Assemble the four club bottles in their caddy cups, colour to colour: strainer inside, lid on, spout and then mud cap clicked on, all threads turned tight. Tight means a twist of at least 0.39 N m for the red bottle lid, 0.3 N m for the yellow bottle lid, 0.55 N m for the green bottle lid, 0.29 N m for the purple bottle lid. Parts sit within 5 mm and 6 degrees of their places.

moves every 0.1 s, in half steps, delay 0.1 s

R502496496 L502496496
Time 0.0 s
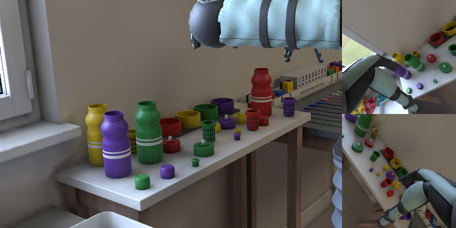C515 R598566616500600500411500546080t513490603i518589604m503590605e676477593 L527542548500600500588500453081t513510603i518411604m503410605e521521471

R502490496 L502490496e499466493
R502476496e501482501 L503476497e499418482
R503460497e501468501 L502460496e505388479
R503450497e501458499 L503448494e512384481
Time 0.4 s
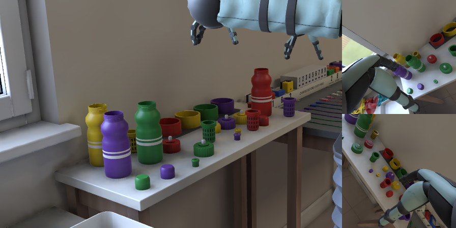C515 R598561616500600500411500546080t513490603i518589604m503590605e676472592 L527537548500600500588500453081t513510603i518411604m503410605e521505467

R503446497e500456497 L502446496e515396486
R500456497e501464504 L500456497e513420491
R499462499e504470510 L499462499e512430495
R499468499e505476514 L499468499e512432495
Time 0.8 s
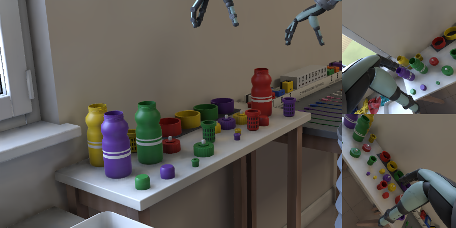C515 R598551616500600500411500546080t513490603i518589604m503590605e676463592 L527527548500600500588500453081t513510603i518411604m503410605e524485465

R501480499e508486517 L499480496e510442496
Le507468499
hold
L500498497
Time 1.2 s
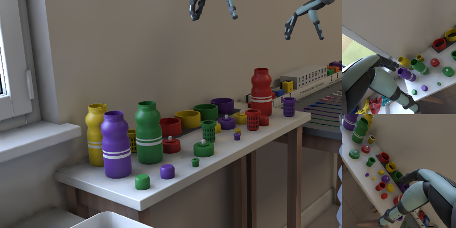C515 R598549616500600500411500547080t513490603i518589604m503590605e677461594 L527525548500600500588500453081t513510603i518411604m503410605e526477464

R499494496 L500494497
hold
hold
Li501500500
Lm501500500
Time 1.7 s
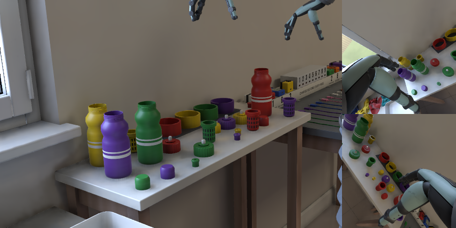C515 R598549616500600500411500547080t513490603i518589604m503590605e677461594 L527525548500600500588500453081t513510603i518411604m503410605e526477465

Li502500500m502500500
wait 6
Ri501500500
Rm501500500
Ri502500500m502500500
hold
hold
hold
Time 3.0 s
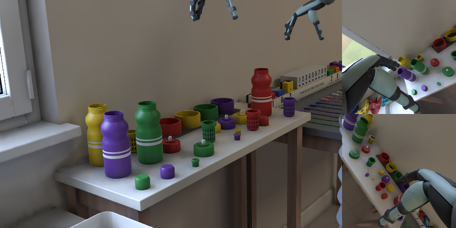C515 R598549616500600500411500546080t513490603i520589604m505590605e677461594 L527525548500600500588500453081t513510603i520411604m505410605e526477465

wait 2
R493496487500494500500t500505501i500492501m500494500 L499502482500502500500t500495501i500508501m500506500
R485498475500486500500t500511501m500489500 L496508463500506500500t500489501m500511500
R479500462500478500500t500508501m500488500 L490516436500510500500t500492501m500512500
R472498455501472501500t500506500i500495500m500495500 L485522413500514500500t500494500i500505500m500505500
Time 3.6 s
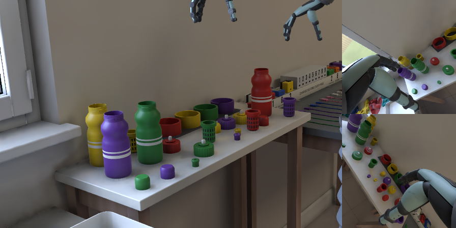C515 R596549613500600500408500540073t513497605i520582605m505582605e676463596 L526527543500600500587500450073t513503605i520418605m505418605e523479456

R469498452501468501500i500498500m501500500 L484526400500518500500i500502500
R472500455500468500500t500512501i500494501m500495500 L484528397501520499500t500488501i500506501m500505500
R472502458500468500500t500502500i500498500m500498500 L486528399499522499500t500498500i500502500m500502500
R473502459500468500500t500513500i500494500m500494499e497554535 L487528400499524499500t500487500i500506500m500506499
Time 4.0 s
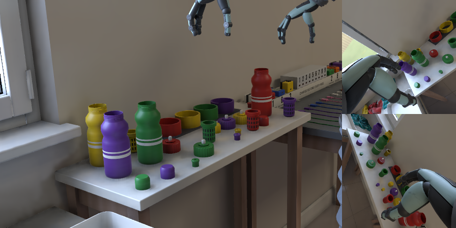C515 R589550604500600500401500517061t513504605i520577606m506577605e676471602 L522533521500600501579501438061t513496605i520423606m505423605e519486432

R475500461500468500500t500497499i500500499m500501500e481526520 L487528400500524500500t500503499i500500499m500499500
R475498458500468500500m500501500e459486503 L484528397500524500500
R475498461499476501500 L484528397499524499500
R480498467499484501500 L484528397499522499500
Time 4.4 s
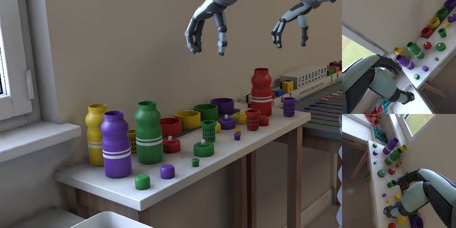C515 R583551595501600501400501493059t513504604i520576605m506576605e668471604 L519540500500600501566501425059t513496604i520424605m505424605e525492404

R491498481 L484530397500522500500
L485528402499522501500
L488526405497520500500
L488524413499516499500
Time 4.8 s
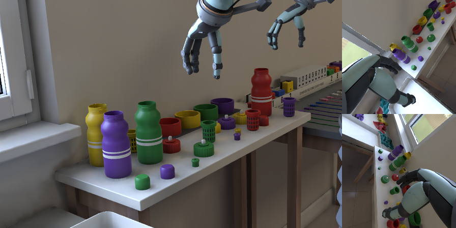C515 R581551592500600500401500488061t513503604i520576605m506577605e666469603 L515547477500600501552501415061t513497604i520424605m505423605e542489383

L491518435500512500500
L495510459
R500498500 L495504480
R500498500500498500500 L497500494499502501500
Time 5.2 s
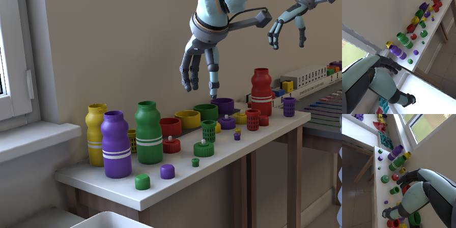C515 R581551592500600500401500488061t513503604i520576605m506577605e666469603 L513551464500600501546501411061t513497604i520424605m505423605e549486378

hold
hold
hold
hold
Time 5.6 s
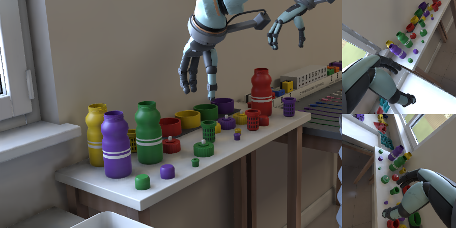C515 R581551592500600500401500487061t513503604i520576605m506577605e666469603 L513551464499600500546501411061t513497604i520424605m505423605e549486378

R504496499 L504496499
R504494499 L506494497
L504494499
hold
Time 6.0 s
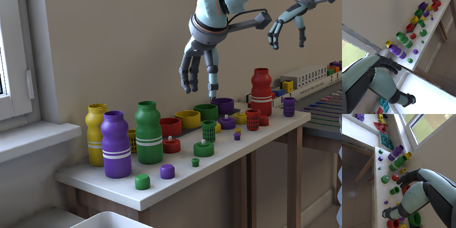C515 R581551592500600500401500487061t513503604i520576605m506577605e667470603 L513551464499600500546501411061t513497604i520424605m505423605e550486378

hold
hold
B502497499
B508490495
R503498503 L503496503499500499500 B514482492
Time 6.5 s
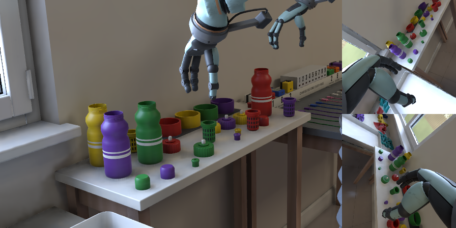C515 R581550593500600500401500488061t513503604i520576605m506577605e667470606 L513551465499600501545501411061t513497604i520424605m505423605e549486381

L500498511499500499500 B520474488
B525467485
L498498516 B530460482
B534455480
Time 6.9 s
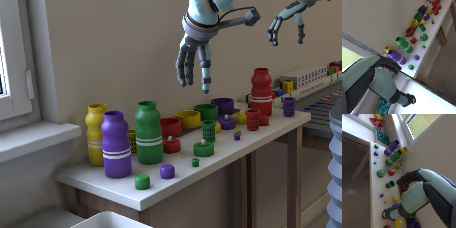C515 R583550607500600501400500491061t513503604i520576605m506577605e669470616 L511551481500600501542501409061t513497604i520424605m505423605e543486395

B537452478
B538450477
B539448477
B539448477
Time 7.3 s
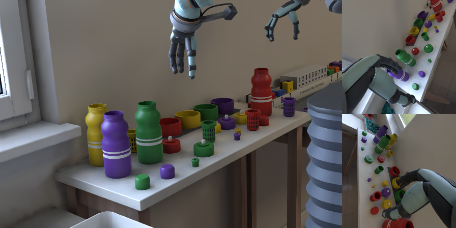C515 R588551641500600500400500499061t513503604i520576605m506577605e675470646 L506551521500600500535500406061t513497604i520424605m505423605e531486436

B538449477
B536451478
B533456480
B530461482
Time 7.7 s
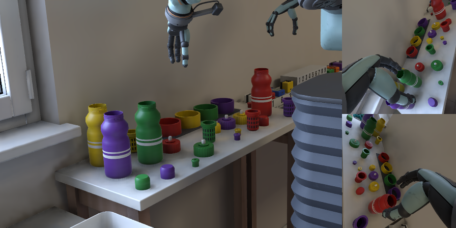C515 R595551671500600500400500505061t513503604i520576605m506577605e682470669 L505551558500600500529500404061t513497604i520424605m505423605e525486469

B525467485
B519475489
B514483492
B508490495
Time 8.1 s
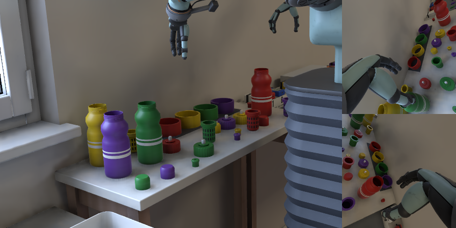C515 R600551690500600500400500510061t513503604i520576605m506577605e687470681 L506551580500600500525500403061t513497604i520424605m505423605e522486487

hold
hold
hold
hold
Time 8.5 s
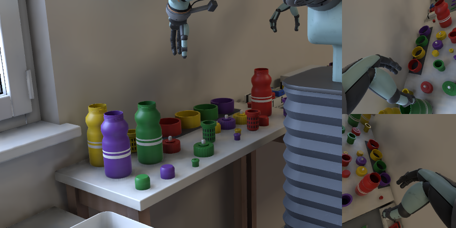C515 R601550690500600500401500510061t513503604i520576605m506577605e687470682 L506551581500600500524500403061t513497604i520424605m505423605e522486489

hold
hold
hold
hold
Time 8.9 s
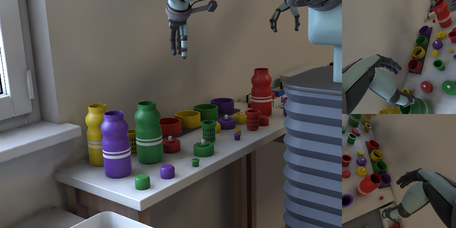C515 R601551691500600500401500510061t513503604i520576605m506577605e687470682 L505551582500600500524500403061t513497604i520424605m505423605e521486489

hold
hold
E506507
E524527
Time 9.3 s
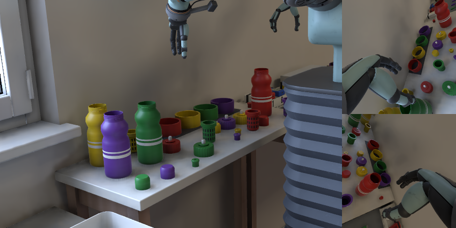C515 R601550690500600500401500510061t513503604i520576605m506577605e687470682 L506551581500600500524500403061t513497604i520424605m505423605e521486489

E546550
E558563
E550554
hold
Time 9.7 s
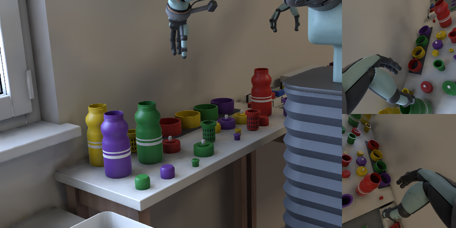C515 R601551691500600500401500510061t513503604i520576605m506577605e687470682 L505551582500600500524500403061t513497604i520424605m505423605e521486489

hold
hold
hold
hold
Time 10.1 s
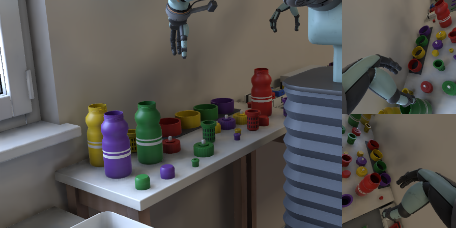C515 R601551691500600500401500510061t513503604i520576605m506577605e687470682 L505551581500600500524500403061t513497604i520424605m505423605e521486489

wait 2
R503496500
R508496506501502502500
R516496518501508502500
R525496529501512502500
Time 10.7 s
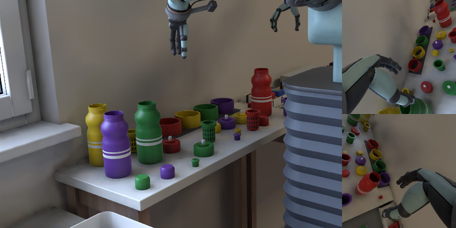C515 R602550693499600501401499513061t513503604i520576605m506577605e690472682 L505551581500600500524500403061t513497604i520424605m505423605e521486489

R530500535503514503500e544542499
R529510533501514504500e547556502
R518520527495514504500e539576511
R502530514493510504500e524592519
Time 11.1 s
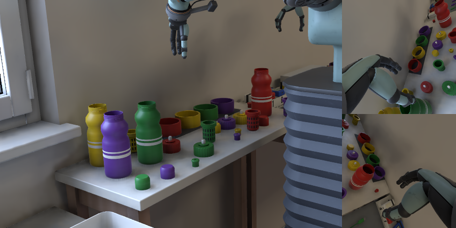C515 R607553700496600500403497524061t513503604i520576605m506577605e699485683 L506551581500600500524500403061t513497604i520424605m505423605e521486489

R480540496494504502500e507604526
R456544480493498501500e482604534
R436542463494490500500e455598539 Le500498500
R423536451499484498500e436586539
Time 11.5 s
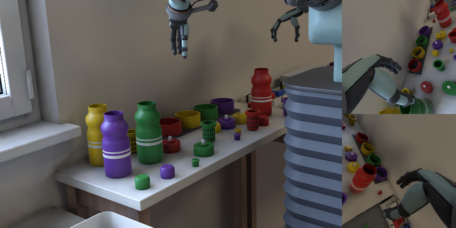C515 R599563696496600494403497522061t513503604i520576605m506577605e696508690 L506551582500600500524500403061t513497604i520424605m505423605e521486489

R419528443503480497500e421568537
R425516441506480498500e418548531
R437508446507482496500e423532524
R452504454507484496500e436520518
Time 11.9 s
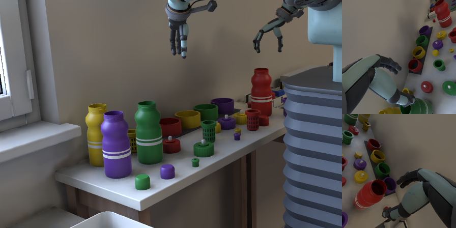C515 R582569684500600497400500507061t513503604i520576605m506577605e678520697 L505551582500600500524500403061t513497604i520424605m505423605e521486489

R470498468506488500500e458510510
R488498484503494500500
hold
hold
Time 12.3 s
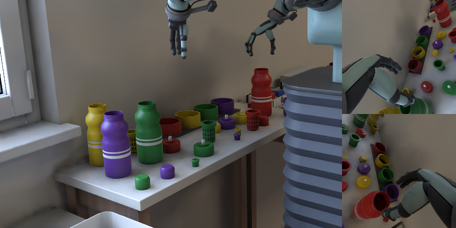C515 R577569680501600500400501502061t513503604i520576605m506577605e672522699 L505551581500600500524500403061t513497604i520424605m505423605e521486489

hold
hold
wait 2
R500498500
hold
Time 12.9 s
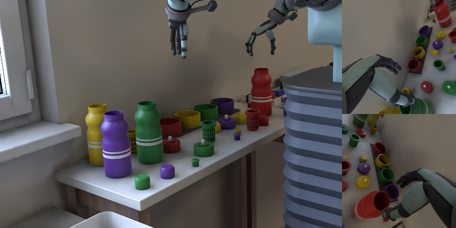C515 R577569680500600500400500502061t513503604i520576605m506577605e672522699 L505551581500600500524500403061t513497604i520424605m505423605e521486489

hold
R502508499
R502522499
R502534499
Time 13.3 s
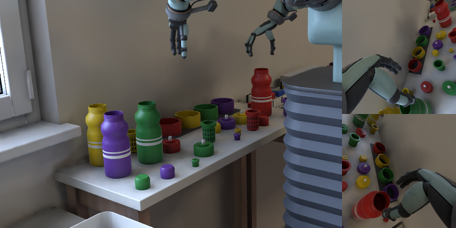C515 R577571680500600500400500502061t513503604i520576605m506577605e672524699 L505551581500600500524500403061t513497604i520424605m505423605e521486489

R502540499501500502500
R502544499
R502544499
R502534499
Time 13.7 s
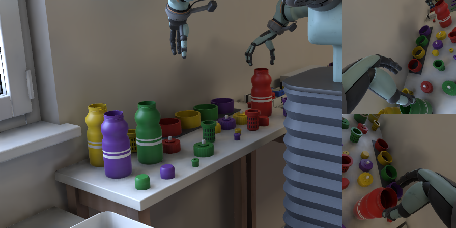C515 R577580680500600500400500502061t513503604i520576605m506577605e672530697 L505551581500600500524500403061t513497604i520424605m505423605e521486489

R504524499
R503512500
hold
hold
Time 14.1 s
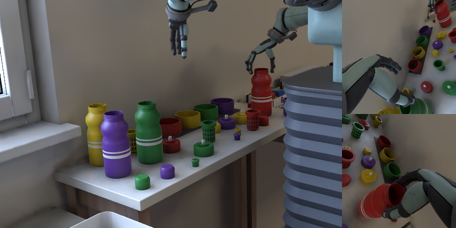C515 R577585680500600500400500502061t513503604i520576605m506577605e672532696 L505551581500600500524500403061t513497604i520424605m505423605e521486489

hold
Rt500507500i500494500m500495500
hold
Ri500494500m500495500
Rt500505500i500494500m500495500
Rt500505500i500494500m500495500
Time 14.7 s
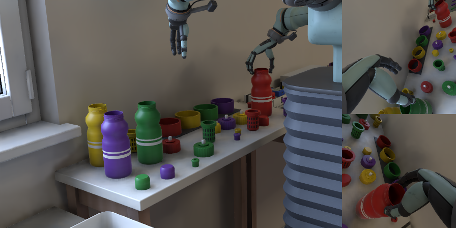C515 R577585680500600500400500502049t513509604i520570605m505572605e672532696 L505551581500600500524500403061t513497604i520424605m505423605e521486489

Rt500505500m500495500
Rt500499500i500501500m500495500
R502496499t500503500i500498500m500499500
R502484499t501512499i500494500m500496499
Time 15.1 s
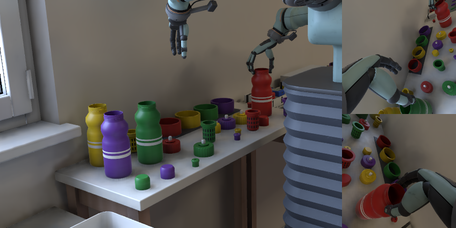C515 R577585680500600500400500502046t513509604i520568605m505567605e672532696 L505551581500600500524500403061t513497604i520424605m505423605e521486489

R497466497t501521497i499490499m500493498
R484446490t501522497i499490499m500491498
R467434481t501522496i499488498m500490497
R447436469500502500500t502521496
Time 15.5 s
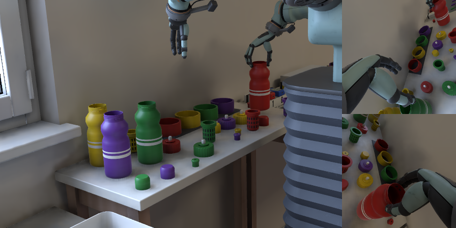C515 R573575678500600500400500502043t512512604i520567605m506567605e667528698 L506551581500600500524500403061t513497604i520424605m505423605e521486489

R429446461
R419456456498502501500
R418464455
R418470455501502502500
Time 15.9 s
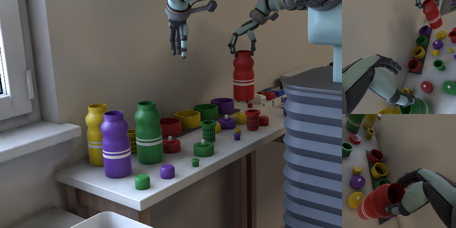C515 R556566669500600500400500504043t512512605i520567605m506567605e646528699 L505551581500600500524500403061t513497604i520424605m505423605e521486489

R417474453501504502500
R417482453
R415488454500502503500
R415494454500504503500
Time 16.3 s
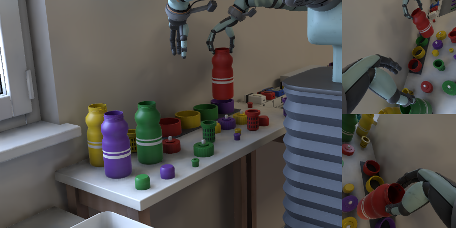C515 R536562659500600500400500506043t512512605i520567605m506567605e624527693 L505551581500600500524500403061t513497604i520424605m505423605e522486489

R415500454
R414504456501502502500
R414508456501504502500
R417512456
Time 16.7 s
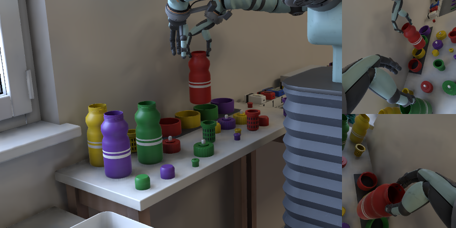C515 R516563648501600500400501508043t512512605i520567605m506567605e605527681 L505551581500600500524500403061t513497604i520424605m505423605e522486489

R417516456500502503500
R421518458
R428516462500502503500
R447512472
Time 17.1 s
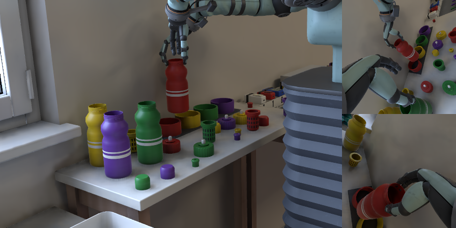C515 R498568639501600500400501510043t512512605i520567605m506567605e590526663 L505551581500600500524500403061t513497604i520424605m505423605e522486489

R467506484
R486502493
hold
hold
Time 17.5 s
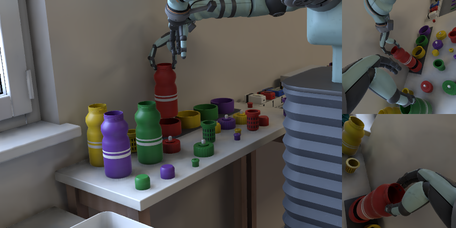C515 R493569636500600500400500510042t512512605i520567605m506567605e587525657 L505551581500600500524500403061t513497604i520424605m505423605e521486489

hold
hold
hold
R501510502497502500500
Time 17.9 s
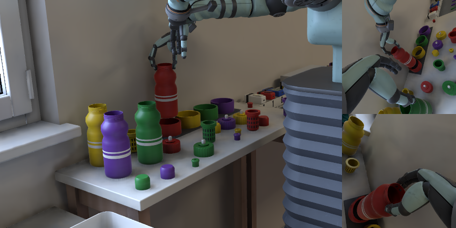C515 R493569636500600500400500510042t512512605i520567605m506567605e587525657 L505551581500600500524500403061t513497604i520424605m505423605e522486489

R501524504494500500500
R503534503
R504540502497500500500t503522496m499491499
R504540502
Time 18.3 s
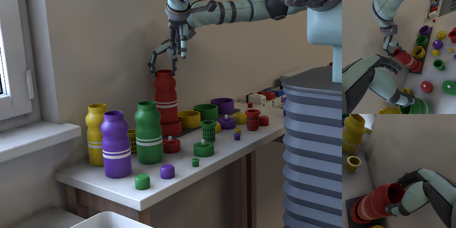C515 R492577637501600497401501510043t513512605i520567605m506567605e587529655 L505551581500600500524500403061t513497604i520424605m505423605e521486489

R503534500
R504526499
R504514499e498498494
R503504500
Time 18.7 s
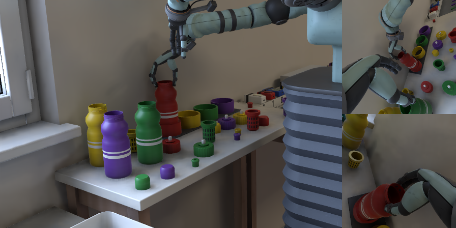C515 R492584636500600497401501510043t514511605i520567605m505566605e587530653 L505551581500600500524500403061t513497604i520424605m505423605e522486489

hold
hold
hold
R504498502500502500500t500511499i499494500m500495499
Rt499500500i500499500m500499500
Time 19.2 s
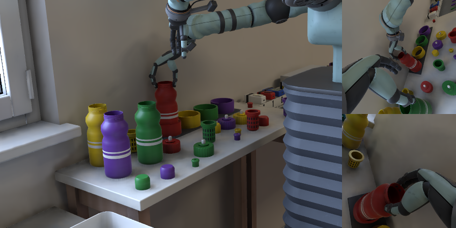C515 R492584637500600497401501510043t514511605i520567605m505566605e587530653 L505551581500600500524500403061t513497604i520424605m505423605e521486489

Rt500499500i500501500m500501500
R503498500500498500500t500499500i500502500m500502500
Rt500499500i500503500m500503500
R504494499t500498500i500503500m500503500 L503498500
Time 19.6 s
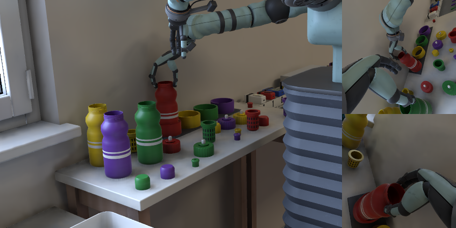C515 R492584637501600497401501510047t514509605i520569605m505568606e587530653 L505551581500600500524500403061t513497604i520424605m505423605e521486489

R506480500t500492500i500508500m500508500 L493502495500498500500
R507464499t500493500i500507500 L481510487500494500500
R516452491t499495500 L462522475500490500500
R530448479 L444530464500486500500
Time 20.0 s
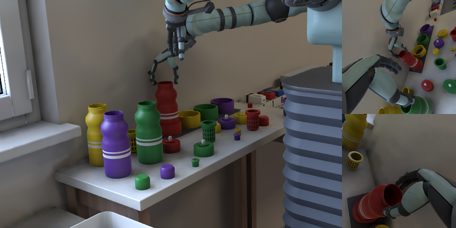C515 R493579636501600497401501510060t513503605i520576605m505575606e588528657 L502553579500600500527500404061t513497604i520424605m505423605e522486488

R548466466501498502500 L433534460498480501500
R564492455503496500500 L429538458498478501500
R573522447502494499500 L429538458498478501500
R573546447 L428538457500476503500
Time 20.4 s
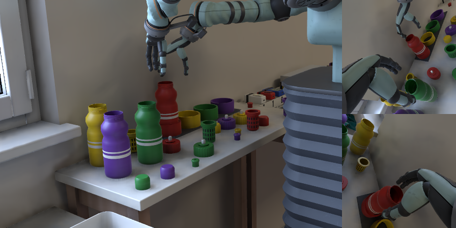C515 R504574628500600499400500508062t513502605i520577605m505576606e593532664 L486562570501600500541500409061t513497604i520424605m505423605e522488488

R567564452500496500500e527544506 L429540455500476503500
R561576455502494499500e524546497 L431538457500478500500
R555580457502494499500e523550490 L431536460500480500500
R548574464502496499500 L436534463500482503500
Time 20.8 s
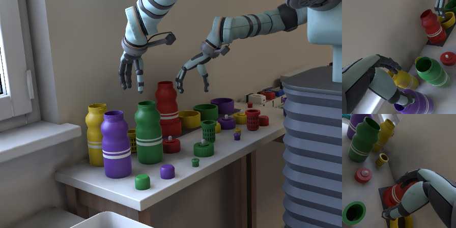C515 R518590618500600500400500505062t513502605i520577605m505576606e599543665 L470571561501600500556500417061t513497604i520424605m505423605e519492490

R537554473500496500500 L454522471500488503500
R525534483 L473512484498492501500
R515516493 L489504494
R507502499
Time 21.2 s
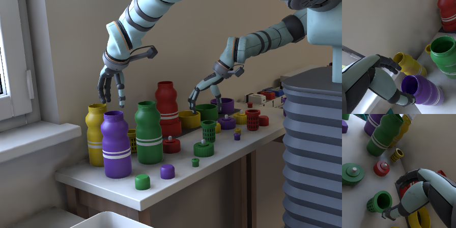C515 R524601612500600500400500502062t513502605i520577605m505576606e602549663 L460577555501600500563500422061t513497604i520424605m505423605e517495491

hold
hold
hold
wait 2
L504496502
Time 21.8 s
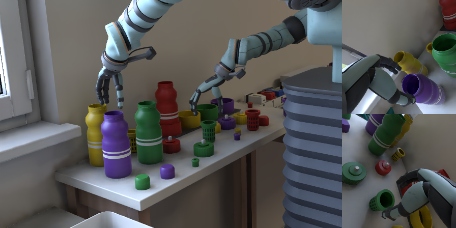C515 R524601612500600500400500502062t513502605i520577605m505576606e603549663 L460577555500600500563500422061t513497604i520424605m505423605e517495491

hold
L504496502
hold
L504496502
Rt500501500i500499500m500499500 L504500502
Rt500508500i499496500m500496499 L504508502
Rt500501500i500499500m500499500 L504520502
Rt500509500i499495500m500495499 L503530500
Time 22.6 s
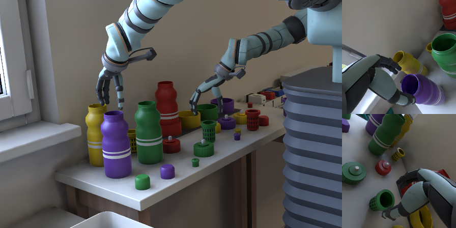C515 R524601612500600500400500502057t513505605i520575605m505574605e603549663 L460578555500600500563500422061t513497604i520424605m505423605e516497492

Rt500497500i500501500m500502500 L503530500501500502500
L503522500
L503512500
hold
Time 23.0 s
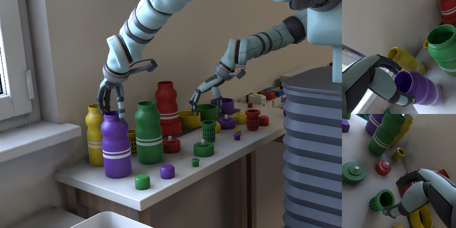C515 R524601612500600500400500502058t513504605i520575605m505575605e603549663 L460585555500600500563500422061t513497604i520424605m505423605e515500493

hold
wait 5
R504496502 Lt500493500i500506500m500505500
hold
Li500506500m500505500
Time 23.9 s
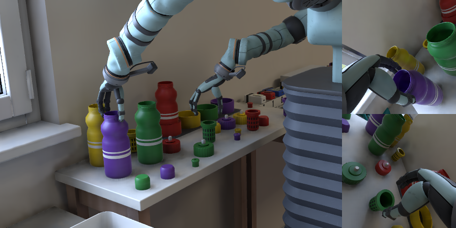C515 R524601612500600500400500502060t513503605i520575605m505576605e603549663 L460585555500600500563500422057t513495604i520426605m505425605e515500493

R503498500 Lt500495500i500506500m500505500
Lt500495500i500506500m500505500
Lt500495500m500505500
Lt500501500i500499500m500505500
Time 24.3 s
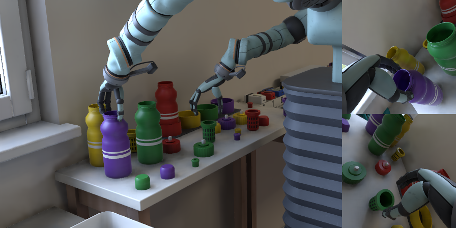C515 R524601612500600500400500502060t513503605i520575605m505576605e603549663 L460585555500600500563500422046t513490604i520432605m505431605e515500493

L506494500t500499500i500501500m500501500
L506480500t500491499i500504500m500503499
L504460502t501482498i499509499m500506498
L504430502t501477497i499510499m500509498
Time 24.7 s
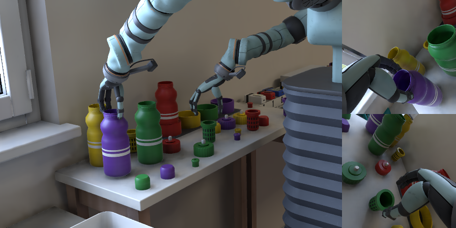C515 R524602612500600500400500502060t513503605i520575605m505576605e603549663 L460581555500600500563500422044t513489604i520433605m505433605e516498492

L504404502500502500500i499510499
L506394500500504500500t501479496i499512498m500511497
L504390502500506500500
L505388503500506500500
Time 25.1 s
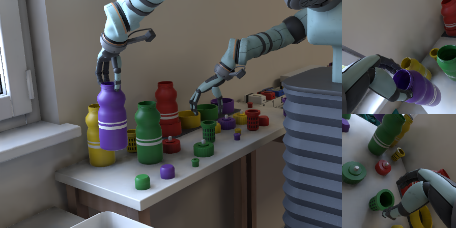C515 R525601612500600500400500502060t513503605i520575605m505576605e603549663 L460559555499600500561501420043t513488605i520433605m505433605e522489488

L508390509500506500500m500511498
L516396521502506499500
L523402536502506499500
L534418555500506500500
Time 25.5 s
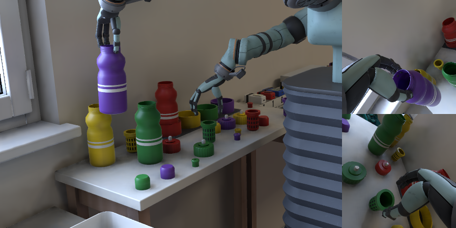C515 R524601612500600500400500502060t513503605i520575605m505576605e603549663 L463537560500600501557501418043t513489604i520434605m505433605e525484487

L545436573500506500500
L552458584500506500500
L555478590500506500500
L556494592500506500500e461510544
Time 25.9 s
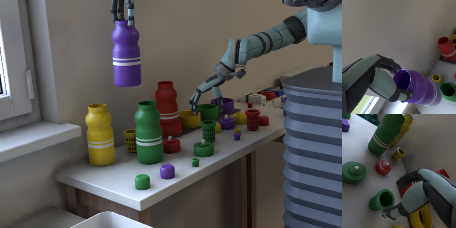C515 R524601612500600500400500502060t513503605i520575605m505576605e603549663 L473527578500600500553500415043t513489604i520434605m505433605e519486493

L556502592500506500500
L557502591500506500500
L557504591502508499500
L557504591502508499500
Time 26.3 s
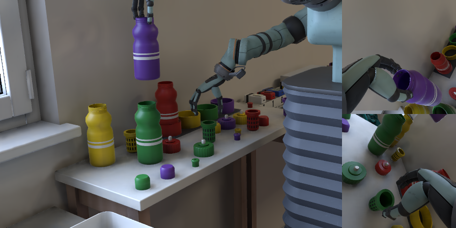C515 R524601612500600500400500502060t513503605i520575605m505576605e603549663 L485529598500600500549500413043t513489604i520434605m506433605e510489505

L557504593501506502500
L557504593501506502500
L556504592500508500500
L557504591500508500500
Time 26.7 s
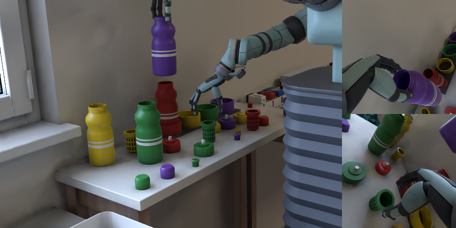C515 R524601612500600500400500502060t513503605i520575605m505576605e603549663 L497530619500600499544500410043t513489604i520434605m506433605e503492524

L557504591503506500500t502479496i499511499
L557502591503506500500
L557504591500508500500
L559504592500508500500
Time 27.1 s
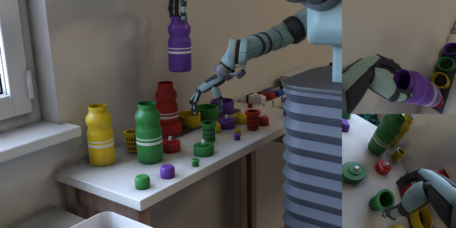C515 R524601612500600500400500502060t513503605i520575605m505576605e603549663 L509532639500600499539499408043t513489604i520434605m506433605e501493546

L556504592501506502500
L556504592503506500500
L556504592503506500500
L557504591501506502500
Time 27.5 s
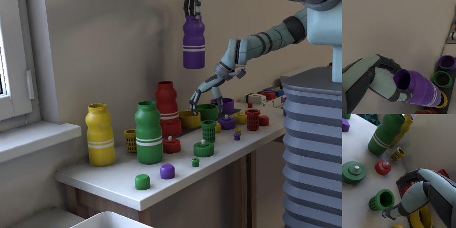C515 R524601613500600500400500502060t513503605i520575605m505576605e603549663 L521534660500600499535499406043t513489604i520434605m506433605e507494568

L557504591501506502500
L555510590503506500500
L553518589503506500500
L550534581503506500500
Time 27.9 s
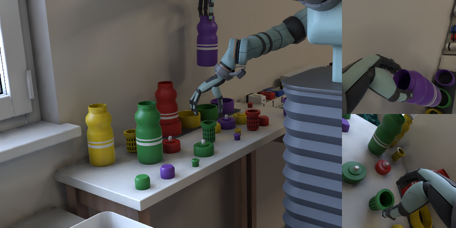C515 R525601613500600500400500502060t513503605i520575605m505576605e603549663 L534537681500600499530499405043t513489604i520434605m506433605e519497588

L544550575503506500500
L535568562503506500500e559540555
L527582546503506500500
L516592528
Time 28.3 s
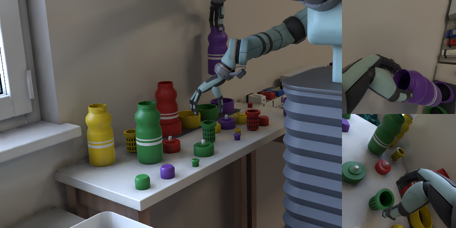C515 R525602613500600500400500502060t513503605i520575605m505576605e603549663 L542552695500600500526500403043t513489604i520434605m506433605e532506600

L509592513501502502500
L503572503
L499546498502502499500
L497520497
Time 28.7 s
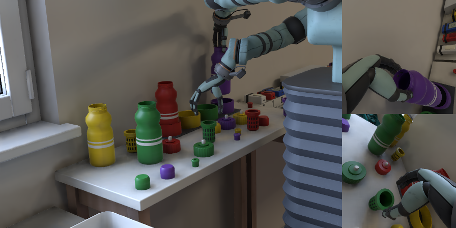C515 R525601613500600500400500502060t513503605i520575605m505576605e603549663 L543569698500600500524500403043t513489604i520434605m506433605e537515602

hold
hold
hold
hold
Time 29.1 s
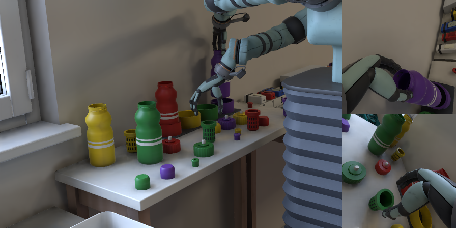C515 R525601613500600500400500502060t513503605i520575605m505576605e603549663 L543569698500600500524500403043t513489604i520434605m506433605e537516602

L502496496
L499496493
Lt503479496
hold
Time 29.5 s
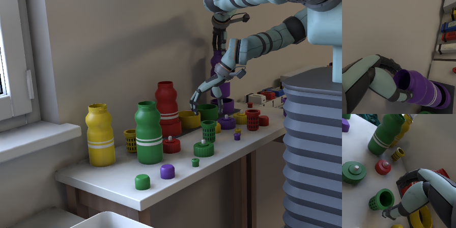C515 R525601613500600500400500502060t513503605i520575605m505576605e603549663 L543569697500600500524500403043t513489604i520434605m506433605e536516602

hold
L503510497502500499500
L505524496503500495500
L505534496
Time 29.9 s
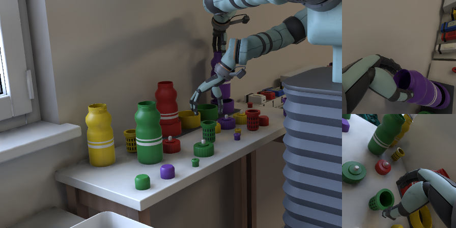C515 R525601613500600500400500502060t513503605i520575605m505576605e603549663 L543572697502600501524501403043t514489605i520434605m506433605e536518601

L500538497502500496500
L502540496
L503534497
L502524499t500478496m500510498
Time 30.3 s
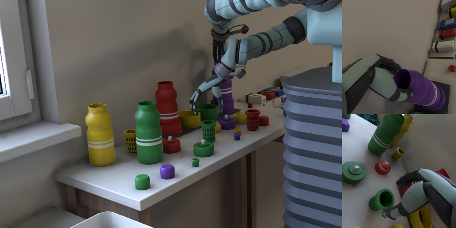C515 R525601613500600500400500502060t513503605i520575605m505576605e603549663 L543582697504600502524501403043t514489605i520434605m506433605e538524601

L503512497
L502504496
hold
L500498497
hold
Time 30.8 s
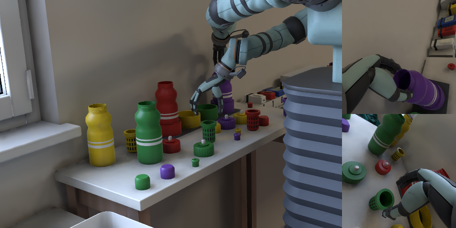C515 R525601613500600500400500502060t513503605i520575605m505576605e603549663 L543584697504600502524501403043t514489605i521434605m506433605e539525601

Lt500484497i499509499m500507498
Lt500494500i500503500m500503500
Lt500501500i500499500m500499500
Lt500501500i500499500m500499500
Lt500501500i500498500m500498500
Lt500502500i500497500m500497500
L502496496t500505500i500494500m500494500
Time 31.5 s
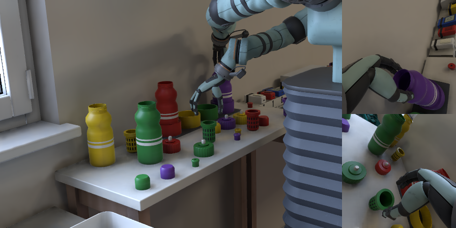C515 R525601613500600500400500502060t513503605i520575605m505576605e603549663 L543584697504600502524501403048t514491605i521431605m506431606e539525601

L500482494t500508500i499492500m500492500
L496468490t499506500e482478494
L488460471500498500500
L477456449i500499500
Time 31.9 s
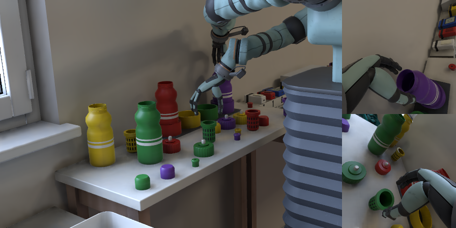C515 R525601613500600500400500502060t513503605i520575605m505576605e603549663 L542578694504600502525501403062t513498605i520423606m506423606e533521599

L464462428498496501500
L456472413498496501500
L454478407500496500500
L454478407497494500500
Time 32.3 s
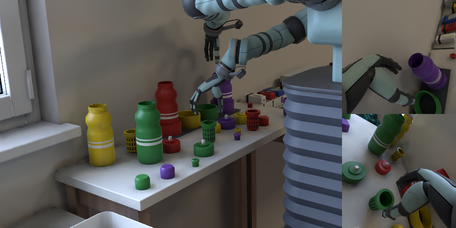C515 R525601613500600500400500502060t513503605i520575605m505576605e603549663 L532572677503600503528502404063t513499605i520423606m506423606e516517583

L457478408497494500500
L458478409498494501500
L455482409497494500500e460474418
L455484409497494500500
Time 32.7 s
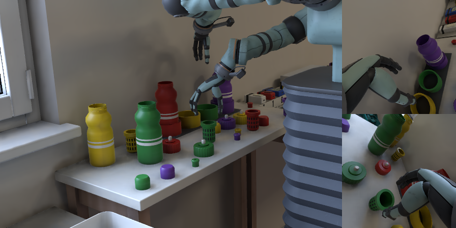C515 R525601613500600500400500502060t513503605i520575605m505576605e603549663 L522568657502600502532501405063t513499605i520423606m506423606e505512564

L455486409498494501500
L454490407498494501500
L455496409497494500500
L455498409497494500500
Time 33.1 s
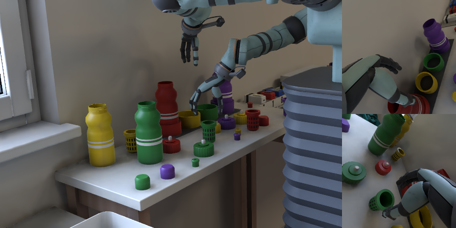C515 R524601612500600500400500502060t513503605i520575605m505576605e603549663 L512567637502600502537501407063t513499605i520423606m506423606e500509543

L455502409498494501500
L457506410498494501500
L457510410498494501500
L457512410498494501500
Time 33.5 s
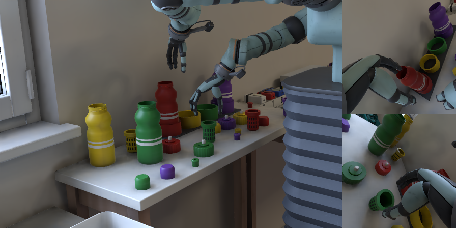C515 R524601612500600500400500502060t513503605i520575605m505576605e603549663 L501569616501600502541501409063t513499605i520423606m506423606e502506523

L458512412497494500500
L458514412497494500500
L458516412498494501500
L456516413498494501500
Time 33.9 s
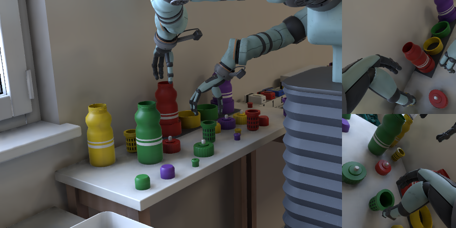C515 R524601612500600500400500502060t513503605i520575605m505576605e603549663 L491572596500600501545500411063t513499605i520423606m506423606e507502506

L458514415498494501500
L461512422
L473510441498498501500
L484506463498498501500
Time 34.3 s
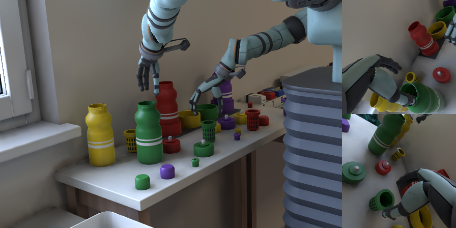C515 R524601612500600500400500502060t513503605i520575605m505576605e603549663 L482576579500600500548500412063t513499605i520423606m506423606e513498497

L494500484
hold
L503496500
hold
L503498500
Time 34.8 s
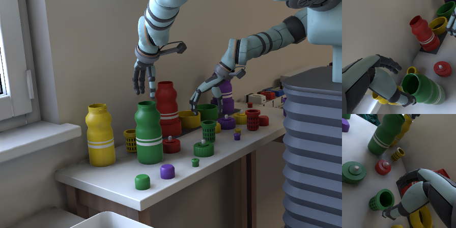C515 R524601613500600500400500502060t513503605i520575605m505576605e603549663 L481576577500600500548500412063t513499605i520423606m506423606e514498496

L503506503
L503516503
L503526503
L503532503e489516515
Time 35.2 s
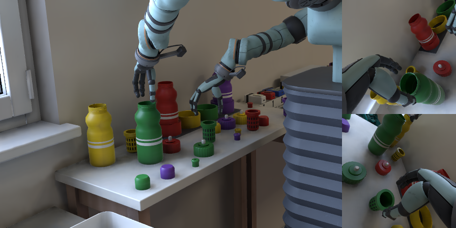C515 R524601612500600500400500502060t513503605i520575605m505576605e603549663 L480580578500600500548500412063t513499605i520423606m506423606e512500497

L504528502500498500500
L504518502
L504510499500500500500
hold
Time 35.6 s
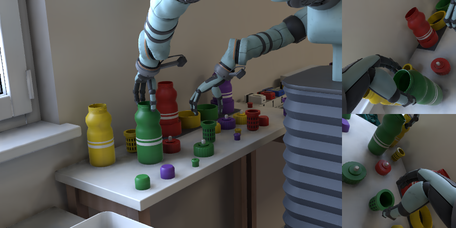C515 R524602612500600500400500502060t513503605i520575605m505576605e603548663 L480586578500600500549500413063t513499605i520423606m506423606e511502498

hold
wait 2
L504496502
L504496505
hold
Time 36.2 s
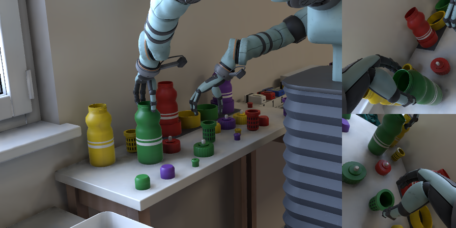C515 R524601612500600500400500502060t513503605i520575605m505576605e603548663 L481586578500600500549500413063t513499605i520423606m506423606e511502499

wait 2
Lt500496500i500504500m499505500
L504496499500502500500
Lt500496500i500504500
L503496500500498500500t500496500i500504500m500505500
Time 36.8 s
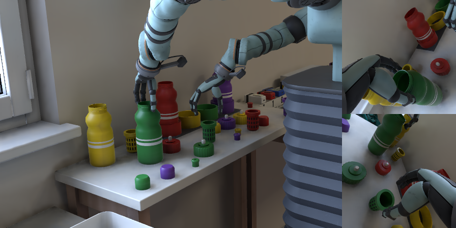C515 R524601612500600500400500502060t513503605i520575605m505576605e603548663 L481586578500600500548500412057t513496605i520426606m505427606e511502499

Lt500496500i500504500m500505500
Lt500496500i500504500m500505500
Lt500496500i500505500m500505500
Lt500496500i500505500m500505500
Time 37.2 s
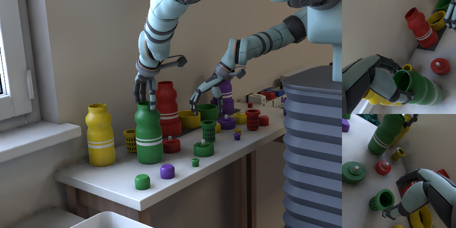C515 R524601612500600500400500502060t513503605i520575605m505576605e603548663 L480585578500600500549500413048t513492605i520431606m505432606e511502499

Lt500501500i500505500m500501500
L504494502i500505500
L504480502t500493500i500503500m500504499
L503462500t501483498i499505499m500508498
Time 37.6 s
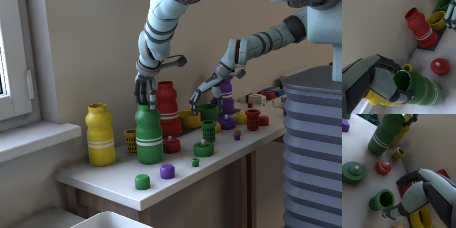C515 R524601612500600500400500502060t513503605i520575605m505576605e603548663 L481585578500600500549500413047t513493605i520435606m505433606e511501498

L504434499500502500500t501476496i499508498m500510497
L505408503m500510497
L510400515500504500500t501478496i499511498m500512497
L518402530500506500500
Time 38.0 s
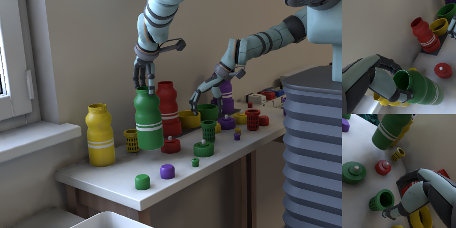C515 R524601612500600500400500502060t513503605i520575605m505576605e603548663 L481569579500600500548500412043t513490604i520435605m505434605e514493496

L528418550500506500500
L535432570
L538440581500504500500
L541444584500506500500
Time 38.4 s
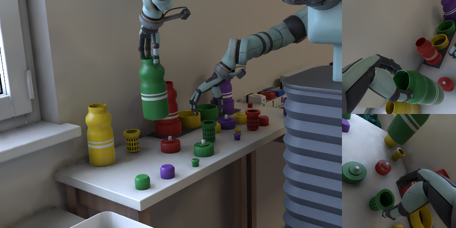C515 R525601612500600500400500502060t513503605i520575605m505576605e603548663 L487552591500600500545500411043t513490605i520435605m505434605e511491502

L542446585500506500500
L544446584500506500500e472494569
L542446582501506502500e478486572
L542448582501508502500
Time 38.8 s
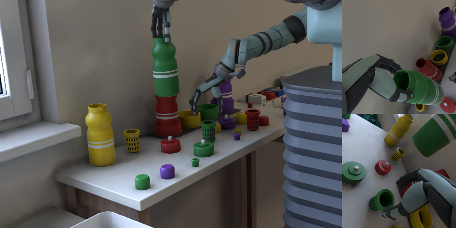C515 R524602613500600500400500502060t513503605i520575605m505576605e603549663 L495541610500600499540499408043t513490605i520435605m505434605e505490517

L544454587502508499500
L545466591502506499500
L545490591501506502500
L545510591501506502500
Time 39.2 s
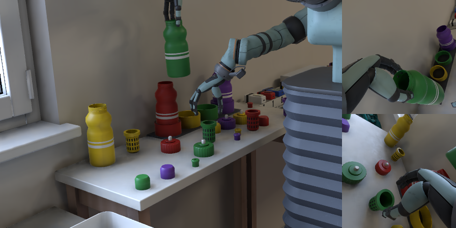C515 R524601612500600500400500502060t513503605i520575605m505576605e603549663 L505533630500600500535499406043t513490605i520435605m505434605e502488537

L546524590501506502500
L545532588501506502500
L545534588503506500500
L545534588503506500500
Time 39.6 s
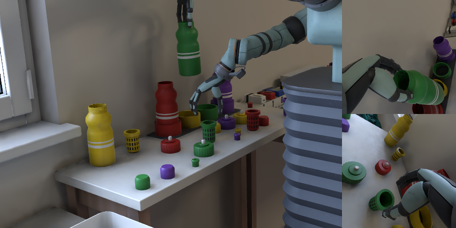C515 R524601613500600500400500502060t513503605i520575605m505576605e603549663 L514539650500600499531499405043t513490605i520435605m505434605e504493558

L545536588501506502500
L544538587501506502500
L537548576
L530562559503504500500
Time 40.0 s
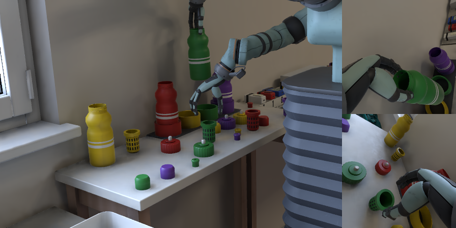C515 R525601613500600500400500502060t513503605i520575605m505576605e603549663 L523548670500600499527499404043t513490605i520435605m505434605e511500578

L519576537503504500500e523548536
L507584515503504500500
L503568503
L500544497
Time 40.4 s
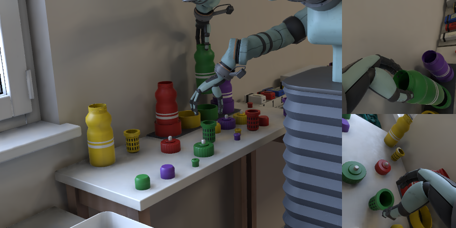C515 R525601613500600500400500502060t513503605i520575605m505576605e603549663 L527565677500600500524500403043t513490605i520435605m505434605e515510583

L500520497
L503504497
hold
hold
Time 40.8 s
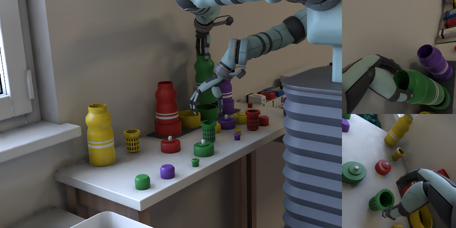C515 R525601613500600500400500502060t513503605i520575605m505576605e603549663 L527569677500600501524500403043t513490605i520435605m505434605e515512583

hold
hold
L500498497
hold
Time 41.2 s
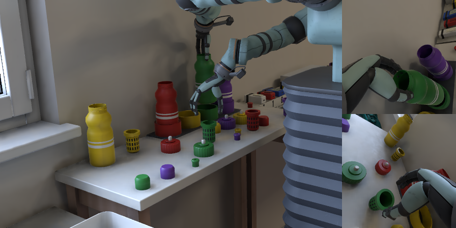C515 R525601613500600500400500502060t513503605i520575605m505576605e603549663 L527569677500600501524501403043t513490605i520435605m505434605e515512583

L502496496
hold
hold
hold
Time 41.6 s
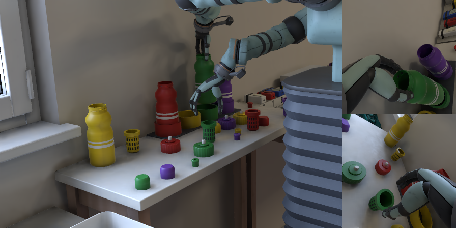C515 R525601613500600500400500502060t513503605i520575605m505576605e603549663 L527569677500600501524501403043t513490605i520435605m505434605e515512583

L503510503497500503500
L504524505497500505500
L505534503498500507500
L503540500
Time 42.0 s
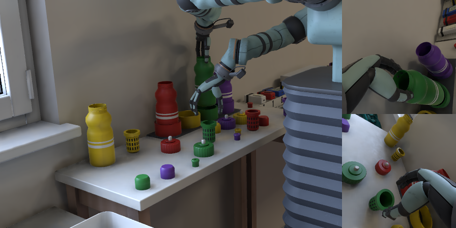C515 R525601613500600500400500502060t513503605i520575605m505576605e603549663 L527573677498600499524500403043t513490605i520435605m505434605e517514585

L504542499
L503538497
L503526497
L502514499
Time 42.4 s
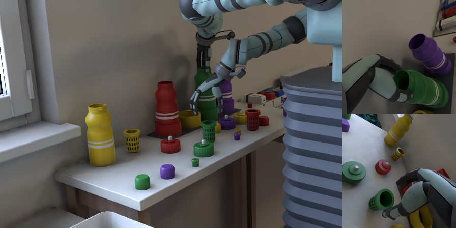C515 R525601613500600500400500502060t513503605i520575605m505576605e603549663 L527583677497600499524499403043t513490605i520435605m505434605e518520585

L502504499
hold
hold
hold
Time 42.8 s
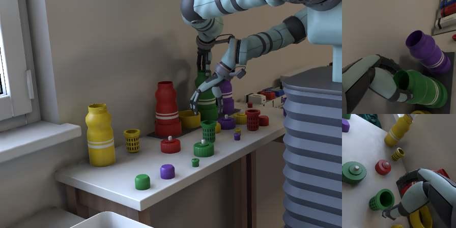C515 R525601613500600500400500502060t513503605i520575605m505576605e603549663 L527584677496600499524500403043t513490605i520435605m505434605e519520585

Lt500489499i499505500m500506499
L502498499500502500500t500499500i500500501m500501500
Lt500501500i500499500m500499500
L502500499500498500500t500501500i500498500m500498500
Lt500501500i500498499m500498500
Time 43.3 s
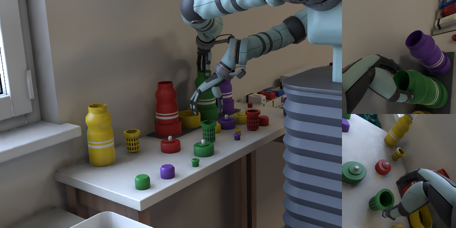C515 R525601613500600500400500502060t513503605i520575605m505576605e603549663 L527584677496600499524500403047t513492605i520434606m505433605e519520585

L503494497t500502500i500497500m500497500
L503480497t500508500i500491500m500491500
L499464496t500507500
L489452481t500504500
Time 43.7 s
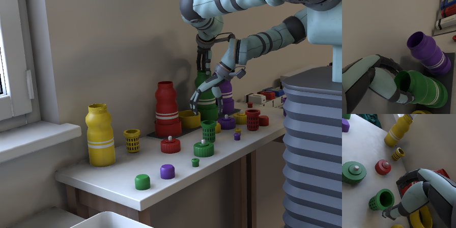C515 R525601613500600500400500502060t513503605i520575605m505576605e603549663 L526581677496600499524500403059t513498605i520426606m505426606e518518584

L477448464e468462467
L459462443499502498500
L444476424
L437490415500502500500
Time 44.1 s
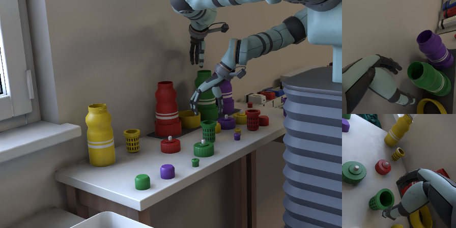C515 R525601613500600500400500502060t513503605i520575605m505576605e603549663 L517573666497600499524500403062t513498605i520424605m505423605e509512572

L434498415500502500500
L435502416499502498500
L435502416499502498500
L436500418499502498500
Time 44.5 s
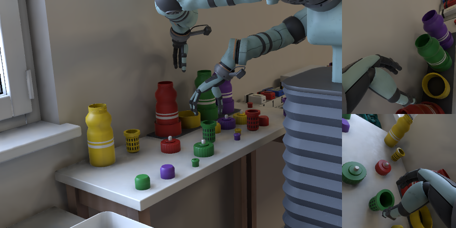C515 R524601612500600500400500502060t513503605i520575605m505576605e603549663 L502573647497600499522500402062t513498605i520424605m505423605e502511553

L438500416499502498500
L438502416499502498500e494486429
L436502418500504500500
L436500418
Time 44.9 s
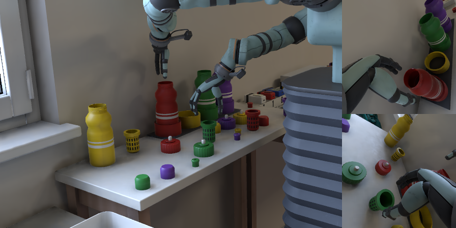C515 R524602612500600500400500502060t513503605i520575605m505576605e603549663 L487574628498600500520500402062t513498605i520424605m505423605e500509535

L436500418499502498500
L436502418499502498500
L438500419500502500500
L438500419500502500500
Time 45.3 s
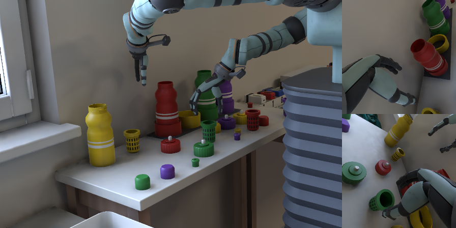C515 R524601612500600500400500502060t513503605i520575605m505576605e603549663 L472575609499600500518500402062t513498605i520424605m505423605e502509522

L436500418499502498500
L438500416499502498500
L436500418500502500500
L439500421
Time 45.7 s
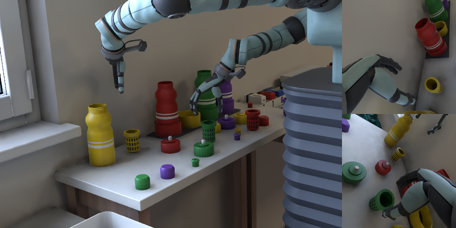C515 R524601612500600500400500502060t513503605i520575605m505576605e603549663 L457575591500600500517500401062t513498605i520424605m505423605e504511514

L444500427500502500500e503510495
L459500443
L474498464
L490498482
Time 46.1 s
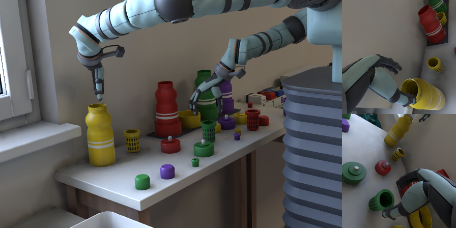C515 R524601612500600500400500502060t513503605i520575605m505576605e603549663 L447576578501600500516500401062t513498605i520424605m505423605e505513513

hold
hold
L504496502
hold
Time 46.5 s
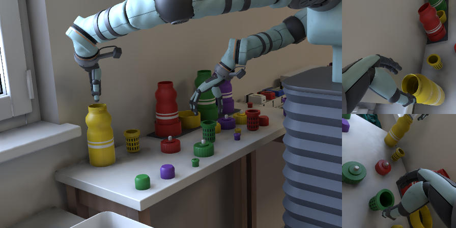C515 R524601612500600500400500502060t513503605i520575605m505576605e603549663 L446576577500600500516500401062t513498605i520424605m505423605e505513513

hold
L504496502
L505496503
hold
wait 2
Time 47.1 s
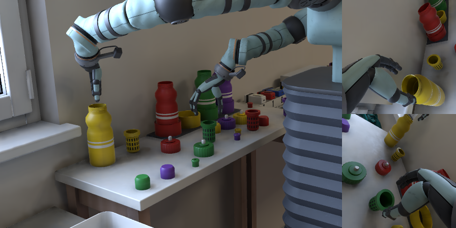C515 R524601612500600500400500502060t513503605i520575605m505576605e603549663 L447576578500600500516500401062t513498605i520424605m505423605e505513513

L503504500
L500514500
L500526500498502501500
L503532500
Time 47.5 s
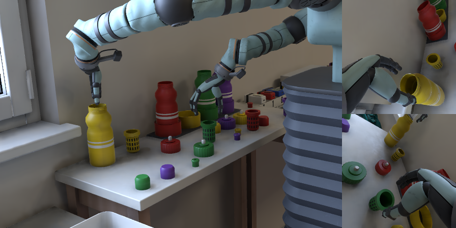C515 R524601612500600500400500502060t513503605i520575605m505576605e603549663 L446580578500600499516499401062t513498605i520424605m505423605e505516514

L503526500
L504518499501500502500
L506508500
hold
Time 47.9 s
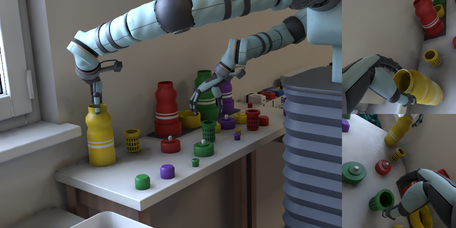C515 R524601612500600500400500502060t513503605i520575605m505576605e603549663 L446585578500600500515500401062t513498605i520424605m505423605e505519515

hold
L503496500t500497500i500502500m500503500
L503496500500502500500t500495500i500504500m500505500
Li500504500
L503496500500498500500t499495500i500504500m500505500
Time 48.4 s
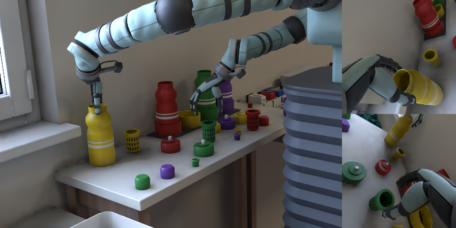C515 R524601612500600500400500502060t513503605i520575605m505576605e603549663 L446585578500600500514500401056t513495605i520426605m505427605e505519515

Lt499496500i500505500m500505500
Lt500496500m500505500
Lt500496500i500505500m500505500
L503494500t500496500i500505500m500505500
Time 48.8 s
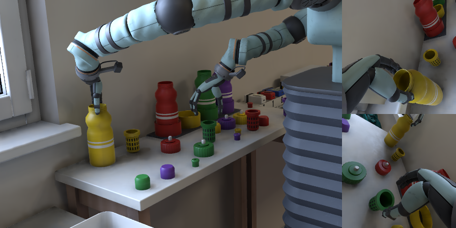C515 R524601612500600500400500502060t513503605i520575605m505576605e603549663 L446585578500600500515500401047t513491605i520431605m505432606e505519515

L504480502t500501500i500505500m500500499
L505460503t500495500i499501500m500502499
L513434512t501486498i499504499m500505498
L524414524500502500500t501478497i499507499m500509498
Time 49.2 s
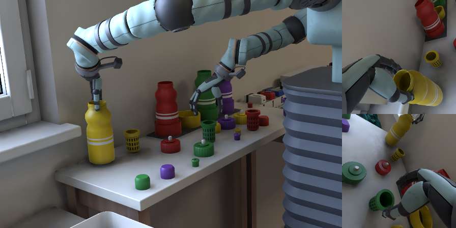C515 R524602612500600500400500502060t513503605i520575605m505576605e603549663 L446580578500600500515500401046t513492605i520433606m505433605e505514513

L537412539500504500500t501479497i499509499m500510498e497448497
L546418553500504500500t501479496i499511498m500512497
L550424560i499512498
L554430562500504500500
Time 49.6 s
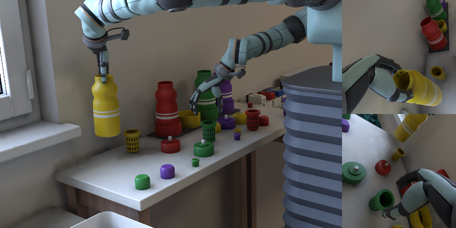C515 R525601612500600500400500502060t513503605i520575605m505576605e603548663 L454562588499600500513500401043t513489604i520434605m505434605e505504513

L554428565
L552428563502504499500
L554430562500504497500
L555430563500504500500
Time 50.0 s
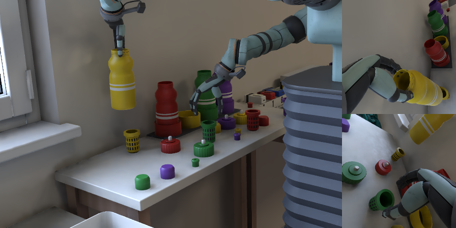C515 R524602612500600500400500502060t513503605i520575605m505576605e603548663 L466547602499600500511500401043t513489604i520434605m505434605e503497517

L555432566500504500500
L556438568502504499500
L560456572502504499500e494480551
L564476577500506500500e495484558
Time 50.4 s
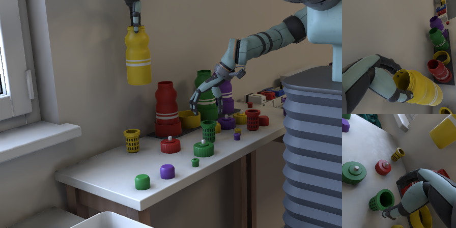C515 R524601612500600500400500502060t513503605i520575605m505576605e603548663 L477533617500600500508500400043t513489604i520434605m505434605e502492527

L567492580
L568504581500504500500
L568510581
L568512581503504500500
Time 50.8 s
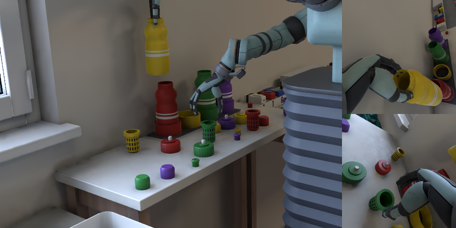C515 R524601613500600500400500502060t513503605i520575605m505576605e603549663 L492533635500600499504499400043t513489604i520434605m505434605e501491542

L568514578503504500500
L566516575500504500500
L554532562500504500500
L538550544e508522543
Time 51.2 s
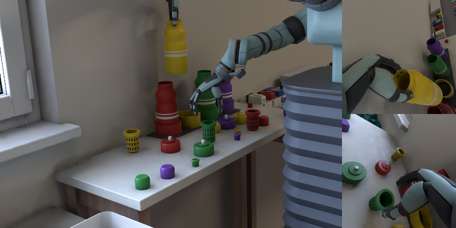C515 R524601612500600500400500502060t513503605i520575605m505576605e603549663 L506538652500600499501499400043t513489604i520434605m505434605e503494557

L522572523501502502500
L512590508501504502500
L506596500
L502590499502502499500
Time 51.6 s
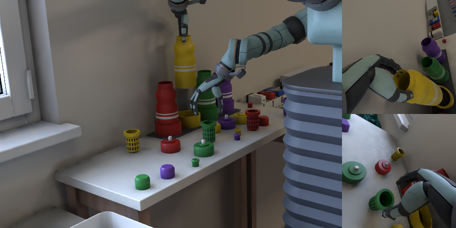C515 R525601613500600500400500502060t513503605i520575605m505576605e603549663 L510556657500600500499500400043t513489604i520434605m505434605e504504561

L502568499
L504542499
L504518499
hold
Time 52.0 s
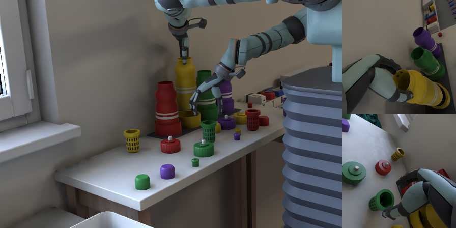C515 R524601613500600500400500502060t513503605i520575605m505576605e603549663 L510569657501600500498500400043t513489604i520434605m505434605e504511562

hold
hold
L503496500
L503504500
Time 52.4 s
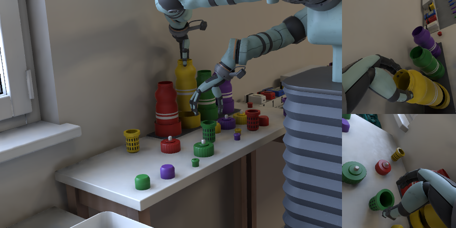C515 R525601612500600500400500502060t513503605i520575605m505576605e603549663 L509570657500600500499500400043t513489604i520434605m505434605e504511562

L503516500
L503528500
L503538500
L503540500
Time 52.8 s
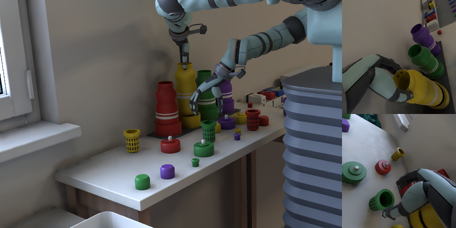C515 R524601613500600500400500502060t513503605i520575605m505576605e603549663 L509575657501600500499500400043t513489604i520434605m505434605e505515563

L504538499
L504530499
L503518500
L503508500
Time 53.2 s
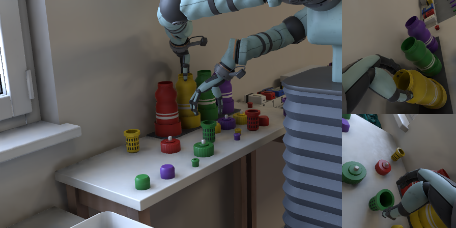C515 R524601613500600500400500502060t513503605i520575605m505576605e603549663 L509583657501600500499500400043t513489604i520434605m505434605e506519564

hold
hold
R504506499
R504516499
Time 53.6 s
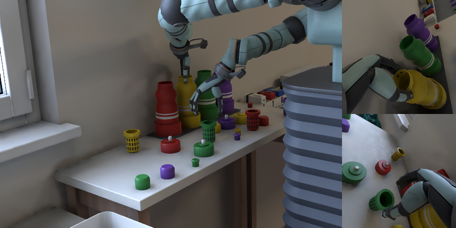C515 R525602612500600500400500502060t513503605i520575605m505576605e603549663 L509584657500600500499500400043t513489604i520434605m505434605e506520564

R502524499
R502530499
R504528499
R503520500
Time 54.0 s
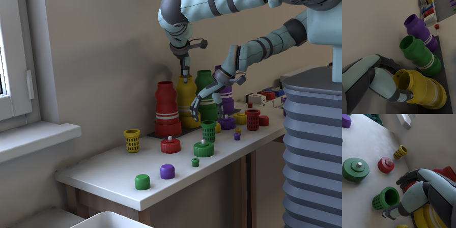C515 R525608612500600500400500502060t513503605i520575605m505576605e604552661 L509584657500600500499500400043t513489604i520434605m505434605e506520564

R503508500503498500500
hold
R503496500500500500500
hold
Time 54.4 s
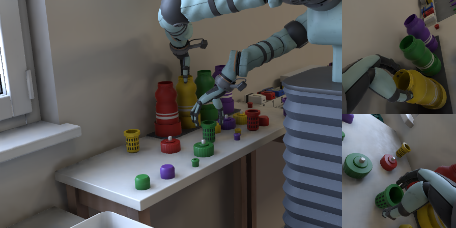C515 R525610612500600501400500502060t513503605i520575605m505576605e604552660 L509584657500600500499500400043t513489604i520434605m505434605e506520564

Rt500501500i500497500m500497500 Lt502484497i499508499m500509498
Rt500503500i500495500m500495500 L503500497500502500500t500494500i500503500m500503500
R502498499500502500500i500495500 Lt500501500i500499500m500499500
Rt500503500i500495500m500495500 L503498500t500501500i500499500
R501496502500498500500t500503500i500495500m500495500 Lt500501500i500498500m500498500
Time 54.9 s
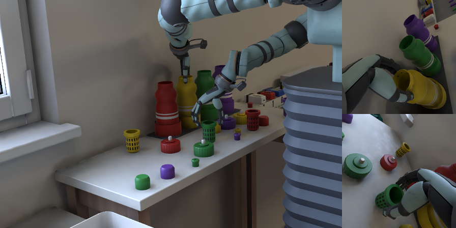C515 R525610612500600500400500503052t513506605i520570605m505571605e604552660 L509584657500600500498500400046t513492604i520433605m505433605e506520564

R501496502t500503500i500495500m501495500 Lt500502500i500498500m500498500
Rt500503500i500495500m501495500 L502498499500498500500t500505500i500494500m500494500
Rt500503500i500495500m500495500 Lt500507500i500491500m500492500
R504494499t500499500i500499500m500495500 L504494499t500505500
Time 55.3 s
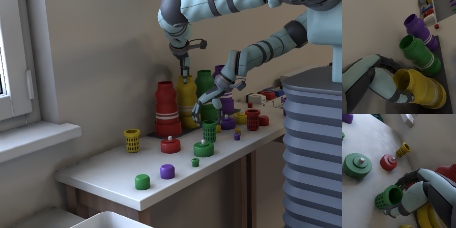C515 R525610612500600500400500501045t513507605i520565605m506565605e604552660 L509584657501600500498500400056t513496604i521427605m505428605e506520563

R504482499t500503500i500499500m500499500 L504482499
R503464503t500512499i500496499m500497499 L503466495i499499500e494474500
R502440514500502500500t501521497i499491498m500494498e494472527 L502448477e487460479
R502418527t501521497i499490499m500491498e496460538 L499436459500496500500e482456458
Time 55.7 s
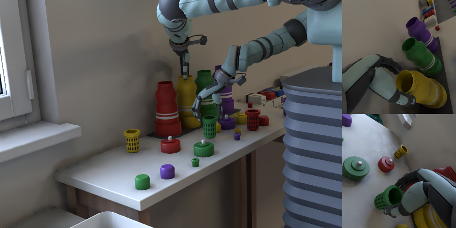C515 R525603614500600500400500502043t513509605i520564605m506565605e603549663 L509578655500600500499500400062t513498604i520423605m505424605e504514561

R503412543500502500500t501522496i499488498m499488497e502458546 L496442435500492500500e480460435
R505414554500504500500e508454552 L495452412498492501500
R505418564 L494464402497492500500
R505422570500502500500 L493472400499490498500
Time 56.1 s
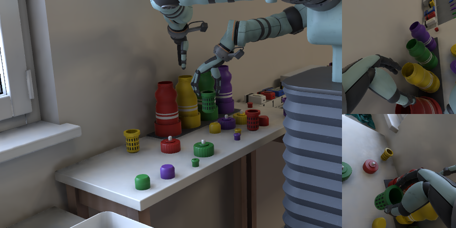C515 R525586623500600500400500504041t513510605i520563605m505564605e604542671 L507568640500600500504500400062t513498604i520423605m505424605e501507548

R503428574500504500500 L493476400500490500500
R505430575500504500500 L493476400499490498500
R506434580500504500500 L491476399499488498500
R505442585500504500500 L493478397498488501500
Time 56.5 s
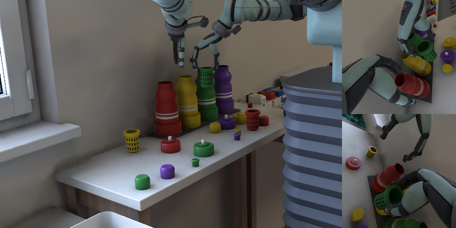C515 R526569643500600500400500507041t513510604i520563605m505564605e610529684 L505563615500600501513501401062t513498604i520423605m505424605e502499521

R505450591500504500500 L494476399498490501500
R505456594500504500500 L494476399499490498500
R506466595 L494478402499490498500
R506476593500502500500 L494478410499492498500
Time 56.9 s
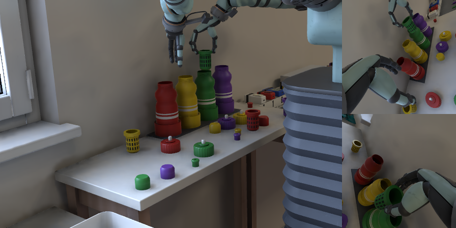C515 R526560663500600500400500509041t512510604i520563605m505564605e618523691 L503558593500600501521501402062t513498604i520423605m505424605e512492500

R504492578500504500500 L495482433
R505510557 L497488457498498501500
R503522534 L500494479498498501500
R502526514
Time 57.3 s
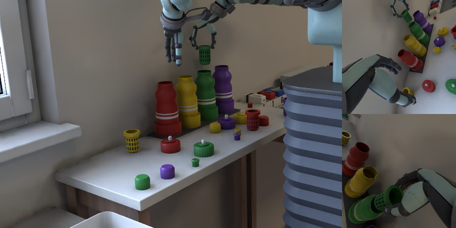C515 R527562676500600500401500511041t512510604i520563605m505564605e621523693 L501556582499600500524501403062t513498604i520423605m505424605e519487491

R501514502
hold
R504498499
hold
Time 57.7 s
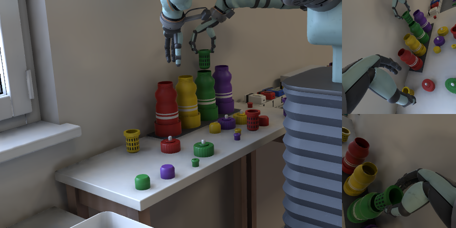C515 R526564677500600500401500511041t512510604i520563605m505564605e622524693 L501556582499600500524500403062t513498604i520423605m505424605e519487491

hold
hold
R499510498502500499500 Lt500499500i500501500
R497526497
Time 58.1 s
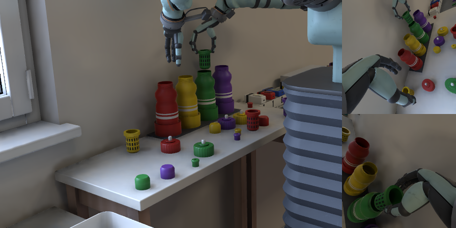C515 R526565677500600500401500511041t512510604i520563605m505564605e621525693 L501556582499600500524500403062t513498604i520423605m505424605e519487491

R499538498502500499500
R502546499 L502496499t500499500
R503546500
R504542499
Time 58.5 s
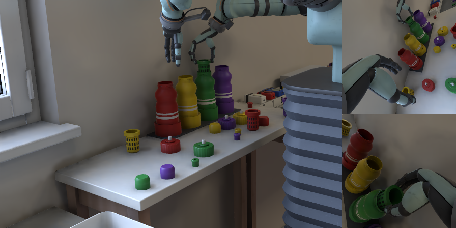C515 R526574676501600501401501511041t512510604i520563605m505564605e621529691 L501556582499600500524500403061t513498604i520424605m505424605e519487491

R504530499
R503516500
R503506500
hold
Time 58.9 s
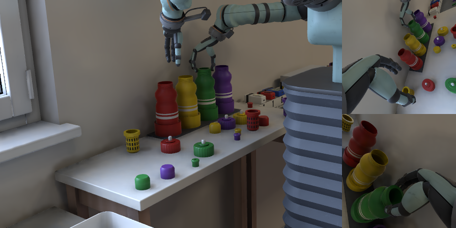C515 R526580676501600501401501511041t512510604i520563605m505564605e621533690 L501556582499600500524500403061t513497604i520424605m505424605e519487491

hold
Rt501516498i498491499m501491498
R503498500500502500500t500506500i499497500m500497500
Rt500499500i500501500m500501500
R503498500500498500500t500499500i501501500m499501500
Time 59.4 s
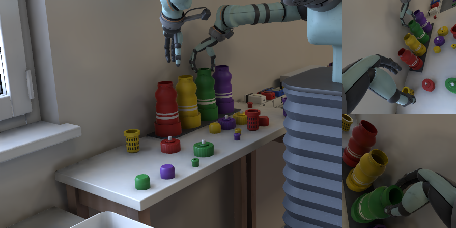C515 R526580676501600501401501512043t512508605i520564606m505565606e621533690 L501556582499600500524500403061t513497604i520424605m505424605e519487491

Rt500499500i501502500m500502500
R504496502t500498500i500502500m500503500 L505498503
R507482499t500495500i500507500m500507500 L514504509500504500500
R513468499t500493500i500510500m500509500 L526514520500510500500
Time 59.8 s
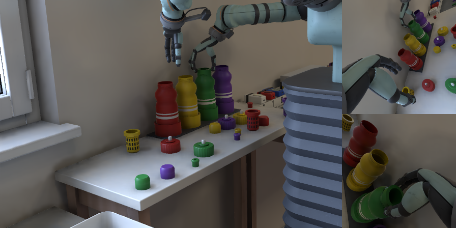C515 R526579676501600501401501511049t512506605i520567606m505568605e621532690 L502557583499600500523500403061t513497604i520424605m505424605e518488492

R533466498500498500500t500496500 L543526537500520500500
R557470498500494500500t500499500 L557536551500528500500
R584482499500488500500 L564542556500534500500e456534556
R602498496500486500500i499500500 L564540556500536500500
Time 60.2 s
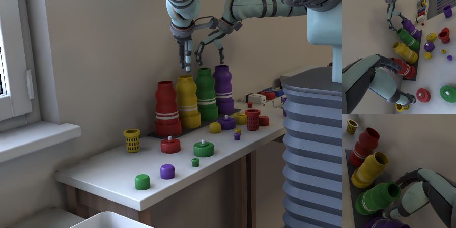C515 R537573676501600502400501506061t512502605i521576606m505575605e632529695 L513565593500600500503500400061t513497604i520424605m505424605e510494502

R608508496500484500500 L562538553500536500500
R610516495497482500500 L559538549500536500500
R607526495497480500500 L556536546500534500500
R602536496499480498500 L552534545500534500500
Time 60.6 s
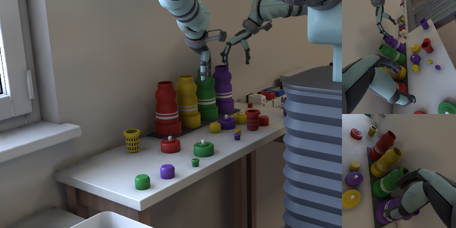C515 R558576675500600501400500495060t512502605i520575606m505575605e648529699 L524573603500600500478499402061t513497604i520424605m505424605e505501512

R598542494499482498500 L552534545500536500500
R595548494499482498500 L552534545502536499500
R594552495499482498500 L552534545502536499500
R591554495497482500500 L552536545501536502500
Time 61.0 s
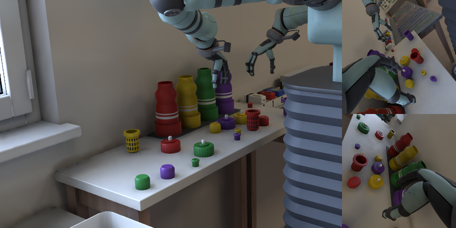C515 R582588674500600501402500479060t512502605i520575606m505575605e674528697 L537582615500600500449500414061t513497604i520424605m505424605e501512532

R587556496497484500500 L553536546501534502500
R578554496499486498500 L555536548500534500500
R560540496499490498500 L556538549500536500500
R539524496500494500500 L557538551500536500500
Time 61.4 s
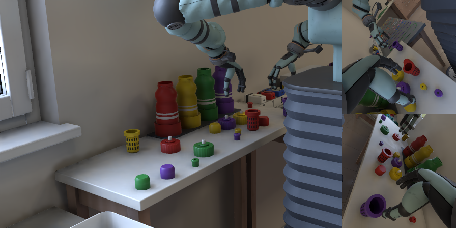C515 R598600674500600500405499469060t512502605i520575606m505575605e685525693 L549592626500600499427499431061t513497604i520424605m505424605e503522550

R519510497 L557540551502534499500
L557540551503530500500
L544530539501522502500
L528518523500512500500
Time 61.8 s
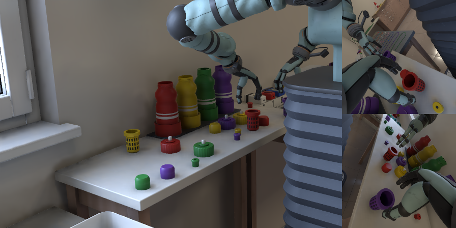C515 R601601674499600500405499468060t512502605i520575606m505575605e687525693 L561600637500600499414499450061t513497604i520424605m505424605e511531566

L515506508502506499500
hold
L499498496501500502500
hold
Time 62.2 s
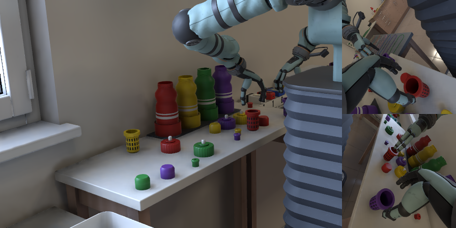C515 R601601674500600500405499468060t512502605i520575606m505575605e687525693 L563602639500600500412500452061t513497604i520424605m505424605e512533568

hold
hold
hold
R499498496 L499496496
R498498494 L498496494
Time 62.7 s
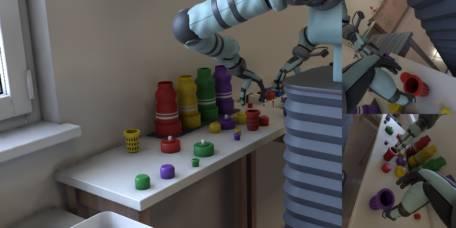C515 R601601674500600500405499468060t512502605i520575606m505575605e687525693 L563602639500600500412499452061t513497604i520424605m505424605e512533568

L498498494
hold
hold
hold
L503506497
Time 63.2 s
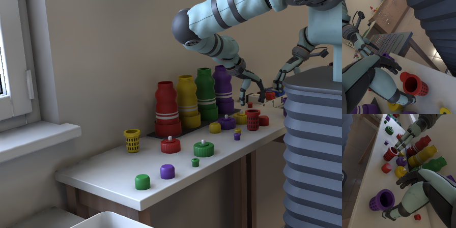C515 R600602673500600500405499468060t512502605i520575606m505575605e686525693 L563602638500600500412500452061t513497604i520424605m505424605e512533568

L503514497
L502524499e507514505
L500532497502498499500e508518503
R500496497 L500528497e508520501
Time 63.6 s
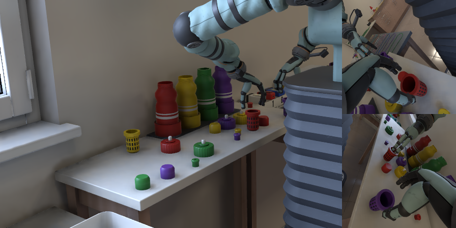C515 R600602673500600500405499468060t512502605i520575606m505575605e686526693 L563607638500600500412500452061t513497604i520424605m505424605e513536568

L500518497e508514501
Le506508500
L500500497
hold
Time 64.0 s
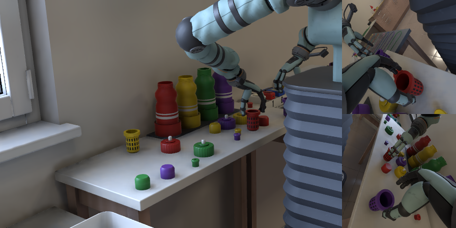C515 R600601673500600500405499468060t512502605i520575606m505575605e686525693 L563610638500600500413500451061t513497604i520424605m505424605e514538568

hold
Lt500496500i500503500m500503500
L500496497500502500500t500494500i500505500m500505500
hold
L500496497500498500500t500495500i500505500m500505500
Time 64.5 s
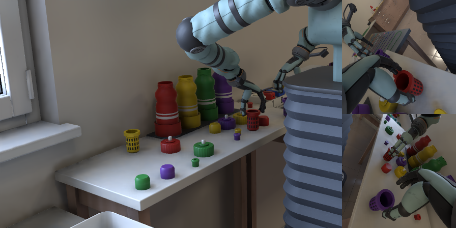C515 R600601673500600500405499468060t512502605i520575606m505575605e686525693 L563610638500600500412500452054t513494604i520427605m505427605e514538568

Lt500495500i500505500m500505500
L500498497t500495500i500505500m500505500
Lt500496500i500505500m500505500
L500494497t500499500i501500500m500500501
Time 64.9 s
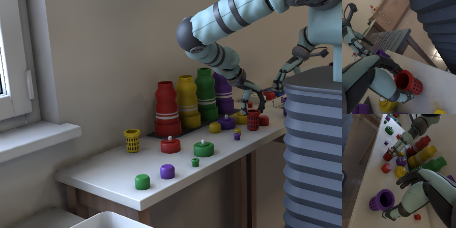C515 R600601673500600500405499468060t512502605i520575606m505575605e686525693 L563610638500600500413500451045t513490604i520432605m505432605e514538568

L499482498t500491500i500503500m500503500
L493464498t501483497i499507499m500506498
L476440497500492500500t501479496i499510499m500510497
L458422494500484500500
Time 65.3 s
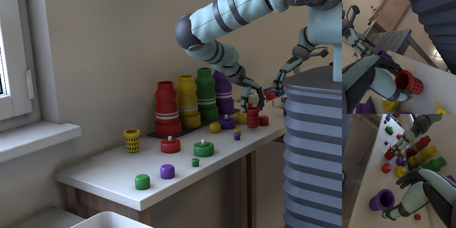C515 R600601673500600500405499468060t512502605i520575606m505575605e686525693 L562605638500600500413500450043t513488604i520432605m505432605e511533567

L442418495500480500500t501480496i499513498m500511498
L431420494500476500500
L427422495500472500500
L427426495500470500500t502479496
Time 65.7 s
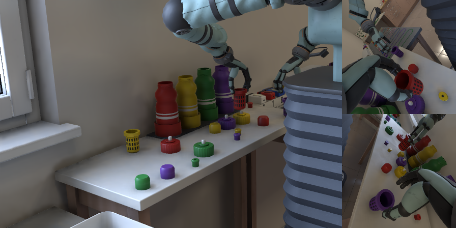C515 R600601673499600500405499468060t512502605i520575606m505575605e686525693 L548587638500600500423500436042t513487604i520433605m505433605e504520558

L424428495500470500500
L419430496500470500500
L417434496500470500500e490452464
L414440495500470500500e494458471
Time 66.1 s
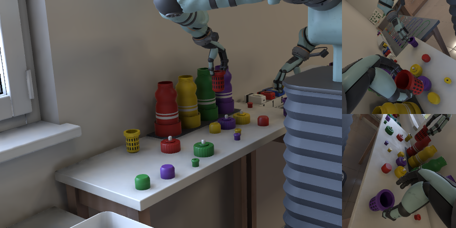C515 R600601673499600500405499468060t512502605i520575606m505575605e687525693 L530572637500600500440500420042t513488604i520433605m505433605e501509550

L410448494500470500500e496468477
L407456493500470500500e497476479
L403462495500472500500e498486486
L405470495501476502500e499492493
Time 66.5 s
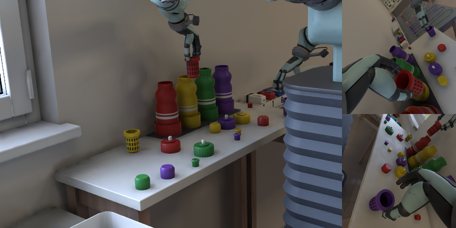C515 R600601673500600500405499468060t512502605i520575606m505575605e687526693 L510561637500600500460500408042t513488604i520433605m505433605e500503544

L422486496501482502500e500498500
L441504496498488501500
L468520496498492501500
L489526496
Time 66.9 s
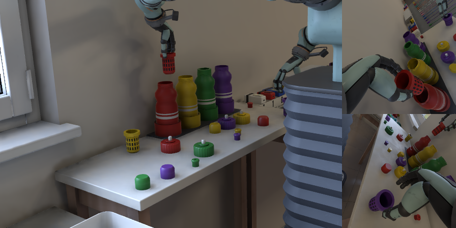C515 R600601673500600500405500468060t512502605i520575606m505575605e687525693 L493560636500600500472500404042t513488604i520433605m505433605e500504545

L497516497501500502500
hold
hold
hold
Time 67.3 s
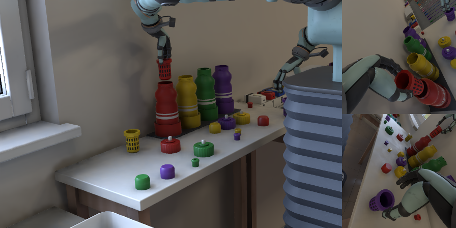C515 R600601673500600500405499468060t512502605i520575606m505575605e687525693 L493563636500600500472500404042t513488604i520433605m505433605e500506545

hold
L502512499501500502500
L502528499
L500540497501500502500
L500546497
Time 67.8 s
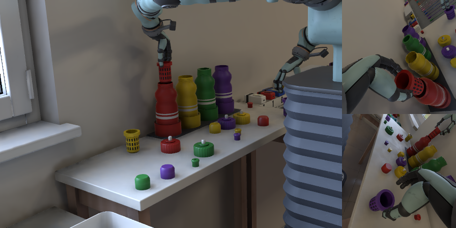C515 R600601673500600500405499468060t512502605i520575606m505575605e687525693 L492568636499600501473501404042t513488604i520433605m505433605e501509545

L503546497
L502542499
L502530499
L502516496
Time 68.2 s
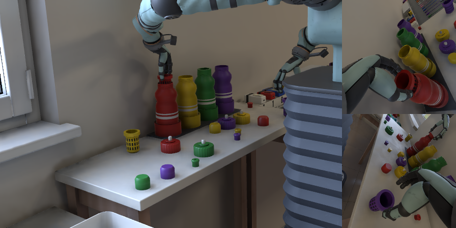C515 R600601673500600500405500468060t512502605i520575606m505575605e687525693 L493578636499600501472501404042t513488604i520433605m505433605e501515546

L500504497
hold
hold
R500506497
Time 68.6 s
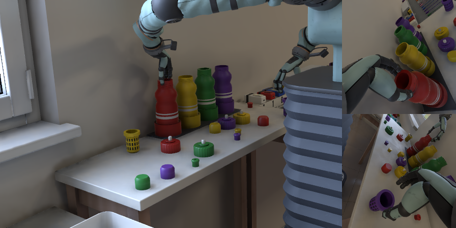C515 R600601673500600500405500468060t512502605i520575606m505575605e687525693 L492580636499600501472501404042t513488604i520433605m505433605e501516546

R502516499
R502526499502498499500
R502532499
R503528497
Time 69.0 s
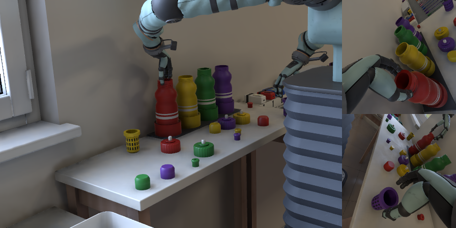C515 R600607673500600500406500467060t512502605i520575606m505575605e685529692 L492580636499600501472501404042t513488604i520433605m505433605e501516546

R503520497
R500508497
R500500497
hold
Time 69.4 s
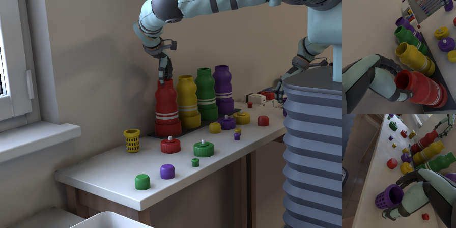C515 R600610673500600500406500467060t512502605i520575606m505575605e685531692 L492580636499600501472501404042t513488604i520433605m505433605e501516546

hold
R502498499500502500500t500504500i500496500m501495500 Lt501489499i499506500m500505499
L502498499500502500500t499500500i500501500m500501500
Rt500504500m500495500 Lt500501500i500499500m500499500
Rt500504500i500496500m500495500 L503498497501498502500t500501500i500498500m500498500
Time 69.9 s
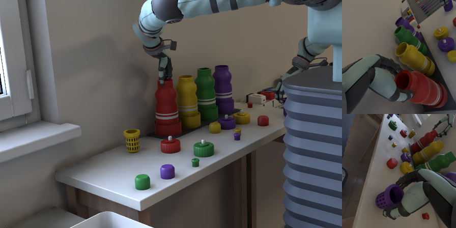C515 R601611673500600500405500468053t512506605i520572606m506571605e685531692 L492580636499600501472501404045t513490605i520432605m505433605e501516546

R500496497500498500500t500504500i500496500m500495500 Lt500501500i500497500m500497500
Rt500504500i500496500m500495500 L500498497500500500500t500502500i500497500m500497500
Rt500504500i500496500m500495500 Lt500508500i500492500m500492500
R502494499t500499500i500495500m500499500 L500494497t500507500i500494500m500494500
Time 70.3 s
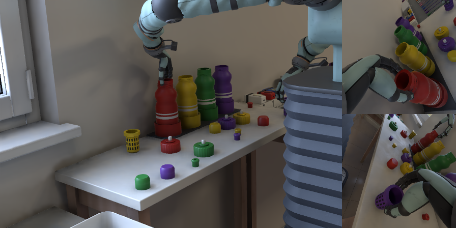C515 R600610673500600500406500467046t512509605i520567606m505566606e685531692 L492580636498600501472501404051t513492605i520428605m505429605e501516546

R500482500t500499500i500495500 L500480494t500505500i500496500
R497466500i501500500m500499500 L496468490
R489442502500502500500t501510499i500498499m500495498 L482462470500498500500
R477420507500504500500t501518498i499494499m500492498 L468462448e496476456
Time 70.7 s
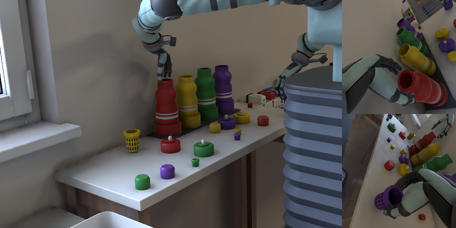C515 R599603674500600500405500468045t512508605i520565606m505565605e685527693 L490575634498600501473501404060t513497605i520424605m505424605e501513543

R464412510500504500500t502523496i499491498m500489497 L453478427499498498500e498484449
R452414515500506500500t501521497i499491499 L443500417499496498500e501500446
R443418520500506500500t501522496i499489498m499488497 L443526417499494498500e505514448
R437422523500506500500 L447548421499494498500e506526461
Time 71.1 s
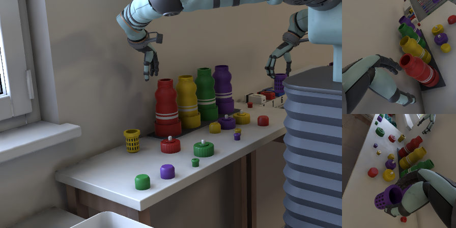C515 R589585678500600500404500472042t513510604i520565605m506565605e680519697 L479575617499600501476501403060t513497605i520424605m505424605e501512531

R436426527500508500500 L451560429500494500500
R434430528501508502500 L456568437500494500500
R433434529501506502500 L464576446
R427440529501506502500 L473578457498496501500
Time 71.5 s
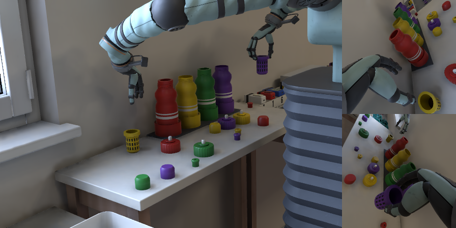C515 R574569684501600500403501477041t513510604i520564605m505564605e668516701 L469591603500600501479501402060t513497605i520424605m505424605e503521526

R423448530501508502500 L485562473
R420456533500508500500 L495540488
R417464535500506500500 L502518496
R420474535501506502500
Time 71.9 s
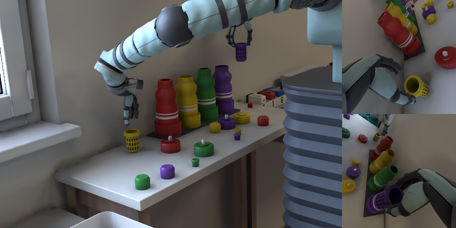C515 R555560692501600500402501482041t513510604i520564605m505564605e651515702 L466601599500600500481500402060t513497605i520424605m505424605e504528527

R434494528
R453512519501504502500 L503496500
R475522511
R494524505
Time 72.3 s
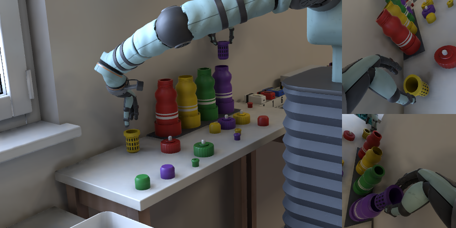C515 R544561696501600500401501485041t513510604i520564605m505564605e639517700 L466601599500600500481500402060t513497605i520424605m505424605e504528527

R501516502
hold
R504498499501500502500
hold
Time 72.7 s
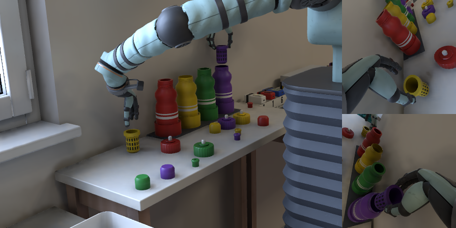C515 R543564697501600500401501485041t513510604i520564605m505564605e639519700 L466601599499600500481500402060t513497605i520424605m505424605e504528527

hold
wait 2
Rt500522496m501488497
R504496502 L506496500
hold
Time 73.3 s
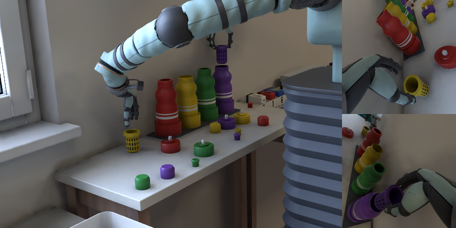C515 R544563697500600501401500485042t512510604i520564605m506565605e640519700 L467601599499600500481500402060t513497605i520424605m505424605e504528527

L503496500
R503498497
hold
R502504499
R499518496503500500500
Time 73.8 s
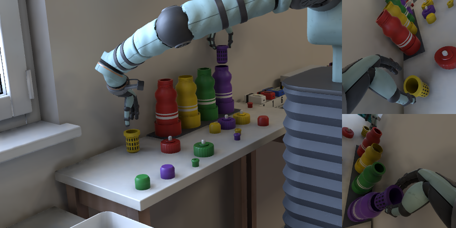C515 R544564697500600501401500485042t512510604i520564605m506565605e640519700 L467601599499600500481500402060t513497605i520424605m505424605e504528527

R498534494
R502544496503500500500
R504548499
R503546500
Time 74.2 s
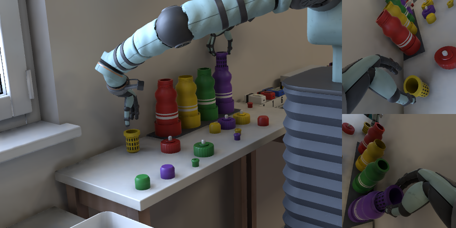C515 R543572696500600502401501485042t512510604i520564605m506565605e639524699 L466601599499600500481500402060t513497605i520424605m505424605e504528527

R502536499
R504524499
R502512499t502522496
hold
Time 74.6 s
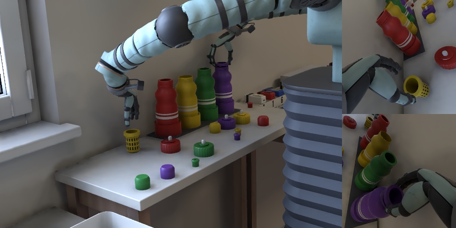C515 R543580696500600503401501485042t512510604i520564605m506565605e638528698 L467601599499600500481500402060t513497605i520424605m505424605e504528527

hold
hold
L502506499
L502516499
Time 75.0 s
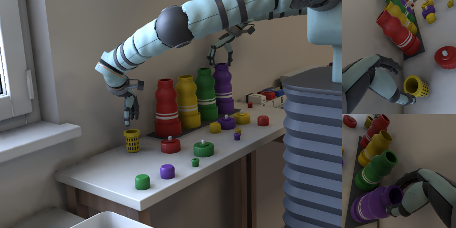C515 R543580696500600503401501485042t512510604i520564605m506565605e638528698 L466602599500600500481500402060t513497605i520424605m505424605e504529527

L503526500
Rt503522496m499488497 L503532500499500498500
L502528499
L502520499500500500500
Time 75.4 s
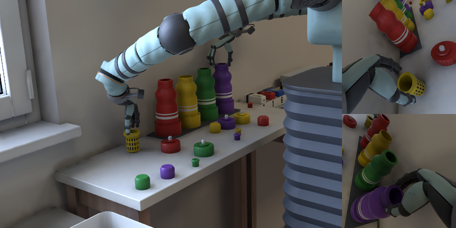C515 R543580696500600503401501485042t513510604i520564605m506565605e638528698 L466609599501600500481500402060t513497605i520424605m505424605e505533530

hold
R504498499
hold
hold
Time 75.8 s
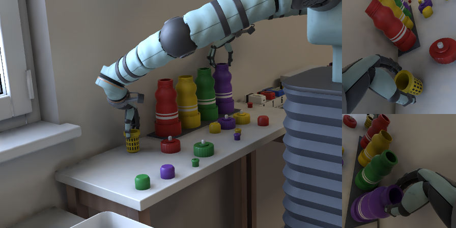C515 R543580696500600503401501485041t513510604i520564605m505564605e639528698 L466610599501600500481500402060t513497605i520424605m505424605e506534531

R502498499500502500500t501517498i499492499m500491498 Lt500498500i500502500m500503500
Rt500506500i500497500m500497500 L503498500500502500500t500496500i500504500m500505500
Rt500499500i500501500m500501500 Lt500496500i500504500m500505500
R503498500500498500500t500499500i500501500m500501500 L503496500500498500500t500496500i500504500m500505500
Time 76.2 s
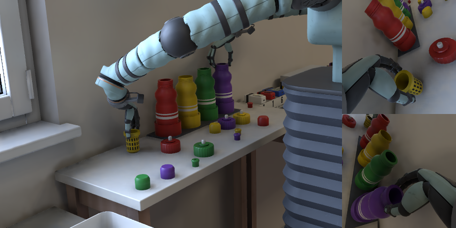C515 R543580696500600503401501485044t513509605i520565605m505565606e638528698 L466611599501600500480500402054t513495605i520427605m505428605e506535531

Rt500499500i500502500m500502500 Lt500496500i500505500m500505500e497494505
Rt500498500i500502500m500502500 Lt500496500m500505500
Rt500495500i500507500m500507500 L502496499t500496500i500505500m500505500
R504496499t500491500i500512500m500512500 L503494497t500496500i500505500m500505500
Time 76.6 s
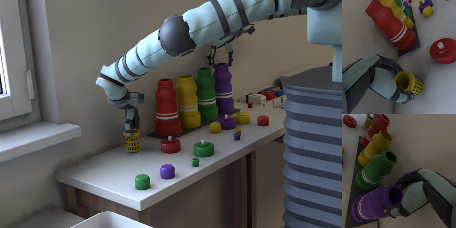C515 R543580696500600503401501485049t513506605i520568605m505568605e638528698 L466610599501600500481500402046t513491605i520432605m505433605e506534532

R506482498t500487500i500516500m500516500 L503480497t500501500i500505500m500500499
R511466498i500513500m500513500 L503462500t500499500i500501500m500501500
R534454497500504500500 L509434508t500491499i499503499m500504499
R560448496500508500500 L513410515501502502500t501482498i499506499m500508498
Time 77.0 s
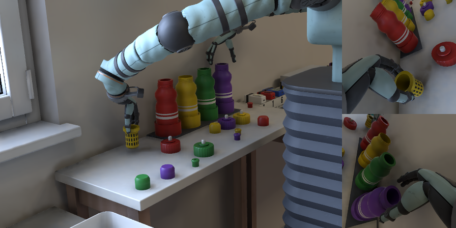C515 R546574696500600503401501486078t513494605i520585605m505584606e642524700 L467602600501600500481500402045t513492605i520434605m505434605e504528528

R584454496498510501500 L523402523t501477496i499509498m500510497
R599462498498512501500 L529402533500502500500t501479497i499510499e489440496
R605468499497514500500 L534404542499504498500t501478496i499511498m500511497e491442508
R605470499496514498500 L538408547e492452515
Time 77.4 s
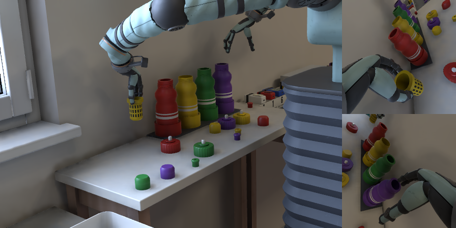C515 R566566696499600502400500495079t513493604i520585605m505585606e663515701 L472581607500600500479500402042t513489604i520435605m505435605e502515526

R604468497497514500500 L539414551502504499500e494456518
R602470496497516500500 L540418552
R601468497497514500500 L546422556500502500500
R595470497497512500500 L550430560500504500500
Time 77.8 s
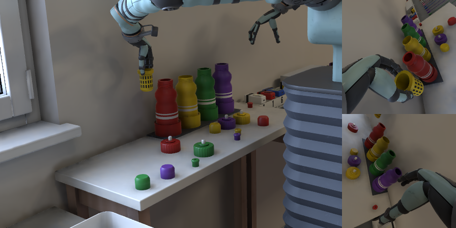C515 R589559695499600501400499506079t513493604i520585605m505585606e685502696 L481563619500600500477500403042t512489604i520435605m505435605e501505531

R571478496499508498500 L552438566
R546486498499504498500 L554448572502502499500
R523492499 L557468578502504499500e501482565
L560486581
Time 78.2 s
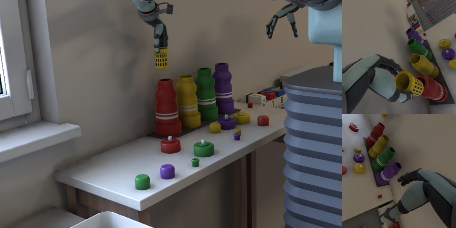C515 R600556695499600501401499510079t513493604i520585605m505585606e694492690 L494553635500600500474500403042t512489604i520435605m505435605e501500543

L561502582501502502500
L560516578501502502500
L554528565
L543536550503502500500
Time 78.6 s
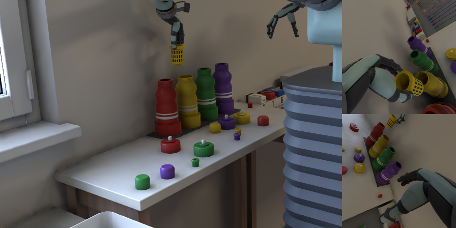C515 R600556695500600500401500510079t513493604i520585605m505585606e694492690 L506557653500600500473500404042t512489604i520435605m505435605e503502559

L524538527t503478496
L508532509500500500500
L502518499
hold
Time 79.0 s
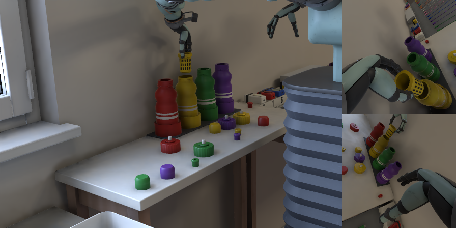C515 R600556695500600500401500510079t513493604i520585605m505585606e694492690 L510564657500600500472500404042t513490605i520435605m505435605e505506564

hold
hold
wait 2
L499496496
R499496496 L498498494
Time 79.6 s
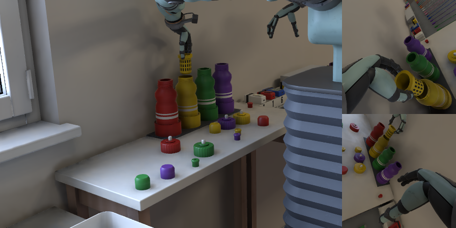C515 R600556695499600500401499510079t513493604i520585605m505585606e694492690 L510564657500600500472500404042t514490605i520435605m505435605e505506564

hold
hold
hold
L502510499e502502509
L500526500
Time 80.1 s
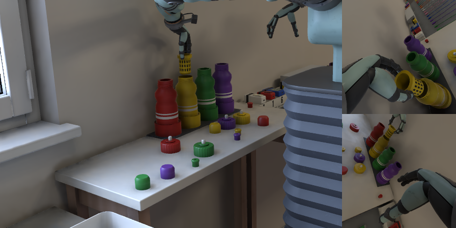C515 R600556695500600500401499510079t513493604i520585605m505585606e694492690 L509564657500600500472500404042t514490605i520435605m505435605e505506564

L500538497498500501500
L500546497
L500546497500500500500
L500542497
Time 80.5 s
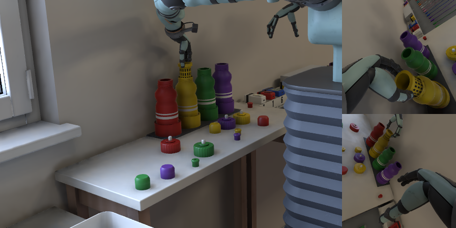C515 R600556695499600500401499510079t513493604i520585605m505585606e694492690 L509574657500600499472499404042t514490605i520435605m505435605e506512565

L500528497t501478496
L502516496
L502506496
hold
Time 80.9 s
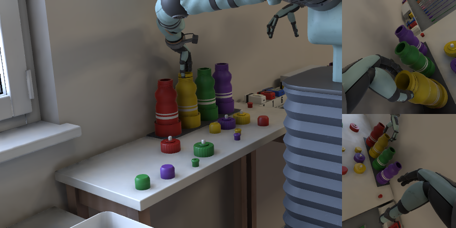C515 R600556695499600500401499510079t513493604i520585605m505585606e694492690 L509580657500600499472499404042t513490605i520435605m505435605e506515566

L500498497
hold
Lt500484497i499508499m500508498
Lt500494500i500503500m500503500
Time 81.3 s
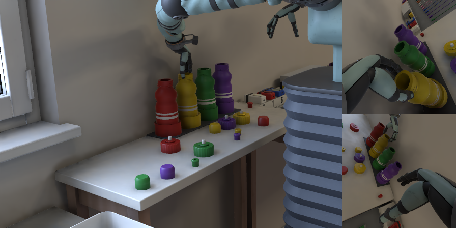C515 R600556695500600500401499510079t513493604i520585605m505585606e694492690 L509580657500600499472499404042t513490605i520435605m505435605e506516566

L500496497500502500500t500501500i500499500m500499500
Lt500501500i500498500
L502498496500498500500t500501500i500498500m500498500
Lt500502500i500498500m500498500
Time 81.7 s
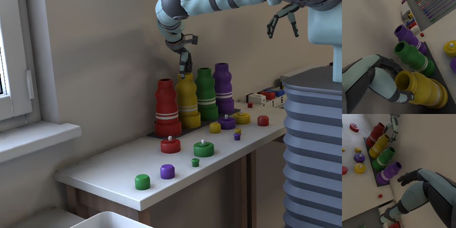C515 R600556695499600500401499510079t513493604i520585605m505585606e694492690 L509580657500600499472499404046t513492605i520433605m505434605e506516566

L500494497t500505500i500494500m500493500
L499482496t500510500i500489500m500488500
L498468489i500488500m500488500
L494458468500494500500
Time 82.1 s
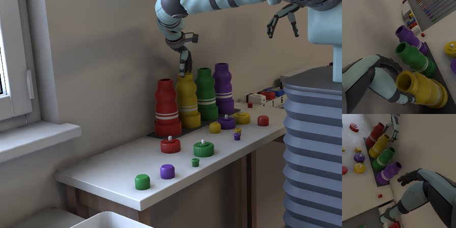C515 R600556695499600500401499510079t513493604i520585605m505585606e694492690 L509577657500600499473499404064t513500605i520423605m505423605e505513565

L488456444500486500500e479450449
L483464419502476499500
L478474405502470499500
L477486401500466500500
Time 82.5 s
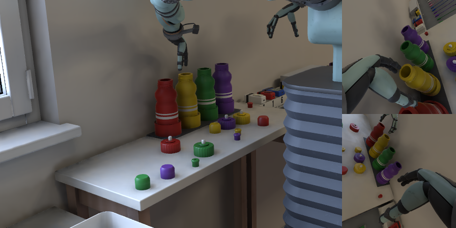C515 R600556695499600500401499510079t513493604i520585605m505585606e694492690 L505570641500600500489500401070t513502605i520420605m505420605e501502548

L479500402499466498500
L480512406499466498500
L481524411500464500500
L483534417500464500500
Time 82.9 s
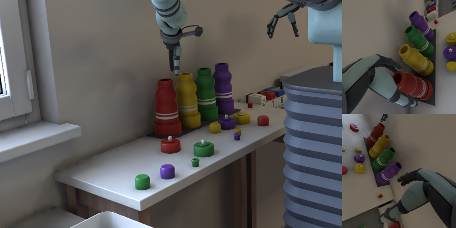C515 R600556695499600500401499510079t513493604i520585605m505585606e694492690 L500572620500600500516500401070t513502605i520420605m505420605e501499530

L483542422500464500500
L484554427499464498500
L485564434500466500500
L487578445500466500500
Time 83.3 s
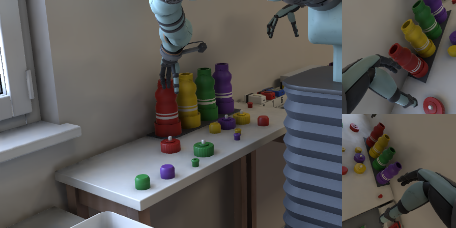C515 R600556695499600500401499510079t513493604i520585605m505585606e694492690 L496585604500600500542500409070t513502605i520420605m505420605e503506518

L491588460500466500500
L496590474500470500500
L498586486500478500500
L499566493500488503500
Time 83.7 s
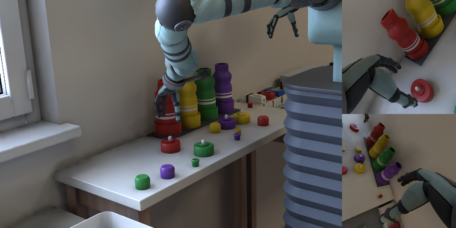C515 R600556695500600500401500510079t513493604i520585605m505585606e694492690 L495605598501600500561500421070t513502605i520420605m505420605e505521516

L502542496500496503500
L503518497
L502502499
hold
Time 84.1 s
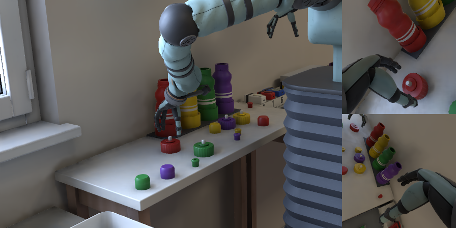C515 R600556695500600500401499510079t513493604i520585605m505585606e694492690 L495611598500600500563500422070t513502605i520420605m505420605e506526517

hold
hold
hold
L501498502
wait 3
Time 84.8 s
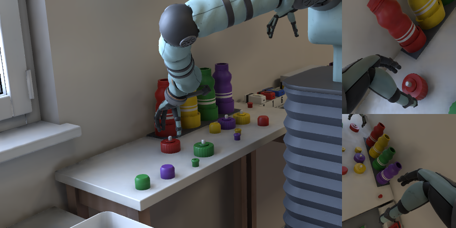C515 R600556695500600500401500510079t513493604i520585605m505585606e694492690 L495611598500600500563500422070t513502605i520420605m505420605e506526517

L502506499e498502507
L502520499e499510508
L500532497
L500536497
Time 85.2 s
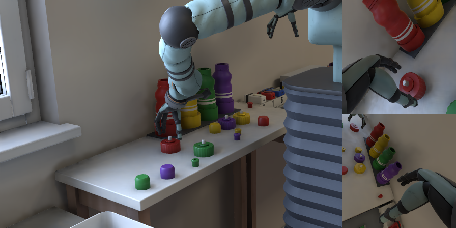C515 R600556695500600500401500510079t513493604i520585605m505585606e694493690 L495615598500600500563500422070t513502605i520420605m505420605e506529519

L502532499
L502522499
L503512497
hold
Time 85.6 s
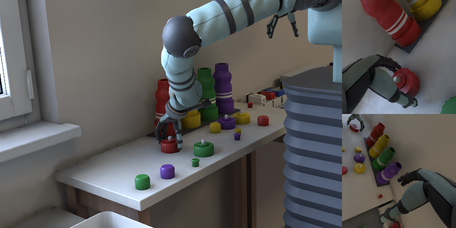C515 R600556695500600500401500510079t513493604i520585605m505585606e694492690 L495621598500600500563500422070t513502605i520420605m505420605e507533520

hold
hold
R502498499500502500500 Lt500495500i500505500m500505500
hold
Li500505500m500505500
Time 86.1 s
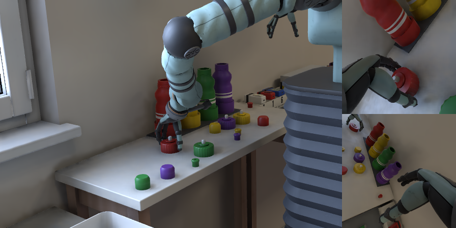C515 R600556695500600500401500511079t513493604i520585605m505585606e694492690 L495621598500600500563500422063t513499605i520423605m505423605e507533520

Lt499496500i500505500m500505500
Lt499495500i500505500m500505500
Li500505500m500505500
Lt500501500i500505500m500501500
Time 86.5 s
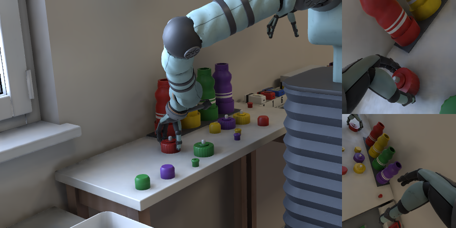C515 R600556695500600500401500511079t513493604i520585605m505585606e694492690 L495621598500600500563500422056t512496605i520428605m505427605e507533520

R499498496500498500500 L500494500t501495500i499502500m500502500
R488500486503498500500 L500482500t501484499i499506500m500506499
R473506475507496502500 L500464500502498499500t502474497i499510499m500511498
R452516457515492502500 L501438510502488499500t501474497i499512499m500512498
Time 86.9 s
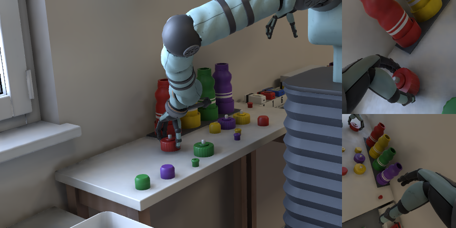C515 R597557692499600503400499509079t513493604i520585605m505585606e691496692 L495617598500600501563501423053t513494604i520429605m505428605e507531519

R432524440522488504500 L499416520499476498500t501474496i499514498m500514497e487460509
R422526435528488508500 L498410525499470498500t501474496e485458519
R420528432529486509500 L499414530500466500500i499514499
R420528429530484511500 L499420530500464500500i499513499
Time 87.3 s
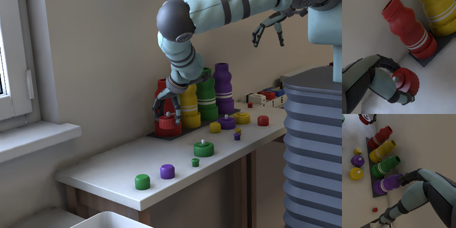C515 R580564679494597522400494499079t513493604i520585605m505585606e673515700 L494599604500600501579500438053t512494604i520430605m506429605e504523522

R423526429532484509500 L499422530500464500500
R426526430533484508500 L498424528498466501500
R426526430533484508500e387570476 L500426527498466501500
R427528431533484508500 L499426530500464500500
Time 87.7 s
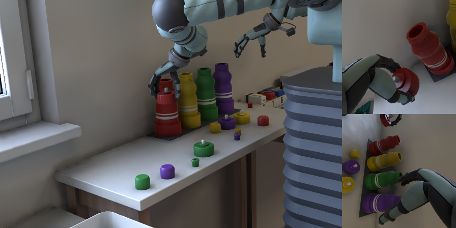C515 R561570665484589543402489485079t513493604i520585605m505585606e648533697 L494583611500600500592500462053t512494604i521429605m506429605e502518530

R427528434535484510500 L499428535500464500500
R429530437533484508500 L498440547498466501500e496470575
R429530437533482508500 L497454561498466501500
R429530437533482508500e417524447 L496476575500466500500
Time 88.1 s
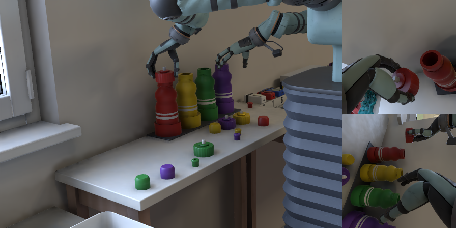C515 R544576651472573562405489471079t513493604i520585605m505585606e627544687 L493570621500600500599500488052t512494604i521429605m506429605e501512546

R428532435533482508500e419516443 L497494582500468500500
R425532435533482508500e421510439 L498502565500478500500
R425532435532484507500e424502434 L500502540500488500500
R424534434531484508500e427498428 L502502517501494502500
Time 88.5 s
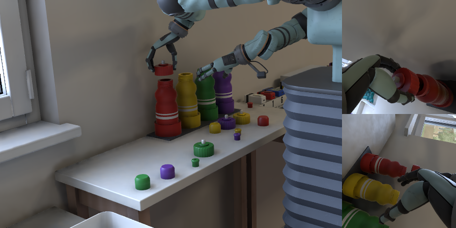C515 R526582637460554574410492457079t513493604i520585605m505585606e609547672 L492570636501600500600499507052t512494604i521429605m506429605e505513563

R423532432529484506500e432494421
R424532437528486505500e438494416 Lt503473496
R429530443525486505500e446492414
R448524458518490503500e469502431
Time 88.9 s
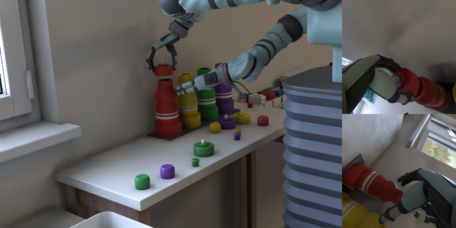C515 R509588622449535579415498447079t513493604i520585605m505585606e595546653 L492570636501600500600499507053t513494605i521429605m506429605e505513564

R468514478510494502500e489510454
R486508493e497508479 L504496502
hold
hold
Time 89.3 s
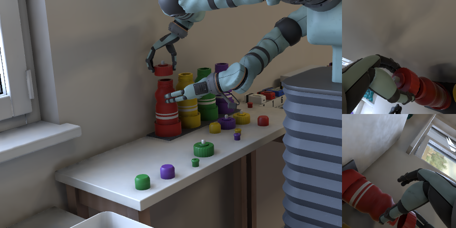C515 R504590619447530579417499445079t513493604i520585605m505585606e594548647 L492570636501600500600499507053t513494605i521429605m506429605e505513564

hold
hold
hold
R504498502
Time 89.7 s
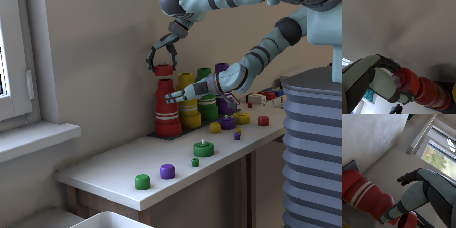C515 R504591619447531579417499444079t513493604i520585605m505585606e594548647 L492570636501600501600499507053t513494605i521429605m506429605e505513564

R505498503
hold
hold
R501498502
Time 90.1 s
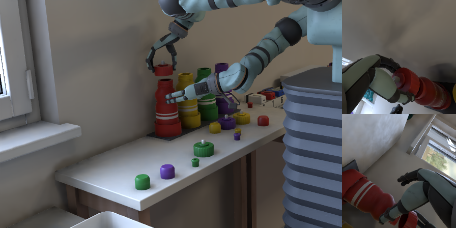C515 R504591619447531579417499444079t513493604i520585605m505585606e594548647 L492570636501600500600499507053t513494605i521429605m506429605e505513564

hold
R498500504 L506502500498500501500
R492504515502500499500 L507512502496500501500
R484508527 L505520503t501473496m499513498
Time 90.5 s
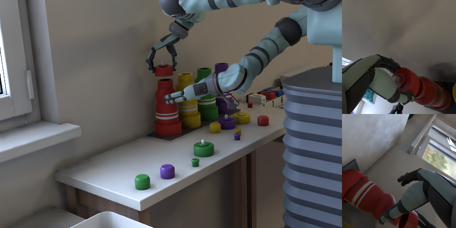C515 R503592621447531579417500445079t513493604i520585605m505585606e594548647 L492572636500600499600500507053t513494605i521429605m506429605e506514565

R476512539 L505528503497500500500
R470514545500498500500 L503528500
R470514545e499500493 L504520499
R476512542 L504514499
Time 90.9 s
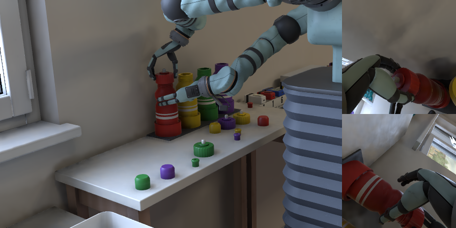C515 R496595630447530579417500444079t513493604i520585605m505585606e593547646 L492578636500600498600500507053t513494605i521429605m505429605e507518566

R482510534 L504510499
R489504520 L503506500
L503500500
hold
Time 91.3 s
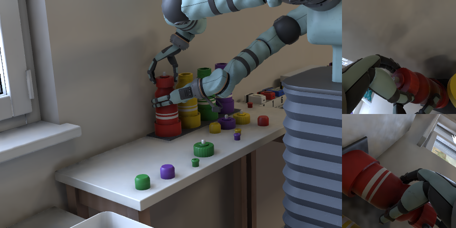C515 R493597635447530579417500444079t513493604i520585605m505585606e592546644 L492580636500600498600500507053t513494605i521429605m505429605e507519567

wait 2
Rt500505500i500495500m500496500 Lt502463491i498519497m500519495
R503498500498500501500 L502500499500502500500t503460490i498520497m500520495
Rm500496500 Lt503459488i498522496m500521494
R503496500502500499500t499504500i500496500m500496500 Lm500521495
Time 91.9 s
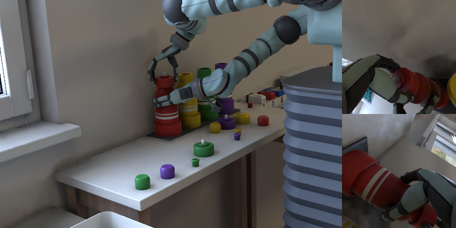C515 R493597635446531579417500444070t513498605i520580606m505581606e592546644 L492580636500600498600500507052t513494605i520430605m505429605e507519566

Rt499504500i500496500m500496500 L503498500500498500500
Rt500505500i500496500m500496500
Rt500504500i500496500m500495500
Rt500504500i500501500m500495500
Rt500499500m500495500
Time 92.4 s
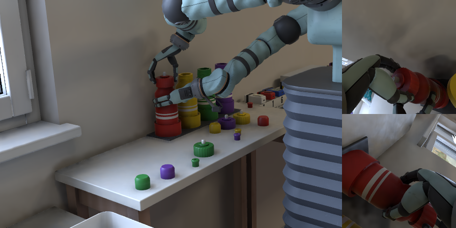C515 R493597635447530579417501444061t513503605i520578605m505575606e592546644 L492580636500600498600500507052t513494604i521430605m506429605e507519567

Rt500506500i500497500m500497499
Rt501522498i499488500m500490498
Rt502537493i499481499m500483496 L503500497500508500500
Rt503540491i499480499m499481496 L503500497500544500500
Rt503541490i499478498m499479496 L503500500502584499500
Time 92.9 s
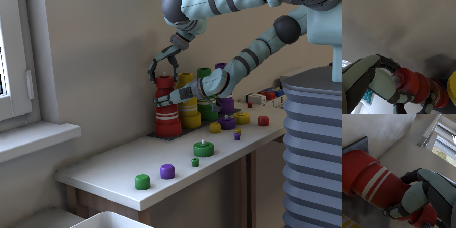C515 R493597636447531579417501444056t513506605i520576605m506574605e592546644 L492580636500600498600500493052t513494604i521430605m506429605e506519563

Ri499477498 L503500497502602499500
Rm499478495 L503500497500606500500e483494425
Ri499478498m499479495 L504500499499606498500
L504502499499606498500
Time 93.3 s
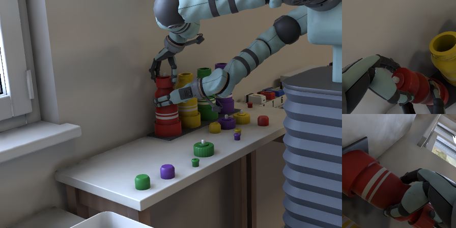C515 R493597635447530579417501444056t512505605i520575605m506573605e592546644 L493580636499600498565499424052t513494604i521430605m506429605e502518547

L504502499500600497500
L503502497500594497500
L502502499500594500500
L502500499500594500500
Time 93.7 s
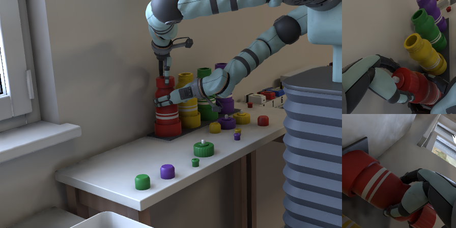C515 R493597635447531579417501444056t513505605i520575605m506573605e592546644 L493580636497600499497499400052t513494604i521430605m506429605e501517544

L502500499502598499500
L502500499500602497500
L504500499502582499500
L506500500500540500500
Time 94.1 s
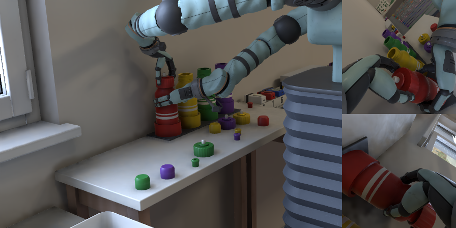C515 R493597635447531579417501444056t512505605i520575605m506573605e592546644 L493580636499600502434501425052t513494604i521430605m506429605e504525554

hold
hold
L503500497500502500500
hold
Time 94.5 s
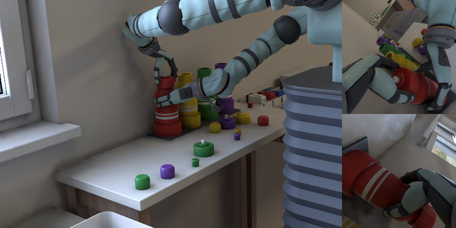C515 R493597635447530579417501444056t512505605i520575605m506573605e592546644 L493580636499600502431500428052t513494604i521430605m506429605e505525556

L503500500t500478497i499511499m500511498
Lt501500500i500501500m500501500
Lt500501500i500499500m500499500
Rt504541489 Lt500501500i500498500m500498500
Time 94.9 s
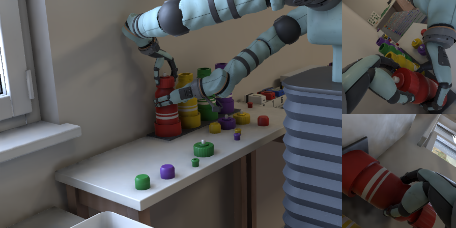C515 R493597635447531579417501444056t512505605i520575605m506573605e592546644 L493580636499600502430500428055t513496604i521429605m506428605e505525556

L502498499497496500500t500501500i500498500m500498500
L502494499496488498500t500502500i500497500m500497500
L502492499499464498500t500507500i500492500m500492500
L503494500500428500500i499491500m500488500
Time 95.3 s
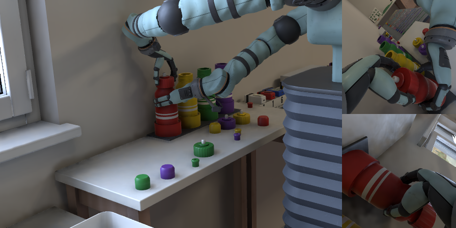C515 R493597635447531579417501444056t512505605i520575605m506573605e592546645 L493580636500600500441500419062t513499604i521425605m506424605e504524553

L502496499498408501500t500504500i499494500m500493500e484466442
L503496497500408500500t499500500i499500500m500499500
L506496500503410500500m500504500
L505496503502412499500t500498500
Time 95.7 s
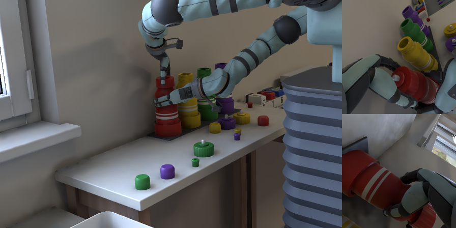C515 R493597635447530579417501444056t512505605i520575605m506573605e592546645 L492580636500600499498499400072t513503604i520419605m506417605e501517544

L504496502500412500500
L501496502501406502500
L501496502501400502500
L501496502500398503500e510508560
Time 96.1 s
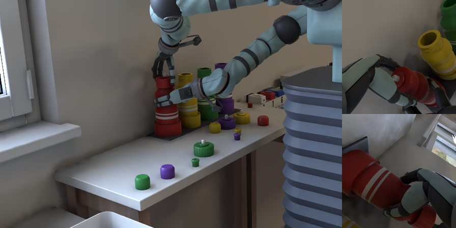C515 R493597635447530579417501444056t512505605i520575605m506573605e592546645 L493580636501600500570499429068t513501604i520420605m506420605e501515548

L501496502500398503500
L501496502498398501500
L503496500497398500500
L503496500498398501500e533492590
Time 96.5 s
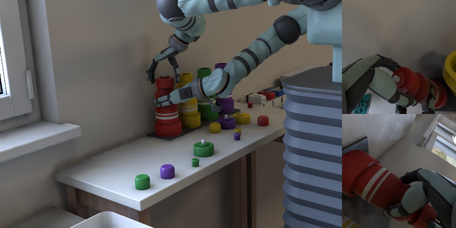C515 R493597635447531579417501444056t513505605i520575605m506573605e592546645 L492580636501600501600499499068t513501604i520421605m506420605e505516564

L504496499497406503500
L506494500496442501500
L506496500497480500500
L503496497500496500500
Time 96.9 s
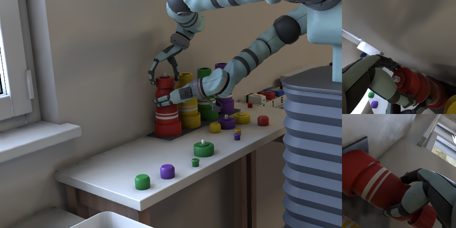C515 R493597635447531579417501444056t513505605i520575605m506573605e592546644 L493580636500600500590500543068t513501604i520421605m506420605e511514575

hold
hold
L503498500
hold
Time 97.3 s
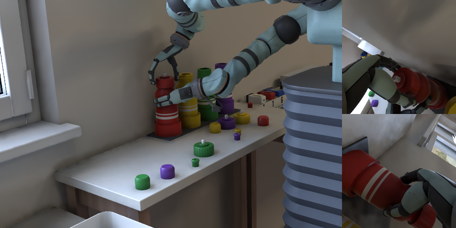C515 R493597635447530579417501444056t513505605i520575605m506573605e592546644 L493580636500600500590500543068t513501604i520421605m506420605e510514575

L504498502
L506498500
hold
hold
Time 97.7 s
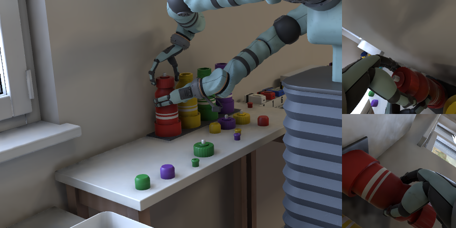C515 R493597635447531579417501444056t513505605i520575605m506573605e592546644 L493580636500600500590500543068t513501604i520421605m506420605e511514575

hold
Lt500493500i500505500m500505500
L502496499500502500500
Li500505500m500505500
Lt500494500i500505500m500505500
L503498500500498500500t500499500i500505500m500505500
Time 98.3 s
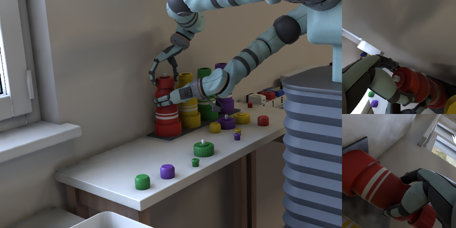C515 R493597635447531579417501444056t513505605i520575605m506573605e592546644 L493580636500600500591500542058t513495604i520425605m506425605e510514575

Li500501500m500505500
Lt500491500i500504500m500503499
Rt505541489i500479498m498480496 Lt501474497i499511500m500510498
Lt503461491i499518498m499516496
L503496500500506500500t503459489i499520498m499519496
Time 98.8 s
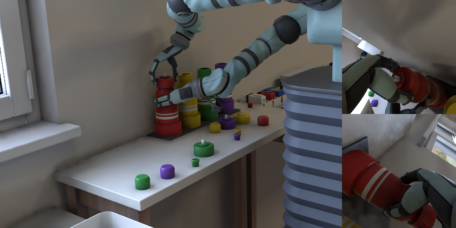C515 R493597635447531579417501444056t513505605i520575605m506574605e592546644 L493580636500600500590500543053t513493604i520427605m505427605e511514575

L502496499500542500500t504459488i498522497m499521495
L502498499500578500500t503460488
L502498499500594500500
L502498499500598500500
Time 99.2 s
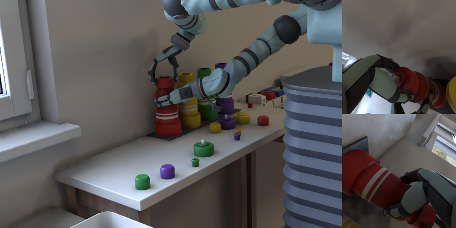C515 R493597635447530579417501444056t513506605i520575605m505574605e592546644 L493580636501600499600499495052t514492605i519428605m504428605e506516564

L502498499503598500500
L502498499503600500500e481494424
L503498500500600500500
L503498500500598500500
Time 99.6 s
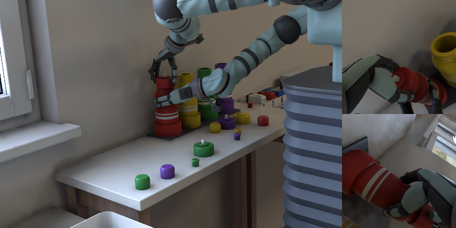C515 R493597635447530579417501444056t513505605i520575605m505573605e592546645 L493580636500600499570499428052t514492605i519427605m504428605e501515548

L503498500502594499500
L503498500502592499500
L501498502500590500500
L500498500500588500500
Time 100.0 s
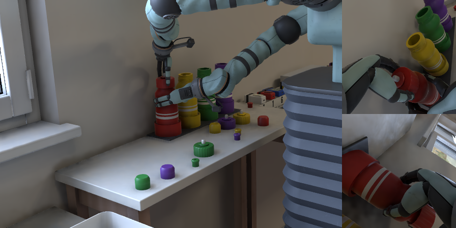C515 R493597635447530579417501444056t513505605i520575605m505573605e592546645 L493581636500600499507499400052t514492605i519427605m504428605e501513544

L503498500502592499500t501460488i499522497m501520495
L504498502502596499500
L504496502502572499500
R504498502498500501500 L506496500502532499500
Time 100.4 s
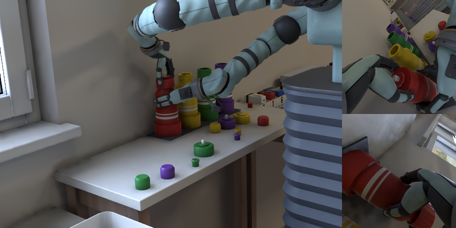C515 R493597635447530579417501444056t513505605i520575605m505573605e592546645 L492581636501600500446500416052t513492605i520428605m505428605e503522552

hold
hold
Lt502462489i499521497
L503496500500502500500t500481498i499510500m500510499
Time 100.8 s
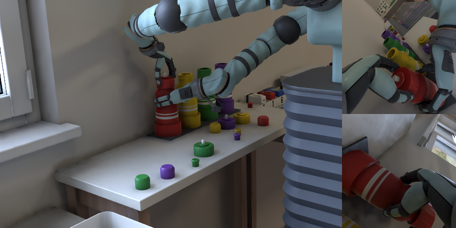C515 R493597635447531579417501444056t513505605i520575605m505573605e592546645 L493581636501600500443500418052t512492604i520428605m505428605e504523552

Lt500501500i499500500m500500501
Li500499500m500499500
Lt500501500i500498500m500498500
R503496500 Lt500501500i500498500m500498499
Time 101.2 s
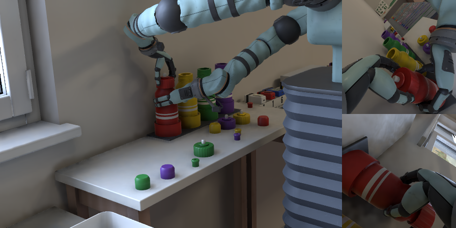C515 R493597635447531579417501444056t512505605i520575605m505573605e592546645 L493581636501600500442500418057t512495604i520426605m505426605e504523553

L503498500500492503500t500502500i500497500m500497500
L503498500498458501500t501510499i500492500m500492500
L503498500498422501500t501508500
L504496499501410502500t500505500i500496500m500496500
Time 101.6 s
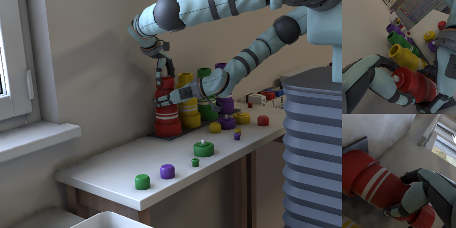C515 R493597635447531579417501444056t513505605i520575605m505573605e592546645 L492581636500600499471498404071t513502604i520419606m505419605e502519547

L504494499501414502500t500499500i500501500m500501500
L506496500500418500500
L506498500502416499500i500502500e500500503
L501496502501412502500
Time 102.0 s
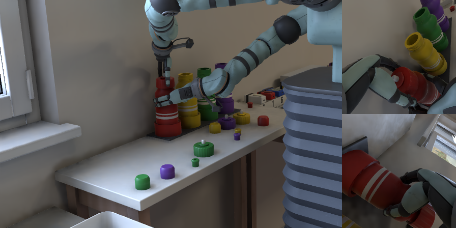C515 R493597635447531579417501444056t513505605i520575605m505573605e592546645 L493581636501600499535499406069t513501604i520420606m505420605e501512545

L498494501501406502500
L501494502501402502500
L501496502500402503500
L501496502498402501500
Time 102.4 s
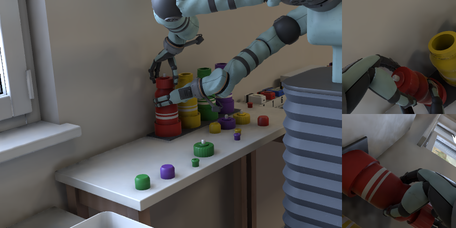C515 R493597635447531579417501444056t513505605i520575605m505573605e592546645 L493581636500600500588500453068t513501604i520421606m505420605e502516554

L503498500498402501500
L503498500498402501500e529496586
L503498500497402500500e536482590
L506494500497420500500
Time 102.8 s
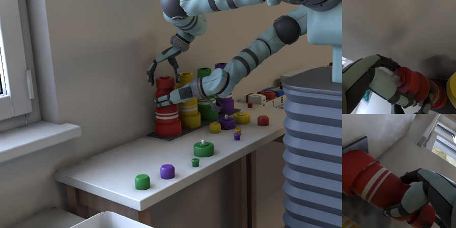C515 R493597635447531579417501444056t513505605i520575605m505573605e592546645 L492581636501600501597499526068t513501604i520421606m505420605e508514571

L506494500498460501500
L504496499498488501500
hold
hold
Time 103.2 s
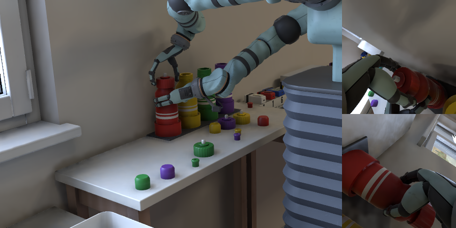C515 R493597635447531579417501444056t513505605i520575605m505573605e592546644 L493580636500600500590500543068t513501604i520421606m505420605e511513576

hold
L503498500500502500500t500496501i500501500m500502500
Lt500493501i500504500m500505500
Lt500494500
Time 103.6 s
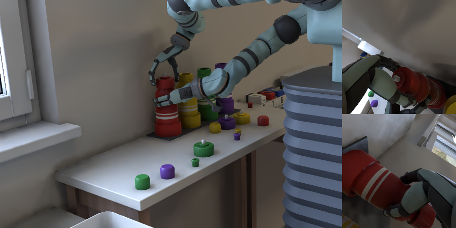C515 R493597635447531579417501444056t513505605i520575605m505573605e592546644 L493581636500600500591500543064t513498605i520422606m505422605e511514575

Li500504500m500505500
L502496499500498500500t500497500i500504500m500505500
Lt500502500i500504500m500505500
L503496500i500504500m500505500
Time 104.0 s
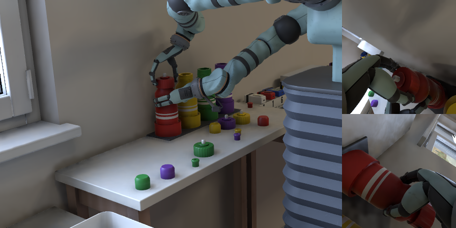C515 R493597635447531579417501444056t513505605i520575605m505573605e592546644 L493581636500600500590500543057t513495605i520426606m505427606e511513576

Lt500494500i500502500m500503499
Lt501477498i499509500m500509498
L503496500500508500500t502463493i499516499m500516496
L503498500500542500500t503460490i499520498m500519495
L502498499500578500500t503460489i498521497m500521495
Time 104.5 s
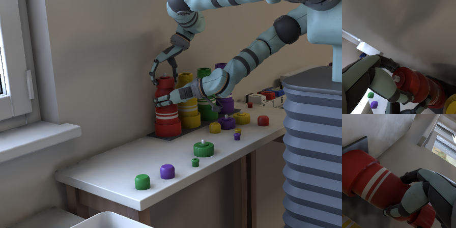C515 R493597636447531579417501444056t513505605i520575605m505573605e592546644 L493581636500600500595500530052t513493605i520428606m505429605e509514572

L503498497500594500500
L503498497500596500500
L502498499502598499500e477498425
L503498500502598499500
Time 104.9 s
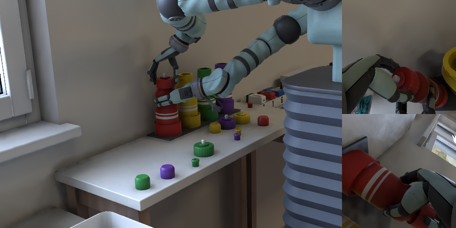C515 R493597635447531579417501444056t513505605i520575605m505573605e592546644 L493581636500600500591500459052t514493605i520428606m505429605e503515556

L504498502500598500500
L504498502500598500500
L504498499500594497500
L503498497500588497500
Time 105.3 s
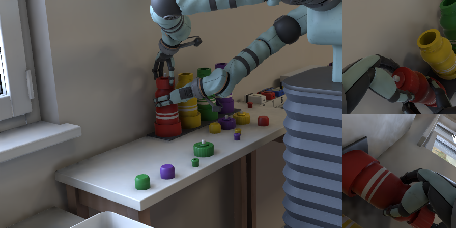C515 R493597635447531579417501444056t513505605i520575605m505573605e592546645 L493581636500600499540499408052t514492605i520428606m505429605e501513545

L501498502502584499500
L501498502500584500500e505540506
L503498500500588500500
L504498499502594499500t501461489i499522497
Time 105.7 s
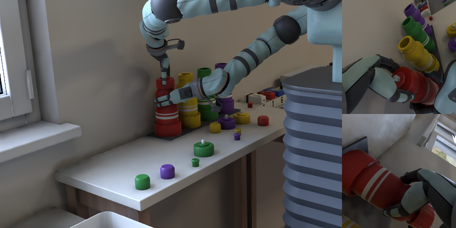C515 R493597635447531579417501444056t513505605i520575605m505573605e592546645 L492581636500600499476499403052t514492605i520428606m505429605e502519546

L506496500503578500500
L506496500503540500500
L506496500500512500500
hold
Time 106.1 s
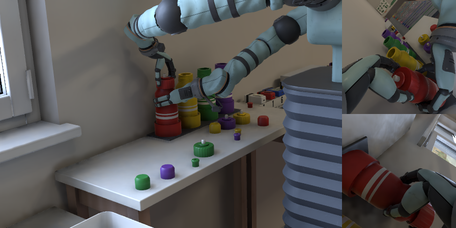C515 R493597635447531579417501444056t513505605i520575605m505573605e592546645 L493581636500600500443500418052t512493605i521428606m505429605e504523552

hold
Lt501477497i498512499m500512498
Lt500498500i500501500m500501500
Lt500501500i500499500m500499500
Lt500501500i500498500m500498500
Lt500501500i500498500m500498500
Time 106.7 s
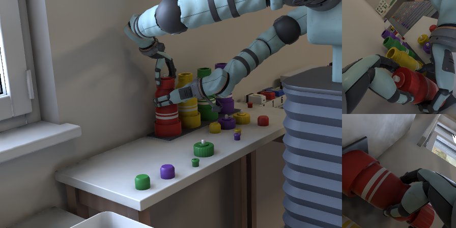C515 R493597635447531579417501444056t513505605i520575605m505573605e592546645 L493581636500600500443500418056t512495605i521427606m505427605e504523552

L504496499500492500500t500502500i500498500m500498500
L503498500498458501500t501509499i500492500m500492500
L502498499498422501500t501508500i500492500m500491500
L503496497500412500500t501505500i499495500m500494500
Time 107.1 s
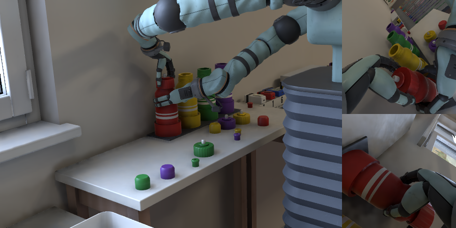C515 R493597635447531579417501444056t513505605i520575605m505573605e592546645 L492581636500600499472499404069t512502604i521420606m505420606e502520547

L504496499501414502500t501500500i499500500m500500499
L506498500500416500500t500498500i499502500m500502500
L505496503500416500500e501506502
L503494503501412502500
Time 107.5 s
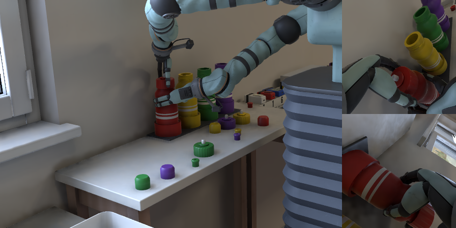C515 R493597635447531579417501444056t513505605i520575605m505573605e592546645 L493581636501600499536498407069t513502604i520420606m505420605e501514544

L500496500501406502500
L500496500501402502500
L501496502500402503500
L501496502498402501500e517504578
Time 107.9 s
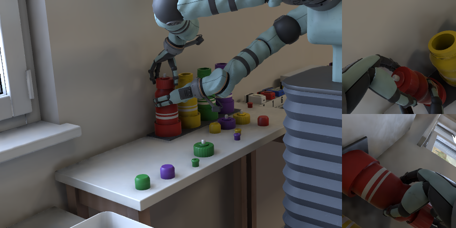C515 R493597635447531579417501444056t513505605i520575605m505573605e592546644 L493581636501600500589499454069t513502604i520420606m505420605e503518553

L501496502498400501500
L503496500497402503500
L503496500497402500500e535488589
L504496499497420500500
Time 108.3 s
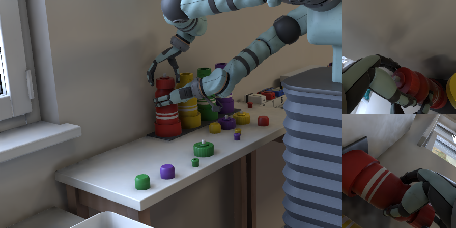C515 R493597635447531579417501444056t513505605i520575605m505573605e592546645 L492581636501600501596499527069t513502604i520420606m505420606e508516571

L504494499498460501500
hold
hold
hold
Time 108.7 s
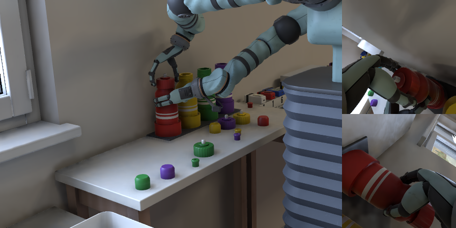C515 R493597635447531579417501444056t513505605i520575605m505573605e592546645 L493581636500600500590500544069t513502604i520420606m505420606e511515575

hold
Lt500498500m500502500
Lt500495500i500503500m500505500
hold
Lt500495500i500503500m500505500
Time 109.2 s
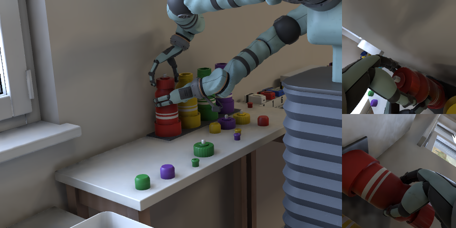C515 R493597635447531579417501444056t513505605i520575605m505573605e592546645 L493581636500600500590500544064t513499605i520422606m505423606e511515575

Lt500495500i500503500m500505500
Lt500495500i500503500m500505500
Lt500501500i500503500m500505500
Lt500501500i500503500m501500500
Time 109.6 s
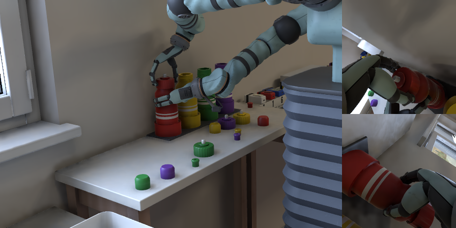C515 R493597635447531579417501444056t513505605i520575605m505573605e592546645 L493581636500600500590500544056t513496604i520426606m505428606e511515575

Li500503500
L503496500500506500500i500503500
L503498500500536500500t500499500i500499500
L503498500500570500500t500484500i500505500m500508499
L504498499500586500500t501469496i499513499m499515497
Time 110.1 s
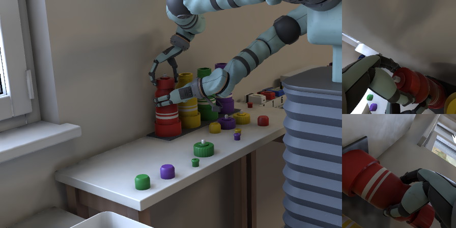C515 R493597636447531579417500444056t513505605i520575605m505573605e592546645 L493581636500600500597500525057t513497604i520427606m506427606e508516569

L503496497500588500500t502459490i499520497m499520494
L502496499500590500500t502461490m499520494e478498429
L503498500500590500500t502461489i499521497m500522494
L503498500502588499500
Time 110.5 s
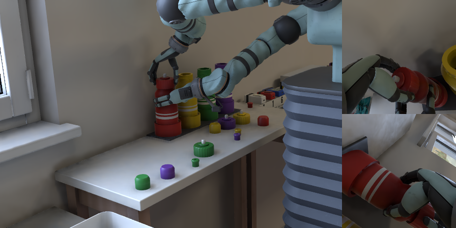C515 R493597635447531579417501444056t513505605i520575605m505573605e592546644 L493581636500600499591500458052t514493605i520429605m505429605e503517553

L503496500502588499500
L503498500502590499500
L503498500502588499500
L502496499502576499500
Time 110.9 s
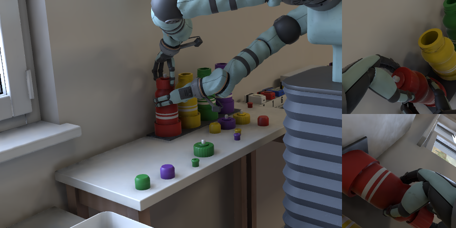C515 R493597635447531579417501444056t513505605i520575605m505573605e592546645 L493581636500600499544499410052t514493605i521429605m505428605e501515544

L503496500502564499500
L501496502500558500500
L503496500500558500500
L503496500500560500500
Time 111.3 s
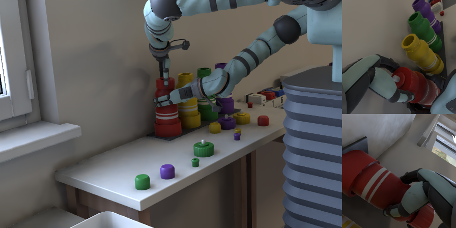C515 R493597635447531579417501444056t513505605i520575605m505573605e592546644 L493581636500600499497499400052t514493605i521429605m505429605e501516545

L504496499500560500500
L506496500501560502500t499461489
L506496500501556502500
L504496499500536500500
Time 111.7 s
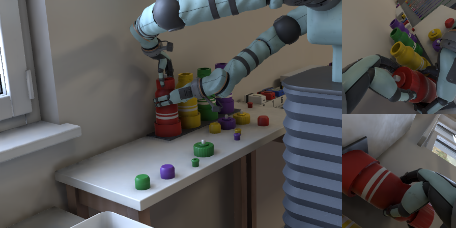C515 R493597635447531579417501445056t513505605i520575605m505573606e592546644 L492581636500600500454500411052t520493605i520428605m504430605e503522551

L504496499t493460489m501519495
Rt503541489i499479498 L504496499t490460489m501518495
hold
hold
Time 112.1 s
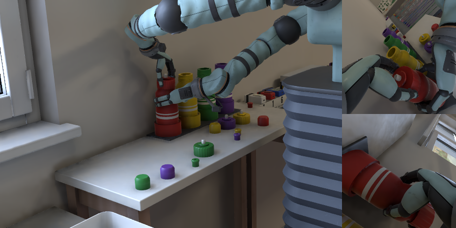C515 R493597635448531580416501445056t513505604i520575605m505573606e592546644 L493581636500600500446500416051t521493605i519428605m504431605e504523552

Rt501522498i500489500m500490499 L504496499500504500500t495479497i500511499m501509498
Rt501500500i501500500m501500500 Lt501500500i500501500m500501500
Rt500499500i501501500m500501500 Lt500501500i500499500m500499500
Rt500499500i501502500m500502500 Lt500501500i500498500m500498500
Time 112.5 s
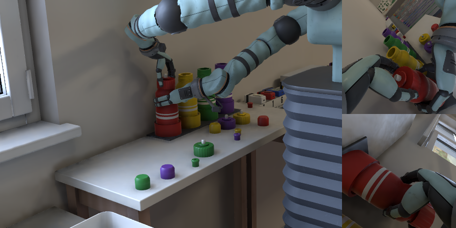C515 R493597635448531579417501445059t513503604i520576605m505574606e592546644 L493581636500600500445500416055t522496604i519427605m504430605e504523552

Rt500499500i500502500m500502500 Lt499501500i500498500m500498500
Rt500498500i500503500m500503500 Lt499501500i500497500m500497500
Rt500491500i500508500m500508500 Lt496508499i501492500m501491500
R506496498t500488499i500511499m500512499 Lt494508500i501491500m501490500
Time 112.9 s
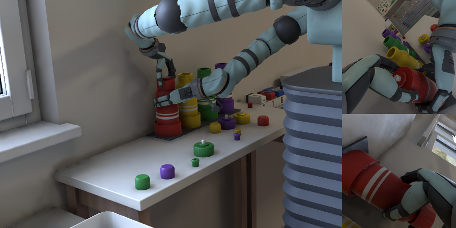C515 R493597635447531579417500444067t513500604i520580606m505578606e592546645 L493581636500600500445500417061t521498604i519423605m504426605e504523552

R512492490t500492499i500508499m500508499 Lt493505500i501494500
R520488477t500498500i500502500 L503494500t495501500i501499500m501498500
R538480464i500498501 L503482500t497498500i500502500
R555474457i500497501 L505468496t498499500i500502500
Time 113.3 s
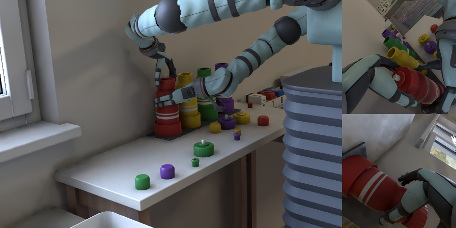C515 R497595630447531579417500444080t513492604i520587605m505586605e594548647 L492580636500600500445500417072t514503604i520418606m505419605e503522552

R567476471e526516539 L512458487500496500500
R573478495501498502500t500501500i500499500 L519456473500494500500
R578486522504498502500 L529472451500490500500e489472438
R578492547505498503500 L539494435500484500500
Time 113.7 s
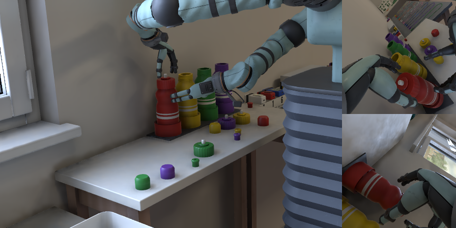C515 R512591629446530578418501443079t513493604i520585606m505586605e602551659 L496572630500600500449500414071t513503604i520419605m505419605e501516542

R574498563507496505500 L545516424500480500500
R570500574507494505500e557486578 L548534421499478498500
R565502578507496505500e556478573 L544546425499476498500
R562504581504496505500e556476565 L539554429499476498500
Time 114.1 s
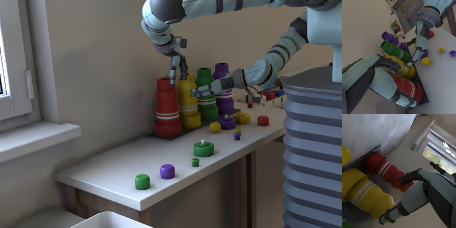C515 R527591644441525577420501439079t513493604i520585605m505586605e615549676 L505579613499600500464500407071t513503604i520419605m505419605e502514523

R560506578504496505500e557476559 L539562432499476498500
R553504570505496503500e553476549 L538566437500474500500
R540502552504498502500e540482534 L538570440500476500500
R526498533e524486519 L535570443500478500500
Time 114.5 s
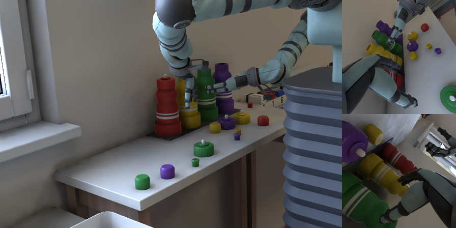C515 R538593658438521576422500437079t513493604i520585605m505586605e626544687 L513595599500600500483500401071t513503604i520419605m505419605e506517511

R513500515 L531570444500478500500
R504498505 L529564448500482500500
L523548462500488500500
L514528477498492501500
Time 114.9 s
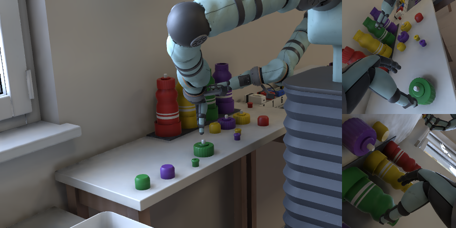C515 R540593660439521576422501437079t513493604i520585605m505586605e628543688 L519609588501600500497500400071t513503604i520419605m505419605e512527502

L508512491
hold
hold
hold
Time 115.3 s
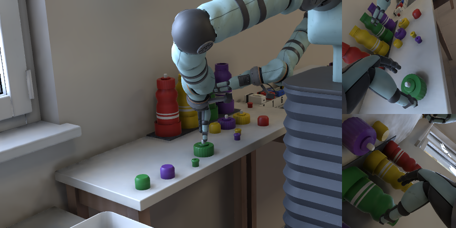C515 R539593661439521576422501437079t513493604i520585605m505586605e628543688 L520611587500600499498499400071t513503604i520419605m505419605e513528501

L502496499
hold
R504496499
R504496499
hold
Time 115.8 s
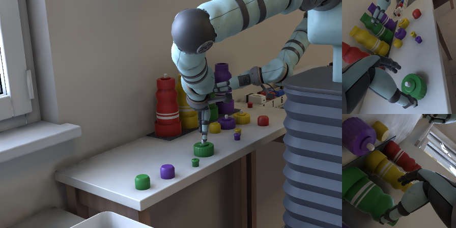C515 R540593660439521576422501437079t513493604i520585605m505586605e628543688 L520611586500600500498500400071t513503604i520419605m505419605e513528501

hold
L501508502
L498520501
L500530500501500502500
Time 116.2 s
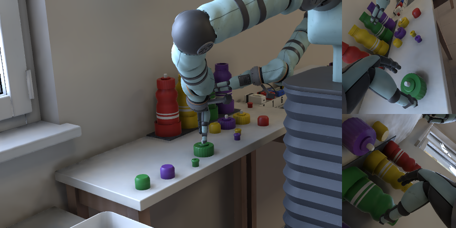C515 R540593660439521576422501437079t513493604i520585605m505586605e628543688 L519613587500600500498500400071t513503604i520419605m505419605e513530502

L500538500
L503534500
L503524500
L503510500
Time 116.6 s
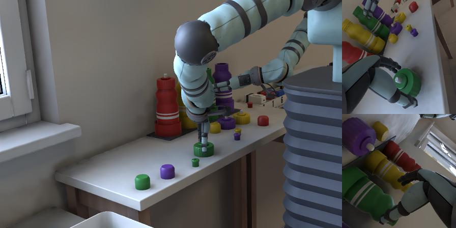C515 R540593660439521576422501437079t513493604i520585605m505586605e628543688 L519621587500600500498500400071t513503604i520419605m505419605e514535504

hold
hold
L503498500502500499500
hold
Lt500494500i500504500m500505500
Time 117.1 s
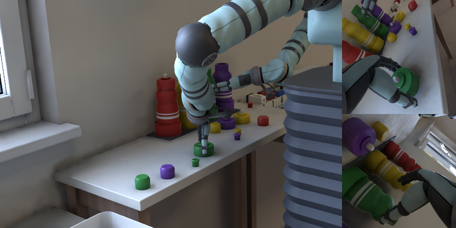C515 R540593660439521576422501437079t513493604i520585605m505586605e628543688 L519622587500600501498501400071t513503604i520419605m505419605e514536504

hold
Li500504500m500505500
Lt500494500i500504500m500505500
Lt499494500i500504500m500505500
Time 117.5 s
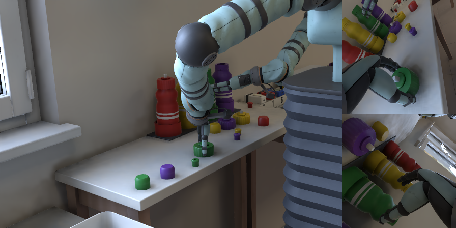C515 R540593660439521576422501437079t513493604i520585605m505586605e628543688 L519621587500600501498501400058t513496604i520425605m505426605e514536504

Li500504500m500505500
Lt499500500i500504500m501500500
Lt500496500i500501500m500502500
L503488500t501485499i500505500m500506499
L503470500t502475497i499509500m499511498
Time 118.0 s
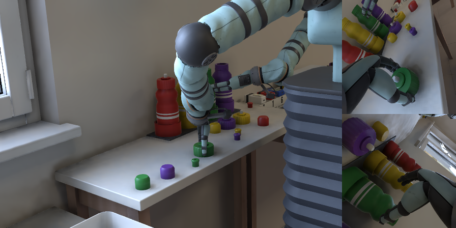C515 R540593660439521576422501437079t513493604i520585605m505586605e628543688 L519621587500600501498501400056t512495604i520427605m506427605e514535503

L504448510500496500500t502473496i499512499m499513497
L504422526500492500500t502474496i499514499m500515497
L504408541500488500500
L506410556500484500500m500514498
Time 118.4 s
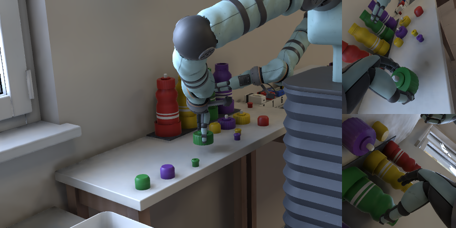C515 R540593660439521576422501437079t513493604i520585605m505586605e628543688 L519608591500600501503501400053t513493604i520428605m505427605e512529503

L508416567500482500500
L509418574500480500500
L509420577500480500500
L509424577500480500500
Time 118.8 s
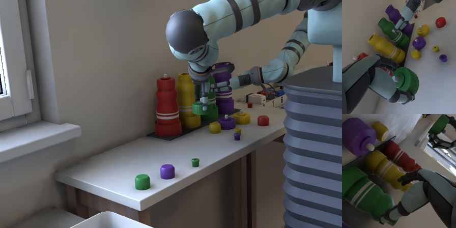C515 R540593660439521576422501437079t513493604i520585605m505586605e628543688 L521590606501600500517500401053t513493605i520428605m505428605e508530514

L510428582501478502500
L508434586501478502500
L509442590500478500500
L512450596500478500500
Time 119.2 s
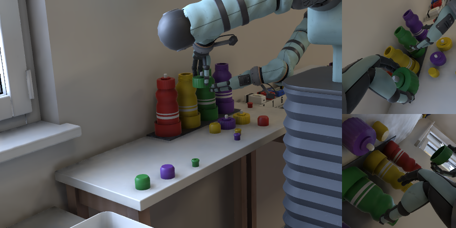C515 R540593660439521576422501437079t513493604i520585605m505586605e628543688 L522575625500600500533500406053t513493605i520428605m505428605e504529535

L510462600501478502500
L510474603501478502500
L511484604501478502500
L511494604501480502500
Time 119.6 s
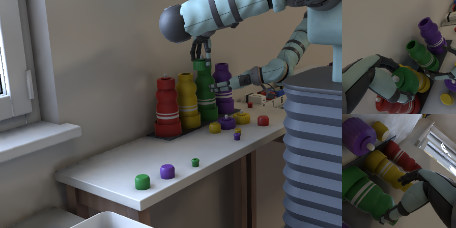C515 R540593661439521576422501437079t513493604i520585605m505586605e628543688 L524568647501600500549500413053t513493605i520428605m505428605e507528561

L510502603501482502500
L510508600503484500500
L508508586503486500500
L505506557501490502500
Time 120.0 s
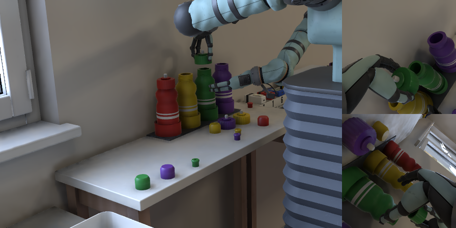C515 R540593661439521576422501437079t513493604i520585605m505586605e628543688 L526569670501600500560499420053t513493605i520428605m505428605e518527582

L502504530
hold
hold
hold
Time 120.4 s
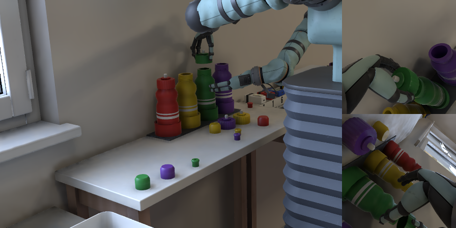C515 R540593661439521576422501437079t513493604i520585605m505586605e628543688 L527570677500600500563500422053t513493605i520428605m505428605e521527586

L500498497
R494500502 L502504499
R486502512 L502514499497500500500
R476506524501500502500 L500524500494500500500
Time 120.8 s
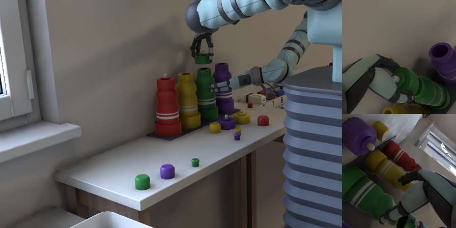C515 R539593661439521576422501437079t513493604i520585605m505586605e627543687 L527571677500600500563500422053t513493605i520428605m505428605e522528586

R468510533 L500530500
R464510541 L502530499
R463508543e477486498 L502522496
R469506538e476486497 L502514496
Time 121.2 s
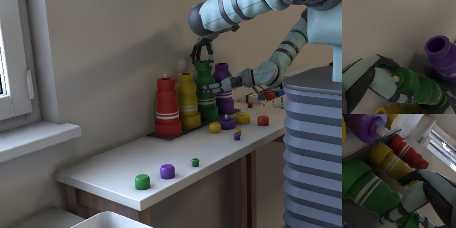C515 R531596670439520576422500437079t513493604i520585605m505586605e624541687 L526578677500600498563498422053t513493605i520428605m505428605e524531586

R475504529 L500510497
R483502517 L502506496
R495500504
Lt501473495
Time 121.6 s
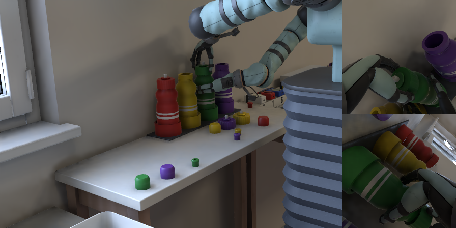C515 R526597676439520576422500437079t513493604i520585605m505586605e621541686 L526580677500600498563498422053t513493605i520428605m505428605e524532586

hold
hold
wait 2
R499498498
hold
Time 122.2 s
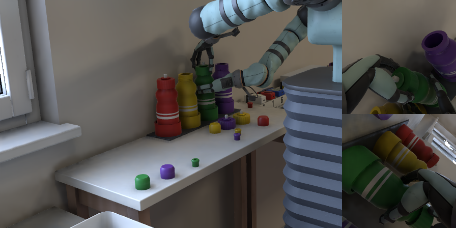C515 R526597676439520576422500437079t513493604i520585605m505586605e621541686 L526580677500600498563499422053t513493604i520428605m505428605e524532586

hold
hold
R502496499498500501500t500506500i500495500m500494500 Lt502463491i498518498m500519496
Lt502460488i498520497m500520495
Rt500506500i500495500m500494500 Lt503458488i498522497m500522495
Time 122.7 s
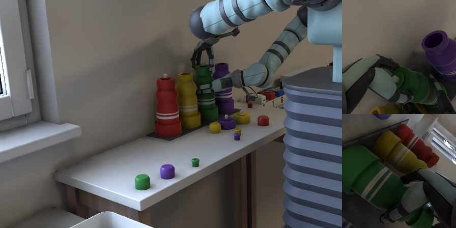C515 R526597676438521576422500437071t513498604i520581606m505582605e621541686 L526580677500600498563499422052t513492604i520428605m505428605e524532586

Rt500505500i500496500m500494500 Lt503458487
Rt500506500i500496500m500494500
Rt500506500i500496500m500495500
Rt500506500i500496500m500495500
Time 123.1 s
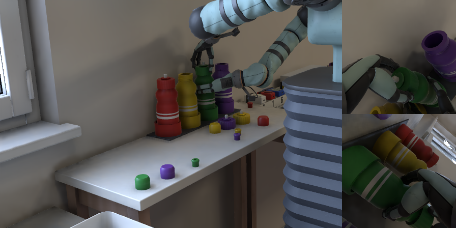C515 R526597676438521576422500437061t513503604i520576605m505576605e621541686 L526580677500600498563499422052t513492605i520428605m505428605e524532586

Rt500501500i500499500m500500501
Rt501516500i500494501m500493500
Rt502531496i499486500m500486498
Rt503542490i499480498m500479495
Ri499480498 L502500499499506498500
Rt503541489i499480498m499479495 L502500499499538498500e485492489
R500498497502498499500 L500502497499572498500
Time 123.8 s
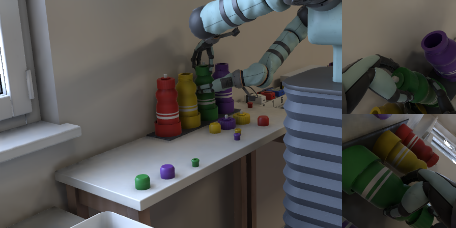C515 R527597676439521576422500437056t513506605i520574605m506574605e621541686 L527580677500600498558498418052t513492605i520428605m505428605e522531585

L499502496499586496500
Rm499480496 L499502496499588496500
L500502497500590497500
L502502499500590497500
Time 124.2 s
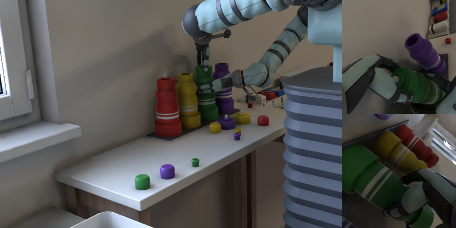C515 R526597676438520576422500437056t513506605i519574605m506574605e621540686 L526580677500600497497497400052t513492605i520428605m505428605e520531582

L500500497499590496500
R500498497 L502500499499584496500
L503500497500552497500
L505500496500518500500
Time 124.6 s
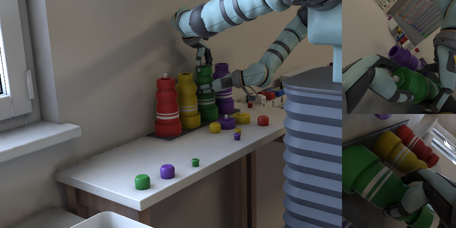C515 R526597676438520576422500437056t513505605i519574605m506574605e621541686 L526580677501600498440499420052t513493605i520429605m505428605e527529591

hold
hold
L502500499500502500500t501467492i499516498m500516497
L502500499t500488499i500505500m500506499
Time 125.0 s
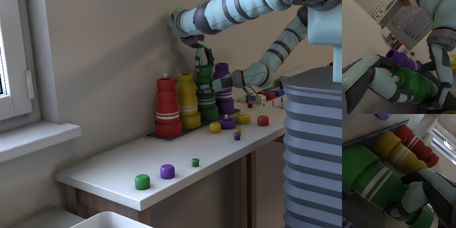C515 R526597676438520576422500437056t513505605i519574605m506574605e621541686 L526580677500600498437499422052t513493605i520429605m505428605e528529592

Lt500501500i500499500m500499500
L503500497500498500500t500501500i500498500
L502496496503492500500t500501500i500498500m500498500
L499494496504480502500i500497500m500497500
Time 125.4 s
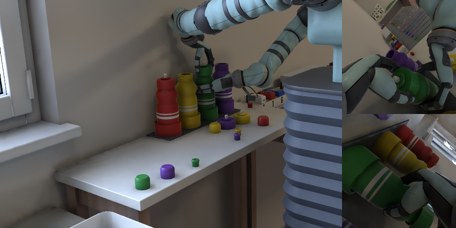C515 R526597676438520576423500437056t513506605i519574605m506574605e621541686 L527580677501600498438499422057t513497604i520427605m505428605e527530590

L499494496504448502500t500504499i500494500m500494500
L502496496503416500500t500509499i500490500m500490500
L503498495502404499500t500506500i500493500m500493500
L503496497502400499500t499502500i500498500m500498500
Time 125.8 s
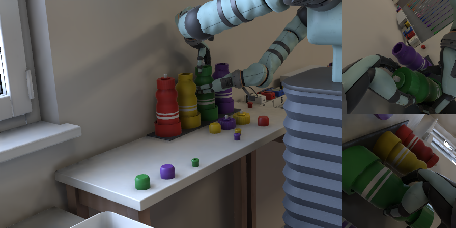C515 R526597676438520576423500437056t513506605i519574605m506574605e621540686 L526580677499600500480500402070t513502604i520419606m505420605e519531581

L503496500502400499500i500502500
L503496500502400499500
L500496500500398500500t500499501
L500496500500398500500
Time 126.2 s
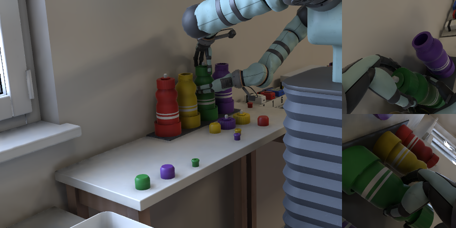C515 R526597676438520576423500437056t513506605i519574605m506574605e621540686 L526580677501600501553500415070t513502604i520420605m505420605e522531585

L502496499500398500500
L500496497498400501500t500499500
L500498497497400500500e590480573
L503500497497406500500e597454575
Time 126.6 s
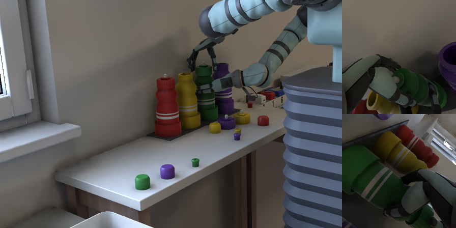C515 R526597676438520576423500437056t513506605i519574605m506574605e621540686 L526580677501600501597500476069t513501605i520420605m505420605e538530599

L503496495498442501500
L502494493498480501500
hold
hold
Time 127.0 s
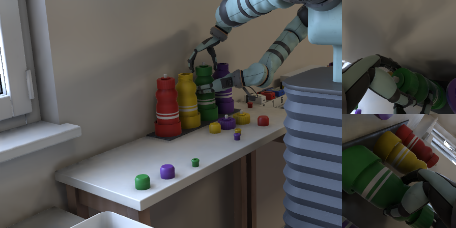C515 R527597676438520576423500437056t513506605i519574605m506574605e621541686 L527580677500600501599500512069t513501605i520420605m505420605e546526605

hold
hold
L500496494
L499494493
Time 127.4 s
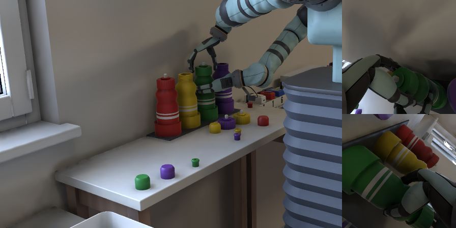C515 R526597676438520576423500437056t513506605i519574605m506574605e621540686 L526580677500600500599500512069t513501605i520420605m505420605e546526605

L499496493
hold
hold
hold
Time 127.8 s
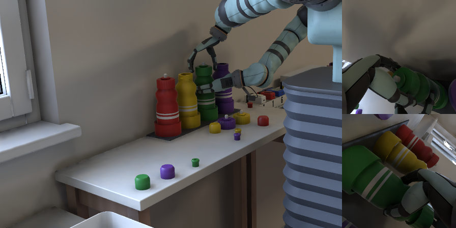C515 R526597676438520576423500437056t513506605i519574605m506574605e621541686 L526580676500600500599500512069t513501605i520420605m505420605e546526604

Lt500497500i500503500m501504500
Lt500496500i500504500m501505500e498492501
Ri501480498m498480495 L500496494t500496500i500504500m500505500
Lt500496500i500504500m500505500
Lt500496500i500504500m500505500e501492502
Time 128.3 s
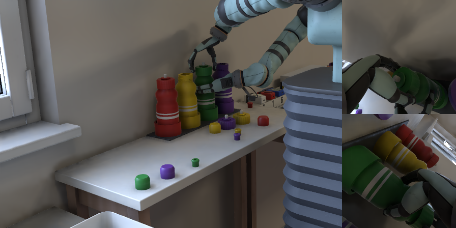C515 R526597676438520576423500437056t513506605i520574605m505574605e621541686 L526580676500600500599500512061t513497605i520424605m505424605e545525604

Lt500496500i500504500m500505500
Lt500499500i500505500m500505500
Lt500494500i500503500m500503500
Lt501478498i499509500m500509498
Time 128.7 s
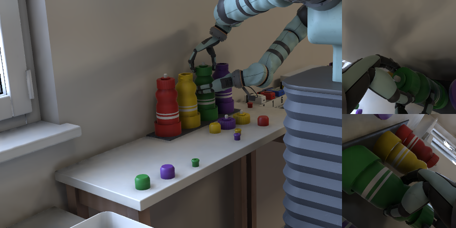C515 R526597676438520576423500437056t513505605i520574605m505574605e621540686 L526580676500600500599500512055t513496605i520428605m505428605e545525604

L500496497500506500500t502463492i499516498m499516496
L500496497501542502500t503460490i498519498m499519495e448500474
L499496496501580502500t503459489i498521497m500520495
L499498493500594500500i498522497m500521495
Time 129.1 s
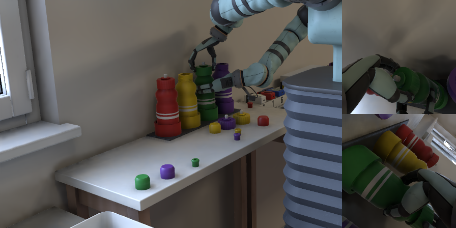C515 R526597676438520576423500437056t513506605i520574605m505574605e621540686 L526580677500600501598501481052t513493605i520428605m504429605e534525598

L499498493500598500500
L502498496500600500500e435494440
L502498499499600498500
L502498499499600498500
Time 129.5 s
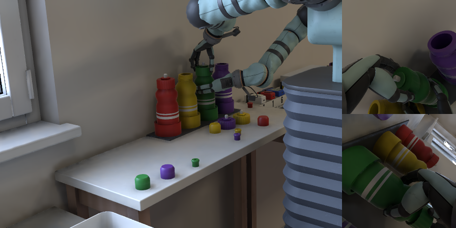C515 R526597675438520576423500437056t513505605i520574605m505574605e621541686 L526580676500600500559500419052t514493605i520428605m504429605e520524586

L500498497502600499500
L502498496502600499500
L500498497502600499500t501460489
L500498497500598500500
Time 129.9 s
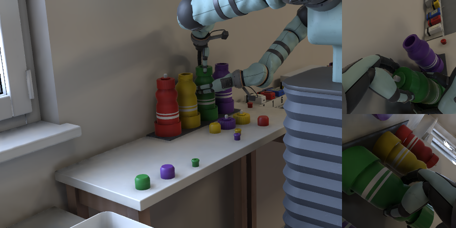C515 R526597675438520576423500437056t512505605i520574605m505574605e621541686 L526580676499600500486500401052t514493605i520428605m504429605e517525581

L502498499500592500500
L504498499500558497500
hold
hold
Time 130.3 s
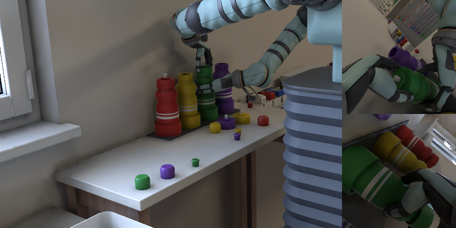C515 R526597676438520576423500437056t512506605i520574605m505574605e621541686 L526580676501600501445501416052t512493605i520428605m504429605e522528586

hold
L500496497501502502500t501469493i499516498m501516496
Lt500489499i500506500m501506499
L502498496500500500500t500501500i500499500m500499500
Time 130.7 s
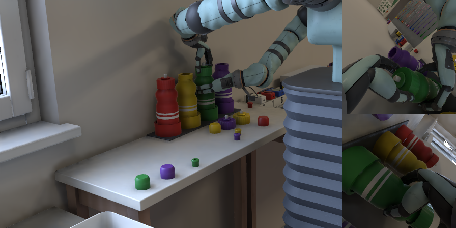C515 R526597675438520576423500437056t512506605i520574605m505574605e621541686 L526580676500600501445501417052t512493605i520428605m504429605e522528586

Lt500501500
Lt500501500i500498500m500499500
L500496497500492500500t500502500i500498500m500498500
L500496497498456501500t500506499i500495500m500495500
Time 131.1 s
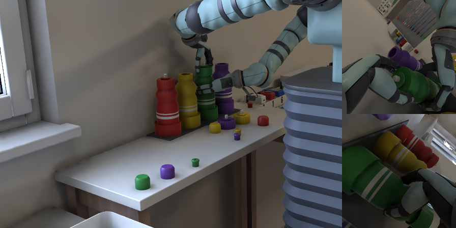C515 R526597675438520576423500437056t512506605i520574605m505574605e621541686 L526580676500600501447501415058t512495605i520425605m504426605e522528586

L500498497498418501500t501509500i500491500m501490500
L502498496502404499500t501506500i500493500m501490500
L505496496502402499500t500502500i500497500m501495500
L504496499502400499500t500499500i500502500m501502500
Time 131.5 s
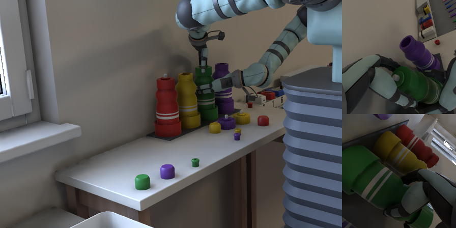C515 R526597676438520576423500437056t512506605i520574605m505574605e621541686 L526580676500600500512500401074t513503604i520417605m505416605e516522581

L501496502502398499500i500504500
L501496502500398500500t500499500
L500496500500398500500m500502500e551498556
L502496499500398500500
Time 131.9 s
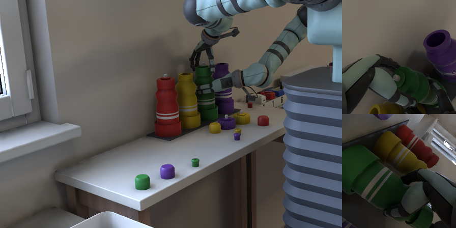C515 R526597676438520576423500437056t513506605i520574605m505574605e621540686 L526580676501600501578500438068t513501604i520421605m505420605e523522590

L502496496498398501500
L502498496498400501500
L503498497497408500500e610490569
L505498496497442500500
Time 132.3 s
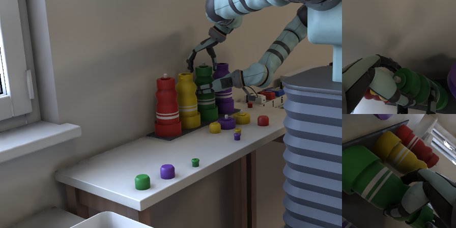C515 R526597676438520576423500437056t513506605i520574605m505574605e621540686 L526580677500600501600499507068t513501604i520421605m505420605e542521604

L503496495498478501500
L501496492500496500500
hold
L500498494
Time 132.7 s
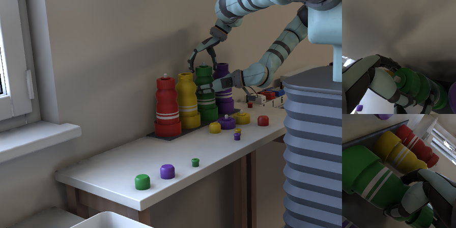C515 R526597676438520576423500437056t512505605i520574605m505574605e621540686 L526580676500600501599500516068t513501604i520421605m505420605e546521606

hold
hold
Lt500497500i500502500m500503500
L502496496500502500500t500495500i500505500m500505500e500492503
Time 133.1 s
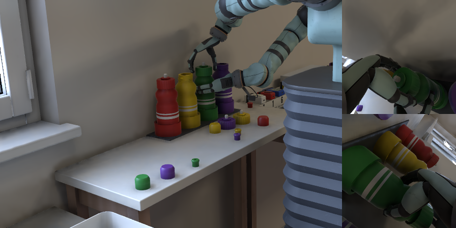C515 R526597676438521576423500437056t513506605i520574605m505574605e621540686 L526580676500600501599500516067t513501604i520421605m505421605e546521606

L499496496500500500500t500495500
Lt500495500i500505500m500505500
Lt500495500i500505500m500505500
Rt505541489i499480498m499480496 Lt499500500i500505500m500505500
Lt500501500i500499500m500505500
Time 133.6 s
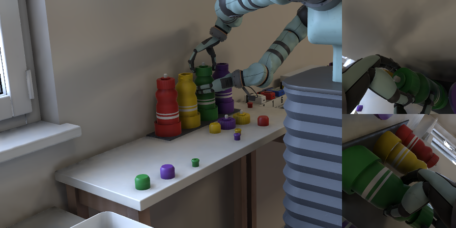C515 R526597676438520576423500437056t512506605i520574605m505574605e621540686 L526580676500600500599500516056t513496604i520427605m505427605e547520606

Lt501485500i499506500m500506499
Lt502468495i499513499m500512497
L502498496500506500500t503457489i499520497m500518495
L499498496500542500500
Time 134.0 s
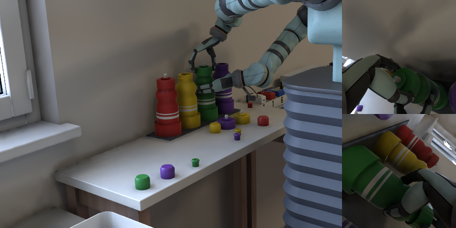C515 R526597676438520576423500437056t513506605i520574605m505574605e621540686 L526580676500600500599500516053t513494605i520428605m505429605e546520606

L499496496500580500500t503459489i498522497m500520495
L498498494500596500500
L498498494502598499500e418494436
L502498496502598499500
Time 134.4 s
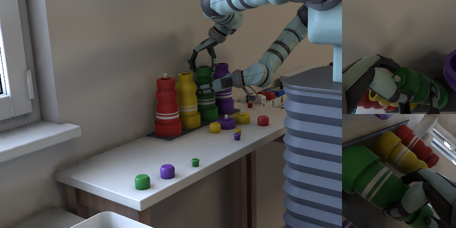C515 R526597676438520576423501437056t513506605i520574605m505574605e621540686 L526580676500600500591500458052t513493605i520429605m505429605e526519594

L503498497500600500500
L503498497500600500500e457498450
L500498497502600499500
L500498497502598499500
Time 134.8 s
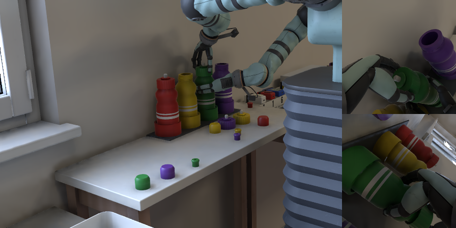C515 R526597675438520576423500437056t513506605i520574605m505574605e621540686 L526580676500600500537500407052t513493605i520428605m505429605e516518583

L500498497500596500500
L500498497500596500500
L502498499502594499500
L502498499502562499500
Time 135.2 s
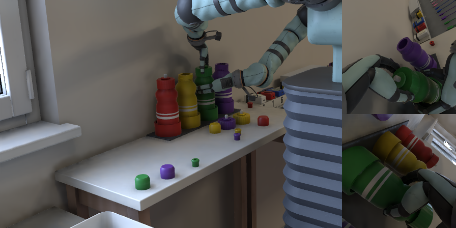C515 R526597675438520576423501437056t513506605i520575605m505574605e621540686 L526580676499600500466500406052t513493605i520428605m505429605e519525584

L503498497
L502498496500504500500
hold
hold
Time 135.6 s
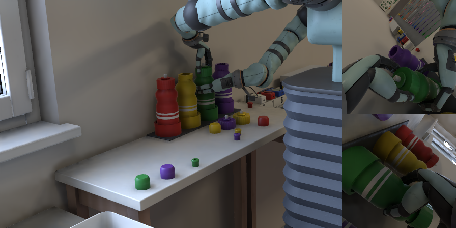C515 R526597675438520576423501437056t513506605i520575605m505574605e621541686 L526580676500600501448501414052t513493605i520428605m505429605e521526586

Lt502467493i499518498m500516497
Lt500487499i500507500m500506499
Lt500501500i500499500m500499500
Lt500501500
Lt500502500i500499500m500499500
L503496497500492500500t500502500i500498500m500499500
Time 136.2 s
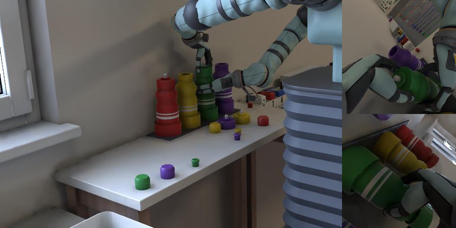C515 R526597675438520576423501437056t513506605i520575605m505574605e621540686 L526580676500600501449501414056t513495605i520426605m505426605e521526586

L502496499500458500500t500505499i500496500m500496500
L500498497500420500500t500509500i500490500m500491500
L502498496500406500500t500506500i500493500m500491500
Rt503540489 L505496496502406499500t500503500i500497500m500496500
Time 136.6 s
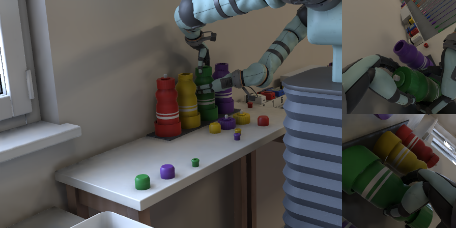C515 R526597676438520576423501437056t513506605i520574605m505574605e621540686 L526581676499600500487500401069t513501605i520418606m505420606e516519582

L503496497502404499500t500499500i500503500m500502500
L500496500502402499500i500503500
L501494502500400500500t500499500e539494545
L502496499500400500500
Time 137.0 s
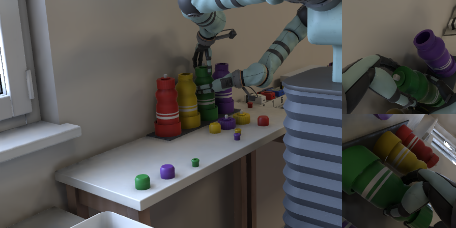C515 R526597676438520576423500437056t513506605i520575605m505574605e621540686 L526581676501600500557500418069t513502605i520420606m505420606e520515589

L502496499500400500500
L502496499500400500500e578506565
L502496499498400501500
L503498497497404500500
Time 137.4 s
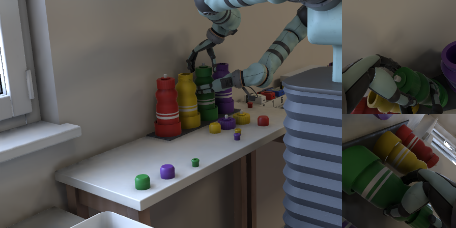C515 R526597676438521576423500437056t513506605i520575605m505574605e621540686 L526580676500600501598500480068t513501605i520420606m505420606e536517602

L506498495499438498500
L505498493500478500500
L502498493
hold
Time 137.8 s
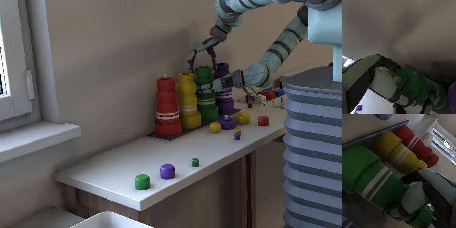C515 R527597676438520576423500437056t513506605i520575605m505574605e621540686 L526580677500600501599500517068t513501605i520420606m505420606e546518607

Lt500498500i500501500m500502500
Lt500495500i500504500m500504500
Lm500504500
Lt500496500i500504500m500505500
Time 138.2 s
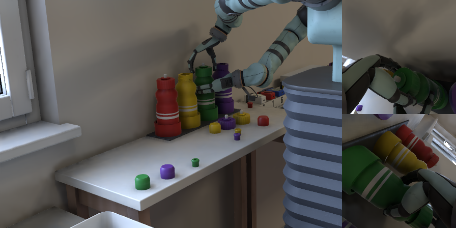C515 R526597676438521576423500437056t513506605i520574605m505574605e621540686 L526580676500600501599500517063t513498605i520422606m505423606e547519607

L502496496t500496500i500504500m500505500
Lt500496500i500504500m500505500
Lt500499500i500504500m500505500
Lt500501500i500499500m501500500
Lt500486500i499505500m500506499
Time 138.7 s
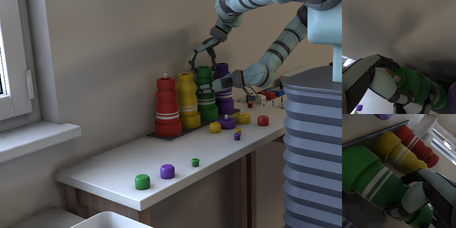C515 R526597676438520576423500437056t513506604i520574605m505574605e621540686 L526580676500600501599500517056t513496605i520427606m505427606e547519607

Lt501470496i499512499m500513497
L502496496500504500500t503459490i498520498m499520495
L499496496500538500500
L499498496500576500500t503460489i499521497m500521495
L498498494500594500500t502461489i499521497e406482441
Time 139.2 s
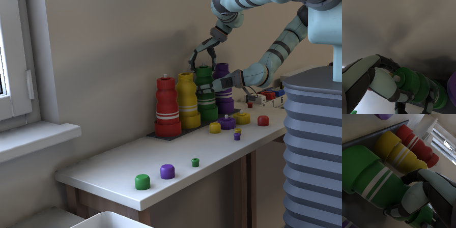C515 R526597676438520576423500437056t513506604i520574605m505574605e621540686 L526580677500600500599500488052t514492605i520428605m504428605e536517601

L499498493500600500500
L500498494500600500500
L502498496500600500500
L502498499500600500500e457500453
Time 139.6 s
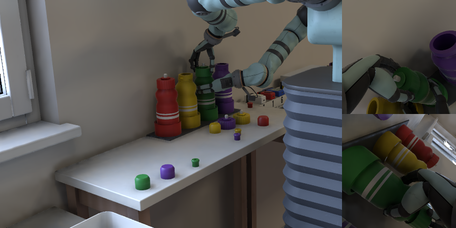C515 R526597675438520576423500437056t513506604i520574605m505574605e621540686 L526580676500600500564500423052t514492605i520428605m505428605e520516589

L502498499502600499500
L502498496502596499500
L500498497502592499500
L499498498500594500500
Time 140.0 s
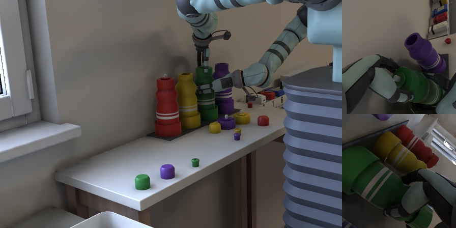C515 R526597675438520576423500437056t513506604i520574605m505574605e621540686 L526580676500600500496500400052t514492605i520428605m505428605e516517582

L502498499500596500500
L504498499502570499500
L505498496502530499500
hold
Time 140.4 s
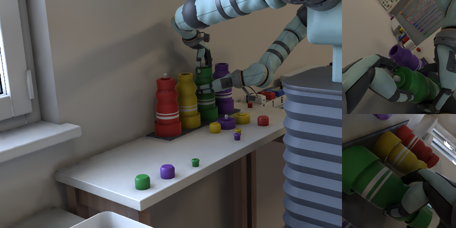C515 R526597676438520576423500437056t513506604i519575605m505574605e621540686 L526581676500600501449501414052t513492605i520428605m505428605e520525586

hold
Lt501464491i499519498m500519496
L502498499500502500500t500483498i499509500m500509499
Lt500501500i500499500m500500501
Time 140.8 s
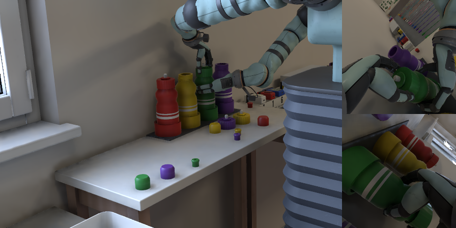C515 R526597675438520576422500437056t513506604i519575605m505574605e621541686 L526581676500600500448501414052t513493605i520428606m505428605e521525586

L502496499500498500500m500499500
Lt501501500i500498500m500498500
L502498496501494502500t501501500i500498500m500498499
L502498496500460503500t501503500i500496500m500497500
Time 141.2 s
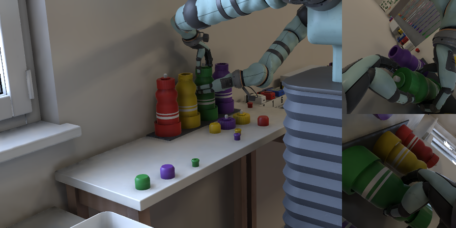C515 R526597676438520576423500437056t513506604i519575605m505574605e621540686 L526581676500600501451501413058t513495605i520425606m505425606e520525585

L500496497498422501500t500509499i500491500m500491499
L502494496502410499500t500507500m500491500
L505496496502412499500t500504500i500496500m500495500
L503498497500408497500i500502500m500501500
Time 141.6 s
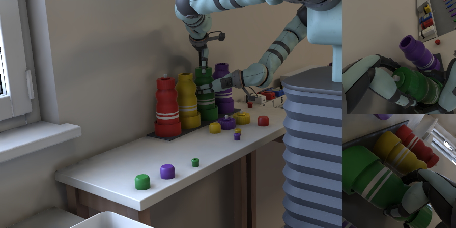C515 R526597676438520576423500437056t513506604i519574605m505574605e621540686 L526581676500600500511500401074t513503604i520417606m505417605e516514583

L500496500502402499500t500499500i500504500m500504500
L500496500501398502500e540490550
L500496500500398500500
L502496499500398500500
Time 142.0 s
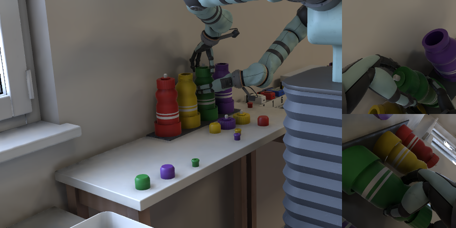C515 R526597676438520576423500437056t513506604i519575605m505574605e621541686 L526581676501600501576500435069t513502604i520421606m505420605e523512592

L502494499498398501500
L503496497498402501500t500499500
L504496499500410500500
L505496496500424500500
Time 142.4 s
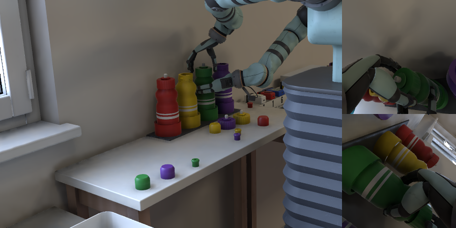C515 R526597676438520576423500437056t513506604i519575605m505574605e621540686 L526580677500600501600500503068t513501605i520421606m505420605e541516605

L505498493499458498500
hold
L501498492500498500500
hold
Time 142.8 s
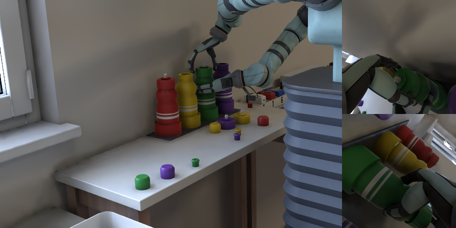C515 R526597676438520576423500437056t513506604i519574605m505574605e621540686 L526580676500600501598500522068t513501605i520421606m505420605e549518608

L500498494
hold
hold
Lt499496500i500503500m500504500
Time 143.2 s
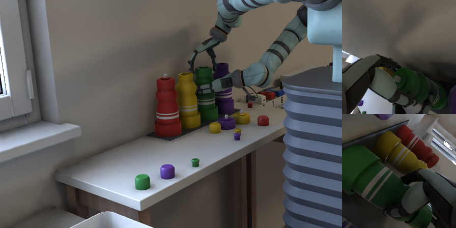C515 R526597676438520576423500437056t513506604i519575605m505574605e621540686 L526581676500600501598500522068t513501605i520421606m505420605e549518608

L502496496500502500500t499495500i500504500m500505500
Li500504500
L500496494500498500500t500495500i500504500m500505500
Lt500495500i500504500m500505500
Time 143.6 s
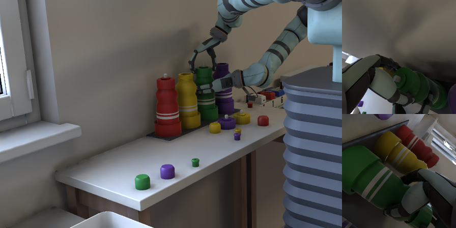C515 R526597676438520576423500437056t513506604i519574605m505574605e621540686 L526581676500600501598500522058t513496605i520425606m505425605e550518608

Li500504500m500505500
Lt500499500i500499500m501500500
Lt501485499i499506500m500507499
Lt502470495i499514499m500514497
L500496497500506500500t503460490i498521498m500520495
L500498497500538500500m500519495
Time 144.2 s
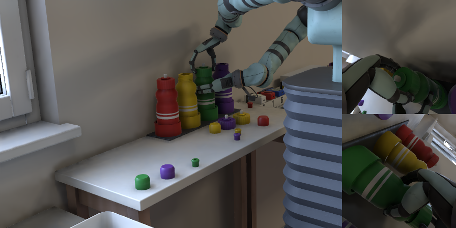C515 R526597676438520576423500437056t513506604i519574605m505574605e621540686 L526581676500600501598500522053t513493604i520427605m505428605e549518608

L499498496500570500500t503460489i498522497m500521495e407470457
L496498493500588500500
L498498494500598500500t503460488
L502498496500604500500
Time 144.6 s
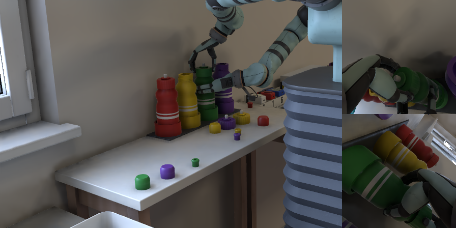C515 R526597676438520576423500437056t513506604i519574605m505574605e621540686 L526581676500600500595500468052t513493605i521428606m505429605e529513597

L502498496500604500500e435498440
L500498497502592499500
L502498499502572499500
Rt502540489i501480498 L502498499500560500500
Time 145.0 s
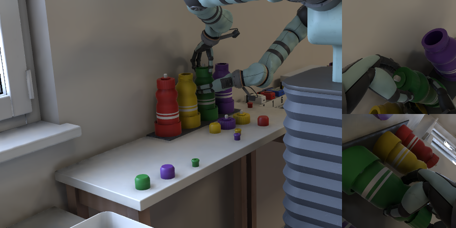C515 R526597676438520576423500437056t513506604i519574605m505574605e621540686 L526581676500600500550500413052t513492605i521428605m505429605e518513587

L503498497500556500500
L503498497502556499500
L503498497502558499500
L500498497500558500500
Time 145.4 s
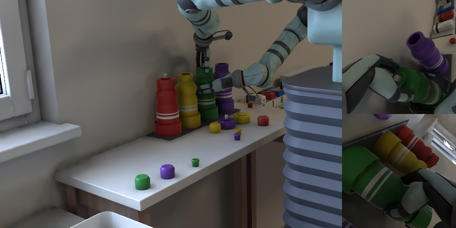C515 R527597676439520576422500437056t513505604i520574605m505574605e622541686 L526581676500600501509501400051t518492605i519427605m504429605e516515583

L503498497500558500500t495460488
L505498496500558500500
L505498496500560500500t488460488m502518495
L506498498500546500500
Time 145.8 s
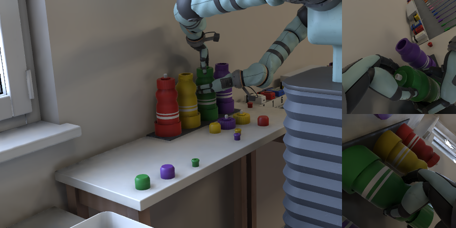C515 R526597676439520577421500438055t513506604i520574605m505573605e621541686 L526581676500600501468501405050t524492604i518427605m503431605e518522584

R500498494500496500500 L505498496500524500500t484460487i501522497
Lt482459487
hold
Lt480459487i502522497m503517495
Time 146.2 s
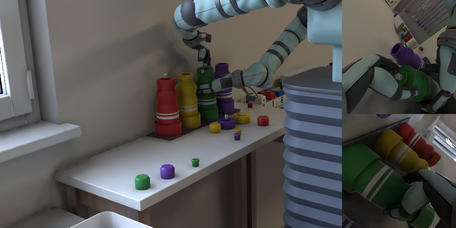C515 R527597676440520578421500439055t513506604i520574605m505573605e621541686 L526581676501600501457501410050t525492604i517427605m502432605e519523584

hold
Rt502538491i500482499m499482496 Lt482460487
Rt501519498i500491500m499491499 Lt491479497i501510499m502508498
R499496493498492501500t500499500i500501500m500501500 Lt501500500i499500500m500501500
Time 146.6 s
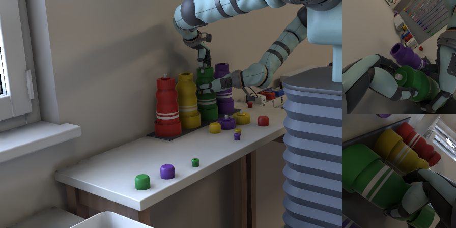C515 R526597676441520578421500439055t512506604i520574606m505573606e621541686 L526581676500600501457501410050t524492604i518427605m502432605e519523584

Lt501501500i499499500m500499500
R500496494502494499500t500499500i501502500m500502500 Lt499501500i500498500m500498500
Rt501499500i500502500m500502500 Lt498501500i500498500m500497500
Rt501498500i500503500m500504500 Lt498502500i500497500m500496500
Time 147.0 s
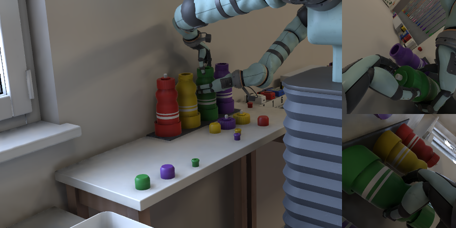C515 R526597676439520576422500437061t512502604i520576605m505575606e621541686 L526581676500600501454501411055t527495604i517425605m502429605e519523585

Rt501491500i500509500m500509500 Lt493510500i501491500m502490500
Rt501487499i500509500m500512500 Lt490510500i502490500m503488500
R508496491t500492500m500508500 Lt490506500i502494500m503492500
R519492479t500498500m500503499 Lt493501500i502500500m502498500
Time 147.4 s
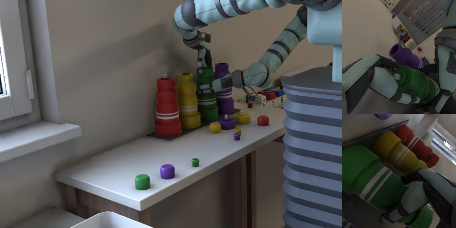C515 R527597675438520576423500437080t513491604i520586605m505586606e622541686 L526581676500600501454501411074t518503604i519415605m504418605e519523585

R541482467497502500500i500499500 Lt495499500i501503500
R564468461494502500500m500499500e537494521 Li501503500
R573462468487506498500e545486527
R572460485478512493500e551482528 Li500501500
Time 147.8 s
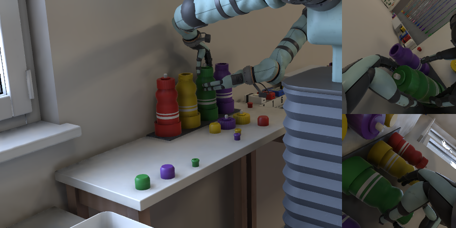C515 R539592668440525576421498439079t513493604i520585605m505586605e630540690 L526581676500600501454501411071t513503604i520419605m505419605e519523585

R567458500471516491500e553476528
R560458511468516491500e553470528
R554462517468516491500e551468525 L503488497
R550464520468516491500e548462522 L506472495
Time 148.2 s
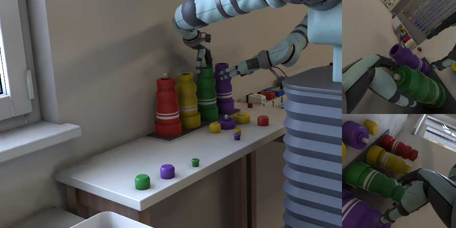C515 R553584670452548574414491450079t513493604i520585605m505585606e642533697 L526580676500600501454501411071t513503604i520419605m505419605e519523585

R547464523468518491500e547458520 L518466487500494500500
R547466523468518491500e545452519 L537470478500484500500
R545466524468516491500 L553486470500476500500
R544466526468516491500 L562510465500468500500
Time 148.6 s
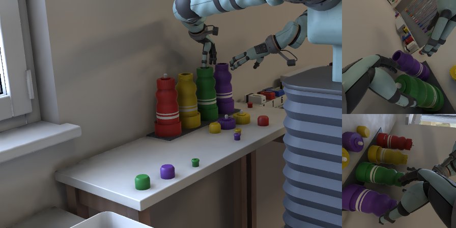C515 R564578675465568564408486464079t513493604i520585605m505585606e653522701 L534575672500600501464500407071t513503604i520419605m505419605e514516580

R542468524468516491500 L561530466500464500500
R542466524468516491500 L554540471499462498500
R544468526470516489500 L546548476499462498500
R542468527470516489500 L537554478500462500500
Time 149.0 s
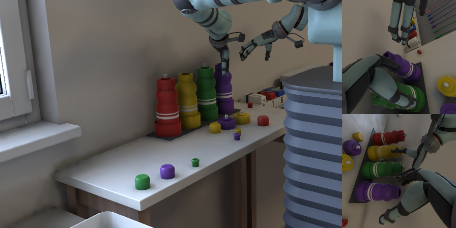C515 R574571681477584549403486479079t513493604i520585605m505585606e664510702 L546584666499600500491500400071t513503604i520419605m505419605e514515580

R544468526468516491500 L535556480502462499500
R545468524468516491500 L534558481502462499500
R546466526468516488500 L534564481500462500500
R549466529468516488500 L532572482500464500500
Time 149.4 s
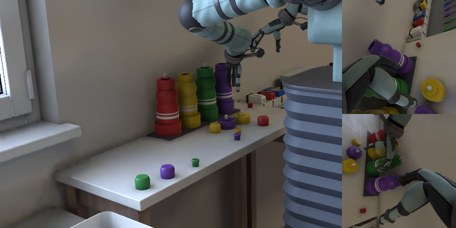C515 R585565687490595528401491494079t513493604i520585605m505585606e677496698 L553598663500600500520500402071t513503604i520419605m505419605e519530581

R550464530468516491500 L522566486502472499500e532558507
R554462532468516491500 L512550492
R549466526472514492500 L505528496500496500500
R537472518479510494500 L499508496
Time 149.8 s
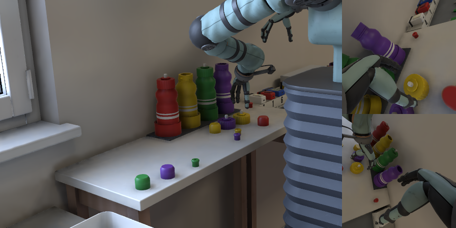C515 R596558693497600506400497507079t513493604i520585605m505585606e689487691 L557610661500600500533500406071t513503604i520419605m505419605e524539582

R522484510488506495500
hold
R500496497 L500498497
hold
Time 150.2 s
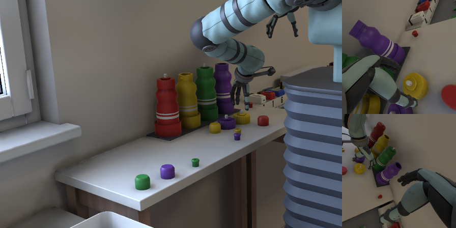C515 R599556695499600500400499510079t513493604i520585605m505585606e691486690 L556611661500600500533500406071t513503604i520419605m505419605e524539581

hold
R502498496 L502502499
L503514500
L503526500
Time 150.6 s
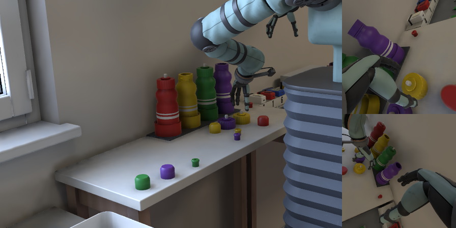C515 R599556695500600500400500510079t513493604i520585605m505585606e691486690 L557612661500600500533500406071t513503604i520419605m505419605e525540582

L500536500501502502500
L499536498
L500528497500500500500
L500516497
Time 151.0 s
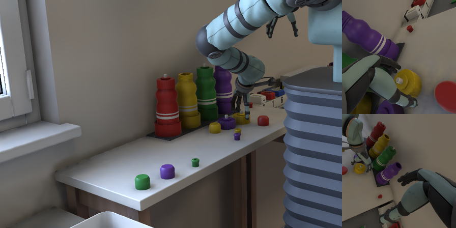C515 R599556695500600500400500510079t513493604i520585605m505585606e691486690 L557620662500600500532500405071t513503604i520419605m505419605e528545582

hold
hold
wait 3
L499496498
hold
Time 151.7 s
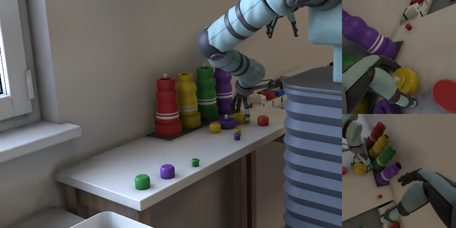C515 R599556695500600500400500510079t513493604i520585605m505585606e691486690 L557621662500600500532500405071t513503604i520419605m505419605e528545582

hold
L500498497t500498500
R500496497500502500500 Lt500493500i500505500m500505500
L500498497500502500500
Lt500493500i500505500m500505500
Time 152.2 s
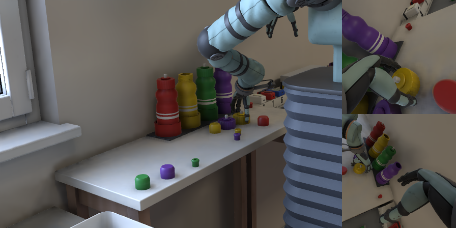C515 R599556695500600500401500511079t513493604i520585605m505585606e691486690 L557621662500600500532500405062t513498604i520423605m505423605e528545582

L500496497t500494500i500505500m500505500
L500496497500498500500t500494500i500505500m500505500
R500498497500498500500 Lt500498500i500505500m500505500
Lt500493500i500502500m500502500
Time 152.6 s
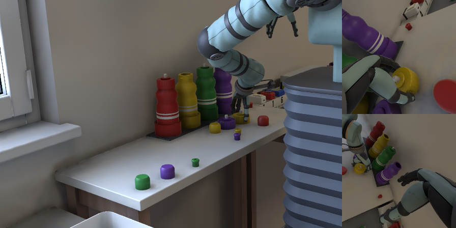C515 R599556695500600500401500510079t513493604i520585605m505585606e691486690 L557621662500600500532500405055t513495604i520427605m505426605e528545582

L500494497t500483499i500506500m500506499
L500480497t501474497i499510500m500510499
L500462497500498500500t501473496i499512500m500512498e487476503
L495436497500488500500i499513499m500513497e481468506
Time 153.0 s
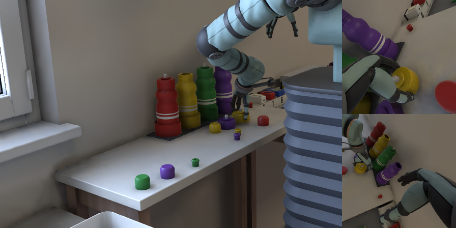C515 R599556695500600500400500510079t513493604i520585605m505585606e691486690 L557617662500600500533500406053t513492604i520427605m505426605e527543582

L487416498501476502500t502474495i499514499e479466503
L483414496500468500500m500514498e484470503
R498496494 L479418494500464500500m500513498e488472505
R488502486504496502500 L476424494500464500500e491472508
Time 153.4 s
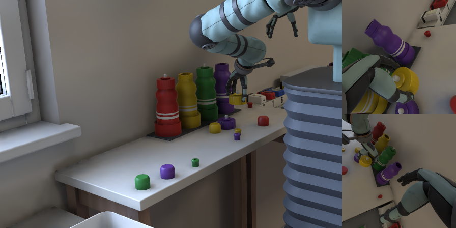C515 R599556695500600500400500510079t513493604i520585605m505585606e691486690 L553599661500600501553501415052t513492604i521427605m505427605e523536582

R476510478510492505500 L473432494498464501500
R458516467515486508500 L472434495498462501500
R445522458520480511500 L471436494500462500500
R442524455525476513500e447528530 L468438493500464500500
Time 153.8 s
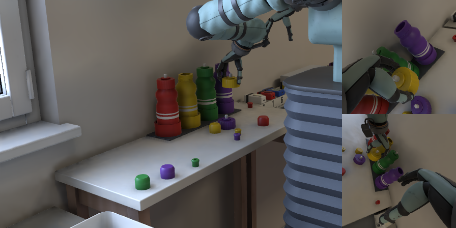C515 R590560689494599511400494499079t513493604i520585605m505585606e683490695 L547585661500600500575500434052t513492604i521427605m505427605e521530584

R444522456525476513500 L466442495500464500500
R448520458523476514500 L462444493500462500500
R450520458523476514500 L458450491498462501500
R453520461523476514500 L451454492498464501500
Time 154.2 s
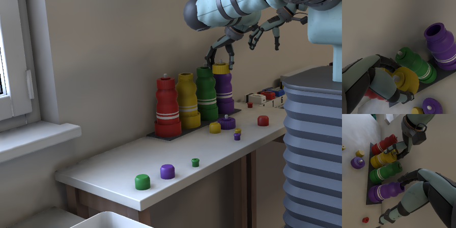C515 R578566681480595526403486479079t513493604i520585605m505585606e671499700 L538573660500600500591500458052t513492604i521427605m505427605e520524586

R454520463523476514500 L442460492500464500500
R453520464526476515500 L436472490501462502500
R453520464525476513500 L431484488500462503500
R454520463523476514500 L426498488498464501500
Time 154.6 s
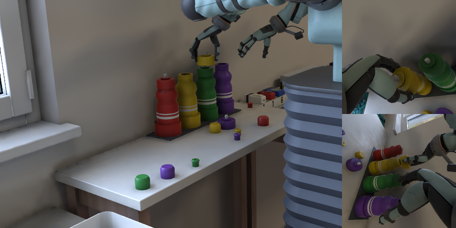C515 R566571673465586537411482458079t513493604i520585605m505585606e661510702 L524568658500600500599500486052t513492604i521427605m505427605e518518586

R456520464523478514500e457544500 L424506489500466500500
R456520464525476513500 L440510489501474502500
R456520464525476513500 L460510490501484502500
R456520464523476514500 L479504494500492500500
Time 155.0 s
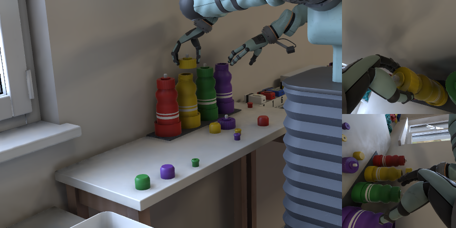C515 R555576666449574544422483440079t513493604i520585605m505585606e652520701 L510570657500600500600500506052t513492604i521427605m505427605e518519585

R456522464523476514500
R454522463523476512500 Lt503474495i498513499
R452522463523476512500
R449524462523478514500
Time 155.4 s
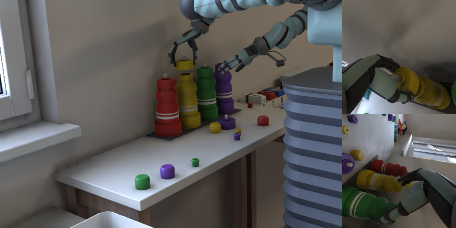C515 R544581659434560546437488424079t513493604i520585605m505585606e642529698 L509570657500600500600500507052t514492604i520427605m505427605e518519585

R447524461523478514500e451534477
R445526461523476512500
R445526461520476511500
R456520467516482510500
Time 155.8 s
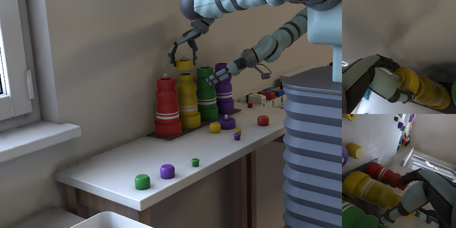C515 R531587650421545542452497412079t513493604i520585605m505585606e631537692 L509570657500600500600500507052t514492604i520427605m505427605e518519585

R471512475511490506500
R487504488505496503500
hold
R502496499
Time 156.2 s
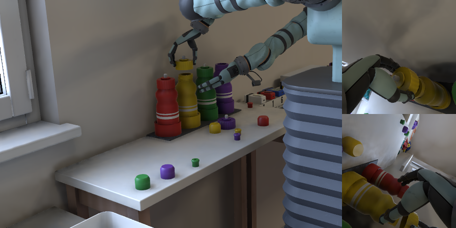C515 R527589647418540540456500410079t513493604i520585605m505585606e627540689 L509570657500600500600500507052t514492604i520427605m505427605e518519585

hold
R499498498 L502498499
R490502504 L503508497499500498500
R478508511 L503518497499500496500
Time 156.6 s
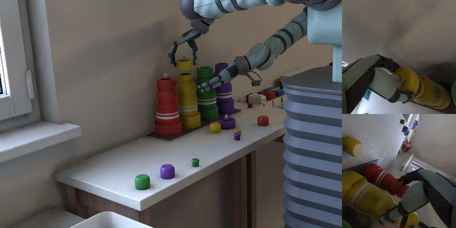C515 R526589648418540540456500410079t513493604i520585605m505585606e627540689 L510571657500600499600500507052t514492604i520427605m505427605e518519585

R466514519 L502526499t500474495m501513498
R456518522499500498500 L500528497
R453522522 L500522497
R455520521 L503518497
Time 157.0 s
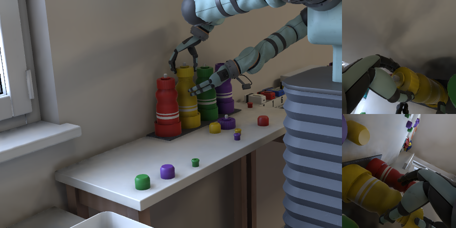C515 R516594653418541540456500410079t513493604i520585605m505585606e622544685 L510578657502600499600498507053t513492604i520427605m505426605e519523585

R463516516 L503512497
R472510511 L500508497
R487504506
hold
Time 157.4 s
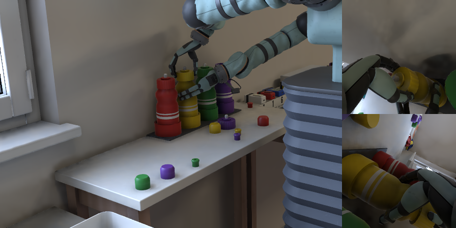C515 R510597656418541540456500410079t513493604i520585605m505585606e619547680 L510580657502600499600498507053t513492604i520427605m506427605e520524585

R502498499
hold
Rt500504501i500497500m500498500 Lt502469494i498516499m500515498
Rt500507501i500495500m500496500 Lt503462489i498520498m500520496
R500496497498500501500t500506500 L502500499500502500500t503460488i498521497
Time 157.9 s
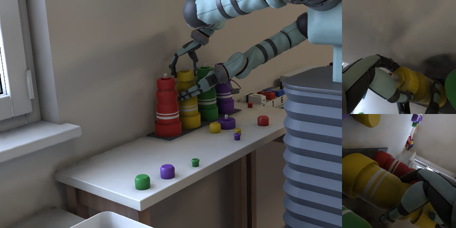C515 R510597656418541540456500410074t513496605i520582606m505584606e619548680 L510580657502600499600498507052t513492604i520427605m506427605e520524585

Ri500496500m500496500 Lt504459487i498523497m500522495
R502496499502500499500t500503500i500496500m500496500 L502500496500498500500
Rt499505500i500495500m500496500 Lt504459487
Rt500505500i500496500m501495500
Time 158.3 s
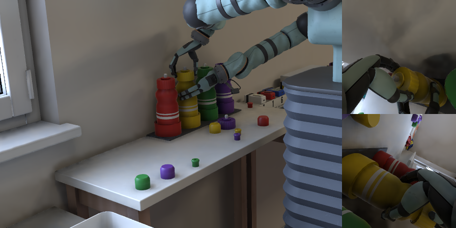C515 R510597656418541540456500410064t513501605i520577605m505579606e619547680 L510580657501600499600499507052t513492605i520428605m506427605e520524586

Rt500504500i500501500m501495500
Rt500499500m500495500
Rt500506500i500496500m500498499
Rt501522498i500488500m499490498
Rt502537493i499481499m500483497
Rt503540491i499479499m499480497 L500500497502508499500
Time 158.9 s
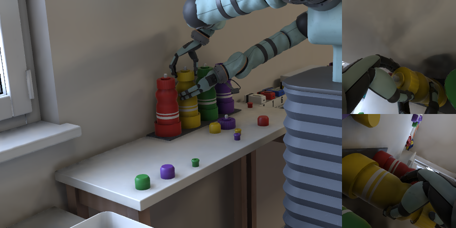C515 R510597656418541540456500410057t513506604i520576605m505575605e619547680 L510580657501600499600499507052t513492605i520428605m506427605e520524586

Rt503540490i499477498m499478496 L500500497502544499500
Rt503540489m499478495 L500502497502582499500
L499502496502598499500e454500429
L499502496502602499500
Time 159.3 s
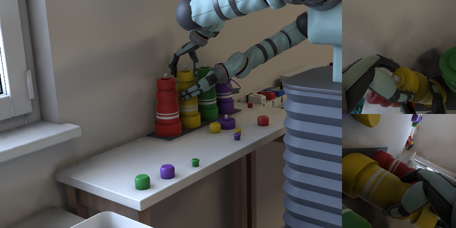C515 R510597656418541540456500410056t513507605i520575605m505574605e619547680 L510580657501600499590498457052t514492605i520428605m506428605e512525575

L500502497500604497500
L500502497502604496500
L500502497503604497500
L500502497503604497500
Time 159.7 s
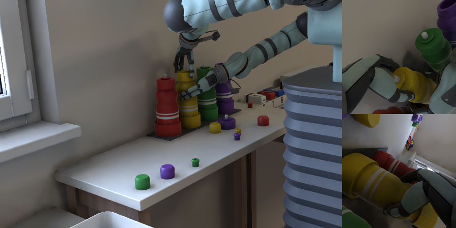C515 R510597656418541540456500410056t513507605i520575605m505574605e619547680 L510580656501600498533498406052t514492605i520428605m506428605e507524562

L500502497503602497500
L499502498502602499500
L500500500502602499500
L501500502502596496500
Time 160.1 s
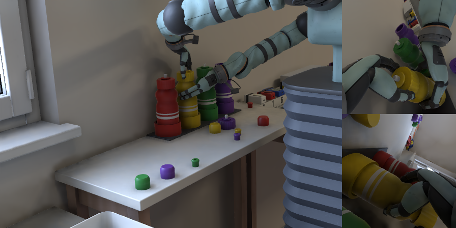C515 R510597656418541540456500410056t513507605i520576605m505575605e619547680 L509580656501600499457499410052t515492605i520428605m506428605e509527566

L503500500503560497500
L504500499502522499500t500458486m499521495
hold
hold
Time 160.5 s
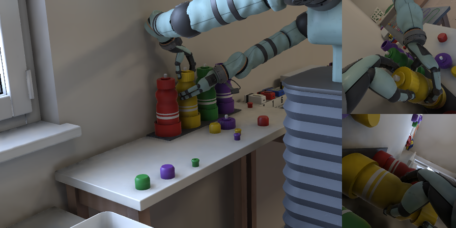C515 R510597656418541540456500410056t513507605i520576605m505575605e619547680 L509580656502600499435500424052t515492605i520428605m505428605e512528572

Lt500467492i499517498m500516497
L502500499500502500500t500489499i500506500m500506500
Lt501501500i500499500m501500500
L502500499500498500500t500501500i500499500m500499500
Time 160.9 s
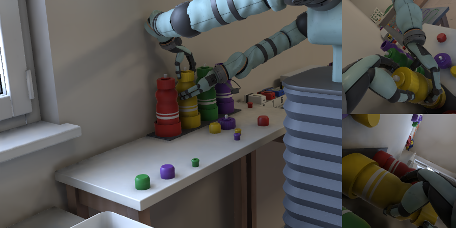C515 R510597656418541540456500410056t513507605i520576605m505575605e619547680 L509580656502600499434500425054t515493604i520427605m505427605e512528572

L502498499501490502500t500501500i500498500m500498500
L504496499504478505500t500501500i500498500m500498500
L503496497501448504500t500505500i500494500m500494500
L502496499498418501500t499511499i500491500m500491500
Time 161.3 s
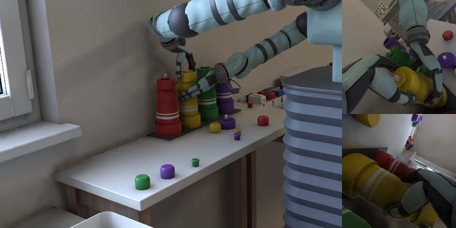C515 R510597656418541540456500410056t513507605i520576605m505575605e619547680 L509580657499600499452499412060t515496604i520424605m505424605e509527566

L503496497500406500500t498508500i500493500m500494500
L503496497503404500500t498503500i500498500m500498500
L504496499503404500500t499498500i500503500m500502500
L503496500502404499500t499497500
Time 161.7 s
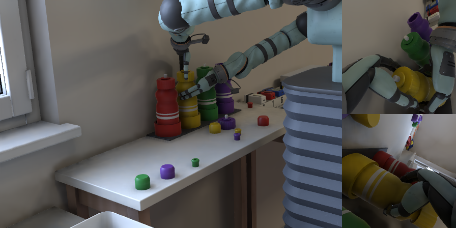C515 R510597656418541540456500410056t513507605i520576605m505575605e619547680 L509580656500600500522500403072t513503604i520418606m505419605e506522562

L501496502500402500500
L500496500501400502500
L501496502500402503500
L500496500498402501500
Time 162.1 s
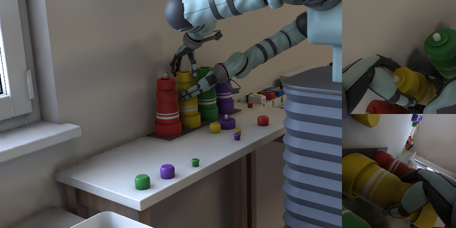C515 R510597656418541540456500410056t513507605i520576605m505575605e619547680 L509580657500600501583500444069t513501604i520420605m505420605e510524571

L502496499498402501500e544500575
L502496499498402501500
L502496499498402501500
L503496497498408501500
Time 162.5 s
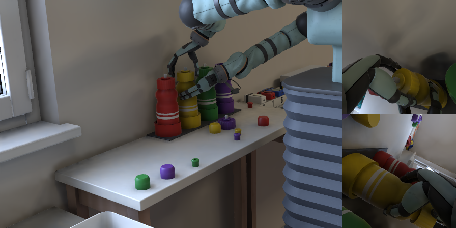C515 R510597656418541540456500410056t513507605i520576605m505575605e619547680 L509580657500600501599500515068t513501604i520420605m505420605e521524587

L505496496497444500500
L505496496497482500500
R500498497501500502500 L502498496500496500500
hold
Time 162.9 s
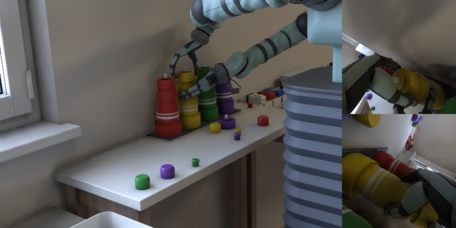C515 R510597656418541540456500410056t513507605i520576605m505575605e619547680 L509580657500600500592500540068t513501604i520420605m505420605e526523592

hold
hold
hold
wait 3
L502498496500502500500t500494500i500504500m500505500
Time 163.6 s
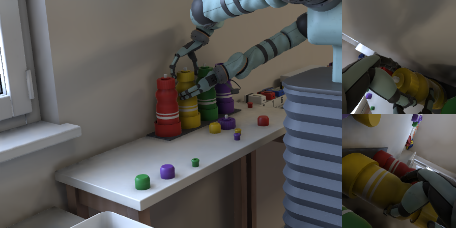C515 R510597656418541540456500410056t513507605i520576605m505575605e619548680 L509580657500600500592500540068t513501604i520420605m505420605e526523592

hold
L502496496t500494500i500504500m500505500
Lt500494500i500504500m500505500
Lt500494500i500504500m500505500
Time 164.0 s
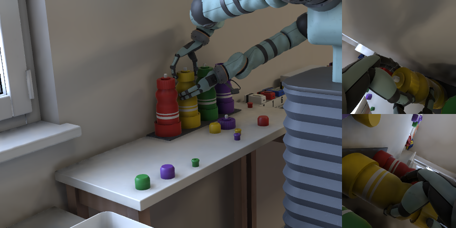C515 R510597656418541540456500410056t513507605i520576605m505575605e619548680 L510580657500600500592500539056t513495604i520426605m505427605e526523592

Lt500499500i500504500m500505500
Lt500498500i499500500m500501500
Lt501483499i499507500m500507499
R500496497 Lt502468494i499514499m500514497
L503496497500506500500t503459489i499520498m500520495
L502498499500542500500
L500498497500580500500t503460488i498522497m500522494
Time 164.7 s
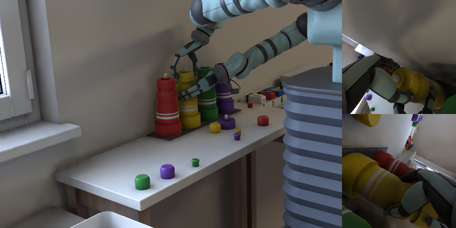C515 R510597656418541540456500410056t513507605i520576605m505574605e619548680 L510580657500600500595500533052t513492604i520427605m505427605e523524589

L500498494500598500500e443504428
L500498494500602500500
L500498497500602500500
L502498499502602499500
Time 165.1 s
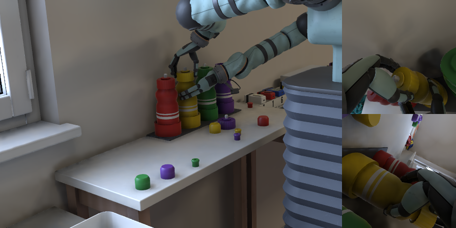C515 R510597656418541540456500410056t513507605i520576605m505574605e619548680 L510580656500600500592500461052t513492605i520427605m505428605e512524573

L502498499502602499500e467490438
L502498499500602500500
L502498499499602498500
L502498499500600497500
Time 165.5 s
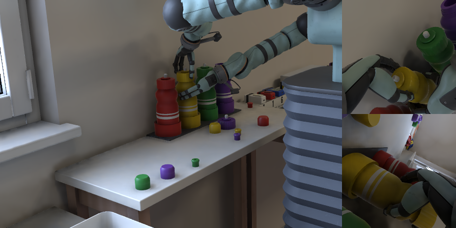C515 R510597656418541540456500410056t513507605i520576605m505574605e619548680 L510580656499600499538499407052t513492605i520427605m505428605e506521562

L500498500502598499500
L500498500500598500500
L503498500500600500500
L506498500502598499500
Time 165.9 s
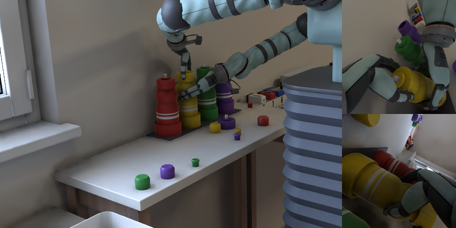C515 R509597656418541540456500410056t513507605i520576605m505574605e619548680 L509581656499600499464499407052t513492605i520428605m505428605e508525566

L506496500502564499500
L506496500501524502500
hold
L505496496
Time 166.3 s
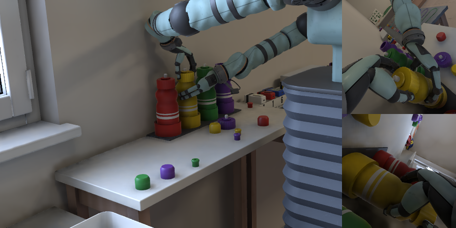C515 R510597656418541540456500410056t513507605i520575605m505574605e619548680 L509581657500600501432500426052t513492605i520428605m505428605e512527572

Rt502540489
Lt502466492i498517498m500517496
Lt500487499i499506500m500506499
L503496500500502500500t500501500i500499500m500499500
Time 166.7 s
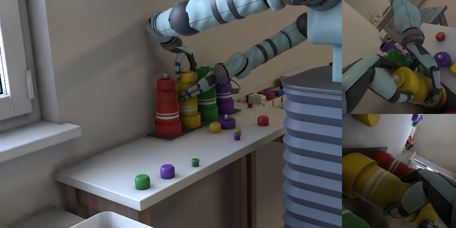C515 R510597656418541540456500410056t513507605i520575605m505574605e619548680 L509580656500600501432500426052t513493605i520428605m505428605e512527572

Lt500501500
L503498497498500501500t500501500i500498500m500498500
Lt500501500i500497500m500497500
L503496497500494500500t500504499i500495500m500495500
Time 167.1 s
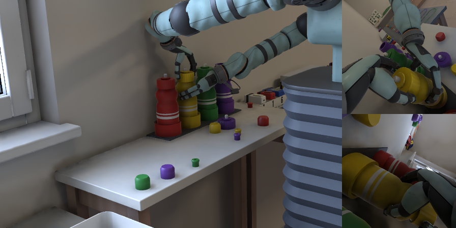C515 R510597656418541540456500410056t513507604i520575605m505574605e619548680 L509581657500600500432500427057t514496604i520426605m505427605e512527572

L502496499500460500500t499509499i500491500m500491500
L500498497498422501500i500494500m500494500
L502498496500406500500t499503500i500498500m500498500
L503496497503404500500t499499501i500502500
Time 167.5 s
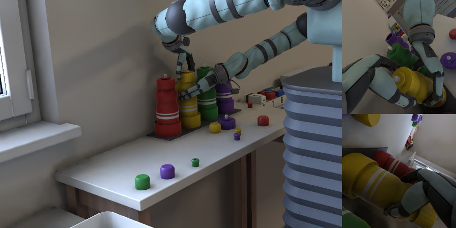C515 R510597656418541540456500410055t512507604i520575605m505574605e619548680 L509581657499600499466498406073t513504604i520418606m505419605e507523563

L506496498502404499500t500497501
L504496499502404499500
L501496502501402502500
L501496502501400502500
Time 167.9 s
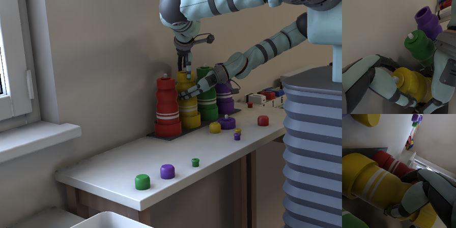C515 R510597656418541540456500410055t512507604i520575605m506574605e619548680 L510581656500600500538499408069t513502605i520420606m505420605e506519564

L500496500501398502500
L500496500500396500500e535504570
L503496500498398501500
L502496499498398501500
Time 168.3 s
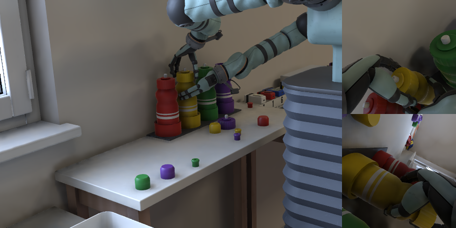C515 R510597656418541540456500410055t512507604i520575605m506574605e619548680 L510581656501600501592500461069t513501605i520420606m505420605e513521578

L502496499498398501500
L503496497498400501500
L503496497497430500500
L503496497497470500500
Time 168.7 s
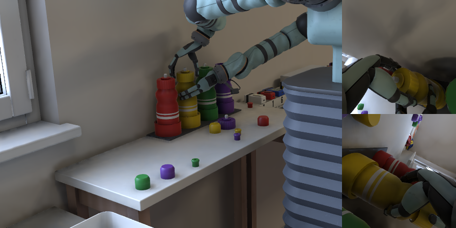C515 R510597656418541540456500410055t512507604i520575605m506574605e619548680 L509580657500600501594500533069t513501605i520420606m505420605e525521592

hold
hold
hold
hold
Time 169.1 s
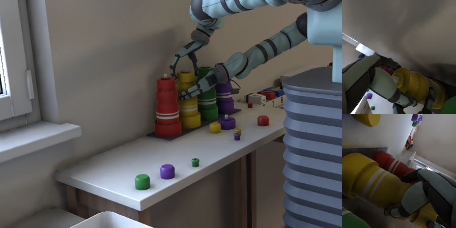C515 R510597656418541540456500410055t512507604i520575605m506575605e619548680 L510580657500600500592500539069t513501605i520420606m505420605e526521593

L503498497t500496500i500503500m501504500
L503498495t500495500i500504500m501505500
Lm500505500
Lt500496500i500504500m500505500
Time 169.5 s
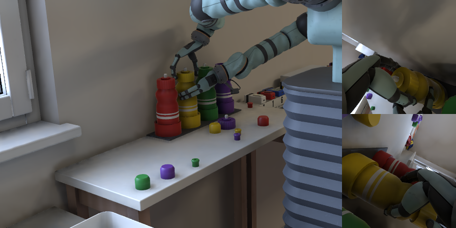C515 R510597656418541540456500410055t512507604i520575605m506575605e619548680 L510581656500600500592500539062t513498605i520423606m506424605e526521593

Lt500496500i500504500m500505500
Rt505540489 Lt500496500i500504500m500502500
Lt500499500i500504500m500499500
Lt500494500i499502500m500503500
Lt501478498i499509500m500511498
L500496497502506499500t502464492i498517498m499518496
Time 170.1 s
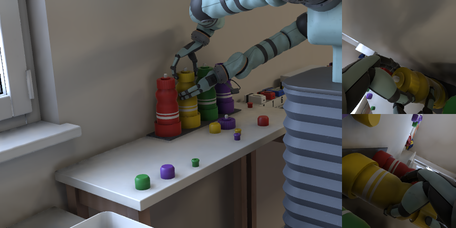C515 R510597656418541540456500410055t512507604i520575605m506574605e619548680 L510581656500600500592500539054t513494605i520427606m505427605e526521593

L500496497502540499500t503460490i498520498m499520495
L500496497500576500500t502460489i498521497m500521495
L502496496500592500500e446500435
L500498494500596500500t502460488i499521497m500521495
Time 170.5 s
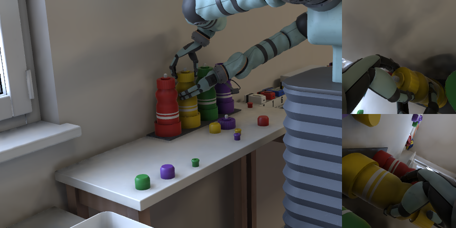C515 R510597656418541540456500410055t513507604i520575605m506574605e619547680 L510581656500600500600500492052t514492605i520428605m505428605e517521583

L502496496500596500500
L502496499502594499500
L502498499502596499500e467494438
L502496499500596500500
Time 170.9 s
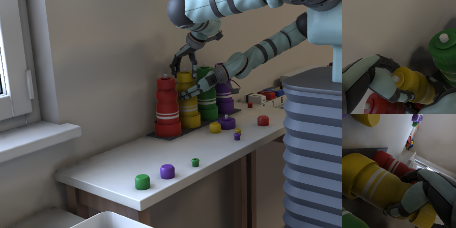C515 R510597656418541540456500410055t513507605i520576605m506574605e619547680 L510581656500600500569500428052t514492605i520428605m505428605e508521568

L503496497500596500500
L503498497502596499500
L502498499500594497500
L500496497500594497500t501461489
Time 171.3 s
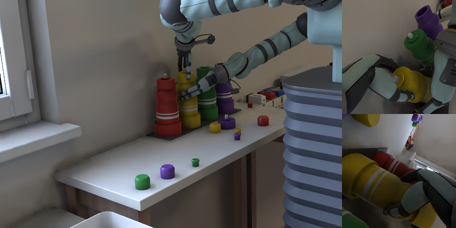C515 R510597656418541540456500410055t513507605i520576605m506574605e619547680 L510581656499600499504499400052t514492605i520428605m505428605e505519562

L500496500502594499500
L503496500502588499500
L504496499502556499500
hold
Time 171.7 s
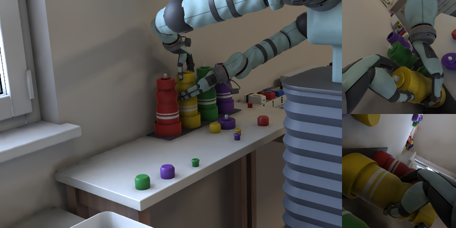C515 R510597656418541540456500410055t513507604i520576605m506574605e619547680 L509581656500600501447501415052t513492605i520428605m505428605e509525567

L504496499500504500500
hold
hold
hold
hold
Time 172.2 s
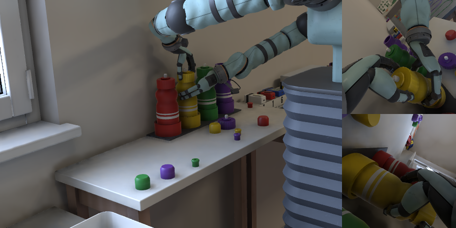C515 R510597656418541540456500410055t513507604i520576605m505574605e619548680 L510581656500600500446500416052t513492605i520428605m505428605e509525567

hold
L503494500
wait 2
Lt500469493i499516498m501516497
Lt500489499i500505500m500506499
Lt500501500i500499500m500499500
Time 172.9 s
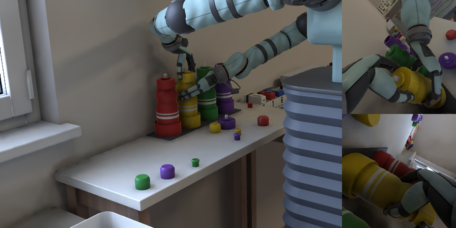C515 R510597656418541540456500410055t513507605i520576605m505574605e619548680 L510581656500600500446500416053t513493605i521428605m505428605e509525568

Lt500501500i500498500
Lt500501500i500498500m500498500
L503496497500492500500t500501500i500497500m500497500
L502496499498458501500t500504499i500494500m500494500
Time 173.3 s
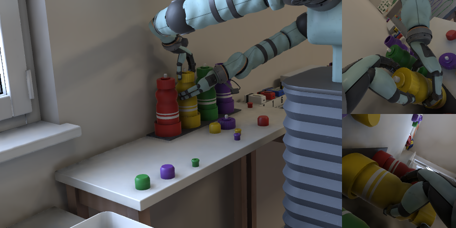C515 R510597656418541540456500410055t513507605i520576605m505574605e619548680 L510581656500600500448501415058t513496605i521426606m505426605e509525567

L500498497498424501500t500510499i500490500m500491500
L502498496501412502500t500506500i499493500m500494500
L506496498500410500500t500503500i499498500m500498500
L504496499502408499500t500499501i499503500m500502500
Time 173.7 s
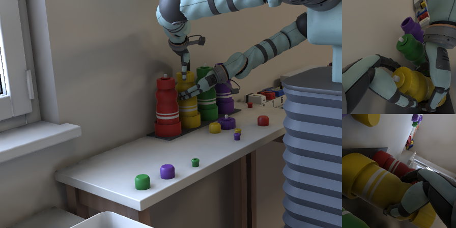C515 R510597656418541540456500410055t513507605i520575605m506574605e619548680 L510581656500600499508499400073t513503604i520417606m505418605e505516563

L501498502503406500500t500498500i500503500
L501496502501406502500
L500496500500404500500
L500496500500404500500
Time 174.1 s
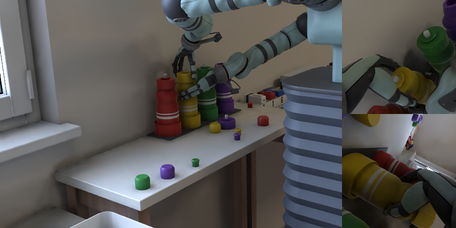C515 R510597656418541540456500410055t513507605i520576605m505574605e619548680 L510581656501600500572500430069t513501604i520420606m505420605e508518569

L503496500498404501500e538502568
L502496499498404501500
L502496499498404501500
Rt503540489 L503498497498406501500
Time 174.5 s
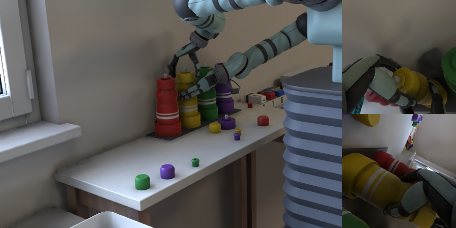C515 R510597656418541540456500410055t513507605i520576605m505574605e619548680 L509581657500600501600500496069t513501604i520420606m505420605e517518584

L503498497498410501500
L503496497498440501500
L505496496
hold
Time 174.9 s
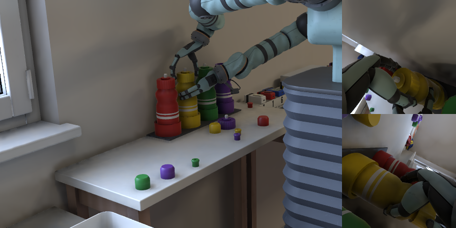C515 R510597656418541540456500410055t513507605i520576605m505574605e619548680 L510581657499600500592501539069t513501604i520420606m505420605e526518593

hold
hold
hold
hold
L502498496
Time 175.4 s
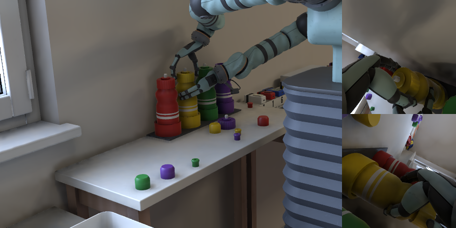C515 R510597656418541540456500410055t513507605i520576605m506574605e619548680 L510581656499600500592501539069t513501604i520420606m505420605e526518593

hold
hold
hold
Lt500493500i500504500m500505500
L502496499
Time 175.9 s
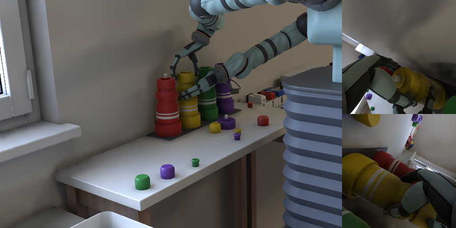C515 R510597656418541540456500410055t513507605i520576605m506574605e619548680 L510581656499600500592501539068t513501604i520420606m505420605e525518593

Lm500505500
Lt500494500i500504500m500505500
Lt500494500i500504500m500505500
Lt500499500m501505500
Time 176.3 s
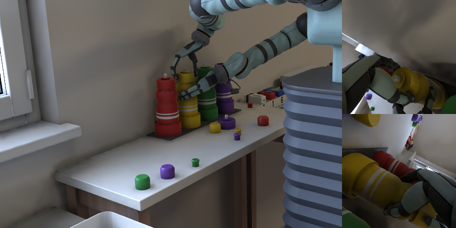C515 R510597656418541540456500410055t513507605i520576605m506574605e619548680 L510581656499600500592501539056t513495604i520426606m505427605e526518593

Lt500498500i500499500m501500500
Lt501483499i499506500m500507499
Lt502468494i499513499m500514497
L500498497500506500500t503459489i499520498m499520495
L500498497500538500500
L500498497500572500500t503460488i498521497m500521495e452496451
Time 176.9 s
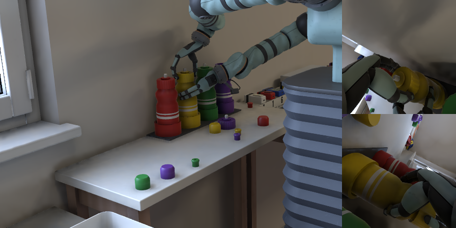C515 R510597656418541540456500410055t513507605i520576605m506574605e619548680 L510581657499600500596501527052t513492604i520427605m504427605e523518591

L499498496500588500500
L499498496500590500500
L500498497502590499500
L502498499500592500500
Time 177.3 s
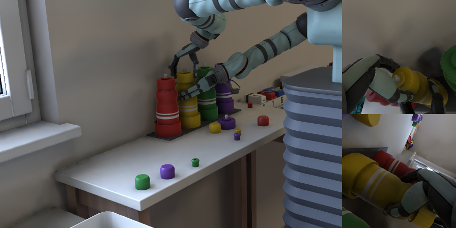C515 R510597656418541540456500410055t513507605i520575605m505574605e619548680 L510581656500600500592500461052t513492605i520427605m505428605e512518577

L502498499500592500500
L502498499500592500500e474492446
L502498499500592500500
L503498497500590497500
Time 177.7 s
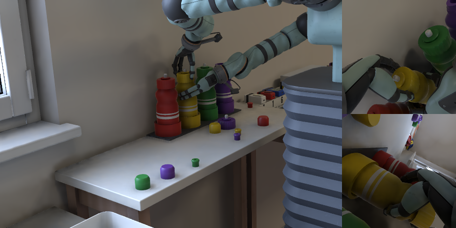C515 R510597656418541540456500410055t513507605i520575605m506574605e619548680 L509581656499600499545500411052t513492605i520427605m505428605e506517565

L502498499502576499500
L503498500502560499500
L502498499500552500500
L502498499500552500500
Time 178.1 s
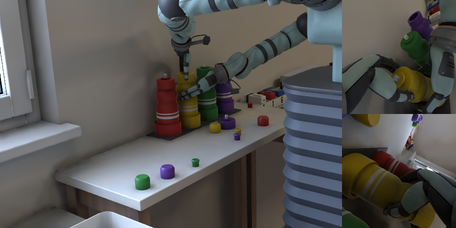C515 R510597656418541540456500410055t513507605i520575605m505574605e619548680 L509581656500600500497500400052t514492605i520427605m504428605e505517563

L503498500500552500500
L504498499500552500500t500460487
L504498499500554500500
L504496499500552500500
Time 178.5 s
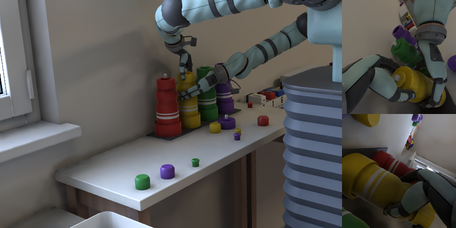C515 R510597656418541541455500411055t513507604i520575605m505574605e619547680 L509581656500600500459500409051t518492605i519427605m504428605e507522565

Rt502540489m499479495 L506496498500532500500t495460487
L506498498501512502500
Lt490460487
L503496497500504500500
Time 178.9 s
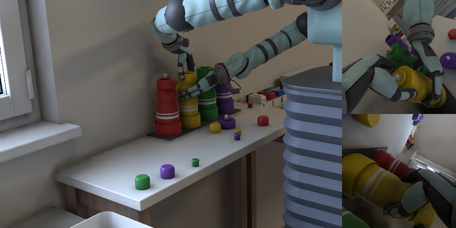C515 R510597656419541542455500411055t513507604i519575605m505574605e619547680 L509581656500600501448500414051t521491604i518427605m503429605e509524567

Lt489460487i502521497
hold
Rt501531494i500483499m500484497 Lt492468492i501516499m502515497
R502498499498496501500t500511499i500494500m500494499 Lt496489499i500505500m501505499
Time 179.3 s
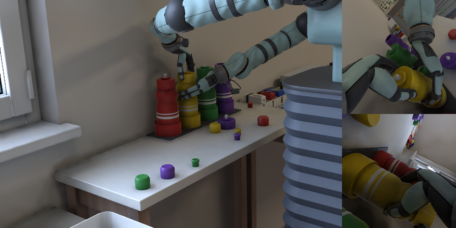C515 R510597656419541542454501411055t513507604i519576605m505574606e619547680 L509581656500600501448501414051t520492604i519427605m503429605e509524567

Rt500499500i500501500m500501500 L505498496498506501500t501500500i499499500m500499500
Rt500499500i500501500m500501500 Lt500501500i499499500m500499500
R502496499500496500500t501499500i500502500m500502500 Lt500502500i500498500m500498500
R502496499t501499500i500502500m500502500 L502498499t499502500i500498500m500498500
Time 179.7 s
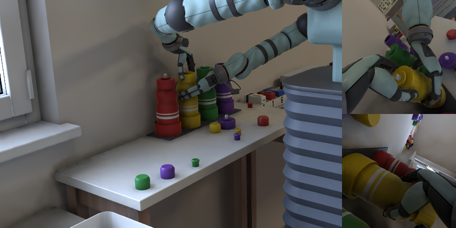C515 R510597656418541541456500410060t512504604i519577605m505576606e619548680 L509581656500600500447500415056t521494604i517424605m503427605e509524568

Rt501495500i500506500m500506500 L502496499500500500500t498505499i500495500m500495500
Rt501487500i501510500m500511500 Lt495511499i501490500m501490500
R505494496i501509499m500511499 L503494497t494513500i502488499m502487500
R516490491t500493500m501506500 L503482497t495509500i502492499m502491500
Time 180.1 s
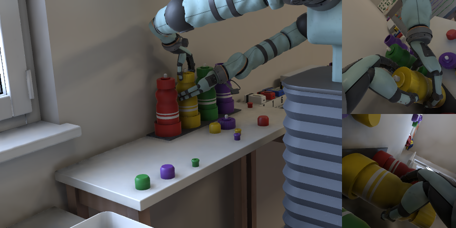C515 R510597656418541540456500410080t513493604i520587605m505586606e619548680 L509581656500600500447500415075t517504604i518414605m504417605e509524567

R529486488t499500500i500500501m501500499 L502466493t496503500i501498500m501497500
R539488484497504497500i500497501m500497500e514480522 L500450479500494500500i501502501m501501500
R544492483493508495500e514482522 L497440457500488500500i500504501
R537496484486514493500m500499500e512490514 L496446432500480500500t499500500
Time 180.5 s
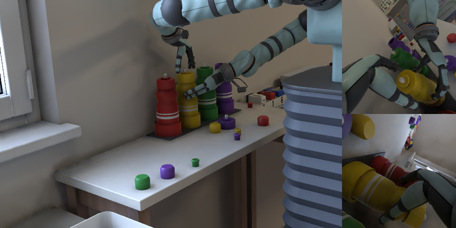C515 R518595653420543542453498412079t513493604i520584606m505585605e623544685 L509571652500600500451500413080t513507604i520414605m505415605e505518561

R528500486479520491500e505496506 L493458413500474500500
R523502490477524488500 L491468402500470500500
R522504492478524487500 L490478397499468498500e490458394
R519504494477524488500 L492480399500468497500e500456397
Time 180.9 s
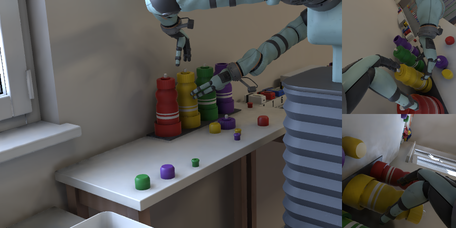C515 R523597651432557546438489422077t512493604i520582607m505585605e624543686 L507564631499600501471500404079t513507604i519415605m505415605e500508537

R517504496477526488500e502506496 L493482400499466498500e510460399
R519502497477524488500e503508495 L493482400499464498500
R519504497477524488500e506512495 L492482399499466498500
R517506498477526488500e503512495 L491482399499468498500
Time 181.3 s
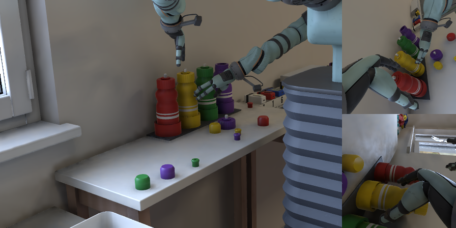C515 R527599650447571546423482438077t512494604i520582607m505585605e625546685 L504561609499600501497501400079t513507604i519415605m505415605e504499514

R516506497477526488500 L493482400499468498500
R516506497477524488500 L493482403499470498500
R516506500477524488500 L494482410497474500500
R516508500477524488500 L496486432497482500500
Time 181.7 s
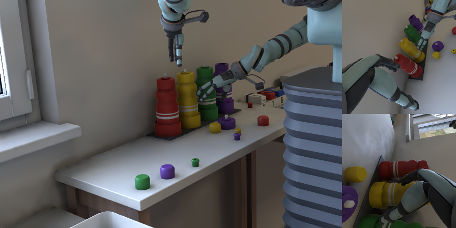C515 R531601650462583540412480458077t512494604i520582607m505585605e626548683 L502557587500600501520501402079t513507604i519415605m505415605e515491495

R516508500477524488500 L497490457500490500500
R515508502477526488500 L499494480
R514508501477526488500
R514510501477524488500
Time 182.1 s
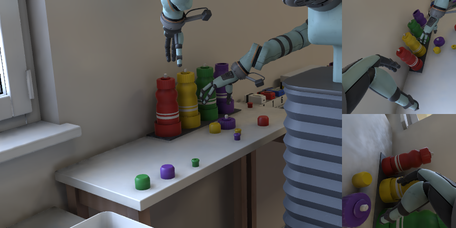C515 R534604649477593530404483479077t512494604i520582607m505585605e627552682 L502556582500600501524501403079t513507604i519415605m505415605e519488491

R515510502478524490500
R517508501478524490500
R518510500477524488500e502506496
R520512499477524488500
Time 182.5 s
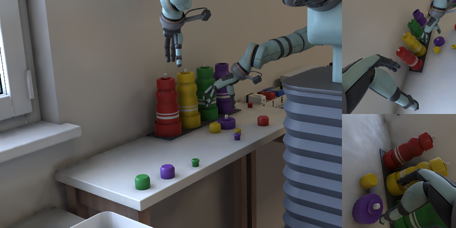C515 R538607649490598516401490500077t512494604i520582607m505585605e628554680 L501556582500600501524501403079t513507604i519415605m505415605e519488491

R520512501478524487500
R518512503481522490500
R516510500483518493500
R510504499490510495500
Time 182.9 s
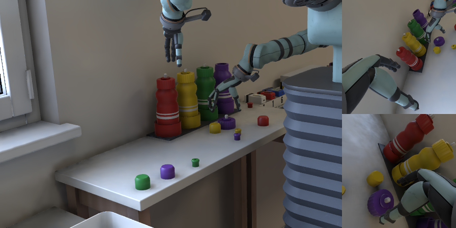C515 R542610649499600501402499518077t512494604i520582607m505585605e630556679 L501556582500600501524501403079t513507604i519415605m505415605e519488491

hold
hold
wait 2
R504496502 L504496502
L505496503
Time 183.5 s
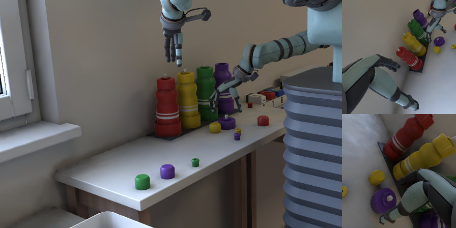C515 R542611649500600500402500519077t512494604i520582607m505585605e630556679 L501556582500600501524501403079t513507604i519415605m505415605e519488491

R504498502
hold
hold
hold
R502506499t500504500i500501499m500496500
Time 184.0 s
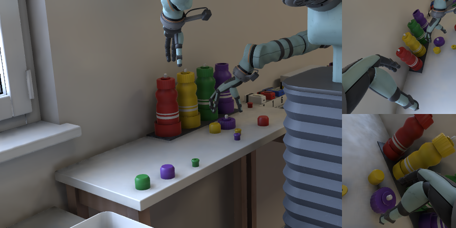C515 R542611649500600500402500519077t512494604i520582607m505585605e631556679 L502556582500600501524501403079t513507604i519415605m505415605e519488491

R502520499i500501499
R503532500t500504500i501501499m500496500
R503536500i501502498
R504532502
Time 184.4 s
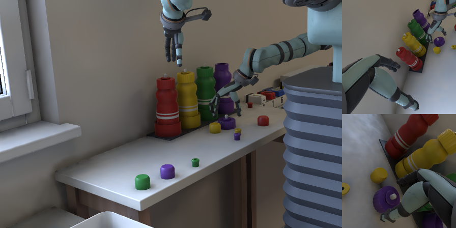C515 R542617649501600500402500519070t513498604i520579607m505581605e631559677 L502556582500600501524501403079t513507604i519415605m505415605e519488491

R503524500i500503498
R503510500i500502499
Ri500499500
hold
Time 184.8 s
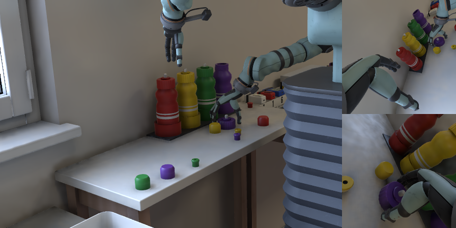C515 R542621649500600500402500519070t513498604i520582605m505581605e631560676 L502556582500600501524501403079t513507604i519415605m505415605e519488491

hold
R501498502498502501500t500506500i500495500m500495500
Ri500495500
Rt500506500i500495500m500495500
Rt500506500i500495500m500495500
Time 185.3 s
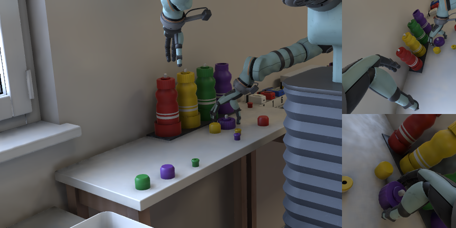C515 R542621649500600500402500520061t513503604i520577605m505577605e631560675 L502556582500600501524501403079t513507604i519415605m505415605e519488491

Rt500506500i500495500m500495500
Ri500495500m500495500
Ri500498500m500498500
R503494500t501514499i499494500m500494499 L504498502
R503480500t501524498i499490500m500490499 L510502512500502503500
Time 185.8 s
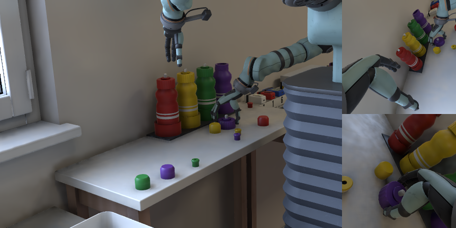C515 R542621649500600500402500520055t513505604i520573605m505573605e631560675 L502556582500600501524501403079t513507604i519415605m505415605e519488491

R503460500500498500500t502527496i499488499m500488498 L521506527501504507500
R504432505500492500500t502527496i499486499m500487498e498466531 L533514551502508514500
R508408512500486500500m500486498e498448547 L546522571503512521500
R513398524500480500500e505436554 L552524582504514526500
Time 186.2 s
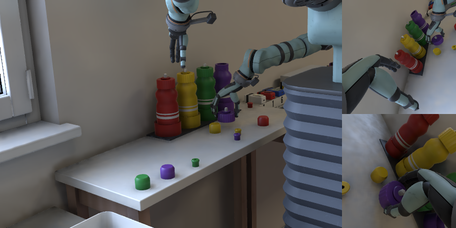C515 R542610649500600500401500516052t513508605i520573605m505573605e631553682 L507559590492600502519503402079t513507604i519415605m505415605e512494499

R516398534500476500500 L554524583506516529500
R521404548500474500500 L554522583508518530500
R527410559499474498500 L554522580508518530500
R529418570499472498500 L553524576506518529500
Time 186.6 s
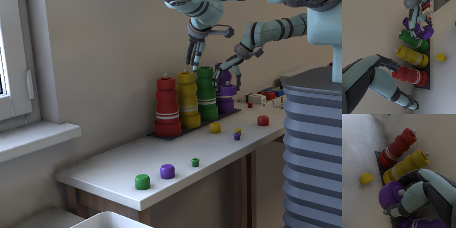C515 R546589658500600500400500498052t513507605i521572605m505573605e637537694 L517565609471595508505510401079t513507604i519415605m505415605e503510518

R526426578500470500500 L550524573505518530500e490566599
R517434586500472500500 L549524571506518532500e499562594
R504436590497474500500 L546524571508518530500e509562587
R487444591497476500500 L545526570506518529500e517558583
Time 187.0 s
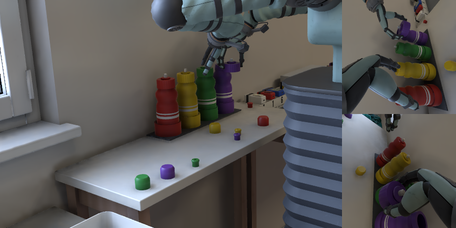C515 R550574676500600500403500476052t513507605i521572605m505573605e644522700 L527571626452586518489514402079t513507604i519415605m505415605e502524539

R475454588500476500500 L543526568505518530500e522550584
R475476572501482502500 L543526568505518530500e527542580
R479496552501488502500 L545526567506518532500e530536577
R488514529 L546526568506518532500e534530576
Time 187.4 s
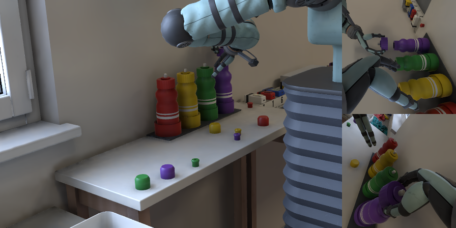C515 R545567695499600499408499462052t513507605i521572605m505573605e638520699 L536576643437572529472514405079t513507604i519415605m505415605e509534558

R498524510 L546526571505518530500e539524575
R501514502 L545526573505518530500e542516572
L546528574506520529500e547512573
L546530577505520527500e553510573
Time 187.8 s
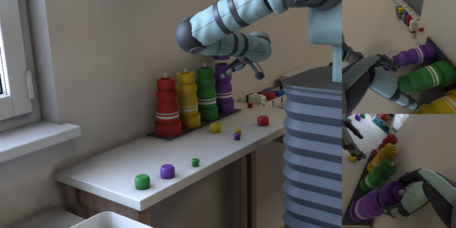C515 R544570698499600499408499460052t513507605i521572605m505573605e637523699 L547582660426554541457510410079t513507604i519415605m505415605e519539574

L547530578504518529500e560508572
L544528578504516526500e565506568
L540526571504514523500e565504560
L529520552503510516500e552502542
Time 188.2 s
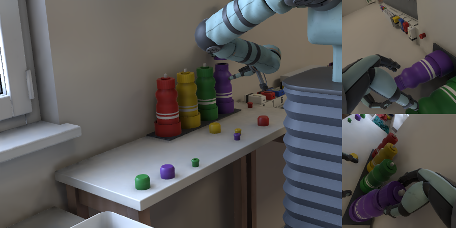C515 R544571698499600500408499460052t513507605i521572605m505573605e637523699 L557588679423536552445503417079t513507604i519415605m505415605e533541589

L516512531501506510500
L505504512
L500500500500502500500
hold
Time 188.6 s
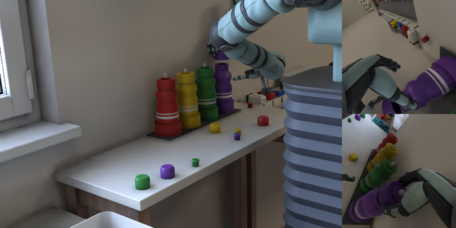C515 R544570698499600500408499460052t513507605i521572605m505573605e637523699 L561590685423530556442500419079t513507604i519415605m505415605e538541593

L497498497
hold
hold
R502496496 L499498496
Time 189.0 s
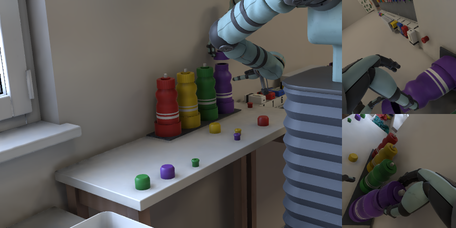C515 R544570698499600500408499460052t513507605i521572605m505573605e637523699 L561591685423531556441500419079t513507604i519415605m505415605e538541593

R500496494 L496498493
hold
hold
hold
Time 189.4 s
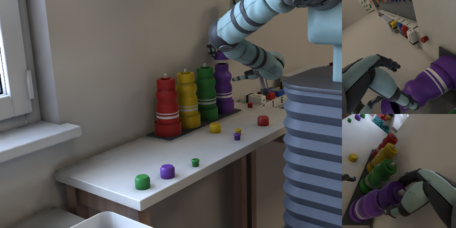C515 R544570697499600500408499460052t513507605i521572605m505573605e637523699 L560591685423531556441500419079t513507604i519415605m505415605e537541592

hold
R498506494502498496500 L490502506
R496518493503498492500 L478506514
R496524495 L466510522
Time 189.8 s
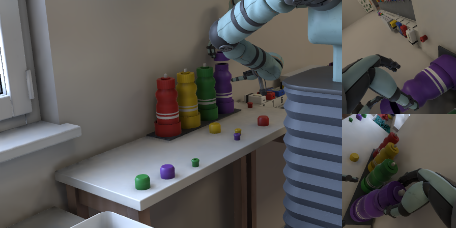C515 R544573697502600501409502459052t513507605i521572605m505573605e635523698 L558592687423530556441500419079t513507604i519415605m505415605e538541593

R499528496 L458514528
R500524497 L455514531
R502516499 L457512530e517492517
R503510497 L464510523e517494514
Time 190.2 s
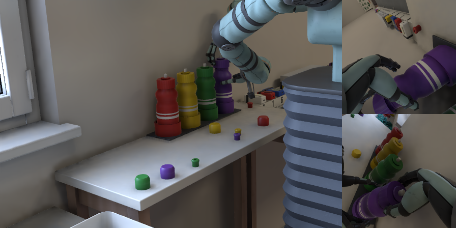C515 R543579697503600501409503459052t513507605i521572605m505573605e634526697 L548596694423530556441500419079t513507604i519415605m505415605e541540595

R502508496 L473506515e515506505
L485502505e508506501
Le504504502
L500496497
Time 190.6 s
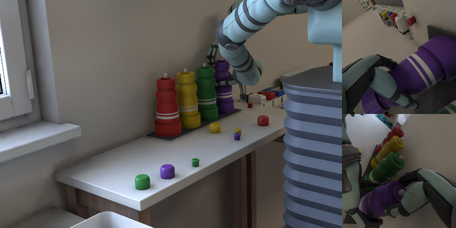C515 R543580697503600501409503459052t513507605i521572605m505573605e634527697 L544597697423530556441500419079t513507604i519415605m505415605e543541596

hold
hold
hold
R500500497500502497500t502537490i498481498m500482496 L500498497498500501500t500494500i501505500m500505500
Rt503540488i498479497m500480495 Le502508496
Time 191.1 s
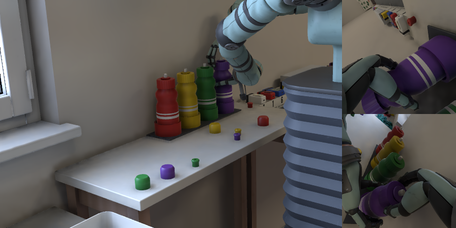C515 R543580697503600501409503460052t513507605i521572605m505573605e634527697 L544597697423531556441500419079t513507604i519416605m505415605e543541596

Rt503541488i497478497m500479495 L500496497t500494500m500505500
Lt500495500i500504500m500505500e502510493
L500496497502500499500t500494500i500504500m500505500
Ri498478497 Lt500494500i500504500m500505500
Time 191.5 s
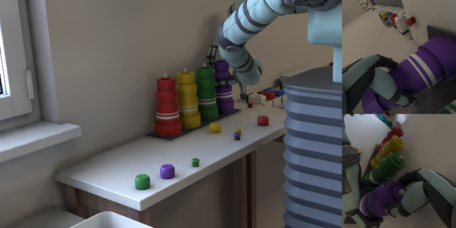C515 R543580697503600501408503460052t512508605i520572605m505573605e634527697 L544597697423531556441499419065t513499604i520422606m505421605e543543595

Lt500494500i500499500m500505500
Lt500499500m500501500
Lt501485500i499507501m500506500
Lt502470496i499516500m500514498
R502500496500498500500 Lt503459490i499522499m499520496
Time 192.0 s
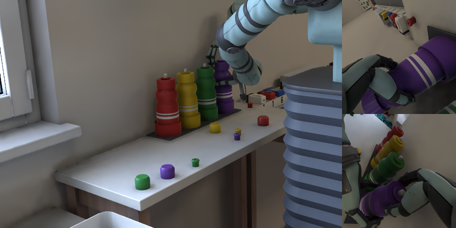C515 R543580697503600501408503460052t512508605i521572605m505572605e634527697 L544597697423531556441500419058t513495605i520423606m506425605e543543595

R502500496500506500500 Lm499520496
R502500499503542500500 Lt503460489i499521498m499520495
R502500499504580499500
R502502496504596499500
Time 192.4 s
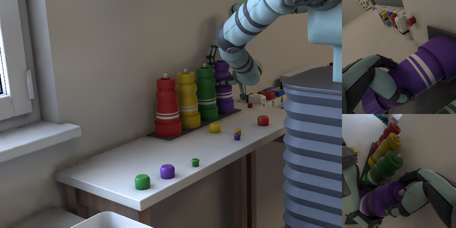C515 R544580697504600501402504481051t511508605i521572605m506573605e637524699 L544597697423531556441500419056t512493605i520424606m506425605e543543595

R502502496503600500500
R500500497504602502500
R500500497506600500500t506541487
R500500497506600500500
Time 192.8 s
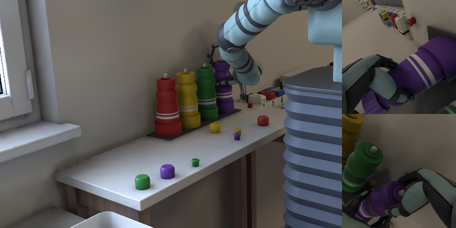C515 R544580697503600500416503554051t511508605i521572605m506573605e633523698 L545597697423531556441500419056t512493605i520424605m506425605e543543595

R500500497506602500500
R500500497504602499500
R500500497504600499500
R500500497506600500500
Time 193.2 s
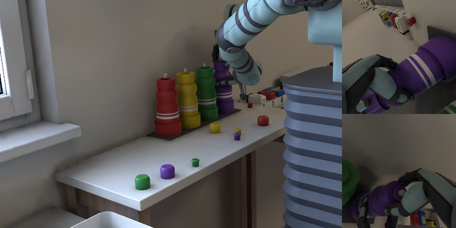C515 R544580697503600500468501595051t513508605i521572605m506572605e622526693 L544597697423531556441500419056t512493605i520424605m506425605e543543595

R500498497507594499500
R500498497504558499500
hold
R503498497
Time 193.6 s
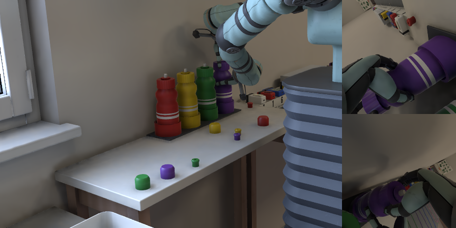C515 R543580697503600500530499595051t513508605i521572605m506572605e608525684 L544597697423531556441500419056t512493605i520424605m506425605e543543595

hold
Lt505461489m498521496
hold
hold
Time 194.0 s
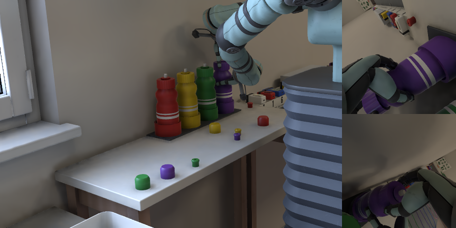C515 R543580697503600500531499595051t513508605i521572605m506572605e608525684 L544597697423531556441500419056t512493605i520424605m506425605e543543595

L502494496
hold
hold
R503498500502502499500t503532493i497483498m500484497
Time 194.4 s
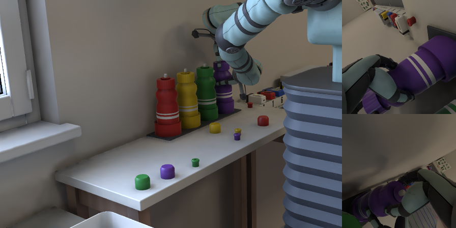C515 R543580697503600500531499595051t513508605i521572605m506572605e608525684 L544597697423531556441500419056t513493605i520424605m506425605e542543595

Rt501511499i499494500m500495499
Rt500499500i500501500m500501500
R503498497500498500500t500499500
R503496497500492503500t500499500i500502500m500502500
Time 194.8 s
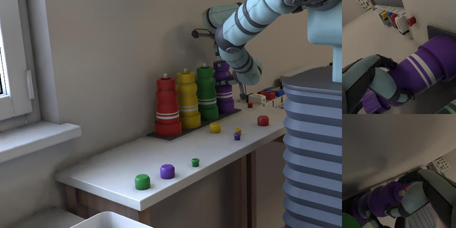C515 R543580697503600500531499595055t512505604i521573605m506573605e608525684 L544597697423531556441500419056t513493605i520424605m506425605e542543595

R502496499500480506500t500499500i500503500m500503500
R502496499500448506500t500496499i500506500m500506500 L502496499
R503496497498416501500t500490499i500510500m500510500
R503496497500402500500t500492500i500506500m500506500e572502540
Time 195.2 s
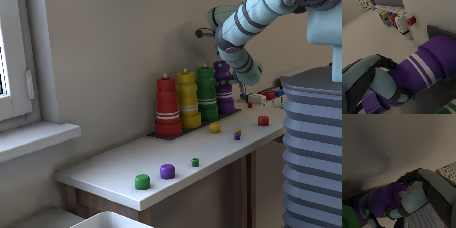C515 R543580697500600500502500600063t513502604i521577605m506577605e618527690 L544597697423531556441500419056t513493605i520424605m505425605e542543595

R503496497500400500500t500497500i499502500m500502500
R500496497498400501500t500502501i499497500m500498500
R500496497498400501500
R500498497500400500500t500502500m500498500
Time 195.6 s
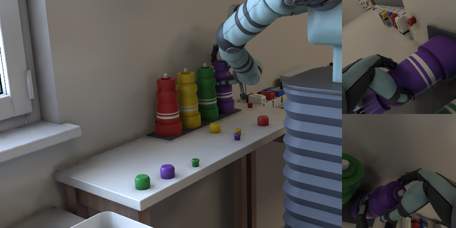C515 R543580697501600500433500574071t513497604i520580605m506581605e633526697 L545597697423531556441500419056t514493605i520424605m505426605e542543595

R500496497498400501500 Lt502461489
R500496497497400500500t500501500
R500494497497400500500
R499494498498400501500
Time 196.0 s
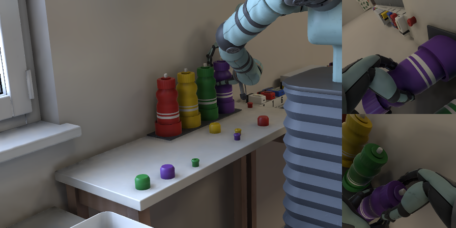C515 R544580697502600501400502506068t513499604i520579605m506580605e638523699 L545597697423531556441500419056t513493605i519424605m505426605e542543595

R499494498498400501500
R497494497498400501500
R499496496498408501500
R500496494498444501500
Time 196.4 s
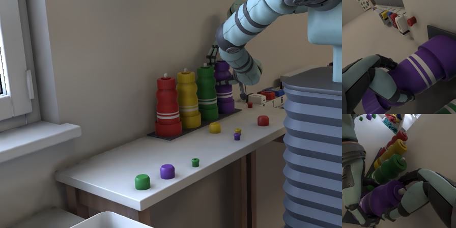C515 R544580697501600501423501436068t513499605i520579605m506580605e627527694 L545597697423531556441500419056t513493605i519424605m505426605e542543595

R500494494500480500500
L502496496
hold
Rt500502500i500498500m500497500
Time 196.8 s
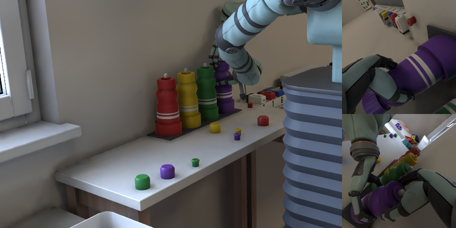C515 R543580697500600500435500424068t513499605i520579605m506580605e625527694 L545597697423531556441500419056t513493605i519424605m505426605e542543595

Rt500505500i500496500m500495500
R499498496500502500500i500495500m500495500
Rt500504500i500495500m500495500
Rt500504500i500495500m500495500
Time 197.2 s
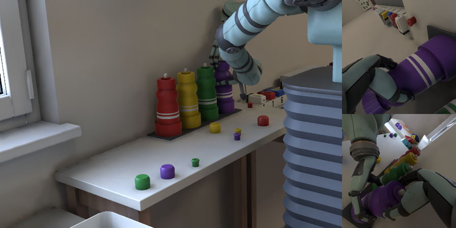C515 R543580697501600500434500424059t513503605i520575605m506575605e625527694 L545597697423531556441500419056t513493605i519424605m505426605e542543595

Rt500504500i500495500m500495500
Rt499500500i501500500m500499500
Rt500514499i500494500m500494499
Rt502530495i499486499m500487497
Rt503541490i498480497m499481495
R499496496501506502500t503539490
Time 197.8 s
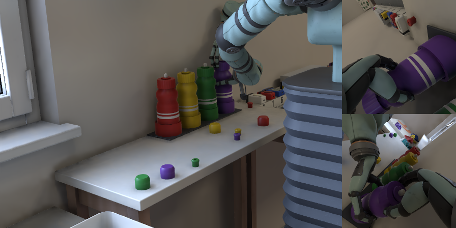C515 R543580697500600500434500425052t513507604i521572605m505572605e625527694 L544597697423531556441500419056t513493605i519424605m505426605e542543595

R499496496501542502500t503540489i498477497m499478495
R502496496502582499500t504540489i498478497
R503496497502598499500
R503498497501600502500
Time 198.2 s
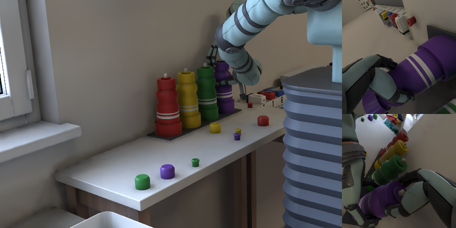C515 R543580697502600501406502467051t512507605i521571605m504571605e635525698 L545597697423531556441500419056t512493605i519424605m505426605e542543595

R502498496501598502500
R500498494500596500500
R499498496501600502500
R499498498501602502500
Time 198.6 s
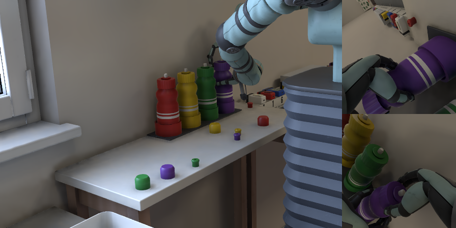C515 R543580697501600500409501540051t512507605i521571605m504571605e637521699 L545597697423531556441500419056t513493605i519424605m505426605e542543594

R500496497503602500500
R500496497502602499500e431508475
R500498497502602499500
R500496497503602497500
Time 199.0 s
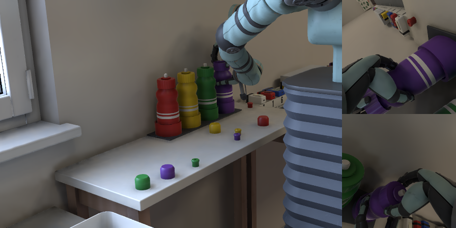C515 R543580697499600499464500593051t512507605i521571605m504571605e624524694 L545597697423531556441500419056t512493605i519424605m505426605e542543595

R499496496503602497500
R500496494502596499500e422490453 Lt502461489i501521499
R502496496502562499500
R502494496500524497500
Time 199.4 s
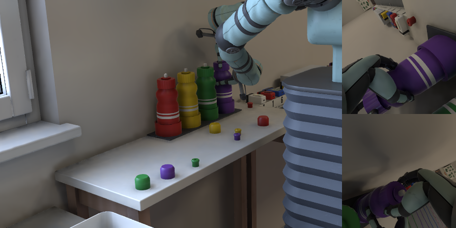C515 R543580697499600501527499596051t512507605i521571605m504571605e610523686 L544597697423531556441500419056t512493604i521424605m506426605e543543595

hold
Rt505541488i497478496
R502496496t504533492i497482497m501483496
Rt501513499i499493500m501493499
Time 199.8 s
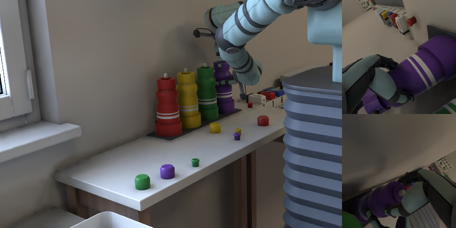C515 R543580697500600500529500596052t513507605i520571605m504571605e609522686 L545597697423531556441500419056t512494604i521425606m506426605e542543594

Rt500499500i501500500m500501500 Lt504460489i499520499
Rt499499500i501501500
Rt500499500i500502500m499502500
Rt500499500i500502500m500502500
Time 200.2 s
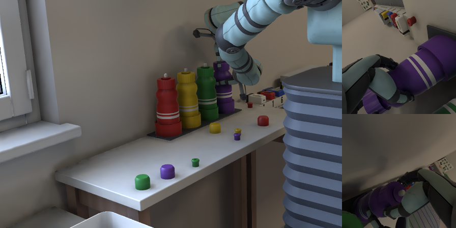C515 R543580697500600500529500596056t512504605i521574605m504573605e609522686 L544597697423531556441500419056t512494604i520425606m506426605e543543594

R502496499500494500500t500495499i500505500m500505500
R502496499500460500500t500491499i500509500m501509500
R502498496500422500500t500494500i499507500m501507500
R503498497498404501500t500497500i499502500m501503500
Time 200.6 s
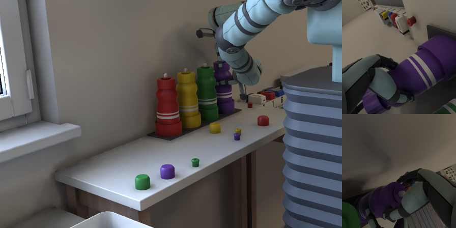C515 R543580697500600501499499600071t512498604i521582605m505581605e616524690 L544597697423531556441500419056t512494604i521424606m506426605e543543595

R503496497497398500500t500501501i499498500m501499500
R503496497500398500500
R500498497500398500500i500499500e566490527
R500498497497398500500m500499500
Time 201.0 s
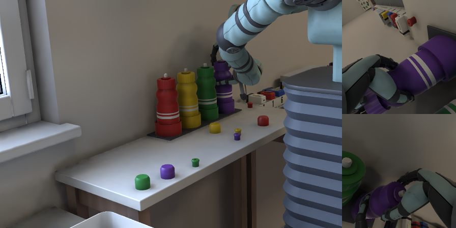C515 R543580697501600501429500570069t512498605i520580605m506580605e632523697 L545597697423531556441500419056t512494604i521424606m506426605e543543595

R500498497497398500500
R500496497498400501500
R502494499498402501500
R500494500497404500500
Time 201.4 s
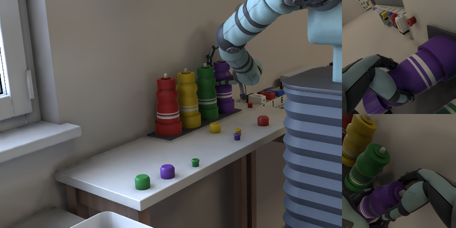C515 R544581697502600501400502501069t512499605i520580605m506580605e638520699 L545597697423531556441500419056t512494604i521424606m506426605e542543595

R497494500498402501500
R496496495497398503500
R499496496498400501500
R500494494498432501500 Lt505460489
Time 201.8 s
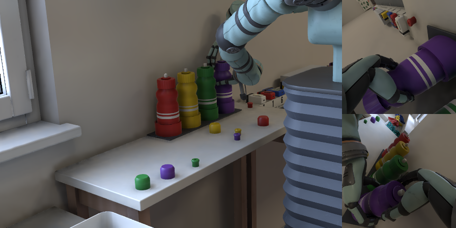C515 R543580697500600500427500432068t512499605i520580605m506580605e627526695 L545597697423531556441500419056t512494604i521424606m506426605e542543594

hold
hold
hold
hold
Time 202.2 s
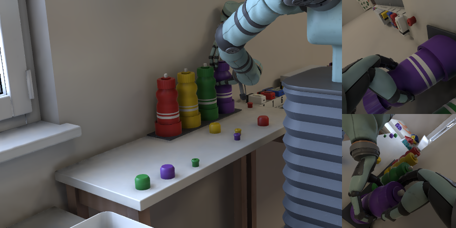C515 R543580697500600500435500424068t512499605i520580605m506580605e625526694 L545597697423531556441500419056t513494605i521424606m506426605e542543595

R500498497i500499500m500498500
Rt500503500i500495500m500495500
hold
Ri500495500m500495500
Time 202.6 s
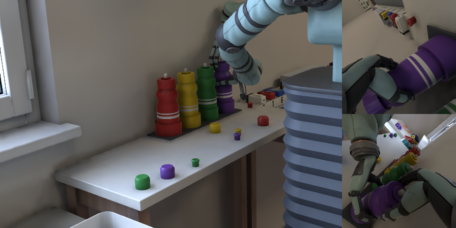C515 R543580697500600500435500424063t512501605i520576605m506576605e625526694 L544597697423531556441500419056t513494604i520424606m506426605e542543595

Rt500503500i500495500m500495500
Ri500495500m500495500
Rt500503500i500495500m500495500
Ri500501500m500501500
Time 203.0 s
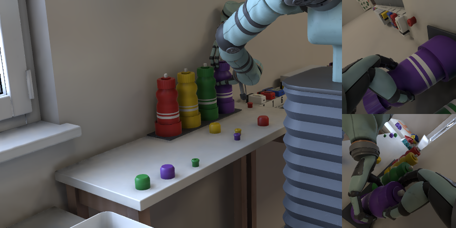C515 R543580697500600500435500424056t512503605i520572605m506572605e625526694 L545597697423531556441500419056t513493604i520424606m506426605e543543595

Rt500504500i500497500m500497499
R500496497500506500500t501520499i499490499m500490498
R500496497502540499500t502534494i499481498m499482496
R502498496503576500500t503539492i498480497m499480495
R503498497501592502500t504539490i498478496m499479494
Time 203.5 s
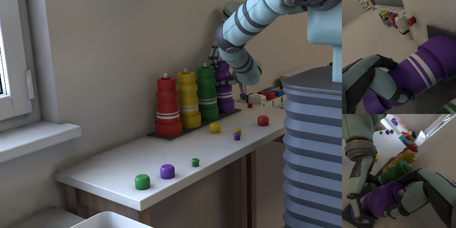C515 R543580697501600501420501440052t512506605i520571605m505571605e632525697 L544597697423531556441500419056t513493604i520424606m506426605e542543595

R503496497501596502500
R502498496501596502500
R500498494500594500500
R500498494500594500500
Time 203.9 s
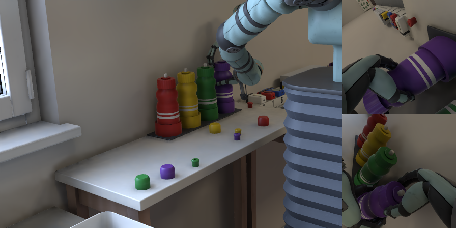C515 R544581697501600500400501508052t512506605i520571605m505571605e637519700 L545597697423531556441500419056t513493604i520424606m506426605e542543594

R499498496501596502500
R500498497501596502500
R500496497503596500500e443506480
R499496496502596499500
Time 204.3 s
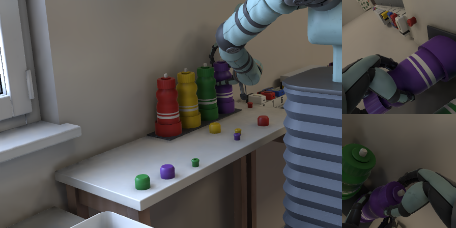C515 R544581697500600499431500573052t512506605i520570605m505570605e629521697 L545597697423531556441500419056t513493604i520424606m506426605e542543595

R499496496502596499500
R500496494502596499500
R500496494502588499500
R500496494502554499500
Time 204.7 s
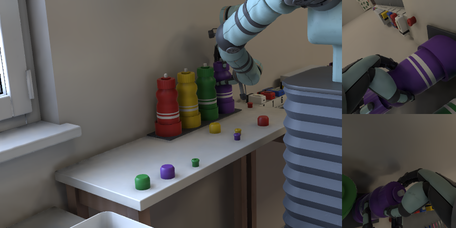C515 R543581697499600500497500600052t512506605i520570605m505570605e614522690 L544597697423531556441500419056t513493604i520424606m506426605e542543595

hold
hold
R503496497499500498500
hold
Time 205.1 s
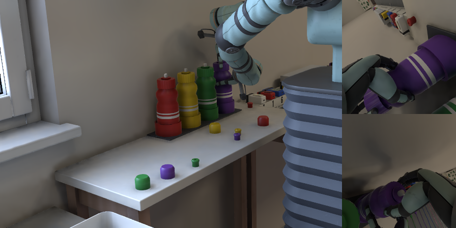C515 R543581697500600501513499599052t512506605i520570605m505570605e612522688 L544597697423531556441500419056t513494604i520424606m506426605e542543594

Rt503530495i498484498m500484497
R500496494500502500500t501510500i499494500m500495500
Rt500499500i500501500m500501500
Rt500499500i500501500m500501500
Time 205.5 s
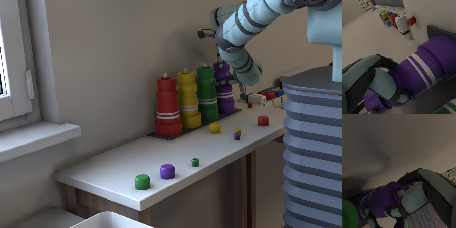C515 R543581697500600501513499599053t512505605i520571605m505571605e612522688 L545597697423531556441500419056t513494604i520424606m506426605e542543594

R500496497t500499500i500502500m500501500
R500496497500498500500t500498500i500502500m500502500
R500496497500492500500t501494499i500505500m500505500
R502498499500460500500t501493499i500509500m500510500e527498519
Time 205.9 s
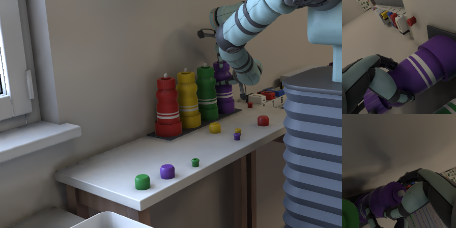C515 R543581697500600500512500599059t512503605i520574605m505574605e613522688 L544597697423531556441500419056t513494604i520424606m506426605e543543595

R502498499500424500500t501496500i500506500m500508500
R503498497499408498500i500502500m500503500
R503496497499404498500t500501500m500499500
R502496499498404501500
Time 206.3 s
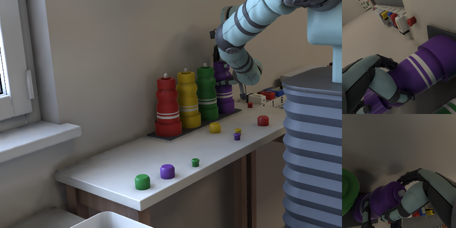C515 R543581697501600500457500590071t513497604i520580605m505581605e626522696 L545597697423531556441500419056t513493604i520424606m506426605e542543595

R500496497498404501500t500501500e559486523
R500496497498404501500
R500496497497404500500
R502498499498406501500
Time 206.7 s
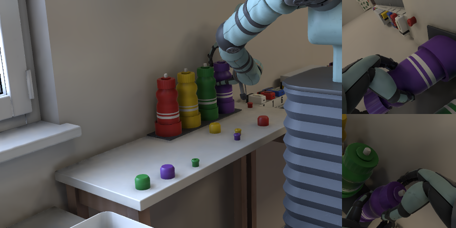C515 R544581697501600500407501537069t512499604i520580605m505580605e637518700 L545597697423531556441500419056t513493604i520424606m506426605e542543595

R500496500498406501500
R500496500498406501500
R497496497498404501500
R499494496498404501500
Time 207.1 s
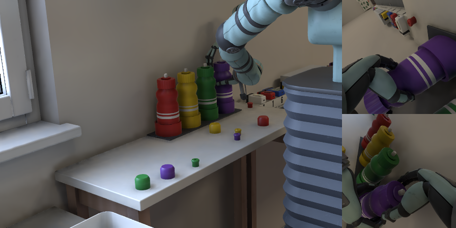C515 R544581697501600501406501467069t512499604i520580605m505580605e634522698 L545597697423531556441500419056t513493604i520424606m506426605e542543595

R499494496498410501500
R498496494498444501500
R500496494
R502496496503498500500
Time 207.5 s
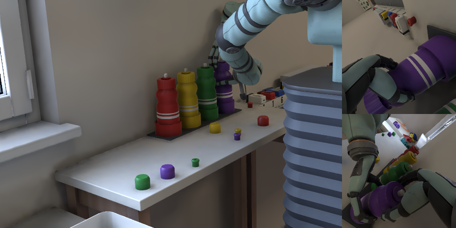C515 R543581697500600499435499424069t512499604i520580605m505580605e624526694 L544597697423531556441500419056t513493604i520424606m506426605e542543595

R503496497 Lt503460489i499521498
hold
Rt500503500i500497500m500497500
Rt500506500i500495500m500495500
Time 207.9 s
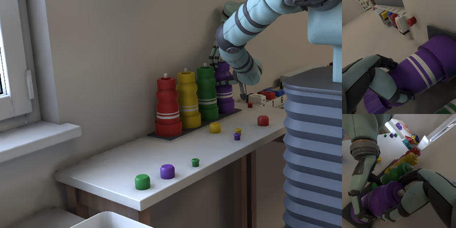C515 R543581697500600500435500424069t512499604i520580605m505580605e625525694 L545597697423531556441500419056t513494604i520424606m506426605e542543595

R500498497500502500500i500495500
Rt500505500i500495500m500495500
R502496496500498500500t500505500i500495500m500495500
Rt500505500i500495500m500495500
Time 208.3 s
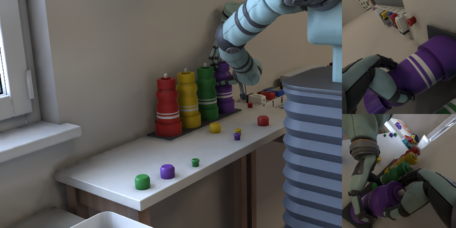C515 R543581697500600500435500424057t513504604i520574605m505574605e625526694 L545597697423531556441500419056t513493604i520424605m506426605e542543595

Rt500501500i500500501m501495500
Rt500508500i500496500m500497500
Rt501524497i499488499m500490498
Rt503538491i499481497m500483496
R500496497500508500500t503541489i498480497m500481495
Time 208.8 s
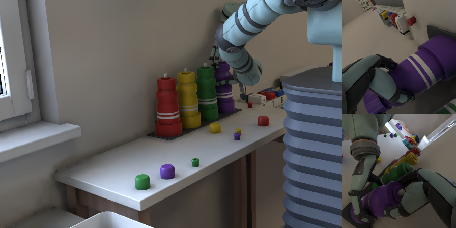C515 R543581697500600500435500424052t513507604i520572605m505572605e624526694 L545597697423531556441500419056t513494604i520424605m505426605e542543595

R500496497502540499500t503541489i498478497m500480495
R502496496502574499500
R503498497501588502500t505541488
R503498497501592502500
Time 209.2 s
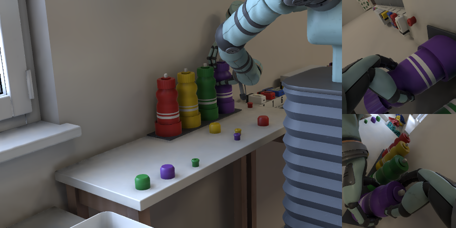C515 R543581697501600501408501462052t511507604i521572605m506572605e635522698 L545597697423531556441500419056t513493604i520424605m505426605e542543595

R502498496500592500500
R500498494500592500500
R499498496500592500500
R497498497501592502500
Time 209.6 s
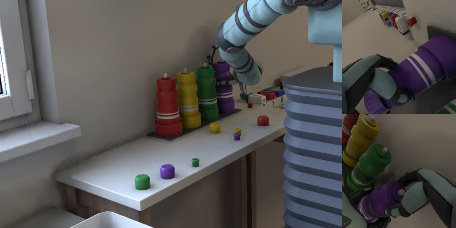C515 R544581697501600500405501530052t512508604i521572605m506572605e636516700 L545597697423531556441500419056t513494604i520424605m505426605e542543594

R499498498503594500500
R500498497502592499500e447508482
R500496497502576499500
R500496497502560499500
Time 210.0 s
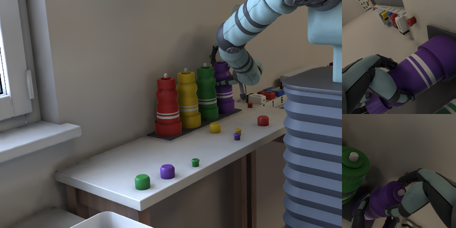C515 R543581697500600500443500582052t512507604i521572605m506572605e627518697 L545597697423531556441500419056t513494604i520424605m505426605e542543595

R500496497502552499500
R500496497502552499500t507541488m499479495
R502496496502552499500
R502496496502552499500
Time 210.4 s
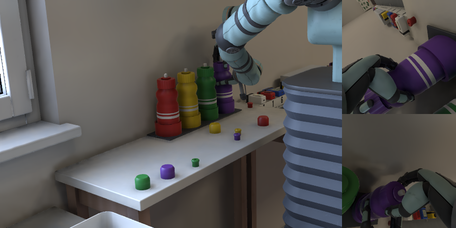C515 R543581697500600500479499598051t510508604i521571605m506572605e619519693 L545597697423531556441500419056t512494604i520425605m506426605e542543594

R500496497499552498500
R500496497499548498500t512541488
R502496496502532499500
R502496496t518540488m497477494
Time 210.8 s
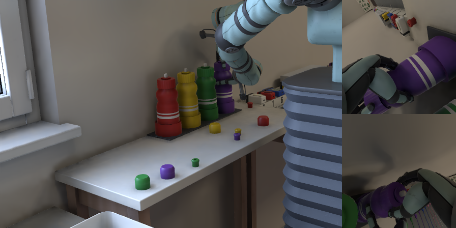C515 R543581697500600501510499600051t503508604i522570605m507573605e612519689 L545597697424531557440500420056t511494604i520425605m506426605e542543594

Rt520541488
hold
Rt520541487i495479496
hold
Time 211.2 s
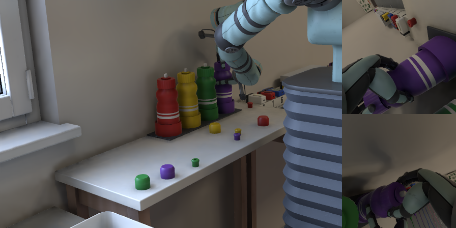C515 R543581697500600501510499600051t506508604i522571605m506573605e612519689 L545597697424531558439500420056t511494604i521425605m506426605e542543594

Rt516532493i496484498m498482496 Lt505469494i499514500m498515498
Rt506511500i499494500m499494500 Lt501489500i500505501m499505500
Rt499500500i501500500m500501500 L500496497498496501500t500501500i500499500m500500501
Rt500499500i501501500 Lt500501500i500499500m500499500
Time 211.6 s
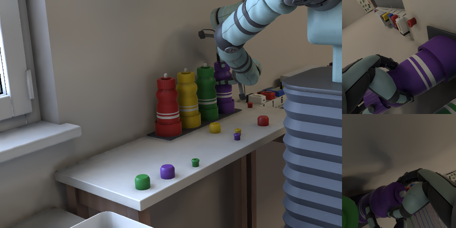C515 R543581697500600501510499600053t505507604i522571605m506573606e612519689 L545597697424531558439500421058t511495605i521424606m506425605e542543594

Rt500499500i500502500m500502500 L500496497500494500500t500501500i500498500m500498500
Rt501499500i500503500m500502500 Lt500501500i500498500m500498500
Rt502495500i500506500m500506500 Lt500505499i500495500m500495500
Rt505490500i499510500m500510500 Lt501511499i499493500m499489500
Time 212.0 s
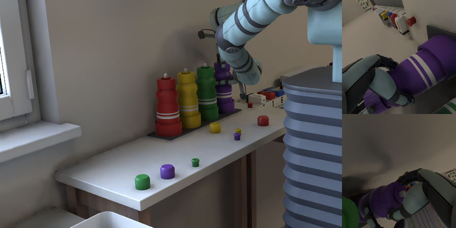C515 R543581697500600501512499599059t505504604i522575606m506577606e612519688 L544597697423531556441499419064t511498604i521421605m506422605e542543595

R500494497t506492500i498509500 L503496495t501511500i499493500m499488500
R503482497t505496501i498504500m499504500 L514492488t501507500i500493499m499493500
R510470499500498500500t504500501i499499500m499499500 L526486475i500497499m500499499
R527464503500490500500m499496500 L539486453502500499500t501499500i500501500m500503499
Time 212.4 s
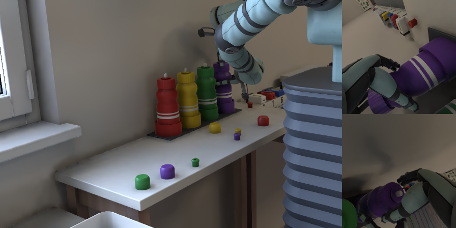C515 R544578697500600501511499599074t511496605i521582606m506584606e613517690 L547596694423531556441499419081t512508604i520412605m505412605e540543593

R543462507500482500500i499498500 L547488435500496494500i500503501m500503500e470514468
R555470508500474500500t501501500 L537492430498490483500e474518467
R560482511499468498500 L523498435496484474500
R559490513499466498500 L513502441496480471500
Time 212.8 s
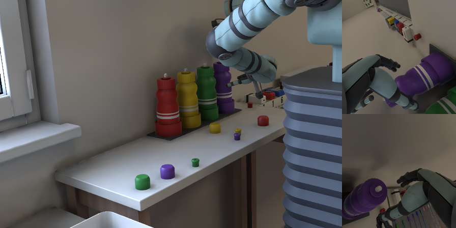C515 R555572700500600501492499600070t513498605i520580606m505581606e627513698 L555595680424541550447505415080t513507604i520415606m505415605e534548585

R557492511499466498500 L507506447495478470500
R556492512500466500500 L501508449495480470500
R556492512500466500500 L498510452497480469500
R559490510499466498500 L495510451497480469500
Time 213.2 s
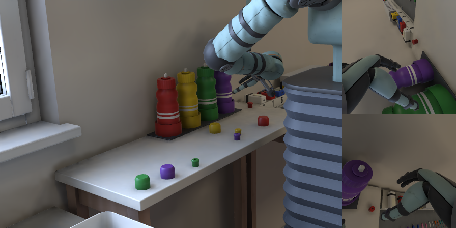C515 R568571703500600501466499594070t513498605i520580606m505581606e647512702 L556598669429561536464512408080t513507604i520415606m505415605e532555576

R559490510499468498500 L493510453495480470500e493520464
R550492509500476500500 L493510456496480471500e492518467
R536494505500484500500e547480496 L492510457496478471500e495520464
R518496503 L490512455495478470500
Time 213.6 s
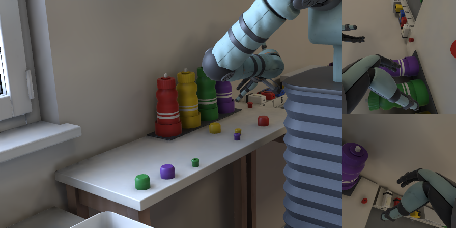C515 R579570705500600501448499585070t513498605i520580606m505581606e662508702 L555601658441577523482516403080t513507604i520415606m505415605e531559568

R504496499500498500500 L489512457497480469500
L489512457497480469500
L490512455495480470500
L489514454495480470500
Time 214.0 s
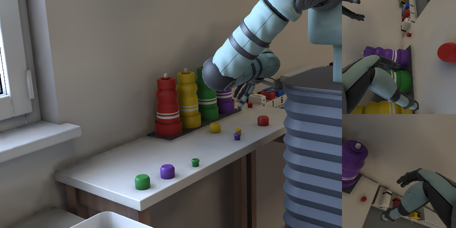C515 R580570706500600501447499585070t513498605i520580606m505581606e663507702 L553605649459590512501514401080t513507604i520415606m505415605e530563558

L491514453495480470500e492508457
L491512453495480470500
L489514451495480470500
L488516447495480470500
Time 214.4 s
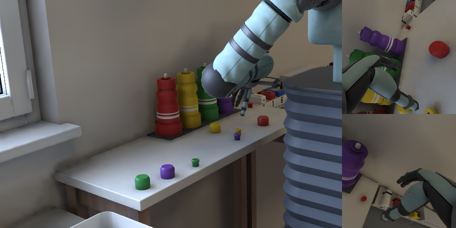C515 R580570706500600501447499585070t513498605i520580606m505581606e663507702 L551609638480598504519508402080t513507604i520415606m505415605e529565548

L487518445496482471500
L489516451497484476500
L493512461497488481500
L497504479499494490500
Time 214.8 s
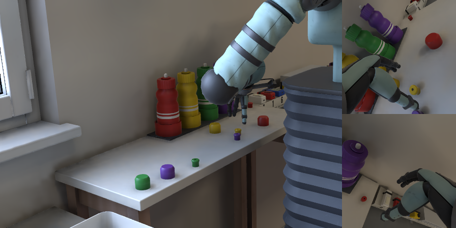C515 R580570705500600501447499585070t513498605i520580606m505581606e663507702 L549613628499600500532501405080t513507604i520415606m505415605e528566537

hold
hold
hold
hold
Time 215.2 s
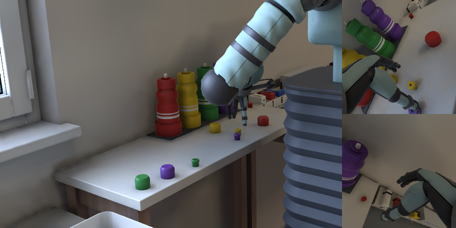C515 R580570706500600501447500585070t513498605i520580606m505581606e663507702 L549613627500600500532500405080t513507604i520415606m505415605e528566536

hold
L500498497
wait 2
Rt500504500i500496500m500495500 L500508497t500492501i500503500m500505500
R500496497500502500500t500510500i500490500m500490500 L500518497t500487501i500509500m500511500e498498504
Rt500510500i500489500m500489500 L500526497t500487501i500509500m500512500e501500504
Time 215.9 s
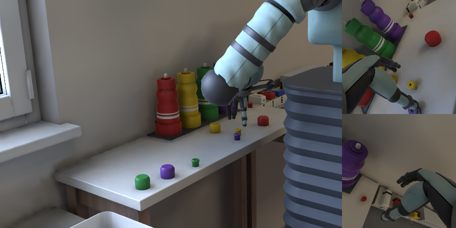C515 R580570705500600501448500585066t513500605i520578606m505579606e663507702 L549615627500600500532500405074t513504604i520417606m505417605e528566536

R500498497500498500500t500510500i500490500m500488500 L499532498500500500500t500489500i500509499m500512500
Rt500509500i500489500m500489500 L500528497t500491500i500509500m500512500
R502496499t500509500i500496500m500494500 L500520497t500490500i500510500m500512500
Rt500503500i500495500m500495500 L500510497t500491500i500511500m500505500
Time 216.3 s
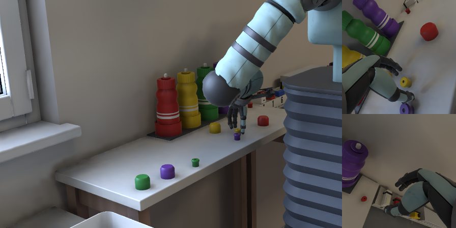C515 R580570705500600500447500585040t513512605i520565606m505564606e663507702 L549622627500600500532500405047t513490605i520429606m505432606e529567536

Rt500503500 Lt500498500i500504500m500505500
Rt500502499i500497499m500497499 Lt500497500i500505500
Rt501515497i500491498m500492497 Lt500496499i500503499m500504499
Rt500503499i500498499m500499499 Lt500498500m500502500
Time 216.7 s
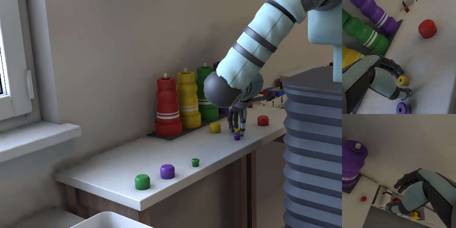C515 R580570706500600500447500585032t513516605i520561605m505561605e663507702 L549623627500600500532500405034t513485605i520437606m505438605e530567536

Ri500501500m500502500 Lt500494500i500506500m500505500
Rt499495501 L502496499500502500500i500507500
Lt500495500i500504501m500505500
L500498497500498500500t500494500i500505500m500505500
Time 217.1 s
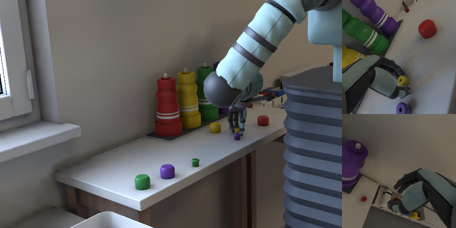C515 R580570706500600500447500585029t513519604i520560605m505561605e663507702 L549623627500600500532500405023t513479605i520444605m505443605e529567536

Lt500496500i500502500m500503500
Lt500494498i500504499m500503499
Lt500497500i500502500m500502500
Lt500494498i500503499m500503499
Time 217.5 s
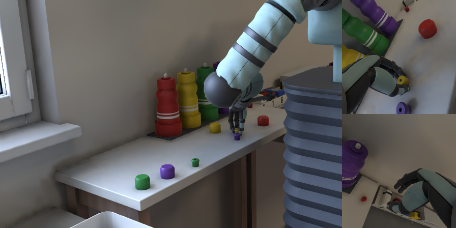C515 R580570706500600500447500585030t513518604i520561605m505561605e663507702 L549623627500600500533500405015t513474604i520447605m505447605e530567536

Lt501490497i499505498m500505498
L502494499t501486495i499507497m500506497
L500480500t501487496i499507498
L496462501
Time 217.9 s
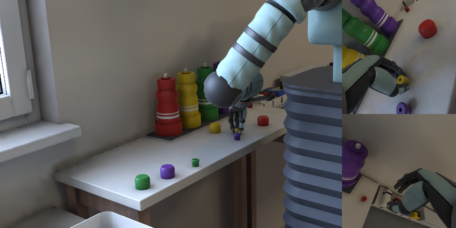C515 R580570706500600500447500585031t513518604i520561605m505561605e663507702 L549622627500600500533500405012t513472604i520448605m505448605e529567536

L484436509500502500500
L475414519
L465408527500502500500e457456530
L455408531500504500500
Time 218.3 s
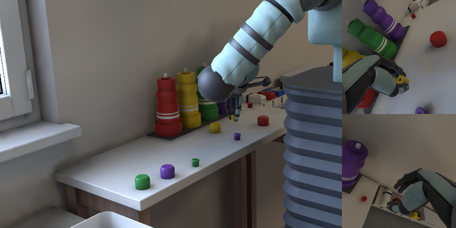C515 R580570705500600500447500585031t513518604i520561605m505561605e663507702 L545607630500600500532500405012t513473604i521448605m505448605e522560540

L452408534500504500500
L452410536500504500500
L448414540500504500500
L443418541500504500500
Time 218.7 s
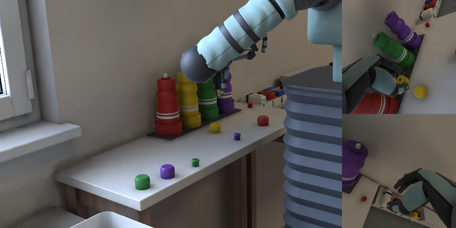C515 R580570706500600500447500585031t513518604i520561605m505561605e663507702 L534587639500600500529500404012t513473604i521448605m505448605e514548548

L439424543500504500500
L434430546500504500500
L433436548
L437444547503502500500
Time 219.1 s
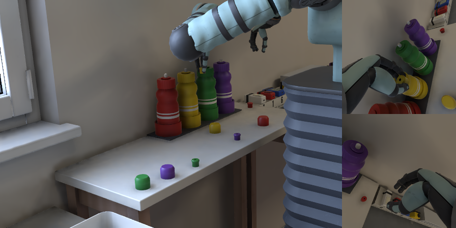C515 R580570706500600500447500585031t513518604i520561605m505561605e663507702 L520571649500600499525499403012t513473604i521448605m505448605e509536556

L452458536503502500500
L469474522
L485486507
hold
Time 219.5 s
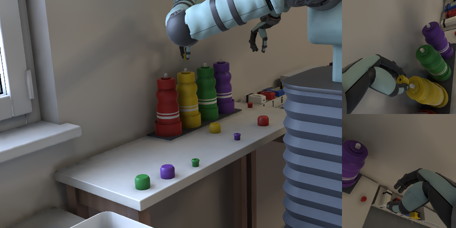C515 R580570706500600500447500585031t513518604i520561605m505561605e663507702 L510564657501600500524499403012t513473604i521448605m505448605e509532561

L500496497
hold
L500500497
L500510494
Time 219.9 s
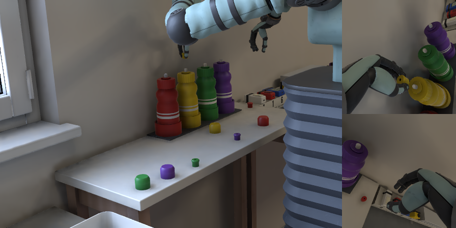C515 R580570706500600500447500585031t513518604i520561605m505561605e663507702 L510564657500600500525500403012t513473604i521448605m505448605e509532561

L501520492502500499500
L502528493t502488496
L502532496
L500526497
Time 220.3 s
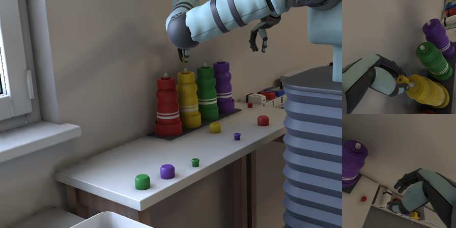C515 R580570706500600500447500585031t513518604i520561605m505561605e663507702 L510569656501600501525500403012t513473604i521448605m505448605e510536560

L500520497
L500514497
L502510499
hold
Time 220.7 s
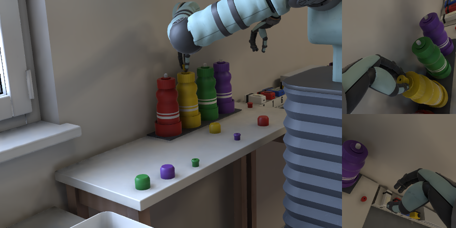C515 R580570706500600500447500585031t513518604i520561605m505561605e663507702 L510574656501600500524500403012t513472604i521448605m505448605e511538560

hold
hold
L500498497500502500500t501494498i499504499m500503499
Lt499500500i500501500m500501500
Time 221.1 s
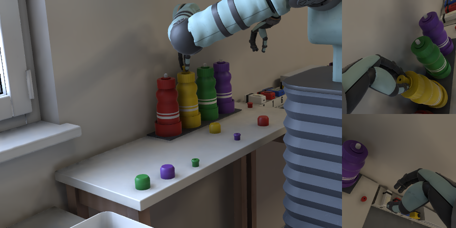C515 R580570706500600500447500585031t513518604i520561605m505561605e663507702 L510574656501600501524500403012t513473604i521448605m505448605e511538560

Lt500501500i500499500m500499500
Lt500501500i500498500m500498500
L502498496500498500500t500501500i500497500m500497500
L502496496t500502500i500497500m500497500
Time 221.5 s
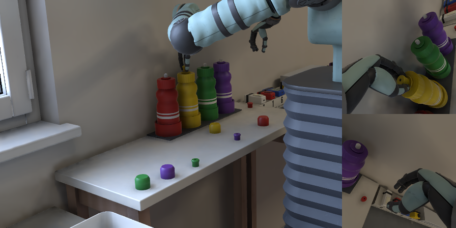C515 R580570706500600500447500585031t513518604i520561605m505561605e663507702 L510574656501600500524500403016t513475604i521446605m505447605e511538560

L500488497t500507500i500493500m500493500
L502478499
L502472496
L503472492t500503500
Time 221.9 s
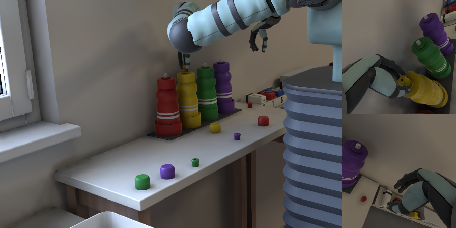C515 R580570706500600500447500585031t513518604i520561605m505561605e663507702 L510572656501600500525500403028t513480604i521440605m506440605e510536560

L506482482498500501500i499500500
L508492472
L506502476
L504508486
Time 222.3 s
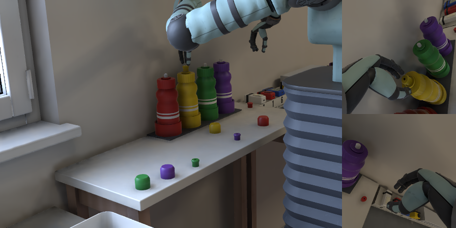C515 R580570706500600500447500585031t513518604i520561605m505561605e663507702 L511569653500600500525500403031t513482604i520439605m506439605e509535556

L502512493
L502514496
L502522496498500501500m500499501
L499528496i501499500
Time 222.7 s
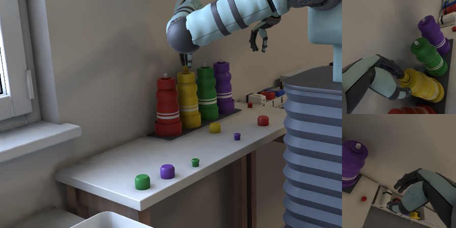C515 R580569705500600500447500585031t513518604i520561605m505561605e663507702 L511571652500600501525501403030t513482604i520440605m505440604e509537556

L499528496i501499501
L499524496
L499506496i501498502m500498502
L497488497
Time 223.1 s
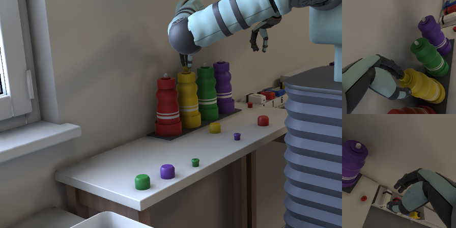C515 R580570705500600500447500585031t513518604i520561605m505561605e663507702 L511571652499600502525502403030t513482604i520440605m505440604e509537556

L497486508
L496490520
L499500520i500501499
L500508516m500501499
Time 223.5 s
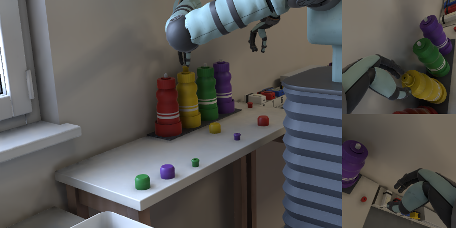C515 R579570706500600500447500585031t513518604i520561605m505561605e663507702 L510570655500600500525500403032t513482604i521438606m505438606e510535559

L501518507
L500522500
L497514497
hold
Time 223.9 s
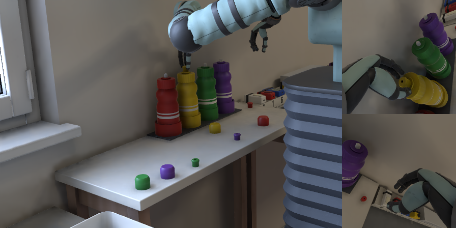C515 R580570706500600500447500585031t513518604i520561605m505561605e663507702 L510574657500600499525499403031t513482604i520439605m505439605e511537561

hold
hold
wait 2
L500496497500502500500t500496500i500505500m500504500
hold
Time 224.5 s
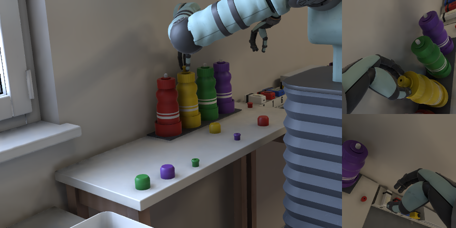C515 R580570706500600500447500585031t513518604i520561605m505561605e663507702 L510574657500600499524500403031t513482604i520439605m505439605e511537561

Lt500496500m500504500
Lt500496500i500505500m500504500
Lt500496500i500505500m500504500
Lt500496500m500504500
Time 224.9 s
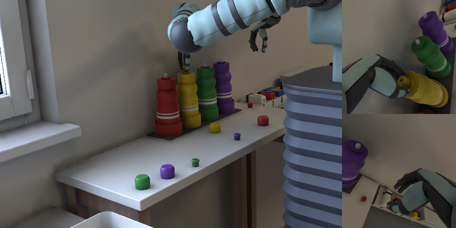C515 R580570706500600500447500585031t513518604i520561605m505561605e663507702 L510574657500600499524499403020t513478604i520445605m505444605e511537561

Lt500496500m500504500
Lt500498500m500501500
L502496499t500495498i499503499m500501499
L502492499t500494498i499504499m500501499
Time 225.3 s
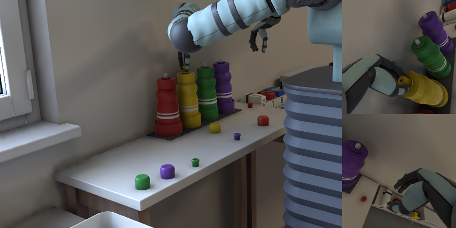C515 R580570706500600500447500585031t513518604i520561605m505561605e663507702 L510574657500600499524499403016t513475605i521447605m505447605e511537561

L502490496t500493498m500502499
L502488496t501492498i499506499m500504499
L500490497
Li499506498
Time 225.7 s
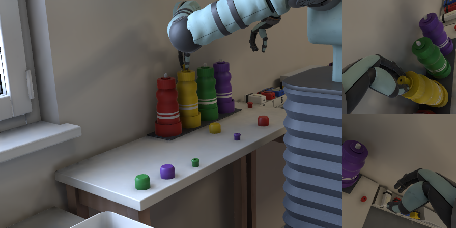C515 R580570706500600500447500585031t513518604i520561605m505561605e663507702 L510572657500600499524499403014t513474604i520448606m505448605e510536561

Lt501491498i499506498m500504499
Lt501489497i499506498m500505498
Li499506498
hold
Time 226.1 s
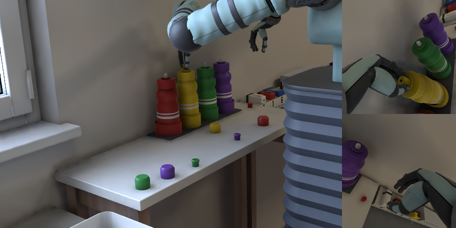C515 R580570706500600500447500585031t513518604i520561605m505561605e663507702 L510572657500600499524499403014t513475604i520448605m506448605e510536561

hold
hold
L502502499
L500506500
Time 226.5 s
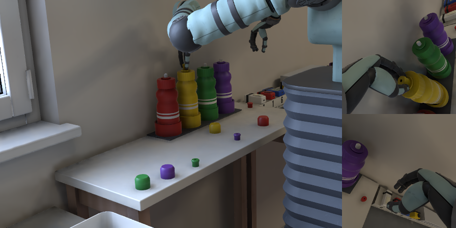C515 R580570706500600500447500585031t513518604i520561605m505561605e663507702 L510573657500600499524499403014t513475604i520449605m506448605e511536561

L500506500
L502504499
hold
hold
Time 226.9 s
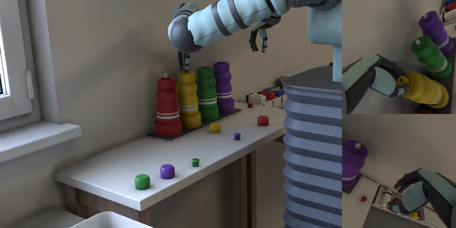C515 R580570706500600500447500585031t513518604i520561605m505561605e663507702 L510574657500600499524499403013t513474604i520449605m506448604e511537561

Lt502491498i499504499m499503499
Lt501497500i500501500m500501500
Lt500501500i500499500m500499500
Lt500501500i500499500
Lt500502500i500498500m500498500
R500500497 L502496496t500502500i500498500m500497500
R499514498 L502482496t500506500i500493500m500494500
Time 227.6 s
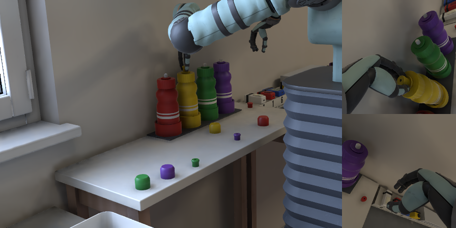C515 R580570706500600500447500585031t513518604i520561605m505561605e663507702 L510574657500600499524499403017t513476604i521447605m506447605e511537561

R494534500500502500500 L502468493i500493500m500493500
R487562503 L501460480
R482586507500502500500 L501460462
R481598509500504500500 L500476436500504500500
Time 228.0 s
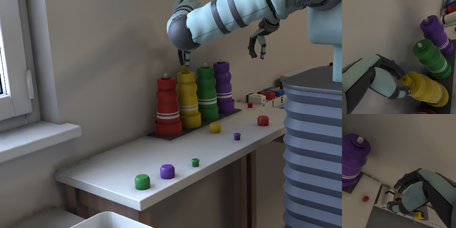C515 R577581707500600500448500585031t513518604i520561605m505561605e659516702 L510568654500600500524500403029t512482604i521440605m506440605e508534557

R480602507 L500494415502506499500
R480600507503502500500 L503510402502506499500i499500500
R481594506503504500500e461560483 L504522398500506500500
R485572505e468542485 L503528400499508498500
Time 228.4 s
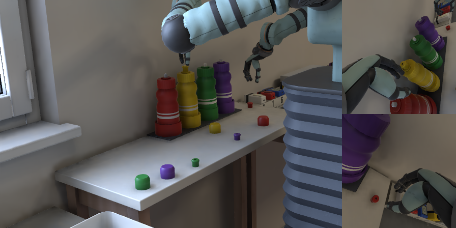C515 R573604709501600500450501587031t513518604i520561605m505561605e651530699 L510568636500600501520501402030t512482604i520439605m506439605e506535537

R493546504 L503532402499508498500
R496520501 L504536407500508500500
R500504500 L505544408497508500500
L503546410497508500500
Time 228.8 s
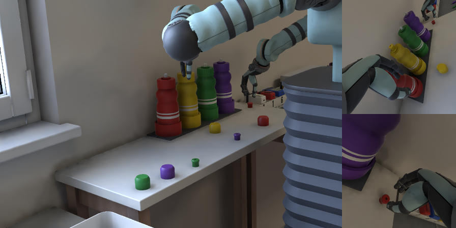C515 R571613710501600500451500587031t513518604i520561605m505561605e649534697 L511576615499600501514501401030t512482604i520439605m506439605e509535516

L503548412500508500500
L503552412500508500500
L503556415499508498500e535492430
L504558419499508498500
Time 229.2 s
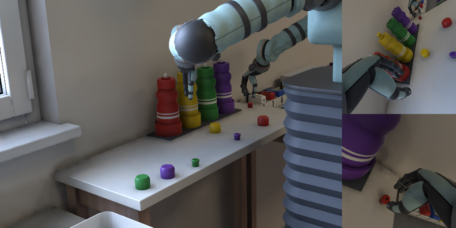C515 R571613710501600500451500587031t513518604i520561605m505561605e649534697 L511588595499600501508501400030t512482604i520439605m506439605e517533498

L504560422500508500500
L501560422500508500500
L504562422500508500500
L504560425498506501500
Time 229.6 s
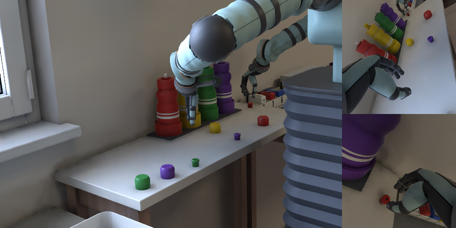C515 R571613710501600500451500587031t512518604i520561605m505561605e649534697 L511602578500600501502501400030t512482604i520439605m506439605e523530487

L502554429498506501500
L502540448
L504524468
L502510485
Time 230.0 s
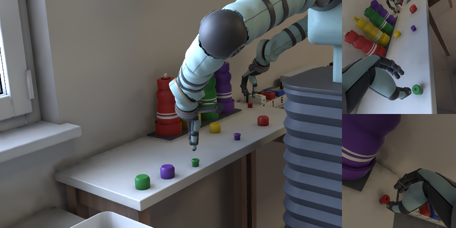C515 R571613710501600500451500587031t513518604i520561605m505561605e648534697 L512613565500600501498501400030t512482604i520439605m506439605e526528483

L502500496
hold
hold
hold
hold
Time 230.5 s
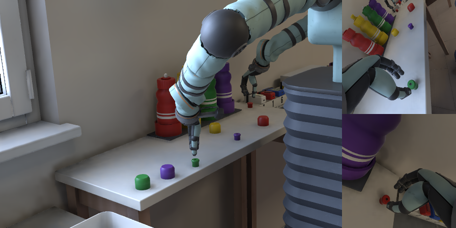C515 R571613710501600500451500587031t513518604i520561605m505561605e648534697 L512614563500600501498501400030t512482604i520439605m506439605e526528483

L503496500
R503498500 L504496502
hold
hold
L502498499500502500500
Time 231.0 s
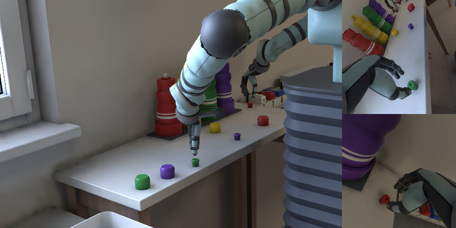C515 R571613710501600500451500587031t512518604i520561605m505561605e649534697 L512614564500600501498501400030t512482604i520439605m506439605e526528483

hold
R502506499 L502496499500500500500
R503516497500500503500
R503528497 L503498500
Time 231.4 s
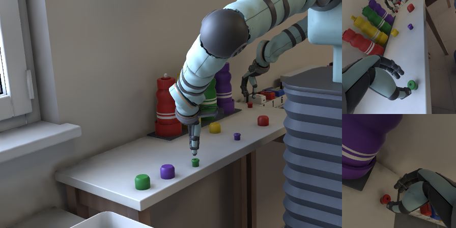C515 R571615710500600500451500587031t513518604i520561605m505561605e648536696 L512614564500600501498501400030t512482604i520439605m506439605e526528483

R502534499
R502530499
R503520500
R503508500
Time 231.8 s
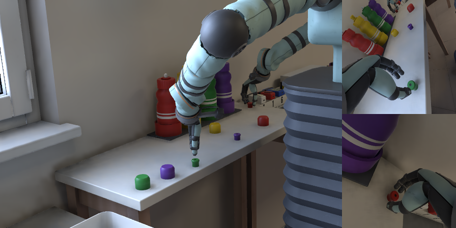C515 R571622710500600500451500587031t513518604i520561605m505561605e647540694 L512614564500600501498501400030t512482604i520439605m506439605e526528483

R502500499
hold
R502498499500502500500
hold
hold
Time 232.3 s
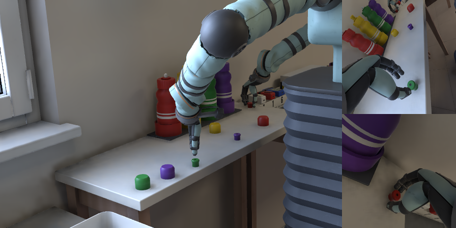C515 R571623709500600500452500588031t513518604i520561605m505561605e647540694 L512614564500600501498501400030t512482604i520439605m506439605e526528483

R501496502t500503500i500499500m500498500
Rt500505500i500493500m500493500
Rt500505500i500491500m500491500
Rt500505500i500496500m500496500
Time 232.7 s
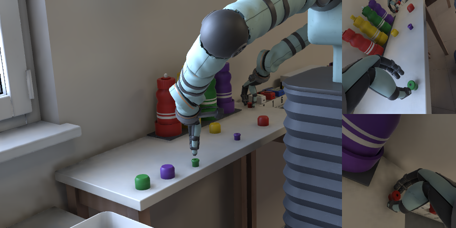C515 R571623710500600500452500588022t513522604i520556605m505556605e647540694 L512614564500600501498501400030t512482604i520439605m506439605e526528483

Rt500504500i500496500m500496500
Rt500504500
Rt500501500i501500500m501500500
R503496497t500505498i500498499m500498499
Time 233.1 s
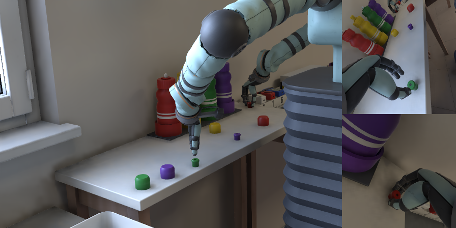C515 R571623710500600500452500588016t513524605i520553605m505553605e647540694 L512614564500600501498501400030t512482604i520439605m506439605e526528483

R498490486500498500500t501511497i499496499m500496498
R492482470500494500500t501512496i499495498m499494497
R484468445500488500500t501511497i499494499m500494498e493490504
R476456423500484500500i499494498m500494498e485488505
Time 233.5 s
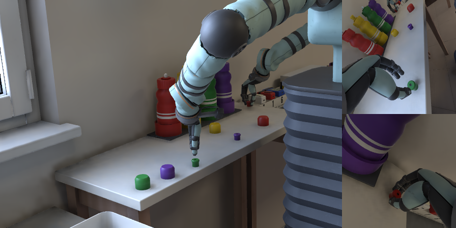C515 R569619703500600500447500585013t513527604i520553605m505553604e646539695 L512614564500600501498501400030t512482604i520439605m506439605e526528483

R471450414498482501500e480490501
R471450411498482501500i499494498m500494498e477494498
R472448410500480500500t501511497e470494497
R472450410500478500500e464496495
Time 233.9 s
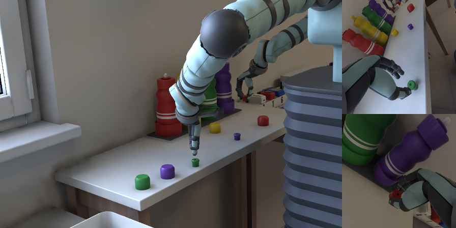C515 R562608683499600500436499577013t513527604i520552605m506552604e641538695 L512614564500600501498501400030t512482604i520439605m506439605e526528483

R471450411500478500500e461496494
R472450410499476498500e457496490
R471450411499476498500e453494488
R469448413498476501500e447490485
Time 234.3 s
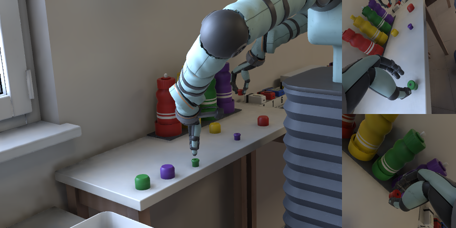C515 R555597663500600500423500564013t513527604i520552605m506552604e632536693 L512614564500600501498501400030t512482604i520439605m506439605e526528483

R465448414498476501500e442490482
R459448419500476500500e434484476
R448448428500476500500
R438446438500476500500
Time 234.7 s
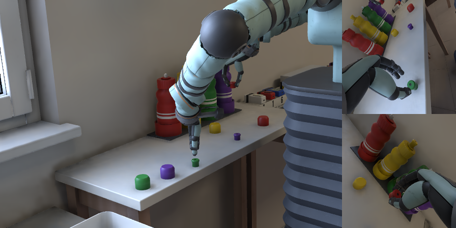C515 R545586645500600501413499549013t513527604i520552605m506552604e617533688 L512614564500600501498501400030t512482604i520439605m506439605e526528483

R427448450500476500500
R418450460498476501500
R412452475498476501500
R407456488498478501500
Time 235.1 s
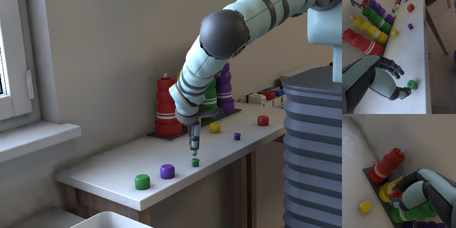C515 R526575636501600501405500532013t513527604i520552605m506552604e604527680 L512614564500600501498501400030t512482604i520439605m506439605e526528483

R405458498498480501500
R403460505500480503500
R405462506500482503500
R412466508500484503500
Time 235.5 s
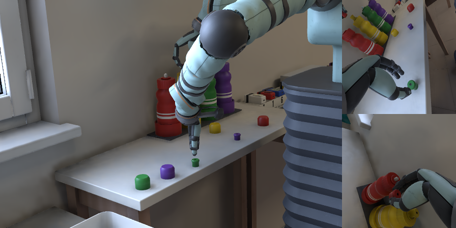C515 R504567635501600500401501517013t513527604i520552605m506552604e592521669 L512614564500600501498501400030t512482604i520439605m506439605e526528483

R434474507500488503500 L503496500
R460482506500494503500
R482490507
R498494504
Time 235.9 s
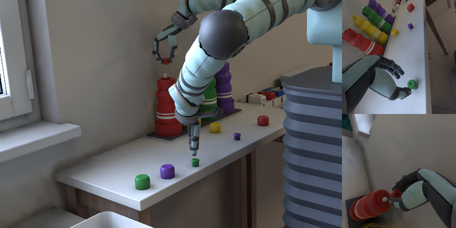C515 R493564636501600500401501511013t513527604i520552605m506552604e587518660 L511614563500600501498501400030t512482604i520439605m506439605e526528483

R503496503500500503500
hold
R504498502
hold
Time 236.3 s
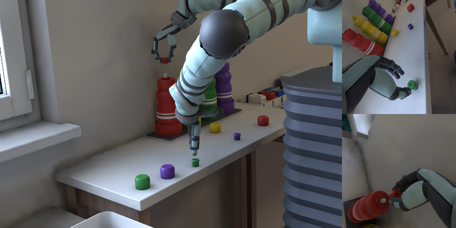C515 R493564637500600500401500511013t513527604i520552605m506552604e587518661 L512614564500600501498501400030t512482604i520439605m506439605e526528483

R504498499
R504508499502500499500
R506518500503500497500
R504526502
R503532500
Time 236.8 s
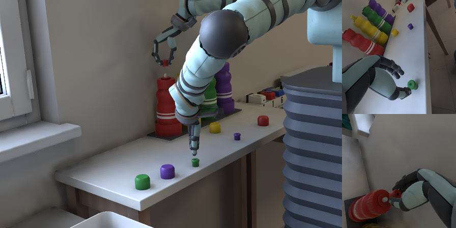C515 R494567637501600501401501511013t513527604i520552605m506552604e587520659 L512614564500600501498501400030t512482604i520439605m506439605e526528483

R504528499
R504518502
R503512500
R504510499
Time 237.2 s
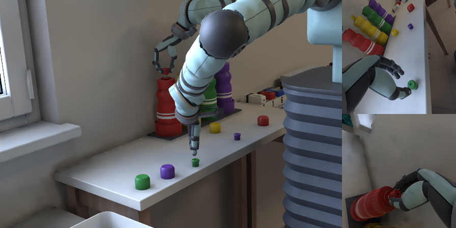C515 R493573637501600501401501511013t513527604i520552605m506552604e587523658 L512614564500600501498501400030t512482604i520439605m506439605e526528483

hold
hold
hold
hold
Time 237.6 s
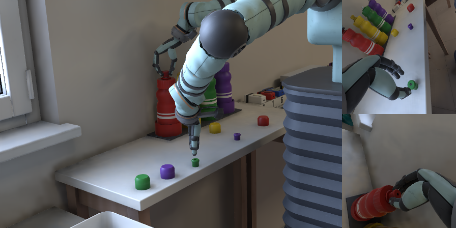C515 R494574637501600501401501511013t513527604i520552605m506552604e587523658 L512614564500600501498501400030t512482604i520439605m506439605e526528483

hold
R504496502
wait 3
Rt500506498i500497499m500497499
Rt500499500i500499500m500499500
Ri500501500m500501500
Rt500499500i500502500m500502500
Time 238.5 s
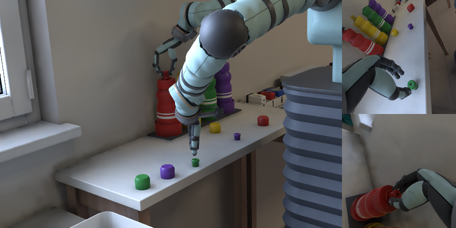C515 R494574637501600501401501511015t513525604i520552605m506552605e587523658 L512614564500600501498501400030t512482604i520439605m506439605e526528483

Rt500499500i500503500m500503500
R504496499t500498500i500503500m500503500
R504486499t500494500i500507500m500507500
R504478502t500494500
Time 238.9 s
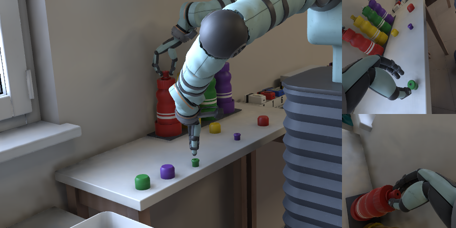C515 R494574637501600501401501511019t513524604i520555605m506556605e587523658 L512614564500600501498501400030t512482604i520439605m506439605e526528483

R507474502
R511474501e502484511
R521482500498500501500
R530494498
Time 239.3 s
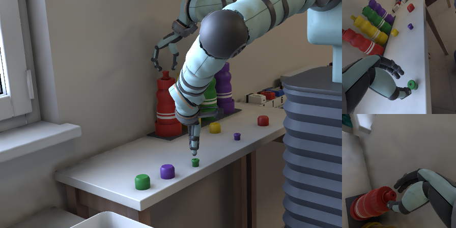C515 R495569637501600501401501511030t513518604i520561605m506561605e588520662 L512614564500600501498501400030t512482604i520439605m506439605e526528483

R526502499
R516506500
R509510498
R504514499
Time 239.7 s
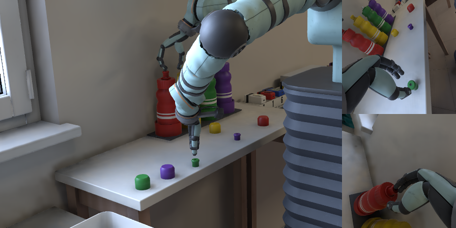C515 R499570636500600501401500511030t513518604i520561605m506561605e590522665 L512614564500600501498501400030t512482604i520439605m506439605e526528483

R503520500i500501501m500500501
R503526500
R504528502m500501502
R504522502
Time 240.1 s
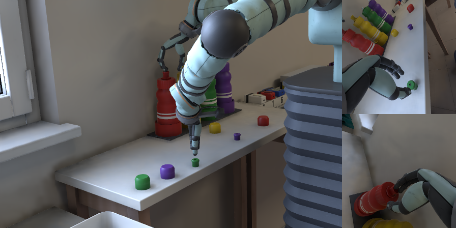C515 R499571636498600501401498511029t513518604i520560604m505560604e590523665 L512614563500600501498501400030t512482604i520439605m506439605e526528483

R503504500i500502502m500502502
R500486500i500502502
R489484502
R481490503
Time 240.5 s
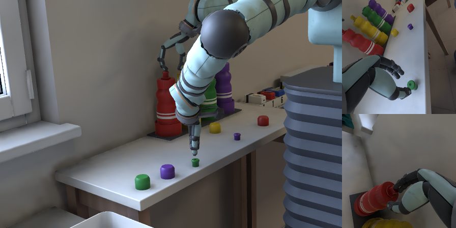C515 R498569636500600501401500511031t513518604i520562606m505562606e589521664 L511614564500600501498501400030t512482604i520439605m506439605e526528483

R483500502i500499499m500499499
R487508501
R494518502
R498522501
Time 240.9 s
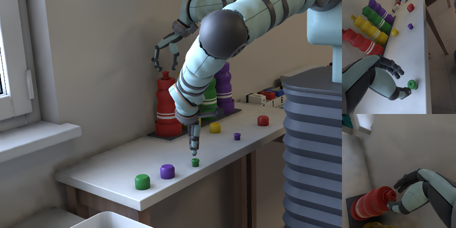C515 R494571637501600500401501511030t513518604i520561606m505561605e587522659 L512614563500600501498501400030t512482604i520439605m506439605e526528483

R501514502
hold
hold
hold
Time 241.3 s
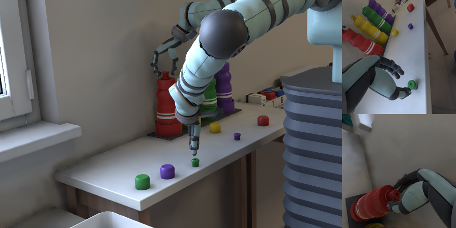C515 R493574637501600500401500511030t513518604i520561605m505561605e587523658 L512614564500600501498501400030t512482604i520439605m506439605e526528483

Rt500502500i500497500m500497500
Rt500507500i500495500m500495500
Ri500495500
Rt500504500i500495500m500495500
Rt500503500i500495500m500495500
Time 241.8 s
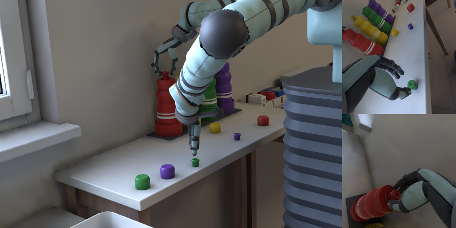C515 R494574637500600501401500511020t513524604i520557605m505557605e587523658 L512614564500600501498501400030t512482604i520439605m506439605e526528483

Rt500503500i500496500m500495500
Rm500497500
Ri500498499m500499499
R506494500t500507497i499496498m500498498
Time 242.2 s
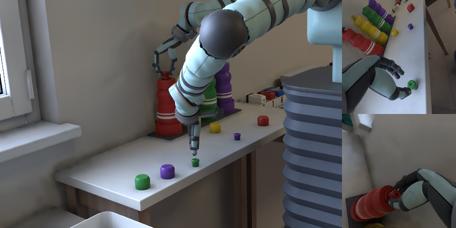C515 R493574637501600501401500511016t513525605i520553606m505553605e587523658 L512614564500600501498501400030t512482604i520439605m506439605e526528483

R504492502t501511497i499494498m500496498
R503488500
R504486499t501510497m500495498
Ri499493498
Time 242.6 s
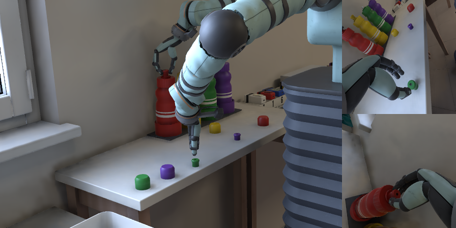C515 R494573637500600500401500511014t513526604i520553605m505553605e587522659 L512614564500600501498501400030t512482604i520439605m506439605e526528483

Rt501510497m500494498
hold
hold
R501500502
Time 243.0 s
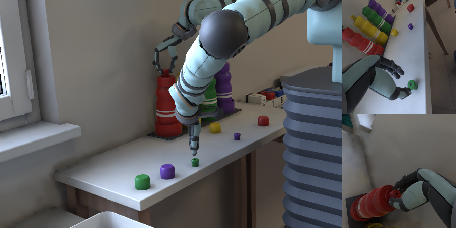C515 R494572637500600500401500511013t513526604i520552605m506552605e587522659 L512614564500600501498501400030t512482604i520439605m506439605e526528483

R500504503
R501506502
R504504499
hold
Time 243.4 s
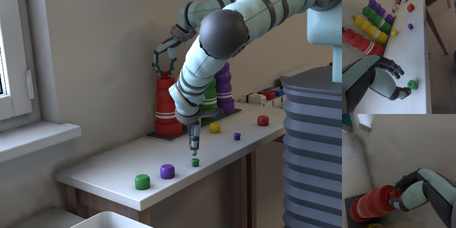C515 R493574637501600500401500511013t513526604i520552605m506552605e587523658 L512614564500600501498501400030t512482604i520439605m506439605e526528483

hold
hold
L506504500
L506514500
L504526499
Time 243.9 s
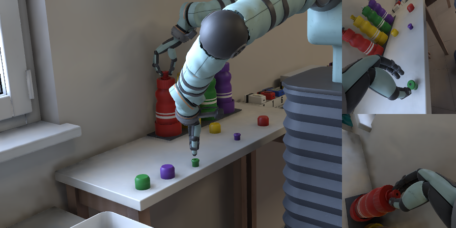C515 R493574637500600500401500511013t513526604i520552605m506552605e587523658 L512615564500600501498501400030t512482604i520439605m506439605e527530483

L504532502
L503526500
L503516500
L504508502
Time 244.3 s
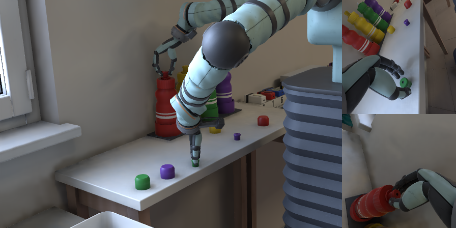C515 R493574637500600500401500511013t513526604i520552605m506552605e587523658 L512622563500600501498501400030t512482604i520439605m506439605e528535485

L504500502
hold
hold
R504498502t501508498i499496499m499496499 Lt500497500i500503500m500502500
Rt500503500i500499500m500499500 Lt500495500i500505500m500508500
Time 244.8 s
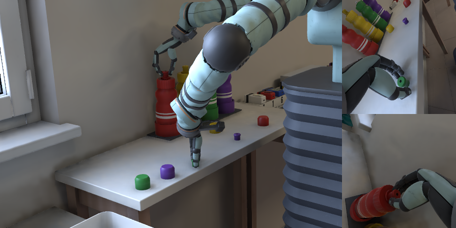C515 R493574637500600500401500511013t513526604i520552605m506552605e587523658 L512623564500600501498501400030t512482604i520440605m506439605e528535485

Rt500499500i500501500m500501500 Li500505500m500504500
Rt500499500i500501500 Lt500496500i500505500m500504500
R503498500t500498500i500502500m500502500 Lt500496500i500505500m500504500
Rt500498500i500503500m500503500 Lt500496500
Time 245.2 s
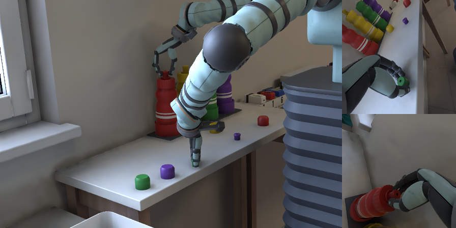C515 R493574637501600500401500511017t513524604i520554605m506553605e587523658 L512623564500600501498501400019t513477604i520446606m506445605e528535485

Rt500494500i500507500m500507500 Lt500499500i500501500m499500500
R504494499 Lt501494498i500503499m500501499
R504480499m500505500 Lt501489497i499505498m500504498
R509466498 Lt501487496i499506498m500506498
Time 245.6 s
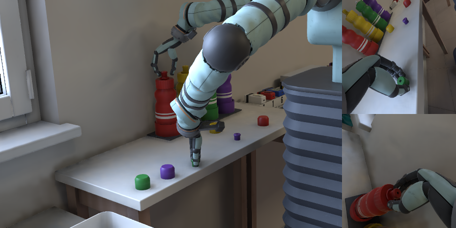C515 R493573637500600501401500511028t513519604i520560605m506560605e587523659 L512623564500600501498501400015t513474604i520448605m505446605e528535485

R522460492t500499500 Lt501489497
R538464488e515482535 L503496500t500493498m500504499
R561486479
R580512470500502500500 L503496503
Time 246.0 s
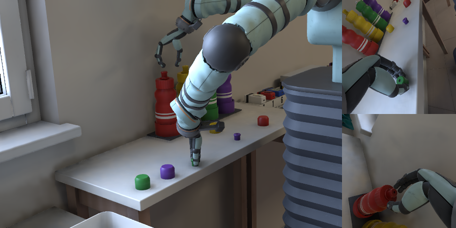C515 R501567634500600501401500511030t513518604i520561605m506561605e591520666 L512623563500600501498501400014t513474604i520448605m506447605e528535485

R586534468500504500500 L506488516i500504499
R585548466500504500500 L508480533
R582560466499504498500 L509468559
R577570470499504498500 L513456582
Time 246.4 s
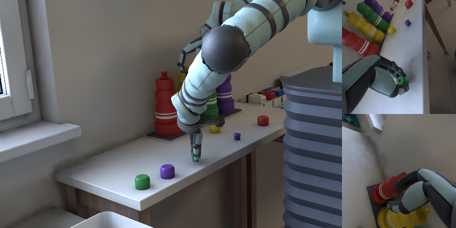C515 R519577627499600501401499514030t513518604i520561605m506561605e598528673 L513619571500600501498501400014t513474604i520449605m506447605e526537488

R574574473499504498500 L515450593
R570576474 L515446596500498500500
R566580475500504500500 L516446595
R563582475e529554491 L516448595500500500500
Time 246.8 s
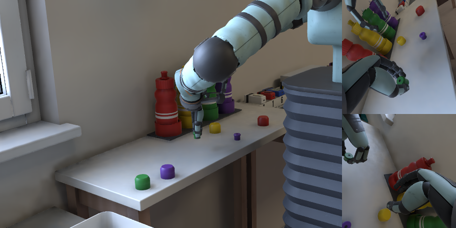C515 R534595621499600501401499517030t513518604i520561605m506561605e606541674 L516608592500600500499500400014t513474604i520449605m506447605e521544499

R561580476500502500500e529550488 L515448596
R555574478500502500500e531550487 L515448596
R542554485500502500500e524538487 L515448593
R528534489e516524491 L516448595
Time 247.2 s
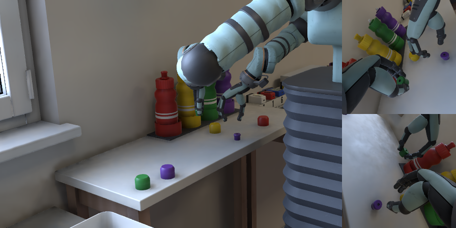C515 R545612616499600501402499518030t513518604i520561605m506561605e612551671 L518597613500600500498500400014t513474604i520449605m506447605e516548517

R515514495e507510496 L515446596
R507502499e502502499 L515448596
L515448596
L516448595
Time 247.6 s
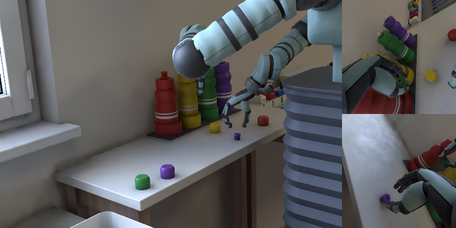C515 R547614615499600501402499518030t513518604i520561605m506561605e613553670 L521586635500600500498500400014t513474604i520449605m506447605e512547540

L515448593t501491498i499505499m499505498
L515446593t501489497m499506498e509478598
L516448595i499506498m499506497
L516448595t501488496i499507498m500507497
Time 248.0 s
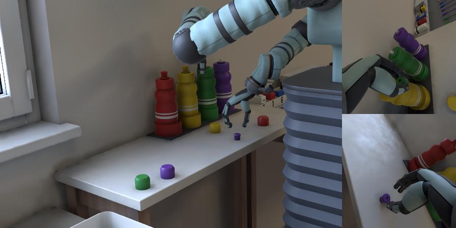C515 R547614615499600501402499518030t513518604i520561605m506561605e613553670 L524575657500600500498500400013t513473604i520449605m505447605e513541562

L513448592
L511452586
L511462565
L507474539501498502500
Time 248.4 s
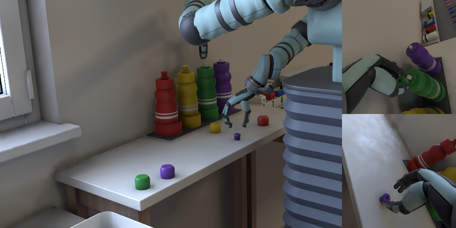C515 R547614616499600501402499518030t513518604i520561605m506561605e613553670 L527565675500600499498499400012t513473604i520450605m505447604e519533580

L502486517
L500494503
hold
hold
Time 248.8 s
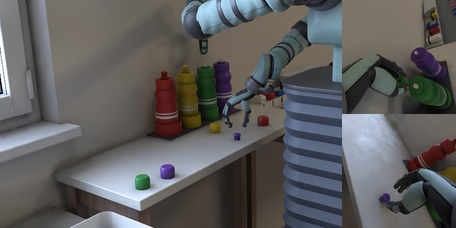C515 R547614615499600501402499518030t513518604i520561605m506561605e613553670 L527564678500600500499500400012t513473604i520450605m505447604e520531582

hold
hold
R502498499
R499498498
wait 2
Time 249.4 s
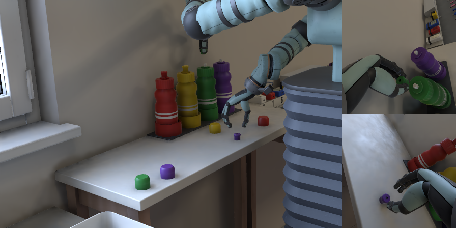C515 R547614615499600501402499518030t513518604i520561605m506561605e613553670 L527564678500600500499500400012t513473604i520450605m505447604e520531582

hold
L506506495500500497500
L510514494502500496500
L509524495503500497500
L503532497
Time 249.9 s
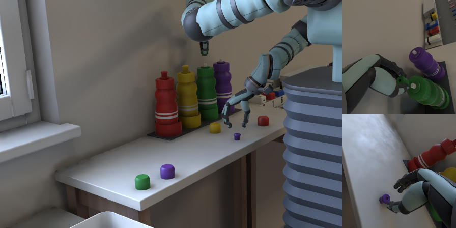C515 R547614615499600501402499518030t513518604i520561605m506561605e613553670 L528567677502600501499501400012t513473604i520450605m505447604e520534581

L502530499502500499500
L502520499
L503514497
L503510497
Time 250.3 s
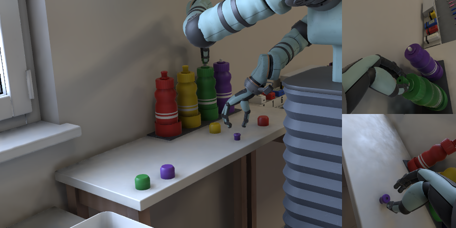C515 R547614615499600501402499518030t513518604i520561605m506561605e613553670 L528573677503600502499502400012t513473604i520450605m505447604e522537580

L502504499
hold
hold
hold
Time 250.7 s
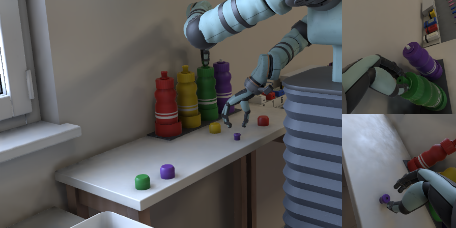C515 R547614615499600501402499518030t513518604i520561605m506561605e613553670 L528574677502600502499502400012t513473604i520450605m505447604e522538580

hold
L503498497500502500500t501494498i499503499m500503499
Lt500499500i500501500m500501500
Lt500501500i500499500m500499500
Lt500501500i500498500m500498500
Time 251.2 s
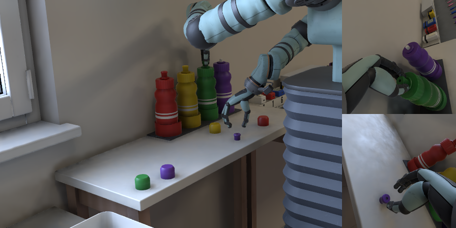C515 R547614615499600501402499518030t513518604i520561605m506561605e613553670 L528574677503600502498502400014t513475604i521449605m505447605e522538580

L502498499500498500500t500502500i500497500m500497500
L502496499t500502500i500497500m500497500
L502486499t500506500i500491500m500493500
L500478497498500501500m500495500
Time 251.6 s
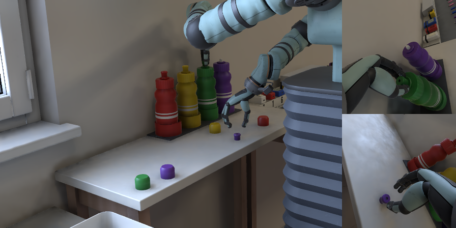C515 R547614615499600501402499518030t513518604i520561605m506561605e613553670 L528574677503600501499501400019t512477604i521446605m505444605e522537580

L499474496
L501474492498500501500
L503482482500500503500t500501500
L502492472
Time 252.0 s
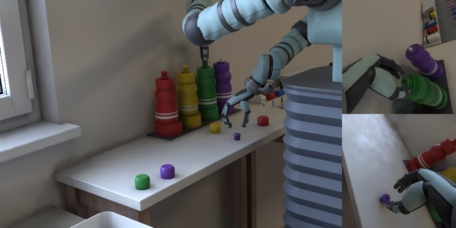C515 R547614615499600501402499518030t513518604i520561605m506561605e613553670 L528569676501600501499501400030t512481604i521439605m506439605e520535579

L500502476498500501500
L501508486
L502512493498500501500
L502514499
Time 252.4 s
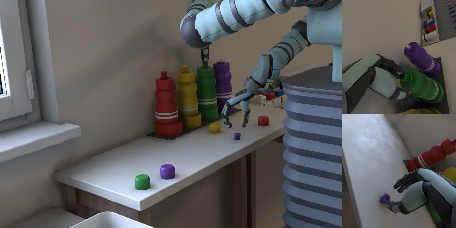C515 R547614615499600501402499518030t513518604i520561605m506561605e613553670 L528570672500600500499500400030t512482604i521439605m506439605e518537576

L502522499i499500500
L500528497m500499501
L500528497m500498502
L499524498i500499501
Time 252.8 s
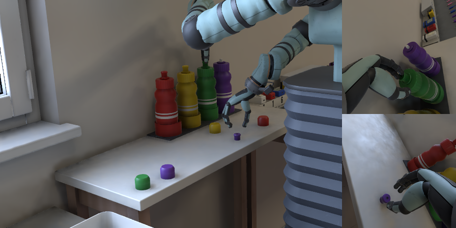C515 R547614615499600501402499518030t513518604i520561605m506561605e613553670 L528571672500600502499502400029t512482604i520440604m505440604e519538576

L497504497
L499486498i500499502m501497503
L501484513
R503496497 L504490523m500499500
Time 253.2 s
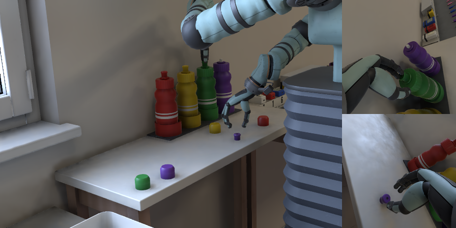C515 R546614616499600500402499518030t513518604i520561605m506561605e613553670 L527570672500600500499500400031t512482604i520438606m506438606e519536577

L507500520i500501500m500501499
L506510516
L502518509i500500499m500501499
L501522502
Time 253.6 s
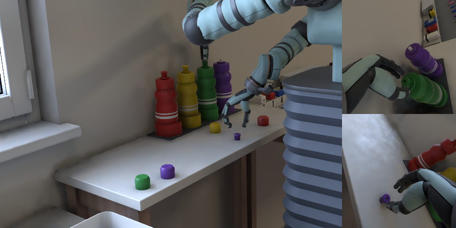C515 R547614615499600501402499518030t513518604i520561605m506561605e613553670 L528571677500600500499500400031t512482604i520439606m506438606e522536581

L502514499
hold
hold
hold
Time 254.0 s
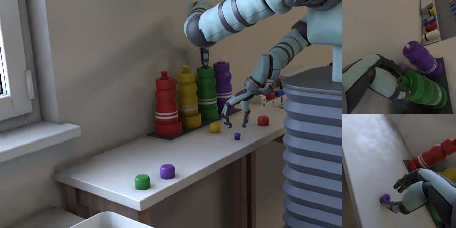C515 R547614615499600501402499518030t513518604i520561605m506561605e613553670 L528574677500600500499500400031t512482604i520439605m506439605e522537581

hold
hold
L500498497500502500500t500496500i500505500m500505500
Li500510500
L502496499i500505500m500505500
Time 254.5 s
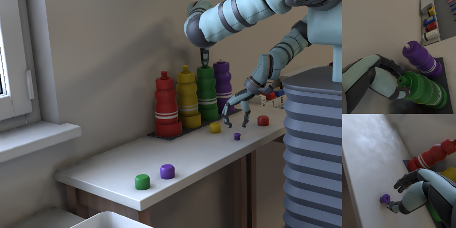C515 R547614615499600501402499518030t513518604i520561605m506561605e613553670 L528574677500600500498500400025t512479604i520443605m506442605e522537581

Lt500497500i500505500m500505500
L502496499500498500500t500497500i500503500m500505500
Lt500497500
Lt500497500
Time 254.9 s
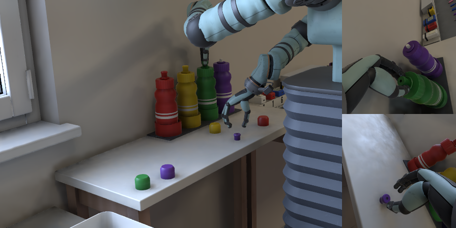C515 R547614615499600501402499518030t513518604i520561605m506561605e613553670 L528574677500600500499500400017t513477604i520448606m506447605e522537581

Lt500499500
L503494497t501494499i500503499m500503499
L503492497t501490497i499506498m499505498
L502490499t501489497
L502488499t501488496i499507498m499507497
L502490499t501489497
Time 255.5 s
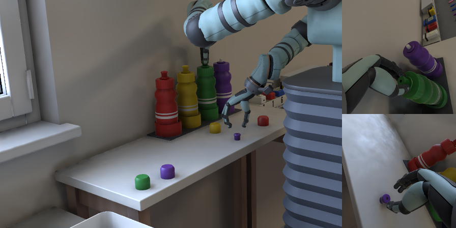C515 R547614615499600501402499518030t513518604i520561605m506561605e613553670 L528573677500600499499500400014t513475604i520449605m505448605e522536581

Lm500506498
hold
hold
hold
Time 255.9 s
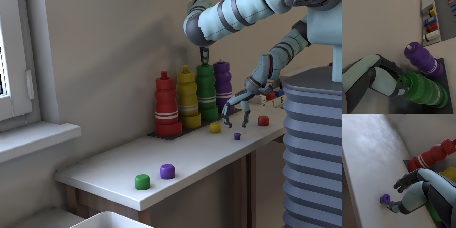C515 R547614615499600501402499518030t513518604i520561605m506561605e613553670 L527572677500600500499500400014t513475604i520449605m505449605e522536581

hold
L502502499
L500506500
L500506500
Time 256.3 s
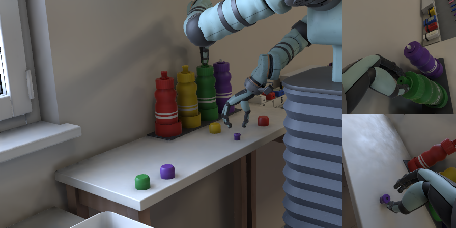C515 R547614615499600501402499518030t513518604i520561605m506561605e613553670 L527574677500600500499500400014t513475604i520449605m505449605e522536581

L502504499
hold
hold
R502506499
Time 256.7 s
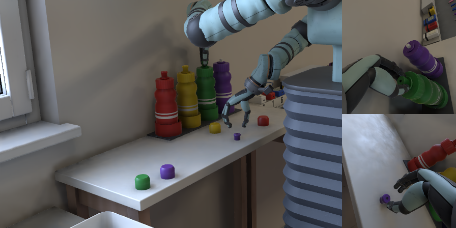C515 R547614615499600501402499518030t513518604i520561605m506561605e613553670 L527574677500600500499500400013t513475604i520449605m505449605e522537581

R502516496499502498500
R502526496
R502532499
R502528499
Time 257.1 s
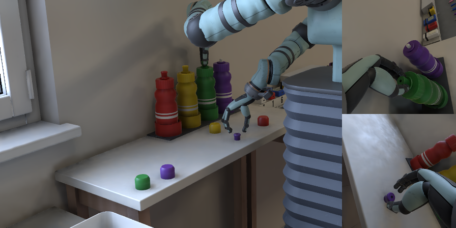C515 R547620615500600500402500519030t513518604i520561605m506561605e613555668 L527574677500600500499500400013t513475604i520449605m505449605e522537581

R502518499
R502508499
hold
hold
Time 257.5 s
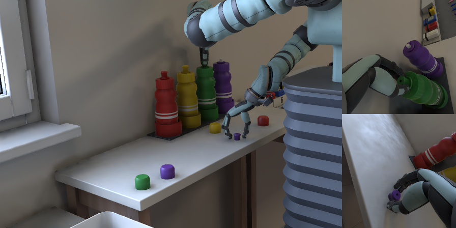C515 R547623615500600500402500519030t513518604i520561605m506561605e614557667 L527574677500600500499500400013t513475604i520449605m505449605e522537581

hold
R502498499500502500500t500505500i500495500m500495500 L502500499500502500500t500494499i499503499m500503499
Lt501500500i500501500m500501500
Ri500495500 Lt500501500i500499500m500499500
Rt500504500i500495500m500495500 Lt500501500i500498500m500498500
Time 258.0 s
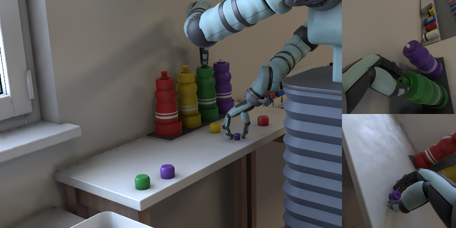C515 R547623615500600500402500520021t513522604i520556605m506557605e614557667 L527574677500600500498500400015t513477604i520449605m505449605e522537581

Rt500504500i500495500m500495500 L502498499500498500500t500502500i500497500m500497500
Lt500503500i500497500m500496500
Rt500501500i500499500m500499500 Lt500508500i500490500m500490500
R501494502t501506498i499498499m499498499 L502494496t500513500i500485500m500486500
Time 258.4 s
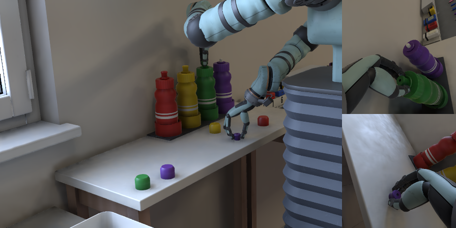C515 R547623615500600500402500520016t513524605i520552606m506553605e614557667 L527575677500600500499500400023t513480604i520444605m505444605e522537581

R502484511500498500500t501511496i499495498m499496498e496484517 L502482496i500486500m500487500
R501472523t501512496m499495497e498474528 L499466493
R498452544t501511497i499493498m500494498e505464543 L494456478
R498434562500498500500m500494498e512450556 L489454460
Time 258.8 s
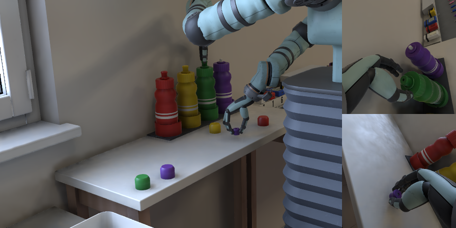C515 R547617621500600500402500519013t513527603i520552605m505553605e614552673 L526569675500600500499500400047t513490604i520431605m505431605e520535579

R499426569t500510497e514438562 L479470433
R499422572500498500500 L471488411
R496422572t500511497 L469502400
R495424573500496500500 L469512397
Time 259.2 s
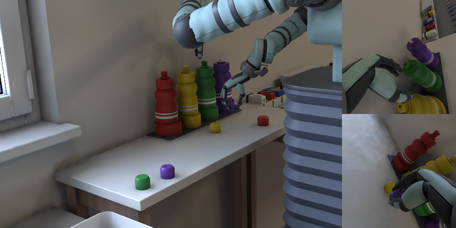C515 R546600637500600500402500518012t513527604i520551605m505552605e619538686 L520566658500600500499500400048t513491604i520431605m505431605e511536563

R497428576 L467516398
R499430581500498500500 L467516398
R500434585500498497500 L469516400
R498436586502496499500 L469516400e500508399
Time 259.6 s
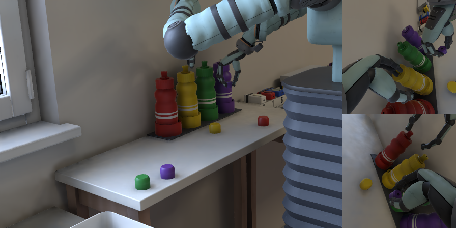C515 R545585655500600499401500515012t512527604i520551605m505552605e626522696 L513569635500600500499500400048t513491604i520431605m505431605e507538540

R497440588 L467518398500502500500
R498444592500498500500e531442518 L467520398
R498448592e527446513 L469524400
R498452595500498500500 L469528403
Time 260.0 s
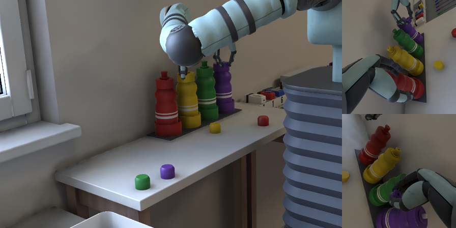C515 R544573676500600500401500513012t512527604i520551605m505552605e634509700 L505574613500600501498501400048t513491604i520431605m505431605e510538517

R499456594 L470530404
R498460589500498500500 L470532404
R500470567 L470534407
R501480541 L470538407
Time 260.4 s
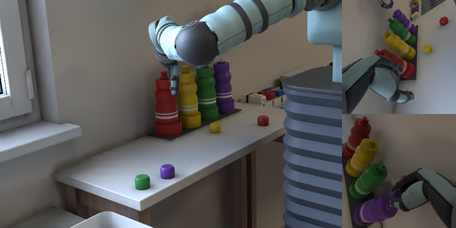C515 R543565694500600499401500511012t512527604i520551605m505552605e638504701 L498582592500600501498501400048t513491604i520431605m505431605e516534499

R501490520 L470540407e535494446
L471542409
L472544410
L472544410
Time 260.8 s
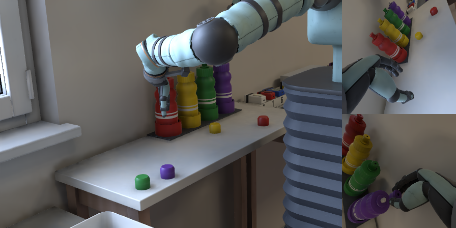C515 R543564697500600499401500511012t512527604i520551605m505552605e638504701 L491592572500600501498501400048t513491604i520431605m505431605e524533487

L472542410
R503496500 L472544410
L471544411
L471542411
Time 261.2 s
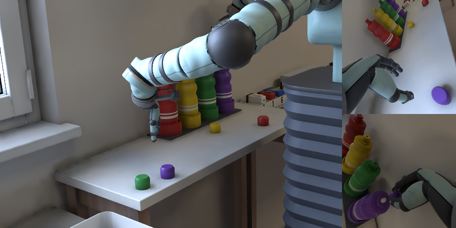C515 R543564697500600500401500512012t512527604i520551605m505552605e638504701 L484602552500600501498501400048t513491604i520431605m505431605e531535481

L472542413
R503498500 L476540420
R503498500500498500500 L483530441
L491516463
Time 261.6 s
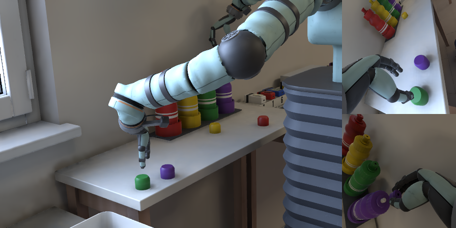C515 R543564697500600500401500511012t512527604i520551605m505552605e638504701 L478612534500600501498501400048t513491604i520431605m505431605e534539481

L496506483
hold
L503496500
hold
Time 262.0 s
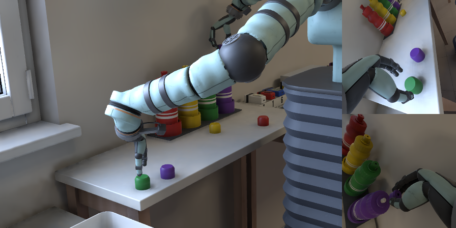C515 R543564697500600500401501511012t512527604i520551605m505552605e638504701 L477613532500600500498500400048t513491604i520431605m505431605e535540481

R504498499
R504508499
R506520498498500501500
R504528499
R503532500
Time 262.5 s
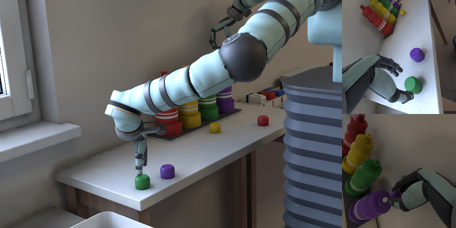C515 R544567697500600499401500511012t512527604i520551605m505552605e638506701 L477613532500600500498500400048t513491604i520431605m505431605e535540481

R503528500
R502518499
R503512500
R504510499
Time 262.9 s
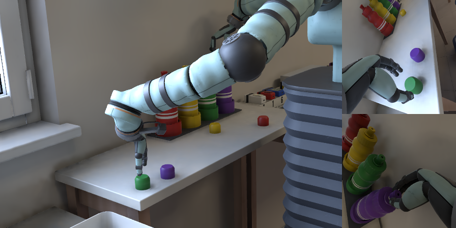C515 R543573697500600499401500511012t512527604i520551605m505552605e638509701 L477613532500600500498500400048t513491604i520431605m505431605e535540481

hold
R503498500
hold
hold
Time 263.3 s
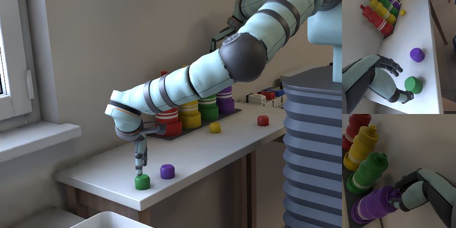C515 R544574697500600499401500511012t512527604i520551605m505552605e637510701 L477613532500600500498500400048t513491604i520431605m505431605e535540481

R503498500500502500500t500508498i499496499m500495498
Rt500503499i500499499m500498499
Rt500499500i500501500m500501500
Rt500499500i500501500m500502500
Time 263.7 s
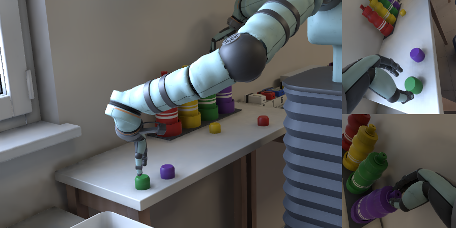C515 R543574697500600499401500511014t512525604i520552605m505553605e637510701 L477613532500600500498500400048t513491604i520431605m505431605e535540481

Rt500498500i500502500m500502500
R503496500t500498500i500502500m500503500
R503488500t500494500i500507500m500506500
R504478502501498502500t501494500i500507500m500506500
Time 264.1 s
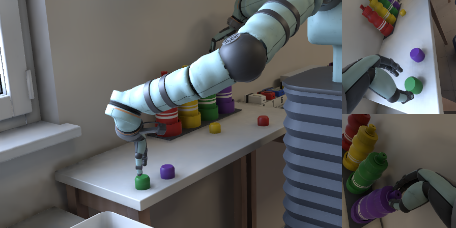C515 R543573697500600499401500511020t512523604i520555605m505557605e637509701 L477613532500600500498500400048t513491604i520431605m505431605e535540481

R507472502
R510474499i500503500
R520484499
R528494499
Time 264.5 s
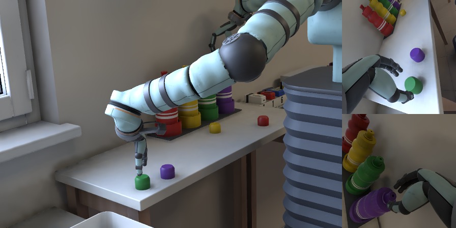C515 R545569697500600500401500511030t513518604i520560605m505561605e640507701 L477613532500600500498500400048t513491604i520431605m505431605e535540481

R524502497
R517508498502500499500
R508512501
R503514500
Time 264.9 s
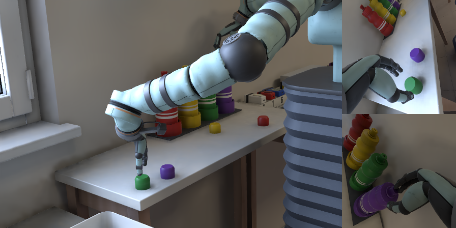C515 R549570696500600500401500511030t513518604i520560605m505561605e643507702 L477613532500600500498500400048t513491604i520431605m505431605e535540481

R503522500500500500500
R506528500m501501501
R507528502i500503501m501502502
R505522503i500503502m501503502
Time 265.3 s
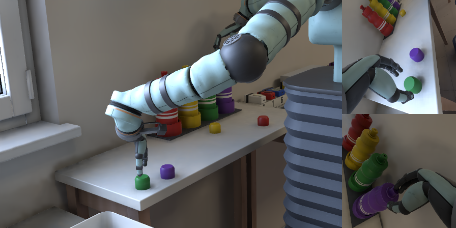C515 R548571696497600501401497511029t513518604i520559604m505559604e643508702 L477613531500600501498501400048t513491604i520431605m505431605e534540481

R505504503
R503486503i500503502m501503502
R489486502m501501502
R477490501i501500500m500499500
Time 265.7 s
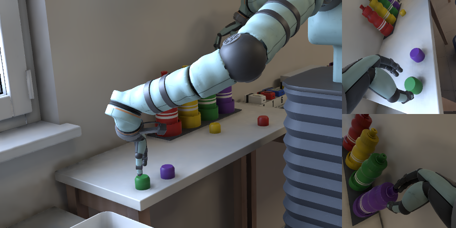C515 R547569697499600500401499511032t513518604i520563606m506563606e642507702 L477613532500600500498500400048t513491604i520431605m505431605e534540481

R479500500i500499499
R486510499i500498499
R494518500
R500522500
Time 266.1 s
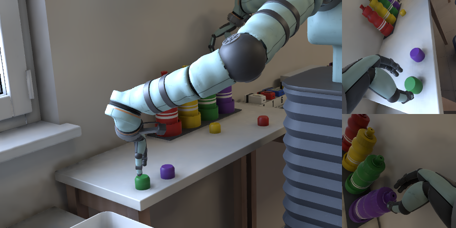C515 R543572697500600500401500511031t513518604i520561605m506561606e638509701 L477613532500600500498500400048t513491604i520431605m505431605e535540481

R503514503
R503504503
R503498500
hold
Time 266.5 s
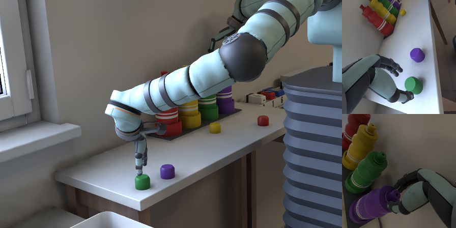C515 R543574697500600501401500511031t513518604i520561605m506561606e638510701 L477613532500600500498500400048t513491604i520431605m505431605e535540481

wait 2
R503498500500502500500t500504500i500495500m500494499
Rt500509500
Ri500495500m500494500
Rt500503500i500495500m500495500
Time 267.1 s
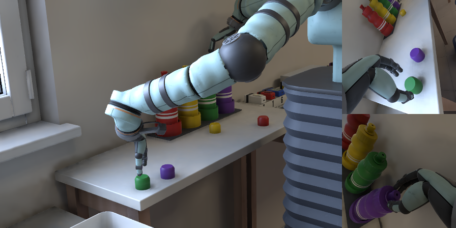C515 R543574697500600500401500512021t513523604i520557605m506556605e637510701 L477613532500600500498500400048t513491604i520431605m505431605e535540481

R504496499500498500500t500502500i500495500m500496500
Ri500499500m500499500
Rt501506498i499499499m500499499
Rt501511497i499497499m499497498
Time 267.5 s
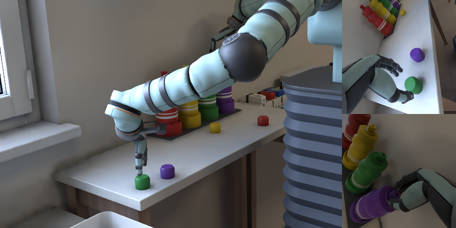C515 R543574697500600501401500511017t513524604i520554605m506554605e638510701 L477613532500600500498500400048t513491604i520431605m505431605e535540481

R503494500m499496498
R503492500t501510497i500494498m499494498
R503490500m500494498
R503488500
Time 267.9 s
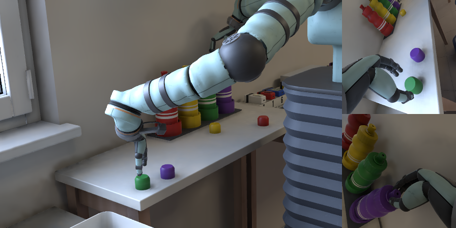C515 R543573697500600500401500511014t513527604i520553605m505553605e638510701 L477613532500600500498500400048t513491604i520431605m505431605e535540481

R503490500i499495499
Rt500509497
hold
hold
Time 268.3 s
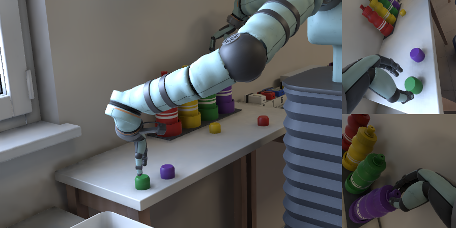C515 R543572697500600500401500511013t513527604i520553605m505553605e638509701 L477613532500600500498500400048t513491604i520431605m505431605e535540481

hold
hold
hold
hold
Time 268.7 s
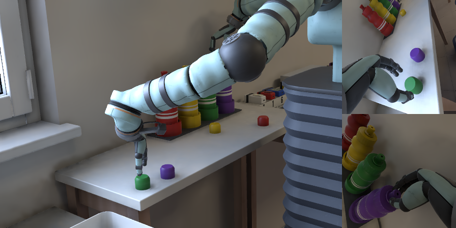C515 R543572697500600500401500511013t513527604i520553605m505553605e638509701 L477613532500600500498500400048t513491604i520431605m505431605e535540481

hold
hold
hold
R504502502
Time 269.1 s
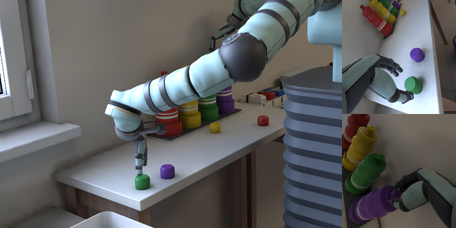C515 R543572697500600500401500511013t513527604i520553605m505553605e638509701 L477613532500600500498500400048t513491604i520431605m505431605e535540481

R504506502
R504506502
R503504500
hold
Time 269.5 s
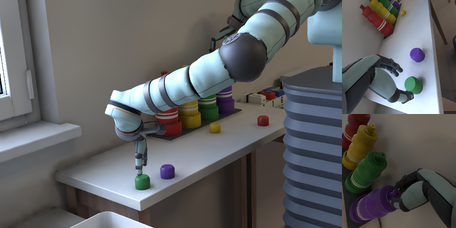C515 R543574697500600500401500511013t513527604i520553605m505553605e638510701 L477613532500600500498500400048t513491604i520431605m505431605e535540481

R504498499
Re497494500
hold
hold
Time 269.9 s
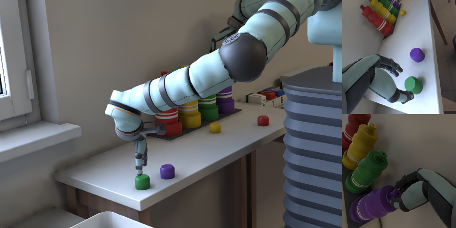C515 R544574697500600501401500511013t513527604i520553605m505553605e637510701 L477613532500600500498500400048t513491604i520431605m505431605e535540481

hold
hold
L503504500
R503498500 L506514500
L506524500
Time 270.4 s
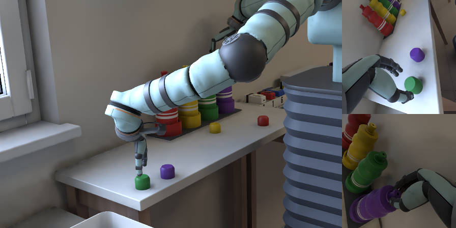C515 R544574697500600500401500511013t513527603i520553605m505553605e637510701 L477614532500600500498500400048t513491604i520431605m505431605e535541482

L503530500
L503526500
L503518500
L503508500
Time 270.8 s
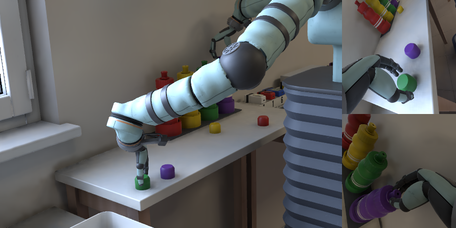C515 R543574697500600500401500511013t513527603i520553605m505553605e637510701 L478620532500600500498500400048t513491604i520431605m505431605e535546485

hold
hold
R503498500500502500500t501507498i499496499m500497499 L503496500500502500500t500496500i500503500m500503500
Rt500502500i500499500m500499500 Lt500494500i500505500m500505500
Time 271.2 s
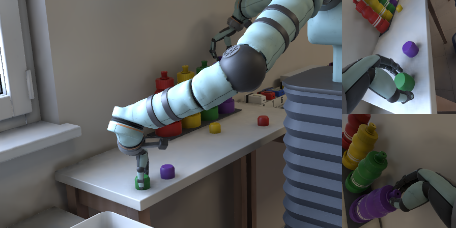C515 R544574697500600500401500511013t513527604i520553605m505553605e637510701 L478621532500600500498500400047t513490604i520431605m505431605e535546485

Rt500499500i500501500m500501500 L501496502t500494500i500505500
Rt500499500i500502500m500501500 Lt500495500i500505500m500505500
R503498500500498500500t500499500i500502500m500502500 L503496500500498500500t500496500i500505500m500505500
Rt500498500i500503500m500503500 Lt500496500i500505500m500505500
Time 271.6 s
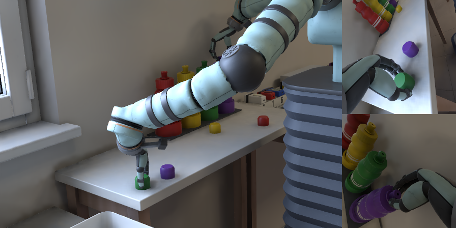C515 R543574697500600501401500511017t512525604i520554605m505554605e637510701 L477621532500600500498500400035t513485604i520437605m505437605e535546485

Rt500494500i500506500m500506500 Lt500501500i500501500m500502500
R504496499t500488500i500512500m500512500 L503494500t500493499i499503499m500502499
R504482499t500486500i500513500m500513500 L503480500t501485497i499506499m500505498
R505466496 L504464505t502478495i499509498m500508497
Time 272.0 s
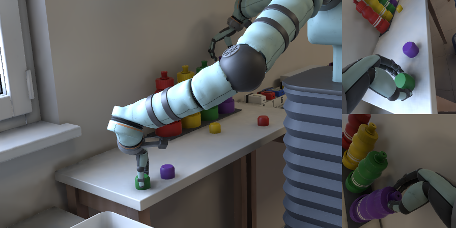C515 R544573697500600500401500511037t512515604i520565605m505565605e638509701 L477620532500600500498500400033t513484604i520438605m505439605e535545484

R512460487 L513444521
R522464473498498501500 L523430541t502480495i499511498m500510497
R535484451498494501500 L533434562t501480495
R546508437500492500500 L540446579
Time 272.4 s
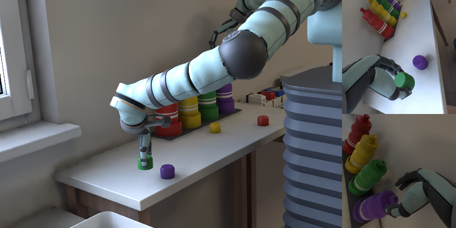C515 R548567690499600500400499509047t512509604i520569605m505570605e642505702 L481607541500600500498500400031t513483604i520438605m505439605e534536480

R550530430500492500500 L545456588m500510497
R549546428500490500500 L545462591
R546560431499488498500 L543464592
R543566434499488498500 L543464592
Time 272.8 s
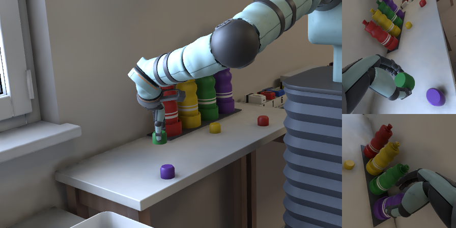C515 R558577675500600501400500501048t512509604i520569605m505570605e647511702 L491599561500600500498500400031t513483604i520439605m505439605e529533482

R543570439500488500500 L545464591
R541576443500488500500 L546464590
R538578446498488501500 L546464590
R536578447498488501500 L545466591
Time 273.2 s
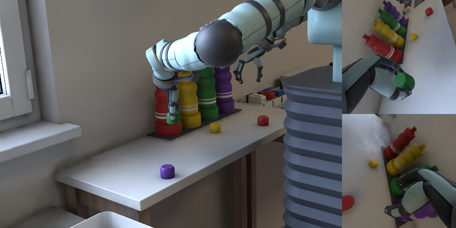C515 R566594662499600500400499492048t512509604i520569605m505570605e649525700 L501591581500600500498500400031t513483604i520439605m505439605e522535491

R535578449499490498500 L545466591500500500500
R533574453500490500500 L545464591
R525554465e505542485 L542464591
R516532478500496500500e499524490 L542464591
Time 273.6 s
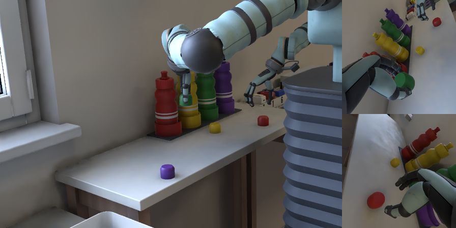C515 R572609653499600500401500486048t512509604i520569605m505570605e651536696 L509585599500600499498499400031t513483604i520439605m505439605e517539502

R509514489 L540466592
L538466592
L533466593
L532466594e491508603
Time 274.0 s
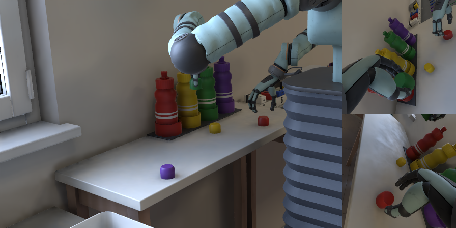C515 R574612651500600500401500484048t512509604i520569605m505570605e652539695 L518577623500600499498499400031t513483604i520439605m505439605e510543528

L529466597e498504605
L525466595
L520468596
L519468598
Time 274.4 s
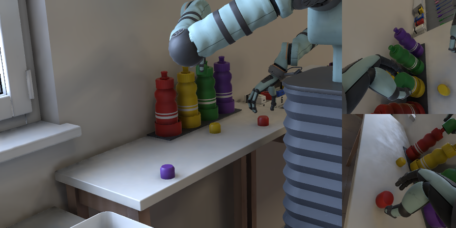C515 R574612651500600500401500484048t512509604i520569605m505570605e652539695 L523571645500600499498499400031t513483604i520439605m505439605e510542551

L514468599
L512470599
L512470596
L509472587
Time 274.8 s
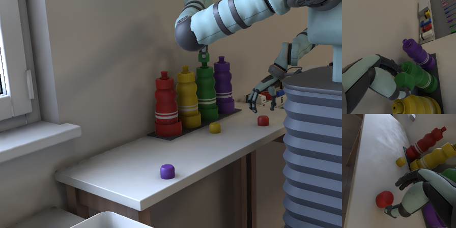C515 R574612651500600500401500484048t512509604i520569605m505570605e652539695 L526564667500600499498499400031t513483604i520439605m505439605e516535573

L507478566
L504484541
L499490517
hold
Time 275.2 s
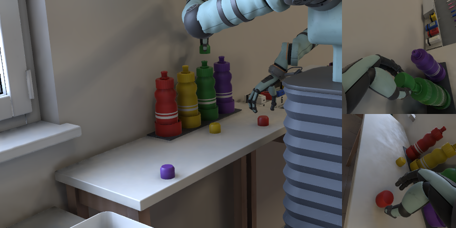C515 R574612651500600500401500484048t512509604i520569605m505570605e652539695 L528561679500600499498499400031t513483604i520439605m505439605e521530583

hold
L499498496
hold
hold
hold
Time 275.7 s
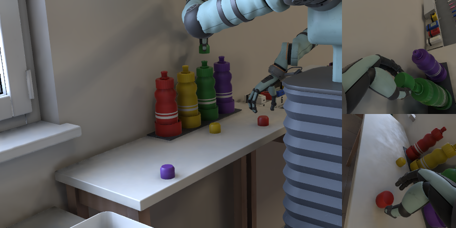C515 R574612651500600500401500484048t512509604i520569605m505570605e652539695 L527561678500600500498500400031t513483604i520439605m505439605e521531583

L499496496
hold
hold
hold
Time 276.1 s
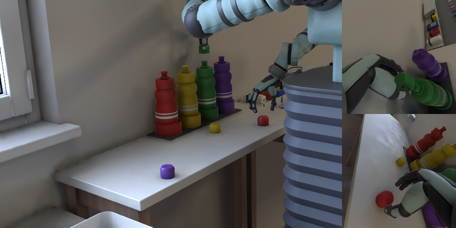C515 R574612651500600500401500484048t512509604i520569605m505570605e652539695 L527561678500600500498500400031t513483604i520439605m505439605e521531583

L500508494500500497500
L501520492502500496500
L499530493502500496500
L500538494
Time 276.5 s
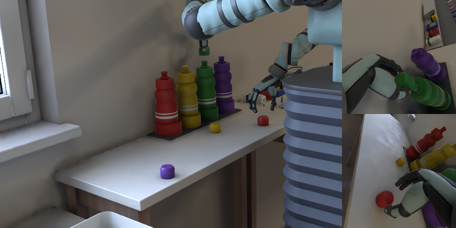C515 R574612651500600500401500484048t512509604i520569605m505570605e652539695 L527565678502600500498500400031t513483604i520439605m505439605e521534582

L500536497
L500530497
L503520497
L502512496
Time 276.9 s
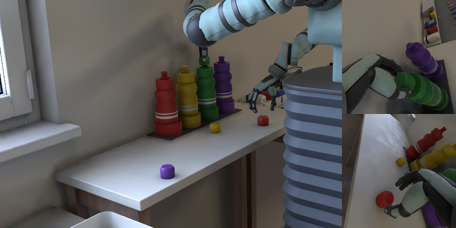C515 R574612651500600500401500484048t512509604i520569605m505570605e652539695 L527573678503600500498500400031t513483604i520439605m505439605e522537581

L500504497
hold
hold
L500498497502502499500t502484496i499508498m500507498
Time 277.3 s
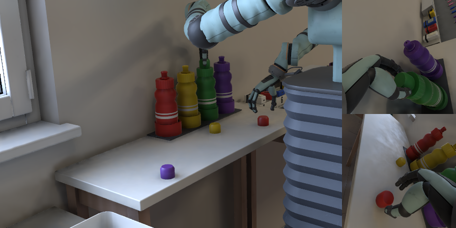C515 R574612651500600500401500484048t512509604i520569605m505570605e652539695 L527574678503600500498500400031t513483604i520439605m505439605e523537581

Lt500495499i500503499m500502499
L502498496500500500500t500501500i500499500m500499500
Lt500501500i500499500m500499500
Lt500502500i500498500m500498500
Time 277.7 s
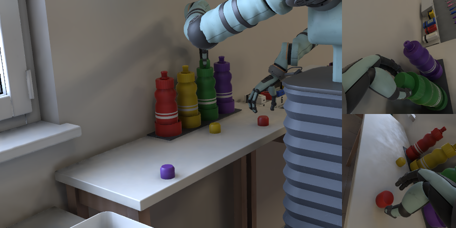C515 R574612651500600500401500484048t512509604i520569605m505570605e652539695 L527574677503600501498501400035t513485604i521437605m505438605e522538581

L500496497t500502500i500498500m500498500
L500484497t500506500i500494500m500494500
L500472497500500503500t500506500i499494500m500494500
L502468493
L502470487t500502500
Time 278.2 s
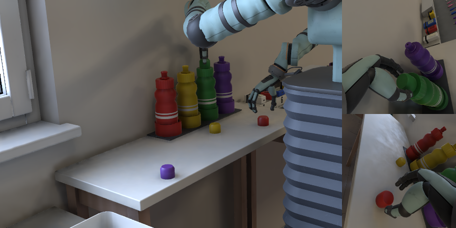C515 R574612651500600500401500484048t512509604i520569605m505570605e652539695 L527571677502600500498500400046t513490605i520432605m505432605e521536581

L500480473500500503500
L501492462
L501502465
L502508477500500500500
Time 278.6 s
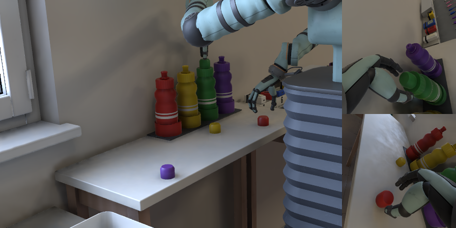C515 R574612651500600500401500484048t512509604i520569605m505570605e652539695 L527568672500600500498500400048t513491604i520430605m505431605e518537576

L501512489
L500514497
L500520497498500501500
R499498498 L500528497
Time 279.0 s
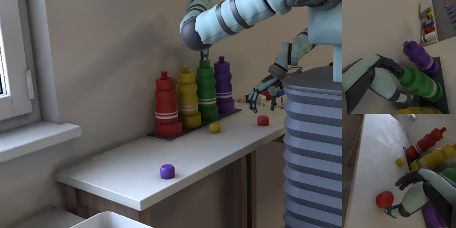C515 R574612651500600500401500484048t512509604i520569605m505570605e652539695 L527569670500600502498502400048t513491604i520430605m505431604e518538574

L497528497m501500502
L497522497i501500501
L499504498m501500502
L498486501i501501501
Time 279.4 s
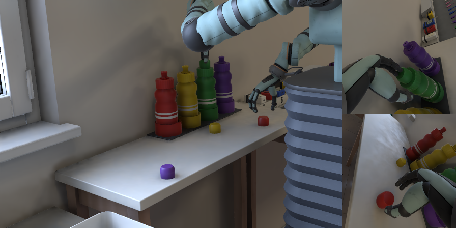C515 R574612650500600500401500484048t512509604i520569605m505570605e651539695 L527570670500600503498503400049t513491604i520430605m505430605e518538574

L499484511
L503488519i500501500
L505492524
L504496529m500500499
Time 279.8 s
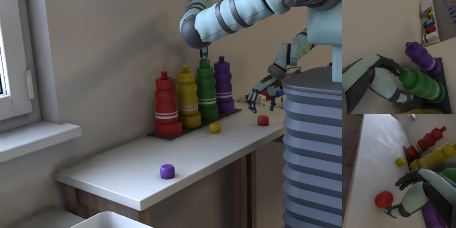C515 R573612651500600500401500484048t512509604i520569605m505570605e652539695 L527568674500600500498500400048t513491604i521431606m506430606e519535579

L503510519
L501522507
L498526501
L499522498
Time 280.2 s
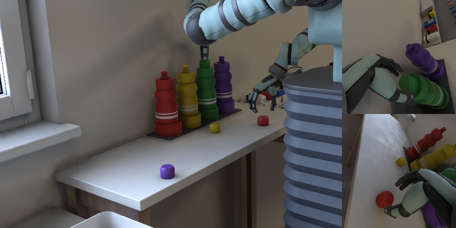C515 R574612651500600500401500484048t512509604i520569605m505570605e652539695 L527571678500600500498500400048t513491604i520431606m506430605e522536581

L502510496
L502500496
hold
hold
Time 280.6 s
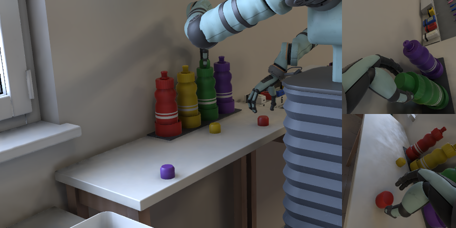C515 R574612651500600500401500484048t512509604i520569605m505570605e652539695 L527574678500600500498500400048t513491604i520431606m506430605e523537581

Lt500497500i500503500m500503500
Lt500495500i500505500m500505500
Lt500495500
Lt500495500i500505500m500505500
Lt500496500i500506500m500505500
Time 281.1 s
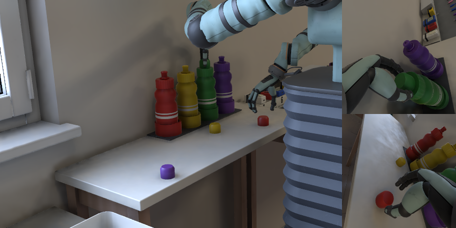C515 R574612651500600500401500484048t512509604i520569605m505570605e652539695 L527574678500600500498500400040t513487605i520435606m506435605e523537581

Lt500496500i500506500m500505500
Lt500499500m500505500
Li499502500m499500500
L500494497t500493499i499504499m500502499
L500492497t501486497i499506498m500504498
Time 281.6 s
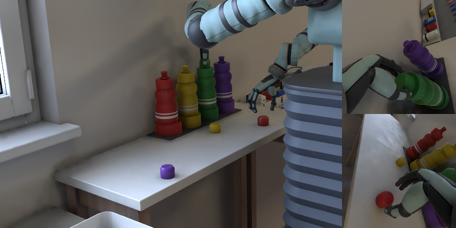C515 R574612651500600500401500484048t512509604i520569605m505570605e652539695 L527574678500600500498500400035t513486605i520439606m505439605e523537581

L500490497t501483497i499508498m500506498
L502488496
L502490496i499509498m500507498
hold
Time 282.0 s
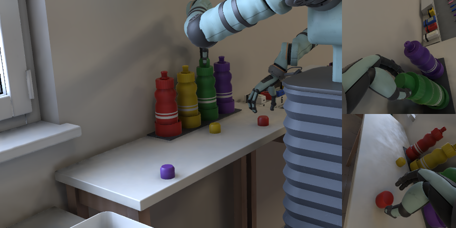C515 R574612651500600500401500484048t512509604i520569605m505570605e652539695 L527572678500600500498500400032t513484604i520440605m505439605e522537581

hold
hold
L500500497
L499504496
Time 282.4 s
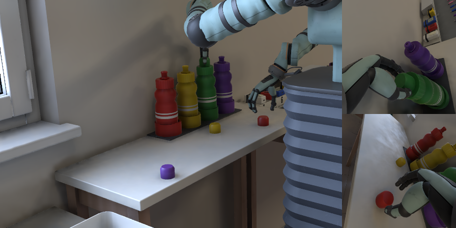C515 R574612651500600500401500484048t512509604i520569605m505570605e652539695 L527572678500600500498500400032t512484604i521440605m506439605e522537581

L499506496
L500504497
hold
hold
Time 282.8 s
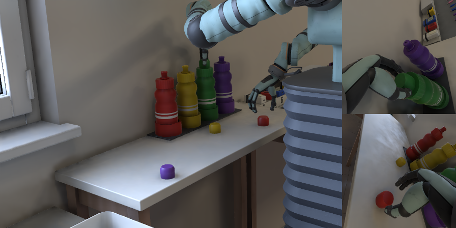C515 R574612651500600500401500484048t512509604i520569605m505570605e652539695 L527574678500600500498500400032t512484604i521440605m506439605e523537581

R500506497
R500516497
R499526496
R499534496
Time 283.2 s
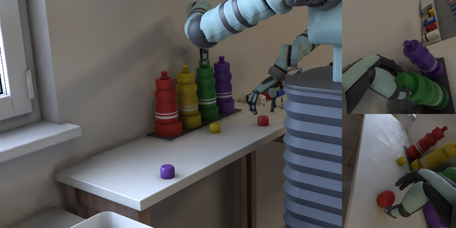C515 R574615651500600500401500484048t512509604i520569605m505570605e651542694 L527574678500600500498500400032t512484604i521440605m506439605e523537581

R502528499
R502518499
R500510497
hold
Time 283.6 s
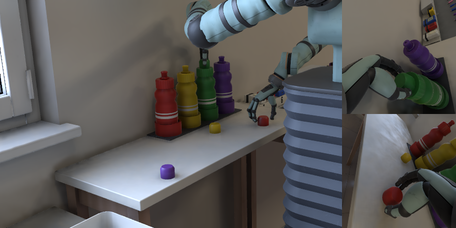C515 R574621651500600500401500484048t512509604i520569605m505570605e651545692 L527574678500600500498500400032t512484604i521440605m506439605e523537581

hold
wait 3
R499496498
R497496497
hold
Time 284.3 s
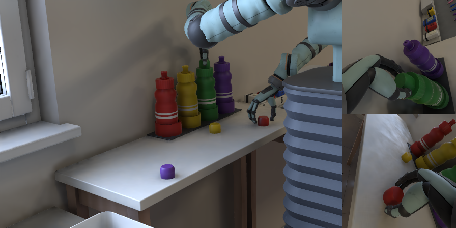C515 R573621651500600500401500484048t512509604i520569605m505570605e651545692 L527574678500600500498500400032t512484604i521440605m506439605e523537581

hold
hold
R502496499502502499500t501506500i500495500m500495500 Lt501492498i499505499m500503499
Lt500499500i500501500m500501500
R500498497500500500500i500495500 Lt500501500i500499500m500499500
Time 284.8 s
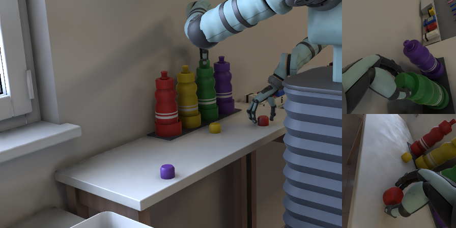C515 R573621651500600500401500485041t513513604i520566605m505566605e651545692 L527574678500600500498500400033t512485604i521440605m506439605e523537581

Rt500504500i500495500m500495500 Lt500501500i500498500m500498500
Rt500504500i500495500m500495500 Lt500502500i500497500m500497500
Ri500495500 Lt500503500i500497500m500497500
Rt500499500i500501500m500501500 L500498497t500506500i500492500m500493500
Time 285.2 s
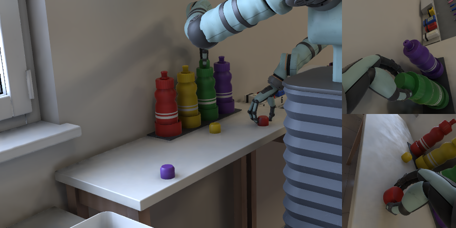C515 R573621651500600500401500485034t513515604i520562605m505562605e651545692 L527574678500600500498500400038t512487604i521437605m506436605e523537581

Rt500507499i500497499m500498499 L500496497t500504500i499494500
Rt501515497i499494498m500494498 L502482496
R500494497t502520495i499490498m500490497 L501464492
R500482497t502519496 L497452481
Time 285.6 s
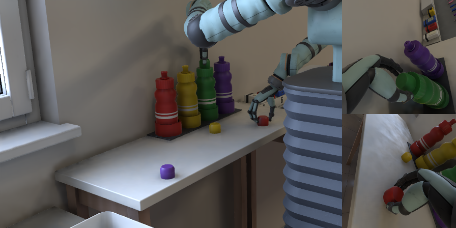C515 R573621651500600500401500485032t513517604i520561605m505562605e651545692 L527572677500600500498500400047t512491604i520431605m506431605e522537581

R497466497i499490499m500490498 L492450467
R486442493i499490498 L487468442
R471422491t501519495e467454520 L481490421
R454416490 L477506406
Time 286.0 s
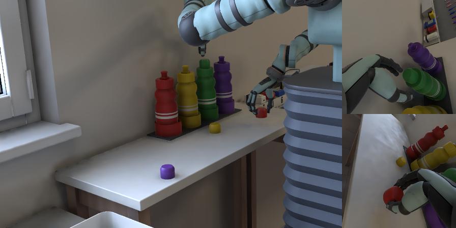C515 R570609650500600500401500485031t513517604i521561605m505561605e648539695 L524564666499600501498501400048t512491604i520431605m506430605e515536571

R441420487 L473516399
R432424485 L473518396
R429428485 L475518398e487522403
R426432485 L477518398
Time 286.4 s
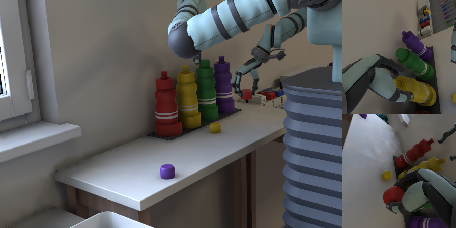C515 R555593647500600500401500485031t513517604i521561605m506561605e634529696 L518568644500600501498501400048t512491604i520431605m506430605e509541549

R424434486 L477518398
R423438485 L476520399
R420440484 L476522399
R417446484 L477524401
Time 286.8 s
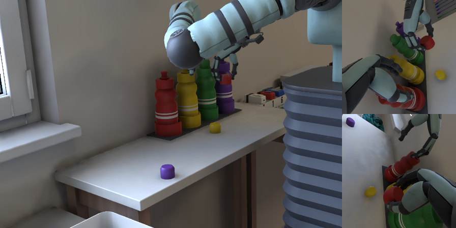C515 R537579644501600500401501485031t513517604i521561605m506561605e618520692 L512573621500600501498501400048t512491604i520431605m506430605e510541526

R416450486 L478530402
R413452485 L478538405e530498410
R412456484 L479542409
R412462484 L479546412
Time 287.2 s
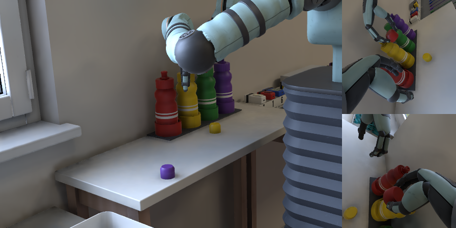C515 R517569641501600500401501485031t513517604i521561605m506561605e603514682 L507581600500600501498501400048t512491604i520431605m506430605e516540505

R412466487 L481548414
R412470487 L481548414500498500500
R417474487t503519495i498490498m499490497 L481548414
R440480492 L482548412
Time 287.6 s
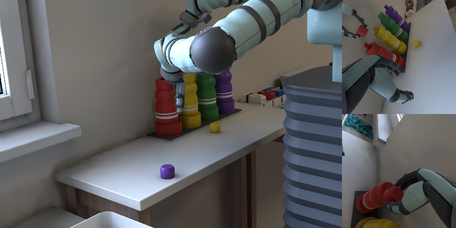C515 R497563637501600500401501485031t513517604i521561605m505561605e589512666 L502593581500600501498501400048t512491604i520431605m506430605e524537490

R464486495 L481548414e537496457
R486494499 L482548415e535502464
R500496503 L482548415e535504470
L482546415e533508477
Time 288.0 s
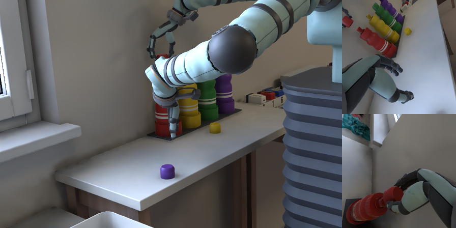C515 R492562637501600500401501485031t514517604i520561605m504561605e586512660 L497605561500600501499501400048t512491604i520431605m506430605e532536481

L483542422e530512482
Rt500519495m501491497 L489532441
L493518461
L498506483
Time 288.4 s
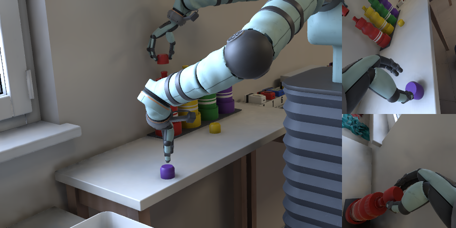C515 R492561637500600500401500485031t514517604i520561605m505561605e586512660 L493612547500600501499501400048t512491604i520431605m506430605e538538478

L502500496
hold
hold
hold
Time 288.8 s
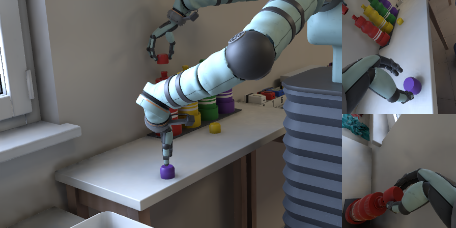C515 R492562637500600500401500485031t514517604i520561605m506561605e586512660 L493613547500600501499501400048t512491604i520431605m506430605e538538478

hold
R506496500 L504496502
L505496503
R506498500
hold
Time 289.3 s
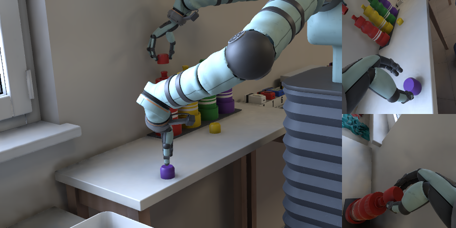C515 R492562637500600500401500485031t514517604i520561605m506561605e586512661 L494613547500600501499501400048t512491604i520431605m506430605e538538478

R506496500
hold
R504502502
R504512502497500500500
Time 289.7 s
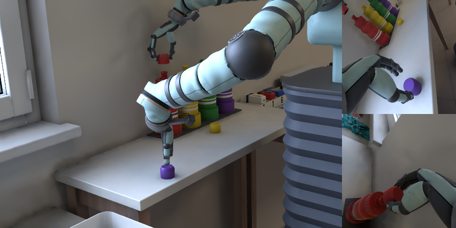C515 R492562637500600500401500485031t514517604i520561605m506561605e586513661 L494613547500600501499501400048t512491604i520431605m506430605e538538478

R507524502
R507534502
R503534500t499519495
R503532500
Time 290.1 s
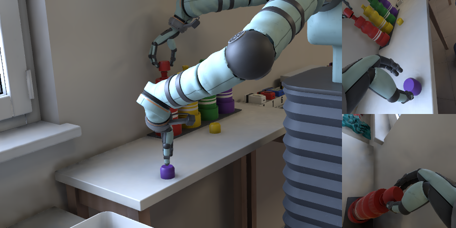C515 R492569637501600499401500485031t513517604i520561605m506561605e586517660 L494613547500600501499501400048t512491604i520431605m506430605e538538478

R504524499
R504516499
R504508502
hold
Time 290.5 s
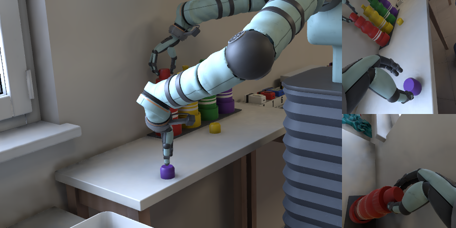C515 R492574637500600499401500485031t511518604i520561605m506561605e586520659 L494613547500600501499501400048t512491604i520431605m506430605e538538478

Rt503519496
hold
hold
Rt501510498i499495499m500495498
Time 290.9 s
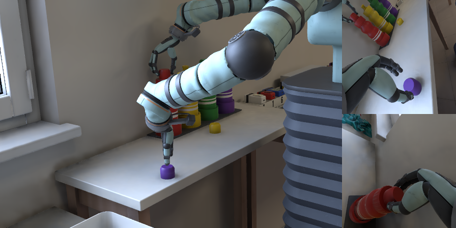C515 R492574637500600499401500485031t512517604i520561605m506561605e586520659 L494613547500600501499501400048t512491604i520431605m506430605e538538478

Rt499500500i500500501m500500501
Rt499499500i500501500m500501500
Rt499499500i500502500m500502500
Rt499499499i500502499m500502499
R503496500t500498500i500503500m500503500
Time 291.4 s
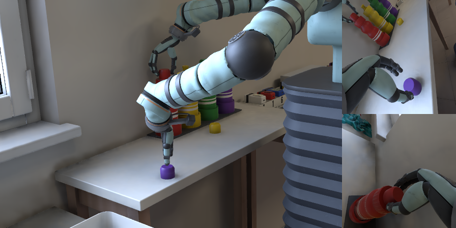C515 R492574637500600499401500485035t512515605i520563606m506563605e586520659 L494613547500600501499501400048t512491604i520431605m506430605e538538478

R504484499t500493500i500507500m500507500
R504472499t501494500i500506500m500506500e501482504
R508468501m500504500e501478510
R516470500e503480516
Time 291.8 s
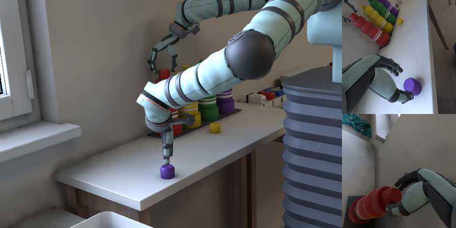C515 R492570637500600499401500485047t512510604i520569605m506569605e586516661 L493613547500600501499501400048t512491604i520431605m506430605e538538478

R528480505
R539492506
R534504505500500500500
R521508503
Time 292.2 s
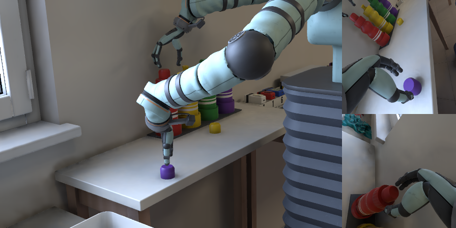C515 R498568638500600500401500485048t513509604i520570605m506570605e591515668 L494613547500600501499501400048t512491604i520431605m506430605e538538478

R511510501
R506514500
R504520499502500499500
R504526502
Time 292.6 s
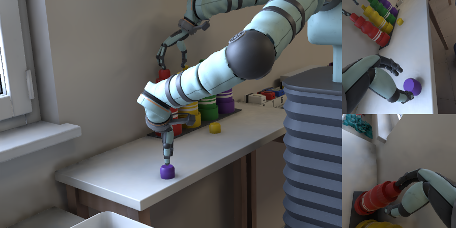C515 R500569638499600500401499485048t513509604i520570605m506570604e591515669 L494613547500600501499501400048t512491604i520431605m506430605e538538478

R504528502i500499500
R504522502i500499501
R503504503m500499502
R500484503i500498501
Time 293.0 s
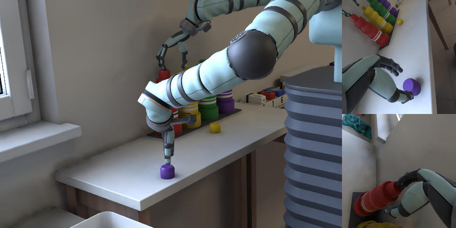C515 R500570638497600500401497485049t513509604i520571605m505571604e591516669 L494612547500600501499501400048t512491604i520431605m506430605e538538478

R492482499
R483488496i500499500m500499500
R476494494
R473498494m500500499
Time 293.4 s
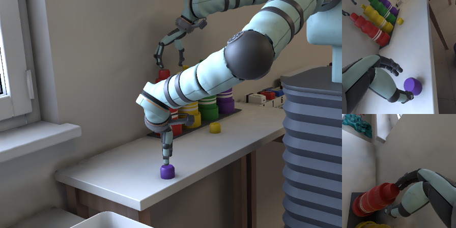C515 R496568638500600500401500485048t513509604i520569606m505569606e588515664 L493613547500600501499501400048t512491604i520431605m506430605e538538478

R482510494
R493522498i500501500
R498524501
R504520502
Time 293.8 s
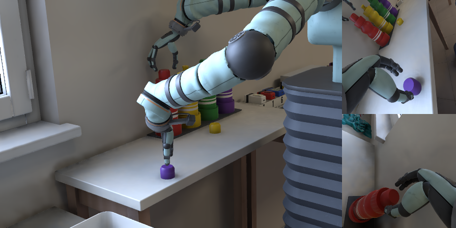C515 R492571637501600500401501485048t513509604i520569606m505570605e586518659 L493613547500600501499501400048t512491604i520431605m506430605e538538478

R506512500
hold
hold
hold
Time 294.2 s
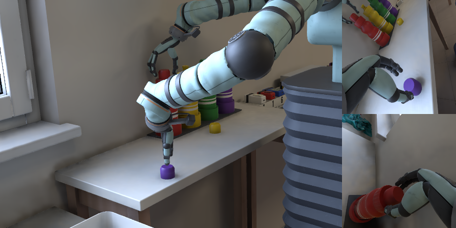C515 R492574637500600500401500485048t513509604i520570606m505570605e586519659 L494613547500600501499501400048t512491604i520431605m506430605e538538478

Rt500506500i500496499m500495500
hold
Ri500495500m500495500
Rt500504500i500495500m500495500
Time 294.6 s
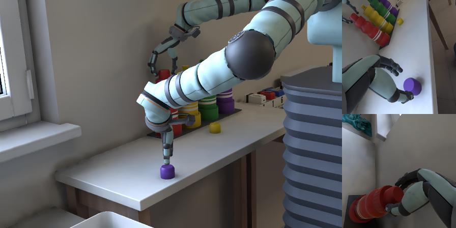C515 R492574637500600500401500485039t513514604i520566605m505565605e586519659 L493613547500600501499501400048t512491604i520431605m506430605e538538478

Rt500504500m500495500
Ri500495500m500495500
Rt500499500i500495500m500501500
Rt500500501i500501500m500499500
R503494500t500507499i500499500m500497499
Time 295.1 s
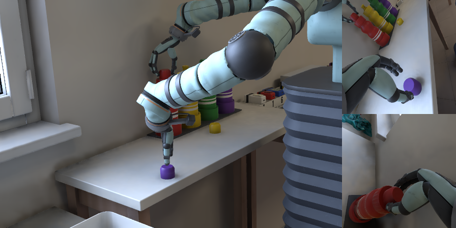C515 R492574637500600500401500485035t513514604i520561605m505562605e586519659 L494613547500600501499501400048t512491604i520431605m506430605e538538478

R503490500t501513498i499497499m500494498
R504488499t501509499m500496499
R504488499t501508498m500495498
Rt501509498i500495499
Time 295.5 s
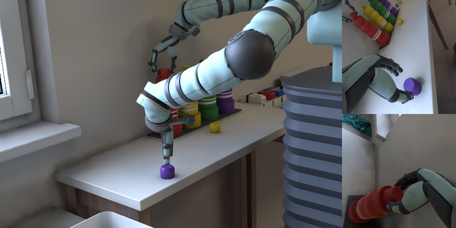C515 R492573637500600500401500485033t513516604i520562605m505562605e586518659 L493613547500600501499501400048t512491604i520431605m506430605e538538478

Rt500511498i500494499m500493498
R504494502m500494499
Rt500512498m500493499
R504494499t501514497i499494499
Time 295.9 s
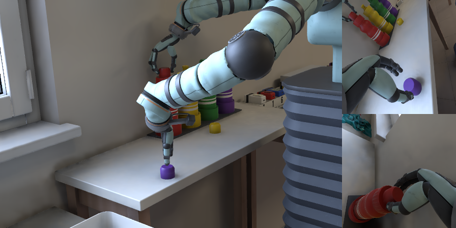C515 R492572637500600500401500485032t513516604i521561605m505561605e586518659 L494613547500600501499501400048t512491604i520431605m506430605e538538478

Rt501515497i499493499m500492498
hold
hold
R506502500
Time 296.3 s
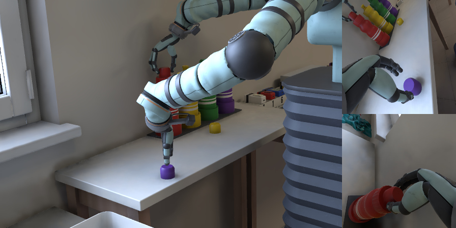C515 R492572637500600500401500485032t513517604i521561605m506561605e586518659 L494613547500600501499501400048t512491604i520431605m506430605e538538478

R507506499
R506504500
R504502502
hold
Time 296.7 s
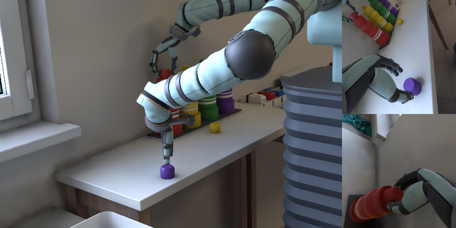C515 R493574637500600500401500485032t513517604i521561605m506561605e586519659 L494613547500600501499501400048t512491604i520431605m506430605e538538478

R504498499
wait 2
L500504500
L498514501
L500524500
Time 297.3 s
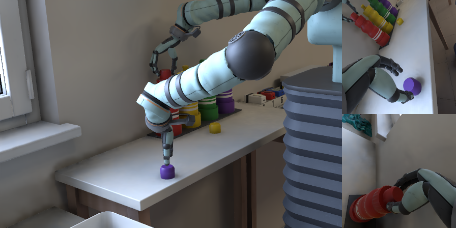C515 R493574637500600500401500485032t513517604i521561605m506561605e586519659 L493614547500600501499501400048t512491604i520431605m506430605e538540478

L500530500498500501500
L501526502
L503518500
L503508500
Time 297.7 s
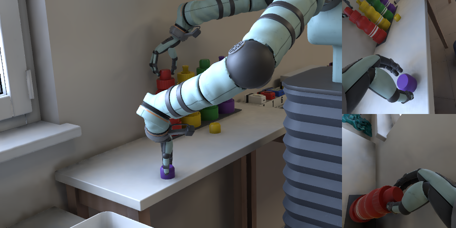C515 R493574637500600500401500485032t513517604i521561605m506561605e586519659 L493620547500600500499500400048t512491604i520431605m506430605e539544481

hold
hold
hold
Rt501508499i499497500m500496499 L503496500500502500500t500494500i500505500m500505500
Rt500499500i500499500m500499500
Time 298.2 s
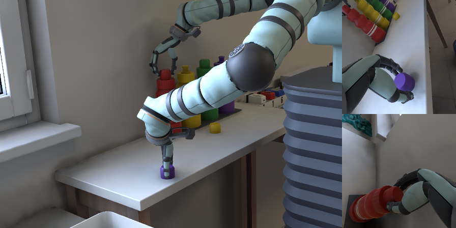C515 R493574637500600500401500485032t513517604i521561605m506561605e586519659 L493621547500600500498500400048t512491604i520431605m506430605e539545481

Ri500501500m500501500 Lt500494500i500505500
Rt500499500i500502500m500502500 Lt500495500i500505500m500504500
Rt500499500i500503500m500503500 Lt500496500i500505500m500504500
Rt500498500i500503500m500503500 Lt500496500i500505500m500504500
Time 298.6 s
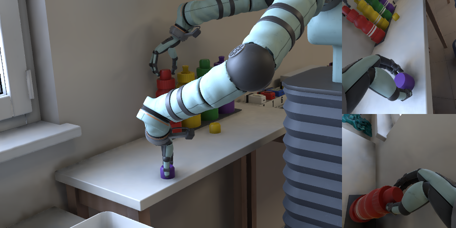C515 R493574637500600500401500485035t513514604i521563605m506562606e586519659 L493621547500600500498500400036t512484605i520437606m506436605e539545481

Rt500493500i500506500m500507500 Lt501500500i500501500m499500500
R504494502t500494500i500506500 L503494500t501492498i500504499m500503499
R506482500t500497500 L503482500t502483496i499507498m500506498
R507468499 L504464505t502478494i499510497m500509497
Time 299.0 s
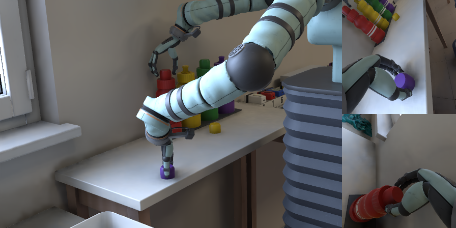C515 R493574637500600500401500485047t512509604i521568605m506569606e586518660 L493621547500600500498500400033t513484604i520438605m505437605e538544480

R516454500 L509438519t501480495
R530448501i499500500e516466537 L516420537i499511498m499510498
R551462501e526468551 L523420557
R571488502 L528428571
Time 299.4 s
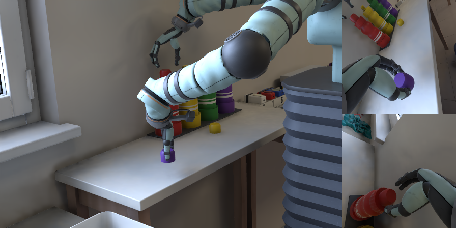C515 R497564637500600500401500485048t513509604i520570605m506570606e590512668 L495607553500600500498500400031t512482604i521439605m505438605e534534478

R582516503 L530436580
R585540503 L530440583
R579560500499498498500 L531442584
R571574499 L531442584
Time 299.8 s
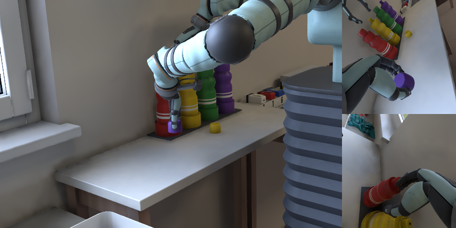C515 R514570638499600500401500485048t512509604i520570605m506570606e601515681 L501593571499600500498500400031t512482604i521439605m505438605e526531485

R561580500 L530444583
R555582500 L531444584e463520556
R547586499 L531442584e463520564
R538592501 L531442584e461514574
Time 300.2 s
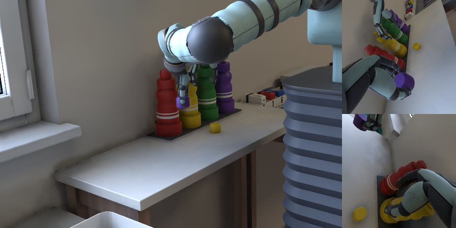C515 R527589637500600500401500484048t512509604i520570605m506570606e609528684 L507581590500600500498500400031t512483604i521439605m505438605e517534497

R525590502 L532444586e462512581
R516584500 L532448586
R510562499 L534452587
R506538500 L533456590500500500500
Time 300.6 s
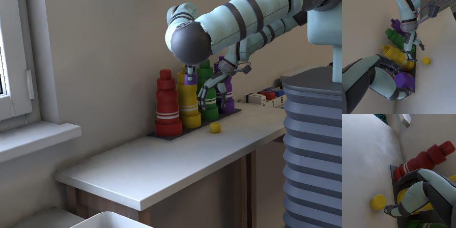C515 R531608638501600500401501484048t512509604i520570605m506570606e612539680 L514570609500600500498500400031t512483604i521439605m505438605e509536516

R503516500 L535462592
R503502500 L534468595
L536474596
L536480596e508506604
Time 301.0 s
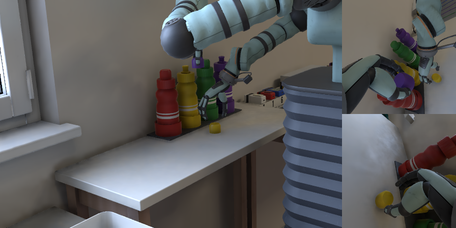C515 R531612638500600500401500484048t512509604i520570605m506570606e612541679 L521563630500600499498499400031t512482604i521439605m505438605e506535540

L536486596
L536492596
L536496596
L536498596
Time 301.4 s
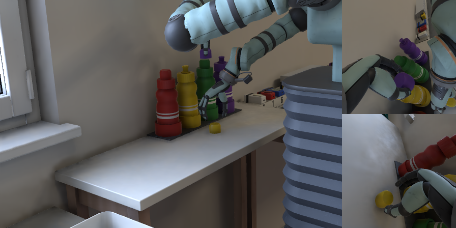C515 R531612638500600500401500484048t512509604i520570605m506570606e612541679 L529561652500600499498499400031t512482604i521439605m505438605e510534563

L534500597
L534500597
L536500596
L534500595t503480495i498511498m501509497
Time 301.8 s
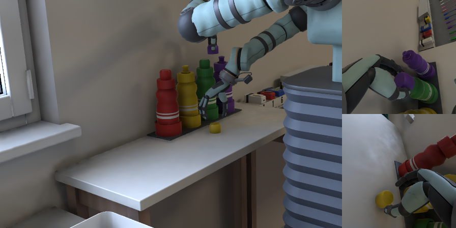C515 R531612638500600500401500484048t512509604i520570605m506570606e612541679 L536561674500600498498498400031t512482604i521439605m505438605e521530584

L532500594
L529500589
L524500564
L514498538
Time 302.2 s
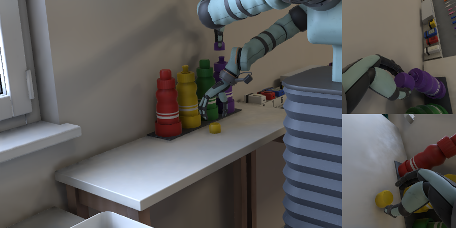C515 R532612638500600500401500484048t512509604i520570605m506570606e612541679 L543561695500600498497498400031t513483604i520439606m506438605e537523600

L504498517
hold
hold
hold
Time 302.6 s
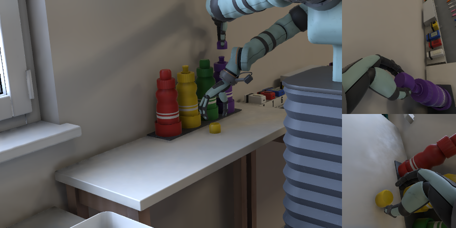C515 R532612638500600500401500484048t512509604i520570605m506570606e612541679 L545561699500600499498499400031t513483604i520439606m506438605e540522602

hold
hold
R500498497 L500496494
L499496493
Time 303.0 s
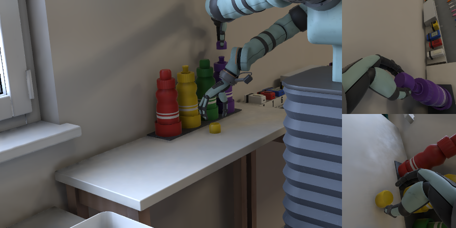C515 R532612638500600500401500484048t512509604i520570605m506570606e612541679 L544562698500600500498500400031t513483604i520439606m506438605e539522602

hold
hold
R500496497 L502498496
hold
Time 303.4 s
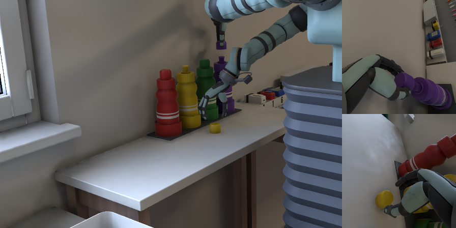C515 R531612638500600500401500484048t512509604i520570605m506570606e612541679 L544562698500600500498500400031t513483604i520439606m506438605e539523602

L502502496502500499500
L502512496503500497500
L500524494502500496500
L500534497502500496500
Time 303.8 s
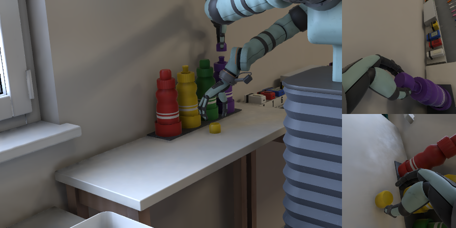C515 R531612638500600500401500484048t512509604i520570605m506570606e612541679 L544565698502600501498501400031t513483604i520439606m506438605e539525601

L500536497
L502534496
L502524496e503506500
L502514496e498498501
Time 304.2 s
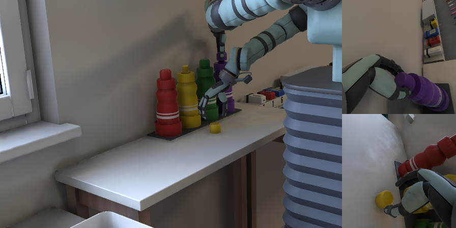C515 R531612638500600500401500484048t512509604i520570605m506570606e612541679 L544573698503600501498501400031t513483604i520439606m506438605e540528601

L500506497e501496502
L500500497
hold
hold
hold
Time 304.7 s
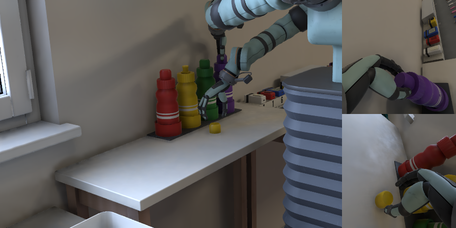C515 R531612638500600500401500484048t512509604i520570605m506570606e612541679 L544574698503600501498501400031t513483604i520439606m506439605e540528601

Lt501490498i499506499m500504499
L500498497500502500500t500499500i500501500m500501500
Lt500501500i500499500m500499500
L502498496500498500500t500501500i500498500m500498500
Lt500501500i500497500m500497500
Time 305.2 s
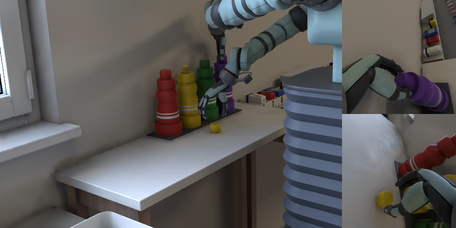C515 R531612638500600500401500484048t512509604i520570605m506570606e612541679 L544574698503600501498501400035t513485604i520438606m506437605e540528601

L502496496t500502500i500497500m500497500
L500484497t500507500i500493500m500493500
L502472496501500502500t500506500m500495500
L502468493500500503500
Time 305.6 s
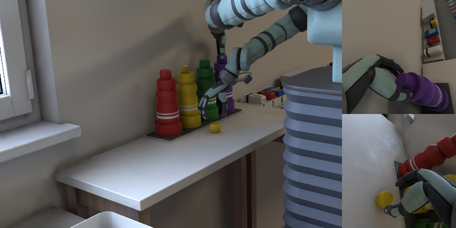C515 R531612638500600500401500484048t512509604i520570605m506570606e612541679 L544571698502600501498501400046t513490604i520432606m506431605e539527601

L501470486
L502480472m499500500
L501492462498500501500
R500498497 L500502466
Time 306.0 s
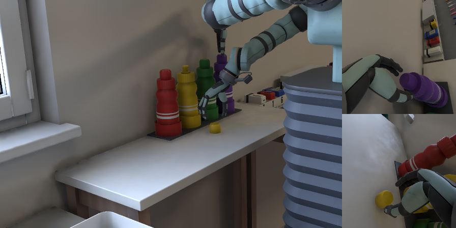C515 R531612638500600500401500484048t512509604i520570605m506570606e612541679 L544568693501600501498501400049t513491604i520430606m505430605e533527596

L499508477
L501512489
L502514496
L503522497498500501500i500501500
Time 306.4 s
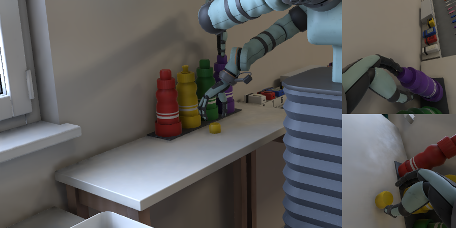C515 R531612637500600500401500484048t512509604i520570605m506570606e612541679 L544569690501600501498502400049t513491604i520430606m505430605e531529594

L500528497
L499528498i500501500
L499524498i500502500m501501501
L499504498m501501502
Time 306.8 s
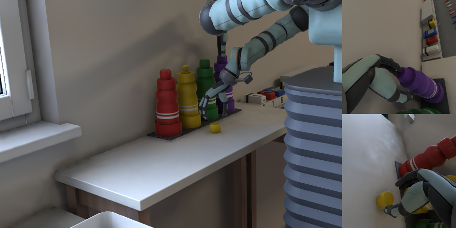C515 R531612637500600500401500484048t512509604i520570605m506570606e611541679 L544570690501600504498504400050t513492604i520429605m505430604e531530594

L500486500
L502484511
L504488520
L505492524i500499500m500500499
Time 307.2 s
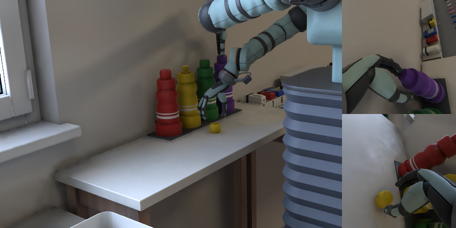C515 R531612638500600500401500484048t512509604i520570605m506570606e612541679 L544568693501600500498500400048t513492604i520431605m506431606e533528597

L507496526
L503508519
L501522507
L500526503
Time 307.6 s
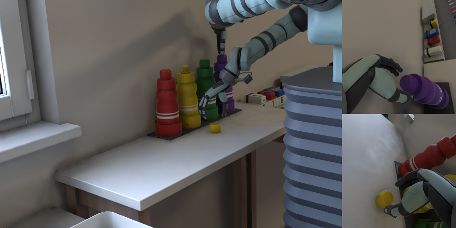C515 R531612638500600500401500484048t512509604i520570605m506570606e612541679 L544571698501600500498500400049t513492604i520430605m506431605e539526601

L499522498
L500512494
hold
hold
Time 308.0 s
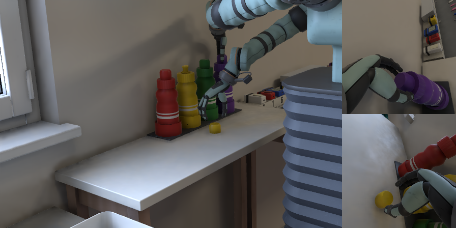C515 R531612638500600500401500484048t512509604i520570605m506570606e612541679 L544574698500600500498500400049t513492604i520430605m506431605e540528601

hold
L500496497500502500500t500497500i500503500m500503500
Lt500495500i500505500m500505500
Lt500495500i500505500
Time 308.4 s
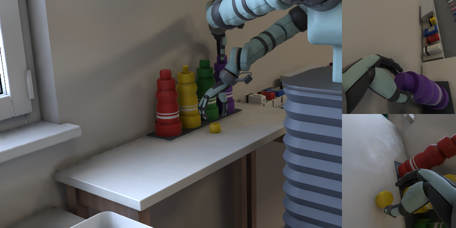C515 R531612638500600500401500484048t512509604i520570605m506570606e612541679 L544574698500600500497500400045t513490604i520433605m506433605e541527601

Lt500495500i500505500m500505500
Lt500496500i500505500m500505500
Lt500496500i500505500m500505500
Lt500496500i500505500m500505500
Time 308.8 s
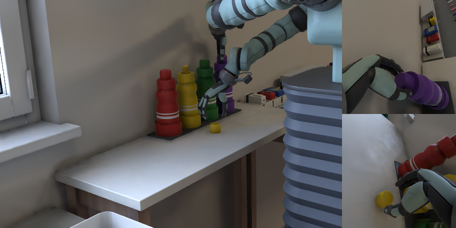C515 R531612638500600500401500484048t512509604i520570605m506570606e612541679 L544574698500600500497500400035t513486605i520438605m506438605e541527601

Lt500498500i500501500m500501500
L502494496t500492499i499502500m500503499
L502492496t501486497i499505499m499505498
L502488496t501484497i499506499m499506498
L502486496t501484496i499509498m500508497
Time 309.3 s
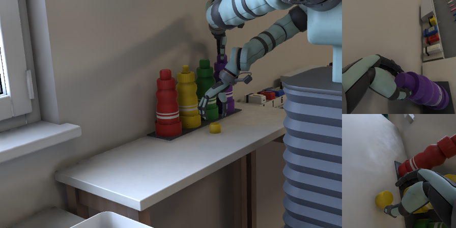C515 R531612638500600500401500484048t512509604i520570605m506570606e612541679 L544573698500600500497500400032t513483604i520439605m505439605e540527601

Lt501485497m500509498
L500494497500498500500
hold
hold
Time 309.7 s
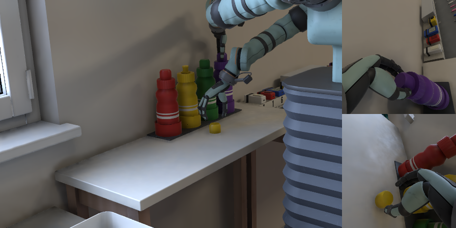C515 R531612638500600500401500484048t512509604i520570605m506570606e612541679 L544572698500600500498500400032t513484604i520439605m505439606e540527601

L500502494
L499506493
L500506494
L502502496
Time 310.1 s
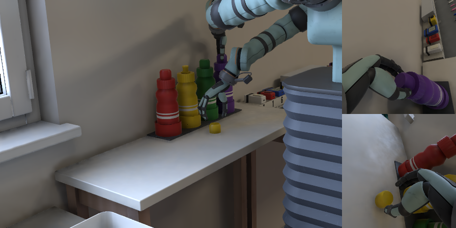C515 R531612638500600500401500484048t512509604i520570605m506570606e612541679 L544574698501600500498500400032t513484604i520439605m505440606e540528601

hold
L500498497
hold
hold
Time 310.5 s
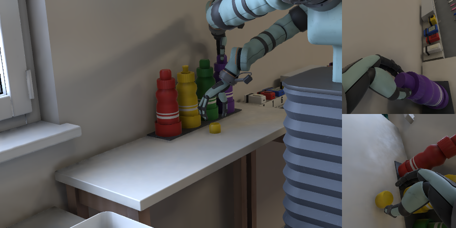C515 R531612638500600500401500484048t512509604i520570605m506570606e612541679 L544574698500600500498500400032t513484604i520439605m505440606e540528601

R500506497
R500516494
R502526496
R502532499501500502500
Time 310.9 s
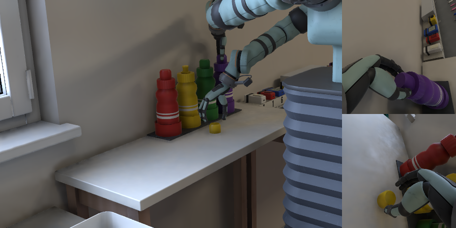C515 R531616637500600500401500484048t512509604i520570605m506570606e612543678 L544574698500600500498500400032t513484604i520439605m505440606e540528601

R500528497
R500520497
R502508499
hold
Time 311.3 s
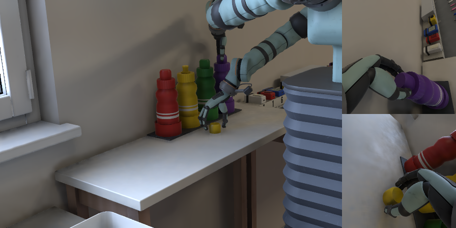C515 R531621637500600500401500484048t512509604i520570605m506570606e612546676 L544574698500600500498500400032t513484604i520439605m505440606e540528601

R502498499
hold
Rt500503500i500497500m500497500 L502500496t500488498i499506499m500506498
Rt500505500i500495500m500495500 L502500496500502500500t500496500i500502500m500502500
R500496497500502500500t500505500m500495500 Lt500501500i500499500m500499500
Rt500505500i500495500m500494500 Lt500501500i500498500m500498500
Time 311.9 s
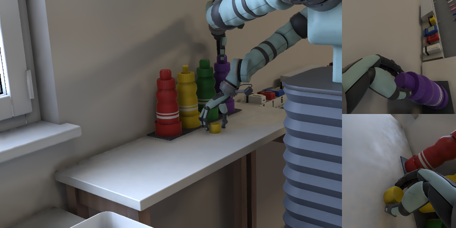C515 R531621637500600500401500485040t513513604i520566605m506566606e612547675 L544574698500600500497500400034t513485605i520439605m505439606e540528601

R500498500500498500500t500504500i500495500m500494500 Lt500501500i500498500m500498500
Rt500504500i500495500m500494500 L500498497t500502500i500497500m500497500
Rt500499500i500495500m500499500 L500496497501498502500t500505500i500495500m500493500
Rt500505500i500498500m500498499 Lt500506500i500494500m500493500
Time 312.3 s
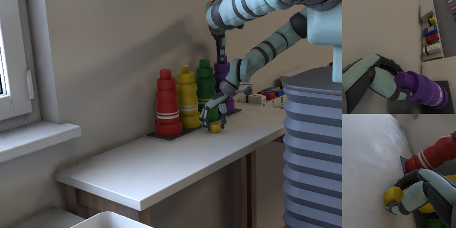C515 R531621637500600500401500484034t513514605i520561606m506561606e612546676 L544575698500600500498500400040t513488605i520435605m505435606e540528601

Rt501513498i500496499m499494498 L502494496i500495500
Rt502522495i499493498m499491497 L502480496t500502500
Rt502518496 L499464493
Rt501518496i499490498m500490497 L496450480
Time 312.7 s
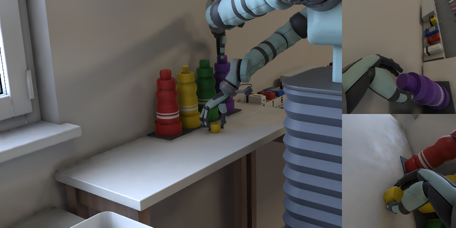C515 R531621637500600500401500484031t513517604i520561605m505561605e612546676 L544571697500600500498500400049t513492605i520431605m505430606e539527600

Rt501518496m500489497 L491442463500498500500t500499500e451486471
L480454438499496498500
Rt501519495 L473472417499496498500
L470484404500496500500
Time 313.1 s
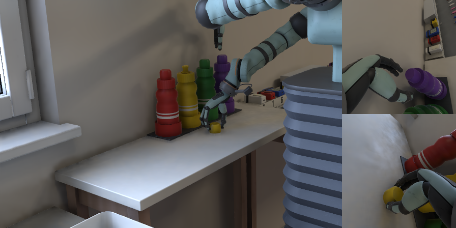C515 R531621637500600500401500484031t513517605i520560605m505560605e612546676 L540562685500600501500501400048t513491605i520431605m505430606e525527590

Rt501520495i499490498 L469490397500494500500
L469492397499494498500
Rt501521495 L470492399499494498500
Rm500489496 L469494397499492498500
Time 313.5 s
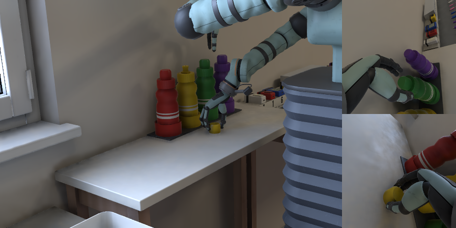C515 R531621637500600500401500484031t513517605i520560605m505560605e612546676 L533560663500600502505502400048t513491605i520431605m505430606e512530570

R503494497 L469494397497492500500
R503482497 L469494397497494500500
R502464499e495476512 L470492399499494498500
R500436500e494460524 L470492399499492498500
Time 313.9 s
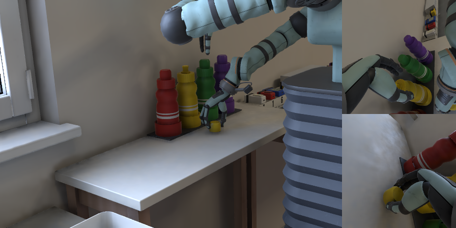C515 R531618637500600500401500484031t513517605i521560605m505560605e612544677 L525559641500600502511502401048t513491605i520431605m505430606e505529548

R500412500e494448529 L469494400497494500500
R500402503e492438531 L470494399497494500500
R497398505e491434526 L470492399497494500500
R492396509 L470494401499494498500
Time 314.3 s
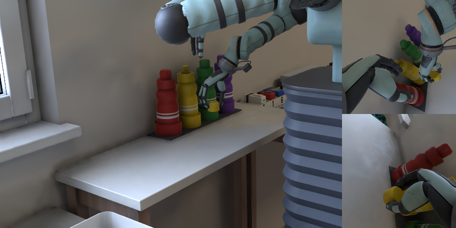C515 R530597638500600500401500484031t513517605i521560605m505560605e611531684 L518558618499600501516501401048t513491605i520431605m505430606e504525524

R486398515 L471494409499494498500
R479402521 L479494431
R472404529 L489496457
R465414539 L496498480
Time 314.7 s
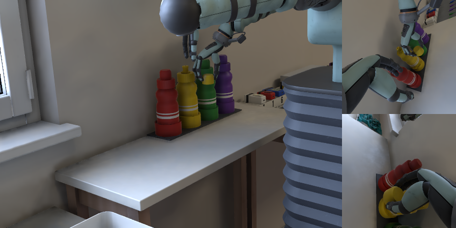C515 R525575642500600500401500484031t513517605i521560605m505560605e609516687 L513557603500600501518501402048t513491605i520431605m505430606e508518507

R456424547
R448440553
R444456554
R456474544
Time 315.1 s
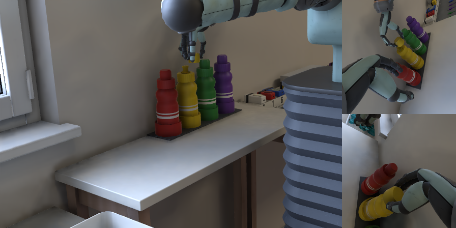C515 R513562654500600500401500484031t513517605i521560605m505560605e604509685 L512557602500600501518501402048t513491605i520431605m505430606e508518506

R473488526
R491494514t500521494i498489497m500490497
R501496504
hold
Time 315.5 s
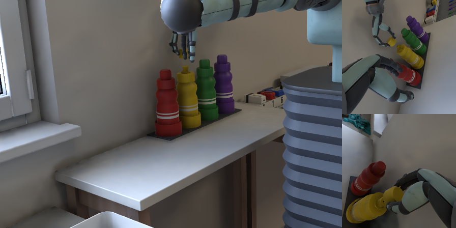C515 R509561657500600500401500484031t512517604i520560605m505560605e603509683 L512557602500600501518501402048t513491605i520431605m505430606e508518506

L504496502
hold
hold
hold
R506498500 L504498502
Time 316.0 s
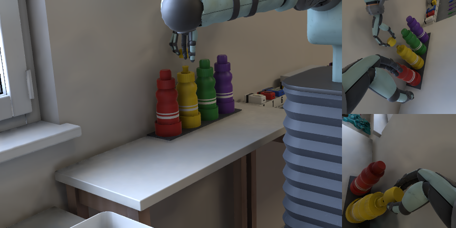C515 R509561657500600500401500484031t512517604i520560605m505560605e603509683 L512557602500600501518501402048t513491605i520431605m505430606e508518506

hold
L504496502
hold
Rt503521495
R503502500
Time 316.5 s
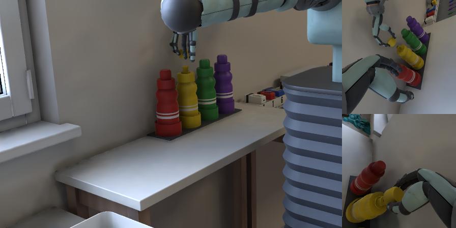C515 R510561658500600500401500484031t512517604i520560605m505560605e603509683 L513557603500600501518501402048t513491605i520431605m505430606e508518506

R504514499
R506526500
R506534500
R504536502
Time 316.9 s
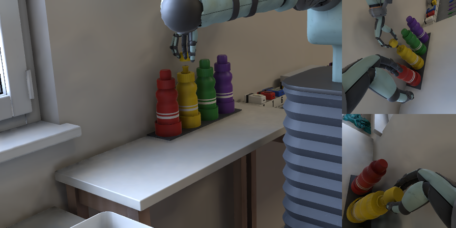C515 R510566658500600500401500484031t513516604i520560605m505560605e603513683 L513557602500600501518501402048t513491605i520431605m505430606e508518506

R503534500
R504526499
R504516499
R503508500
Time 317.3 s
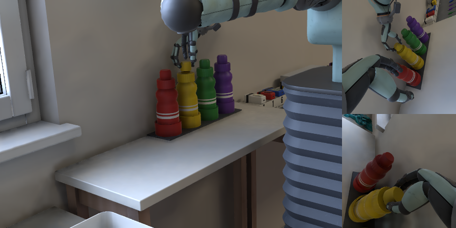C515 R510573657500600500401500484031t513516604i520560605m505560605e603517682 L513557603500600501518501402048t513491605i520431605m505430606e508518506

hold
hold
R504498502500502500500t501517496i499492498m500492498
Rt500506499i500497499m500497499
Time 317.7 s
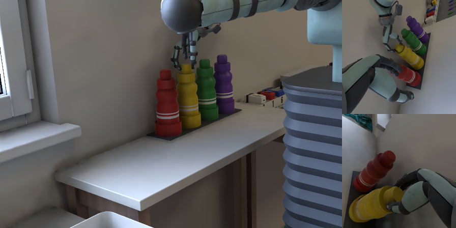C515 R510574657500600500401500484031t513516604i520560605m505560605e603517682 L513557602500600501518501402048t513491605i520431605m505430606e508518506

Rt500499500i500501500m500501500
Rt500499500i500501500m500501500
Rt500498500i500502500m500502500
R503494500t500498500i500502500m500502500
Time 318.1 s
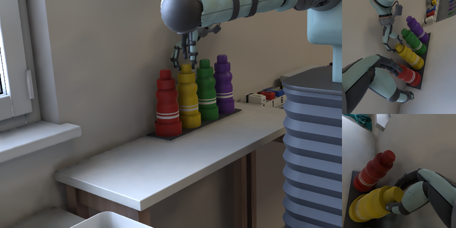C515 R510574658500600500401500485035t513514604i520562605m505562606e603517682 L513557603500600501518501402048t513491605i520431605m505430606e508518506

R503484500t500495500i500506500m500506500
R504472499t500494500i500507500m500507500
R508468501t500496500
R514470501
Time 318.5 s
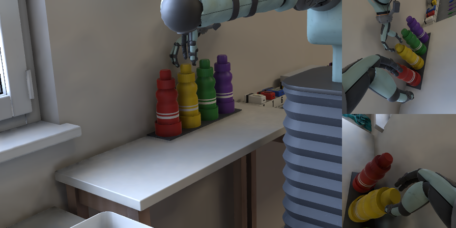C515 R510570658500600500401500485047t512509604i520569605m505569606e603514683 L513557603500600501518501402048t513491605i520431605m505430606e508518506

R527482503
R538494507
R534502505
R523506502
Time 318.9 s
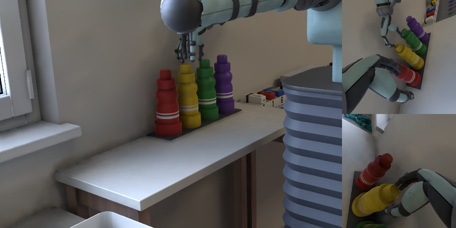C515 R516568659500600500401500485048t512509604i520569605m505570606e608513687 L513557603500600501518501402048t513491605i520431605m505430606e508518506

R511512501
R504514502
R503520500
R504528502
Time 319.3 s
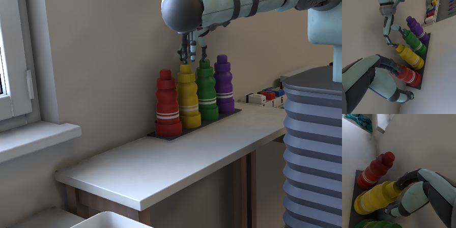C515 R517569659498600500401498485048t512509604i520569605m505569604e609514688 L513557602500600501518501402048t513491605i520431605m505430606e508518506

R504528502
R503522503
R503504503i500500501
R501486502e493478498
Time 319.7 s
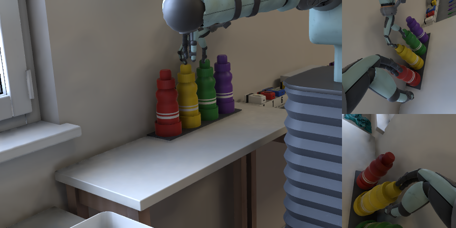C515 R517569659498600500401498485048t512509604i520570605m505570605e609515688 L513557602500600501518501402048t513491605i520431605m505430606e508518507

R492482499i499500501
R482486494
R477492491
R473498494
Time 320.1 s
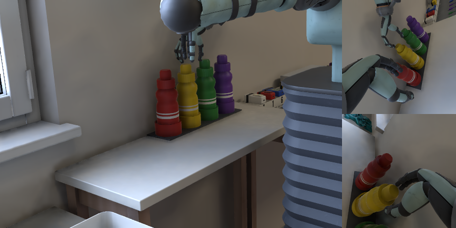C515 R513568658500600500401500485049t512508604i519570606m505570605e605512685 L512557603500600501518501402048t513491605i520431605m505430606e508518506

R482510497
R493522498
R500526500
R503522500
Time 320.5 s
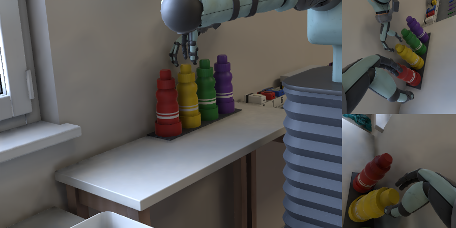C515 R510572658500600500401500485049t512508604i519570606m505570605e602515682 L513557602500600501518501402048t513491605i520431605m505430606e508518506

R504512502
hold
R504496499
hold
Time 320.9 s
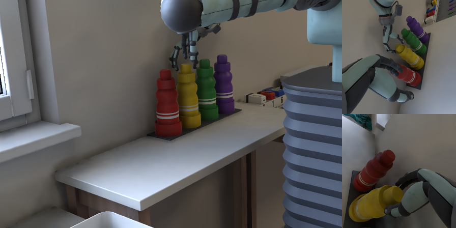C515 R510574658500600500401500485049t512508604i519570606m505570605e603516682 L513557603500600501518501402048t513491605i520431605m505430606e508518506

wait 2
Rt500505500i501497500m500495500
hold
Rt500505500m500495500
Rt500504500i500495500m500495500
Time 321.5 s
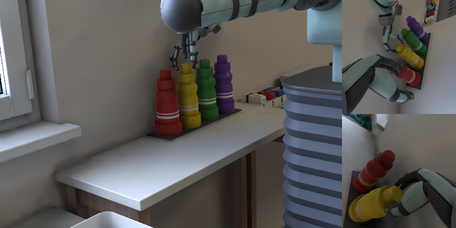C515 R510574658500600500401500485042t513512605i520568606m505566606e603516682 L513557603500600501518501402048t513491605i520431605m505430606e508518506

Rt500504500i500494500m500495500
Rt500504500i500494500m500495500
Rt500504500i500493500m500494500
Rt500500499i500497500m500499500
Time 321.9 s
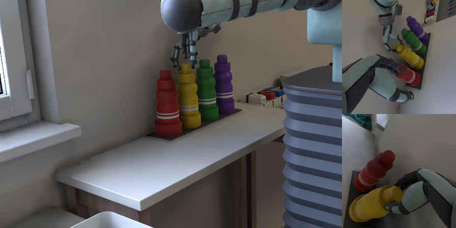C515 R510574658500600500401500485034t513515605i520562606m505561606e603516682 L513557603500600501518501402048t513491605i520431605m505430606e508518506

R503494500t501506499i499496499m500497499
R503492500t501513498i499494498m500495498
R504490499t501517497i499493498m500493497
R504488499
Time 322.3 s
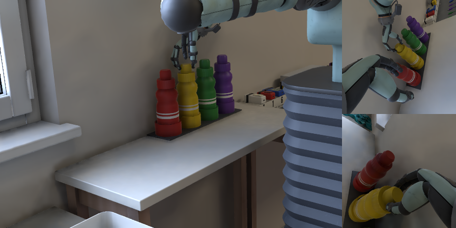C515 R510573658500600500401500485032t513516604i520560606m505560605e603516682 L513557603500600501518501402048t513491605i520431605m505430606e508518506

Rt501516496i499491498m500493497
Rt501516497m500493498
R503494500
hold
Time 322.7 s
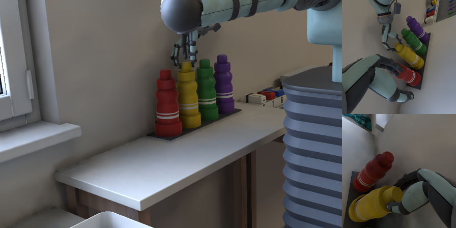C515 R510572658500600500401500485031t513516604i520560605m505560605e603516682 L513557603500600501518501402048t513491605i520431605m505430606e508518506

hold
hold
hold
R504502499
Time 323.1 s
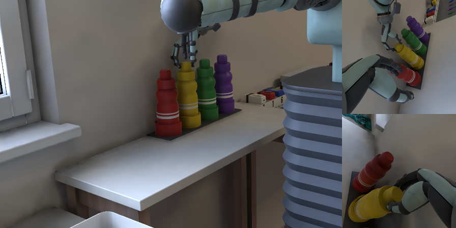C515 R510572658500600500401500485031t513516604i520560605m505560605e603516682 L513557603500600501518501402048t513491605i520431605m505430606e508518506

R504508499
R504508499
R503504500
R503500500
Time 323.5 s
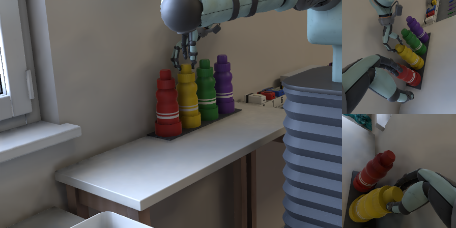C515 R510574658500600500401500485031t513516604i520560605m505560605e602517682 L513557603500600501518501402048t513491605i520431605m505430606e508518506

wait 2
Rt501508499i499496499m500496499
Rt501500500i500499500m500499500
Rt500499500i500501500m500501500
Rt500499500i500502500m500502500
Rt500498500i500503500m500503500
R504496499t500497500i500503500m500503500
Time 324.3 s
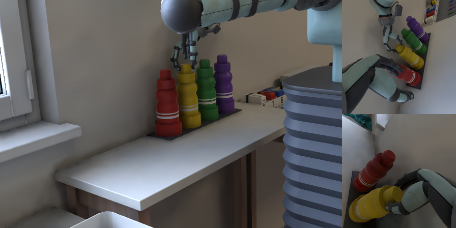C515 R510574658500600500401500485036t513514605i520563606m505562605e602517682 L513557603500600501518501402048t513491605i520431605m505430606e508518506

R506482500t500493500i500508500m500508500
R510464502t500496500i500506500
R525450507m500505500
R546444516500502500500
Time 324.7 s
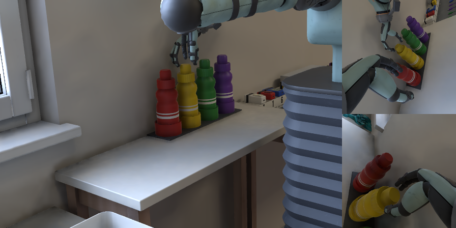C515 R512568658500600500401500485048t513509605i521569606m505569605e605513684 L512557602500600501518501402048t513491605i520431605m505430606e508518506

R570452526500504500500
R591466532500506500500
R601480537499508498500
R604488537499508498500
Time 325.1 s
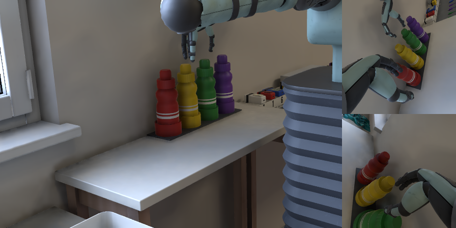C515 R530560665499600501401499490048t513509605i521569606m505570605e621507695 L513557603500600501518501402048t513491605i520431605m505430606e508518506

R604490537500508497500e591474535
R601492537500508497500
R602492536499510498500
R602490536499510498500
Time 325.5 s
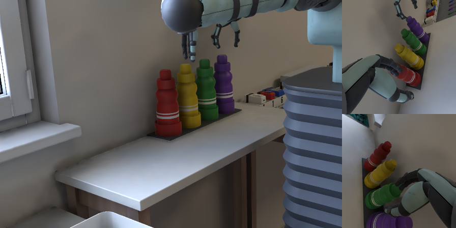C515 R552559673499600501400499497048t513509605i521569606m505570605e643502702 L513557603500600501518501402048t513491605i520431605m505430606e508518506

R604492537499508498500
R601492537499508498500
R600492535500506497500
R593492533500506497500
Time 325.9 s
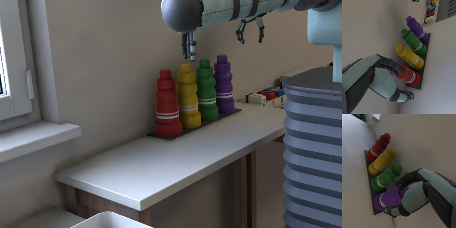C515 R574557681500600501400500502048t513509605i521569606m505570605e667497701 L513557603500600501518501402048t513491605i520431605m505430606e508518506

R572492525
R544496514499502498500
R521498506
R507498502
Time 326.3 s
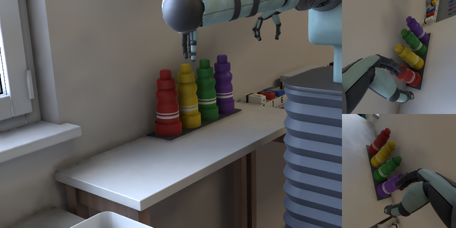C515 R585556685500600500400500505048t513509605i521569606m505570605e678494697 L513557603500600501518501402048t513491605i520431605m505430606e508518506

hold
hold
hold
hold
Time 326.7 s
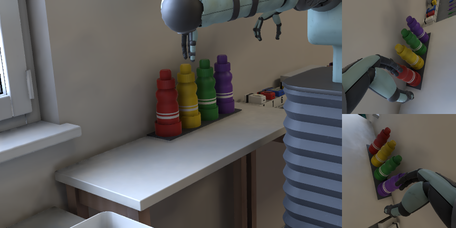C515 R585557686500600500400500505048t513509605i521569606m505570605e678493697 L513557603500600501518501402048t513491605i520431605m505430606e508518506

hold
hold
hold
hold
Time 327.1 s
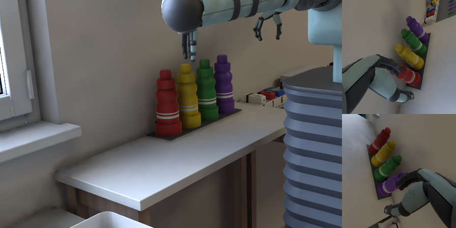C515 R585556685500600500400500505048t513509605i521569606m505570605e678493697 L513557603500600501518501402048t513491605i520431605m505430606e508518506

hold
hold
hold
hold
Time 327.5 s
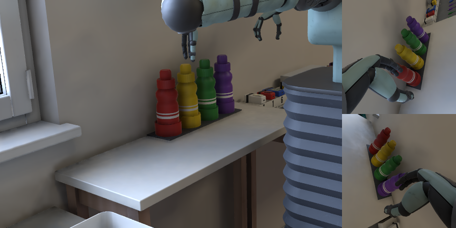C515 R585556685500600500400500505048t513509605i521569606m505570605e678493697 L513557603500600501518501402048t513491605i520431605m505430606e508518506

hold
hold
hold
hold
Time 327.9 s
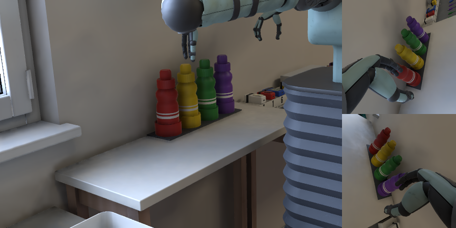C515 R585556685500600500400500505048t513509605i521569606m505570605e678493697 L513557603500600501518501402048t513491605i520431605m505430606e508518506

done
